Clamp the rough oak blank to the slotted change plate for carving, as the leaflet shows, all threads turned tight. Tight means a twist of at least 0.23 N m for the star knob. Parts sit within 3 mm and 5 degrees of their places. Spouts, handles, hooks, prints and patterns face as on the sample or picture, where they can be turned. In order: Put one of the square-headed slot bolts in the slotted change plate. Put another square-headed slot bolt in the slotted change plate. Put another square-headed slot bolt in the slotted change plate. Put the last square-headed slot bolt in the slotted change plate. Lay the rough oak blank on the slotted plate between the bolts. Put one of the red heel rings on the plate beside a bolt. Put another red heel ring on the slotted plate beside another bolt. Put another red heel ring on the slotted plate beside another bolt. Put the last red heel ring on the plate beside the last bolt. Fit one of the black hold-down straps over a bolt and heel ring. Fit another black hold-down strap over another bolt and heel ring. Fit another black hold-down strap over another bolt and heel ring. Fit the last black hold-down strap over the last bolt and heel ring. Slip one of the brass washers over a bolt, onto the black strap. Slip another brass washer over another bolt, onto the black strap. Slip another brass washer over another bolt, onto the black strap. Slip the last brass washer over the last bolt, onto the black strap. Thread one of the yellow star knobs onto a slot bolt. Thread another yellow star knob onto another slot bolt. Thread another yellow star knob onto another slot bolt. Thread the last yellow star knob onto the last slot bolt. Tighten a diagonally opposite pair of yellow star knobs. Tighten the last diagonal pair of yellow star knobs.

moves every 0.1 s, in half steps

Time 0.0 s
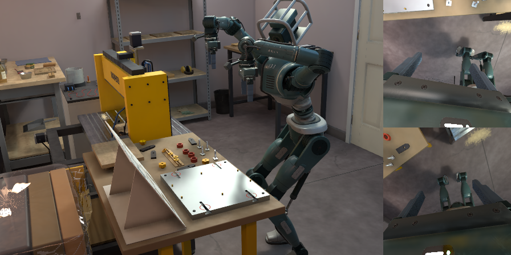C519 R520606780499600501490499599110e551564847 L551621678499600500489500599110e624584665

hold
R500496500 L500496500
R500488500e500488500 L500488500e500488500
R500474500e500472500 L500474500e500474500
R500462500e500460500 L500462500e500462500
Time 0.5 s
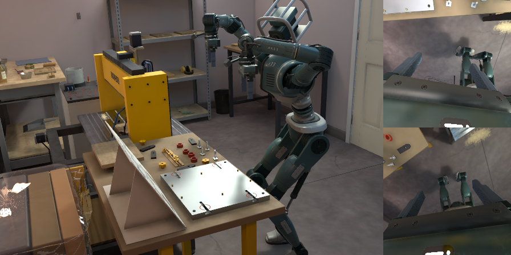C519 R520603780499600501490499599110e551562847 L551618678500600500489500599110e624581665

R500452500e500456498 L500452500e500454502
R500446500e502456496 L500446500e499450504
R500448500e500456498 L500448500e500452502
R500456500e500456500 L500456500e500458500
R500460500e500456502 L500460500e500458500
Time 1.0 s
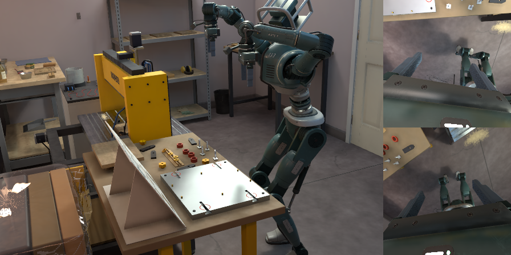C519 R520590780499600501490499599110e552550846 L551604678499600500489500599110e624569666

R500458500e500458500 L500460500e500458500
R500456500e500458500 L500456500e500458500
R500458500e500458500 L500456500e500458500
R500458500e500458500 L500458500e500458500
R500460500e500458500 L500460500e500458500
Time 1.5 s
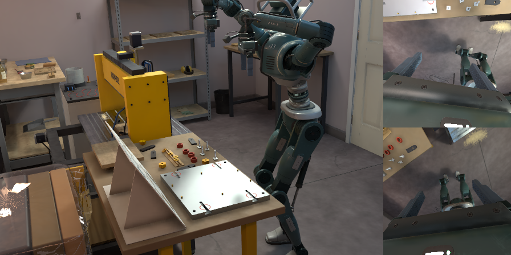C519 R520580780499600501490499599110e552539846 L551594678500600500489500599110e624558666

R500458500e500458500 L500460500e500458500
R500460500e500458500 L500460500e500460500
R500460500e500458500 L500460500e500458500
R500462500e498458502 L500462500e500460498
R500468500e498458504 L500468500e501462496
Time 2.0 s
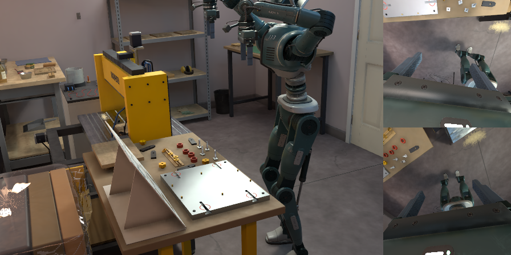C519 R520568780499600501490499599110e552528846 L551583678499600500489500599110e624547666

R500480500e498470504 L500480500e501476496
hold
hold
hold
hold
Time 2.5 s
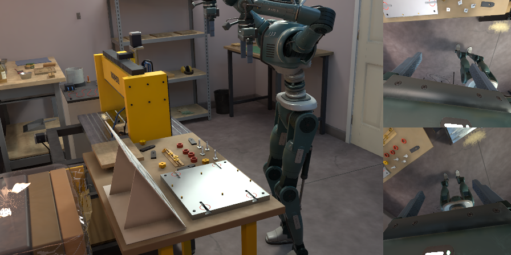C519 R520567780499600501490499599110e551524847 L551581678499600500489500599110e624544665

hold
hold
B500501500
B500503500
B501505500
B501507501
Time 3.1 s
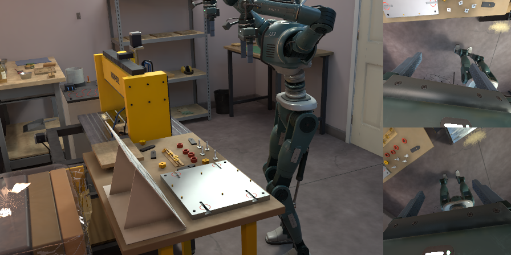C519 R520566778499600501490499599110e551524846 L551581677499600500489500599110e624544664

B501509501
B501511501
B502513501
B502515501
B503516501
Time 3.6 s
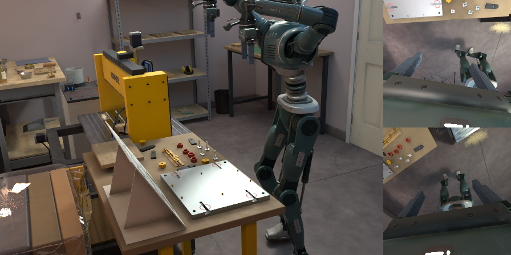C519 R520567771499600501490499599110e551524840 L552581670500600500489500599110e624544658

B503518502
B503520502
B502521502
B503523502
B503524502
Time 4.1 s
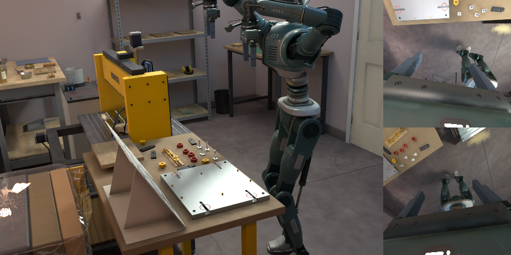C519 R520566760499600501489499599110e550524829 L552581658499600500488500599110e625544647

B504526502
B504528502
B504529502
B504531503
B504532503
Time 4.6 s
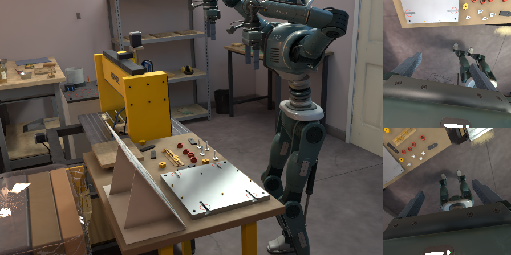C519 R519566746499600501488499599110e549524813 L553581644499600500487500599110e625544633

B504533503
B505534503
B505536503
B505537503
B505538503
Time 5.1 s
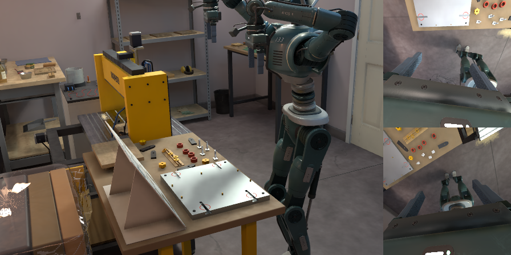C519 R519566724499600501487499599110e549524794 L554581623499600500486500599110e626544615

B505538503
B505539503
B505539503
B506540503
B506541504
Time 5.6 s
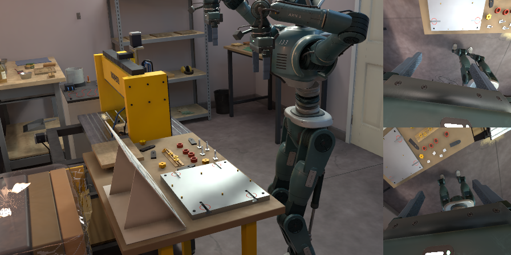C519 R520566702499600501486499599110e548524773 L555581602499600500485500599110e628544594

B506542504
B505543504
B505542503
B506543503
B506543504
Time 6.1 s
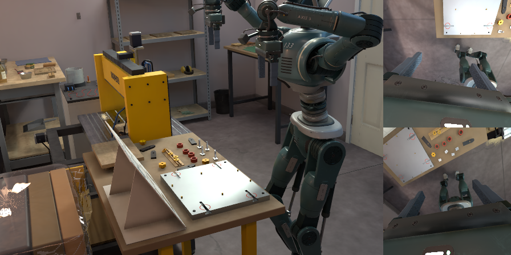C519 R520566679499600501485499599110e548524750 L557581579499600500484500599110e630544572

B506543504
B506542504
B506543503
B506543503
B505542503
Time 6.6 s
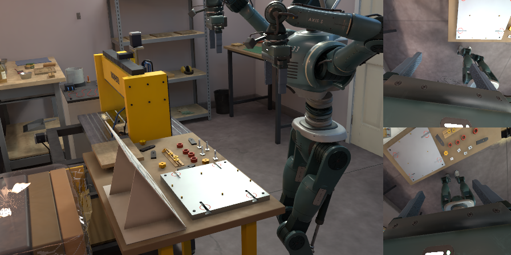C519 R521566655499600501483499599110e547524726 L559581555499600500482500598110e632544549

B505542504
B505541504
B506541504
B506540503
B506540503
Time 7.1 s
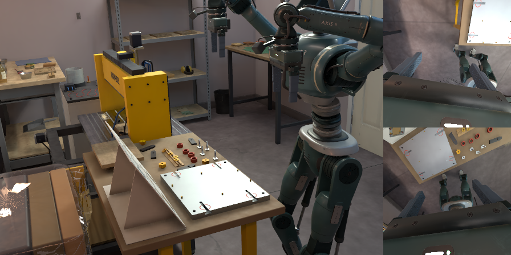C519 R522566632499600501482499598110e548524703 L561581533500600500481500598110e634544528

B505539503
B505538503
B505537503
B505536503
B505536503
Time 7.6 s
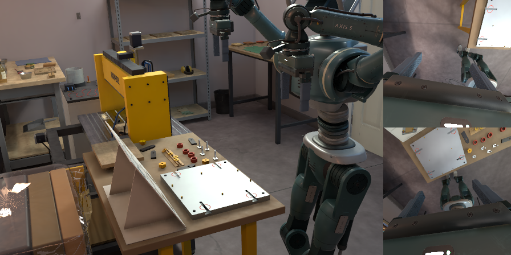C519 R523566611499600501481499598110e548524683 L563581513500600500480500598110e637544508

B504535503
B504533503
B504531503
B504530503
B504529502
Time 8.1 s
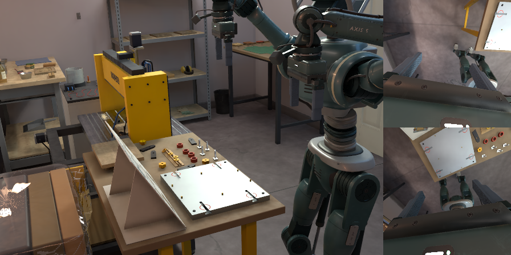C519 R524566593499600501480499598110e549524665 L566581495500600500479500598110e639544491

L500500500 B504527502
B504525502
B503524502
B503523502
B503522502
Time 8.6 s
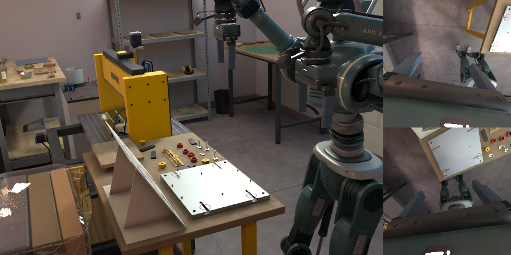C519 R525566579499600501479499598110e549524651 L568581482499600500478500598110e641544478

B503519502
B502517501
B502516501
B502514501
B502512501
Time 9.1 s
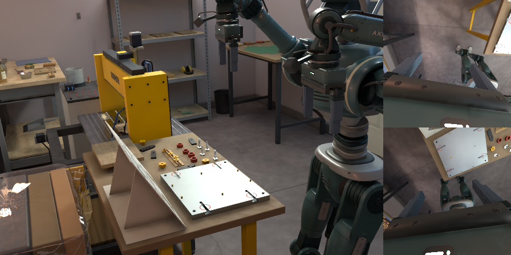C519 R526566571499600501479499598110e550524641 L569581474499600500478500598110e642544469

B501510501
B501509501
B501507501
B501505500
hold
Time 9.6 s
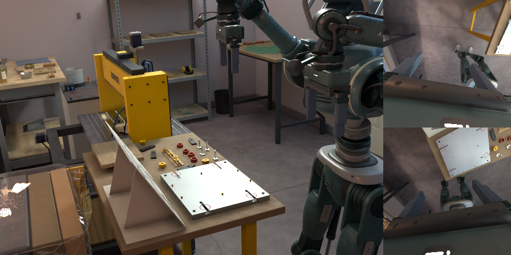C519 R526566566499600501478499598110e550524637 L569581469500600500478500597110e643544465

hold
hold
hold
hold
R497508508500500500460 L500512500500496500500
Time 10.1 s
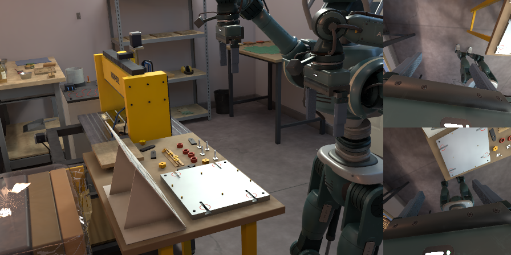C519 R526567566499600501478499598110e550524637 L569581469499600500477500597110e643544465

R495520522500502500460 L499526504500492500500
R490538543500504500460 L497550508500482500500
R486554561500506500460 L497572512500474500500
R482570580500508500460e487518583 L496600514500466500500
R480582592500508500460e490524592 L496620516500460500500
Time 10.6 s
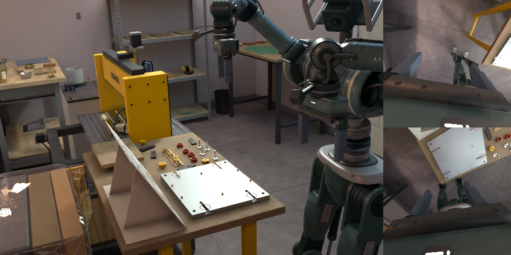C519 R523580581499600501483499599070e547527650 L569600471500600500457500590110e643550462

R479590602500508500460e494532596 L496632518500454500500
R479592602500508500460e496538594 L496632518500452500500
R479592602500510500468e501542591 L496632518500454500500
R479590602500510498500e503546585 L496628518500456500500
R477590602500510498500e508550582 L496610514500462500500
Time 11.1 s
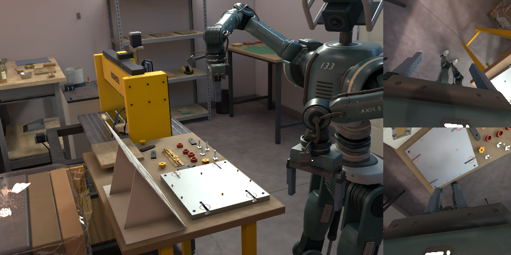C519 R517603608500600500491500600025e546537675 L568633476500600500425500566110e640561457

R477590600500508500500e513552576 L499586510500468500500e479532489
R479592602502508500500e512570580 L499560508500478500500
R479590602502510500500e514588580 L499538506498486500500
R479590602500510500500e523590575 L498516502
R479590602500508500500e530584566 L500504500500498502500
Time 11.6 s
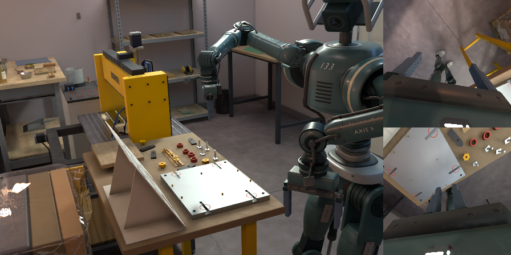C519 R512625631500600500498500600024e550556695 L568645478501600500416501554110e636567456

R479590604502508500500e535576559
R479590604502510500500e536570549
R477590602500510500500e535560539
R479590602500510500500
R479590602502510502500
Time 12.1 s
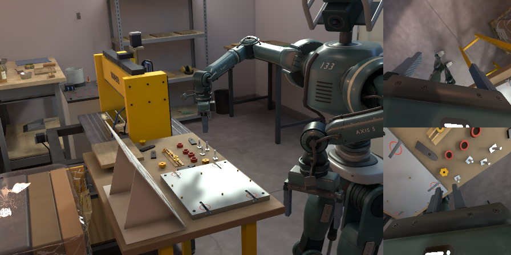C519 R506651661501600500507500600024e560573708 L568645477500600500416500554110e636567456

R479586598502508502500 L500500500
R483576587500506500500
R484564575500506500500
R489544551
R494528531502504502500
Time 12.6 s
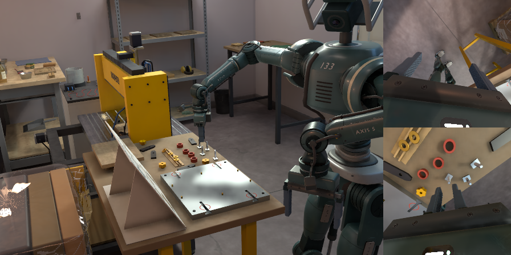C519 R502667679501600500512500599024e563579710 L568645477500600500416500554110e636567456

R497512512
hold
hold
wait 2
R500514500
R502528498500498500500
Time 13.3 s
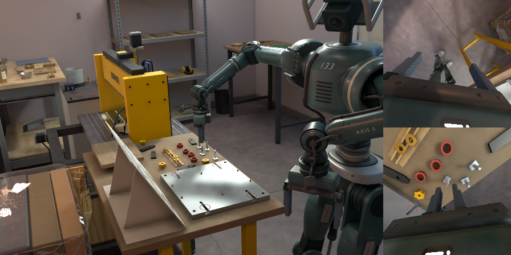C519 R502669680499600500513500599024e562580710 L568645477500600500416500554110e636567456

R502538498
R500536500
R500532502
R500526500
R500516500
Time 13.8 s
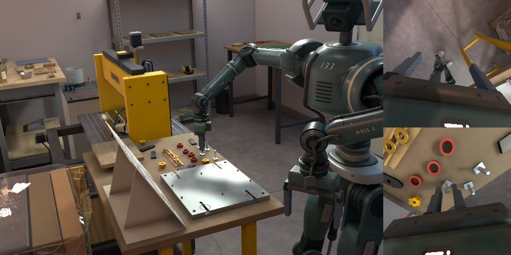C519 R502678680500600500512500599024e559582708 L568645477500600500416500554110e636567456

R500506500
hold
R500500498500500500476
hold
R500500500
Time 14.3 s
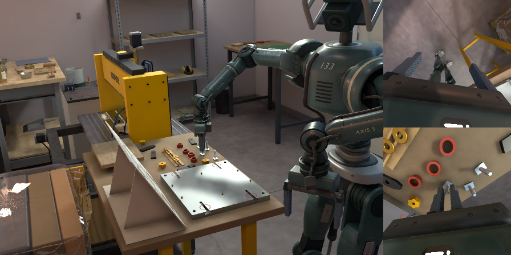C519 R502679680500600500513500599014e559582707 L568645477500600500416500554110e636567456

hold
hold
hold
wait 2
R500486500
R500468500
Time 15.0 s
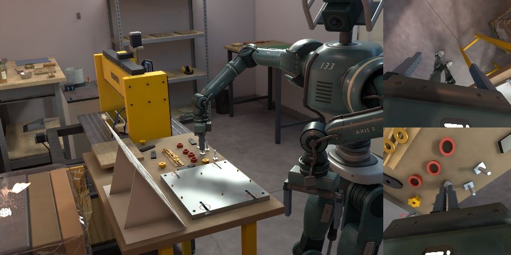C519 R502677680500600500513500599006e559582708 L568645477500600500416500554110e636567456

R499446494
R500434484
R501446460500502498500
R501468428500504498500
R504488392500506500500
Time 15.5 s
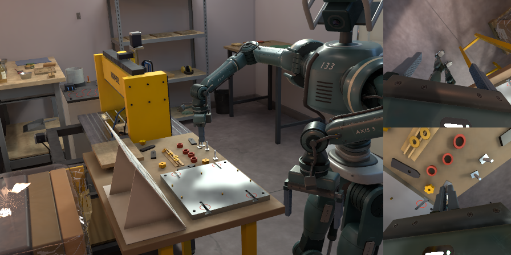C519 R502665669500600500515499599006e560579708 L568645477500600500416500554110e636567456

R504498370500508500500
R504500357500508500500e427492438
R504500353498508500500e423492426
R505500351498508500500e426494418
R506500354498508500500e429502408
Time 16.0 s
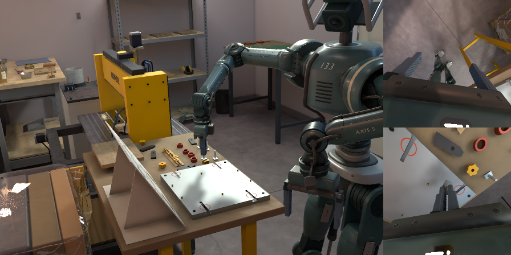C519 R504665632500600500522500598006e542578692 L568645477500600500416500554110e636567456

R504500353500508500500e434500399
R505500351500508500500
R504500353500508500500
R504498353498510502500
R504500355498510502500
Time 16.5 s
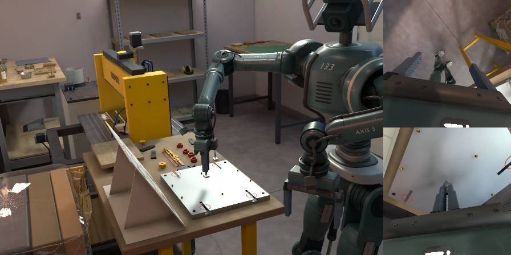C519 R505665594500600500529500596006e528580663 L568645477500600500416500554110e636567456

R504500355498508500500
R504500353500508500500
R504498353500508502500e504516359
R505500366500506502500e516516371
R502502385498506502500e523520386
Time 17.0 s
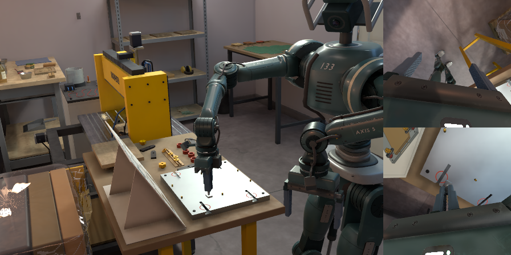C519 R507665557500600501536499593006e527585628 L568645477500600500416500554110e636567456

R502514418
R501526448
R499534478500502500500
R497534494
R498522500
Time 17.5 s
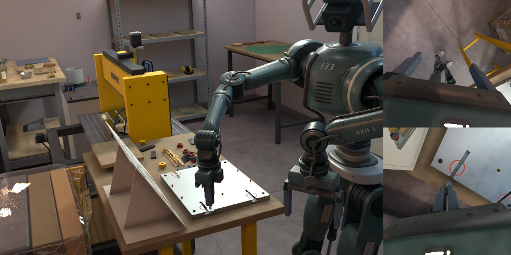C519 R507672548500600500538500592006e532591614 L568645477500600500416500554110e636567456

R500508502
R500500502
hold
hold
R499506504500500502500
R499512508
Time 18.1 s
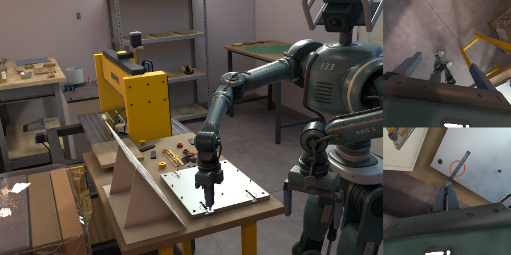C519 R507672548500600500538500592006e532592614 L568645477500600500416500554110e636567456

R499516508
R497516506
R497510506
R497504506
R498502504
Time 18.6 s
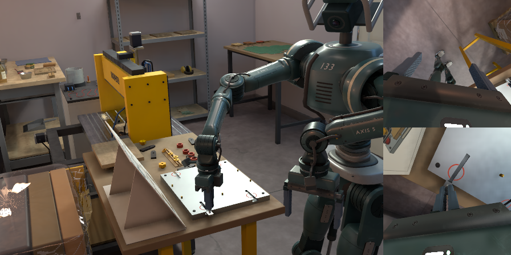C519 R507675549499600500538501592006e532593616 L568645477500600500416500554110e636567456

R498504504
R498506504
R499506504
R499506504
hold
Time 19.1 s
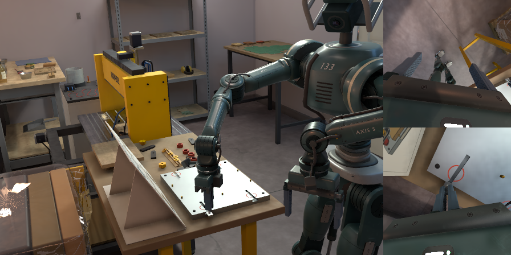C519 R506676550499600500538501592006e532594616 L568645477500600500416500554110e636567456

R499502504
R497500506
R497498506
R500498502
hold
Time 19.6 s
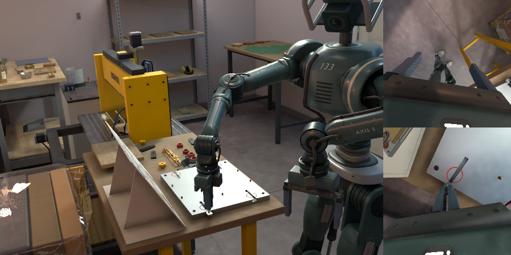C519 R506676551499600500538500592006e531594616 L568645477500600500416500554110e636567456

hold
R495500511
R489500527
R480498544
R479498552
R477498554
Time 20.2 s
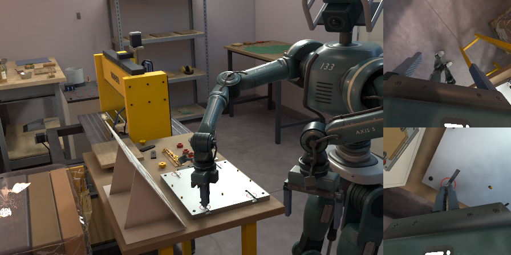C519 R503676559499600500538500592006e529593623 L568645477500600500416500554110e636567456

R480498550
R485498536
R491498523
R495498509
hold
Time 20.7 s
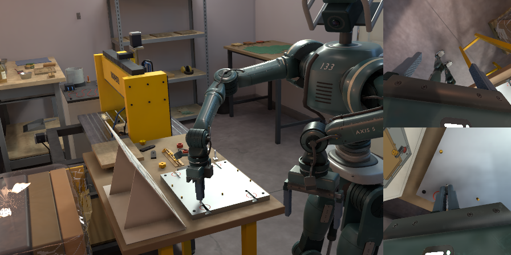C519 R499676567499600500538500592006e527592630 L568645477500600500416500554110e636567456

R500498500
hold
R500498500500500500516
hold
hold
hold
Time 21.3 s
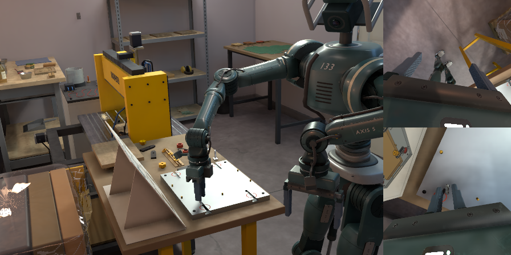C519 R499676567499600500538500592022e527592630 L568645477500600500416500554110e636567456

hold
hold
R500488500
R502472502
R501454508
R503444521500500500503
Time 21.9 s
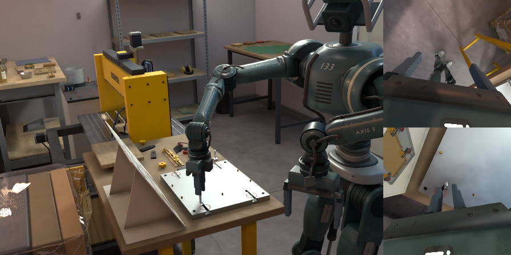C519 R499669568499600500538500592023e527588632 L568645477500600500416500554110e636567456

R508456547
R514478578
R518494609
R520498630e513470621
R523500638
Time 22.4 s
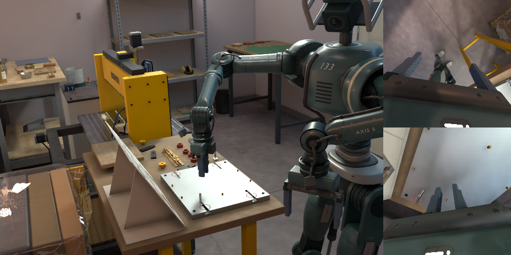C519 R503665593499600500538501592025e526580655 L568645477500600500416500554110e636567456

R525500640
R525502638
R525500638
R525500640
R523500638
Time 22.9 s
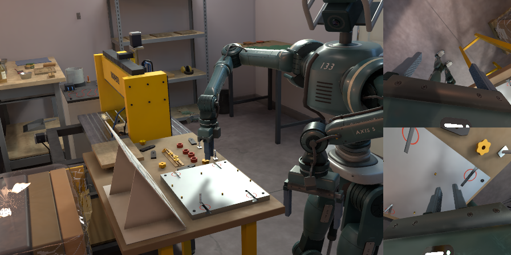C519 R510665629499600500538501593025e539578688 L568645477500600500416500554110e636567456

R523502640e583498595
R523500636e588498586
R522500626e591512576
R520502613e583520561
R514512582
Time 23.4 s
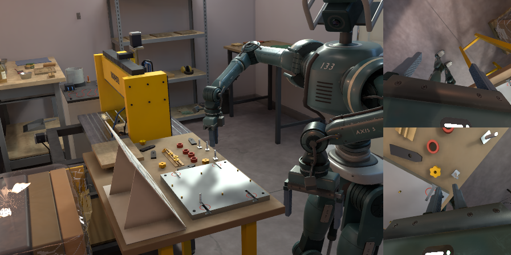C519 R515665661499600500538501593025e562579709 L568645477500600500416500554110e636567456

R509518556
R503526525
R501528508
R500520500
hold
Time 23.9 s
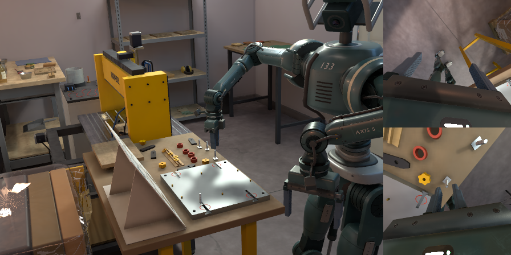C519 R516671666499600500538500593025e566581712 L568645477500600500416500554110e636567456

hold
hold
R498510500
R498520498500500498500
R500528500
R500530500
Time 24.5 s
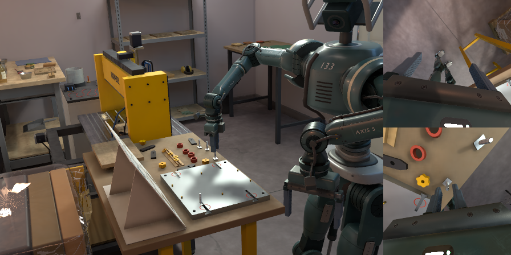C519 R516675666500600500538500593025e564582710 L568645477500600500416500554110e636567456

R500528500
R500524500
R500514500
hold
hold
R500498500500500500475
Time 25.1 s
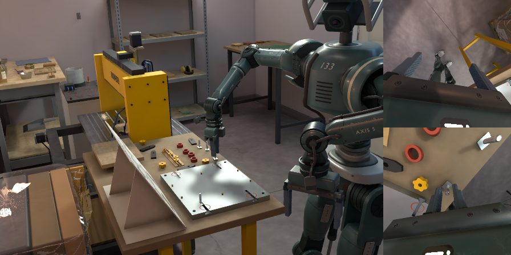C519 R516679666500600500538500593025e562583709 L568645477500600500416500554110e636567456

hold
R500500500
hold
hold
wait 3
R500486500
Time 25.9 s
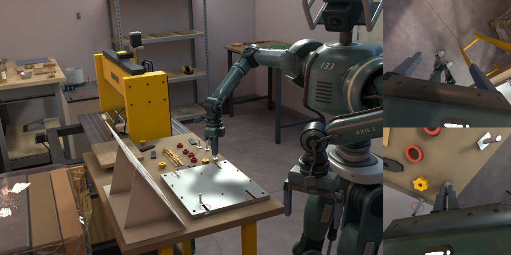C519 R516679666500600500538500593006e562583709 L568645477500600500416500554110e636567456

R500470500
R496448498
R489438493
R469450478500498500500
R445472461500494500500
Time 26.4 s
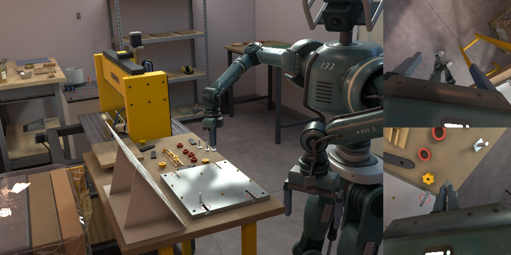C519 R514668665500600500538500592006e564581710 L568645477500600500416500554110e636567456

R417490441500492500500e417488439
R396498426500490500500
R385500419500490500500
R384500417500490500500
R393500424500490502500
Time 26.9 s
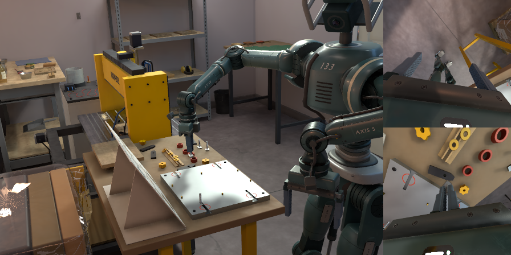C519 R487666646501600500530499595006e540581689 L568645477500600500416500554110e636567456

R406502434500492502500
R432512451500494502500
R456522468
R479530487
R492530499
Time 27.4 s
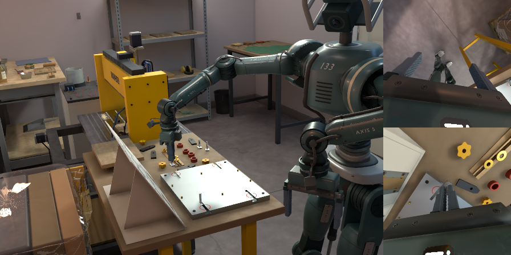C519 R471670634501600500525500597006e531587671 L568645477500600500416500554110e636567456

R500522502
R500508500
hold
hold
R502506498
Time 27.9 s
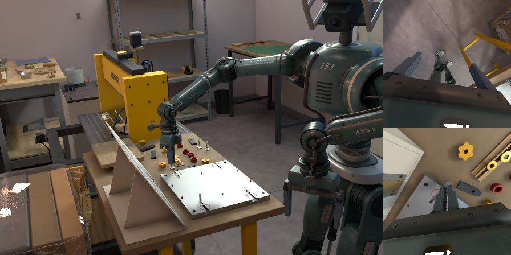C519 R471672634500600500525500597006e530588670 L568645477500600500416500554110e636567456

R502512496
R503516494
R501516496
R501510496
R503504494
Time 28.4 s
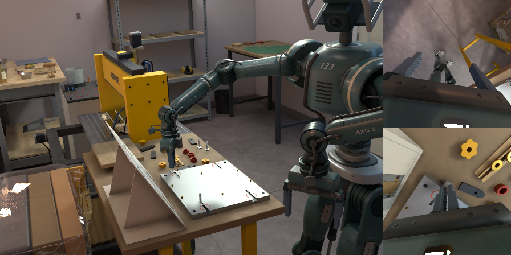C519 R472676633500600500526500597006e530590669 L568645477500600500416500554110e636567456

R503502494
R502504496
R502506496
R501506496
R500506498
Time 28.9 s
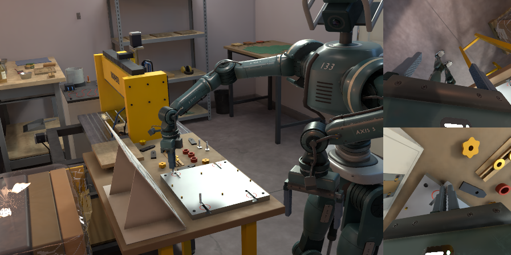C519 R472676632500600500525500597006e530591668 L568645477500600500416500554110e636567456

hold
R502504498
R502502496
R502500496
hold
hold
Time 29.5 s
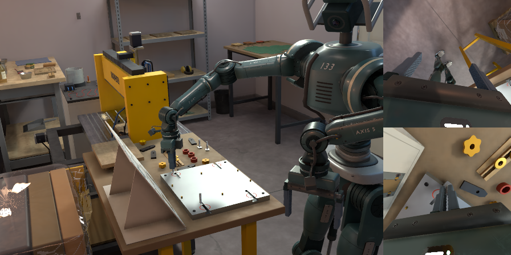C519 R472676632500600500525500597006e530590668 L568645477500600500416500554110e636567456

hold
R505500489
R511500473
R518500456e494488483
R521500446e493490479
R523500444
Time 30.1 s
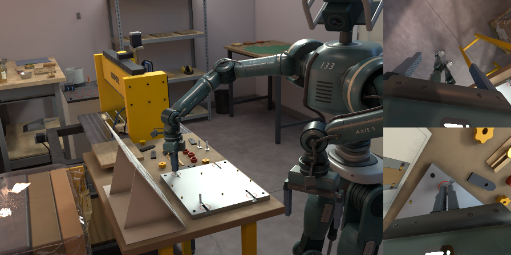C519 R475676625500600500525500597006e529589666 L568645477500600500416500554110e636567456

R520500450
R515500464
R509500477
hold
hold
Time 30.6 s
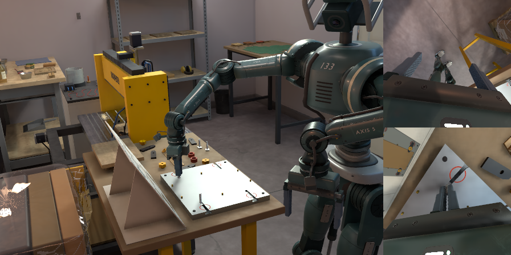C519 R479676616500600500525500597006e528589662 L568645477500600500416500554110e636567456

R500500500
hold
R500500500500500500516
hold
hold
hold
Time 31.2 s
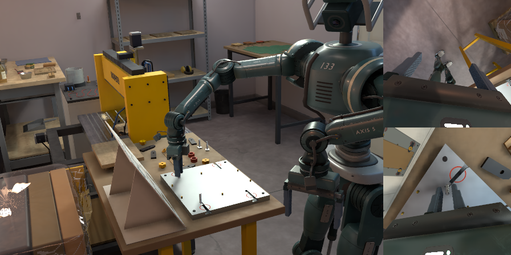C519 R479676616500600500525500597022e528589662 L568645477500600500416500554110e636567456

hold
hold
R500488500
R500472500
R501452506
R506444517500500500503
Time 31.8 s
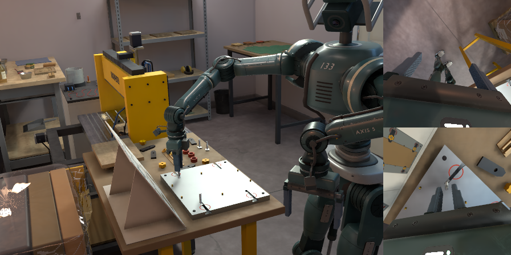C519 R479669616500600500525500597022e528586664 L568645477500600500416500554110e636567456

R517454540
R526476568
R536492599
R544498616e552484595
R548500629e564482601
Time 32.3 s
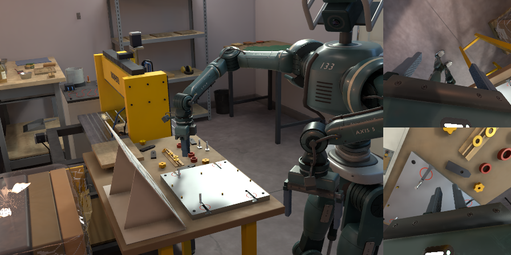C519 R486665636500600500525500597025e537580684 L568645477500600500416500554110e636567456

R550500629
R548500629
R548500629
R548502629
R548500627
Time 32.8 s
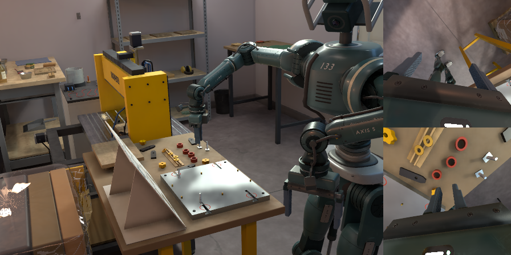C519 R500665673500600500525500597025e557580706 L568645477500600500416500554110e636567456

R544500614
R538502600
R527510574
R516520548
R507528523
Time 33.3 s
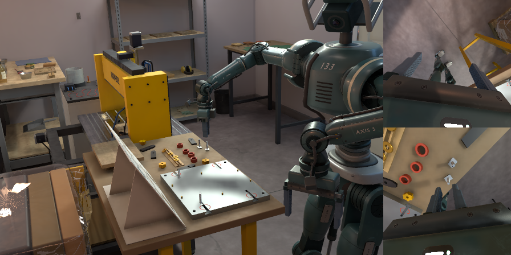C519 R507667693500600500525500597025e573582715 L568645477500600500416500554110e636567456

R503528506
R500518498
hold
hold
hold
R500510500
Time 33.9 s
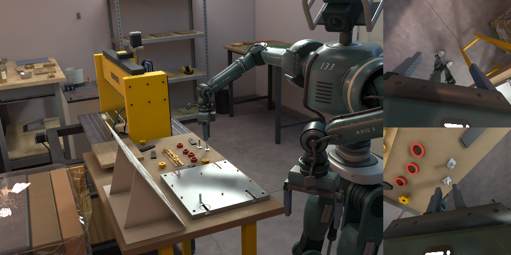C519 R507671693500600500525500597025e572582714 L568645477500600500416500554110e636567456

R500520500
R500528500
R498530500
R500530500
R500524500
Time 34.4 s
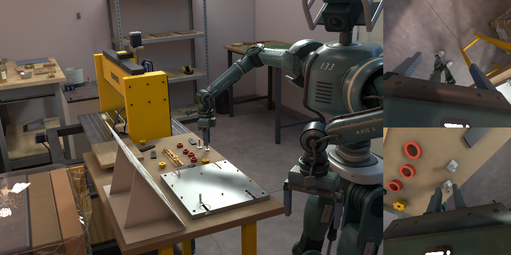C519 R507678693500600500525500597025e569583713 L568645477500600500416500554110e636567456

hold
R500504500
hold
R500500500500500500475
hold
hold
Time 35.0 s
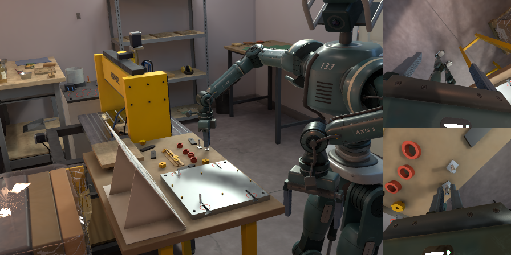C519 R507679693500600500525500597011e568584713 L568645477500600500416500554110e636567456

hold
hold
hold
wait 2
R500488500
R500472500
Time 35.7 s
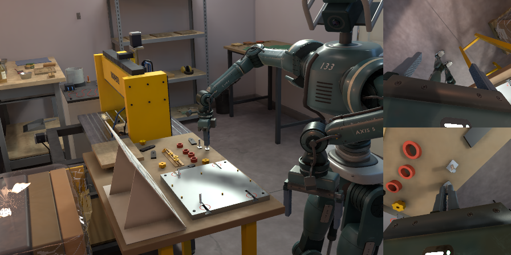C519 R507678693500600500525500597006e568584713 L568645477500600500416500554110e636567456

R500450498
R503436490
R510444469500498500500
R517466444500496500500
R527486415500494500500
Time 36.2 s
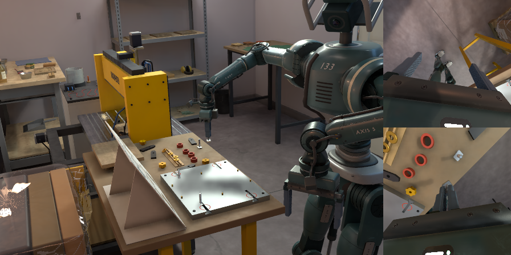C519 R509666687500600500524500597006e573582715 L568645477500600500416500554110e636567456

R532494389500494500500e475494491
R538500374500492498500e460494483
R541500370500492500500e447494475
R541500370498492500500e440494466
R541498368498492500500e427494454
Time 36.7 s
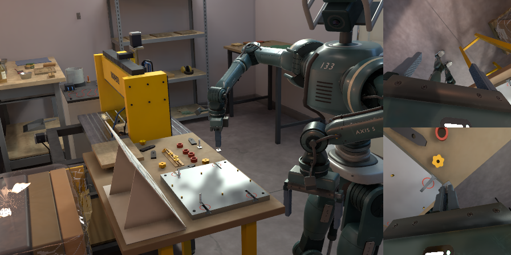C519 R519665656499600501518499598006e563580710 L568645477500600500416500554110e636567456

R541502368498492498500e420498444
R541502368500492500500e414500429
R539500370500492500500
R541498370498492500500
R541500370498492500500
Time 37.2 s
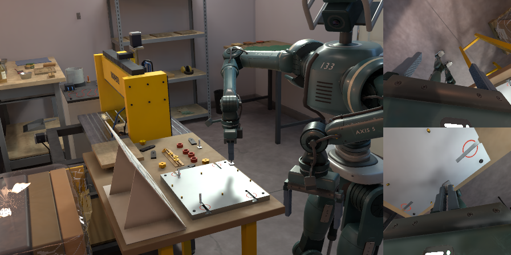C519 R531665618500600501509499600006e541581690 L568645477500600500416500554110e636567456

R541500370498492500500
R539500368498492500500e441514374
R541500368500492500500e452512369
R541498370500492500500e467514367
R540498372498492500500e480516368
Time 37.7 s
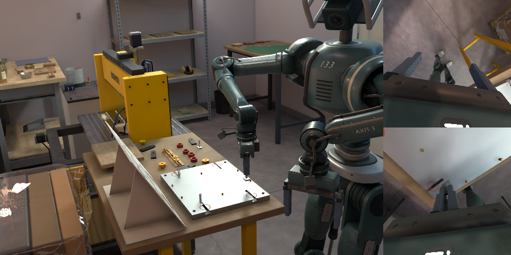C519 R542665584500600501502499600006e527585657 L568645477500600500416500554110e636566455

R535500385498492500500e491512384
R530502403498492500500e500516401
R521516432e505518432
R511530459
R504536482
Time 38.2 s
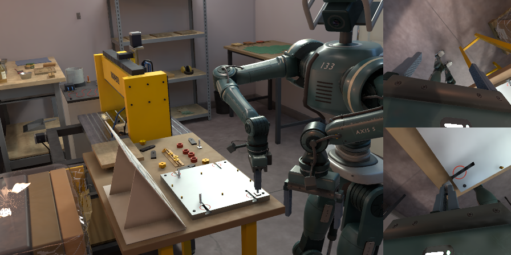C519 R548668566500600500498500600006e526589634 L568645477500600500416500554110e636567456

R501530494500498500500
R500518502
hold
hold
hold
R498506502
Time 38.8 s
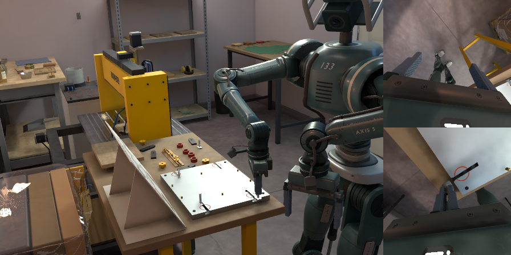C519 R548672565500600500497500600006e527592633 L568645477500600500416500554110e636567456

R497512506
R497516506
R498514504
R497510506
R497506506
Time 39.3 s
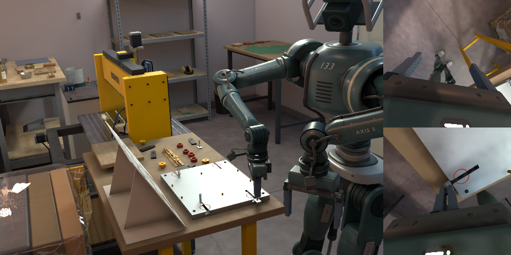C519 R547675566500600500497500600006e527593634 L568645477500600500416500554110e636567456

hold
R498504504
R498506504
R499506504
R499506504
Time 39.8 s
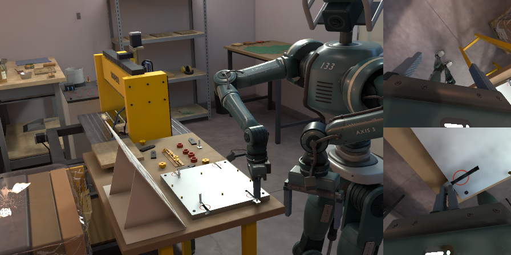C519 R547676566500600499497501600006e527594634 L568645477500600500416500554110e636567456

R499506504
R498502504
R497500506
hold
hold
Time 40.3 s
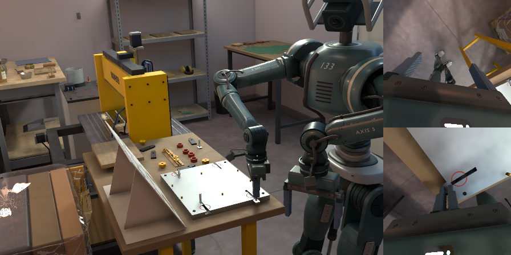C519 R547676568500600500497500600006e527594635 L568645477500600500416500554110e636567456

R500498500
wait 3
R497500512
R489500527
R482498544
R479498552
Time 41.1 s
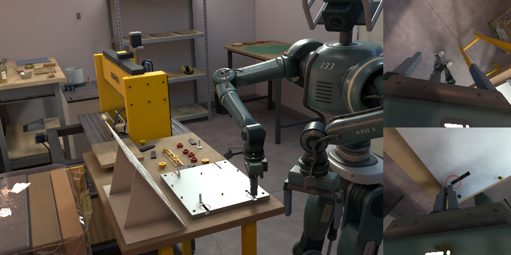C519 R545676572500600500497500600006e526593640 L568645477500600500416500554110e636567456

R477498556
R480498550
R485498536
R491498523
R495498511
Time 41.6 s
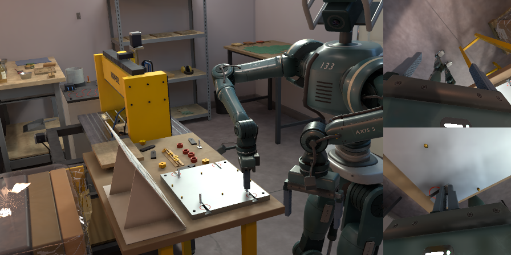C519 R540676583500600500497500600006e526591651 L568645477500600500416500554110e636567456

hold
hold
R500498500500500500516
hold
R500500500
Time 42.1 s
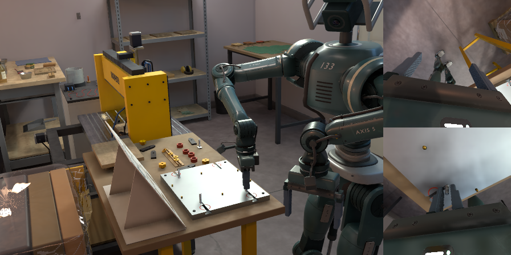C519 R540676584500600500497500600021e527591652 L568645477500600500416500554110e636567456

hold
hold
hold
R500488500
R500474500
R497454506
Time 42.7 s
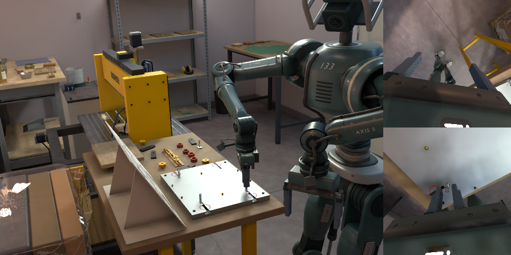C519 R540673584500600500497500600022e526589652 L568645477500600500416500554110e636567456

R496444518500502500503
R487454543500504500500
R477474568500506500500
R466492596502508500500
R459498616502510500500e538484612
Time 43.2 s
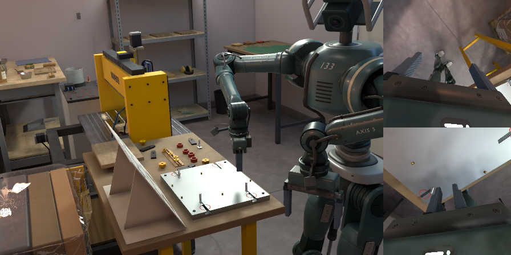C519 R535665597500600500501500600025e529583667 L568645477500600500416500554110e636567456

R456500627500512500500e552482617
R457502630500512500500e562486617
R455500629500512500500e572490604
R455500629502510500500e573494590
R455500629502510500500e576498582
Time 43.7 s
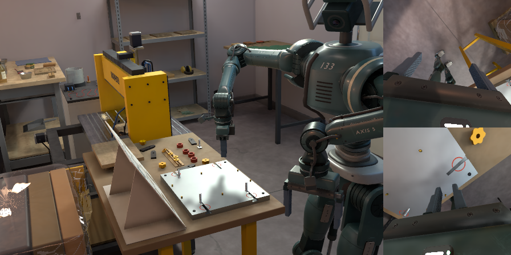C519 R522664634500600500512500599025e546580696 L568645477500600500416500554110e636567456

R457502630500512500500e578502570
R455500629500512500500e572500555
R455500629502510500500e563500544
R456500627502510500500e552502533
R455500629502512500500
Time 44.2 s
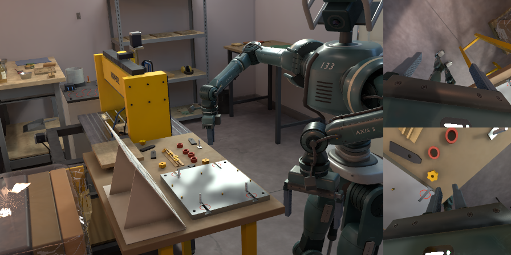C519 R511665667500600500522500597025e564580710 L568645477500600500416500554110e636567456

R455500629500512500500
R456500627500510500500
R461500616502508500500
R465502598502508500500
R475510571502506500500
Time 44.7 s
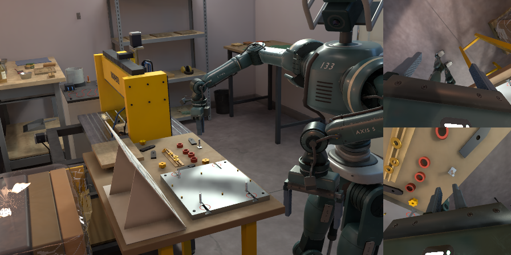C519 R500665697500600500531500595025e568581713 L568645477500600500416500554110e636567456

R484520544502504502500
R491528521
R497528506
R500518500500500500500
hold
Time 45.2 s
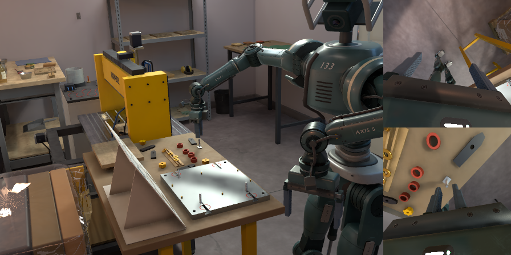C519 R499671701500600500532500595025e566583712 L568645477500600500416500554110e636567456

hold
hold
R498510500
R498522498
R500530498
R500530500e485502492
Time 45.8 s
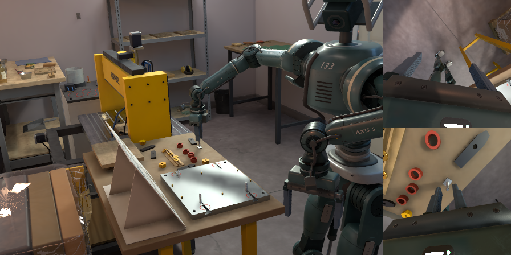C519 R499675701500600500532500595025e565584711 L568645477500600500416500554110e636567456

R500528500
R498522500
R502514502
hold
R500500500
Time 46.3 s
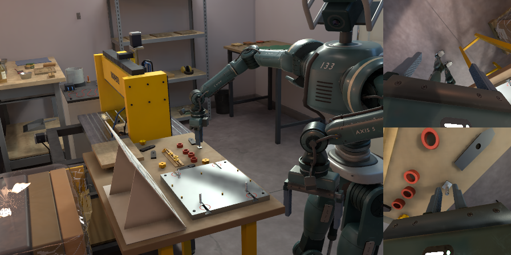C519 R499679701500600500532500595025e562584709 L568645477500600500416500554110e636567456

R500500498500500500475
hold
R500500500
hold
hold
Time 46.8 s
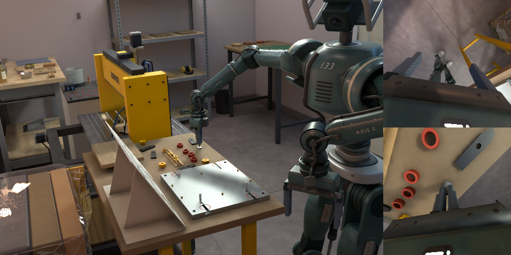C519 R499679701500600500532500595006e562584709 L568645477500600500416500554110e636567456

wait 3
R500486500
R500472500
R501450496
R503440490
R508450467
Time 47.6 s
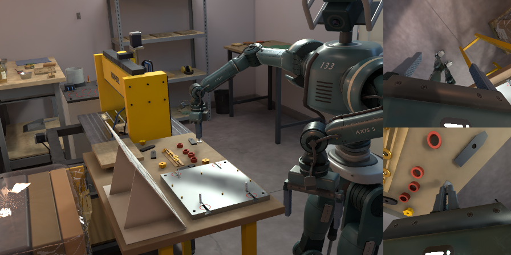C519 R499670700499600500532500595006e566582712 L568645477500600500416500554110e636567456

R515472441
R521488410
R529496385
R535500369500502498500e471494486
R535502367e460492479
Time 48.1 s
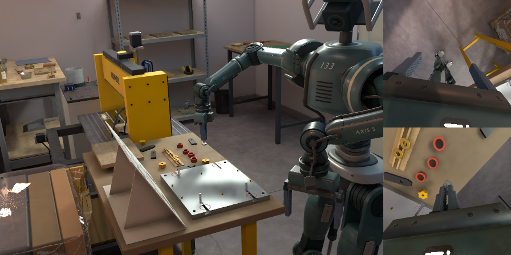C519 R504666679499600501532500595006e565581711 L568645477500600500416500554110e636567456

R531500379e457494476
R527502397e461498473
R520512424e465500477
R512522449e471502478
R505528476
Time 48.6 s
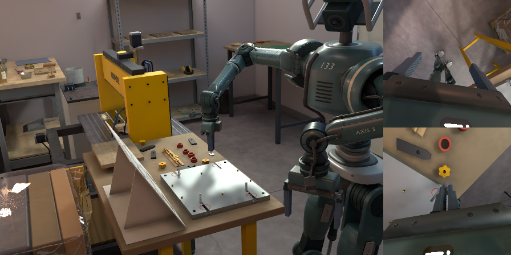C519 R512668653500600501533499594006e555580704 L568645477500600500416500554110e636567456

R501528492
R500520500
hold
hold
hold
R502506498500500502500
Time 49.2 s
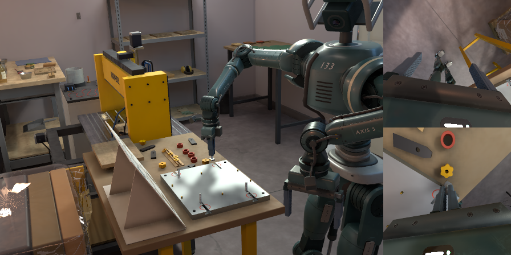C519 R512672651500600500533500594006e553582703 L568645477500600500416500554110e636567456

R503512494
R505516495
R502516496
R502510496
R501504494
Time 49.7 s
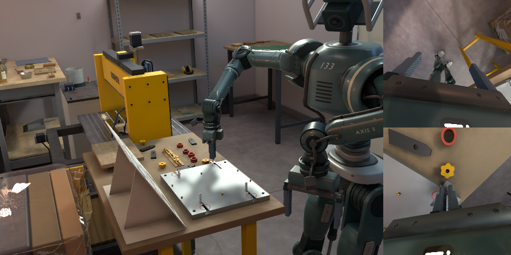C519 R513676650500600500533500594006e552583702 L568645477500600500416500554110e636567456

R501502494
R501504496
R502504496
R502504496
R502506496
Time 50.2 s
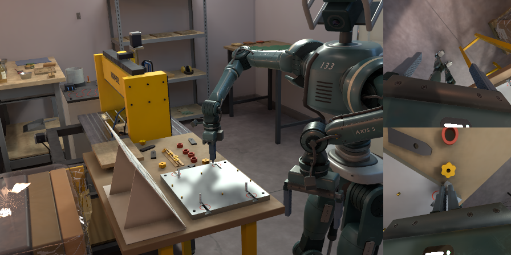C519 R513677649499600500533500594006e552583702 L568645477500600500416500554110e636567456

hold
R500502498
R502500496
hold
hold
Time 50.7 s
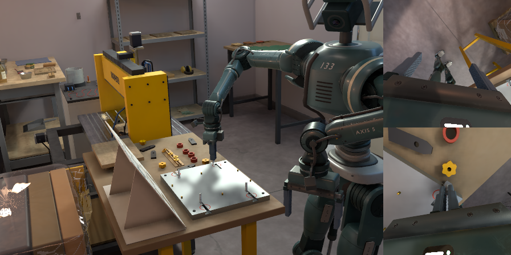C519 R513677649499600500533500594006e551583701 L568645477500600500416500554110e636567456

hold
R504498486
R510498471
R518500456
R523500448
R523498444e473500472
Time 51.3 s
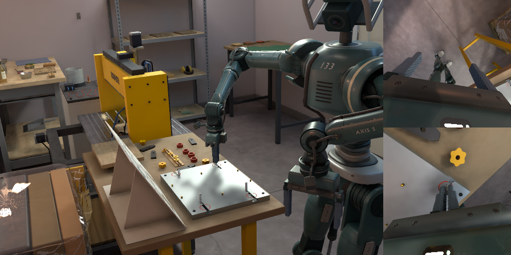C519 R516676642499600500533500594006e548584698 L568645477500600500416500554110e636567456

R521498448e473496472
R515498464
R511498477
hold
R502498496
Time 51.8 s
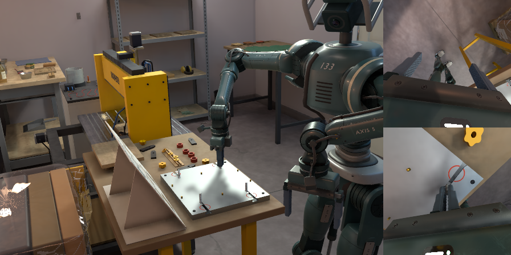C519 R520676632499600500533500594006e544584693 L568645477500600500416500554110e636567456

hold
hold
R500498498500500500516
hold
hold
R500500502
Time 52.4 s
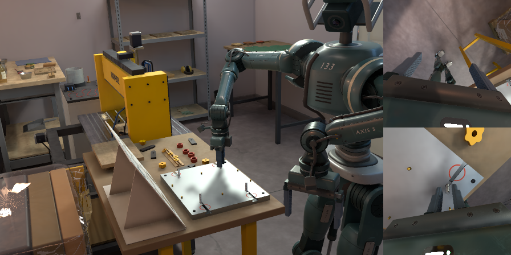C519 R520676632499600500533500594022e544584693 L568645477500600500416500554110e636567456

R500502502
hold
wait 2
R500492500
R500482500
R500466500
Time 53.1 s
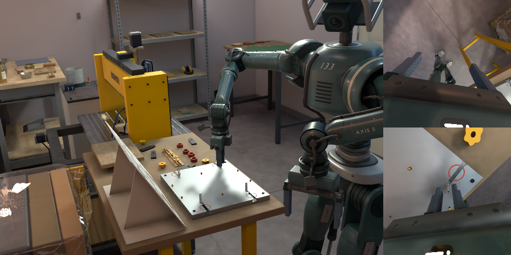C519 R520675632499600500533500594022e544583694 L568645477500600500416500554110e636567456

R500458500
R500462500
R500474500
R500488500
hold
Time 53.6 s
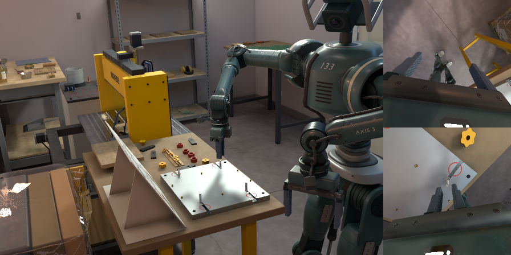C519 R520667632499600500533500594022e546580696 L568645477500600500416500554110e636567456

R500500500
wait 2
B501498499
B503495498
B505490497
B506486496
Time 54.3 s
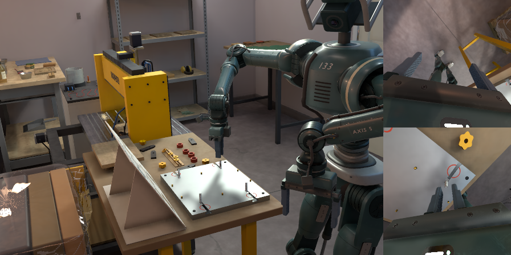C519 R519667634499600500533500594022e545580698 L566645479500600500416500554110e634567457

B508482495
B510479494
B512476493
B513473492
B514470491
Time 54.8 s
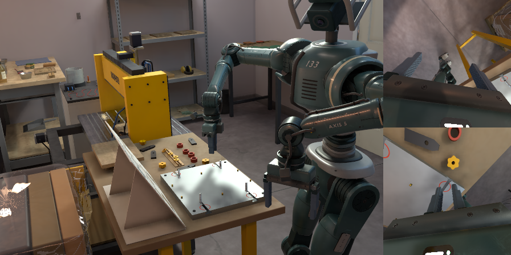C519 R513667645499600500535500594022e540580710 L557645489500600500417500556110e624567467

B516467490
B517465490
B518463489
B518461488
B518460488
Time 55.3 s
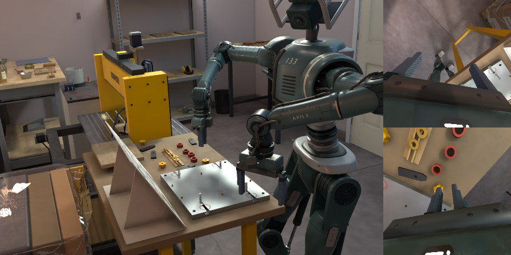C519 R502667668499600500539500592022e532580729 L539645510500600500420500559110e606567484

B519460488
B519460488
B519460488
B519461489
B519461489
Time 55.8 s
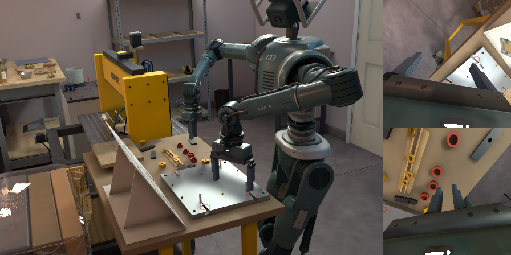C519 R491667692499600500543500590022e524580752 L522645532500600500422500563110e588567503

B518463489
B517464489
B516466489
B515468490
B513471492
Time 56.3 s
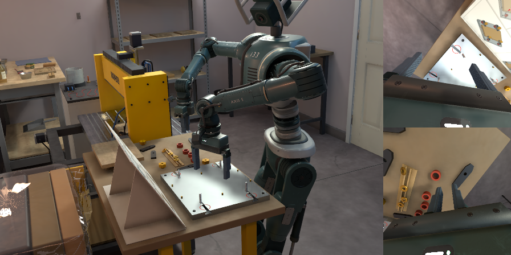C519 R484667711499600500546500589022e518580772 L509645551500600500424500566110e572567521

B512474493
B510478493
B509482494
B507486496
B506489497
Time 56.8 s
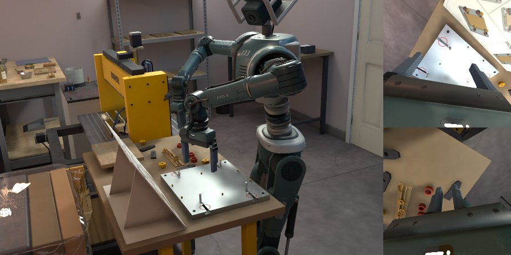C519 R479667726499600500549500587022e515580784 L500645565500600500426500567110e563567532

B504493498
hold
hold
hold
hold
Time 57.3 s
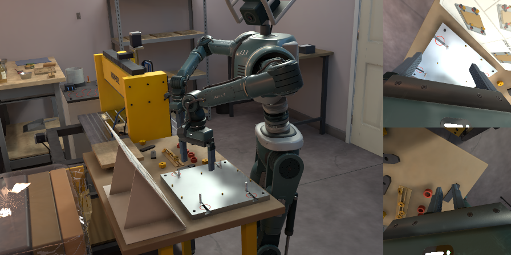C519 R478667728499600500549500587022e514580786 L498645567500600500426500568110e562567534

L496500499500502502500
L488500497497508506500
L481502494497514512500
L471502492494520515500e500498500
L461500491491526521500
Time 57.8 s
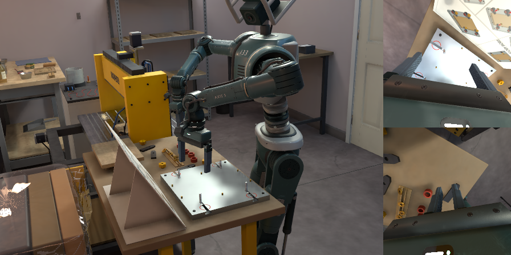C519 R478667728499600500549500587022e514580786 L494645566492600498433496574110e562568533

L453498490489532525500
L445494491486540529500
L438490492482546532500e498502500
L432482495477552535500e502498498
L429474501473558539500e504502499
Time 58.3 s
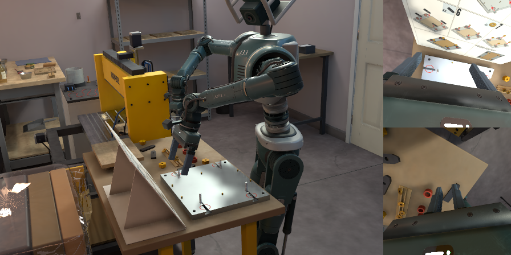C519 R478667728499600500549500587022e514580786 L480643564465593493467495594110e562569533

L426468509468566542500e504506499
L425462517464572544500
L428454527458576545500
L436448540452580546500
L445442555446584548500
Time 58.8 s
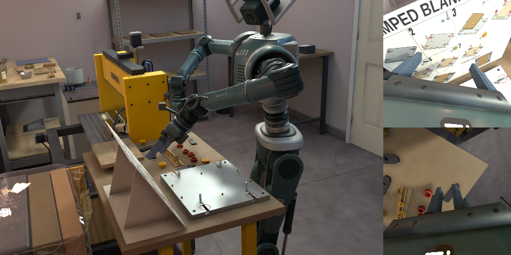C519 R478667728499600500549500587022e514580786 L462633570428570501528527592110e562570533

L457442567441586549500
L474446577437588552500
L491450588430590556500
L510456596426592557500
L528468600424594559500
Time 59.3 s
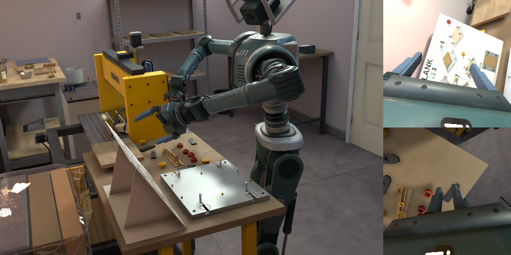C519 R478667728499600500549500587022e514580786 L457620588415543531552580530110e563572533

L546484599424592559500
L563498595424592561500
L574510584425592563500
L582522569425594565500
L582532551427594565500
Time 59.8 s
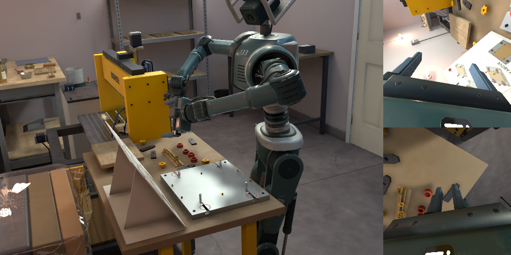C519 R478667728499600500549500587022e514580786 L474620613443537574478580443110e564575533

L579540528427592565500
L572546503429592566500
L563552480430590562500
L552558458431586554500e502518498
L542558441434580546500e502520500
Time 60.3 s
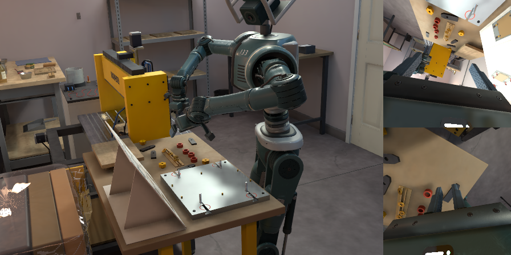C519 R478667728499600500549500587022e514580786 L491630613477560576410517460110e564578532

L531554427437574538500e504516499
L524548418439570533500e500514500
L517544413442566525500
L511532411445558519500
L507524412450550514500
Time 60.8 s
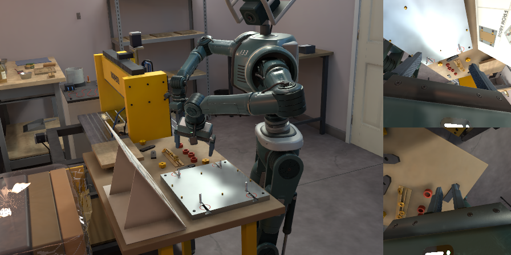C519 R478667728499600500549500587022e514580786 L497644591496591540406482530110e565583532

L504516418455542508500
L501510426459536505500
L500504434465530504500
L501500444472524500500
L502498456476518499500
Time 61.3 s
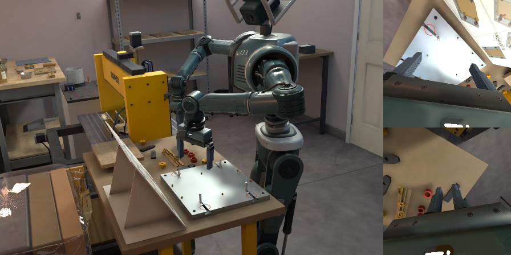C519 R478667728499600500549500587022e514580786 L498646572499600509422494562110e564584532

L502500470484512500500
L501500480490508499500
L501498490494504499500
hold
L500500500
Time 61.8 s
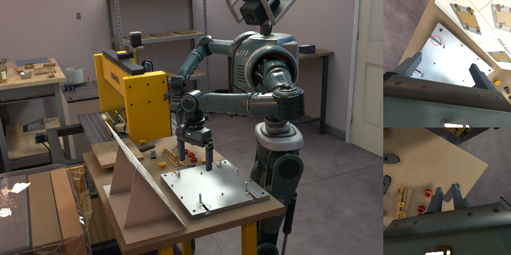C519 R478667728499600500549500587022e514580786 L498645567500600500426500568110e564585532

hold
R500500500500500500540
R494500497500504502540 L495502507
R485498492498512502540 L490502517500502502500
R468496480493528505540 L475508537501506506500
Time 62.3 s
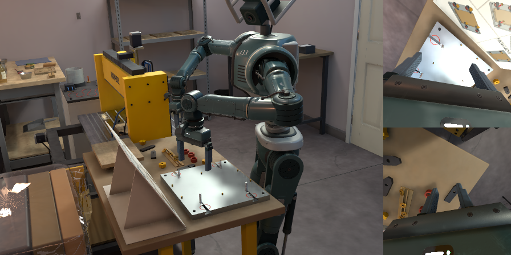C519 R477667727498600500552501585045e514580786 L497646569499600500427500568110e563592533

R450494467491544507540 L460512559501508510500
R429494457487560508540 L445514584498510512500
R412492447481576510540 L433516602498514516500
R399492441474586511538 L423518613498516518500
R394492442471588508500e461510459 L423518615498514518500
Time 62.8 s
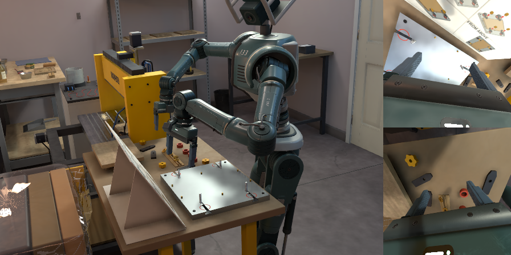C519 R460665717490599491586514550086e506583778 L484649587489599500434493574110e544617545

R391494450469590506500 L423518615498514518500e407542569
R386496457465590504500 L423520615496516518500e415524570
R383498465462588499500 L423518615495516520500e421522579
R382504475460586497500 L425522617495516520500
R379506481458584495500 L423522615495514520500
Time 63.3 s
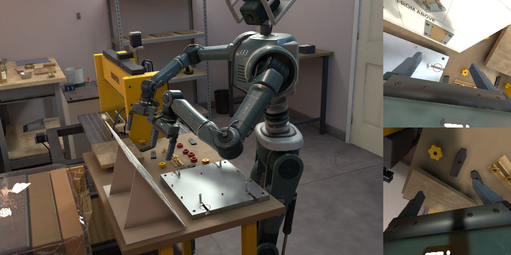C519 R428664704473593474591516461110e496588766 L462655619472596498447486584110e522626565

R379508487457582492500 L421520613495514520500
R390508492459574493500 L417518610495514520500
R408506494463560493500 L412516606495516520500e441484583
R434506498472544494500 L405512597494516519500e443472583
R456504498482528496500 L396508588494514517500e441454581
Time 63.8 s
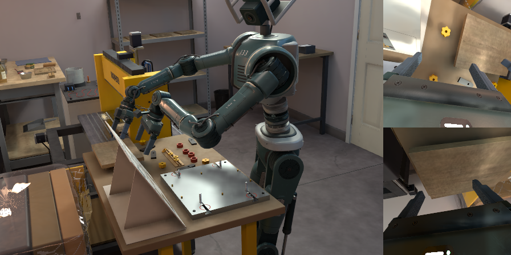C519 R403666702461585463553488416110e491598751 L439659647456590498461483591110e505624589

R476502499490516499500 L398504574494512517500e450450578
L401502562494510515500e456446575
R498500502 L424508547497508512500e474462563
L448518530499506508500e486478545
L472528515e493488525
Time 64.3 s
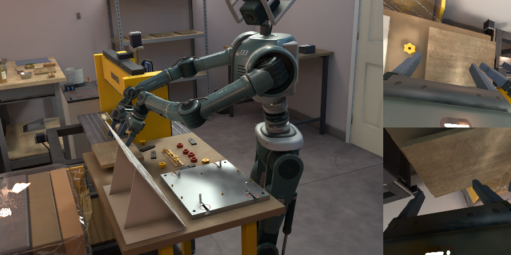C519 R400666702459583462547484413110e490599748 L417661663445584497471484594110e496612607

L488532502e499496510
L496526498502500500500
hold
hold
L500502500500500500500
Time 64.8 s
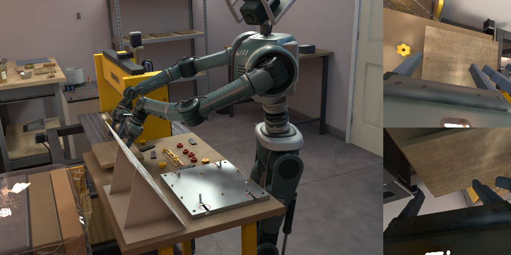C519 R400666702459583462547484413110e490599748 L416666663445583498472483594110e495612609

hold
L502500500
hold
L500502498
L502512496
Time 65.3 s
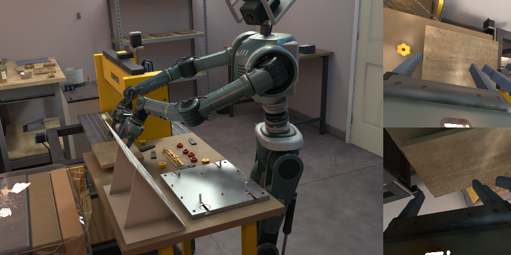C519 R400666701459583462547484413110e490599748 L416666663445583498472483594110e495612609

R500504500 L504524497498498500500
R500514500 L504532497
R502526498 L504532499498498498500
R502532498 L502532500
R500530498 L499526504e501500510
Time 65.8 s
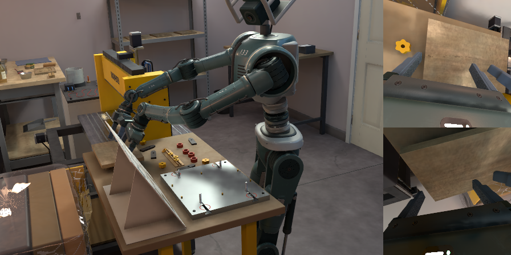C519 R400670701459583462547484413110e490602746 L417673662446584496470485594110e497615610

R501526496 L497518506e497494510
R503518492 L495510509e498492512
R505510489 L497504512e498494516
R506504487 L496500514
R506500485 L496498518
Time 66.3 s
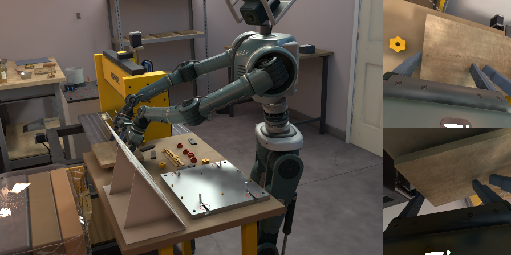C519 R400675700459583463547484413110e490604744 L416676663446584495469486594110e496613614

R508500481 L495498520
R509500479 L495496522504504502500
hold
hold
R507498477 L497494520
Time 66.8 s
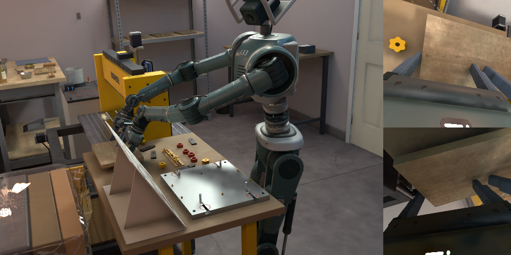C519 R401675700458584465545486412110e490603745 L416676663447584493468488594110e496613616

R507490477 L497488520
R507482477 L497480520
R507466477494494499500 L500464518506504503500
R509454477 L502452518
R513448475 L508446517506502503500
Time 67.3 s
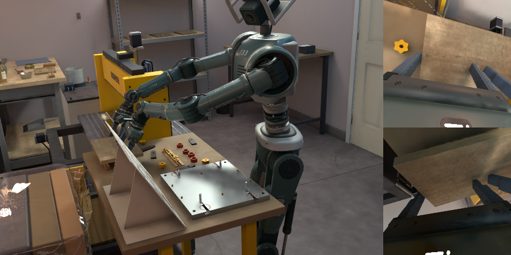C519 R401668700458583464546486412110e490600747 L416670663447584493468487594110e495611614

R522454473496492499500 L516448514506500503500
R537464464494486499500 L535460508506496503500
R550476456494480497500 L556472505505492505500
R567488446494476497500 L576480502505488505500
R578494439496472499500 L589484499506484503500
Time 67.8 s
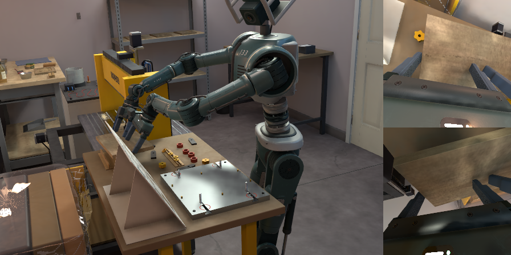C519 R409662696461583461554486417110e492595755 L427664661447584488460487591110e495611604

R587496436494470499500 L595486498506482503500e507504463
R591496433494470497500 L595488496505482505500e504498466
R593498431495468495500 L595488496507480505500e500488472
R594498427495464495500 L596490494508478503500e493472479
R592496423495462495500 L594492492508476503500e485458490
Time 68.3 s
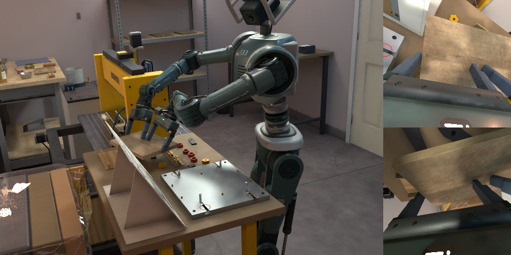C519 R429662685472584453572487432110e495593762 L456663655451584475439487578110e495609596

R589498421495460495500 L588494491505474505500e484456500
R585498418493458495500 L582494488505472505500e487464506
R581498420493458495500 L574492489505470505500e489468511
R579500419495460495500 L566494488505470505500e488468513
R575498421495460493500 L560496489505470505500e490472517
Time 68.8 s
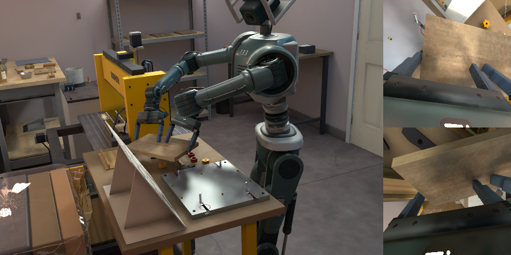C519 R445662670486584447589487457110e494595759 L479663649460583462419487557110e492601598

R570498422495458493500 L552494488505470505500e492476515
R568498424495458493500 L546494488503470506500e494484515
R566500426497460494500 L542494487503470506500e494484513
R566500428497460494500 L538496489503470506500e495484511
R564500427497460494500 L532496486503470506500e495480507
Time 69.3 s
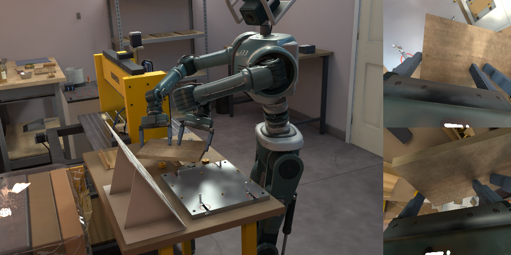C519 R456662654503584445598487486110e490597749 L494662645473583452406487531110e491597601

R563500429497460492500 L530496486501468506500e495480507
R565500432497460492500 L528496485501468506500e495478507
R565500432499458494500 L526496485501468506500e495478505
R567498434499460494500 L524496483501470506500e496476501
R567500434499460492500 L524496483501470506500e496476499
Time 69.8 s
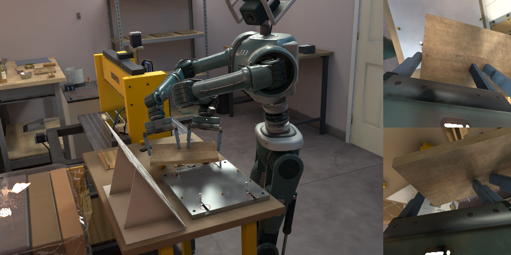C519 R466662638519584449598487516110e487600735 L505662641488583446401487501110e490594603

R569500436499460492500 L523496481499468506500e496474498
R568500438499460494500 L521496480499468506500e496470498
R566498442501462494500 L517496480499470506500e497470494
R563500450501466494500 L512498481499474506500e497468494
R553500462501474492500 L506498485497482506500e498478498
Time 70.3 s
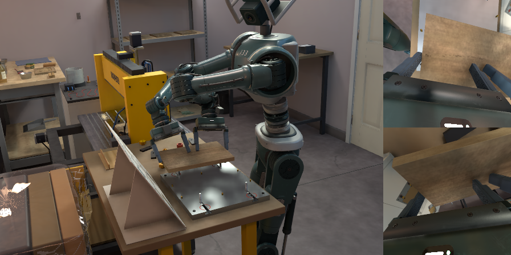C519 R476662625532584456590487541110e487602718 L513662637503584445404487475110e489588602

R543500477501480492500 L498496488497490506500
L491496491
R525500497
R522500501
L484498496
hold
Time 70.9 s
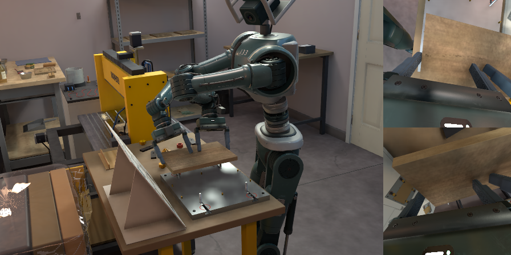C519 R479662622535584458588487546110e488602714 L515662636506583445406487469110e489587601

B499504500
B496510500
B492518500
B489525500
B488530499
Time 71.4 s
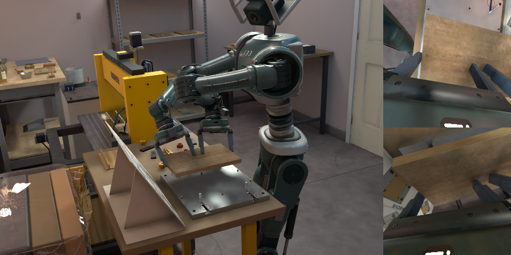C519 R483662614535584458588487546110e491602707 L518662628506583445406487469110e492587595

B487534499
B487535499
B487533500
B488529500
B490524500
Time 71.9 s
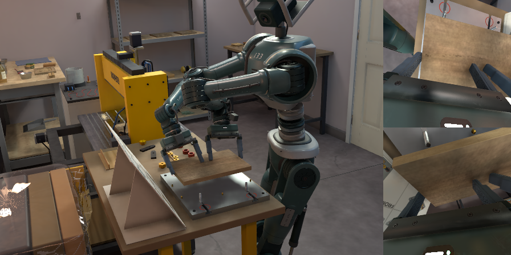C519 R490662598535584458588487546110e498602691 L526662612506584445406487470110e500587578

B492518500
B496511500
hold
hold
hold
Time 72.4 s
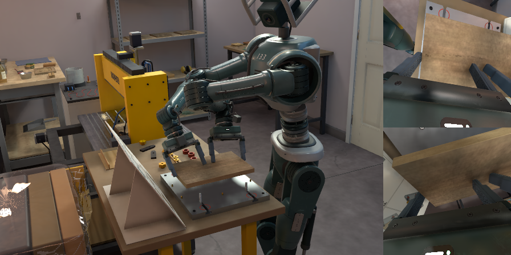C519 R491662594535584458588486546110e500602686 L527662608506583445406487470110e502587573

hold
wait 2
R522500503
hold
hold
R522508501 L485506494
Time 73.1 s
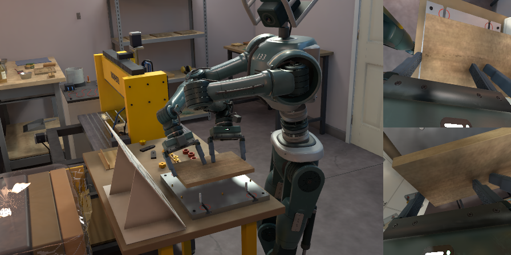C519 R492662594535584458588487546110e500602686 L527662608506583445406487470110e502587573

R522518501 L485516492
R522534501 L485530490
R520542499501496492500 L483536490
R522538499 L483534492495506505500
R522526501 L483524494
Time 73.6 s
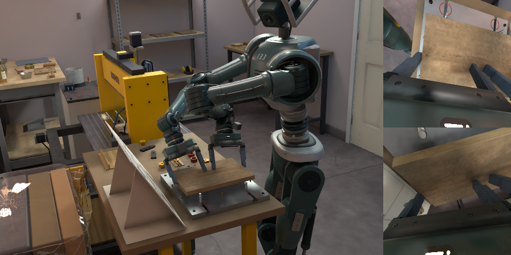C519 R491670593535583457588486546110e502606684 L527670607506583445405487470110e502592574

R522514501 L485512494
hold
L483498494
R522500503501496494500
hold
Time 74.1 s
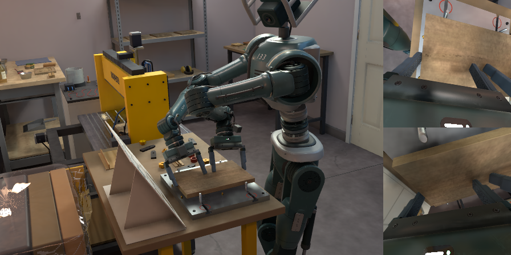C519 R492671593535583457588486546110e503607683 L527672607506583444405487471110e502593575

hold
hold
R520508503 L483504494
R520514503 L483510494
R522518503 L483514494
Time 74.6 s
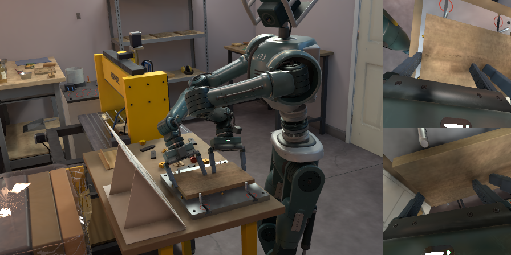C519 R491673593535583457588487545110e503608683 L527673607506583444405487471110e503594575

R522516501 L482514496
R522516501 L482514496
R522516501 L482512496
hold
hold
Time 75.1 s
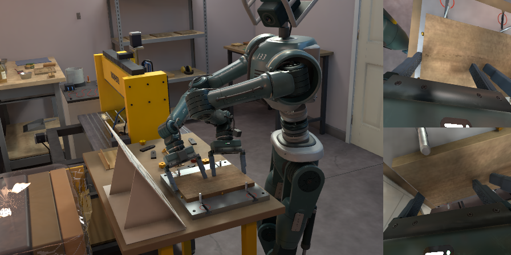C519 R491676593535583457588487545110e504610682 L527676607506583444405487471110e503595575

R516504500 L488500497
R510502499 L494500497
R504502497 L500500500
R499498494 L506498503
R495488495 L508486503500502502500
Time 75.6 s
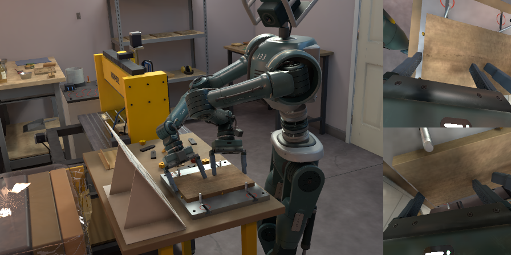C519 R491676592538583458587484547110e504610680 L528676608503582443405485472110e503596577

R495474495 L508472503
R496454499 L504452501
R500440500 L502440500
R500446502 L500448500
R500464500 L500466500
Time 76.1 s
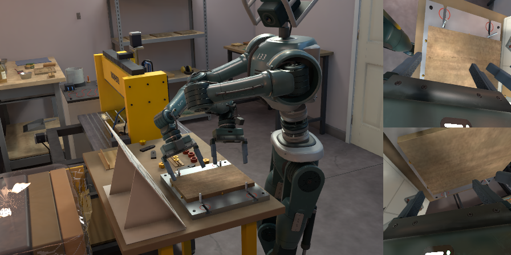C519 R491664592538583458587484547110e502604682 L529664608503583444405484472110e502589575

R500482500 L500484500
L500494498
hold
hold
R500502512502500500460 L497498492502504498500
R500502530505500505460 L495496479505508495500
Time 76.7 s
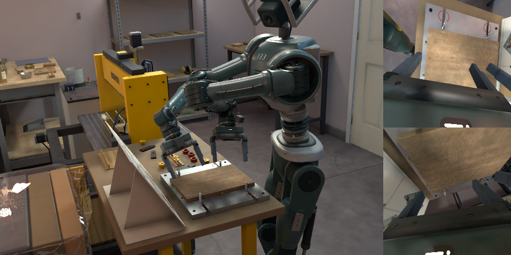C519 R491662592538582458587484547110e501603683 L529662608503583444405485472110e502588574

R501502559511500509460 L489490456511516489500
R504502583514498514460 L484486435516524486500
R504504613520498519460 L477480408522534483500
R505504632524500521463 L473478392527542481500
R505504638526500521500 L471474381529546481500
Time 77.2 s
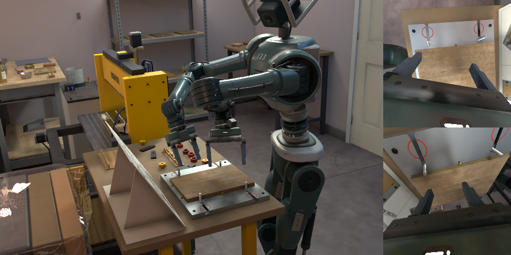C519 R491663617526592471588489546061e498596703 L524658589503591458400501495110e511579544

R507504636526500521500e507450592 L471474379528548483500e640452332
R505504634526498521500e513452586 L471474381528550485500
R505504632524498521500e520458583 L470474383526550489500
R504504624524500519500e523468573 L470474383525550491500
R504504613522500517500e524470564 L472476384527550493500
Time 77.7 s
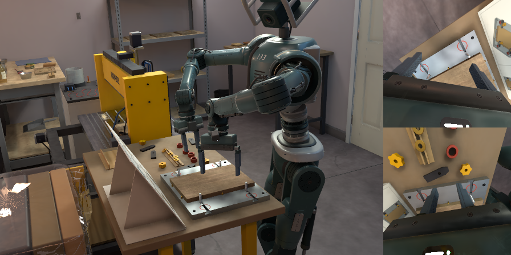C519 R493664651507599491590497544042e502585725 L517652559502598483408509539110e553574509

R501514587517498512500 L475478394525546495500
R501530557511498507500 L479482411518538498500
R500538528505500505500 L484488435512528500500
R499536510 L489492460508518501500
R500524502 L497496479504510501500
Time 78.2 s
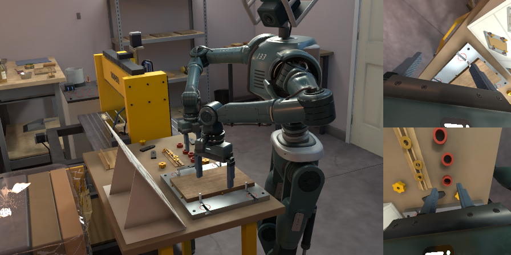C519 R493671664500600499590500545042e506585732 L513648540502600501424501565110e576581504

L499498492
hold
hold
R500514498
R500530498
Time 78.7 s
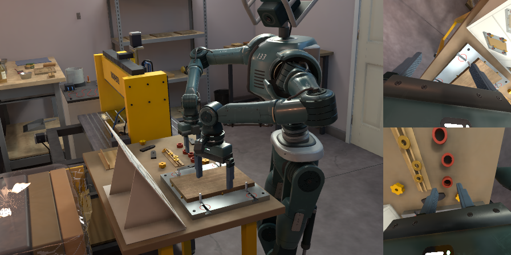C519 R493673664500600499590500545042e505586731 L513648539501600501425500567110e577581504

R502542500502500500500
R500544500
R500538500
R500528500
R502516500
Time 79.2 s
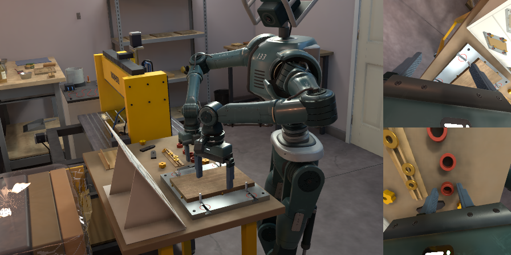C519 R493683664500600500590500545042e505592729 L513648539502600501425501567110e577581504

hold
hold
R500500500500500500460
R500500500500500500460
R500500500500500500461
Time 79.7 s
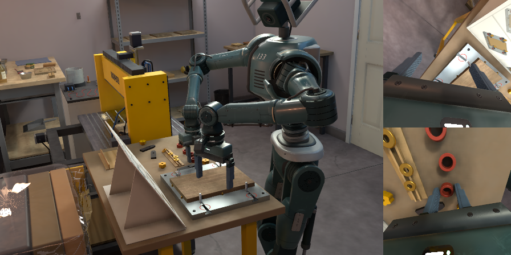C519 R493684664500600500590500544030e505593729 L513648539502600501425501567110e577581504

hold
hold
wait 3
R500486500
R498468500
R498442500
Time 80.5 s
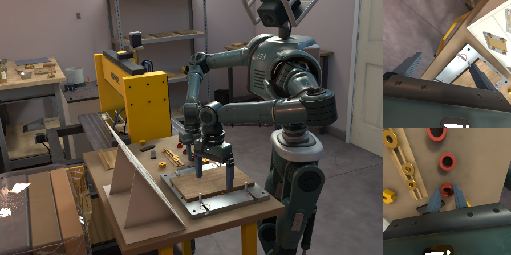C519 R493681664500600500590500544028e505591729 L513648539502600501425501567110e577581504

R498424498e500454512
R495426489e498456504
R489444472500502498500e490468485
R475468442
R460488414500504500500
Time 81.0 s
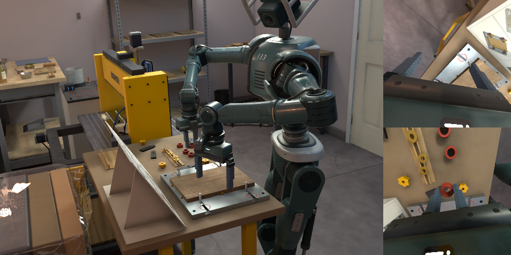C519 R490666658500600500590500544028e503583727 L513648539502600501425501567110e577582504

R452500389500506500500
R447502378500506502500
R450500383500506502500
R456504400
R470522432
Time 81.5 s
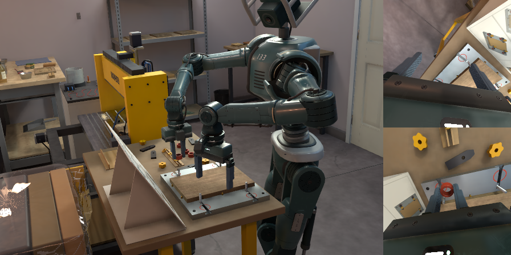C519 R478666629500600501592499539028e497587698 L513648539501600501425501567110e577581504

R483538462498502502500
R490544485
R495536495
R500522500500500500500
hold
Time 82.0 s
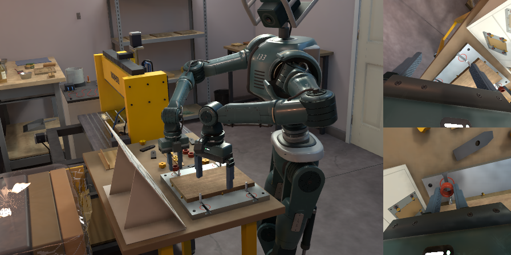C519 R476674624500600500592500538028e498593691 L513648539502600501425501567110e577582504

hold
hold
R500510502
R500520502502500500500
R500524500
R500518500
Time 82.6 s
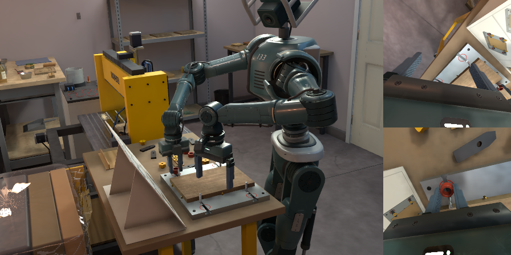C519 R476678624500600501592500538028e498595690 L513648539502600501425501567110e577582504

hold
R500502500
hold
hold
R500500500500500500510
R500500500500500500509
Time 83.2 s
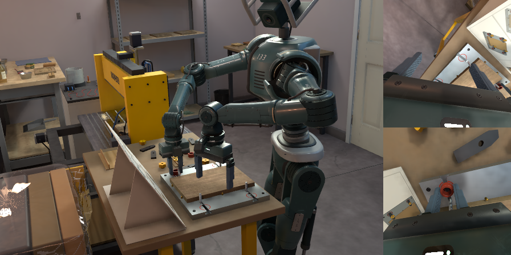C519 R476679624500600501592500539033e498596690 L513648539502600501425501567110e577582504

hold
hold
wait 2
R500490500
R500478500
R500458500
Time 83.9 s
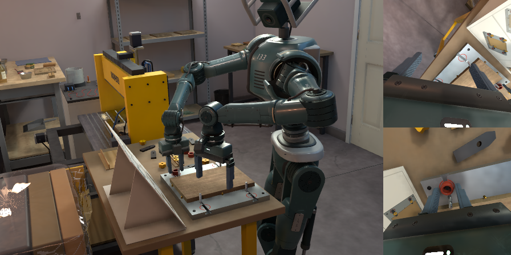C519 R476676624500600501592500538037e498595691 L513648539502600501425501567110e577582504

R500446500
R500452500
R500466500
R500484500
hold
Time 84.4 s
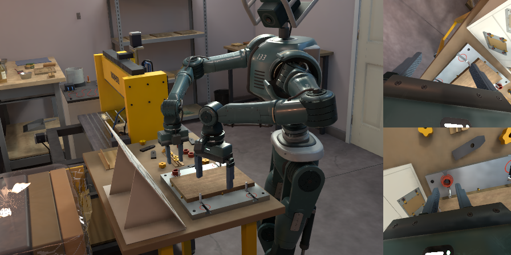C519 R476667624500600501592500538037e497589693 L513648539502600501425501567110e577582504

hold
B500500501
B498502509
B495505525
B491509543
L502502496500500500500 B488512558
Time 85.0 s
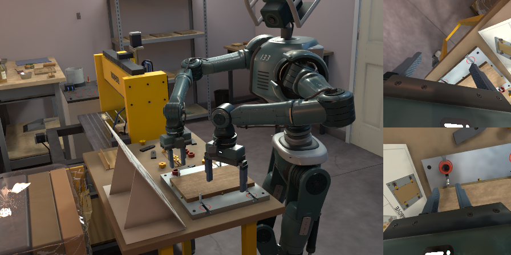C519 R480667612500600501589500546037e496589685 L524648530502600501420501560110e588581502

B485514565
B485515568
B486514565
B488512558
B491509543
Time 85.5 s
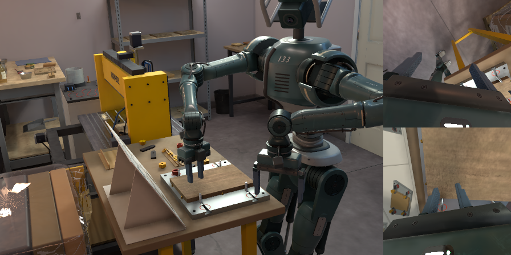C519 R497667582499600501576500565037e496589655 L559648512501600501408501540110e628581499

B494505526
hold
hold
hold
L500500500
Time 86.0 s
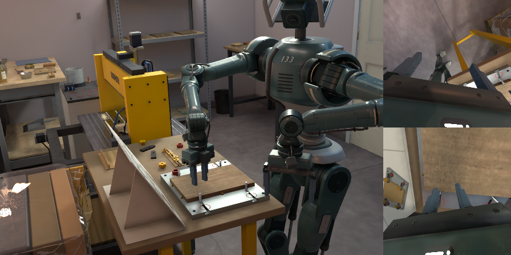C519 R499667579500600501574500567037e497589650 L563648511501600501407501538110e635581500

hold
hold
hold
R498500512500502500506
R498500530
R495498558500506500500
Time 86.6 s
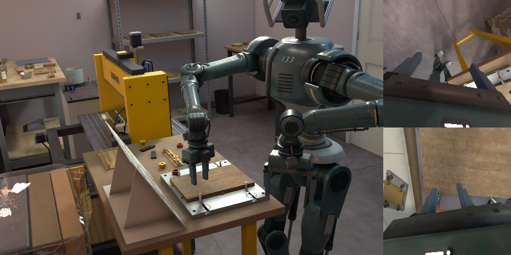C519 R499667580499600501574500567043e496589653 L563648511501600501407501538110e635581500

R491498586500508500500
R488496611500512500500
R488496627500514500500
R486498639500514498500
R486498641500514498500
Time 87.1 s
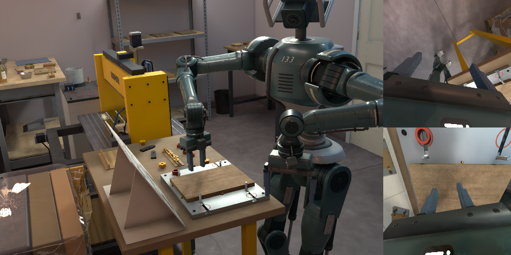C519 R496666610500600500581500559043e491585681 L563648511501600501407501538110e635581500

R486498639500514500500
R488496640502514500500e528480633
R488496640502514500500e542484630
R486496639500514498500e556486632
R486498641500514498500
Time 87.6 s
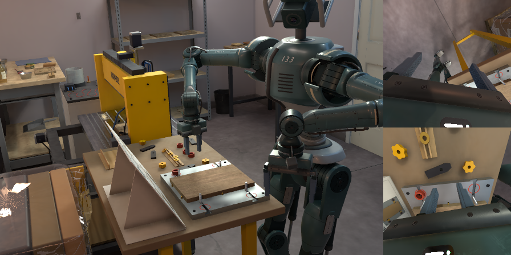C519 R493665646500600500588500548043e500581716 L563648511501600501407501538110e635581500

R487498637502514500500
R489498622502512500500
R491502604502510500500
R493516574500508500500
R496532544
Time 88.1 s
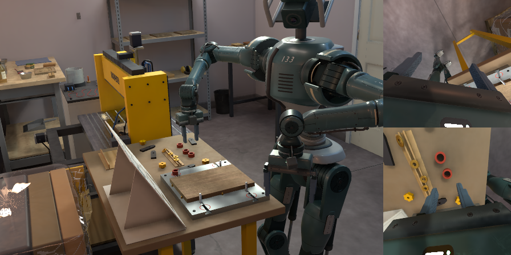C519 R490665674500600500592500539043e518582739 L563648511501600501407501538110e635581500

R497536520
R499532506
R500520500
hold
hold
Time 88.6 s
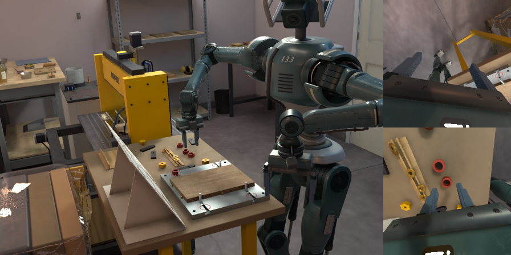C519 R490673678500600500592500538043e518583739 L563648511501600501407501538110e635581500

hold
R498514498
R498528498
R498540500
R500544500e482506484
R500540500
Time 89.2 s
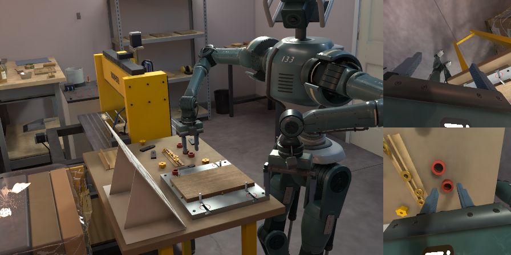C519 R490680677500600500592500538043e515585736 L563648511501600501407501538110e635581500

R500528500
R500516500
hold
R500500500
R500498500500500500460
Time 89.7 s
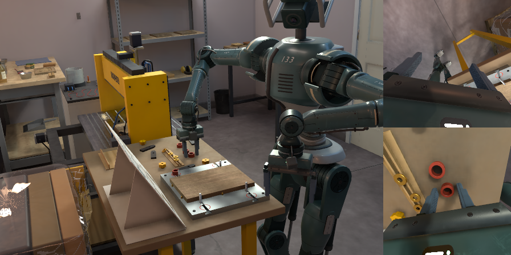C519 R490684677500600500592500538043e514586735 L563648511501600501407501538110e635582500

R500498500500500500460
R500500500500500500461
hold
hold
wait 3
R500486500
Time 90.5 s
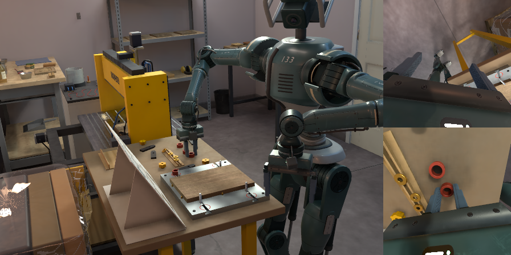C519 R490684677500600500592500538028e514586735 L563648511501600501407501538110e635582500

R500468500
R498440500
R500422498
R502420486
R504434468
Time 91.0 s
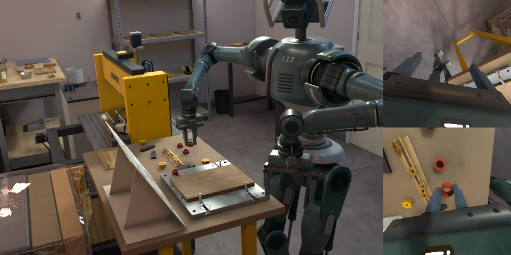C519 R490669676500600500592501538028e518582739 L563648511501600501407501538110e635582500

R506460434
R508484402e430490433
R512498374e412492398
R514500361500502500500e412498380
R517502353e420504365
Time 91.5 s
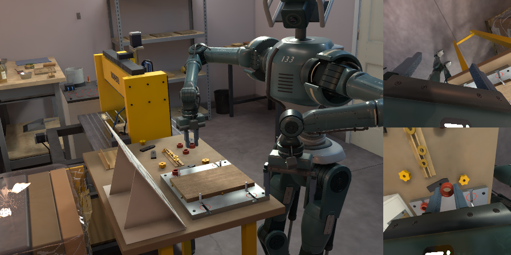C519 R492664655500600500592500538028e502580720 L563648511501600501407501538110e635581499

R517500353
R515500353
R517500353
R515498353
R514498355
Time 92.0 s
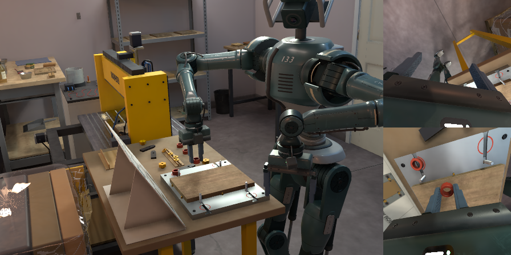C519 R497664613500600501593500537028e491584683 L563648511501600501407501538110e635581499

R514500355e509514364
R516500355e522514362
R514498355e535514365 Le500502500
R514500357e551520367
R512500373e558516380
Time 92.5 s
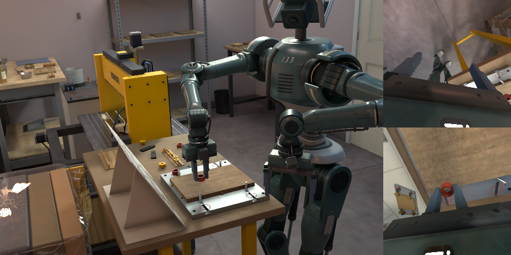C519 R501663575501600501593499537028e498588647 L563648511501600501407501538110e635581499

R509508394
R503528430
R501546462
R498550488
R497538496
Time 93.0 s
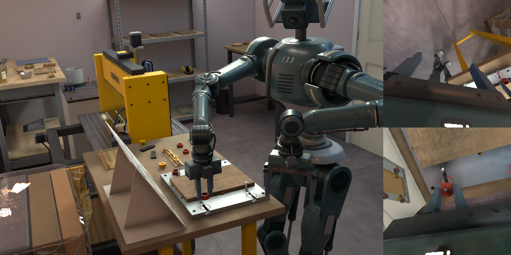C519 R503671558500600500593500537028e510595630 L563648511501600501407501538110e635582500

R498520500
R500508502
hold
hold
R498500500
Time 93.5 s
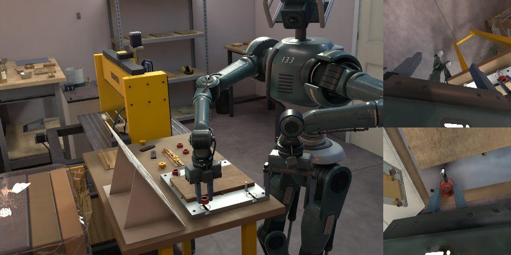C519 R503674558500600500593500538028e510597630 L563648511501600501407501538110e635582500

hold
R500506500
R500516500
R500522500
R500520500
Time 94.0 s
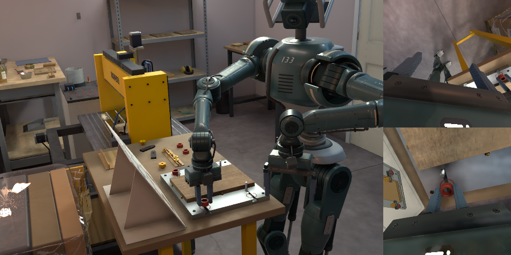C519 R503677558500600500593500538028e511599629 L563648511501600501407501538110e635582500

R502514500
hold
hold
hold
R498500500500500500510
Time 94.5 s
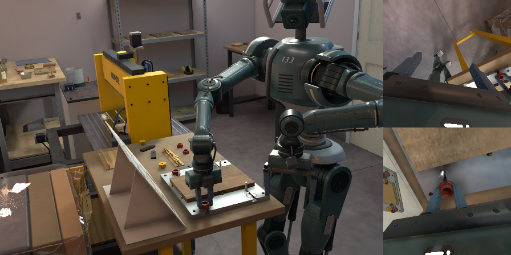C519 R503679558500600500593500538028e512600629 L563648511501600501407501538110e635582500

R498500500500500500509
R500500500
hold
hold
hold
R500486500
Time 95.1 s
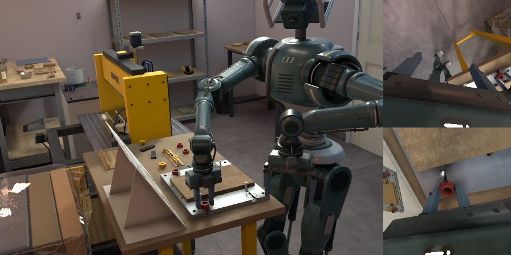C519 R503678558500600500593500538037e512600629 L563648511501600501407501538110e635582500

R500468502
R499444504
R498434514
R493444537
R489470569500500500506
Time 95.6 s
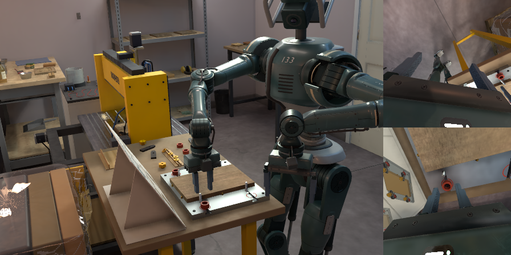C519 R502665564499600500593501538037e506592635 L563648510501600501407501538110e635582500

R485488603
R480496626
R480500641
R480502645
R480502645
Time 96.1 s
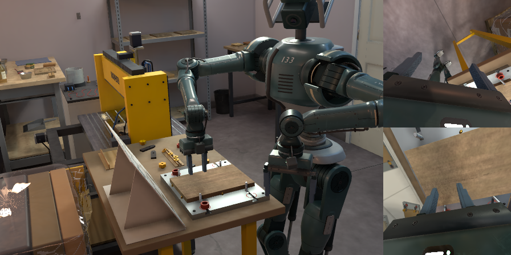C519 R497664597499600499593501538043e492586665 L563648511501600501407501538110e635582500

R477502646
R479502649
R479502647e515482633
R478502644
R478500642
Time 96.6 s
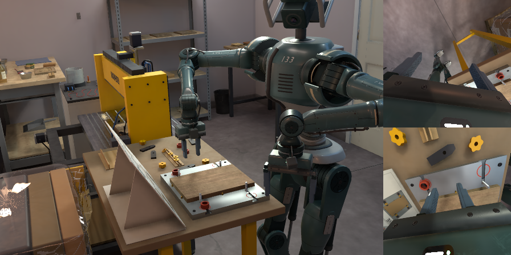C519 R491664635500600499593501538043e494582702 L563648511501600501407501538110e635582500

R480502645
R479500647
R480500645
R478500642e584496603
R481502631e580498583
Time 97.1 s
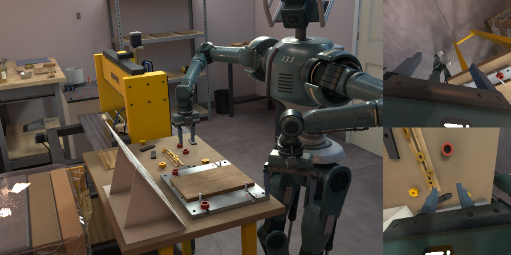C519 R486664672500600499593501538043e513581734 L563648511501600501407501538110e635581500

R483504615e571500563
R488516581e546506536
R492530549
R495538524
R499534508
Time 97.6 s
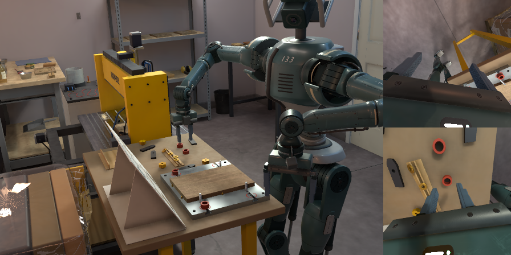C519 R483671687500600500593500538043e523582743 L563648511501600501407501538110e635581500

R500520500
hold
hold
hold
R500514500
R500530500
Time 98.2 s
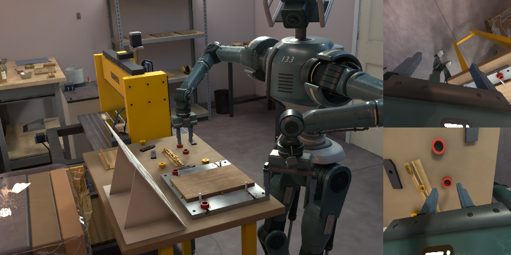C519 R483673687500600500593500538043e522583742 L563648511501600501407501538110e635581500

R500542500
R500544500
R500540500
R500530500
R500516500
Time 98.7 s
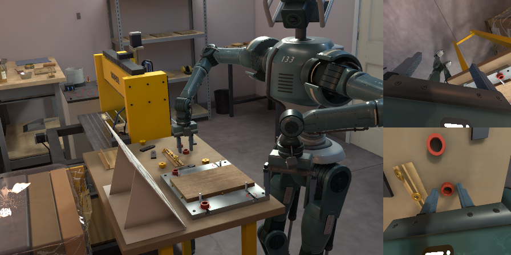C519 R483683687500600500593500538043e518585739 L563648511501600501407501538110e635581500

hold
hold
R500498500500500500460
R500500500500500500460
R500500500500500500462
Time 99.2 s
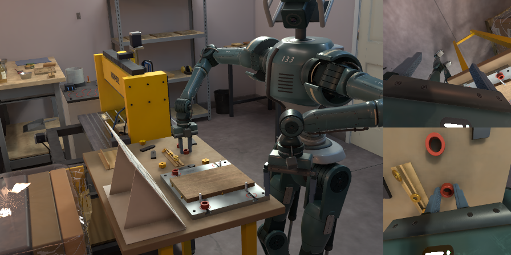C519 R483684687500600500593500538028e518585739 L563648511501600501407501538110e635581500

hold
hold
hold
R500486500
R500470500
R500446498
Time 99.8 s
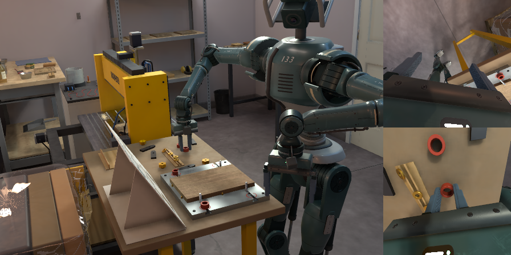C519 R484680687500600500593500538028e519585740 L563648511501600501407501538110e635581500

R500426498
R503420490
R511432477
R526458451
R540480422e459490471
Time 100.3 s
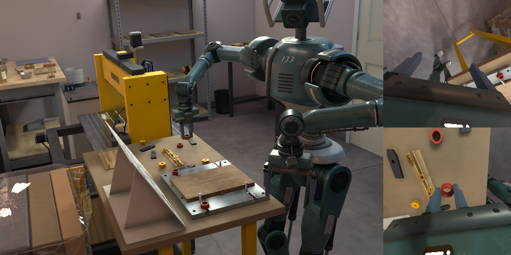C519 R486664682499600500593501538028e523582743 L563648511501600501407501538110e635581500

R553496398e438492450
R561500383e424494430
R566500375e417500409
R566500375
R566500375
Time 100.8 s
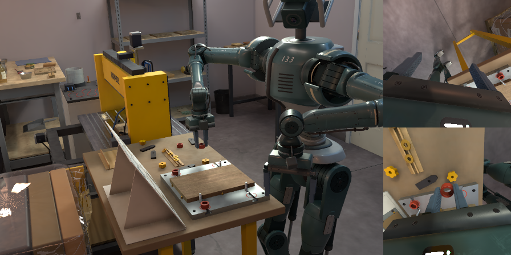C519 R504664650500600500593500538028e504581723 L563648511501600501407501538110e635581499

R566500375
R566500375e445512362
R566500375
R566498375
R566500375
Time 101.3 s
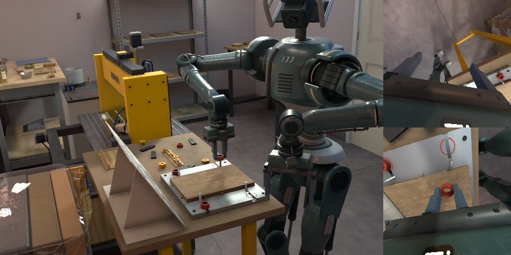C519 R521664618500600500593500538028e491585686 L563648511501600501407501538110e635582500

R566500375
R566500375
R566498377e531514367
R564500379e542512372
R556502394
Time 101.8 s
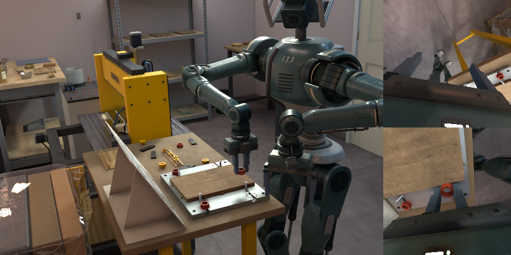C519 R538664586500600500593500538028e497590650 L563648511501600501407501538110e635581499

R545508413
R529528445
R514548471
R503550488
R501536496
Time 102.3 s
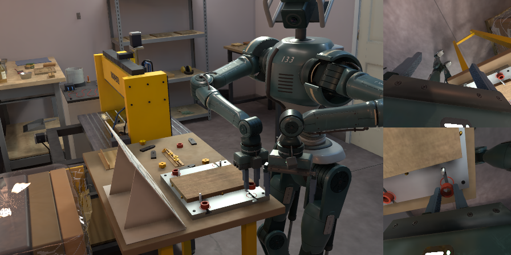C519 R544673575500600500593500538028e505596637 L563648511501600501407501538110e635582500

R500518502
hold
hold
R498500500
R498502500
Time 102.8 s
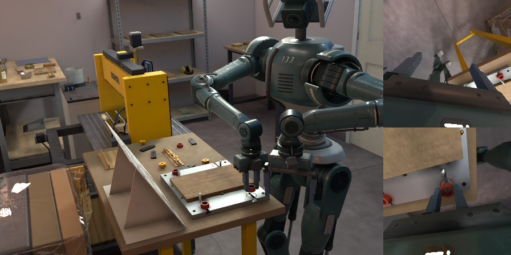C519 R544674575500600500593500538028e505598637 L563648511501600501407501538110e635582500

R500512500
R500520500
R500522500
R500518500
R500510500500498500500
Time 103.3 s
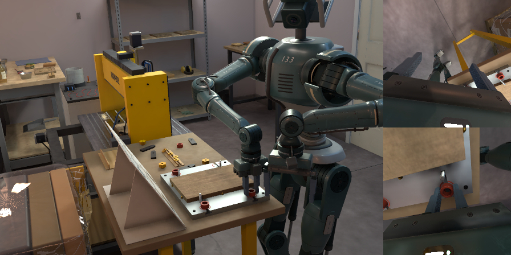C519 R544679575500600500593500538028e506600637 L563648511501600501407501538110e635582500

hold
hold
R500500500500500500510
R500500500500500500509
hold
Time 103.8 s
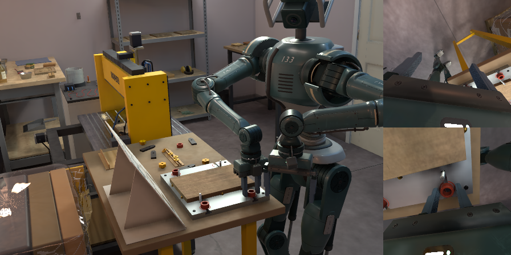C519 R544679575500600500592500538037e506600637 L563648511501600501407501538110e635582500

hold
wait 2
R500488500
R500472500
R500450502
R497436508
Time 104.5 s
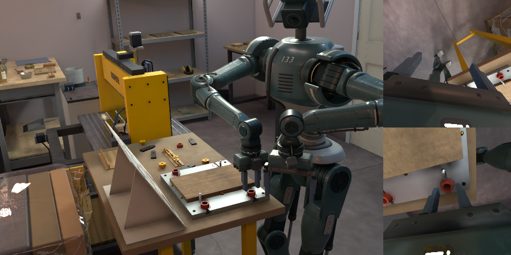C519 R544671576500600500592500539037e505597637 L563648511501600501407501538110e635582500

R487444527
R473462551500502500506
R460482580
R447494600
R441502617
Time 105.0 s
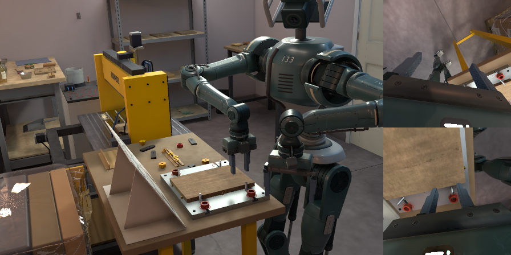C519 R535664591500600499593501538043e496591653 L563648511501600501407501538110e635582500

R440502621
R438500623
R438500623e491476638
R438500623e505472636
R438500623
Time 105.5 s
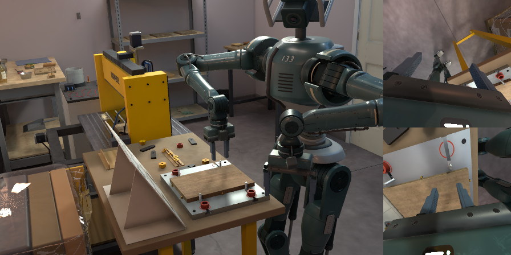C519 R519665623500600499593500538043e491585688 L563648511501600501407501538110e635581500

R436500623502500500500
R438500621
R438500623
R438502623
R438502623
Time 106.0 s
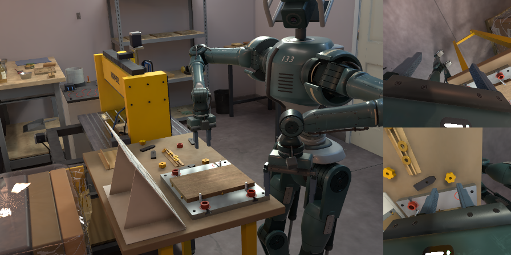C519 R501665657500600500593500538043e505582724 L563648511501600501407501538110e635581500

R436500625
R438500623
R436500623
R438500621
R439500619
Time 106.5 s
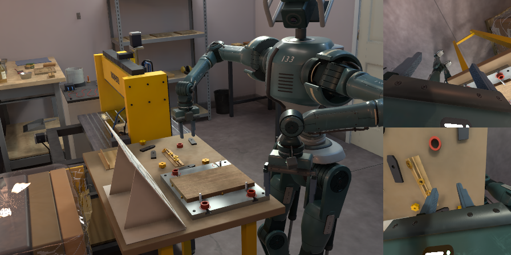C519 R486665686500600500593500538043e526582745 L563648511501600501407501538110e635581500

R446500608
R454502589
R468518562
R481534536
R492538515
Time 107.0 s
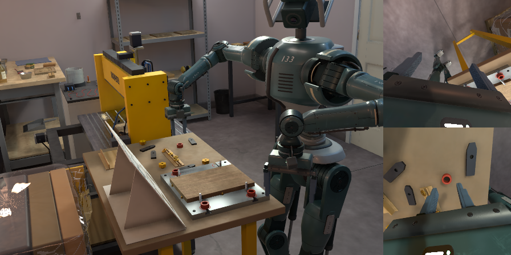C519 R476668706500600500593500538043e531582748 L563648511501600501407501538110e635581500

R498532504
R500518500
hold
hold
R500514500
R500530500
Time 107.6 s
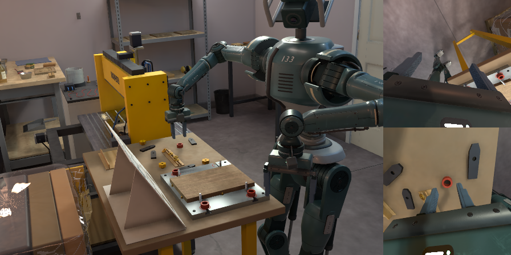C519 R476673707500600500593500538043e529583747 L563648511501600501407501538110e635581499

R500542500
R500544498
R500540498
R500530500
R500514500
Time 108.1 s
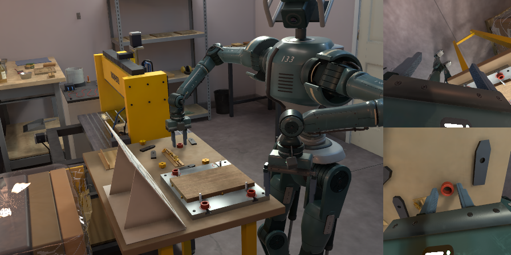C519 R476683707500600500593500538043e525585744 L563648511501600501407501538110e635581499

hold
R500500500
R500500500500498500460
R500500500500500500460
R500500500500500500460
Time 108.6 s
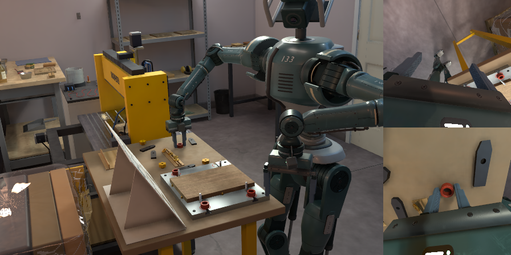C519 R476684707500600500593500538029e525585744 L563648511501600501407501538110e635581499

R500500500500500500467
hold
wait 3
R500488500
R500472500
R498448500
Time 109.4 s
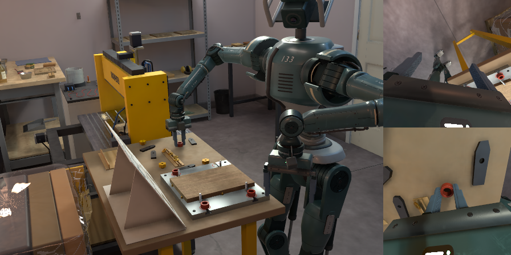C519 R476681707500600500592500538027e526584745 L563648511501600501407501538110e635581499

R500430498
R505424493
R510430483
R523454461
R538478436
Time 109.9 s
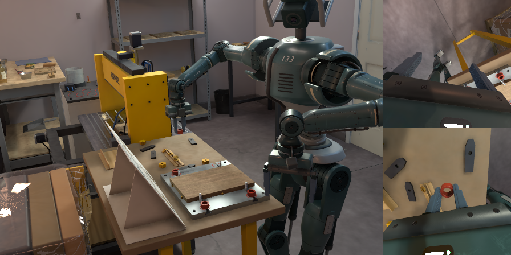C519 R478665703500600500592500538027e532582748 L563648511501600501407501538110e635581499

R554494410
R564498393
R569500384e445498469
R571500382e435496457
R569500384
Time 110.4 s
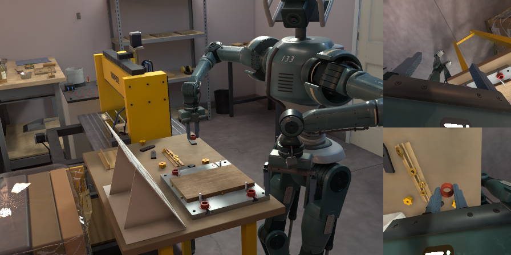C519 R493664679499600501592500538027e521582741 L563648511501600501407501538110e635581499

R571500384
R571500384
R566500389
R558504407e435516405
R546510425e451512413
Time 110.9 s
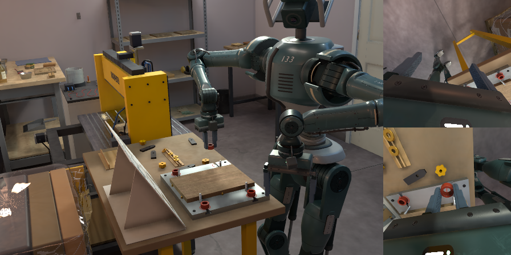C519 R511664650500600500592500538027e501586719 L563648511501600501407501538110e635581499

R528530453
R513546475
R505546491
R502536498
R500518500
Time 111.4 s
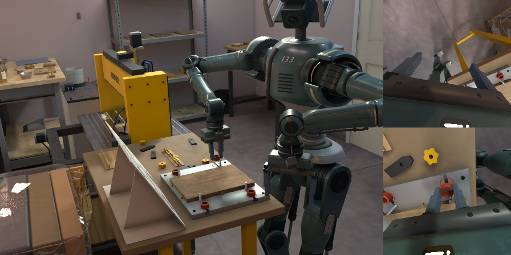C519 R516673641500600500592500538027e497592709 L563648511501600501407501538110e635581500

hold
R498500500
hold
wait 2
R500510500
R500520500
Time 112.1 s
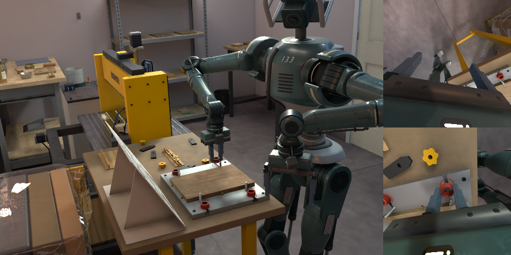C519 R516676641500600500592500538027e497593709 L563648511501600501407501538110e635581500

R500522502
R500518502
R500510500
hold
hold
hold
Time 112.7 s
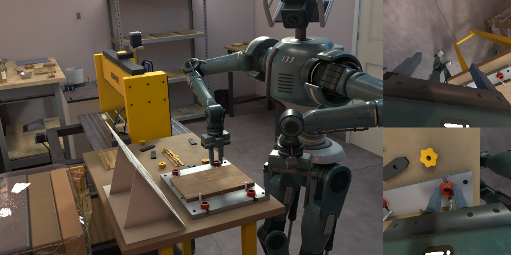C519 R516679641500600500592500538027e497595708 L563648511501600501407501538110e635581500

R500500500500500500510
hold
hold
hold
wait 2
R500486500
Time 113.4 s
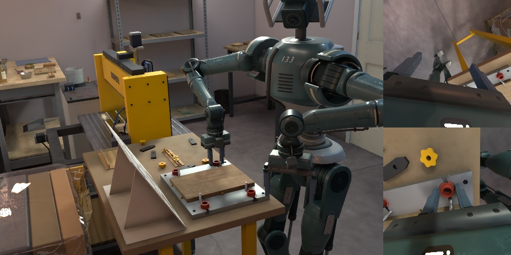C519 R516679641500600500592500538037e497595708 L563648511501600501407501538110e635581500

R500470500
R498452500500502500500
R494442501500508500500
R479454503500524500500
R463476507500544500500
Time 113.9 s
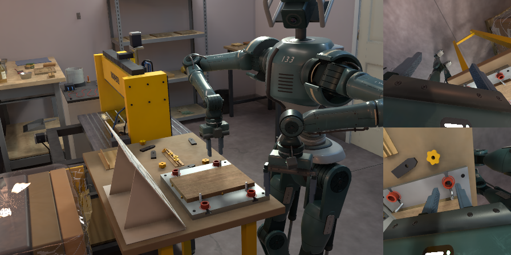C519 R515668641500600500595500531037e498589711 L563648511501600501407501538110e635581500

R444492511500568500500e509490521
R432498512500584500500e509494521
R424500513500592500500e508496515
R424502513500592500500
R426500513500590500500
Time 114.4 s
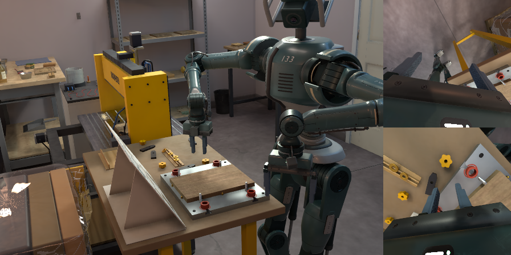C519 R497667644500600500592500460037e500588716 L563648511501600501407501538110e635581499

R434502512500582500500
R448508510500564500500
R465518506500544500500
R484526502500522502500
R494526501
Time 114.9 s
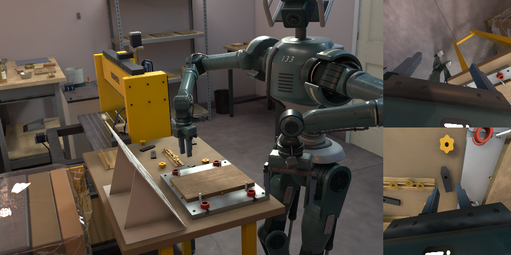C519 R485670646500600499561499420037e501590716 L563648511501600501407501538110e635581499

R500518500
R500508500
hold
hold
R500512500
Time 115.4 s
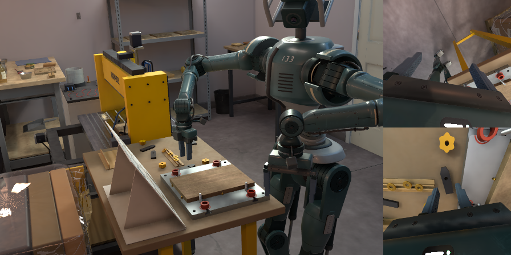C519 R485673646500600499561500421037e501591716 L563648511501600501407501538110e635581499

R500528500
R500544502
R502552500
R500544500e496514485
R500530500500500500500
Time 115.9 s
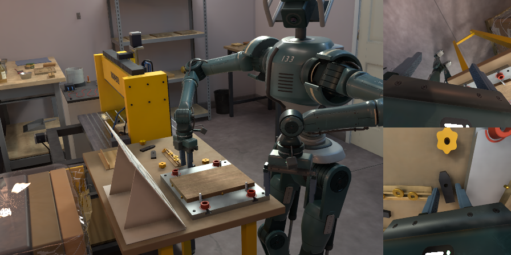C519 R485683646500600500561500421037e500596713 L563648511501600501407501538110e635581499

R500514500
hold
R500500500
R500500500500500500463
hold
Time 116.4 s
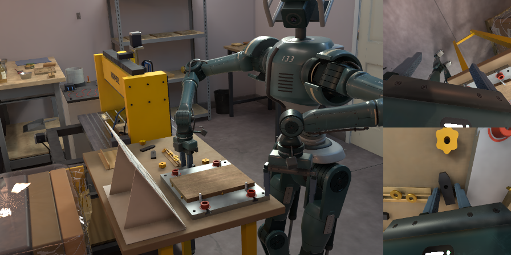C519 R486684646500600499561500421034e500596713 L563648511501600501407501538110e635581499

hold
hold
hold
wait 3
R500486500
R500470500
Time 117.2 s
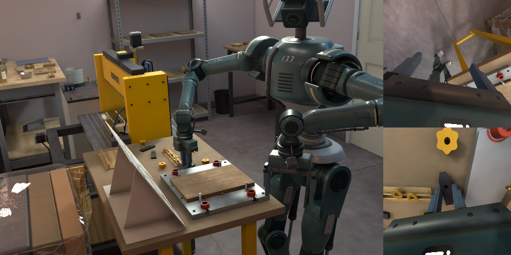C519 R486684646500600500561500421023e500596713 L563648511501600501407501538110e635581499

R498442500
R498424498
R501422490500496500500
R505434474500488500500
R509460449500476500500
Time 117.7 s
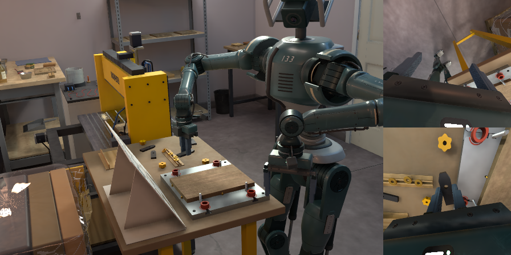C519 R486666643499600499565500424023e500589715 L563648511501600501407501538110e635581499

R512484419500462500500e468496431
R520502392500450500500e462506398
R523504370500442500500e465508379
R526506362500438500500e474510368
R526506358498436500500e487512365
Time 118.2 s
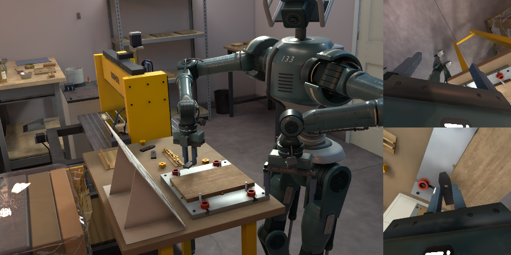C519 R492666612500600500593500464023e492590689 L563648511501600501407501538110e635581499

R524506362498436500500e501514367
R524506362498436500500e513514367
R524506362498436500500e525512364
R525506366498438502500
R521504382498446502500
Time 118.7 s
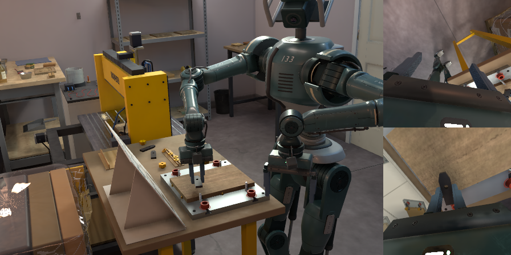C519 R498668577500600500598500519023e496594654 L563648511501600501407501538110e635581499

R516504405500456502500
R508502437500470500500
R505502462498482500500
R500500484498492500500
R501500496
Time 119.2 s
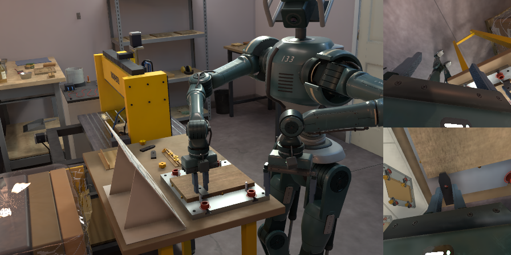C519 R500668565500600500592500539023e504595638 L563648511501600501407501538110e635581499

hold
R500500500
hold
R498506500
R500514500
R500516500
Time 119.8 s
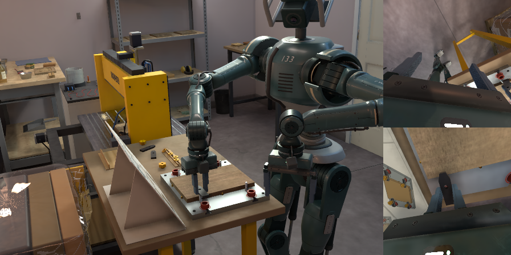C519 R500670565500600500592500538023e504596638 L563648511501600501407501538110e635581499

R500514498
R500516500
R500518500
R500518500
R500516500
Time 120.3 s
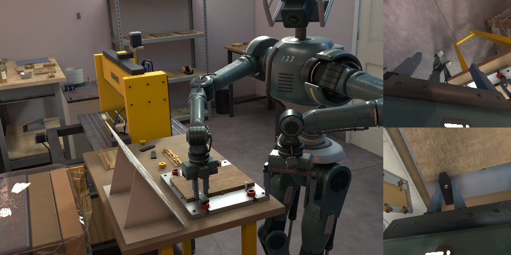C519 R500674565500600500592500538023e506599637 L563648511501600501407501538110e635581499

hold
R500502500
hold
R500500500
R500500500500500500510
R500500500500500500509
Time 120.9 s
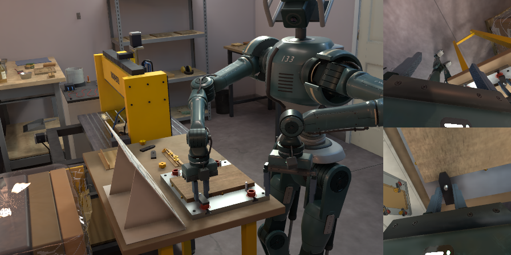C519 R500675565500600499592500538029e506599637 L563648511501600501407501538110e635581499

hold
hold
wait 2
R500486500
R498472502
R495454509
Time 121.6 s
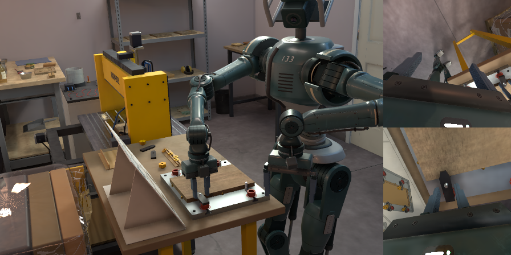C519 R500672565500600499592500538032e505598638 L563648511501600501407501538110e635581499

R489448523500502500506
R477460552
R466482580502504500500
R452494609502508500500
R446500624500508500500
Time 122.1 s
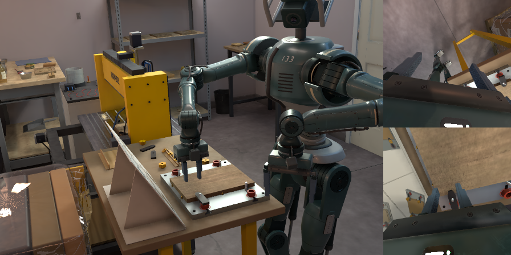C519 R493665580500600500594500535038e496592654 L563648511501600501407501538110e635581500

R443500634500510500500
R445500632500510498500
R443500632502508498500
R443502630502508498500
R443502632500508500500
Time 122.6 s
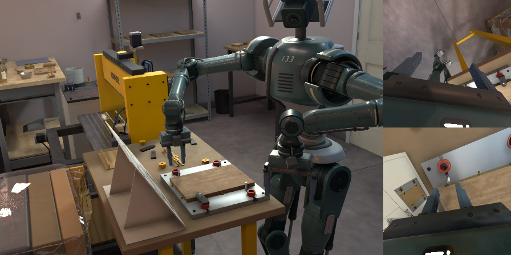C519 R477665618500600500596500527038e491589686 L563648511501600501407501538110e635581500

R443500630500510500500
R443500632502510500500
R443500630502508500500e529486590
R443500632500508500500e532486583
R443500630500508500500e533488573
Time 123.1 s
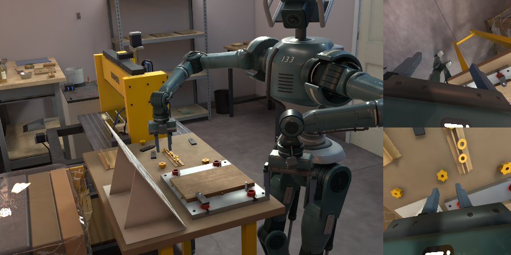C519 R462665652500600499598500519038e498587712 L563648511501600501407501538110e635581500

R443500632502510500500
R443500630502510500500
R449500618500508500500
R457504603500506500500
R469516571502504500500
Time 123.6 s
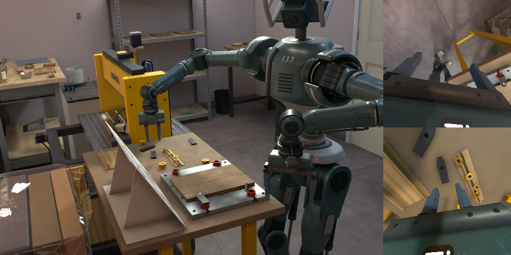C519 R449665682500600500599500512038e506586725 L563648511501600501407501538110e635581500

R481530542
R492538517500502500500
R497534506
R500520500
hold
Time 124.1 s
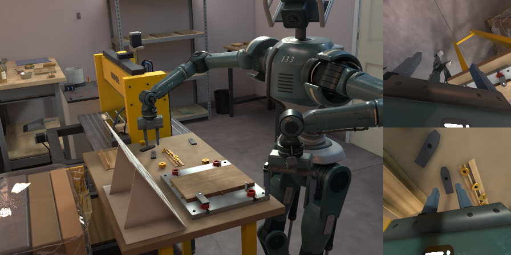C519 R447672686500600500599500511038e505589724 L563648511501600501407501538110e635581500

hold
R500514500
R500528500
R500544500
R500550500
R500546500
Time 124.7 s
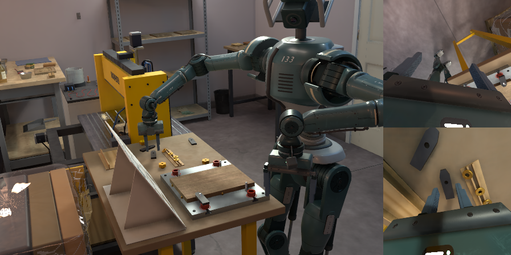C519 R447679686500600500599500511038e504593722 L563648511501600501407501538110e635581500

R500532500
hold
R500504500
hold
R500500500500500500462
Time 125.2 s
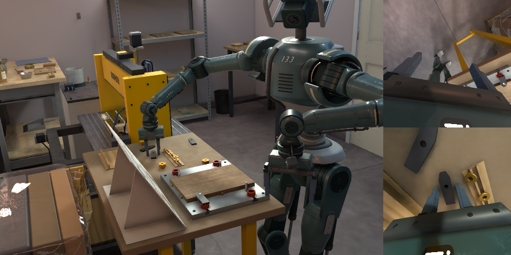C519 R447685686500600500599500511038e504595721 L563648511501600501407501538110e635581500

hold
hold
hold
hold
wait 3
R500486500
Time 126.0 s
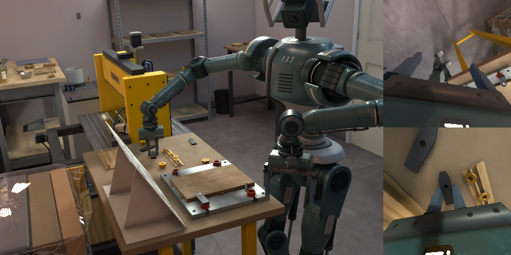C519 R447684686500600500599500511023e504595721 L563648511501600501407501538110e635581500

R500468500
R500440500
R500422498e509462521
R503420492500510500500e506462517
R508436481500522500500
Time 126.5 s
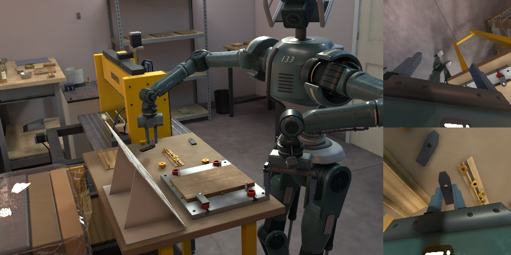C519 R447668685500600500600500507023e505588725 L563648511501600501407501538110e635581500

R517462462500546500500
R525486443500568500500
R531500427500586500500
R536504420500596500500
R539504418500598500500
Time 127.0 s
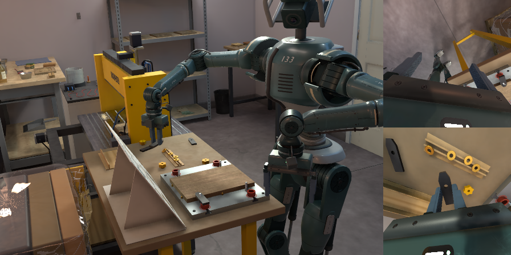C519 R455665668499600500581500442023e504587722 L563648511501600501407501538110e635581500

R539506418500598500500
R536504420500598500500e478502463
R536504420498600500500e479502461
R536504420498600500500e478504455
R536504420500598500500
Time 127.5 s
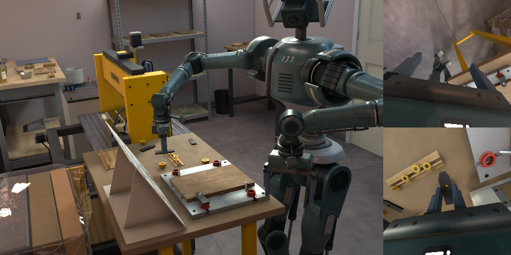C519 R464667648499600500508500400023e498588713 L563648511501600501407501538110e635581500

R537504418500598500500
R536504420500600500500
R536504420500600500500
R536502420498598500500
R533504428498590500500
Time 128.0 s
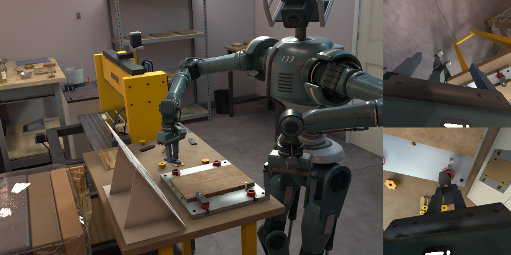C519 R474668627499600500429499430023e494591698 L563648511501600501407501538110e635581499

R530504437500578500500e490508448
R520502454500558500500e493500461
R512500471500536500500e497502477
R506500487498518500500e499506490
Re500504498
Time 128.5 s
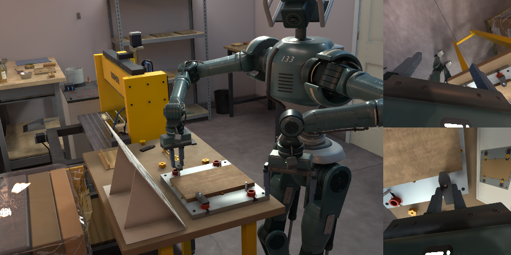C519 R478668618499600499408499461023e492593690 L563648511501600501407501538110e635581499

R500498500
hold
R500500500
R500506502
R500512502
R500514502
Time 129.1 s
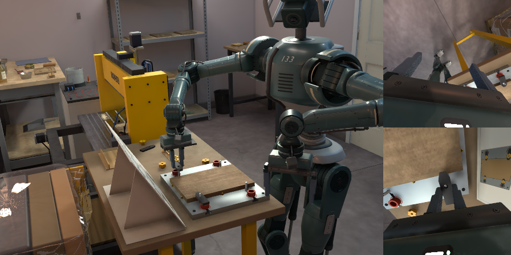C519 R478669618499600499408499461023e492594690 L563648511501600501407501538110e635581499

R500514500
R500516500
R500518500
R500518500
R502516500
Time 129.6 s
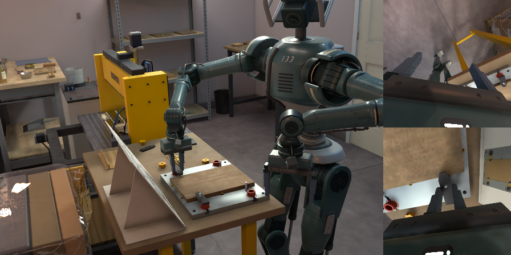C519 R478673618499600499408499461023e493596689 L563648511501600501407501538110e635581499

R502510500
hold
hold
R498500500500500500510
R498500500500500500509
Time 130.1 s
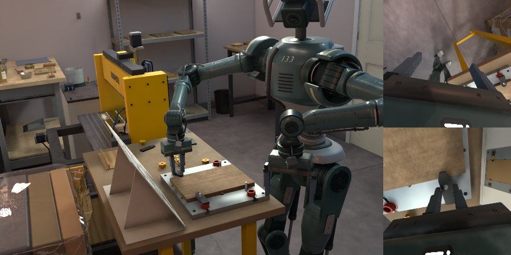C519 R478675618499600499408499461031e493597689 L563648511501600501407501538110e635581499

hold
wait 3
R500486500
R500472502
R497454508500496500500
R494448519500488500506
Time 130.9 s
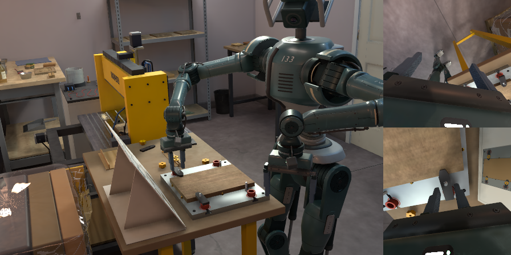C519 R478670619499600499408499460032e493594691 L563648511501600501407501538110e635581499

R480460544500472500500
R469480569500456500500
R455494597500440498500
R449500617502426500500e524480582
R444502626502420500500
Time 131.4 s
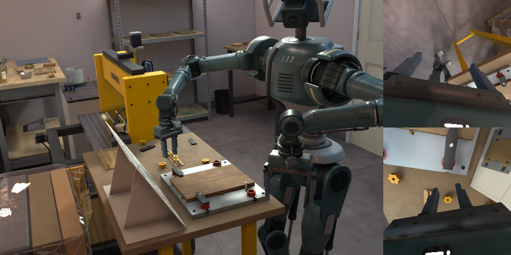C519 R469665638500600499433499426038e496589706 L563648511501600501407501538110e635581500

R443500628500416500500
R443500630500416500500
R443500630500416500500
R441500630500416500500
R441500628500416500500
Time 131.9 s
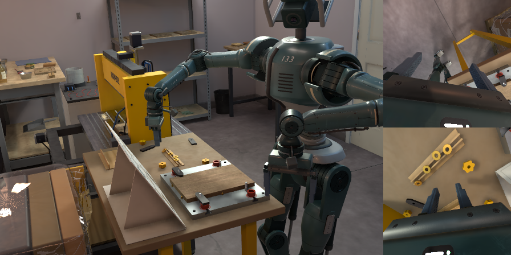C519 R454665672500600499501499400038e505587724 L563648511501600501407501538110e635581500

R441500628502416500500
R444500624502418502500e512496518
R452502607500428502500e507494509
R461502588500440500500e502500500
R474516559502460500500
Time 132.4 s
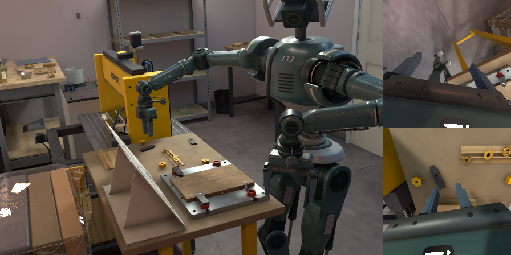C519 R441665699500600499558500419038e507587727 L563648511501600501407501538110e635581500

R483532536502474500500
R492538515
R498532504
R500520500
hold
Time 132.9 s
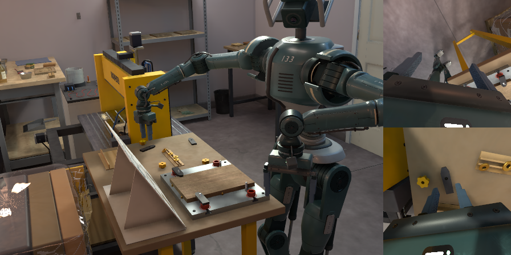C519 R438672706500600500570500429038e506590725 L563648511501600501407501538110e635581499

hold
hold
R500512500
R500528500
R500544498
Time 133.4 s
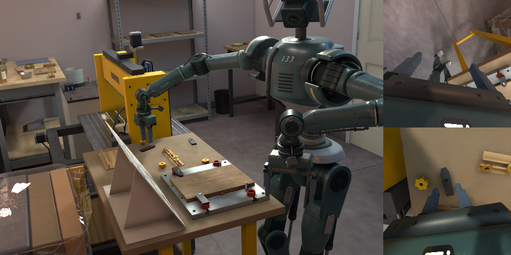C519 R438675706500600500570500429038e506592724 L563648511501600501407501538110e635581499

R500550500
R500544500
R500530500
R500516498
hold
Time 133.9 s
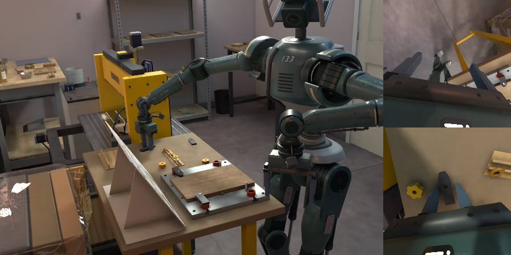C519 R438685706500600500570500429038e504596721 L563648511501600501407501538110e635581499

hold
R500500502500498500462
hold
R500500500500500500500
hold
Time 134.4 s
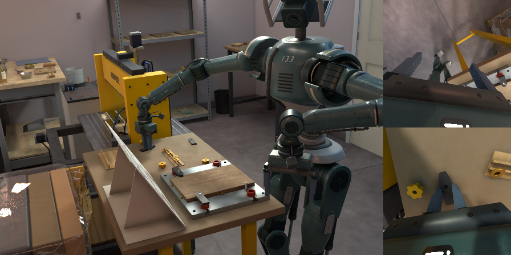C519 R438685706500600500571500429023e504597720 L563648511501600501407501538110e635581499

hold
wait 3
R500486500
R500468500
R500442500
R502422498
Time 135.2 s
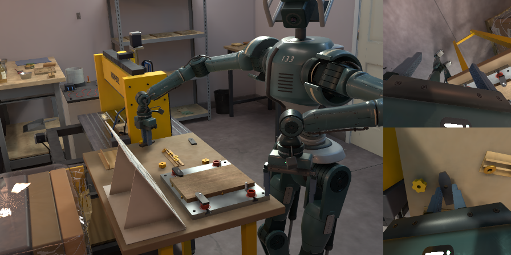C519 R438677706500600500571500429023e505593723 L563648511501600501407501538110e635581499

R507420491500498500500
R517434478500494500500
R538462454500488500500
R557484431500480500500
R574498409500474498500
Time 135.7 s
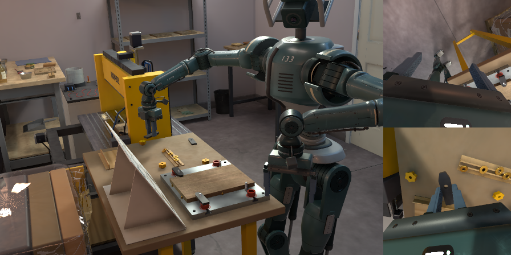C519 R447665695499600501578501437023e510587730 L563648511501600501407501538110e635581499

R584502396500472498500e505490507
R591504387498470498500
R593502387498470500500
R593504389500470500500
R591504387500470500500
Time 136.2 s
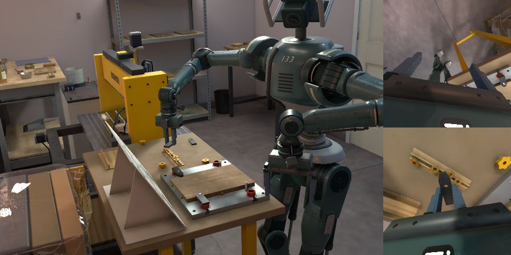C519 R471666666499600501592501460023e508587729 L563648511501600501407501538110e635581499

R589504388498470498500
R591502389498470498500e459506438
R590502391500470498500
R591502389500470500500
R590504391500470500500
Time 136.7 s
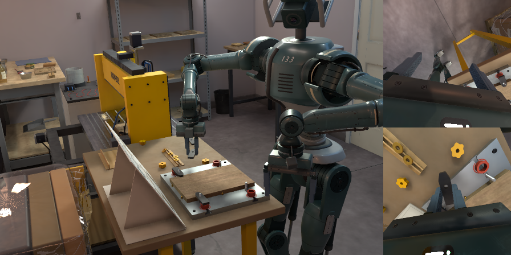C519 R495667638499600501599501486023e498589712 L563648511501600501407501538110e635581500

R591504389498470500500
R591502389498470500500
R591502389500470500500e478514372
R589502388500470500500
R589502388500470500500
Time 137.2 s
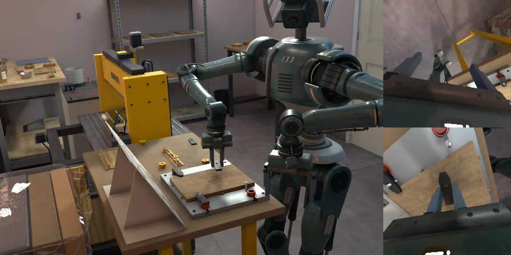C519 R518668609499600501599501513023e492594680 L563648511501600501407501538110e635582499

R590502391498470498500
R590502392498470498500
R581502403500474500500
R565502419500478500500
R545500443498484500500
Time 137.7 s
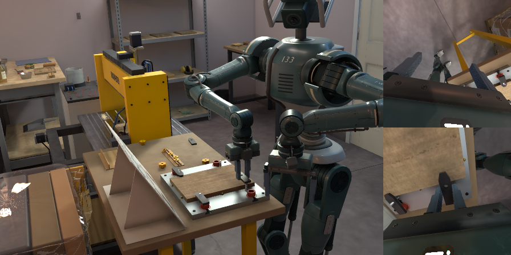C519 R539668584500600501593500536023e499599649 L563648510501600501407501538110e635582500

R529500465498490500500
R512500485
hold
hold
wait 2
R500506500
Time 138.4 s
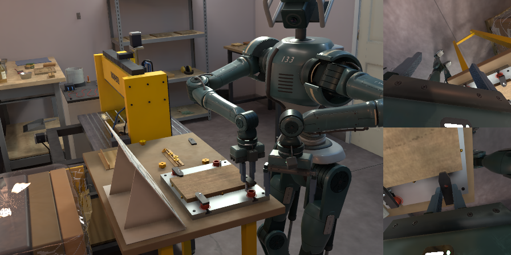C519 R541668581500600500592500538023e502600644 L563648511501600501407501538110e635582500

R498512500
R500516500
R500514500
R500516500
R500518500
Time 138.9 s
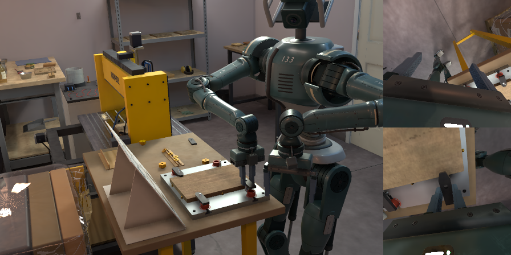C519 R541672581500600500592500538023e502602644 L563648511501600501407501538110e635582500

R500518500
R500516500
hold
hold
hold
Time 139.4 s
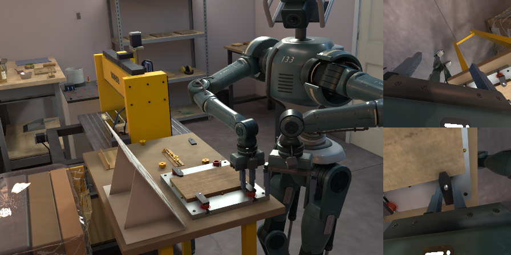C519 R541675581500600500592500538023e503603644 L563648511501600501407501538110e635582500

R500500500500500500510
R500500500500500500509
hold
hold
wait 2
R500488500
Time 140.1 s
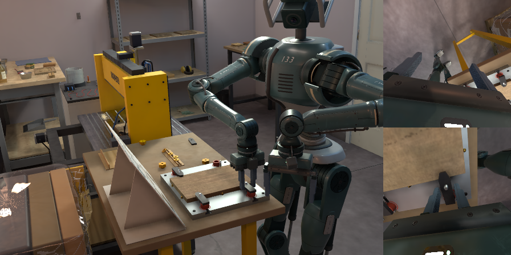C519 R541675581500600500592500538032e503603644 L563648511501600501407501538110e635582500

R500474502
R497456508500504500500
R492448517500512500506
R485458538500526500500
R476480565500542500500
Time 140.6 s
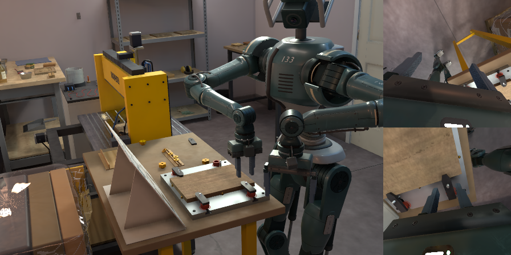C519 R539665587500600500597501526038e499598648 L563648511501600501407501538110e635582500

R468494593500560500500
R460498612500574500500
R456500625502584500500
R456500627502586500500
R453502631500588500500
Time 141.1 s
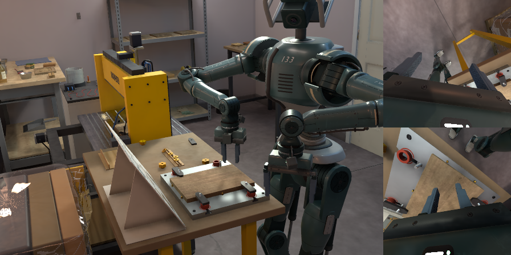C519 R528664617500600499591500458038e493599679 L563648511501600501407501538110e635582500

R453502629500588500500e518488658
R453502629502586500500
R453500629502586500500
R453500631500588500500
R453500631500588500500
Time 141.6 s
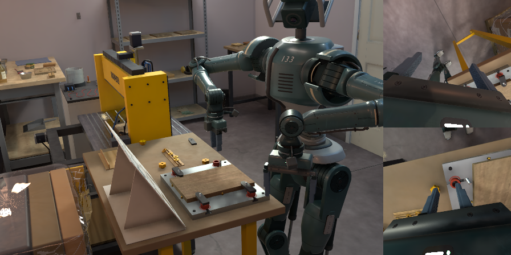C519 R516665651500600499534499406038e504595721 L563648511501600501407501538110e635581500

R453500631502586500500
R453500633502586500500
R451500633502588500500
R453500633500588500500
R453500631500586500500
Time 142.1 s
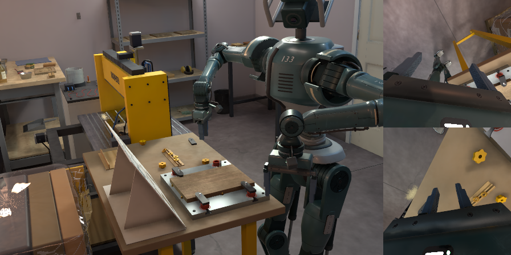C519 R505665681500600499464499407038e531584748 L563648511501600501407501538110e635581500

R453500629500586500500
R456500625502584500500e565478526
R456500621502580500500e554486519
R462500606500570500500e539492511
R469504583500556500500e523494507
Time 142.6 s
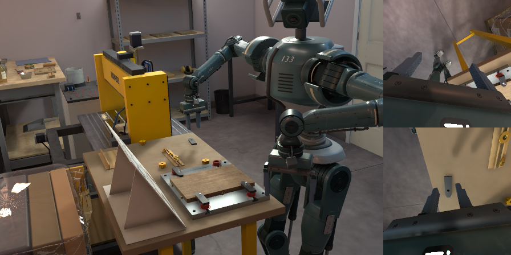C519 R493665713500600499411499454038e548578755 L563648511501600501407501538110e635581500

R479518556502538500500
R488532533502522500500
R496536516
R498532504500502500500
R500520500
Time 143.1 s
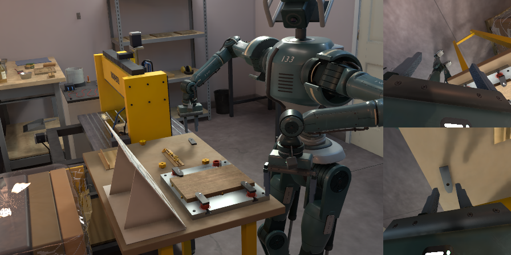C519 R490672721500600499404500473038e547579754 L563648511501600501407501538110e635581500

hold
hold
hold
R500512500
R500528498
R500544498
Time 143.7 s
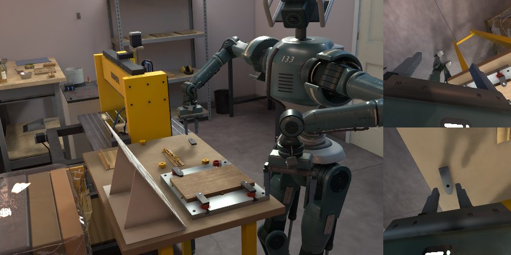C519 R490675721500600500404500473038e545579754 L563648511501600501407501538110e635581499

R500550500
R500542500
R502530500
R500516500
hold
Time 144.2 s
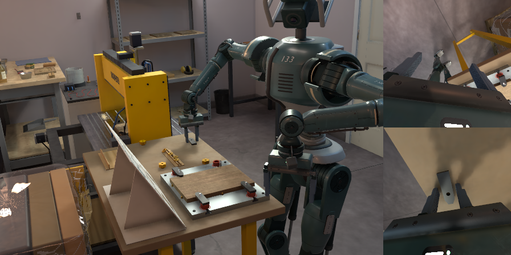C519 R490685721500600500404500473038e540582752 L563648511501600501407501538110e635581499

hold
R500500500500500500462
hold
hold
hold
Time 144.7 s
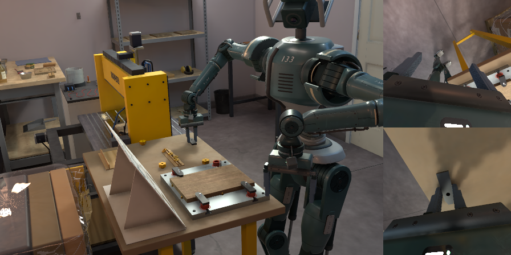C519 R490685721500600500404500473023e540582752 L563648511501600501407501538110e635581500

hold
hold
R500486500
R500472500
R498446500
R500428498500498500500
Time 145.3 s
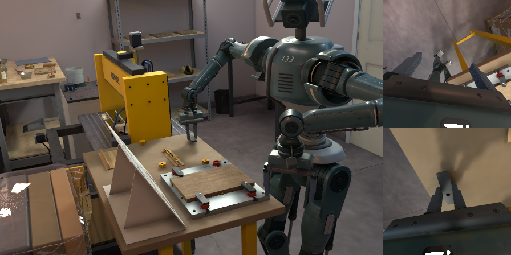C519 R490679721500600500404500473023e543580753 L563648511501600501407501538110e635581500

R503422492500494500500
R506432485500484500500
R510456467500466500500
R514480449500446500500
R521496430500426500500
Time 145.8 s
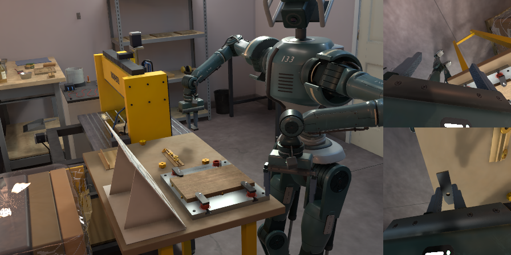C519 R492665715499600500413499451023e548578754 L563648511501600501407501538110e635581500

R526502421500414500500
R529504415500408500500
R527504417500410498500
R527504415498408498500
R527504415498410500500
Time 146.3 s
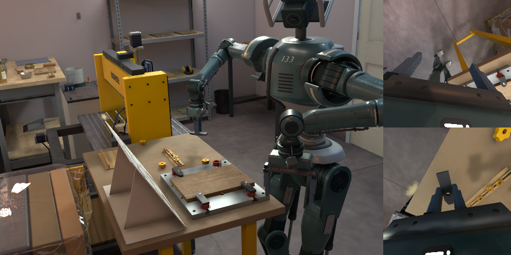C519 R498665696500600500468500405023e538581751 L563648511501600501407501538110e635581499

R529504415498410500500
R529504413500408500500e436524468
R529504415500408500500
R525502416500410500500
R529504415500408500500
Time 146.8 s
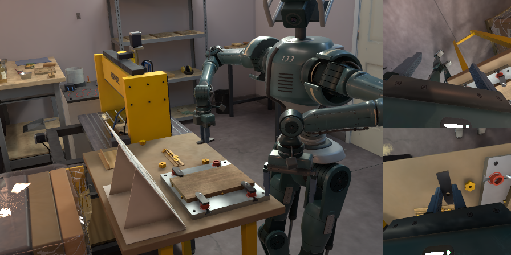C519 R507667672500600500555500416023e522588742 L563648511501600501407501538110e635581499

R527502415498410500500e431524437
R529502415498408500500e432520429
R527502415500408500500e432518419
R529502415500408500500
R527504417500412500500
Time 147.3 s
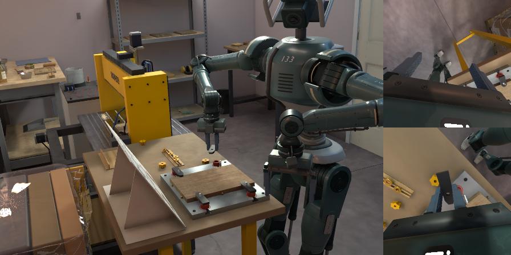C519 R514667649500600500599500484023e505594722 L563648511501600501407501538110e635581500

R525504427500420500500
R520502438498432500500
R516500456498452500500
R510500471500470500500
R504500486500486500500
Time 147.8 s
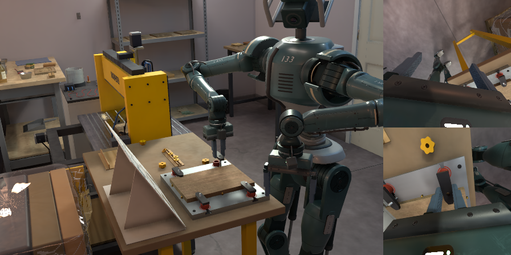C519 R519668635500600500593501536023e497597706 L563648511501600501407501538110e635581499

hold
hold
hold
R500506502
R500512502
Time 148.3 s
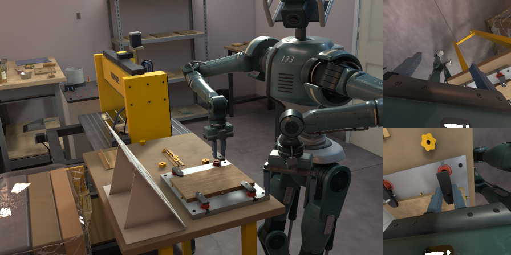C519 R519669635500600499592501538023e497597705 L563648511501600501407501538110e635581499

R500514502
R500514500
R500516500
R500520500502500500500
R500520500
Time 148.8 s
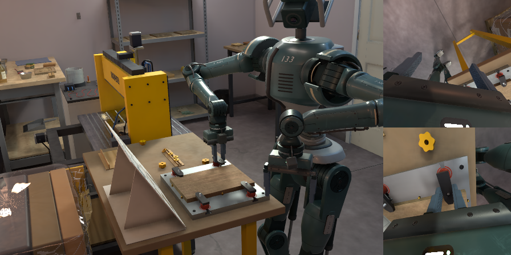C519 R519673635500600500592500538023e497599705 L563648511501600501407501538110e635581500

R500516500
hold
hold
hold
R500500500500500500510
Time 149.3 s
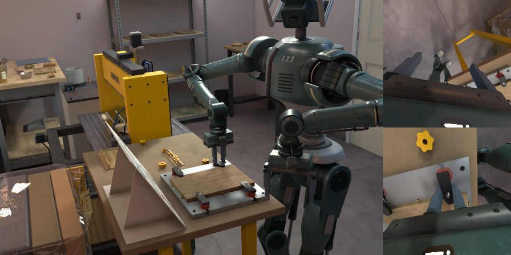C519 R519675635500600500592500538023e497600704 L563648511501600501407501538110e635581500

R500500500500500500509
hold
hold
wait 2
R500488500e496488499
R500472500
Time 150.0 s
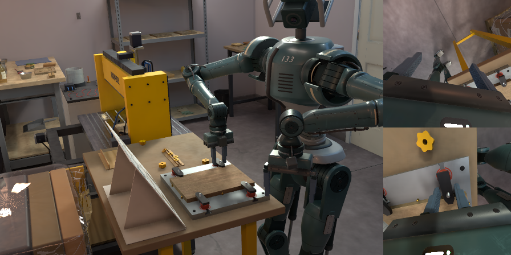C519 R519674635500600500592500538032e497599704 L563648511501600501407501538110e635581500

R493456505
R482448516500500500503
R459462535
R441482553
R416496572
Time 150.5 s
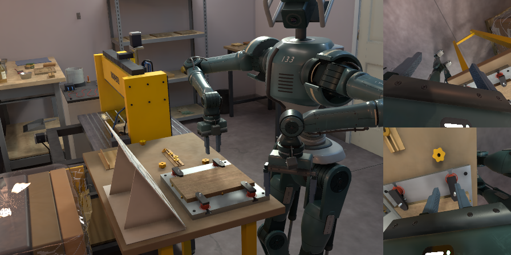C519 R511665642499600500592500538035e499592714 L563648511501600501407501538110e635581500

R403498584
R398500592
R395500594e543476560
R395502594e535482543
R396500590500498500500e526484532
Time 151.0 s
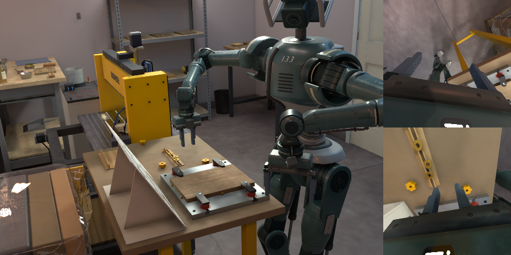C519 R485665664500600500592500538035e511586731 L563648511501600501407501538110e635581500

R407500581
R421502569
R446516548
R468530528
R487536510
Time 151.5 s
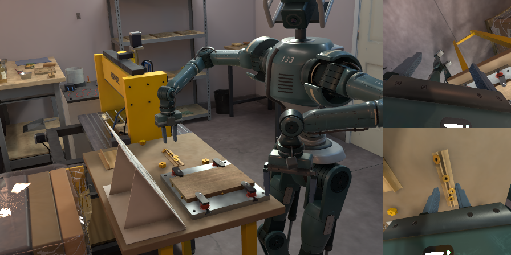C519 R467668680500600500592500539035e513586734 L563648511501600501407501538110e635582500

R496532503
R500520500
hold
hold
hold
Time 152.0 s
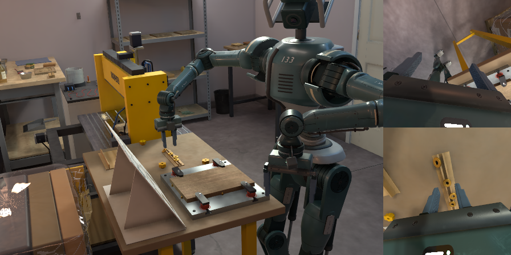C519 R467673680500600500592500539035e512588733 L563648511501600501407501538110e635582500

R500510500
R500522500
R500534500
R500536500
R500532500
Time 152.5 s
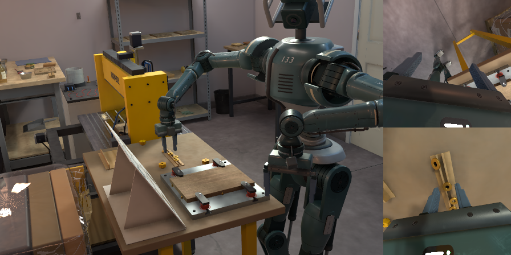C519 R467679680500600500592500539035e511590731 L563648511501600501407501538110e635582500

R500524500
R500514500
hold
R500500500
R500498500500500500465
hold
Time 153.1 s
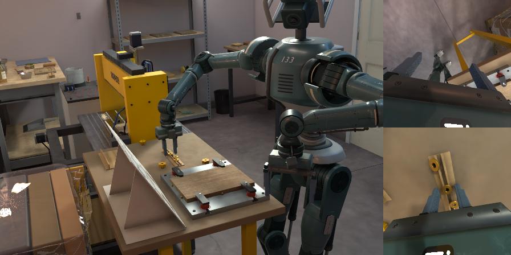C519 R467682680500600500592500539035e510591730 L563648511501600501407501538110e635582500

R500500500
hold
hold
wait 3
R500488500
R500472500
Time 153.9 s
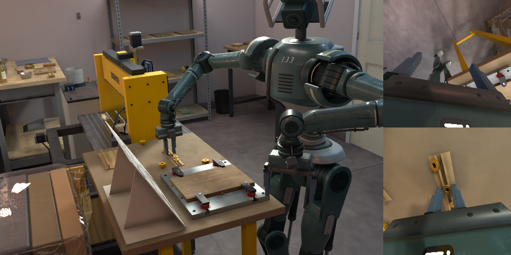C519 R467682680500600500592500539022e511591731 L563648511501600501407501538110e635582500

R500446500
R501428496
R504432482
R509448463
R519472432e475494473
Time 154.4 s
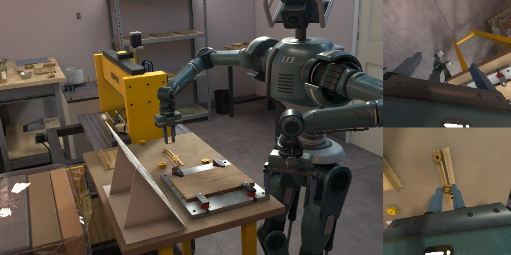C519 R468666677500600500592500539022e512587733 L563648511501600501407501538110e635582500

R526492405e460500453
R533504381e448504433
R534506371
R537504366500500500500
R539506366
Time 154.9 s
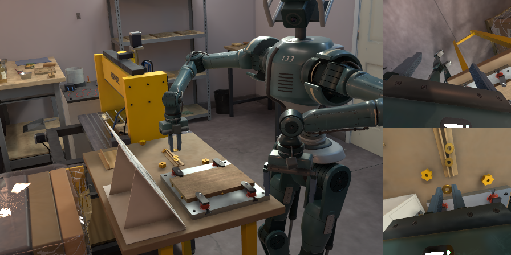C519 R475666651500600501592500539022e499588715 L563648511501600501407501538110e635581499

R537504368500502500500
R537504368
R537504366500500500500
R537504366e484510373
R537504368500500500500
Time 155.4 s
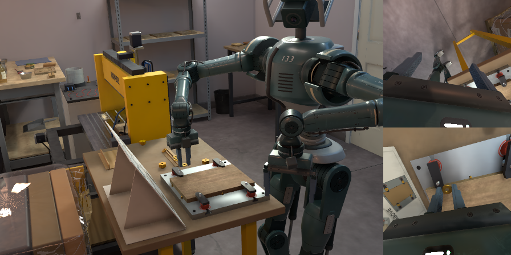C519 R486667612500600501592499538022e492593684 L563648511501600501407501538110e635581499

R537504368
R539504368
R537504370500500502500
R533504385
R528504405
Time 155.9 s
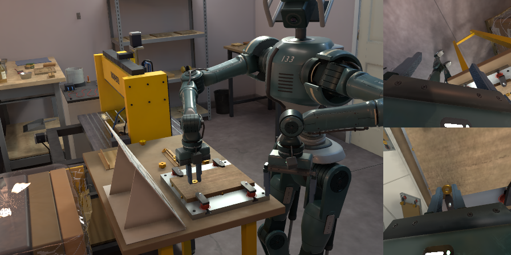C519 R496668579500600502592499538022e497596652 L563648511501600501407501538110e635581499

R518502434
R509500461
R502500482
R501500494
hold
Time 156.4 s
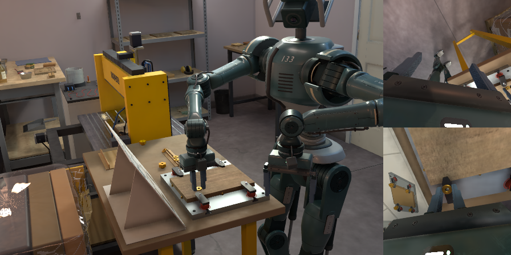C519 R499668569499600502592500538022e502597642 L563648511501600501407501538110e635581499

hold
R503506494
R503512488502500500500
R506516487
R503516492
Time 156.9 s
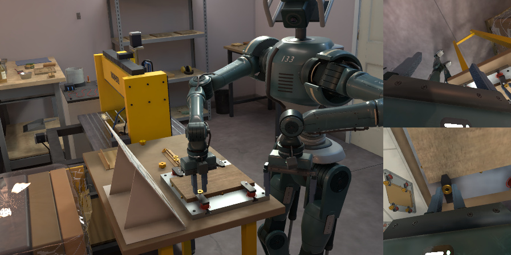C519 R500671567499600503592499538022e504598639 L563648511501600501407501538110e635581499

R500516498
R500516500
hold
R500504498
hold
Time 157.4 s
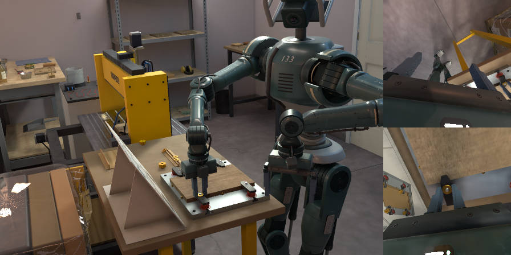C519 R499673567499600503592500538022e505600638 L563648511501600501407501538110e635581499

R500500500
R500500500500500500510
hold
hold
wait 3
R500486500
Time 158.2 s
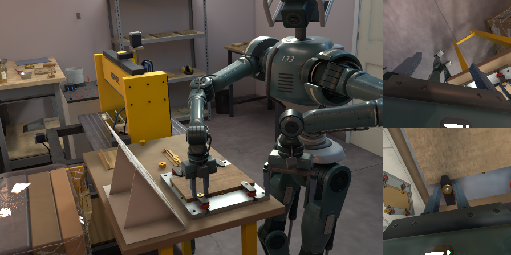C519 R499673567499600503592500538032e505600638 L563648511501600501407501538110e635581499

R499472504
R494460515500506498500
R488458533502512496500
R476470561505524493500
R465488588507532489500
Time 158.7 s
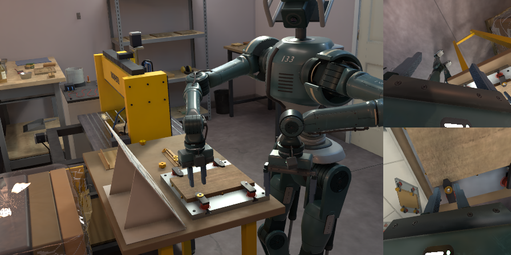C519 R498665571501600503594498533032e500595645 L563648511501600501407501538110e635581499

R457500614508540485500
R454500625510546485500
R451500633514548486500
R451500631516546486500
R451502631516546486500
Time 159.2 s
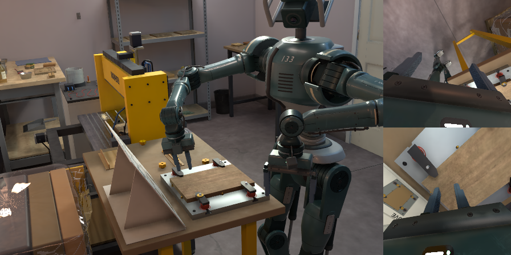C519 R486664602516598509599485494032e492595672 L563648511501600501407501538110e635581500

R449500633518548488500
R449500635520548488500
R451500633522546489500
R451500633522544489500
R449500633524544489500
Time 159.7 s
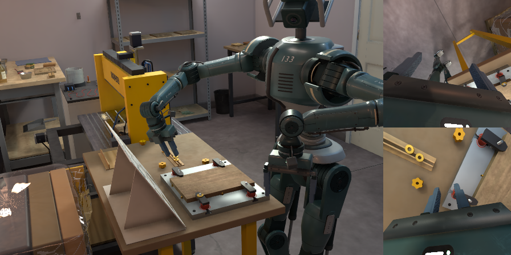C519 R471665640533593515583480447032e493594693 L563648511501600501407501538110e635581500

R449500631526544489500
R451500631527542491500
R451500631527542491500
R452500627529540492500
R457500614527534493500
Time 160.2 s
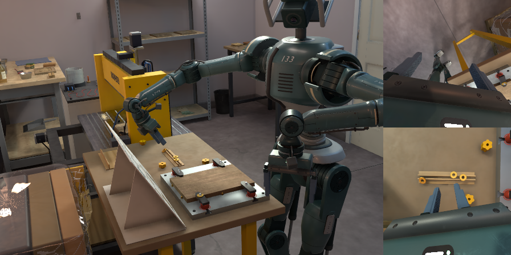C519 R459664671547586520557488419032e494595698 L563648511501600501407501538110e635581500

R464504592523528495500
R474518565516518498500
R485532536510510499500
R494534515
R498530504e504540418
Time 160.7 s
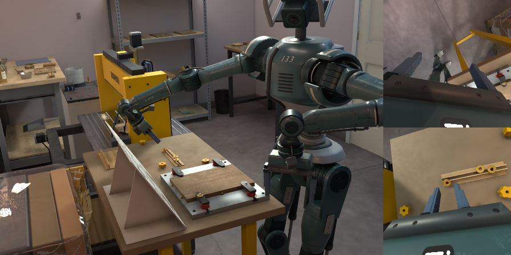C519 R452669689554581523539499408032e494601686 L563648511501600501407501538110e635581500

R500520500e509536416
R504512497e508522451
Re502504486
hold
hold
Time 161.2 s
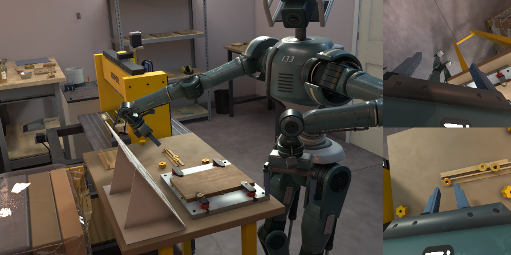C519 R453672689554581523540500408032e495606675 L563648511501600501407501538110e635581499

R500500500502500500500
hold
R500500500
hold
R500502500
R504512502e495498538
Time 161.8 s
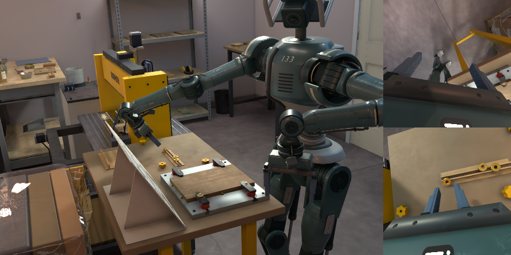C519 R453673689554581524540500408032e495606675 L563648511501600501407501538110e635581499

R511524507e495490574
R521536513e498492580
R529540514
R525534509
R515524506
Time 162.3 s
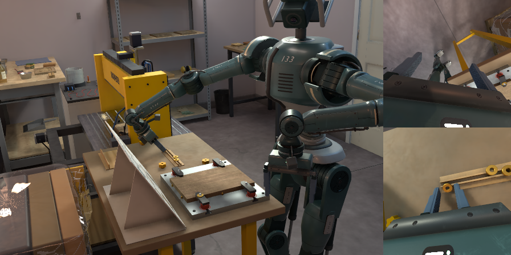C519 R458681692554581524540500408032e495604691 L563648511501600501407501538110e635581499

R508514503
hold
hold
R500500500500502500468
R500500500
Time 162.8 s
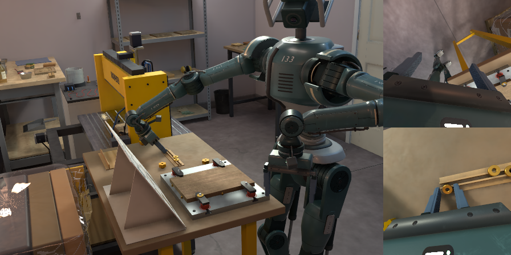C519 R459682692554581523539500408025e496605692 L563648511501600501407501538110e635581500

hold
hold
hold
hold
R500486500
R500468500
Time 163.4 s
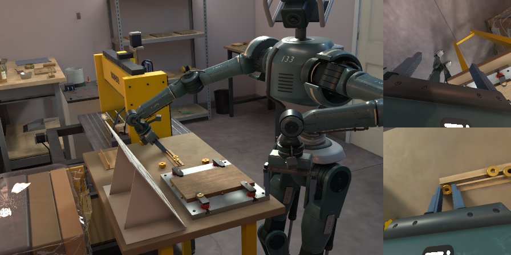C519 R459680692554581523539501408022e496604693 L563648511501600501407501538110e635581500

R498442500
R501426496
R507430479498500504500
R516452456495500507500
R524478420492500515500
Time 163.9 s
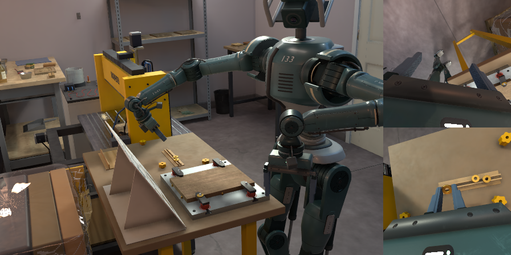C519 R461666686550584522539500408022e496593705 L563648511501600501407501538110e635581499

R532496393491500521500
R538506372489500527500
R540508362486502529500
R542508358486502529500
R543508354486502529500
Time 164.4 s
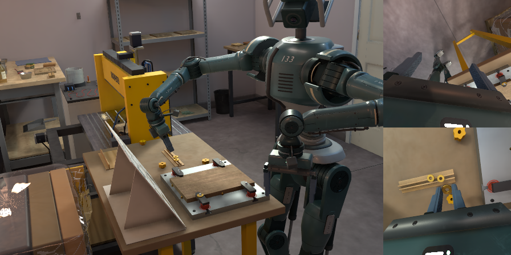C519 R471667652528595512539500408022e496592706 L563648511501600501407501538110e635581499

R542508358486500529500
R542506362486500529500e483500441
R538506376489502525500
R529504397491502521500
R519504426492500515500
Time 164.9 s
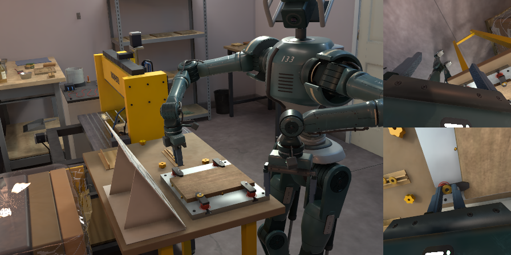C519 R480668623508600503538500408022e492593692 L563648511501600501407501538110e635581499

R514502455495500509500
R506502481
R501500494500500502500
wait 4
R500500502
hold
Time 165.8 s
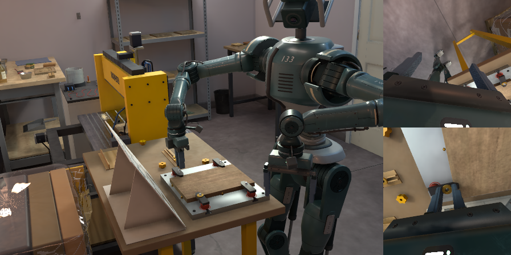C519 R481668617503600501538500408022e492593688 L563648511501600501407501538110e635581499

R500500502
hold
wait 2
R492506497
R487512494
R489516495500500498500
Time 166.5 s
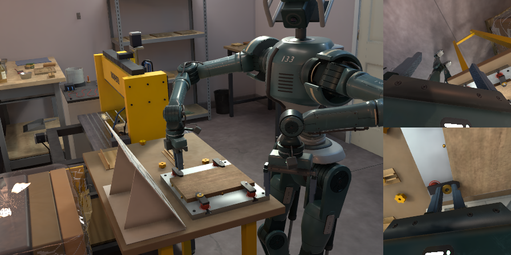C519 R480670616503600501538500408022e492594687 L563648511501600501407501538110e635581500

R495516495
R498516498
R498514500
hold
R500504500
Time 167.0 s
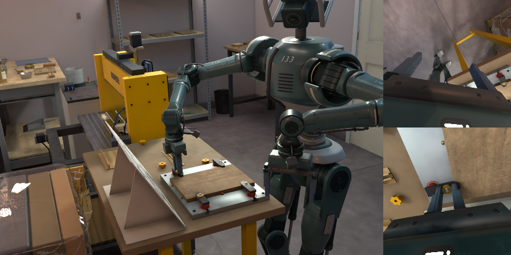C519 R479673616504600501538499408022e492596686 L563648511501600501407501538110e635581500

hold
hold
R500500500500500500510
hold
hold
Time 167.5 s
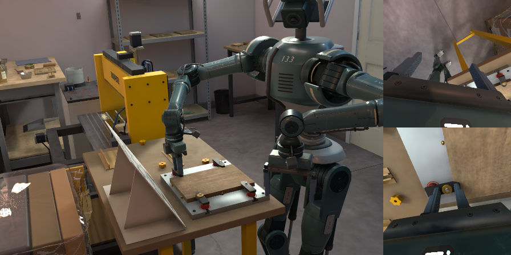C519 R479673616504600501538499408032e492596686 L563648511501600501407501538110e635581499

hold
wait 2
R500488500
R500474502500498500500
R498464512500492500500
R497464526500480500503
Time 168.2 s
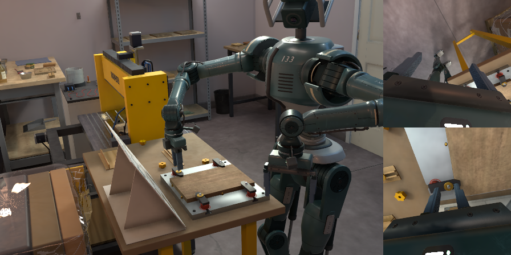C519 R479668618504600501542500409032e492594687 L563648511501600501407501538110e635581499

R494476550498462502500
R491490573496446501500
R490500597498430502500
R488500611498418502500
R489500616498412502500
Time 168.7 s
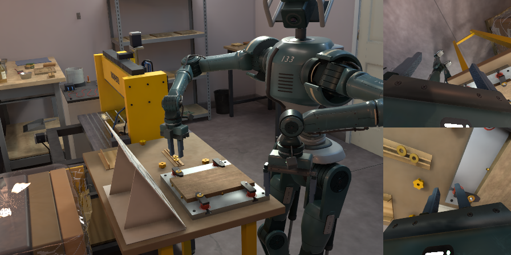C519 R476666640501600500585499447035e496590706 L563648511501600501407501538110e635581500

R487502615498414502500e541480592
R489502601498424502500
R492502582500436500500
R495512558500454500500
R495524536500472500500
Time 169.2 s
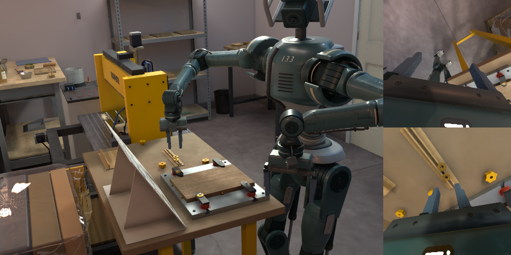C519 R474668662500600499600500501035e505587725 L563648511501600501407501538110e635581500

R498530516500488500500
R499528504
R500518500
hold
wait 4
R500500498
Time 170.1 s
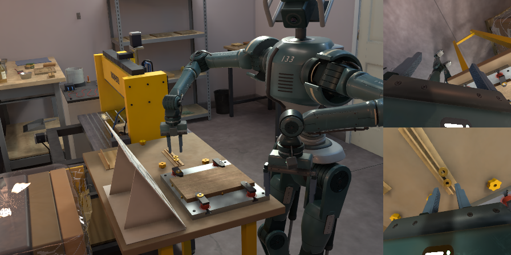C519 R474672663500600500600500504035e506588725 L563648511501600501407501538110e635581499

hold
R500500498
hold
hold
R500510500
R500522500
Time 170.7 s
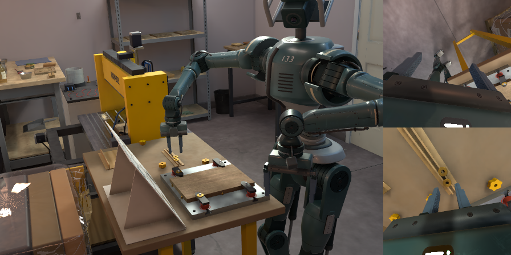C519 R474673662500600500600500504035e506589725 L563648511501600501407501538110e635581499

R500534500
R500538500
R500534500
R500524500
R500512500
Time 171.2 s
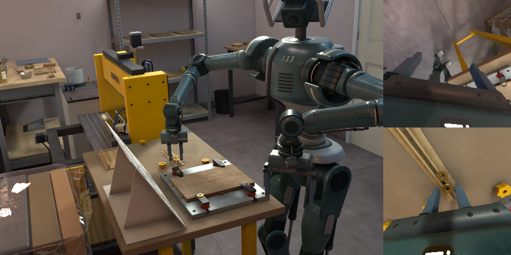C519 R474681662500600500600500504035e505592722 L563648511501600501407501538110e635581499

hold
hold
R500500500500500500465
hold
hold
hold
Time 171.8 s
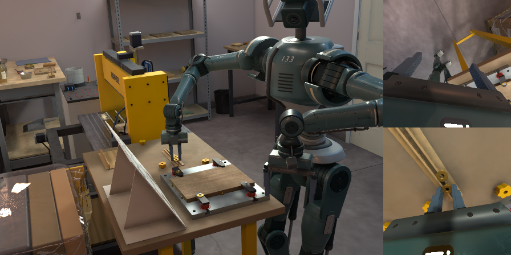C519 R474682662500600500600500504021e504592722 L563648511501600501407501538110e635581499

hold
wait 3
R500488500
R500472500
R500446500
R502430498
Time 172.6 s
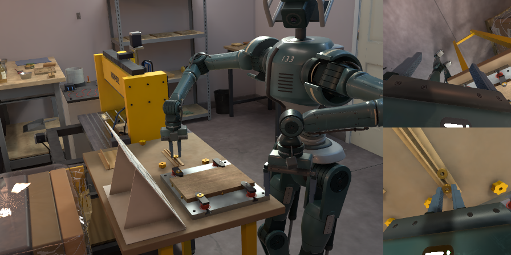C519 R474676662500600500600500504020e505590724 L563648511501600501407501538110e635581499

R512432485e501472506
R526448471e495480495
R545474445e484492480
R564494423e473506458
R580502407e464510437
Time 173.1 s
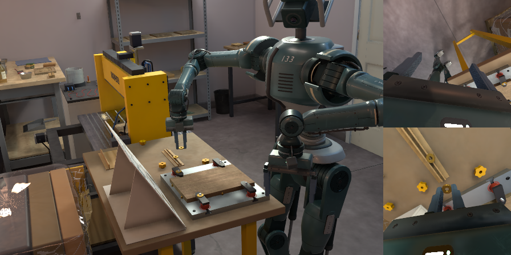C519 R483665652500600500600500504020e503587721 L563648511501600501407501538110e635581499

R588506398
R588504394
R590506394
R592506395500500498500
R592506395e477522380
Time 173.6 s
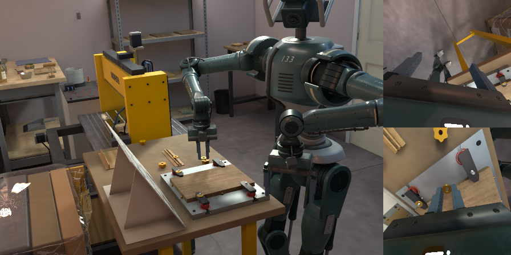C519 R506666625501600500600499504020e493592697 L563648511501600501407501538110e635581499

R590504394e486518375
R588504396
R590504394
R586504398
R578504411
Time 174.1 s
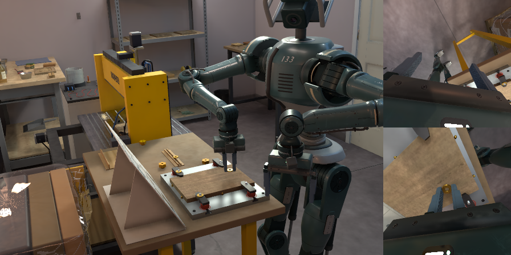C519 R529668598501600500600499504020e494598664 L563648511501600501407501538110e635581499

R566504426
R545502447
R526500467
R512500485
hold
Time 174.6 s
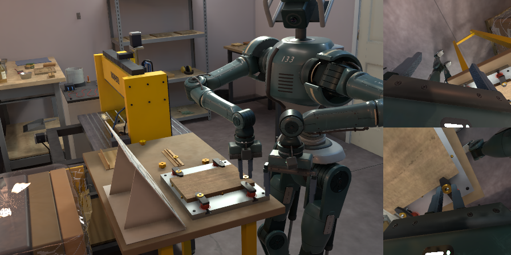C519 R540668586501600500600499504020e500601649 L563648511501600501407501538110e635581499

hold
hold
hold
R499506494
R500512488
R500516488
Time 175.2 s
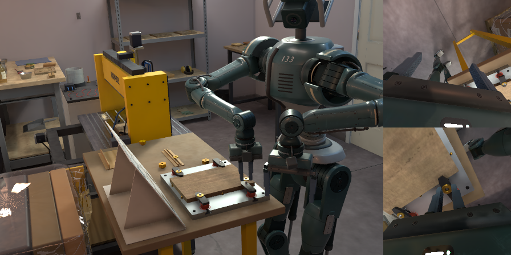C519 R540670584501600500600499504020e500602648 L563648511501600501407501538110e635581500

R499516492498500500500
R501518496
R500516500
R500510500
R500504500
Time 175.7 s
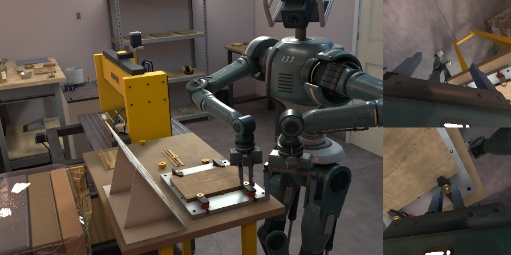C519 R540673584501600499600499504020e501604648 L563648511501600501407501538110e635581500

hold
hold
R500500500500500500511
hold
hold
hold
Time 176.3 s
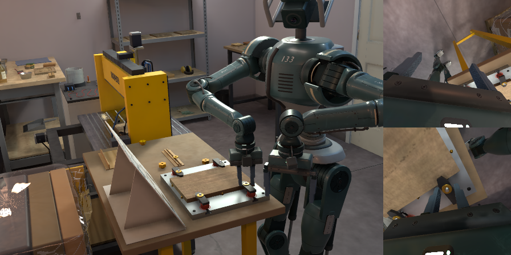C519 R540673584501600499600499504031e501604648 L563648511501600501407501538110e635581500

hold
hold
R500484500
R498470504
R488458515500498500500
R474458533500496500503
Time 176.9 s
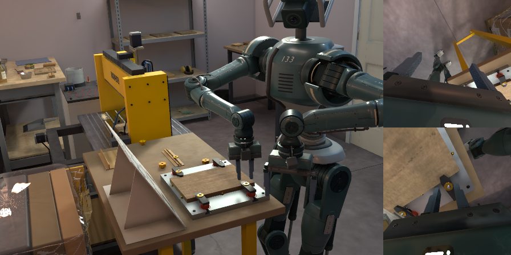C519 R539667586501600499600499505031e500601649 L563648511501600501407501538110e635581500

R452472560500492500500
R435490586502490500500
R420500605502488500500
R413500612500488500500
R411500616500488500500
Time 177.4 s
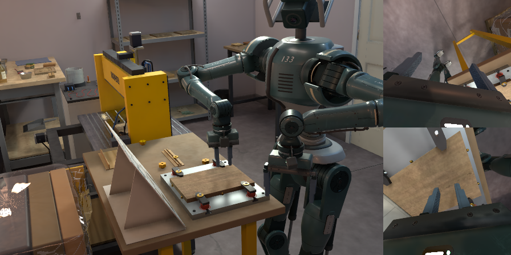C519 R522664607501600499599499513034e492595675 L563648511501600501407501538110e635581500

R410500618500486500500e502466639
R410502618502486500500
R411500616502486502500
R411500616502486502500
R410500618500486500500
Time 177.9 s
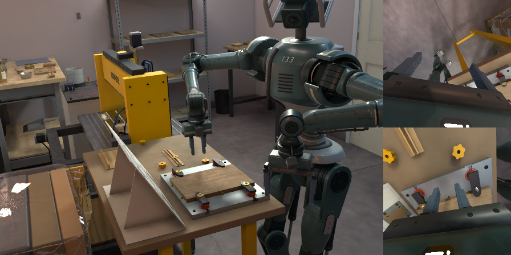C519 R496665640500600500596500527034e497588710 L563648511501600501407501538110e635582500

R411500616500488500500
R411500616502488500500
R418500607502488502500e541484560
R428502592500488502500
R449516566500490500500
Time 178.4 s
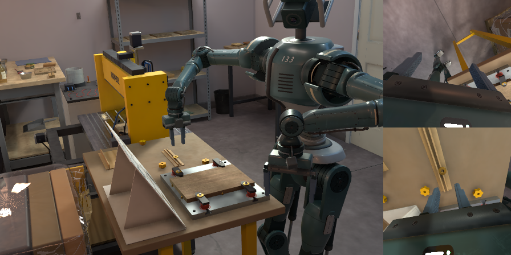C519 R475665667500600499593500536034e509585729 L563648511501600501407501538110e635581500

R469530540502494500500
R486538518
R495534505
R500522500
hold
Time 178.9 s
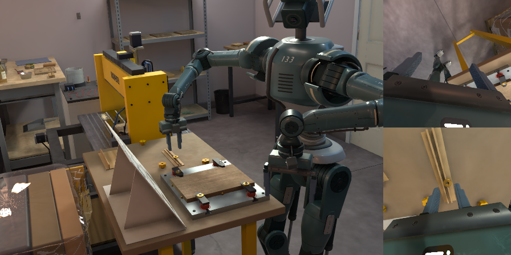C519 R473672671500600500592500538034e509587729 L563648511501600501407501538110e635581500

hold
hold
R500510500
R500522500
R502534500
R500538498
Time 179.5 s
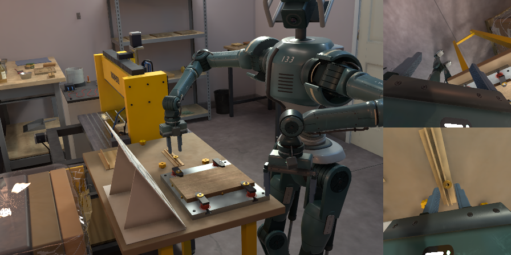C519 R473676670500600500592500538034e508589728 L563648511501600501407501538110e635581500

R500534500
R500524500
R500512500
hold
hold
R500500500500500500466
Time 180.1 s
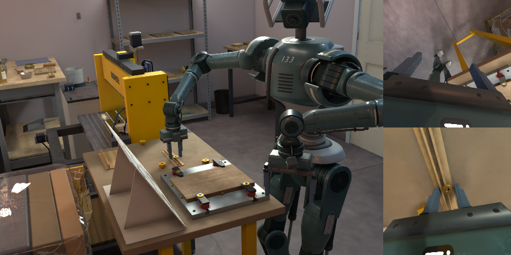C519 R473682670500600500592500538034e507591727 L563648511501600501407501538110e635581500

hold
hold
hold
hold
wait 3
R500488500
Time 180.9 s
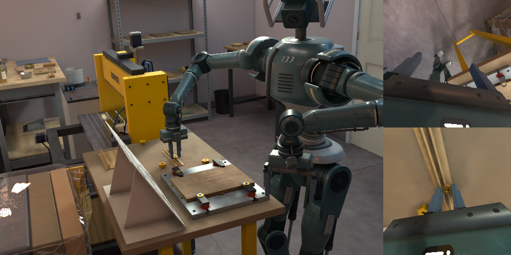C519 R473682670500600500592500538022e507591727 L563648511501600501407501538110e635581500

R500472500
R500446500
R502428498
R515434490e507472511
R531454476
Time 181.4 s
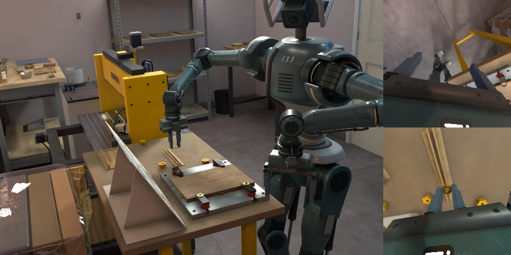C519 R474669669500600500592500538022e509586730 L563648511501600501407501538110e635581500

R556478457
R579496437
R596506424
R603508418
R607508417502500500500
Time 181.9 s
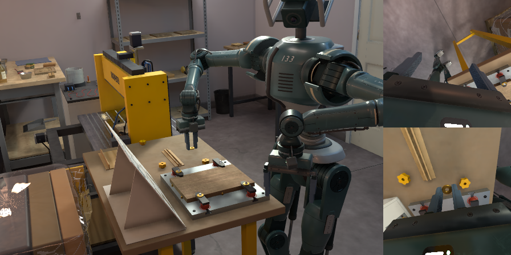C519 R494667654500600501592500538022e505587724 L563648511501600501407501538110e635581499

R607508417e454520418
R596506426
R578504439
R556504457
R536502474
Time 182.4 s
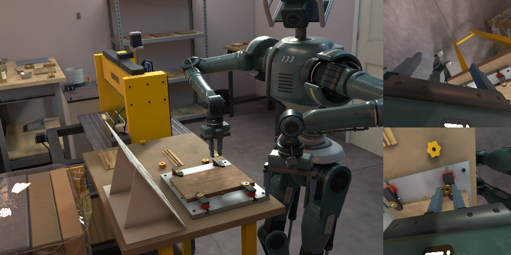C519 R517668636499600501592500538022e496593705 L563648511501600501407501538110e635581499

R516500488
hold
hold
hold
hold
R503506492
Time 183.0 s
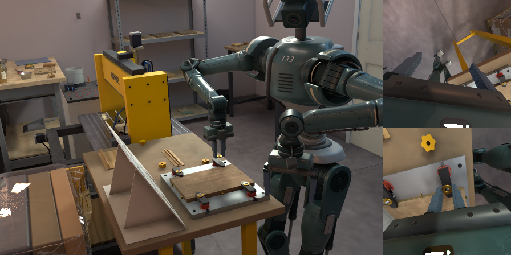C519 R519668635500600501593500538022e495594703 L563648511501600501407501538110e635581499

R504514486
R504518486
R503516492
R502516498
R500516500
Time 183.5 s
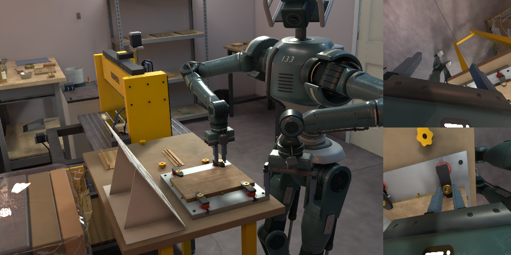C519 R520672633500600501593500538022e495596700 L563648511501600501407501538110e635581499

R500510500
hold
hold
hold
R500500500500500500510
hold
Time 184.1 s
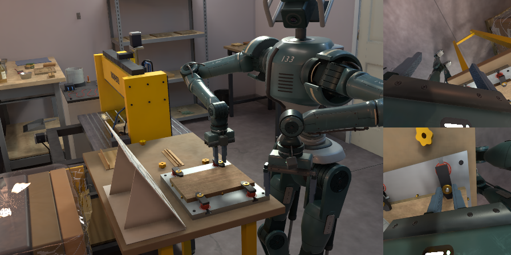C519 R520673633500600501593500538027e495597700 L563648511501600501407501538110e635581499

hold
hold
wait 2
R500488500
R500478502
R493470511
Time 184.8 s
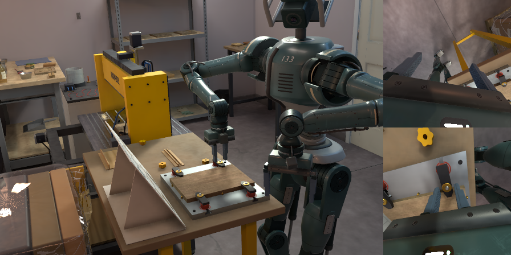C519 R520670633500600501592500538032e495596700 L563648511501600501407501538110e635581499

R483470526500500500513
R467480550
R455492569498500500500e532472585
R451500581e541472590
R452502577
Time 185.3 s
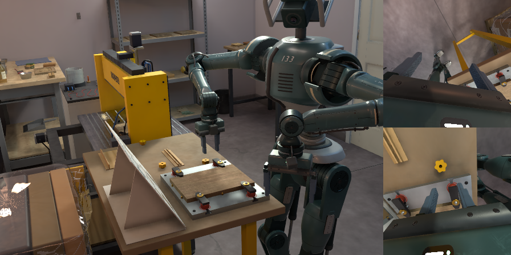C519 R511667646500600500593500538045e501589717 L563648511501600501407501538110e635581499

R462510560
R475518539500498500500
R488526519
R497526506500500500500
R500516500
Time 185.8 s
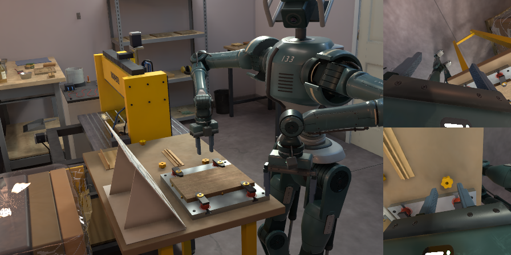C519 R505672655500600500592500539045e506589726 L563648511501600501407501538110e635581500

R500506500
hold
hold
R500512500
R500526500
R500538500
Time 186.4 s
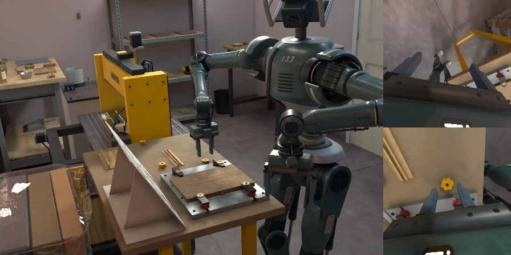C519 R505675655500600500592500538045e506591725 L563648511501600501407501538110e635581499

R500540500
R502536500
R500526500
R500516500
hold
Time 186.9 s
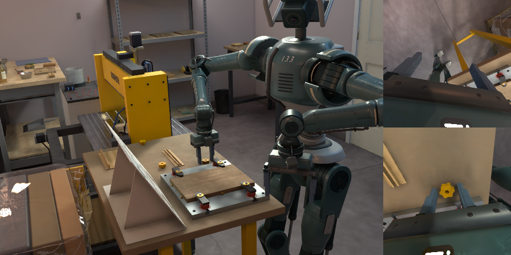C519 R505683655500600500592500539045e505594723 L563648511501600501407501538110e635581499

hold
R500500500500500500460
R500500500500500500460
R500500500500500500460
R500500500500500500465
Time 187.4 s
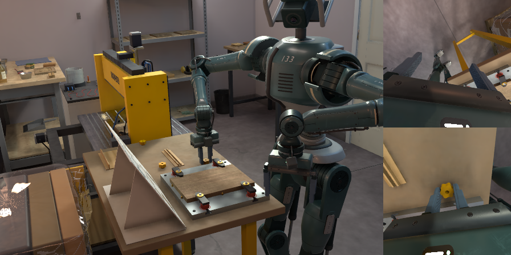C519 R505683655500600500592500539028e505594723 L563648511501600501407501538110e635581499

hold
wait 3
R500488500
R500472500
R500448500
R500430498
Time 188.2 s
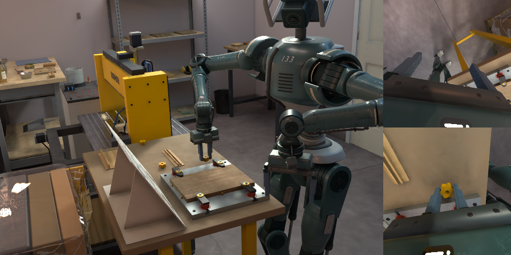C519 R505677655500600500592500538027e506592724 L563648511501600501407501538110e635581499

R499424494500494500500e501466506
R498432484500488500500e494468499
R497456463500472500500e478482469
R495480441500454500500e463492445
R494496417500434500500
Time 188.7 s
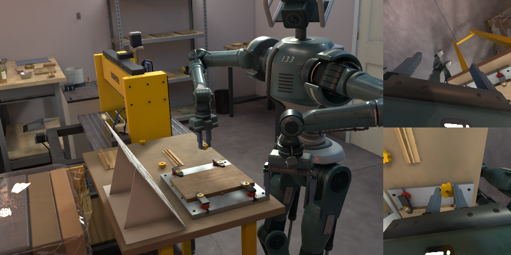C519 R505663648500600500583500556027e502586720 L563648511501600501407501538110e635581500

R492502400500420500500
R492506388500412500500
R492506386500412500500
R492504386498410500500
R492504386498410500500
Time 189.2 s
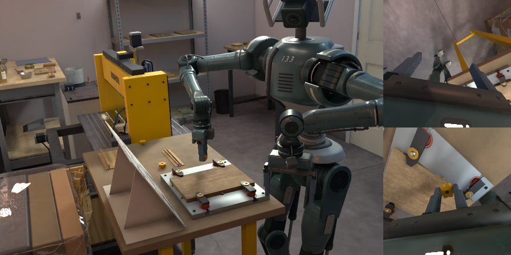C519 R503664623500600501529499596027e492587691 L563648511501600501407501538110e635581499

R492504388498410500500
R492506386500408500500e500500385
R492504386500408500500 Le500502500
R490504386500408502500
R492502388498410500500
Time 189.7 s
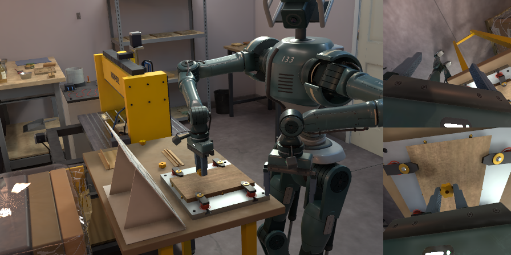C519 R501665593500600501450499587027e493588662 L563648511501600501407501538110e635581500

R493506396498414500500
R493504408498426500500
R493504425498440502500
R494502449498458502500
R496502469500474502500
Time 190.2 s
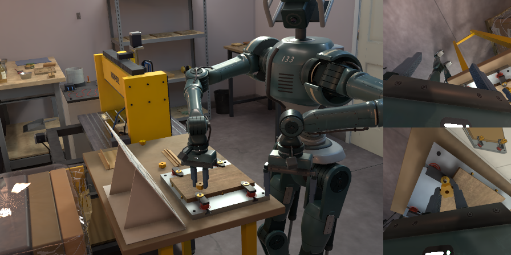C519 R500667569500600500407500536027e501592642 L563648511501600501407501538110e635581499

R498500488500488500500
R499500496500496500500
hold
hold
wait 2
R500508502
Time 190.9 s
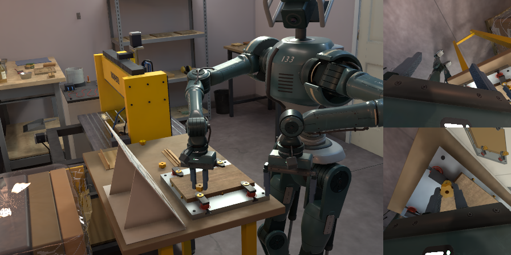C519 R500667567499600500405499530027e502592640 L563648511501600501407501538110e635581500

R500516502498500502500
R498518500
R500514500500506500500
R502508500500540500500
R500504500500578500500
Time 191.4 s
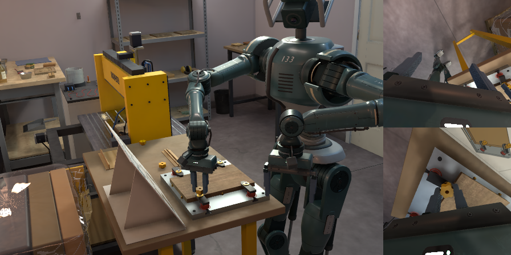C519 R500670567498600499412499547027e503594640 L563648511501600501407501538110e635581500

R500504500500604500500
R500504500500614500500
R500504500500620500500
R500504500498618500500
R500504500500618500500
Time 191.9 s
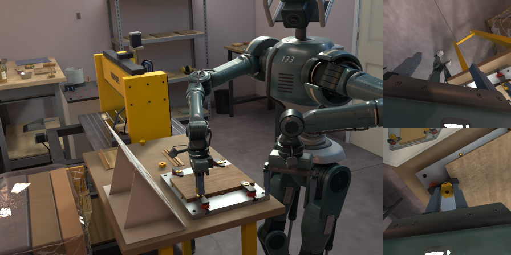C519 R500670567499600500494500600027e503594639 L563648511501600501407501538110e635581500

R500504500500618500500
R498504500500618500500
R498504500500618500500
R498504500500620500500
R498504500500618502500
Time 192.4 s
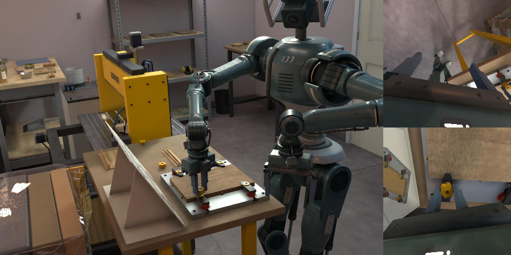C519 R500670567500600500583500556027e503595639 L563648511501600501407501538110e635581500

R498504500500618500500
R498504500500618500500
R498504500500618500500
R498504500500618500500
R498504500500618500500
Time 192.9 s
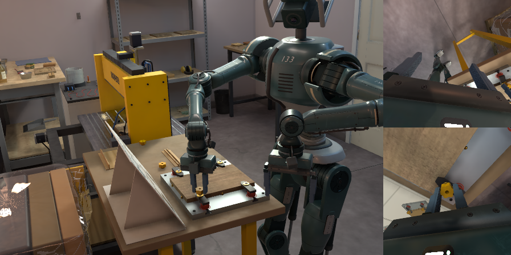C519 R499670567500600500590500456027e503596639 L563648511501600501407501538110e635581500

R500504500500620500500
R500504500500620500500
R500504500500618500500
R500502500500618500500
R500502500500620500500
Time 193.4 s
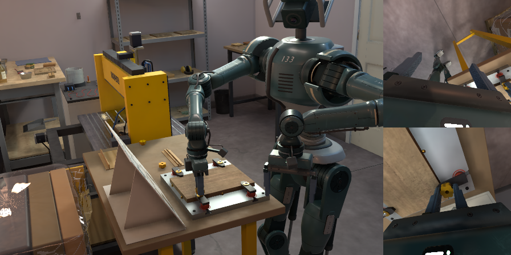C519 R499670567500600499517499401027e503596640 L563648511501600501407501538110e635581500

R500500500500618500500
R500500500500618500500
R500498500500618500500
R500496500500614500500
R500496500500612500500
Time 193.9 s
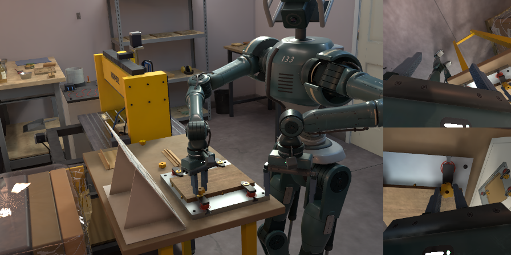C519 R499670567499600499417499444027e503597641 L563648511501600501407501538110e635581500

R500494500500598500500
R500494500498562500500
R500494500498526500500
hold
hold
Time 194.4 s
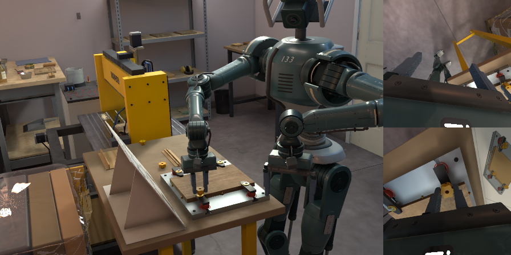C519 R499670567499600499402499478027e503598641 L563648511501600501407501538110e635581500

R500494500500500500515
hold
hold
hold
hold
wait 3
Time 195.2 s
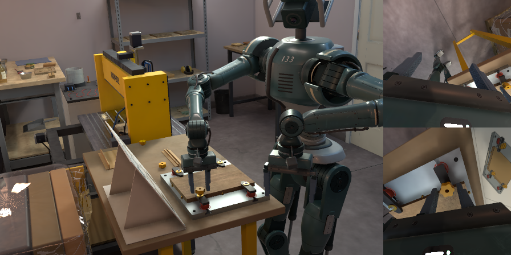C519 R499669567499600499402499478042e503597641 L563648511501600501407501538110e635581500

hold
R500502502
hold
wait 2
R500488500
R500474502500498500500
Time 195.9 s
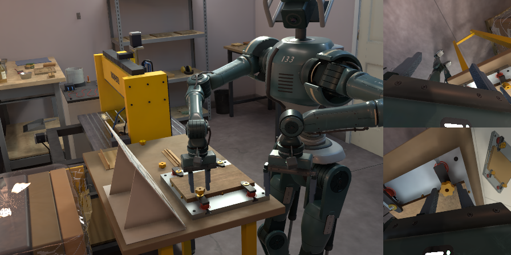C519 R499669567499600499402499478042e503597641 L563648511501600501407501538110e635581500

R495458509500492500500
R489454521500480500503
R478468544500462500500
R469486569500444500500
R458498589502426500500
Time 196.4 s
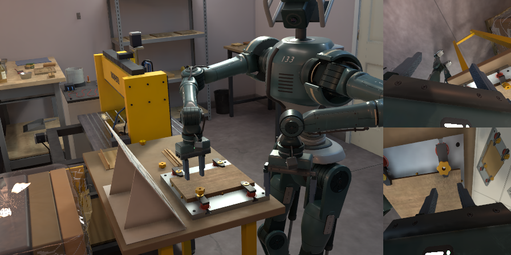C519 R494660578499600499414499449045e497592651 L563648511501600501407501538110e635581500

R453500601502414500500
R450500609500408500500
R452500607500408500500
R450500609502406500500
R450500611502404500500e496480596
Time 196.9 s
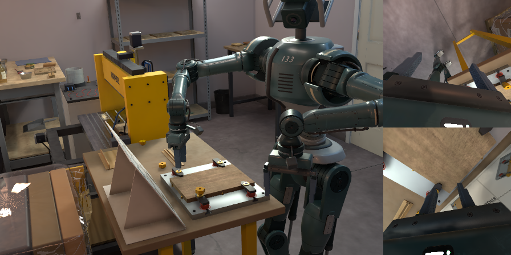C519 R481660606499600499480499402045e491589677 L563648511501600501407501538110e635581500

R450500611500406500500
R450500607500408500500
R450502607502408500500
R450500607502406500500
R450500605500408500500
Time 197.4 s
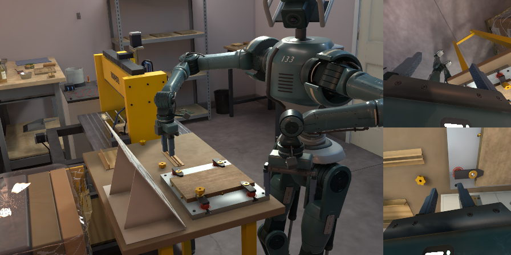C519 R468660634500600500559500419045e494586701 L563648511501600501407501538110e635581500

R453500599500414500500
R461506584500428500500
R472516563502444500500
R483538538502464500500
R491556521500482500500
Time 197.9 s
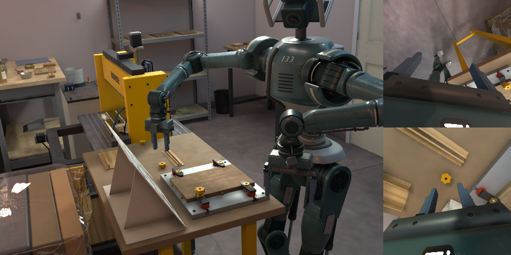C519 R460666651500600500591500458045e498587712 L563648511501600501407501538110e635581500

R497554508500494500500
R500538502e497510492
R500518498e497498494
R500506498e497498494
Re500498500
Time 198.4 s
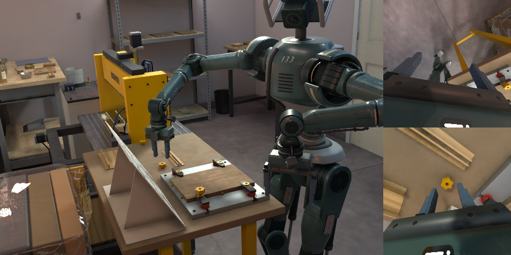C519 R460673651500600500591500459045e498589711 L563648511501600501407501538110e635581500

hold
hold
hold
hold
R500512500
R500526500
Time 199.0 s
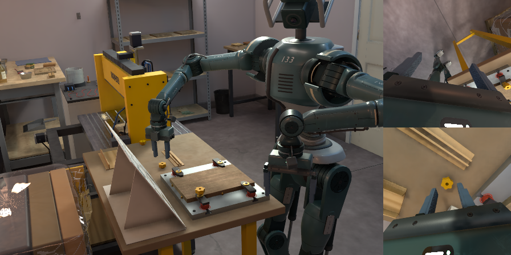C519 R460673652500600500591500459045e498590711 L563648511501600501407501538110e635582500

R500538500500498500500
R498540500
R500536500
R500528500
R500516500
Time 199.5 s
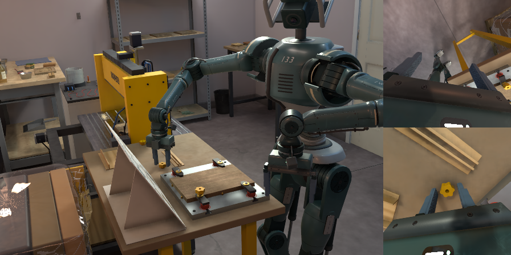C519 R460682651500600500592500460045e497594708 L563648511501600501407501538110e635582500

hold
R500500500
R500498500500500500460
R500500500500500500460
R500500500500500500460
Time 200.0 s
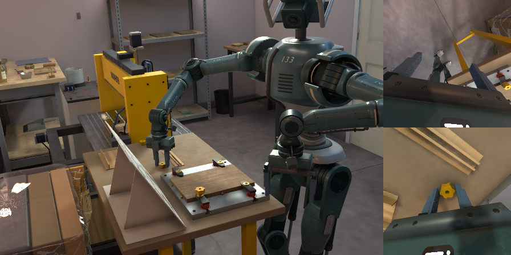C519 R460683651500600500592500460037e497594708 L563648511501600501407501538110e635582500

R500500500500500500467
hold
hold
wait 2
R500486500
R500470500
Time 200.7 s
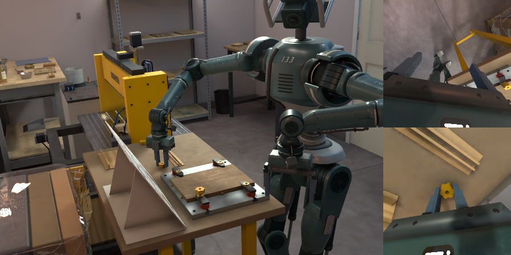C519 R460682651500600500592500460027e497594708 L563648511501600501407501538110e635582500

R500442500
R502424500
R507422495500492500500
R516434486500478498500
R532462472500454498500
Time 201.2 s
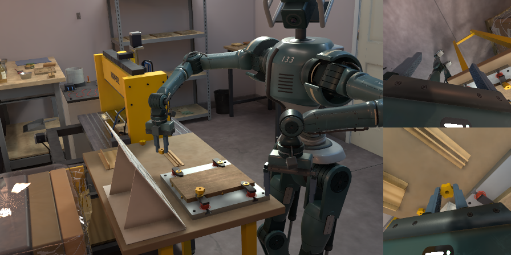C519 R461665650500600500594500466027e498587712 L563648511501600501407501538110e635582500

R548486458500434500500
R561500447500416500500
R566502444500408500500e488496470
R570504442500404498500e486494466
R570504440500404500500
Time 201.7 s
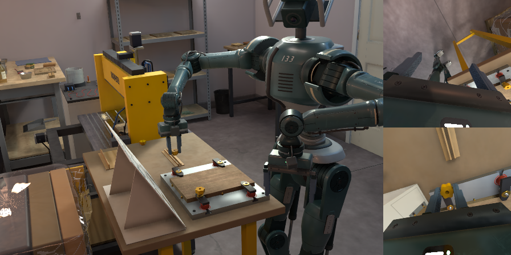C519 R477664638500600500593500538027e496586707 L563648511501600501407501538110e635581499

R570504440500404500500
R570502440498404500500
R568504440498404498500
R570504440500404498500
R570502442500404500500e488496434
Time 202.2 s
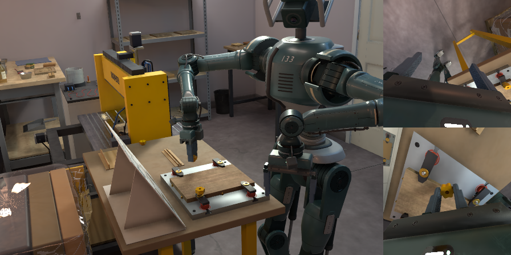C519 R495665622500600500530500595027e492587694 L563648511501600501407501538110e635581499

R568502442500404500500
R568502440498404500500
R570504440500404500500
R570504440500402500500
R570504440500402500500
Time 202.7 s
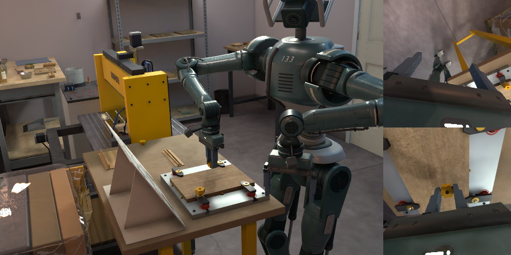C519 R513665607499600500447499585027e491587675 L563648511501600501407501538110e635581499

R570502442498404498500
R568502442498404498500
R568502440498404500500
R568504442500406500500
R563502446500412500500
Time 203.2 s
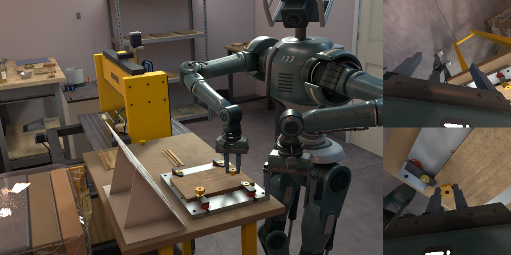C519 R531666592500600500401500514027e495588654 L563648511501600501407501538110e635581499

R554502454500424500500
R539502467498444500500
R525502479498466500500
R511500491498484500500
hold
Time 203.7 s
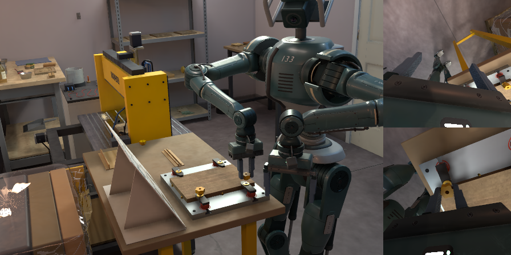C519 R540667584500600499404500471027e500588644 L563648511501600501407501538110e635581499

hold
hold
R498508500502500500500
R498516498
R500518498
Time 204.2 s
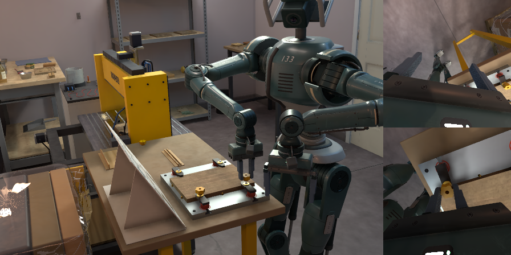C519 R540668584500600500405500470027e500589643 L563648511501600501407501538110e635581499

R500514500500506500500
R498508502500540500500
R498502500500580500500
R500502502500606500500
R500502502500614500500
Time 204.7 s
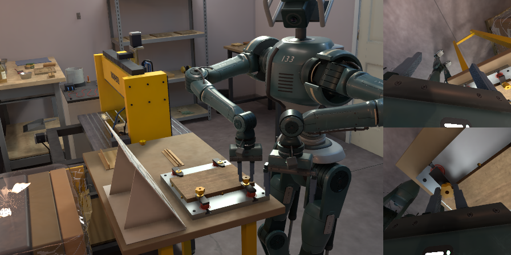C519 R540670584500600500402500517027e500592644 L563648511501600501407501538110e635581499

R500502502500616500500
R500502500502618500500
R500502500502616498500
R500502500500618500500
R500502500500616500500
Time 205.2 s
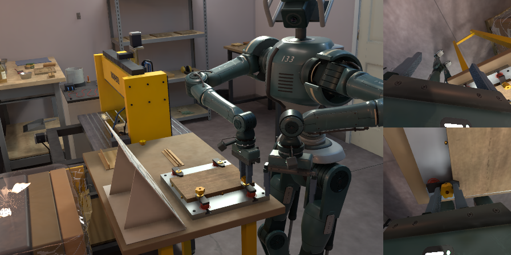C519 R540670584500600500465500594027e500597645 L563648511501600501407501538110e635581499

R500502500500616500500
R500502500500618498500
R500502500500616500500
R500502500500616500500
R500502500500618500500
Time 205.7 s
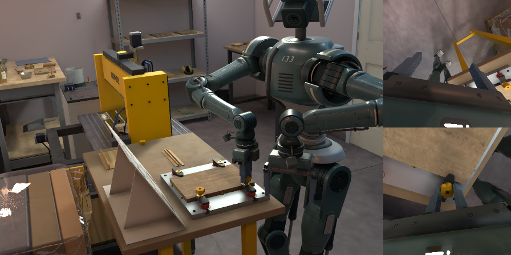C519 R540670584500600500563500578027e501602647 L563648511501600501407501538110e635581499

R500502500500618500500
R500502500500618500500
R500502500500618500500
R500502500500618500500
R500502500500618500500
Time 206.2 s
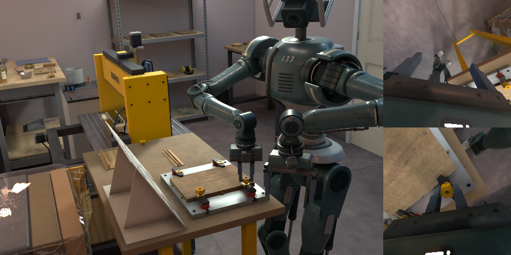C519 R540670584500600499599500484027e503610649 L563648511501600501407501538110e635581499

R498502500500618500500
R498502500500616500500
R498500500500618500500
R500500500500618500500
R500498500500618500500
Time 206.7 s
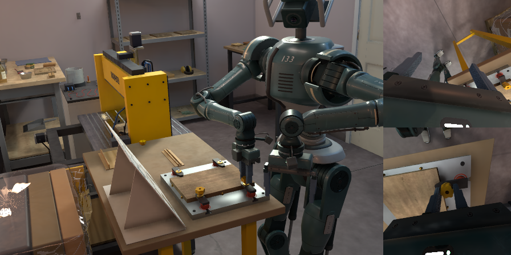C519 R540670584500600499545499411027e506618652 L563648511501600501407501538110e635581499

R500496500500618500500
R498496500502616500500
R500494500502610500500
R500494502502598500500
R500494502500564500500
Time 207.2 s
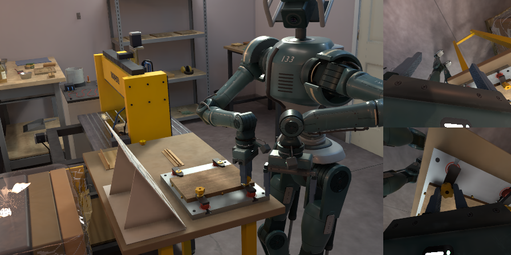C519 R540670583500600499441499420027e512627653 L563648510501600501407501538110e635581499

hold
hold
hold
R500494502502500500515
hold
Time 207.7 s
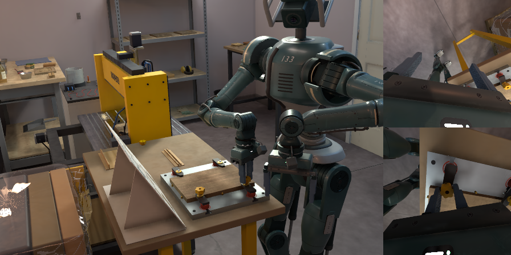C519 R540670583500600499432499427028e513628653 L563648510501600501407501538110e635581499

R500496500
hold
hold
hold
R500486500
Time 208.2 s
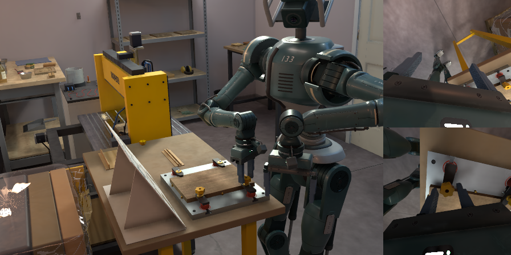C519 R540669584500600500432500427042e512627653 L563648511501600501407501538110e635581499

R500474500
R500466500
R502470500
R500480500
hold
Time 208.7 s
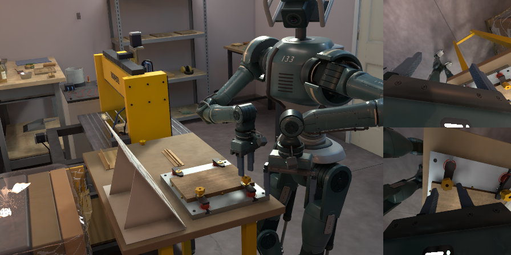C519 R540662584500600500432499427042e511625651 L563648511501600501407501538110e635581499

hold
hold
B500498502
B502493507
B504485515
B505477523
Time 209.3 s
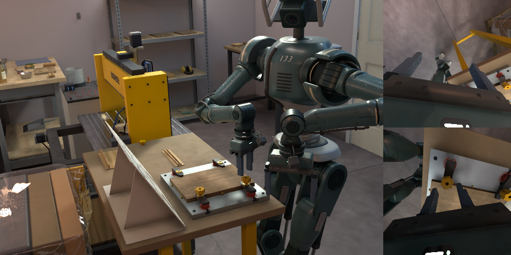C519 R539662585500600500434500425042e509625652 L564648513501600501406501535110e636581503

B506471529
B507468532
B508468533
B508469532
B507472529
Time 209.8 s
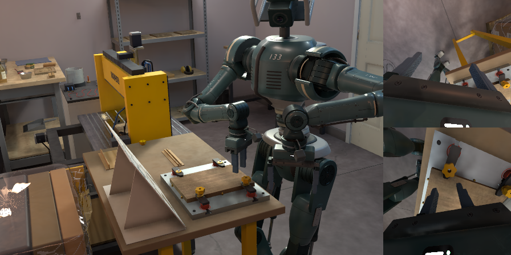C519 R535662592500600500443500418042e498625655 L568648523501600501403501524110e641581520

B505477524
B503485516
B502493508
hold
hold
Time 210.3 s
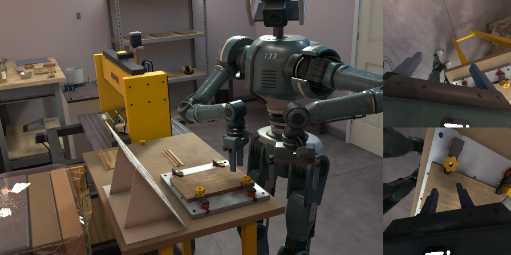C519 R533662594500600500447500415042e492625655 L569648526501600501402501520110e642581528

hold
hold
hold
hold
R491500505500492500503
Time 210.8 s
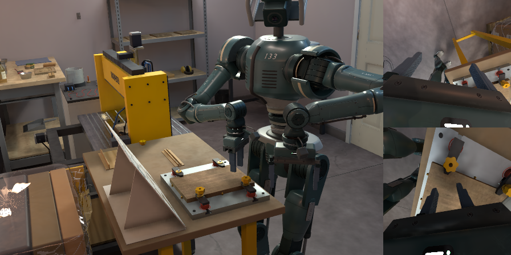C519 R533662594500600500447500415042e493625655 L569648526501600501402501520110e642581528

R480500514500480500500
R461498525500462500500
R443498537500444500500e444462545
R425498549500426500500e429444564
R412498557500412500500e431444580
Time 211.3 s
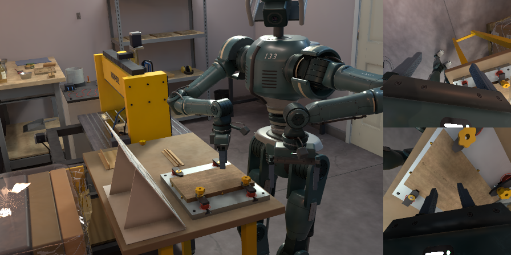C519 R519662603499600500491500400045e482618665 L569648526501600501402501520110e642581528

R405498563500404498500
R405498565500404498500
R405496565500404500500
R405496565500402500500
R403496564500402500500
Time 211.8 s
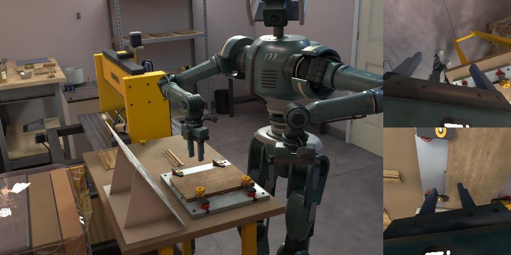C519 R497661618500600500564500423045e470606689 L569648526501600501402501520110e642581528

R405498563500404500500
R405498563500404500500
R403498564502402500500
R403498562500402500500
R404498558500402500500
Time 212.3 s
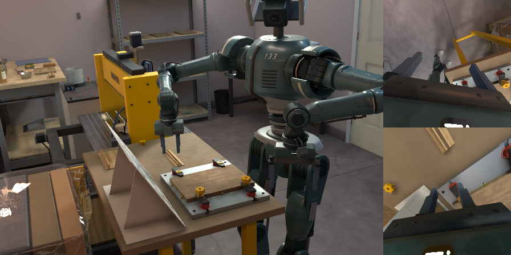C519 R472661634500600500600500498045e469597709 L569648526501600501402501520110e642581528

R399498550500402500500
R397498535500404500500
R389498518500402500500
R380498507500402500500
R380500491500406500500
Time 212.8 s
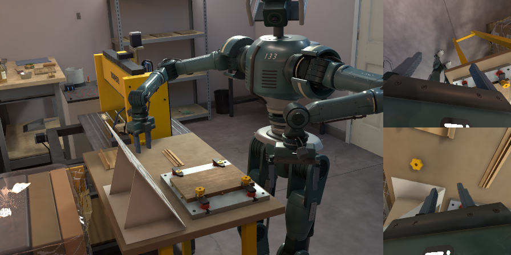C519 R440660642500600500560499580045e469594712 L569648526501600501402501520110e642581528

R384500479500410500500
R402506477500424502500
R424514480500440502500
R451536488500462502500
R475556493500480502500
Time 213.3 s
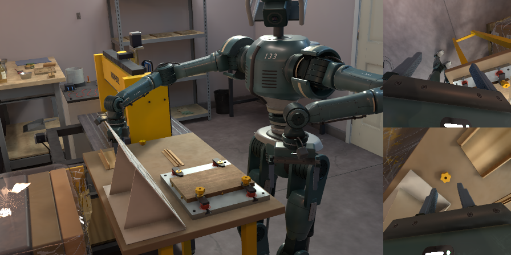C519 R420665638500600500511500599045e467595695 L569648526501600501402501520110e642581528

R492556497
R500540498
R500520498
hold
R500500500
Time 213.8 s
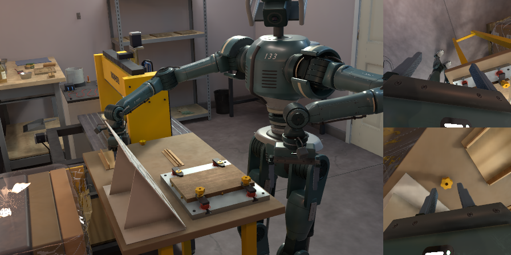C519 R419672637500600500510500600045e468599692 L569648526501600501402501520110e642581528

hold
R500502500
R500514498
R500526498500498500500
R500536498
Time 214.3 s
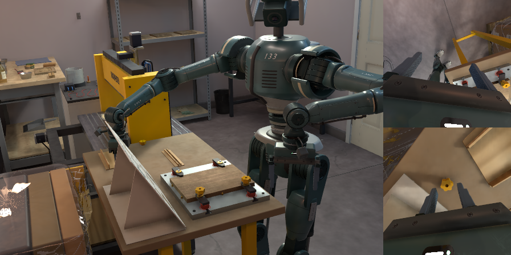C519 R419676637499600500509500600045e468600691 L569648526501600501402501520110e642581528

R502540500
R502536500
R500528500
hold
R500506500
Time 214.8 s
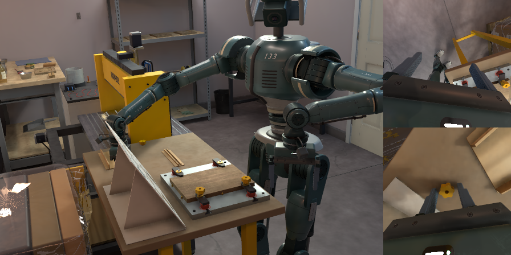C519 R420683637500600500509500600045e470604688 L569648526501600501402501520110e642581528

hold
R500500500500500500460
R500500500500500500460
R500500500500500500460
R500500500500500500467
hold
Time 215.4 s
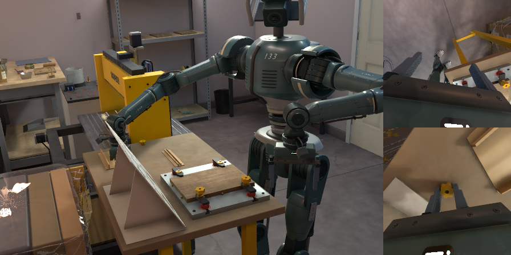C519 R420683637499600500509500600027e470604688 L569648526501600501402501520110e642581528

hold
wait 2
R500486500
R500468500
R498438500
R502422500
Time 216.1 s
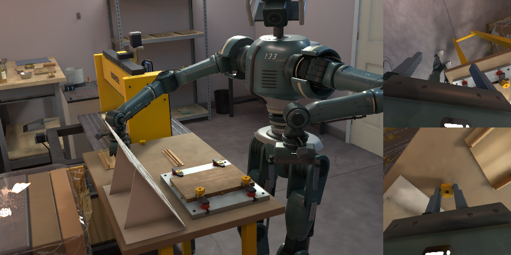C519 R420677637499600500509500600027e469601691 L569648526501600501402501520110e642581528

R512422502500492498500
R530440506500482498500
R559466514500466500500
R586486519500448500500
R614500521500430498500
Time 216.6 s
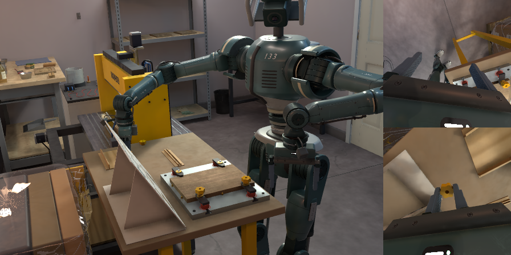C519 R431663640499600500486500599027e468595704 L569648526501600501402501520110e642581528

R633504515500416498500
R640506490500408498500
R634508459500402498500
R620510427502404498500
R602512408500412498500e487510414
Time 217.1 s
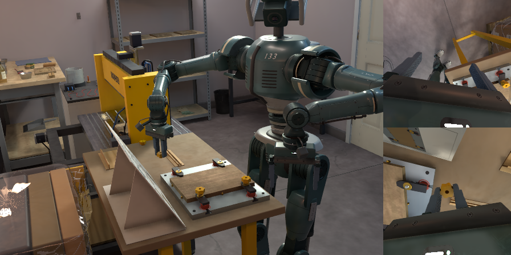C519 R461664636499600500424499565027e469596708 L569648526501600501402501520110e642581528

R582510408500426500500
R562508421500440500500
R543506447500458500500
R524504467498476498500
R512502485498490500500
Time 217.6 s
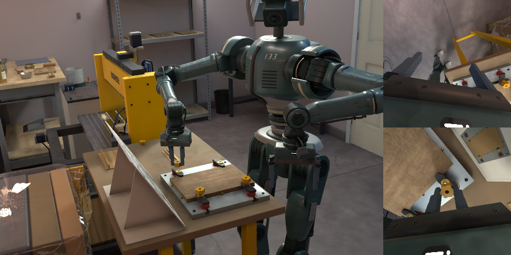C519 R479667617499600500401499514027e468597690 L569648526501600501402501520110e642581528

hold
R500500500500500500500
hold
R500500500
hold
hold
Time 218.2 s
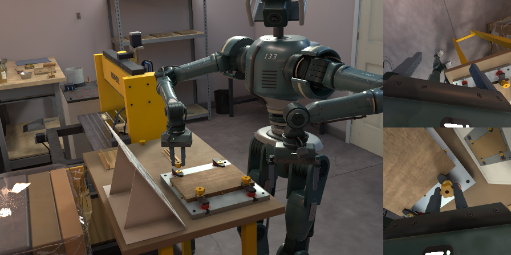C519 R479667616499600500401499513027e468598689 L569648526501600501402501520110e642581528

hold
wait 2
R502508500
R500516500
R500518500
R500514500500506500500
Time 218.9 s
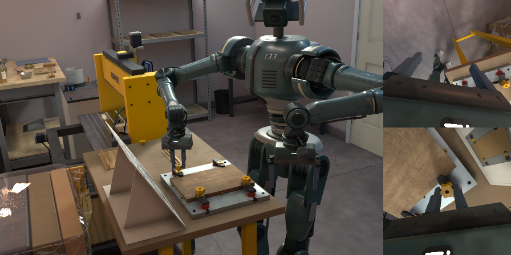C519 R480669616500600500401500513027e468599689 L569648526501600501402501520110e642581528

R500508500500540502500
R502504500500578500500
R502504500500604500500
R502504500500614500500
R502504498500618500500
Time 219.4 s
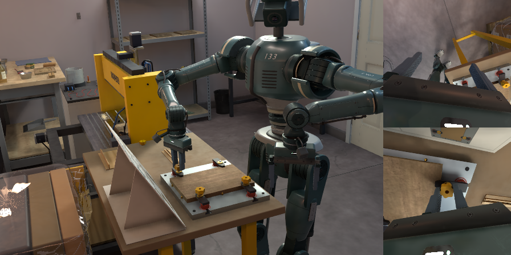C519 R480670616498600500438499578027e469602689 L569648526501600501402501520110e642581528

R502504498500620500500
R502504500500618500500
R502504500500618500500
R502504500498618500500
R500504500500620500500
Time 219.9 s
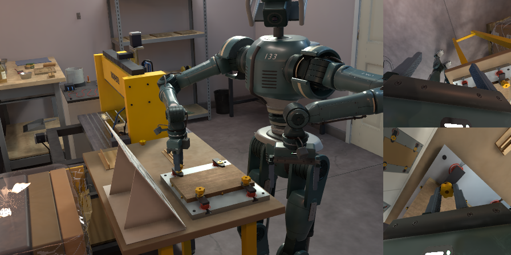C519 R480670616499600500537500593027e470606690 L569648526501600501402501520110e642581528

R500504500500618498500
R500504500500620498500
R502504500500618500500
R502504500500618500500
R502504500500618500500
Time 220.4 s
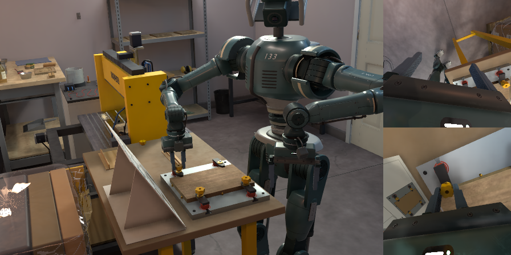C519 R479670616500600500597500525027e472611690 L569648526501600501402501520110e642581528

R502504500500620500500
R502504500500620500500
R502504500500618500500
R502504500500616500500
R502504500500618498500
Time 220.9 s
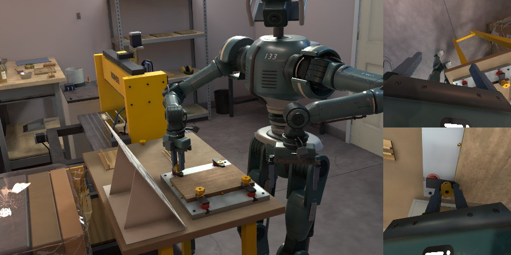C519 R479670616500600500562500421027e475617691 L569648526501600501402501520110e642581528

R502502500500618498500
R502502500500618500500
R502500500500618500500
R502500500500618500500
R502498500498620500500
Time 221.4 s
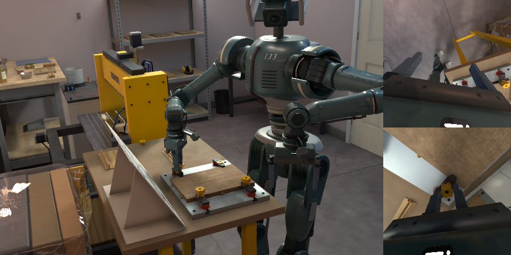C519 R479670616499600500462499407027e479624691 L569648526501600501402501520110e642581528

R504496501498616500500
R502496500500612498500
R502494500500600498500
R502494500500562500500
R502494500500524500500
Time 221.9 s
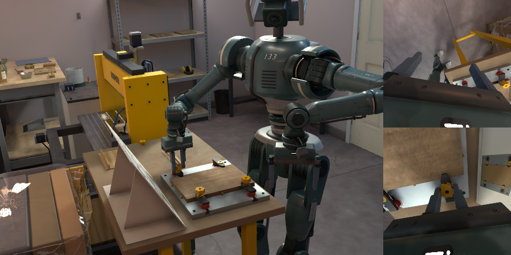C519 R479670616499600499408499461027e483630690 L569648526501600501402501520110e642581528

hold
hold
R502494498500500498515
hold
R500498500500500500500
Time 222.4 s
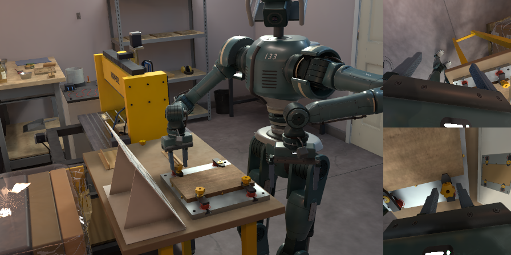C519 R480669616500600499408499462042e483630690 L569648526501600501402501520110e642581528

hold
R500500502
hold
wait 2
R500488500
R500472502500498500500
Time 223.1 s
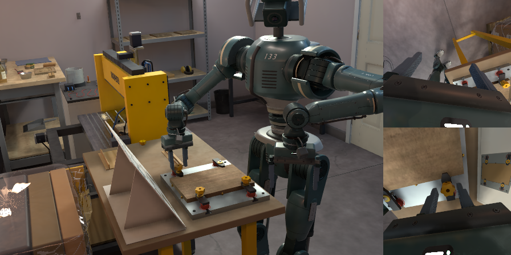C519 R479667616499600499408499461042e483630690 L569648526501600501402501520110e642581528

R495458509500490500500
R487454525500480500503
R476468549500460500500e473462551
R467486572500440500500e474454579
R458498595500424498500
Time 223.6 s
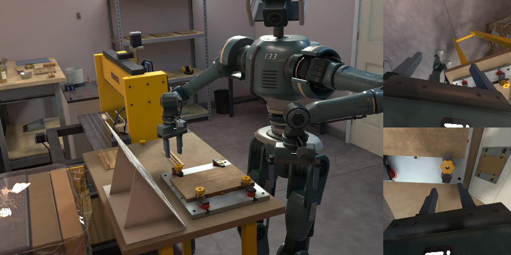C519 R474660628499600499426499433045e478622700 L569648526501600501402501520110e642581528

R450500611500412498500
R447500618500404500500
R447500618500402500500
R447500616500404500500
R445500618500402500500
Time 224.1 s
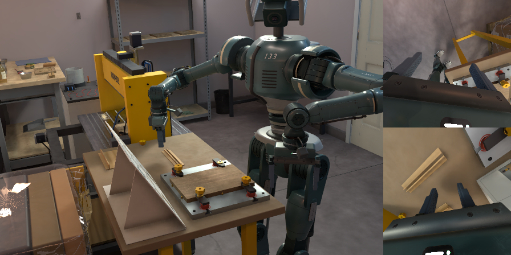C519 R461660655500600499493499400045e480608729 L569648526501600501402501520110e642581528

R447500616500404500500
R445500618500402500500
R445500618500402500500
R447500616500404500500
R447498618500402500500
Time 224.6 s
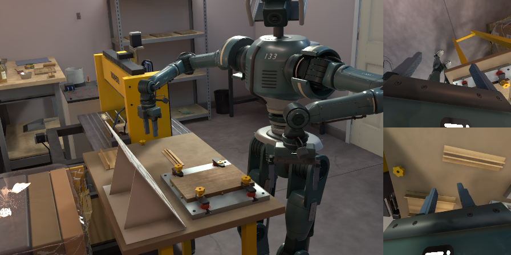C519 R446660689501600499577499436045e489594747 L569648526501600501402501520110e642581528

R447500616500404500500
R447500614500406502500
R450500609502410502500
R458504591502422500500
R467514570500440500500
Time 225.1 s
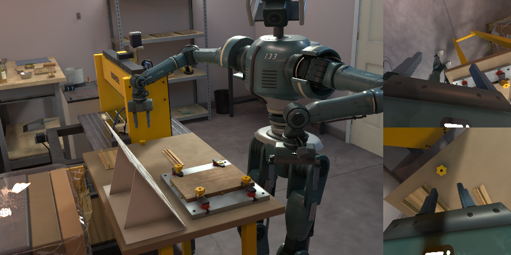C519 R433661715500600500600500507045e495586754 L569648526501600501402501520110e642581528

R480536544500462500500
R491556523502480500500
R497556508
R500540502500498500500
R500520500
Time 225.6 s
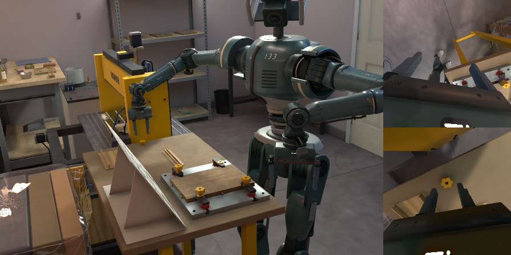C519 R431672720501600500598499520045e494590752 L569648526501600501402501520110e642581528

hold
hold
hold
R500514500
R498528500
R500538500
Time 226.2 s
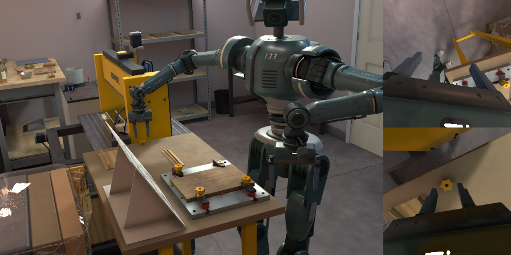C519 R431676720500600500598500520045e493591751 L569648526501600501402501520110e642581528

R500540500
R500538500
R500528498
R500514500
hold
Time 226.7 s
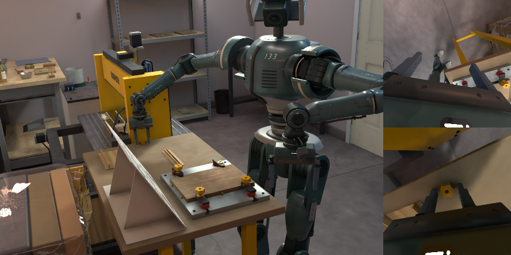C519 R431683720501600500598500520045e492595749 L569648526501600501402501520110e642581528

hold
R500500500500498500460
R500500500500498500460
R500500500500500500460
hold
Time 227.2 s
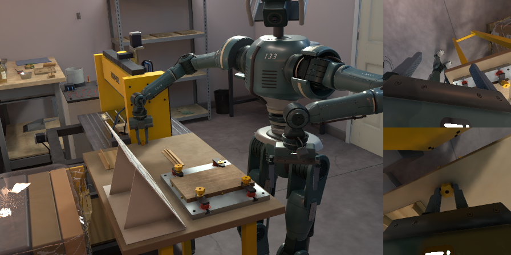C519 R431683720501600500598500520028e492595749 L569648526501600501402501520110e642581528

hold
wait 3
R498488500
R498472500
R500446500
R502428498
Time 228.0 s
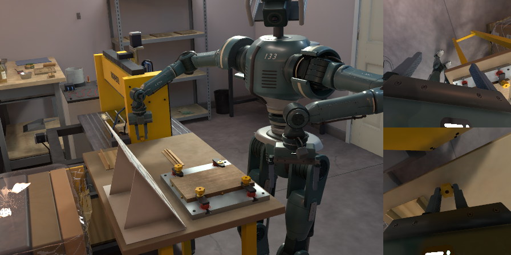C519 R431676720500600500598500520027e493592751 L569648526501600501402501520110e642581528

R505424495500494500500
R512432487500486500500
R528458473500470498500
R544480457500450498500
R560496439500432500500
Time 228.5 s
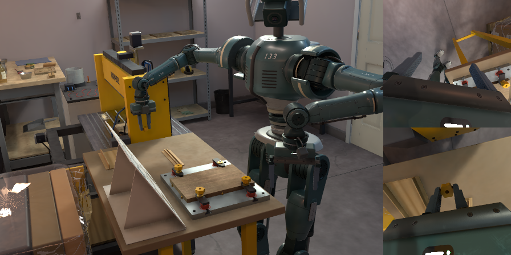C519 R436664715500600500591499541027e496585754 L569648526501600501402501520110e642581528

R572502428498418500500
R578504423498412500500
R583506420500408498500
R581504420500408498500
R581504420500408498500
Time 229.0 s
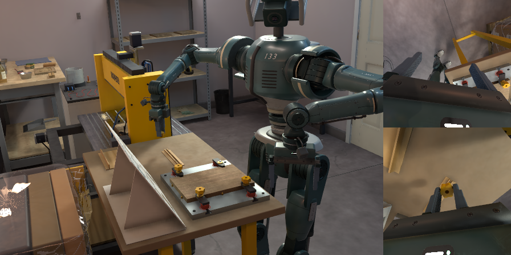C519 R459664693500600500527500596027e496585754 L569648526501600501402501520110e642581528

R581502422498410500500
R581504422498410500500
R581504420500408498500
R581504420500408498500
R579502421500410500500e466556447
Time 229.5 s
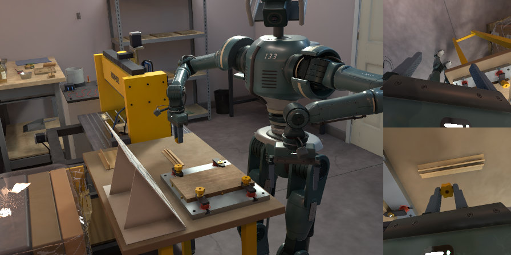C519 R480665672500600500448500585027e491597748 L569648526501600501402501520110e642581528

R581504420498408500500
R581504420498408500500
R581504422500410498500
R581502420500408500500
R579502421500410500500
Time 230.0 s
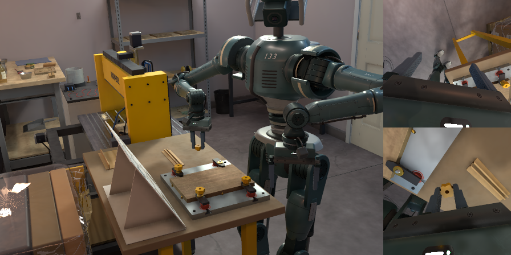C519 R501666652500600499402500519027e482613728 L569648526501600501402501520110e642581528

R581502420498410500500e468534383
R576504423498414500500e459498376
R567502434500422500500e459474380
R553502448500438498500e473468398
R537502464500458498500e481470427
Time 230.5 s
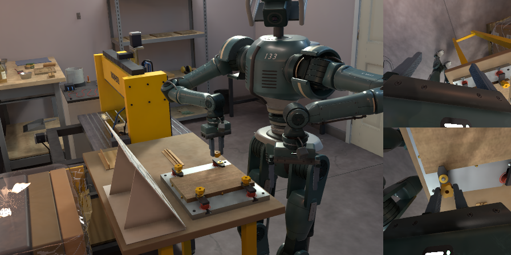C519 R518666635500600499412499453027e473614698 L569648526501600501402501520110e642581528

R523502479500474500500e490482454
R511500489500488500500
hold
hold
hold
R498508502
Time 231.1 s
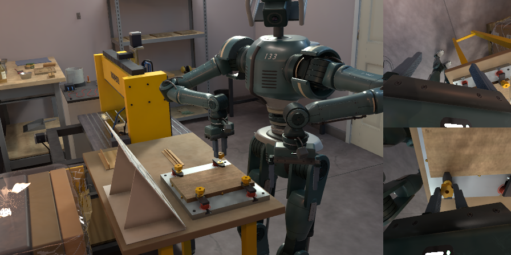C519 R520666633500600499416499446027e472611691 L569648526501600501402501520110e642581528

R498516502
R498518500498500500500
R500514500498506500500
R500508500500540500500
R500504500500580500500
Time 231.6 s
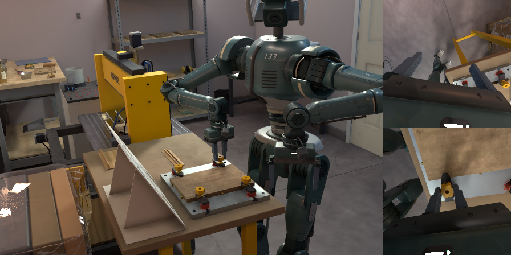C519 R520670633500600499407499462027e473613693 L569648526501600501402501520110e642581528

R502502500500604500500
R502502500500614500500
R502502500500616500500e525542511
R502502500500620500500
R502502498500620500500
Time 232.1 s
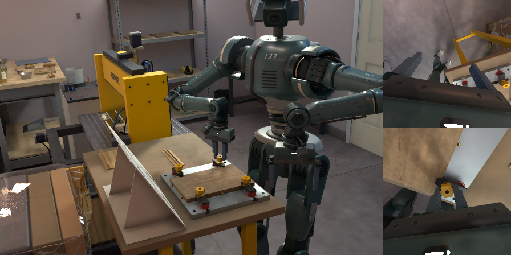C519 R520670633499600499419499559027e478623695 L569648526501600501402501520110e642581528

R502502498500618498500e519528506
R500502498500618498500e511514505
R500502500500618500500e504504502
R500502500500616500500e500500500
R500502500500616500500e500500500
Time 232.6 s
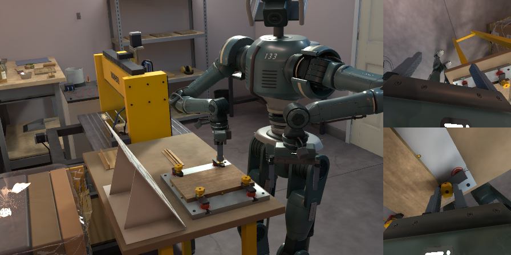C519 R520670633500600500510500599027e481626696 L569648526501600501402501520110e642581528

R500502498500618500500e500500500
R500502498500620500500e500500500
R500502500500616500500e504504502
R500502500500616500500e502502502
R500502500500616500500e504504502
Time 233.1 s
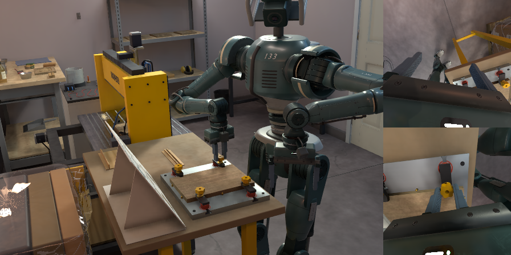C519 R520670632500600500592500540027e481627696 L569648526501600501402501520110e642581528

R500502500500616500500e504504502
R500502500500618500500e502502502
R500502500500618500500e504504502
R500500500500616500500e502502502
R500500500500616500500e503504504
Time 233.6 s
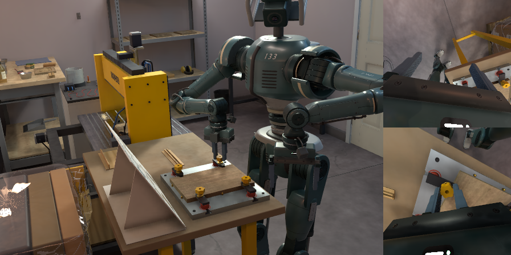C519 R520670632501600499581499441027e482627697 L569648526501600501402501520110e642581528

R500498500500618500500e502502502
R500498500500618500500e498496502
R500496500500618500500e500498502
R500496500500618500500e500500502
R500494500500610500500
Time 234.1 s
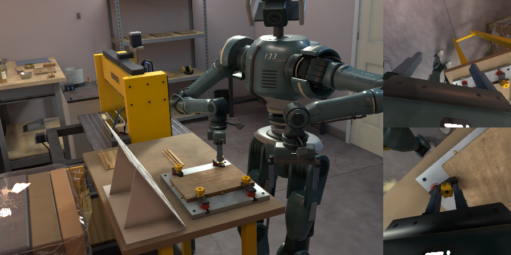C519 R520670633500600499489499401027e482628698 L569648526501600501402501520110e642581528

R500492500500598500500
R500492500500562500500
hold
hold
hold
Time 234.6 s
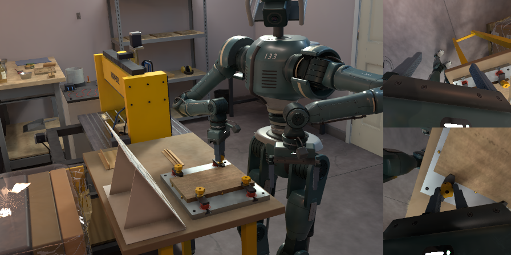C519 R520670633500600499454499411027e485631698 L569648526501600501402501520110e642581528

R500492500500500500513 L496502503500490500460
L487504508500476500460
L474506517500454500460
L461510525500434500460
L452512530502418500460
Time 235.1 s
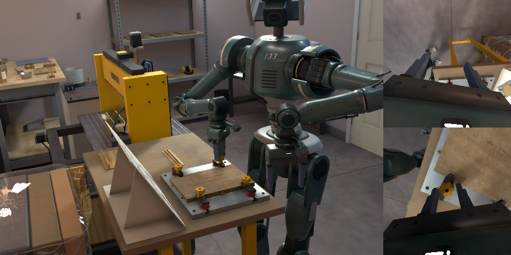C519 R520669633500600498454498411040e485631698 L563650530502600501402502483077e636579525

R500502500500494498500 L448512532502410500464
R502506500500460500500 L445512533502408500500
R502508500502422500500 L445512533500408500500
R500506500502396500500 L445512533500404500500
R500502500500386500500e467458488 L445514533500404502500
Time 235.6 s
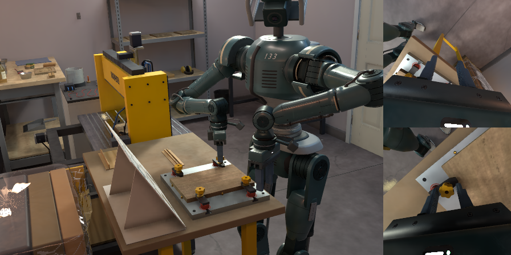C519 R520670632500600499509499400040e481627697 L549653538502600501446502416045e618575520

R500500502500384500500 L445512533500406502500
R500498500500382500500 L445512533500406500500e428492495
R500498500500382498500 L445512533502406500500e428492499
R500500500500384498500 L447514534502406502500
R500500500500382500500 L447514534500404500500
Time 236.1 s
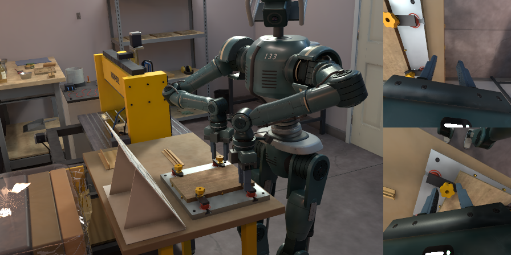C519 R520670633500600500591500459040e475617693 L535656546502600501527500404045e600574519

R500500500498384500500 L445512533500406500500
R500500500498382498500 L445512533500406500500e434502510
R500500500500384498500 L445512533502406502500e436502514
R500500500500384500500 L446512531500406502500
R500500500500382500500 L445514533500406500500
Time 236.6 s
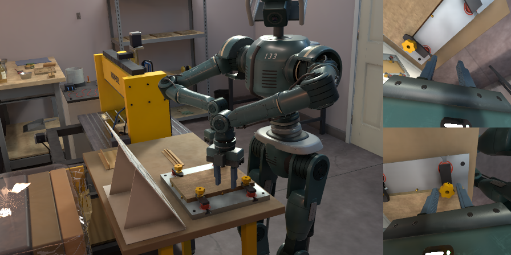C519 R520670633500600500581500558040e471608690 L521660555502600500590498456045e582575522

R500498500500382500500 L445512533500406500500
R500498500500382500500e488460480 L445512533502406502500
R500500500500384500500 L448512532502406502500
R500500500500384500500 L445512533502406500500e440508531
R500500500500384498500 L450512532500414500500
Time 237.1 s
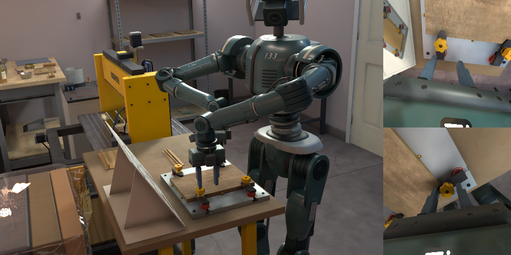C519 R520670633499600500500500600040e468599685 L508663562502600500595498530045e567579529

R500500500500382498500 L454510526500424500500
R500500500500382500500 L467508518500442500500
R500500500500384500500 L480504512500464502500
R500500500500384500500 L491502507500482502500
R500500500500384500500
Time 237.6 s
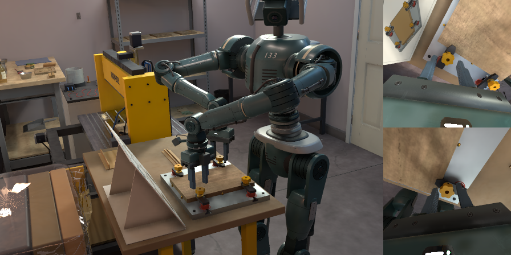C519 R520670633500600500409500541040e467590681 L500665567501600500572499569045e559580533

R500498500500382500500
R500500500500384500500
R500500500500388500500
R500500500500400500500e503464476
R500500500500438500500
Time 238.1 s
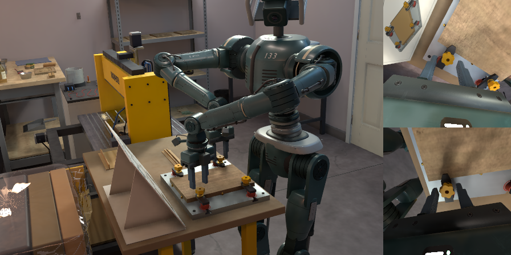C519 R520670633500600499411499454040e468581676 L500665567501600500573499569045e559581533

R500500500500476500500
hold
hold
L502512500
L504526501500500498500
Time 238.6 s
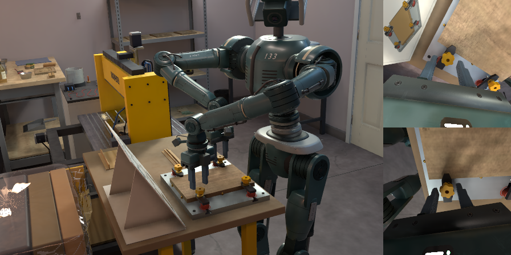C519 R520670633500600499416499445040e468580675 L500665567501600500573499569045e560581533

L504532501
R500500500500502500460 L502528500500500500460
L502516500500500500460
L502506500500500500460
L500502500500500500465
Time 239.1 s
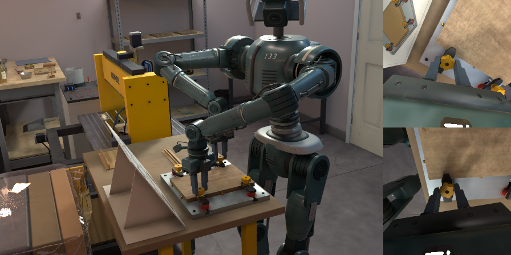C519 R520670633500600499416499446031e468580675 L501671567502600500573499569032e559584534

hold
hold
R500500500502506500500 L500500500500502500500
R500500500502540500500 L500500500500520500500
R500500500500578500500 L500500500500544500500e500494500
R500500500498604500500 L500502500500576500500
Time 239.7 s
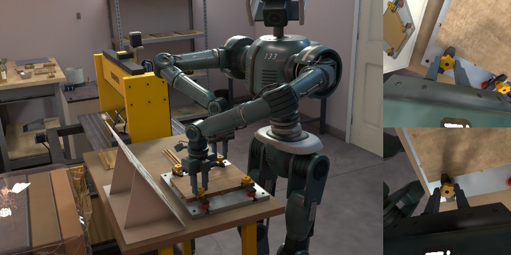C519 R520670633499600500407499462031e468582676 L501671567502600500579499562031e559584534

R500500500500614500500 L500502500500600500500
R500500500500616500500 L500502498500612500500
R500500500500618500500 L500502498500618500500
R500500500500618500500 L500502498498618500500
R500500500500616500500 L500502498498616500500e500494500
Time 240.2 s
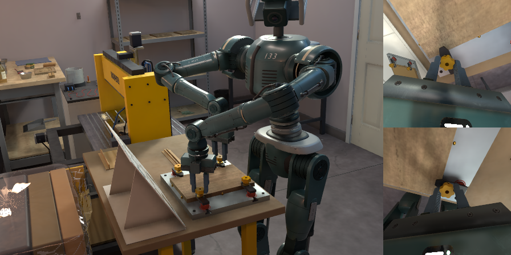C519 R520670633500600500426500567031e467592682 L501671567502600500593498464031e559584534

R500500500500616500500 L500502498498616500500
R500500500500616500500 L499502496498618500500
R500500498500616500500e504528517 L499502496498616500500
R500500498500618500500 L499502496498618502500
R500500498500618500500 L499502496498618502500
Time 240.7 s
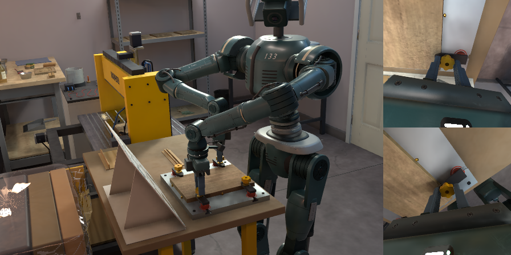C519 R520670633500600500511500599031e469601686 L501671567503600500527500404031e559584534

R500500500500616500500 L497502496498616502500
R500500500500616500500 L496502498498616500500
R500500500500618502500 L496502498500618502500e498496502
R500500500500616500500 L496502498500618502500
R500500500500618500500 L496502499500618502500
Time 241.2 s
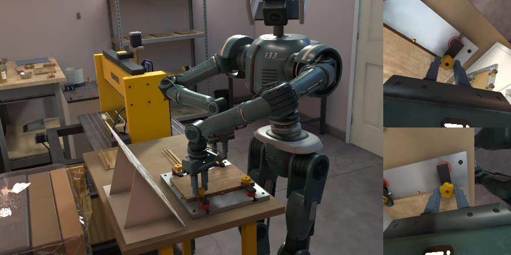C519 R520670633500600500591500540031e472610691 L501671566503600501430502429031e559583534

R500500500500616500500 L494502499498616502500
R500500500500616500500 L494502499500618502500
R500500500502616500500e513534508 L494502499500618502500
R500500500502618500500 L496502501499618504500e496498501
R500500500500616500500 L496502501499616504500
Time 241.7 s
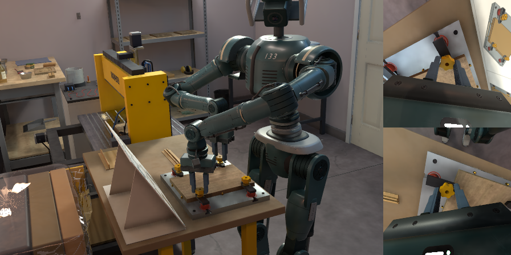C519 R520670633500600500574500433031e476619694 L501671566503600500407503536031e558584534

R500500500500616500500 L496502501500616502500
R500500500500618500500 L496502501500618502500
R500500498500618500500 L498502502502618502500
R500500500500612500500e527530509 L498502502502618502500
R500500500500598498500 L498502502500612500500
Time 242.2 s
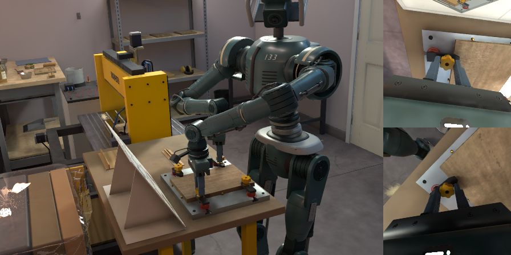C519 R520670633500600499480499402031e482629697 L501671567502600500483500599031e558584534

R500500500500562500500 L498502502500592500500
R500500500502524500500 L498502502500564502500
L500500502500534502500
R500500500500500498500
L498500500502502500500
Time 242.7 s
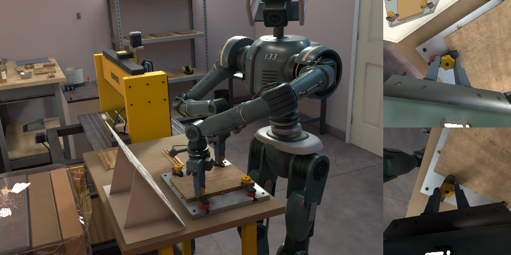C519 R520670633500600499454499411031e485631698 L501671567502600499533500594031e558584534

hold
hold
R502500500500500500510 L498500502500500500510
R502500500500500500509 L498502502500500500509
hold
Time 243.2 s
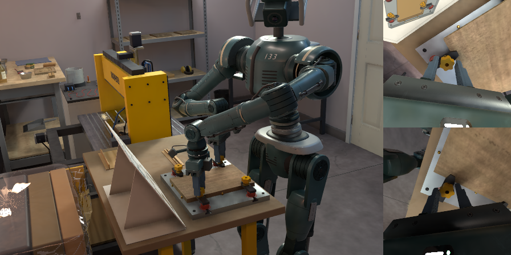C519 R520670633500600499454499411040e485631698 L501671567503600500533499594040e558584534

hold
R500500500500494500500 L502500498500492500500
R500500500500460500500 L502500500500458500500
R498500500500420500500 L500500500500422500500e500494500
R498500500500396500500 L500500500500398500500
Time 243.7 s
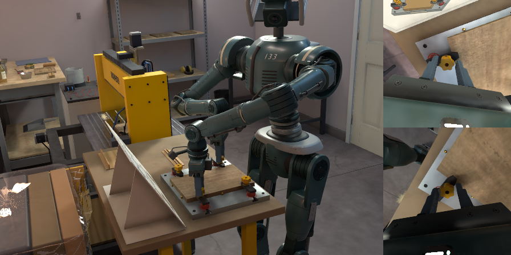C519 R520670633500600499481499402040e482629697 L501671567503600500506500600040e558584534

R498500500500386500500 L498500498500386500500
R500498500500384500500 L500500498500384500500
R500498500500382500500 L498500498500382500500
R502500500500384498500e475458489 L500500500500382500500e500496500
R500500500500384498500 L500500500500384500500
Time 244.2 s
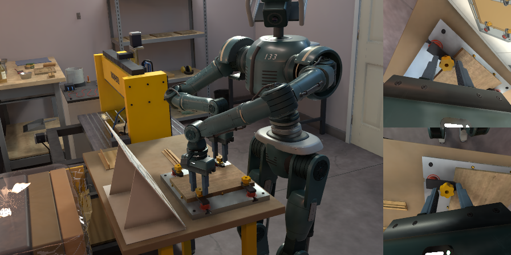C519 R520670633500600500575500433040e476619694 L501671566502600500417502556040e558584534

R500500500500384500500 L500500498500384500500
R500500500500384500500 L500500498500384500500
R500500500498382498500 L500500498500382500500e500496500
R500500500498382498500 L500500500500382500500
R500500500500382500500 L500500500500382500500
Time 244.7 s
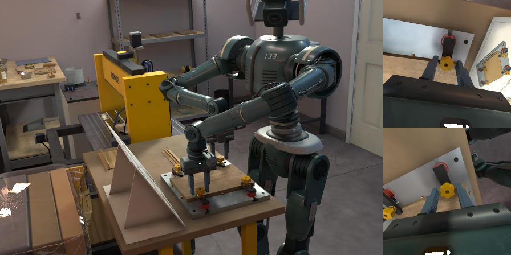C519 R520670633501600499595500531040e472610691 L501671566503600500410502457040e558583534

R500500500500382500500 L502500500500382500500
R500500500500384500500e486458480 L502500498500384500500
R500500500500384500500 L502500500500384500500
R500498500500384500500 L502500500500384500500e500496500
R500500500500384498500 L502500500500382500500
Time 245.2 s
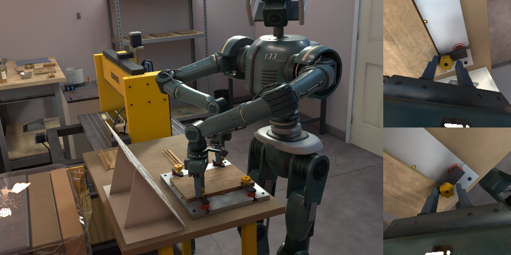C519 R520670633500600500521500598040e469600686 L501671566503600500492500400040e559584534

R500500500500382498500 L500500500500382500500
R500500500500384500500 L500500500500384500500
R500498500500384500500 L500500500500384500500e502496498
R500500500500382500500 L502500502500382500500
R500500500500384500500 L500500502500382500500
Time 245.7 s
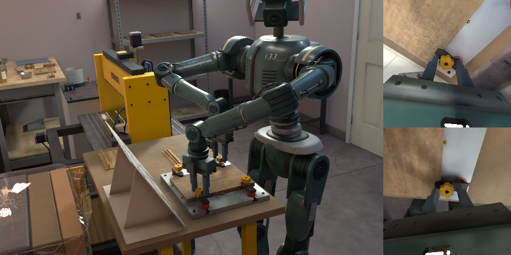C519 R520670633500600500426500567040e467592682 L501671566502600500582498443040e559584534

R500500500500382500500 L500498502500382500500
R500500500500382500500e501462478 L500500500500384500500
R500500500500384500500 L500500502500386500500
R500500500500390500500 L500500502500388500500e498496502
R500500500500402498460 L500500502500400500460
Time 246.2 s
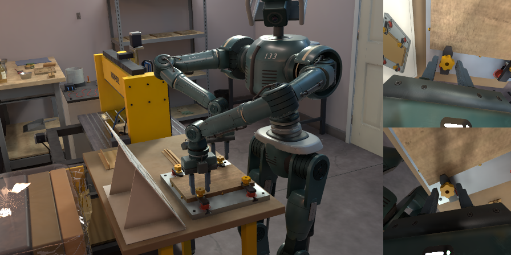C519 R520670633500600500405499470040e468582676 L501671567502600500591498542040e559584534

R500500500500438500500 L498500500500438500500
R500500500500476500500
R500500500500496500500 L500500500500496500500
R500500500500506500500 L500500500500506500500
R500500500500542500500 L502500500500540500500
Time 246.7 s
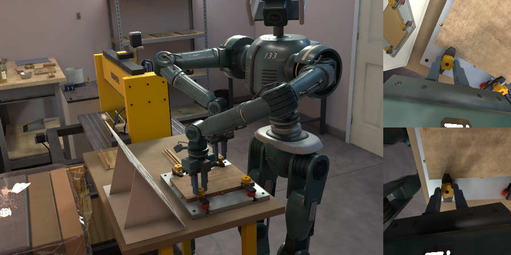C519 R520670633500600500416500446027e468580675 L501671567502600500577499564027e559584534

R500500500500580500500 L502500500500580500500
R500500500500604500500 L502500498500604500500
R500500500500614500500 L500502498500614498500
R500500500500618500500e500530516 L500502498500618498500
R500500500500618500500 L500502498498618500500e500494500
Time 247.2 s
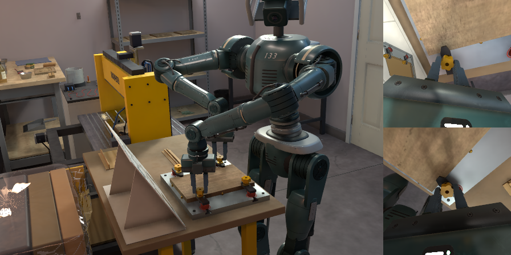C519 R520670633500600500405500531027e467588679 L501671567503600500598497482027e559584534

R500500500500616500500 L502502498500616502500
R500500500500616500500 L500500498500616500500
R500500500500618500500 L500500498498618500500
R500500500500618500500 L500500498498618500500
R500500500500618500500 L498500498500618500500
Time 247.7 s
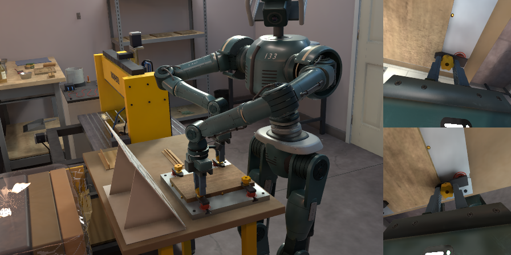C519 R520670633500600500479500598027e468597684 L501671566502600500534499406027e559584534

R500500500500618500500 L498500498500618500500e500496500
R500500500500616500500 L498500500500618502500
R500500500500616500500 L498500500498616502500
R500500500500616500500 L496500499500616500500
R500500500500618500500e510530513 L496500499500618500500
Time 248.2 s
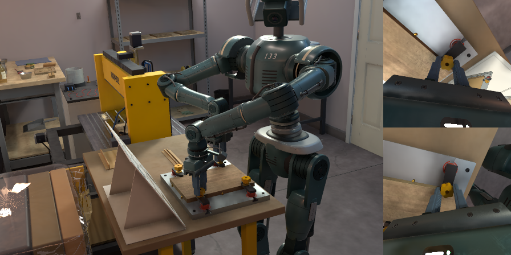C519 R520670633500600500567500574027e470607689 L501671566503600500444501417027e559584534

R500500500500618500500 L496502499500618502500
R500500500500618500500 L496502501499618504500
R500500500500616500500 L496500501500616502500e500494500
R500500498500616500500 L496500501500616502500
R500500500500616500500 L496500501500618502500
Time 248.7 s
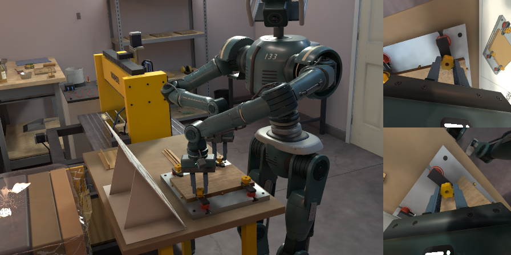C519 R520670633500600499595500469027e474616693 L501671566503600500402503518027e558584534

R500500500500616500500 L496500501502618502500
R500500500500616500500 L498500502502618502500
R500500500500616500500e521532511 L498500502500616502500e498496502
R500500500500616500500 L498502502500616502500
R500500498500616500500 L498500502500616502500
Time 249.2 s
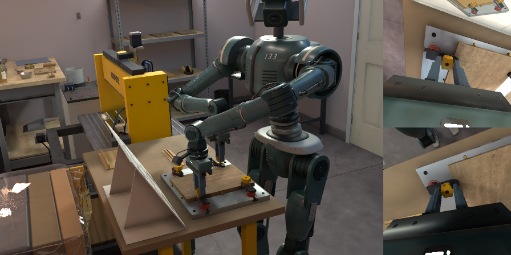C519 R520670633500600499521499402027e480625696 L501671567503600500466501594027e558584534

R500500498500612500500 L500500502500610502500
R500500500500600500500 L500502502500600500500
R500500500500564500500 L500500500500564500500
hold
R500500500500504500500
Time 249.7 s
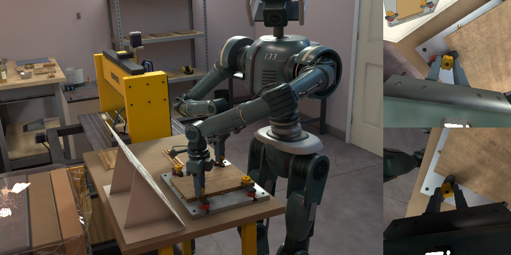C519 R520670633500600499454499411027e485632698 L501671567503600500533499595027e558584534

L500500500500502500500
hold
L500500500500500500500
R500500500500500500513 L500500500500498500513
hold
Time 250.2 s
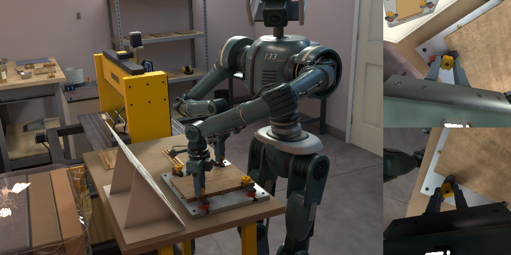C519 R520670633500600499454499411029e485631698 L501671567503600500533499594033e558584534

hold
hold
R500500500500494500500 L500500500500494500500
R502500500500458500500 L498502500500460500500
R500500500500420500500 L498502500500422500500e498496502
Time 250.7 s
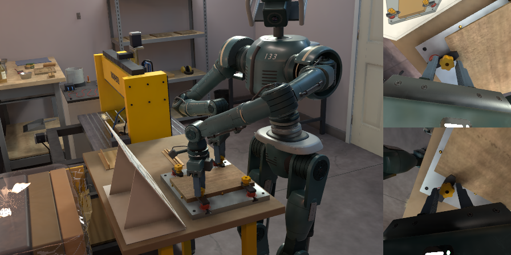C519 R520670633500600499465499406040e484631698 L501671567503600500522500598040e558584534

R500500500500396500500 L500500500500398500500
R500500500500388500500 L500498500500388500500
R500500500500382500500e469456488 L500500500500382500500
R500500500500384498500 L498500498500382500500
R500500500500384498500 L498500498500382500500
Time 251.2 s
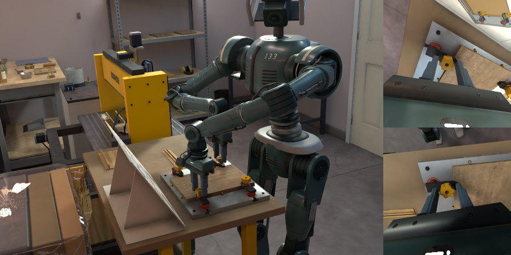C519 R520670633500600500559500419040e477621695 L501671567503600500431502572040e558584534

R500500500500384500500 L500500500500384502500e502496498
R500498500500384500500 L500500500500384502500
R500498500500382500500 L500500500500382500500
R500500498500382498500 L500500498500382500500
R500500500500382498500e484460486 L500500498500382500500e500498500
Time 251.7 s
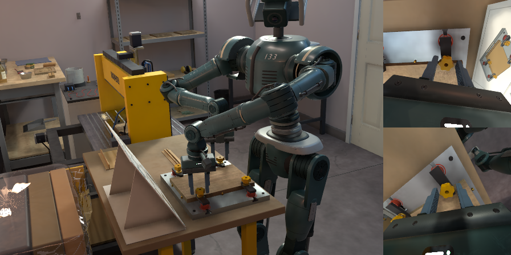C519 R520670633500600500599500511040e472612691 L501671566502600499403502476040e558584534

R500500500500384498500 L502500498500384500500
R500500500498384500500 L502500500500384500500
R500500500500382500500 L502500500500382502500
R500498500500384500500 L500500500500384502500e500496500
R500500500500384500500 L500500500500384500500
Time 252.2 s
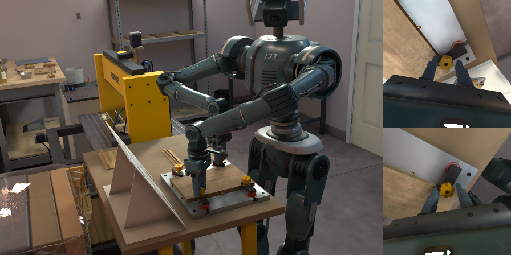C519 R520670633500600500540500592040e469603687 L501671566502600499472500404040e559584534

R500500500500384498500 L500500500500384500500
R500500500500384498500e492462481 L502500500500382500500
R500500500500382500500 L502500500500382502500
R500500500500382500500 L502500502500382502500e502498498
R500498500500384500500 L502500502500384500500
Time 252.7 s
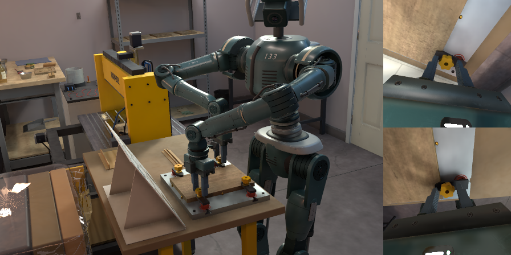C519 R520671633500600500441500581040e467593682 L501671566502600499569498427040e559584534

R500500500500384500500 L500500502502382500500
R500500500500384500500 L500500502502382500500e500498500
R500500500500384500500 L500500500500384500500
R500500500500382500500 L500500502500384500500
R500500500500388500500e503460476 L500500502500390500500
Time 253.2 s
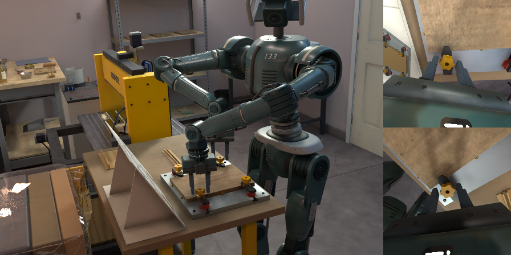C519 R520671633500600499401499490040e467585677 L501671567502600500597498523040e559584534

R500500500500400500460 L500500500500400500460
R500500500500438500500 L498500500500436500500
R500500500502476500500
L500500500500496500500
R500500500500500500500
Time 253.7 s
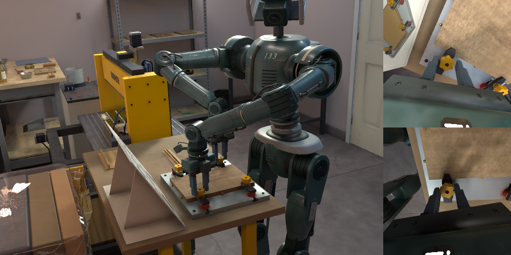C519 R520671633499600500417500445031e468579674 L501671567503600500576498565035e559585534

R500500500
hold
hold
R500500500500508500500 L500500500500508500500
R500500500500542500500 L500500500500542500500
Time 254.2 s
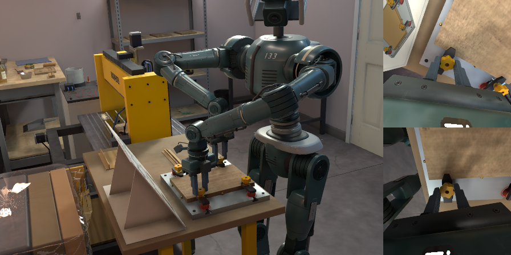C519 R520671633500600500415500447031e468580674 L501671567502600500577498564031e559585534

R500500500500578500500 L500500500500578500500
R500500500500604500500 L500500498500604500500
R500500500500614500500 L500500498500614500500e500494500
R500500500500618500500 L500500498500616500500
R500500500500618500500 L500500498498618500500
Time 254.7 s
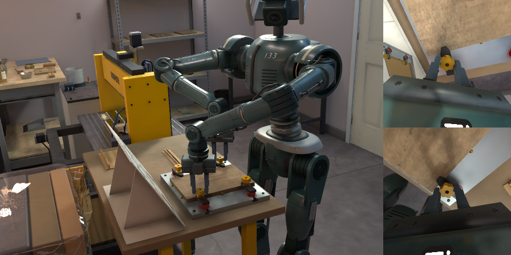C519 R520671633500600500405500531031e467588679 L501671567502600500598498482031e559584534

R500500500500616500500 L500500498498618500500
R500500500500616500500 L500500498500616500500
R500500500500618500500e502530516 L498500498500618500500
R500500500500616500500 L498500498500616500500e500496500
R500500500500618500500 L498500498500618502500
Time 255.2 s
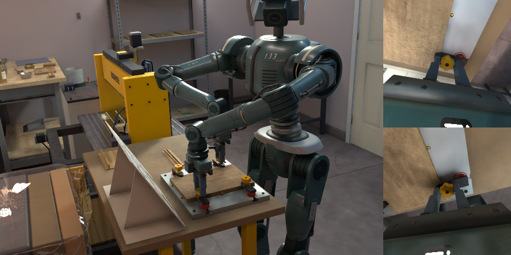C519 R520671633500600500469500595031e468597684 L501672566503600500543499410031e559584534

R500500500500616500500 L498500500500618502500
R502500500500616500500 L498500500498616502500
R502500500500616498500 L498500500498616500500
R502500500500618498500 L496500499500618500500
R502500500500618498500 L496500499500618500500
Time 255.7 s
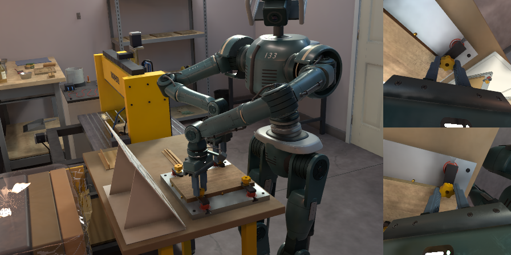C519 R520671633500600500574500567031e470606689 L501672566503600500436502424031e559584534

R502500500500618500500 L498500500500618502500e496494501
R502500500500616500500e510532513 L498500500500618502500
R502500500500616500500 L498500502500618502500
R502500500500616498500 L498500502500616500500
R502500500500618498500 L498500502500616502500
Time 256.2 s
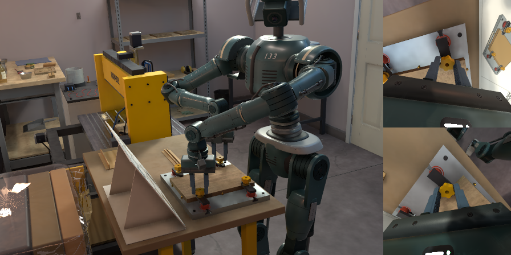C519 R520671633500600500595500470031e474615693 L501672566503600500402503518031e558583534

R500500500500618500500 L498500502500618502500
R502500500500616500500 L498500502500618502500
R502500500500616500500 L498500502500618500500
R500500500500616500500e521532511 L498500502500618500500
R500500500500616500500 L500500502500616502500
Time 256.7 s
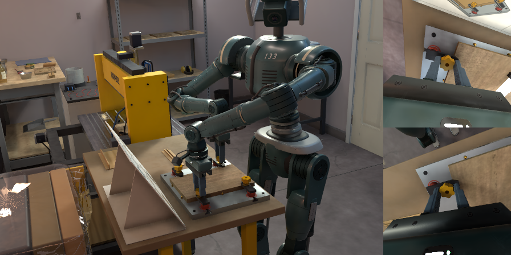C519 R520671633500600499521499402031e480625696 L501672567503600500466501594031e558584534

R500500500500612500500 L500500502500612502500
R500500500500602500500 L500500502500602500500
R500500500500562500500 L500500500500562500500
R500500500500524500500 L500500500500524502500
R500500500500504500500
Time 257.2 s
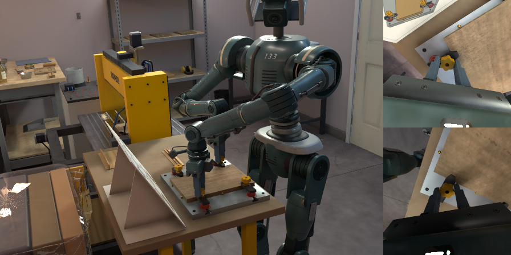C519 R520671633500600499455499411031e485631698 L501672567503600500533499594031e558584534

hold
R500500500500500500510 L500500500500500500510
R500500500500500500509 L500500500500500500509
hold
hold
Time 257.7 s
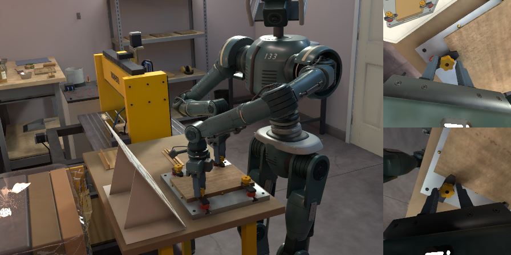C519 R520671633500600499454500411040e485631698 L501672567503600500533499594040e558584534

R500500500500496500500 L500500500500494500500
R500500500500480500500 L500500500500460500500e498494502
R500500500500456500500 L498500500500420502500
R500500500500426500500 L498500500500396502500
R500500500500400500500 L500502500500388500500
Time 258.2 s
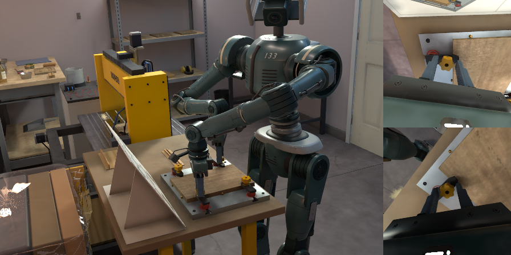C519 R520671633500600500492500400040e483628697 L501672567502600500476501597040e558584534

R500498500500386500500 L500500500500384500500e500498500
R500498500500384500500 L498500500500384500500
R500500500500382498500 L500498500502382500500
R500500500500382498500e473458489 L500500498502382500500
R500500500498382498500 L500500498500382500500e500496500
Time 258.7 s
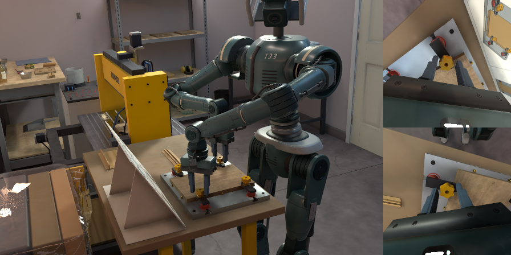C519 R520671633500600500582500443040e476619694 L501672566502600500404502529040e558584534

R500500500498384500500 L500500498500382500500
R500500500500382500500 L500500500500382500500
R500500500500382500500 L502500498500382500500
R500500498500382500500 L500500498500382502500
R500500500500382500500 L500500500500382502500e500496500
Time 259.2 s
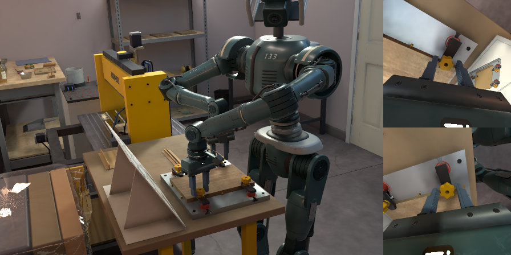C519 R520671633500600500590500543040e471610690 L501672566502600499428501431040e559585534

R500498500500384498500 L502500500502384500500
R500498500500384498500e488460482 L502500500502382500500
R500500500500382500500 L502500500500382500500
R500500500500382500500 L500500500500382500500
R500500500500382500500 L500500500500382500500e500498500
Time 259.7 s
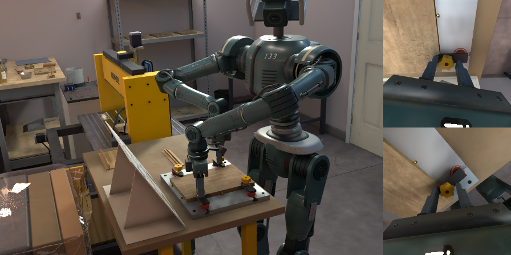C519 R520671633500600500508500600040e469600686 L501672566502600500524499403040e559585534

R500500500500384500500 L502500500500384500500
R500500500500384500500 L502500502500384500500
R500500500500382498500e497460479 L502500502500382500500
R500500500500384498500 L500500502500384502500
R500500500500382500500 L498500502500382502500
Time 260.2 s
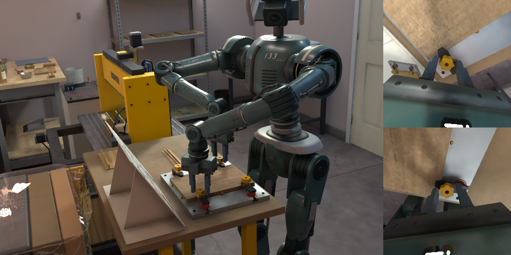C519 R520671633500600500424500565040e467591681 L501672567502600499592498462040e559585534

R500500500500384500500 L500500500500382500500e500500500
R500498500500382500500 L500500500502382500500
R500498500500382500500 L498500502500388500500
R500500500500388500500 L500500502500402500500
R500500500500410500500e505468478 L500500500500438500500e500496500
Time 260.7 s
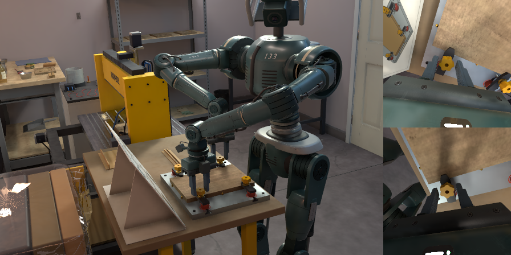C519 R520671633500600500409500459040e468582676 L501672567502600499579499562040e559586534

R500500500500436500460 L500500498500476500460
R500500500500468500500 L500500500500496500500
R500500500500488500500
L500500500
hold
hold
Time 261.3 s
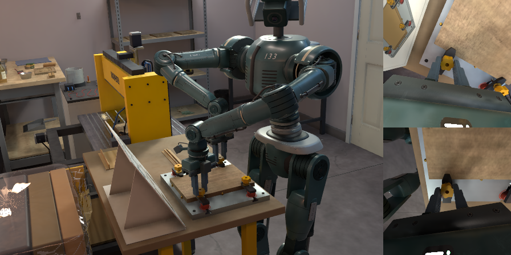C519 R520671633500600500419500441027e468579674 L501672567502600499576499565027e559585534

R500500500500506500500 L500500500500504500500
R500500500500532500500 L500500500500526500500
R500500500500562500500 L500500500500552500500
R500500500500590500500 L500500500500582500500
R500500500500606500500 L502500500500604500500
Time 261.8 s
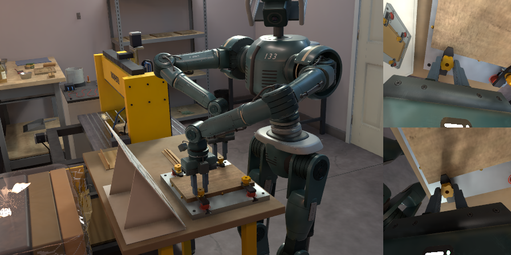C519 R520671633500600500403500476027e468583676 L501672567502600499593498536027e559585534

R500500500500616500500 L502500498500616500500
R500500500500616500500 L502500498500616500500
R500500500500618500500 L500500498500618500500e500494500
R500500500500618500500 L500500498500618500500
R500500500500620500500 L501500496500618500500
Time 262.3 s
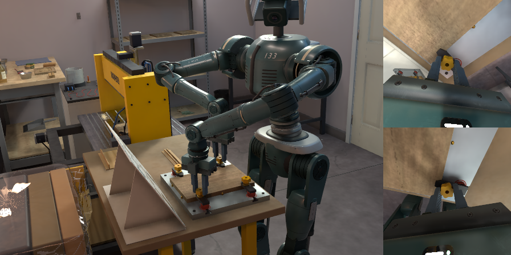C519 R520671633500600500429500571027e468592681 L501672567502600499579498438027e559585534

R500500500500620500500e501532520 L501500496500618500500
R500500500500620500500 L501500496500618500500
R500500500500620500500 L499500496500616500500
R500500500500608500500 L499500496500598500500e502494498
R500500500500588500500 L499500496500572500500
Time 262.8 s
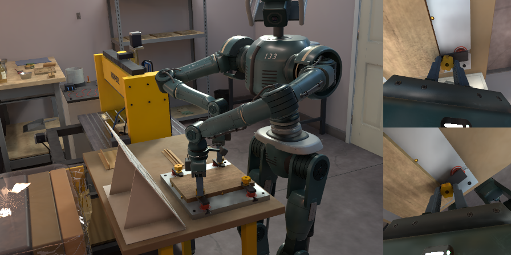C519 R520671633500600500520500598027e469601686 L501672567502600499492500400027e559585534

R500500500500556500500 L499500496500542500500
hold
hold
hold
R500500500500534500500 L498500500500528500500
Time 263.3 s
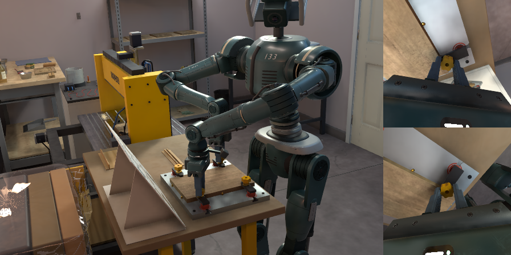C519 R520671633500600500540500592027e469603687 L501672567502600500474500404027e559584534

R500500500500558500500 L498498502500558500500
R500500500500570500500 L498498502502586500500
R500500500500568500500 L496498501502606500500
R500500500500546500500 L496498503500616500500
L496498503500620500500e496496503
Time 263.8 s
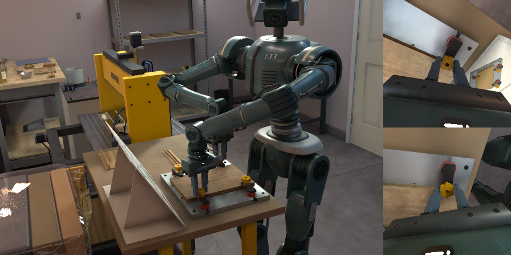C519 R520671633500600500576500565031e470607689 L501672567502600500415502448027e559585534

L496498503500618500500
L496498503500618500500
L495498505500620500500
L497498506502618500500
L497498506502602500500
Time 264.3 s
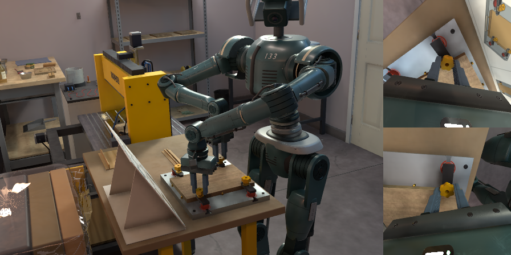C519 R520671633500600500577500563031e470607689 L501672567503600500407503537028e558585534

L496498503500582500500
L496498503500550502500
L495498505502524502500
hold
hold
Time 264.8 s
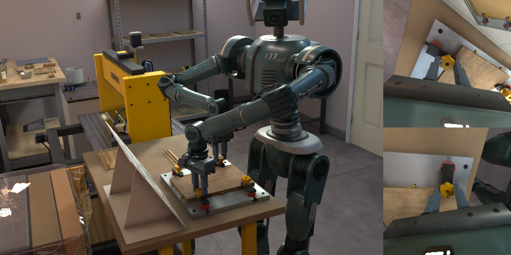C519 R520671633500600500577500563031e470607689 L501672567503600500434502575031e558585534

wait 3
R498500502
hold
hold
R498500502500504500511 L496498503500502502511
hold
hold
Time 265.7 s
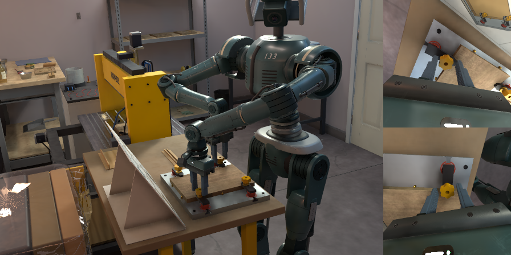C519 R520671633500600500578500562042e470607690 L501671567502600500434502575041e558585534

hold
hold
hold
hold
R500488500 L500488500e496486501
R500474500500498500500e495482495 L500474500
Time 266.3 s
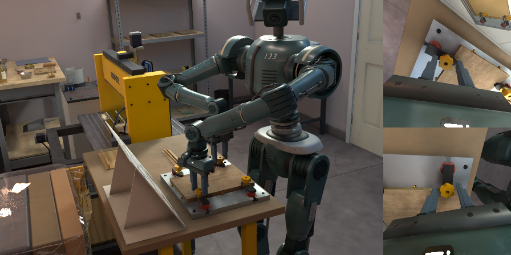C519 R520671633500600500579500562042e470607689 L501671567502600500435502576042e558584534

R496460498500492500500 L502460502500492500500
R489456495500482500503 L508456503500478500503
R475470491500458500500 L517470506500454500500
R462488485500436500500 L525486509500432498500
R452500480500420500500 L531498512500416498500
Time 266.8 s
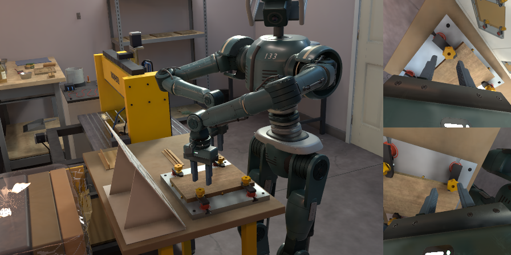C519 R515662631500600500558500581045e468599690 L504663569503600500415502552045e561578533

R446502477500412500500 L533502512500410500500
R444502477500408500500 L535502512500406500500
R444504479500408500500 L535502512500406500500
R446504479500408500500 L535502512500406500500
R444504477500406500500 L537504513500406500500e515494492
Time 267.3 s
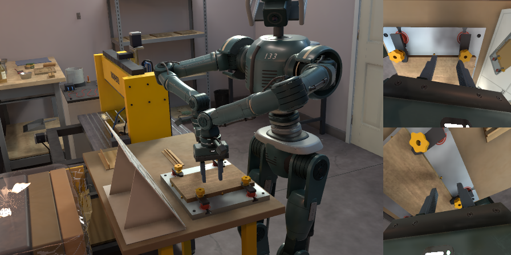C519 R501663625500600500482500598045e467592691 L513663572503600500404502473045e565578530

R444502477500406500500e497478496 L537502513500406500500
R446502479500406500500e499480492 L537502513500406500500
R446502477498408500500e499480492 L534500514500408500500
R448506477500410500500 L537504513502406500500
R448502479500414500500 L535502512500406500500
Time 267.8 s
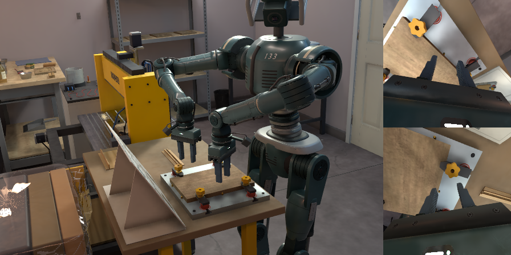C519 R487664619500600500416500554045e466588689 L522663575502600500455501410045e569577528

R454500482500422500500 L535502512500406500500
R465502488500442500500 L536502515500406498500
R479502491500464502500 L534502516500406498500
R491500495500482502500 L534502514500406500500
L536504515500406500500e515512494
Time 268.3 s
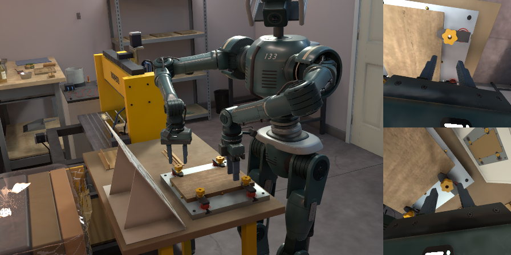C519 R479664616500600500401500512045e466587687 L530664579502600499529499404045e573581525

L536502515500406500500e517512492
L534502514500406500500e517514492
L534502514500410498500e515516494
L530502514500418498500e513518496
L523502511500438500500e510516497
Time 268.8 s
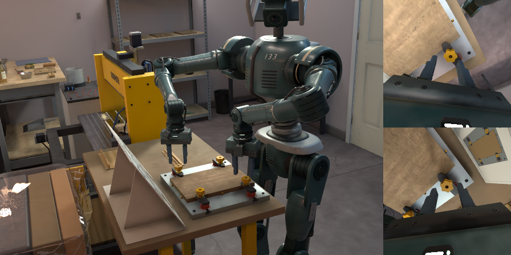C519 R479664616499600500401499511045e466587687 L540664583502600500593498462045e577585524

L513500506500460500500e506508499
L508500503500480500500e504504499
hold
hold
hold
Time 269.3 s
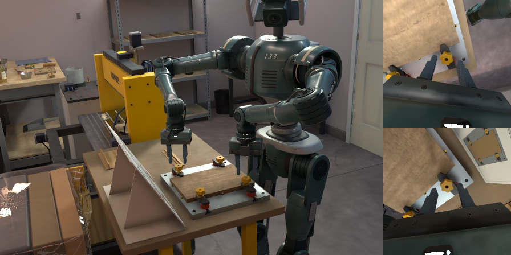C519 R479664616499600500401499511045e466587687 L542664583502600499598498480045e578586524

R500512500 L498514500
R502524500500502500500 L496526498
R502530500 L498530498
R500528500498502500460 L500526500500500500460
R500516500498500500460 L502516500500500500460
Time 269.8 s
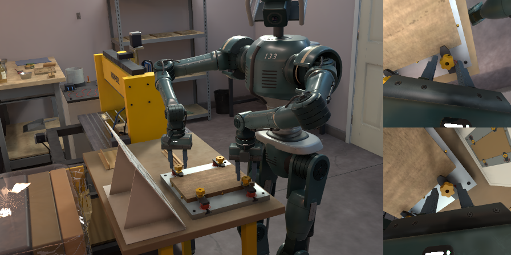C519 R479670616499600500401499512037e466590686 L542670583502600499598498480038e578589524

R500506502500500500460 L500506500500500500460
R500500500500500500467 L500500500500500500467
hold
hold
R500500500500506500500 L500500500500508500500
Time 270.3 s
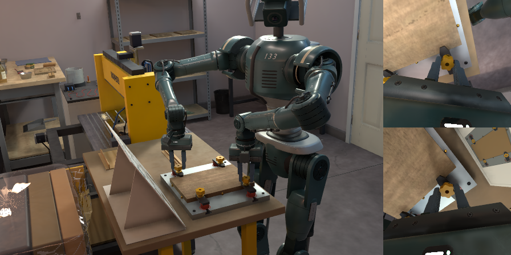C519 R479670616499600500401499513031e467590687 L542671583502600499598498480027e578590524

R500500500500538500500 L500500500500542500500e494486499
R500500500500574500500 L500500500500580500500
R500500500500600500500 L498500500500604500500
R500500500500610500500 L498500498500612500500e485474504
R500500500500616500500 L498500498500616502500
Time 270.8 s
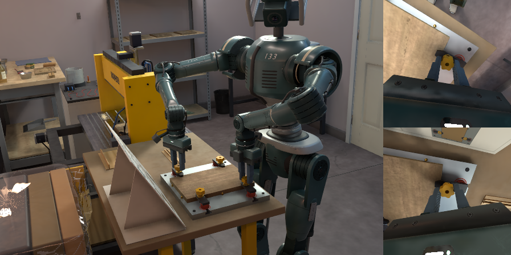C519 R479670616499600500436500577031e467592687 L542671583503600500555498416027e575585525

R500500500500616500500 L500500498500616502500e485472506
R500500500500618500500 L498500498500618502500
R500500500500616500500e501508504 L498500498500616500500
R500500500500616500500 L498500498500616500500
R500500500500616500500 L498500500500616502500
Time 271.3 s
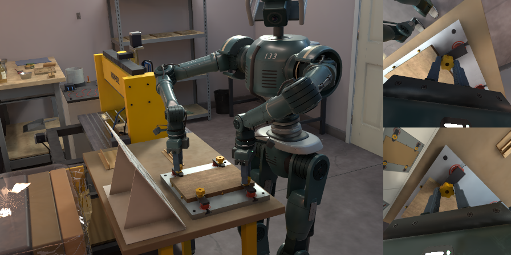C519 R479670616500600500534500594031e467595688 L541671583503600500456501410027e571579526

R500500500500618500500 L496500499500618502500e496492501
R500500500500618500500 L496500499498618502500
R500500500500618500500e502508502 L496500499500618502500e500504500
R500502500500616500500 L496500499500616502500
R500502500500618500500 L496500499500616502500e502504498
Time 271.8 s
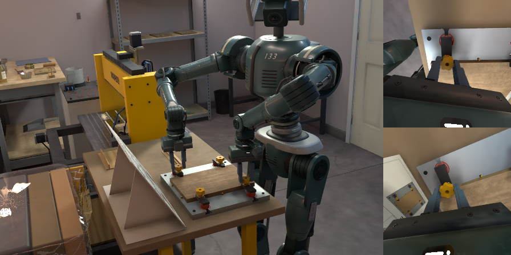C519 R479670616500600500599500517031e468598689 L541671583502600500400502494027e570577527

R500502500500616500500 L496500499500616502500e502504498
R500500500500618500500 L496500499500618502500
R500500500500618500500 L496500499500618502500e498500502
R500500500500618500500 L496500499500618502500
R500500500500616500500 L496500499500618502500e502504498
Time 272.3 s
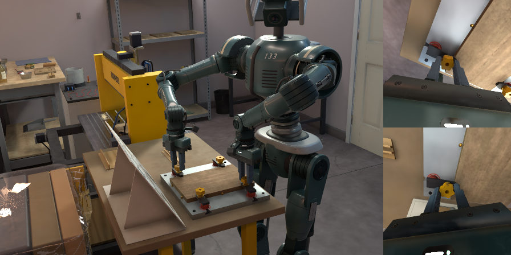C519 R479670616500600499564500423031e469602690 L541671583503600500445502583027e570577527

R500500500500618500500 L496500499499618504500e502506500
R500500500500618500500 L496500499499618504500
R500500500500616500500 L496498499500616502500e502500498
R500502500500616498500 L496498499500616502500
R500502498500618498500 L498500500500612502500
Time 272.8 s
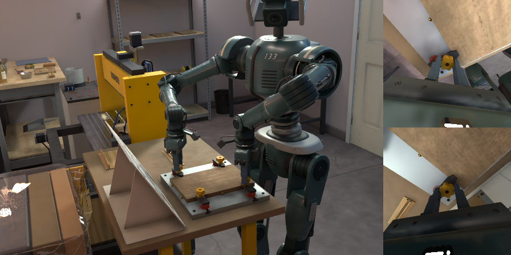C519 R479670616500600499466499406031e470607691 L541671583503600500544499590027e570577527

R502500500500616500500 L498500500499600504500
R502500500500610500500 L496498499500562502500
R500500500500594500500e504510501 L496498499500524502500
R500502500500558498500
R500500500500524500500
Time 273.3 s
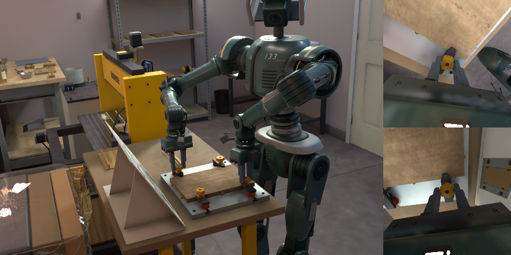C519 R479670616500600499410499456031e472611691 L541671583502600500574498567027e568574528

hold
hold
R500500500500500498510 L498500500500500502513
R500500500500500498509
hold
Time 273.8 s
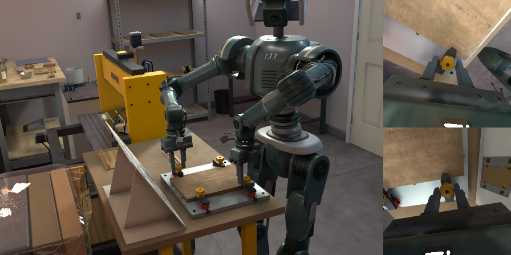C519 R479670616500600499410500456031e472611691 L541671583502600500574499567040e568574528

L500500500
hold
hold
hold
hold
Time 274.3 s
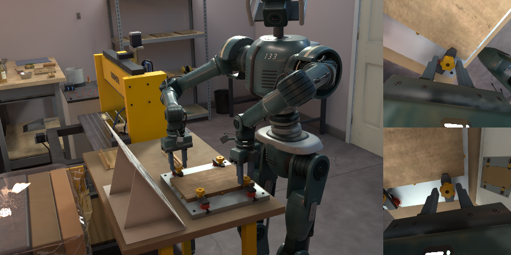C519 R479670616500600499410500456040e472611691 L541671583501600500574499567040e568574528

R500500500500492500500 L500500500500492500500
R500500500500458502500 L502500500500458500500
R500500500500422502500 L502500500500422498500
R500500500500398500500 L502500500500398498500
R500500500500386500500 L500500500500386500500e513524494
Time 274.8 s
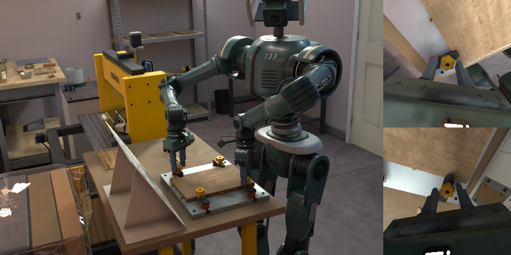C519 R479670616499600499449499414040e471609691 L541671583502600499525500597040e571578527

R500500500500384500500 L500500500500384500500
R500500500502384500500e493476495 L500500502502384500500
R500500500500382500500 L498500500500382500500
R500500500500382500500 L500500500500384500500
R500502500500384498500 L500500498500384500500e515524496
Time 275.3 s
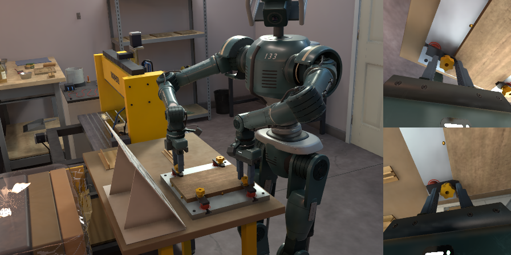C519 R479670616500600499549500413040e469604690 L541671583502600500429502571040e574585525

R498498500500384500500 L500500500500382500500
R500500500500382500500 L500500500500382500500
R500500500500382500500 L500500500500382500500e515524496
R500500500500384500500 L500500498500384500500
R500500500500382500500 L500500500500382500500
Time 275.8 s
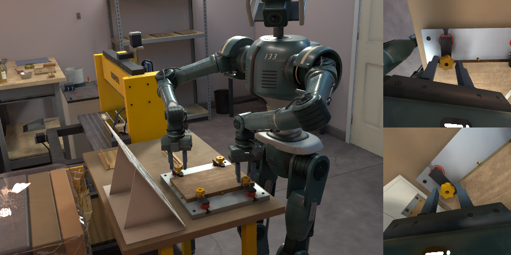C519 R479670616500600500600500499040e468600689 L541671583502600499404502473040e578591524

R502500500500384500500e495480493 L502500500500384500500e514522500
R502500500500384500500 L502500500500384500500
R500498498500382500500 L500500500502384500500
R500500500502384500500 L500502500500384500500e512520500
R498500500502384500500 L500502500500384500500
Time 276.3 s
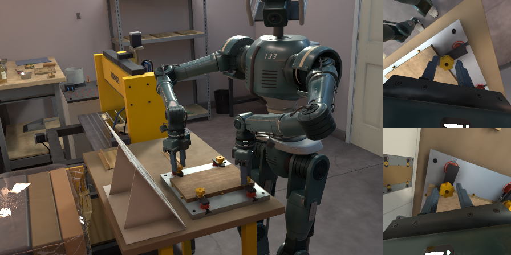C519 R479670616499600500560501580040e467596688 L542671583502600500465500406040e582597524

R500500500500384498500 L500500500500384498500
R500500500500384498500 L502500500500384498500
R500500500500382500500 L502500500500382500500e512520502
R500500500500382500500 L500500502500382500500
R500500502500384500500 L500500502500384500500
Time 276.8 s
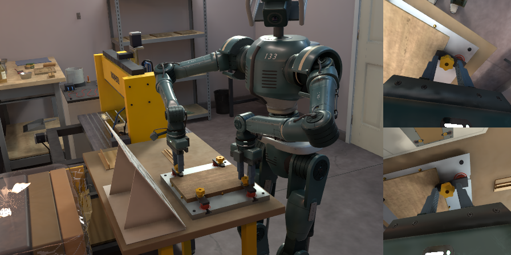C519 R479670616499600500461500592040e467593687 L542671583502600500563499422040e585603525

R500500500500382500500 L500500502500382498500
R500500500500384500500e499484494 L502500500500384498500e509520505
R500500500502390500500 L500500500500390500500
R498500500502402500460 L500500500498402500460
R500500500500436500500 L500500502500436500500
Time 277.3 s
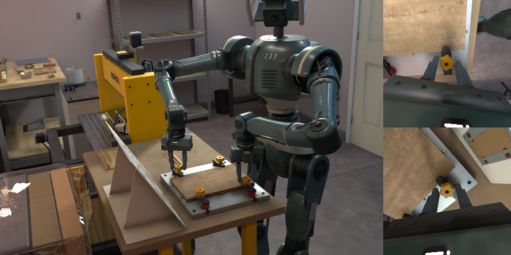C519 R479670616499600500402499518038e467590686 L542671583502600500599498510038e588609526

R500500500500474500500 L500500502500474500500
L500500500
R500500500500508500500 L500500500500508500500
R500500500500542500500 L500500500500542500500
R500500500500580500500 L500500500500580500500e489478495
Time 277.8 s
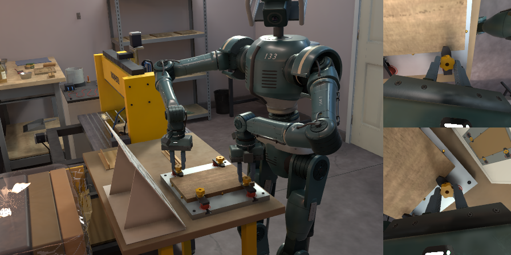C519 R479670616499600500403499526027e467590686 L542671583502600500600498502031e588609526

R500500500500604500500 L500500500500604500500
R500500500498612500500 L498500500500612500500
R500500500498618500500 L498500500500618502500
R500500500500616500500 L498500500502616502500e491472493
R500500500500616500500 L498500500502616502500
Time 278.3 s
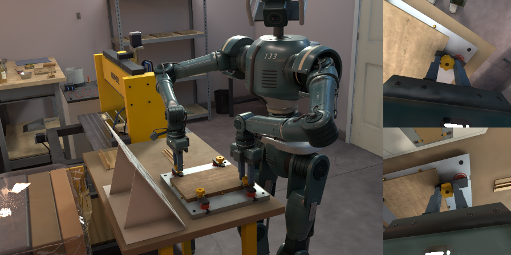C519 R479670616499600500461500592027e467593687 L542671583503600499563498422031e584603525

R500500500500616500500 L498500500502616502500
R500500500500618500500e501508504 L498500500500618502500
R500500500500616500500 L498500500500616502500
R500500500500618500500 L498500500502618500500
R500500500500618500500 L498500500502618500500
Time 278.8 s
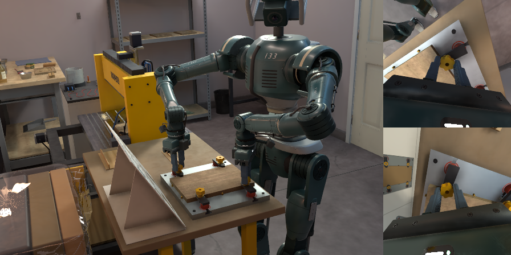C519 R479670616500600500568500573027e467596688 L542671583503600500455501411031e582597524

R500500500500618500500 L498500500500618502500e486472498
R500500500500616500500 L498500500500616502500
R500500500500616502500 L498500500500616500500
R500500500500616502500e501508504 L498500500500616500500
R500500500500618500500 L498500500500616502500
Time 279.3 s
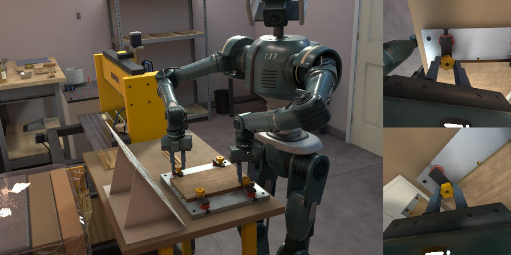C519 R479670616499600500598501478027e468600689 L541671583502600500400502494031e578591524

R500500500500616500500 L500500500500616502500
R500500500500618500500 L500500500500618502500e485474504
R502500500500618500500 L500500500500618500500
R500500500500618500500 L498500500500618500500
R500500500500616500500 L500500500500616500500e483474506
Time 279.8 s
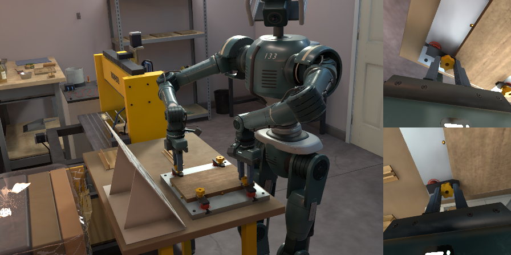C519 R479670616499600500530500405027e469604690 L541671583503600500445501583031e575584525

R500500500500618500500 L500500500500618502500
R502500500500618500500 L500500500500618502500
R502500500500616500500 L500500500498616502500e481472510
R502500500500616500500e506516503 L500500500498616502500
R500500500500612500500 L500500498500612502500
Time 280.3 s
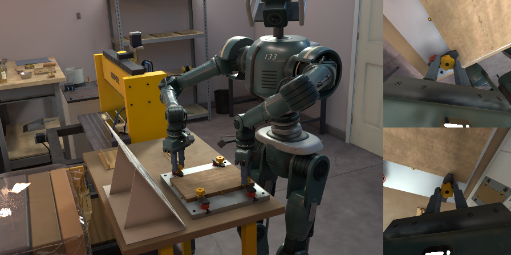C519 R479670616499600500432499426027e471609691 L542671584502600500544499590031e570577527

R500500500500598500500 L500500498500600500500
R500500500500562500500 L500500498500564502500
R500500500500526500500
hold
L498500500498500500500
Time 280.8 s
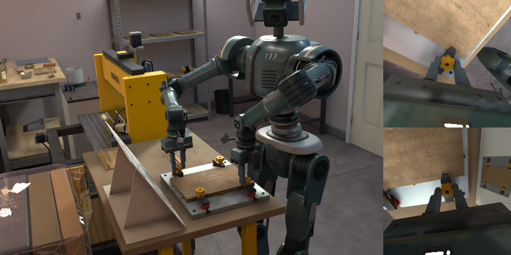C519 R479670616499600500410499457027e472611691 L542671583502600500574498567031e569574528

hold
hold
R500500500500500500513 L498500500500500502510
L498500500500500502509
hold
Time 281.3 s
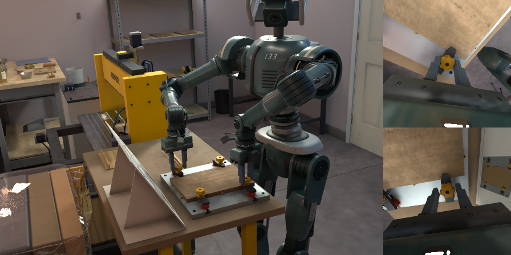C519 R479670616499600500410499457040e472611691 L542671583502600500574499567031e568574528

hold
hold
hold
R500500500500492500500 L502500500500496500500
R500500500500458500500 L502500500500480500500
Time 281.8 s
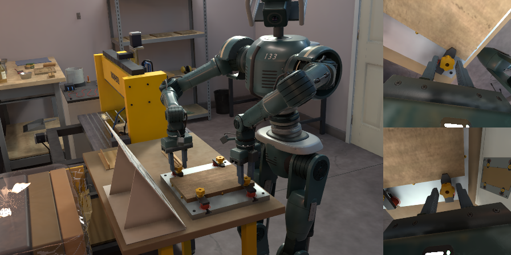C519 R479670616499600500411499455040e472611691 L541671583502600500573499568040e568574528

R500500500500420498500 L500500500500458498500
R500500500500396498500 L500500500500426498500
R500500500500388500500 L500500500500400500500
R500500500500384500500e492478497 L500500500500388500500e513522492
R502500500500382500500 L500500500500382500500
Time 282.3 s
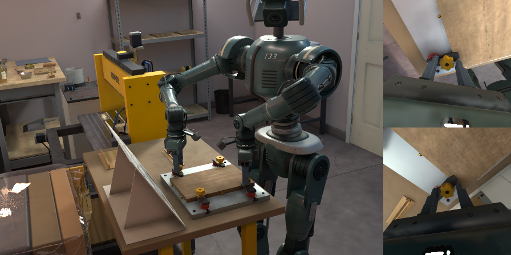C519 R479670616499600500488500401040e470607691 L541671583502600500503500600040e571579526

R500500498500382500500 L498500500500382500500
R500500500500382498500 L498500500500382500500
R500498500500384498500 L500500500500384500500e513522496
R500500500500384500500 L500502500500384500500
R500500500500382500500 L500500500500384500500
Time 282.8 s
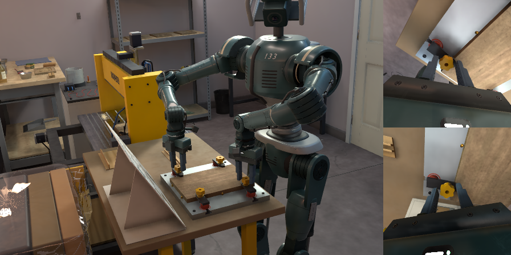C519 R479670616500600500573500432040e469603690 L541671583502600500421502561040e575586525

R500500498500382500500e495480495 L500500498500384500500
R500500500500384500500 L500500498500384500500e515520496
R500500500500382498500 L500500500500382500500
R500500500500382498500 L500500500500382500500
R500500500500384500500 L502500500500384498500e514524498
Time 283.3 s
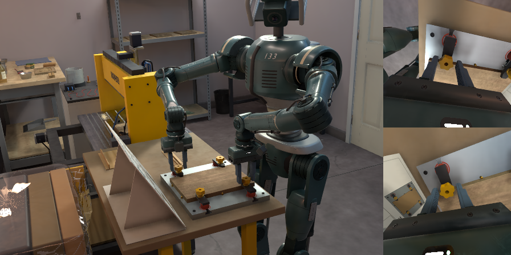C519 R479671616500600500592500540040e468598689 L541671583502600500412502453040e579592524

R500500500500382500500 L502500500500382500500
R500500500500384500500 L500500500500382500500
R500500500500384498500 L500502500500384500500e512522502
R500500500500382498500 L500502500500382500500
R500500500500384500500 L502500500500384500500
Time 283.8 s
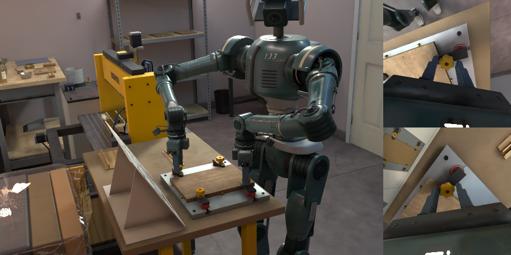C519 R479671616500600500512500599040e467595688 L542671583502600500497500400040e582598524

R500500500500384500500 L502500500500384498500e510518501
R500498500500382500500e497480494 L500500500500384498500
R500500500500382500500 L498500502500382500500
R500500500500384500500 L502500502498384500500
R502500500500384498500 L502500502498384498500
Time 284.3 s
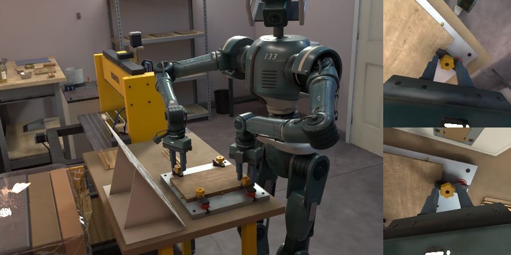C519 R479671616499600500420500560040e467592686 L542671583503600499585497447040e585604525

R500498500500390500500 L500500502500384498500e509522505
R498500500500400500500 L498500500500388500500
R500500500500436500500 L500500500500410500500
R500500500500476500460 L502500502500438500460
L500500500500466500500
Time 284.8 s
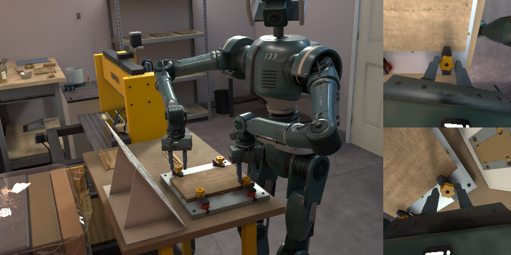C519 R479670616500600500400500506039e467590686 L542671583503600500598497519036e588610526

hold
hold
R500500500500506500500 L500502500500504500500
R500500500500542500500 L500502500500520500500
R500500500500580500500 L500502500500542500500
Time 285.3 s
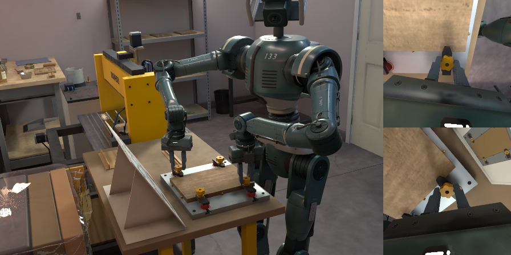C519 R479670616499600500403500525031e467590686 L542671583503600500599497516027e588610527

R500500500500606500500 L500502500500576500500e489480495
R500500500500612500500 L500502500500602502500
R500502500500616500500 L500502498500616502500
R500502500500616500500e500504500 L500502498500618502500
R500502500500618500500 L498502498500618502500e487472494
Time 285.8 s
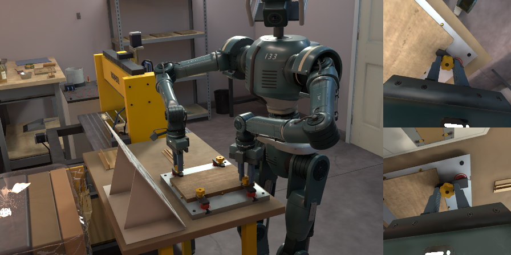C519 R479670616499600500470500595031e467593687 L542671583503600500572498430027e585605525

R500502500500618500500 L498502498500618502500
R500502500500616498500 L496502499500616502500
R500502500500616500500 L496502499500616502500
R502502500500618500500 L496502499500616502500
R502502500500618500500 L496502499502616502500e488472497
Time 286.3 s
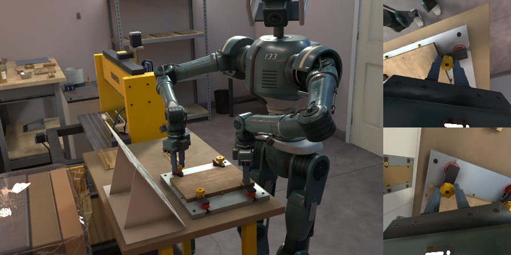C519 R479670616499600500568501574031e467596688 L542671583503600499477500403027e582599524

R502502500500618498500 L496502499502618502500
R502502500498618498500 L496502499502618502500
R502502500498618500500 L496502501502618502500
R502502500500616500500 L496502501502618502500
R500500498500616498500 L498502502502618502500e484470502
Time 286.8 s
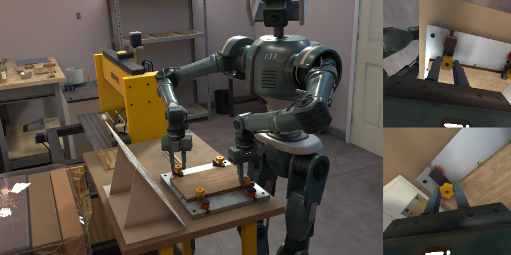C519 R479670616499600500599501488031e468600689 L542671583503600499407502463027e579592524

R500500498500616498500 L498502502502616502500
R500500500498618500500 L498502502502618502500
R500502500500616500500 L498500504502618500500
R500500500500616500500 L498500504502618500500
R500500500500618500500 L500502502500618500500
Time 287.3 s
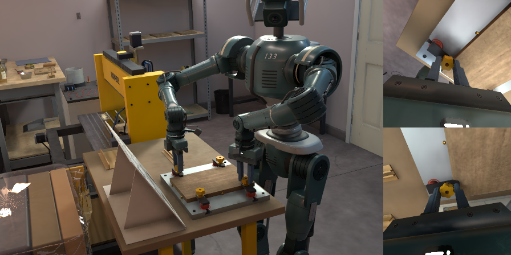C519 R479670616500600500530500405031e469604690 L541671583503600500428502569027e575586525

R500500500500620500500e504512502 L500502502502618502500e485472506
R500500500500618500500 L500500502500616502500
R500500500500616500500 L500500500500616500500
R500500500500614500500 L500500500500616500500
R500500500500612500500 L502500500500618500500
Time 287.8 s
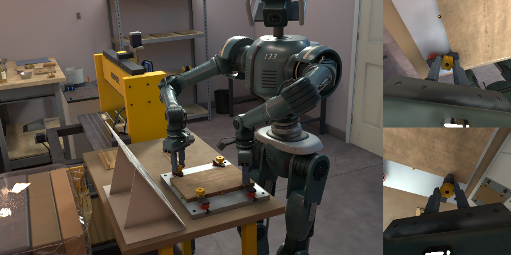C519 R479670616500600499433499426031e471609691 L541671583502600500523499597027e571579526

R500500500500602500500 L502500500500614500500
R500500500500564500500 L500500498500590500500
L500500498500564500500
L500500498498532500500e491488505
L500500500498512502500
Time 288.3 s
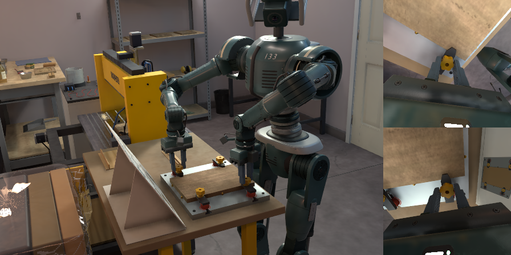C519 R479670616500600499410500456031e472611691 L541671583503600500574498567027e568574528

hold
L500500500500500500500
hold
hold
R500500500500500500510 L500500500500500500513
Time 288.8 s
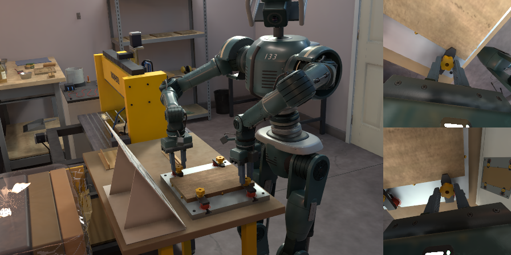C519 R479670616500600499410500456031e472611691 L541671583502600500574498567028e568574528

R500500500500500500509
hold
hold
R500500500500494502500 L500500500500494500500
R500500500500460500500 L500500500500464500500
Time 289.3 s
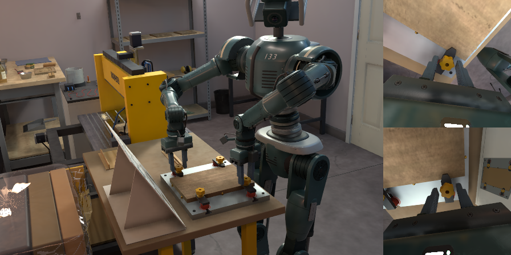C519 R479670616499600499412499452040e472611691 L541671583502600500572499570040e568574528

R500500500500420500500 L500500500500430500500
R498502500500396500500 L500500500500404500500
R500500500500386500500e492478497 L498500500500390500500e513522492
R500500500500384500500 L500502500500386500500
R500500500500382500500 L498502500500384500500
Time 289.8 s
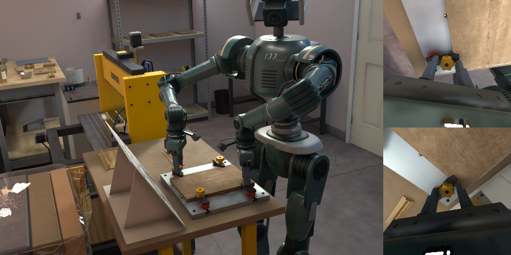C519 R479671616500600499488499401040e470607691 L541671583502600500490500600040e572580526

R500500500500382500500 L500500500500382500500e513524496
R500500500500382500500 L500500500500382498500
R500500500500384500500 L500500500500384498500
R500500500500382500500e493476495 L500500500500382500500
R500500500500382500500 L500500498500382500500
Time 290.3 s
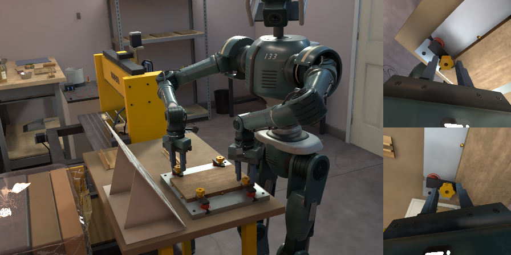C519 R479671616499600500580500440040e469602690 L541671583502600500409502541040e575587525

R500500500500382498500 L500500500500382500500e515522496
R500500500500384498500 L500500500500384500500
R500498500500384500500 L500500500500386500500
R502500500500384500500 L500502500500384500500e512522500
R500500498500384500500 L500500498500384500500
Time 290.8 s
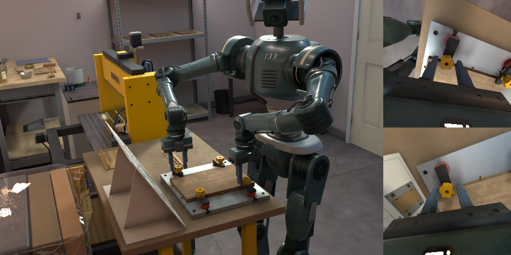C519 R479671616500600500592500539040e468598689 L541671583502600500419502442040e579593524

R500500500500384500500 L500500500500384500500
R500500500500382500500 L502500500500382498500
R500500500500384500500 L502500500500382498500e510520501
R500500500500382500500 L502500500500382500500
R500500502500382500500 L502500500498384500500
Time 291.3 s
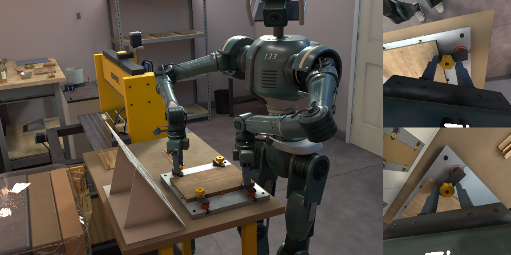C519 R479671616499600500512500599040e467595688 L542671583502600500510500400040e583599524

R500500500500382500500 L502500502500382498500
R500500500500382498500 L500500500500382498500e510522503
R500500500502384498500e497480490 L500502500500386500500
R498500500500382500500 L500502502498394500500
R500500500500382500500 L500500502500410500500
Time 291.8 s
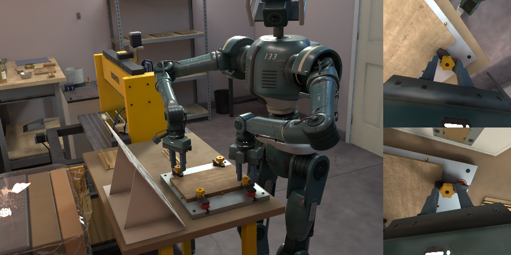C519 R479671616500600500420500560040e467591686 L542671583503600499589498454040e586605525

R500500502500388500500 L500500500500446500500
R500500500500402500460 L500500500500480500460
R500500500500438500500
hold
R500500500500496500500
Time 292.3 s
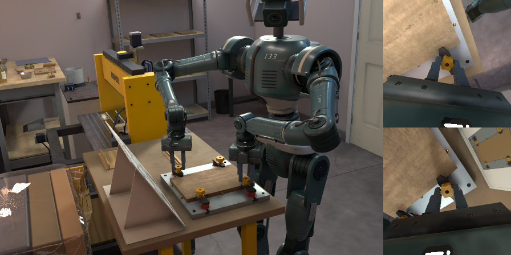C519 R479671616500600500400500506027e467590686 L542671583502600500595498469028e587607526

R500500500500506500500 L500500500500504498500
R500500500500532500500 L500500500500526500500
R500500500500562500500 L500500500500556500500e490482497
R500500500500590500500 L500500500500586500500
R500500500500606500500 L500500498500606500500
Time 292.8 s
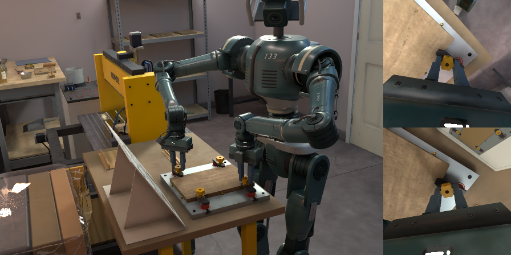C519 R479671616500600500415500552027e467591686 L542671583503600500571498430027e585604525

R500500500500616500500 L500500498500614502500
R500500500500618500500 L498500498500616502500
R500500500500616500500 L498500498500616500500e486474496
R500500500500618500500 L498500498500618500500
R500500500500618500500 L498500498500618502500
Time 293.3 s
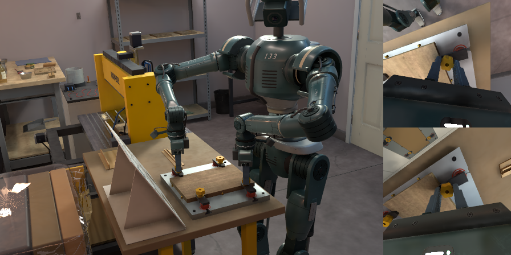C519 R479671616500600500502500600027e467594687 L542671583503600500476501403027e582598524

R500500500500618500500e502506502 L496500499500618502500e484474498
R500500500500618500500 L496500499500618502500
R500500500500614500500 L496500499500616502500
R500500500500602500500 L496500499500618502500
R500500500500586500500 L496500499502616502500e488474500
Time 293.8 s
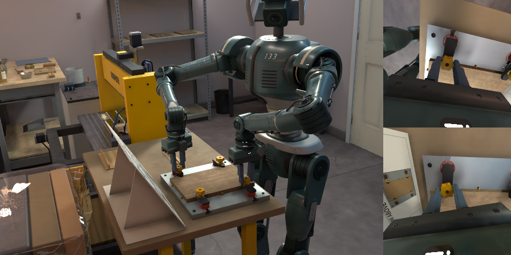C519 R479671616500600500584500555027e468597688 L542671583503600499404503472027e579592524

R500500500500552500500 L496500499502600502500
L496500499502576502500
L496500499502544502500
L496500499502518502500
hold
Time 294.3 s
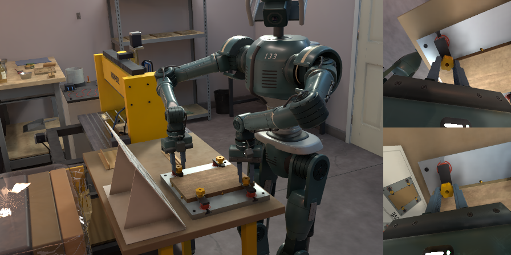C519 R479671616500600500591501542027e468598688 L542671583503600499402503517027e576589525

hold
R500500500500528500500 L498500502502528502500
R500500500500560500500 L498500502502558502500
R500500500500588500500 L498500502502588500500e490478501
R500500500500606500500 L500500502502606500500
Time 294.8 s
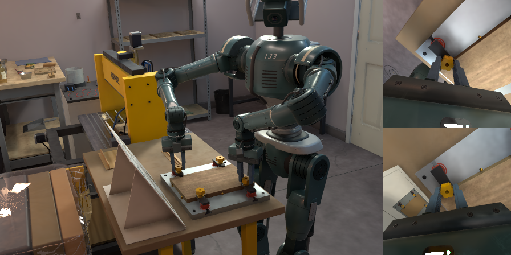C519 R479671616499600500600501498027e468599689 L542671583503600499419503559027e575587525

R500500500500616500500 L500500502504616501500
R500500500500618500500 L500500502504620501500e485472506
R500500500500620500500e503512504 L500500502504620501500
R500500500500620500500 L500500502502618500500
R502500500500620500500 L500500500502620500500
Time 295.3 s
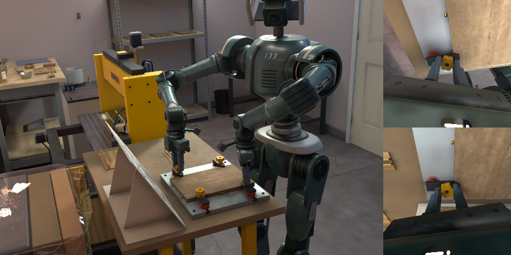C519 R479671616500600500548500412027e469603690 L541671583503600499510501600027e571579527

R502500500500616500500 L502500500502616500500
R502500500500600500500 L502500500502600500500
R502500500500580500500 L502500500502582500500
R500500500500552500500 L500500500502552500500
L500500500500524500500
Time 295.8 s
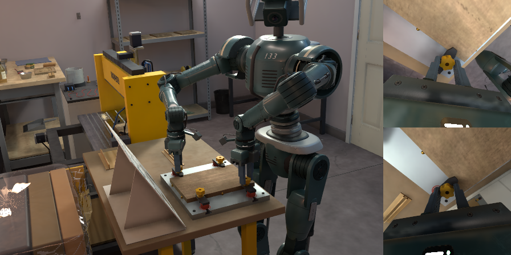C519 R480671616500600500485500401031e470607690 L542671583503600500568498573031e569575528

hold
hold
R498500500500506500511 L500500500500504500511
hold
hold
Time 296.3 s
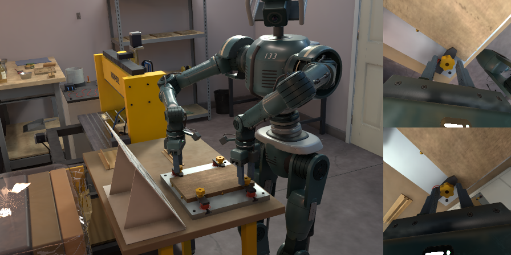C519 R479671616500600500483500401041e470607690 L542671583503600499569499572042e568575528

hold
hold
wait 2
R502488500 L500486500
R502472502 L500468500
R501450506 L502446496500492500500
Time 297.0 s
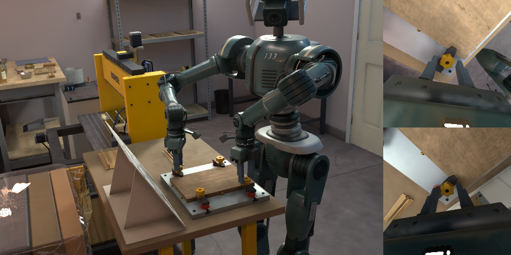C519 R479668616500600500483500402041e470606691 L542668583503600499570498572042e569573528

R502436516500498500540 L505434491500480500540
R507438543500498500540 L513442477500456500540e551460482
R513452572500498500540 L520458466500434500540
R520462597500498500540e502470595 L525470459500420500540
R522466614500496498540 L528474457500414500540e586516473
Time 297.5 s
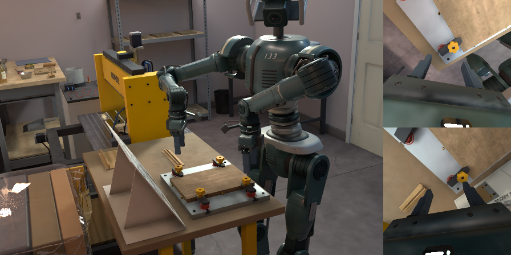C519 R482654630499600499484499401074e469599704 L545655577502600500533499594073e583566523

R523466622500496498536 L528476453500410500537e590522477
R525466620 L528478453500410500500
R522470610502496500500 L528476453500412500500
R519474591 L528476455500414498500
R512482564 L526476455500416498500
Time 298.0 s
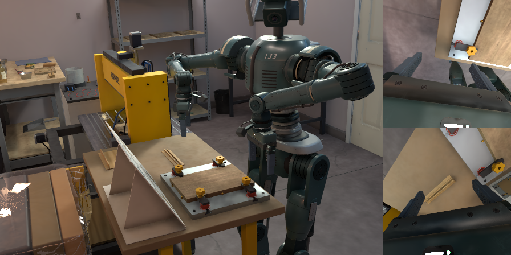C519 R487646659499600499487499401110e478590734 L553649566502600501455500589110e606570520

R507490539 L523480459500422498500
R504496519 L518484468498440500500e546502506
L513490479498462500500
L505494491500482500500
R498500500 L501498496500494500500
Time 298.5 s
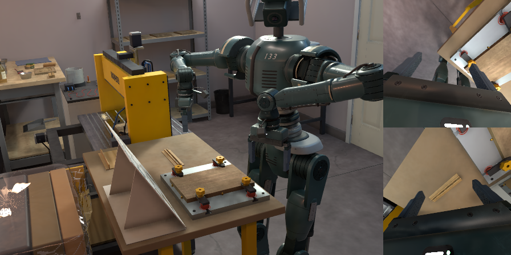C519 R489645664500600500487500401110e481589739 L557645559502600501420501560110e618571520

hold
L500502500
hold
hold
hold
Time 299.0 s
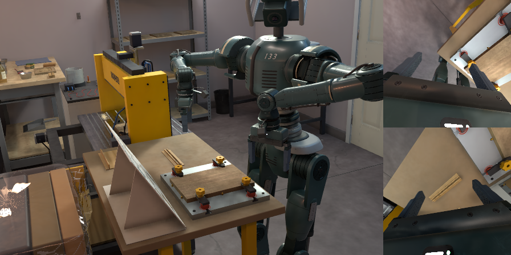C519 R488645664500600500487500401110e481589739 L557645559502600501420501559110e617571520

hold
hold
hold
hold
hold
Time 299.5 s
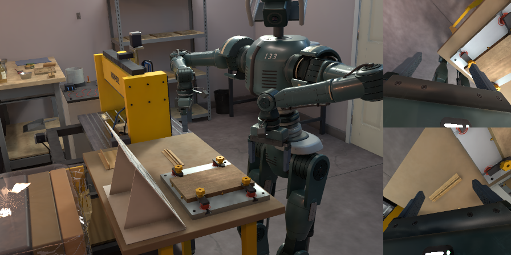C519 R488645664500600500487500401110e481589739 L557645559502600501420501559110e617571520

done
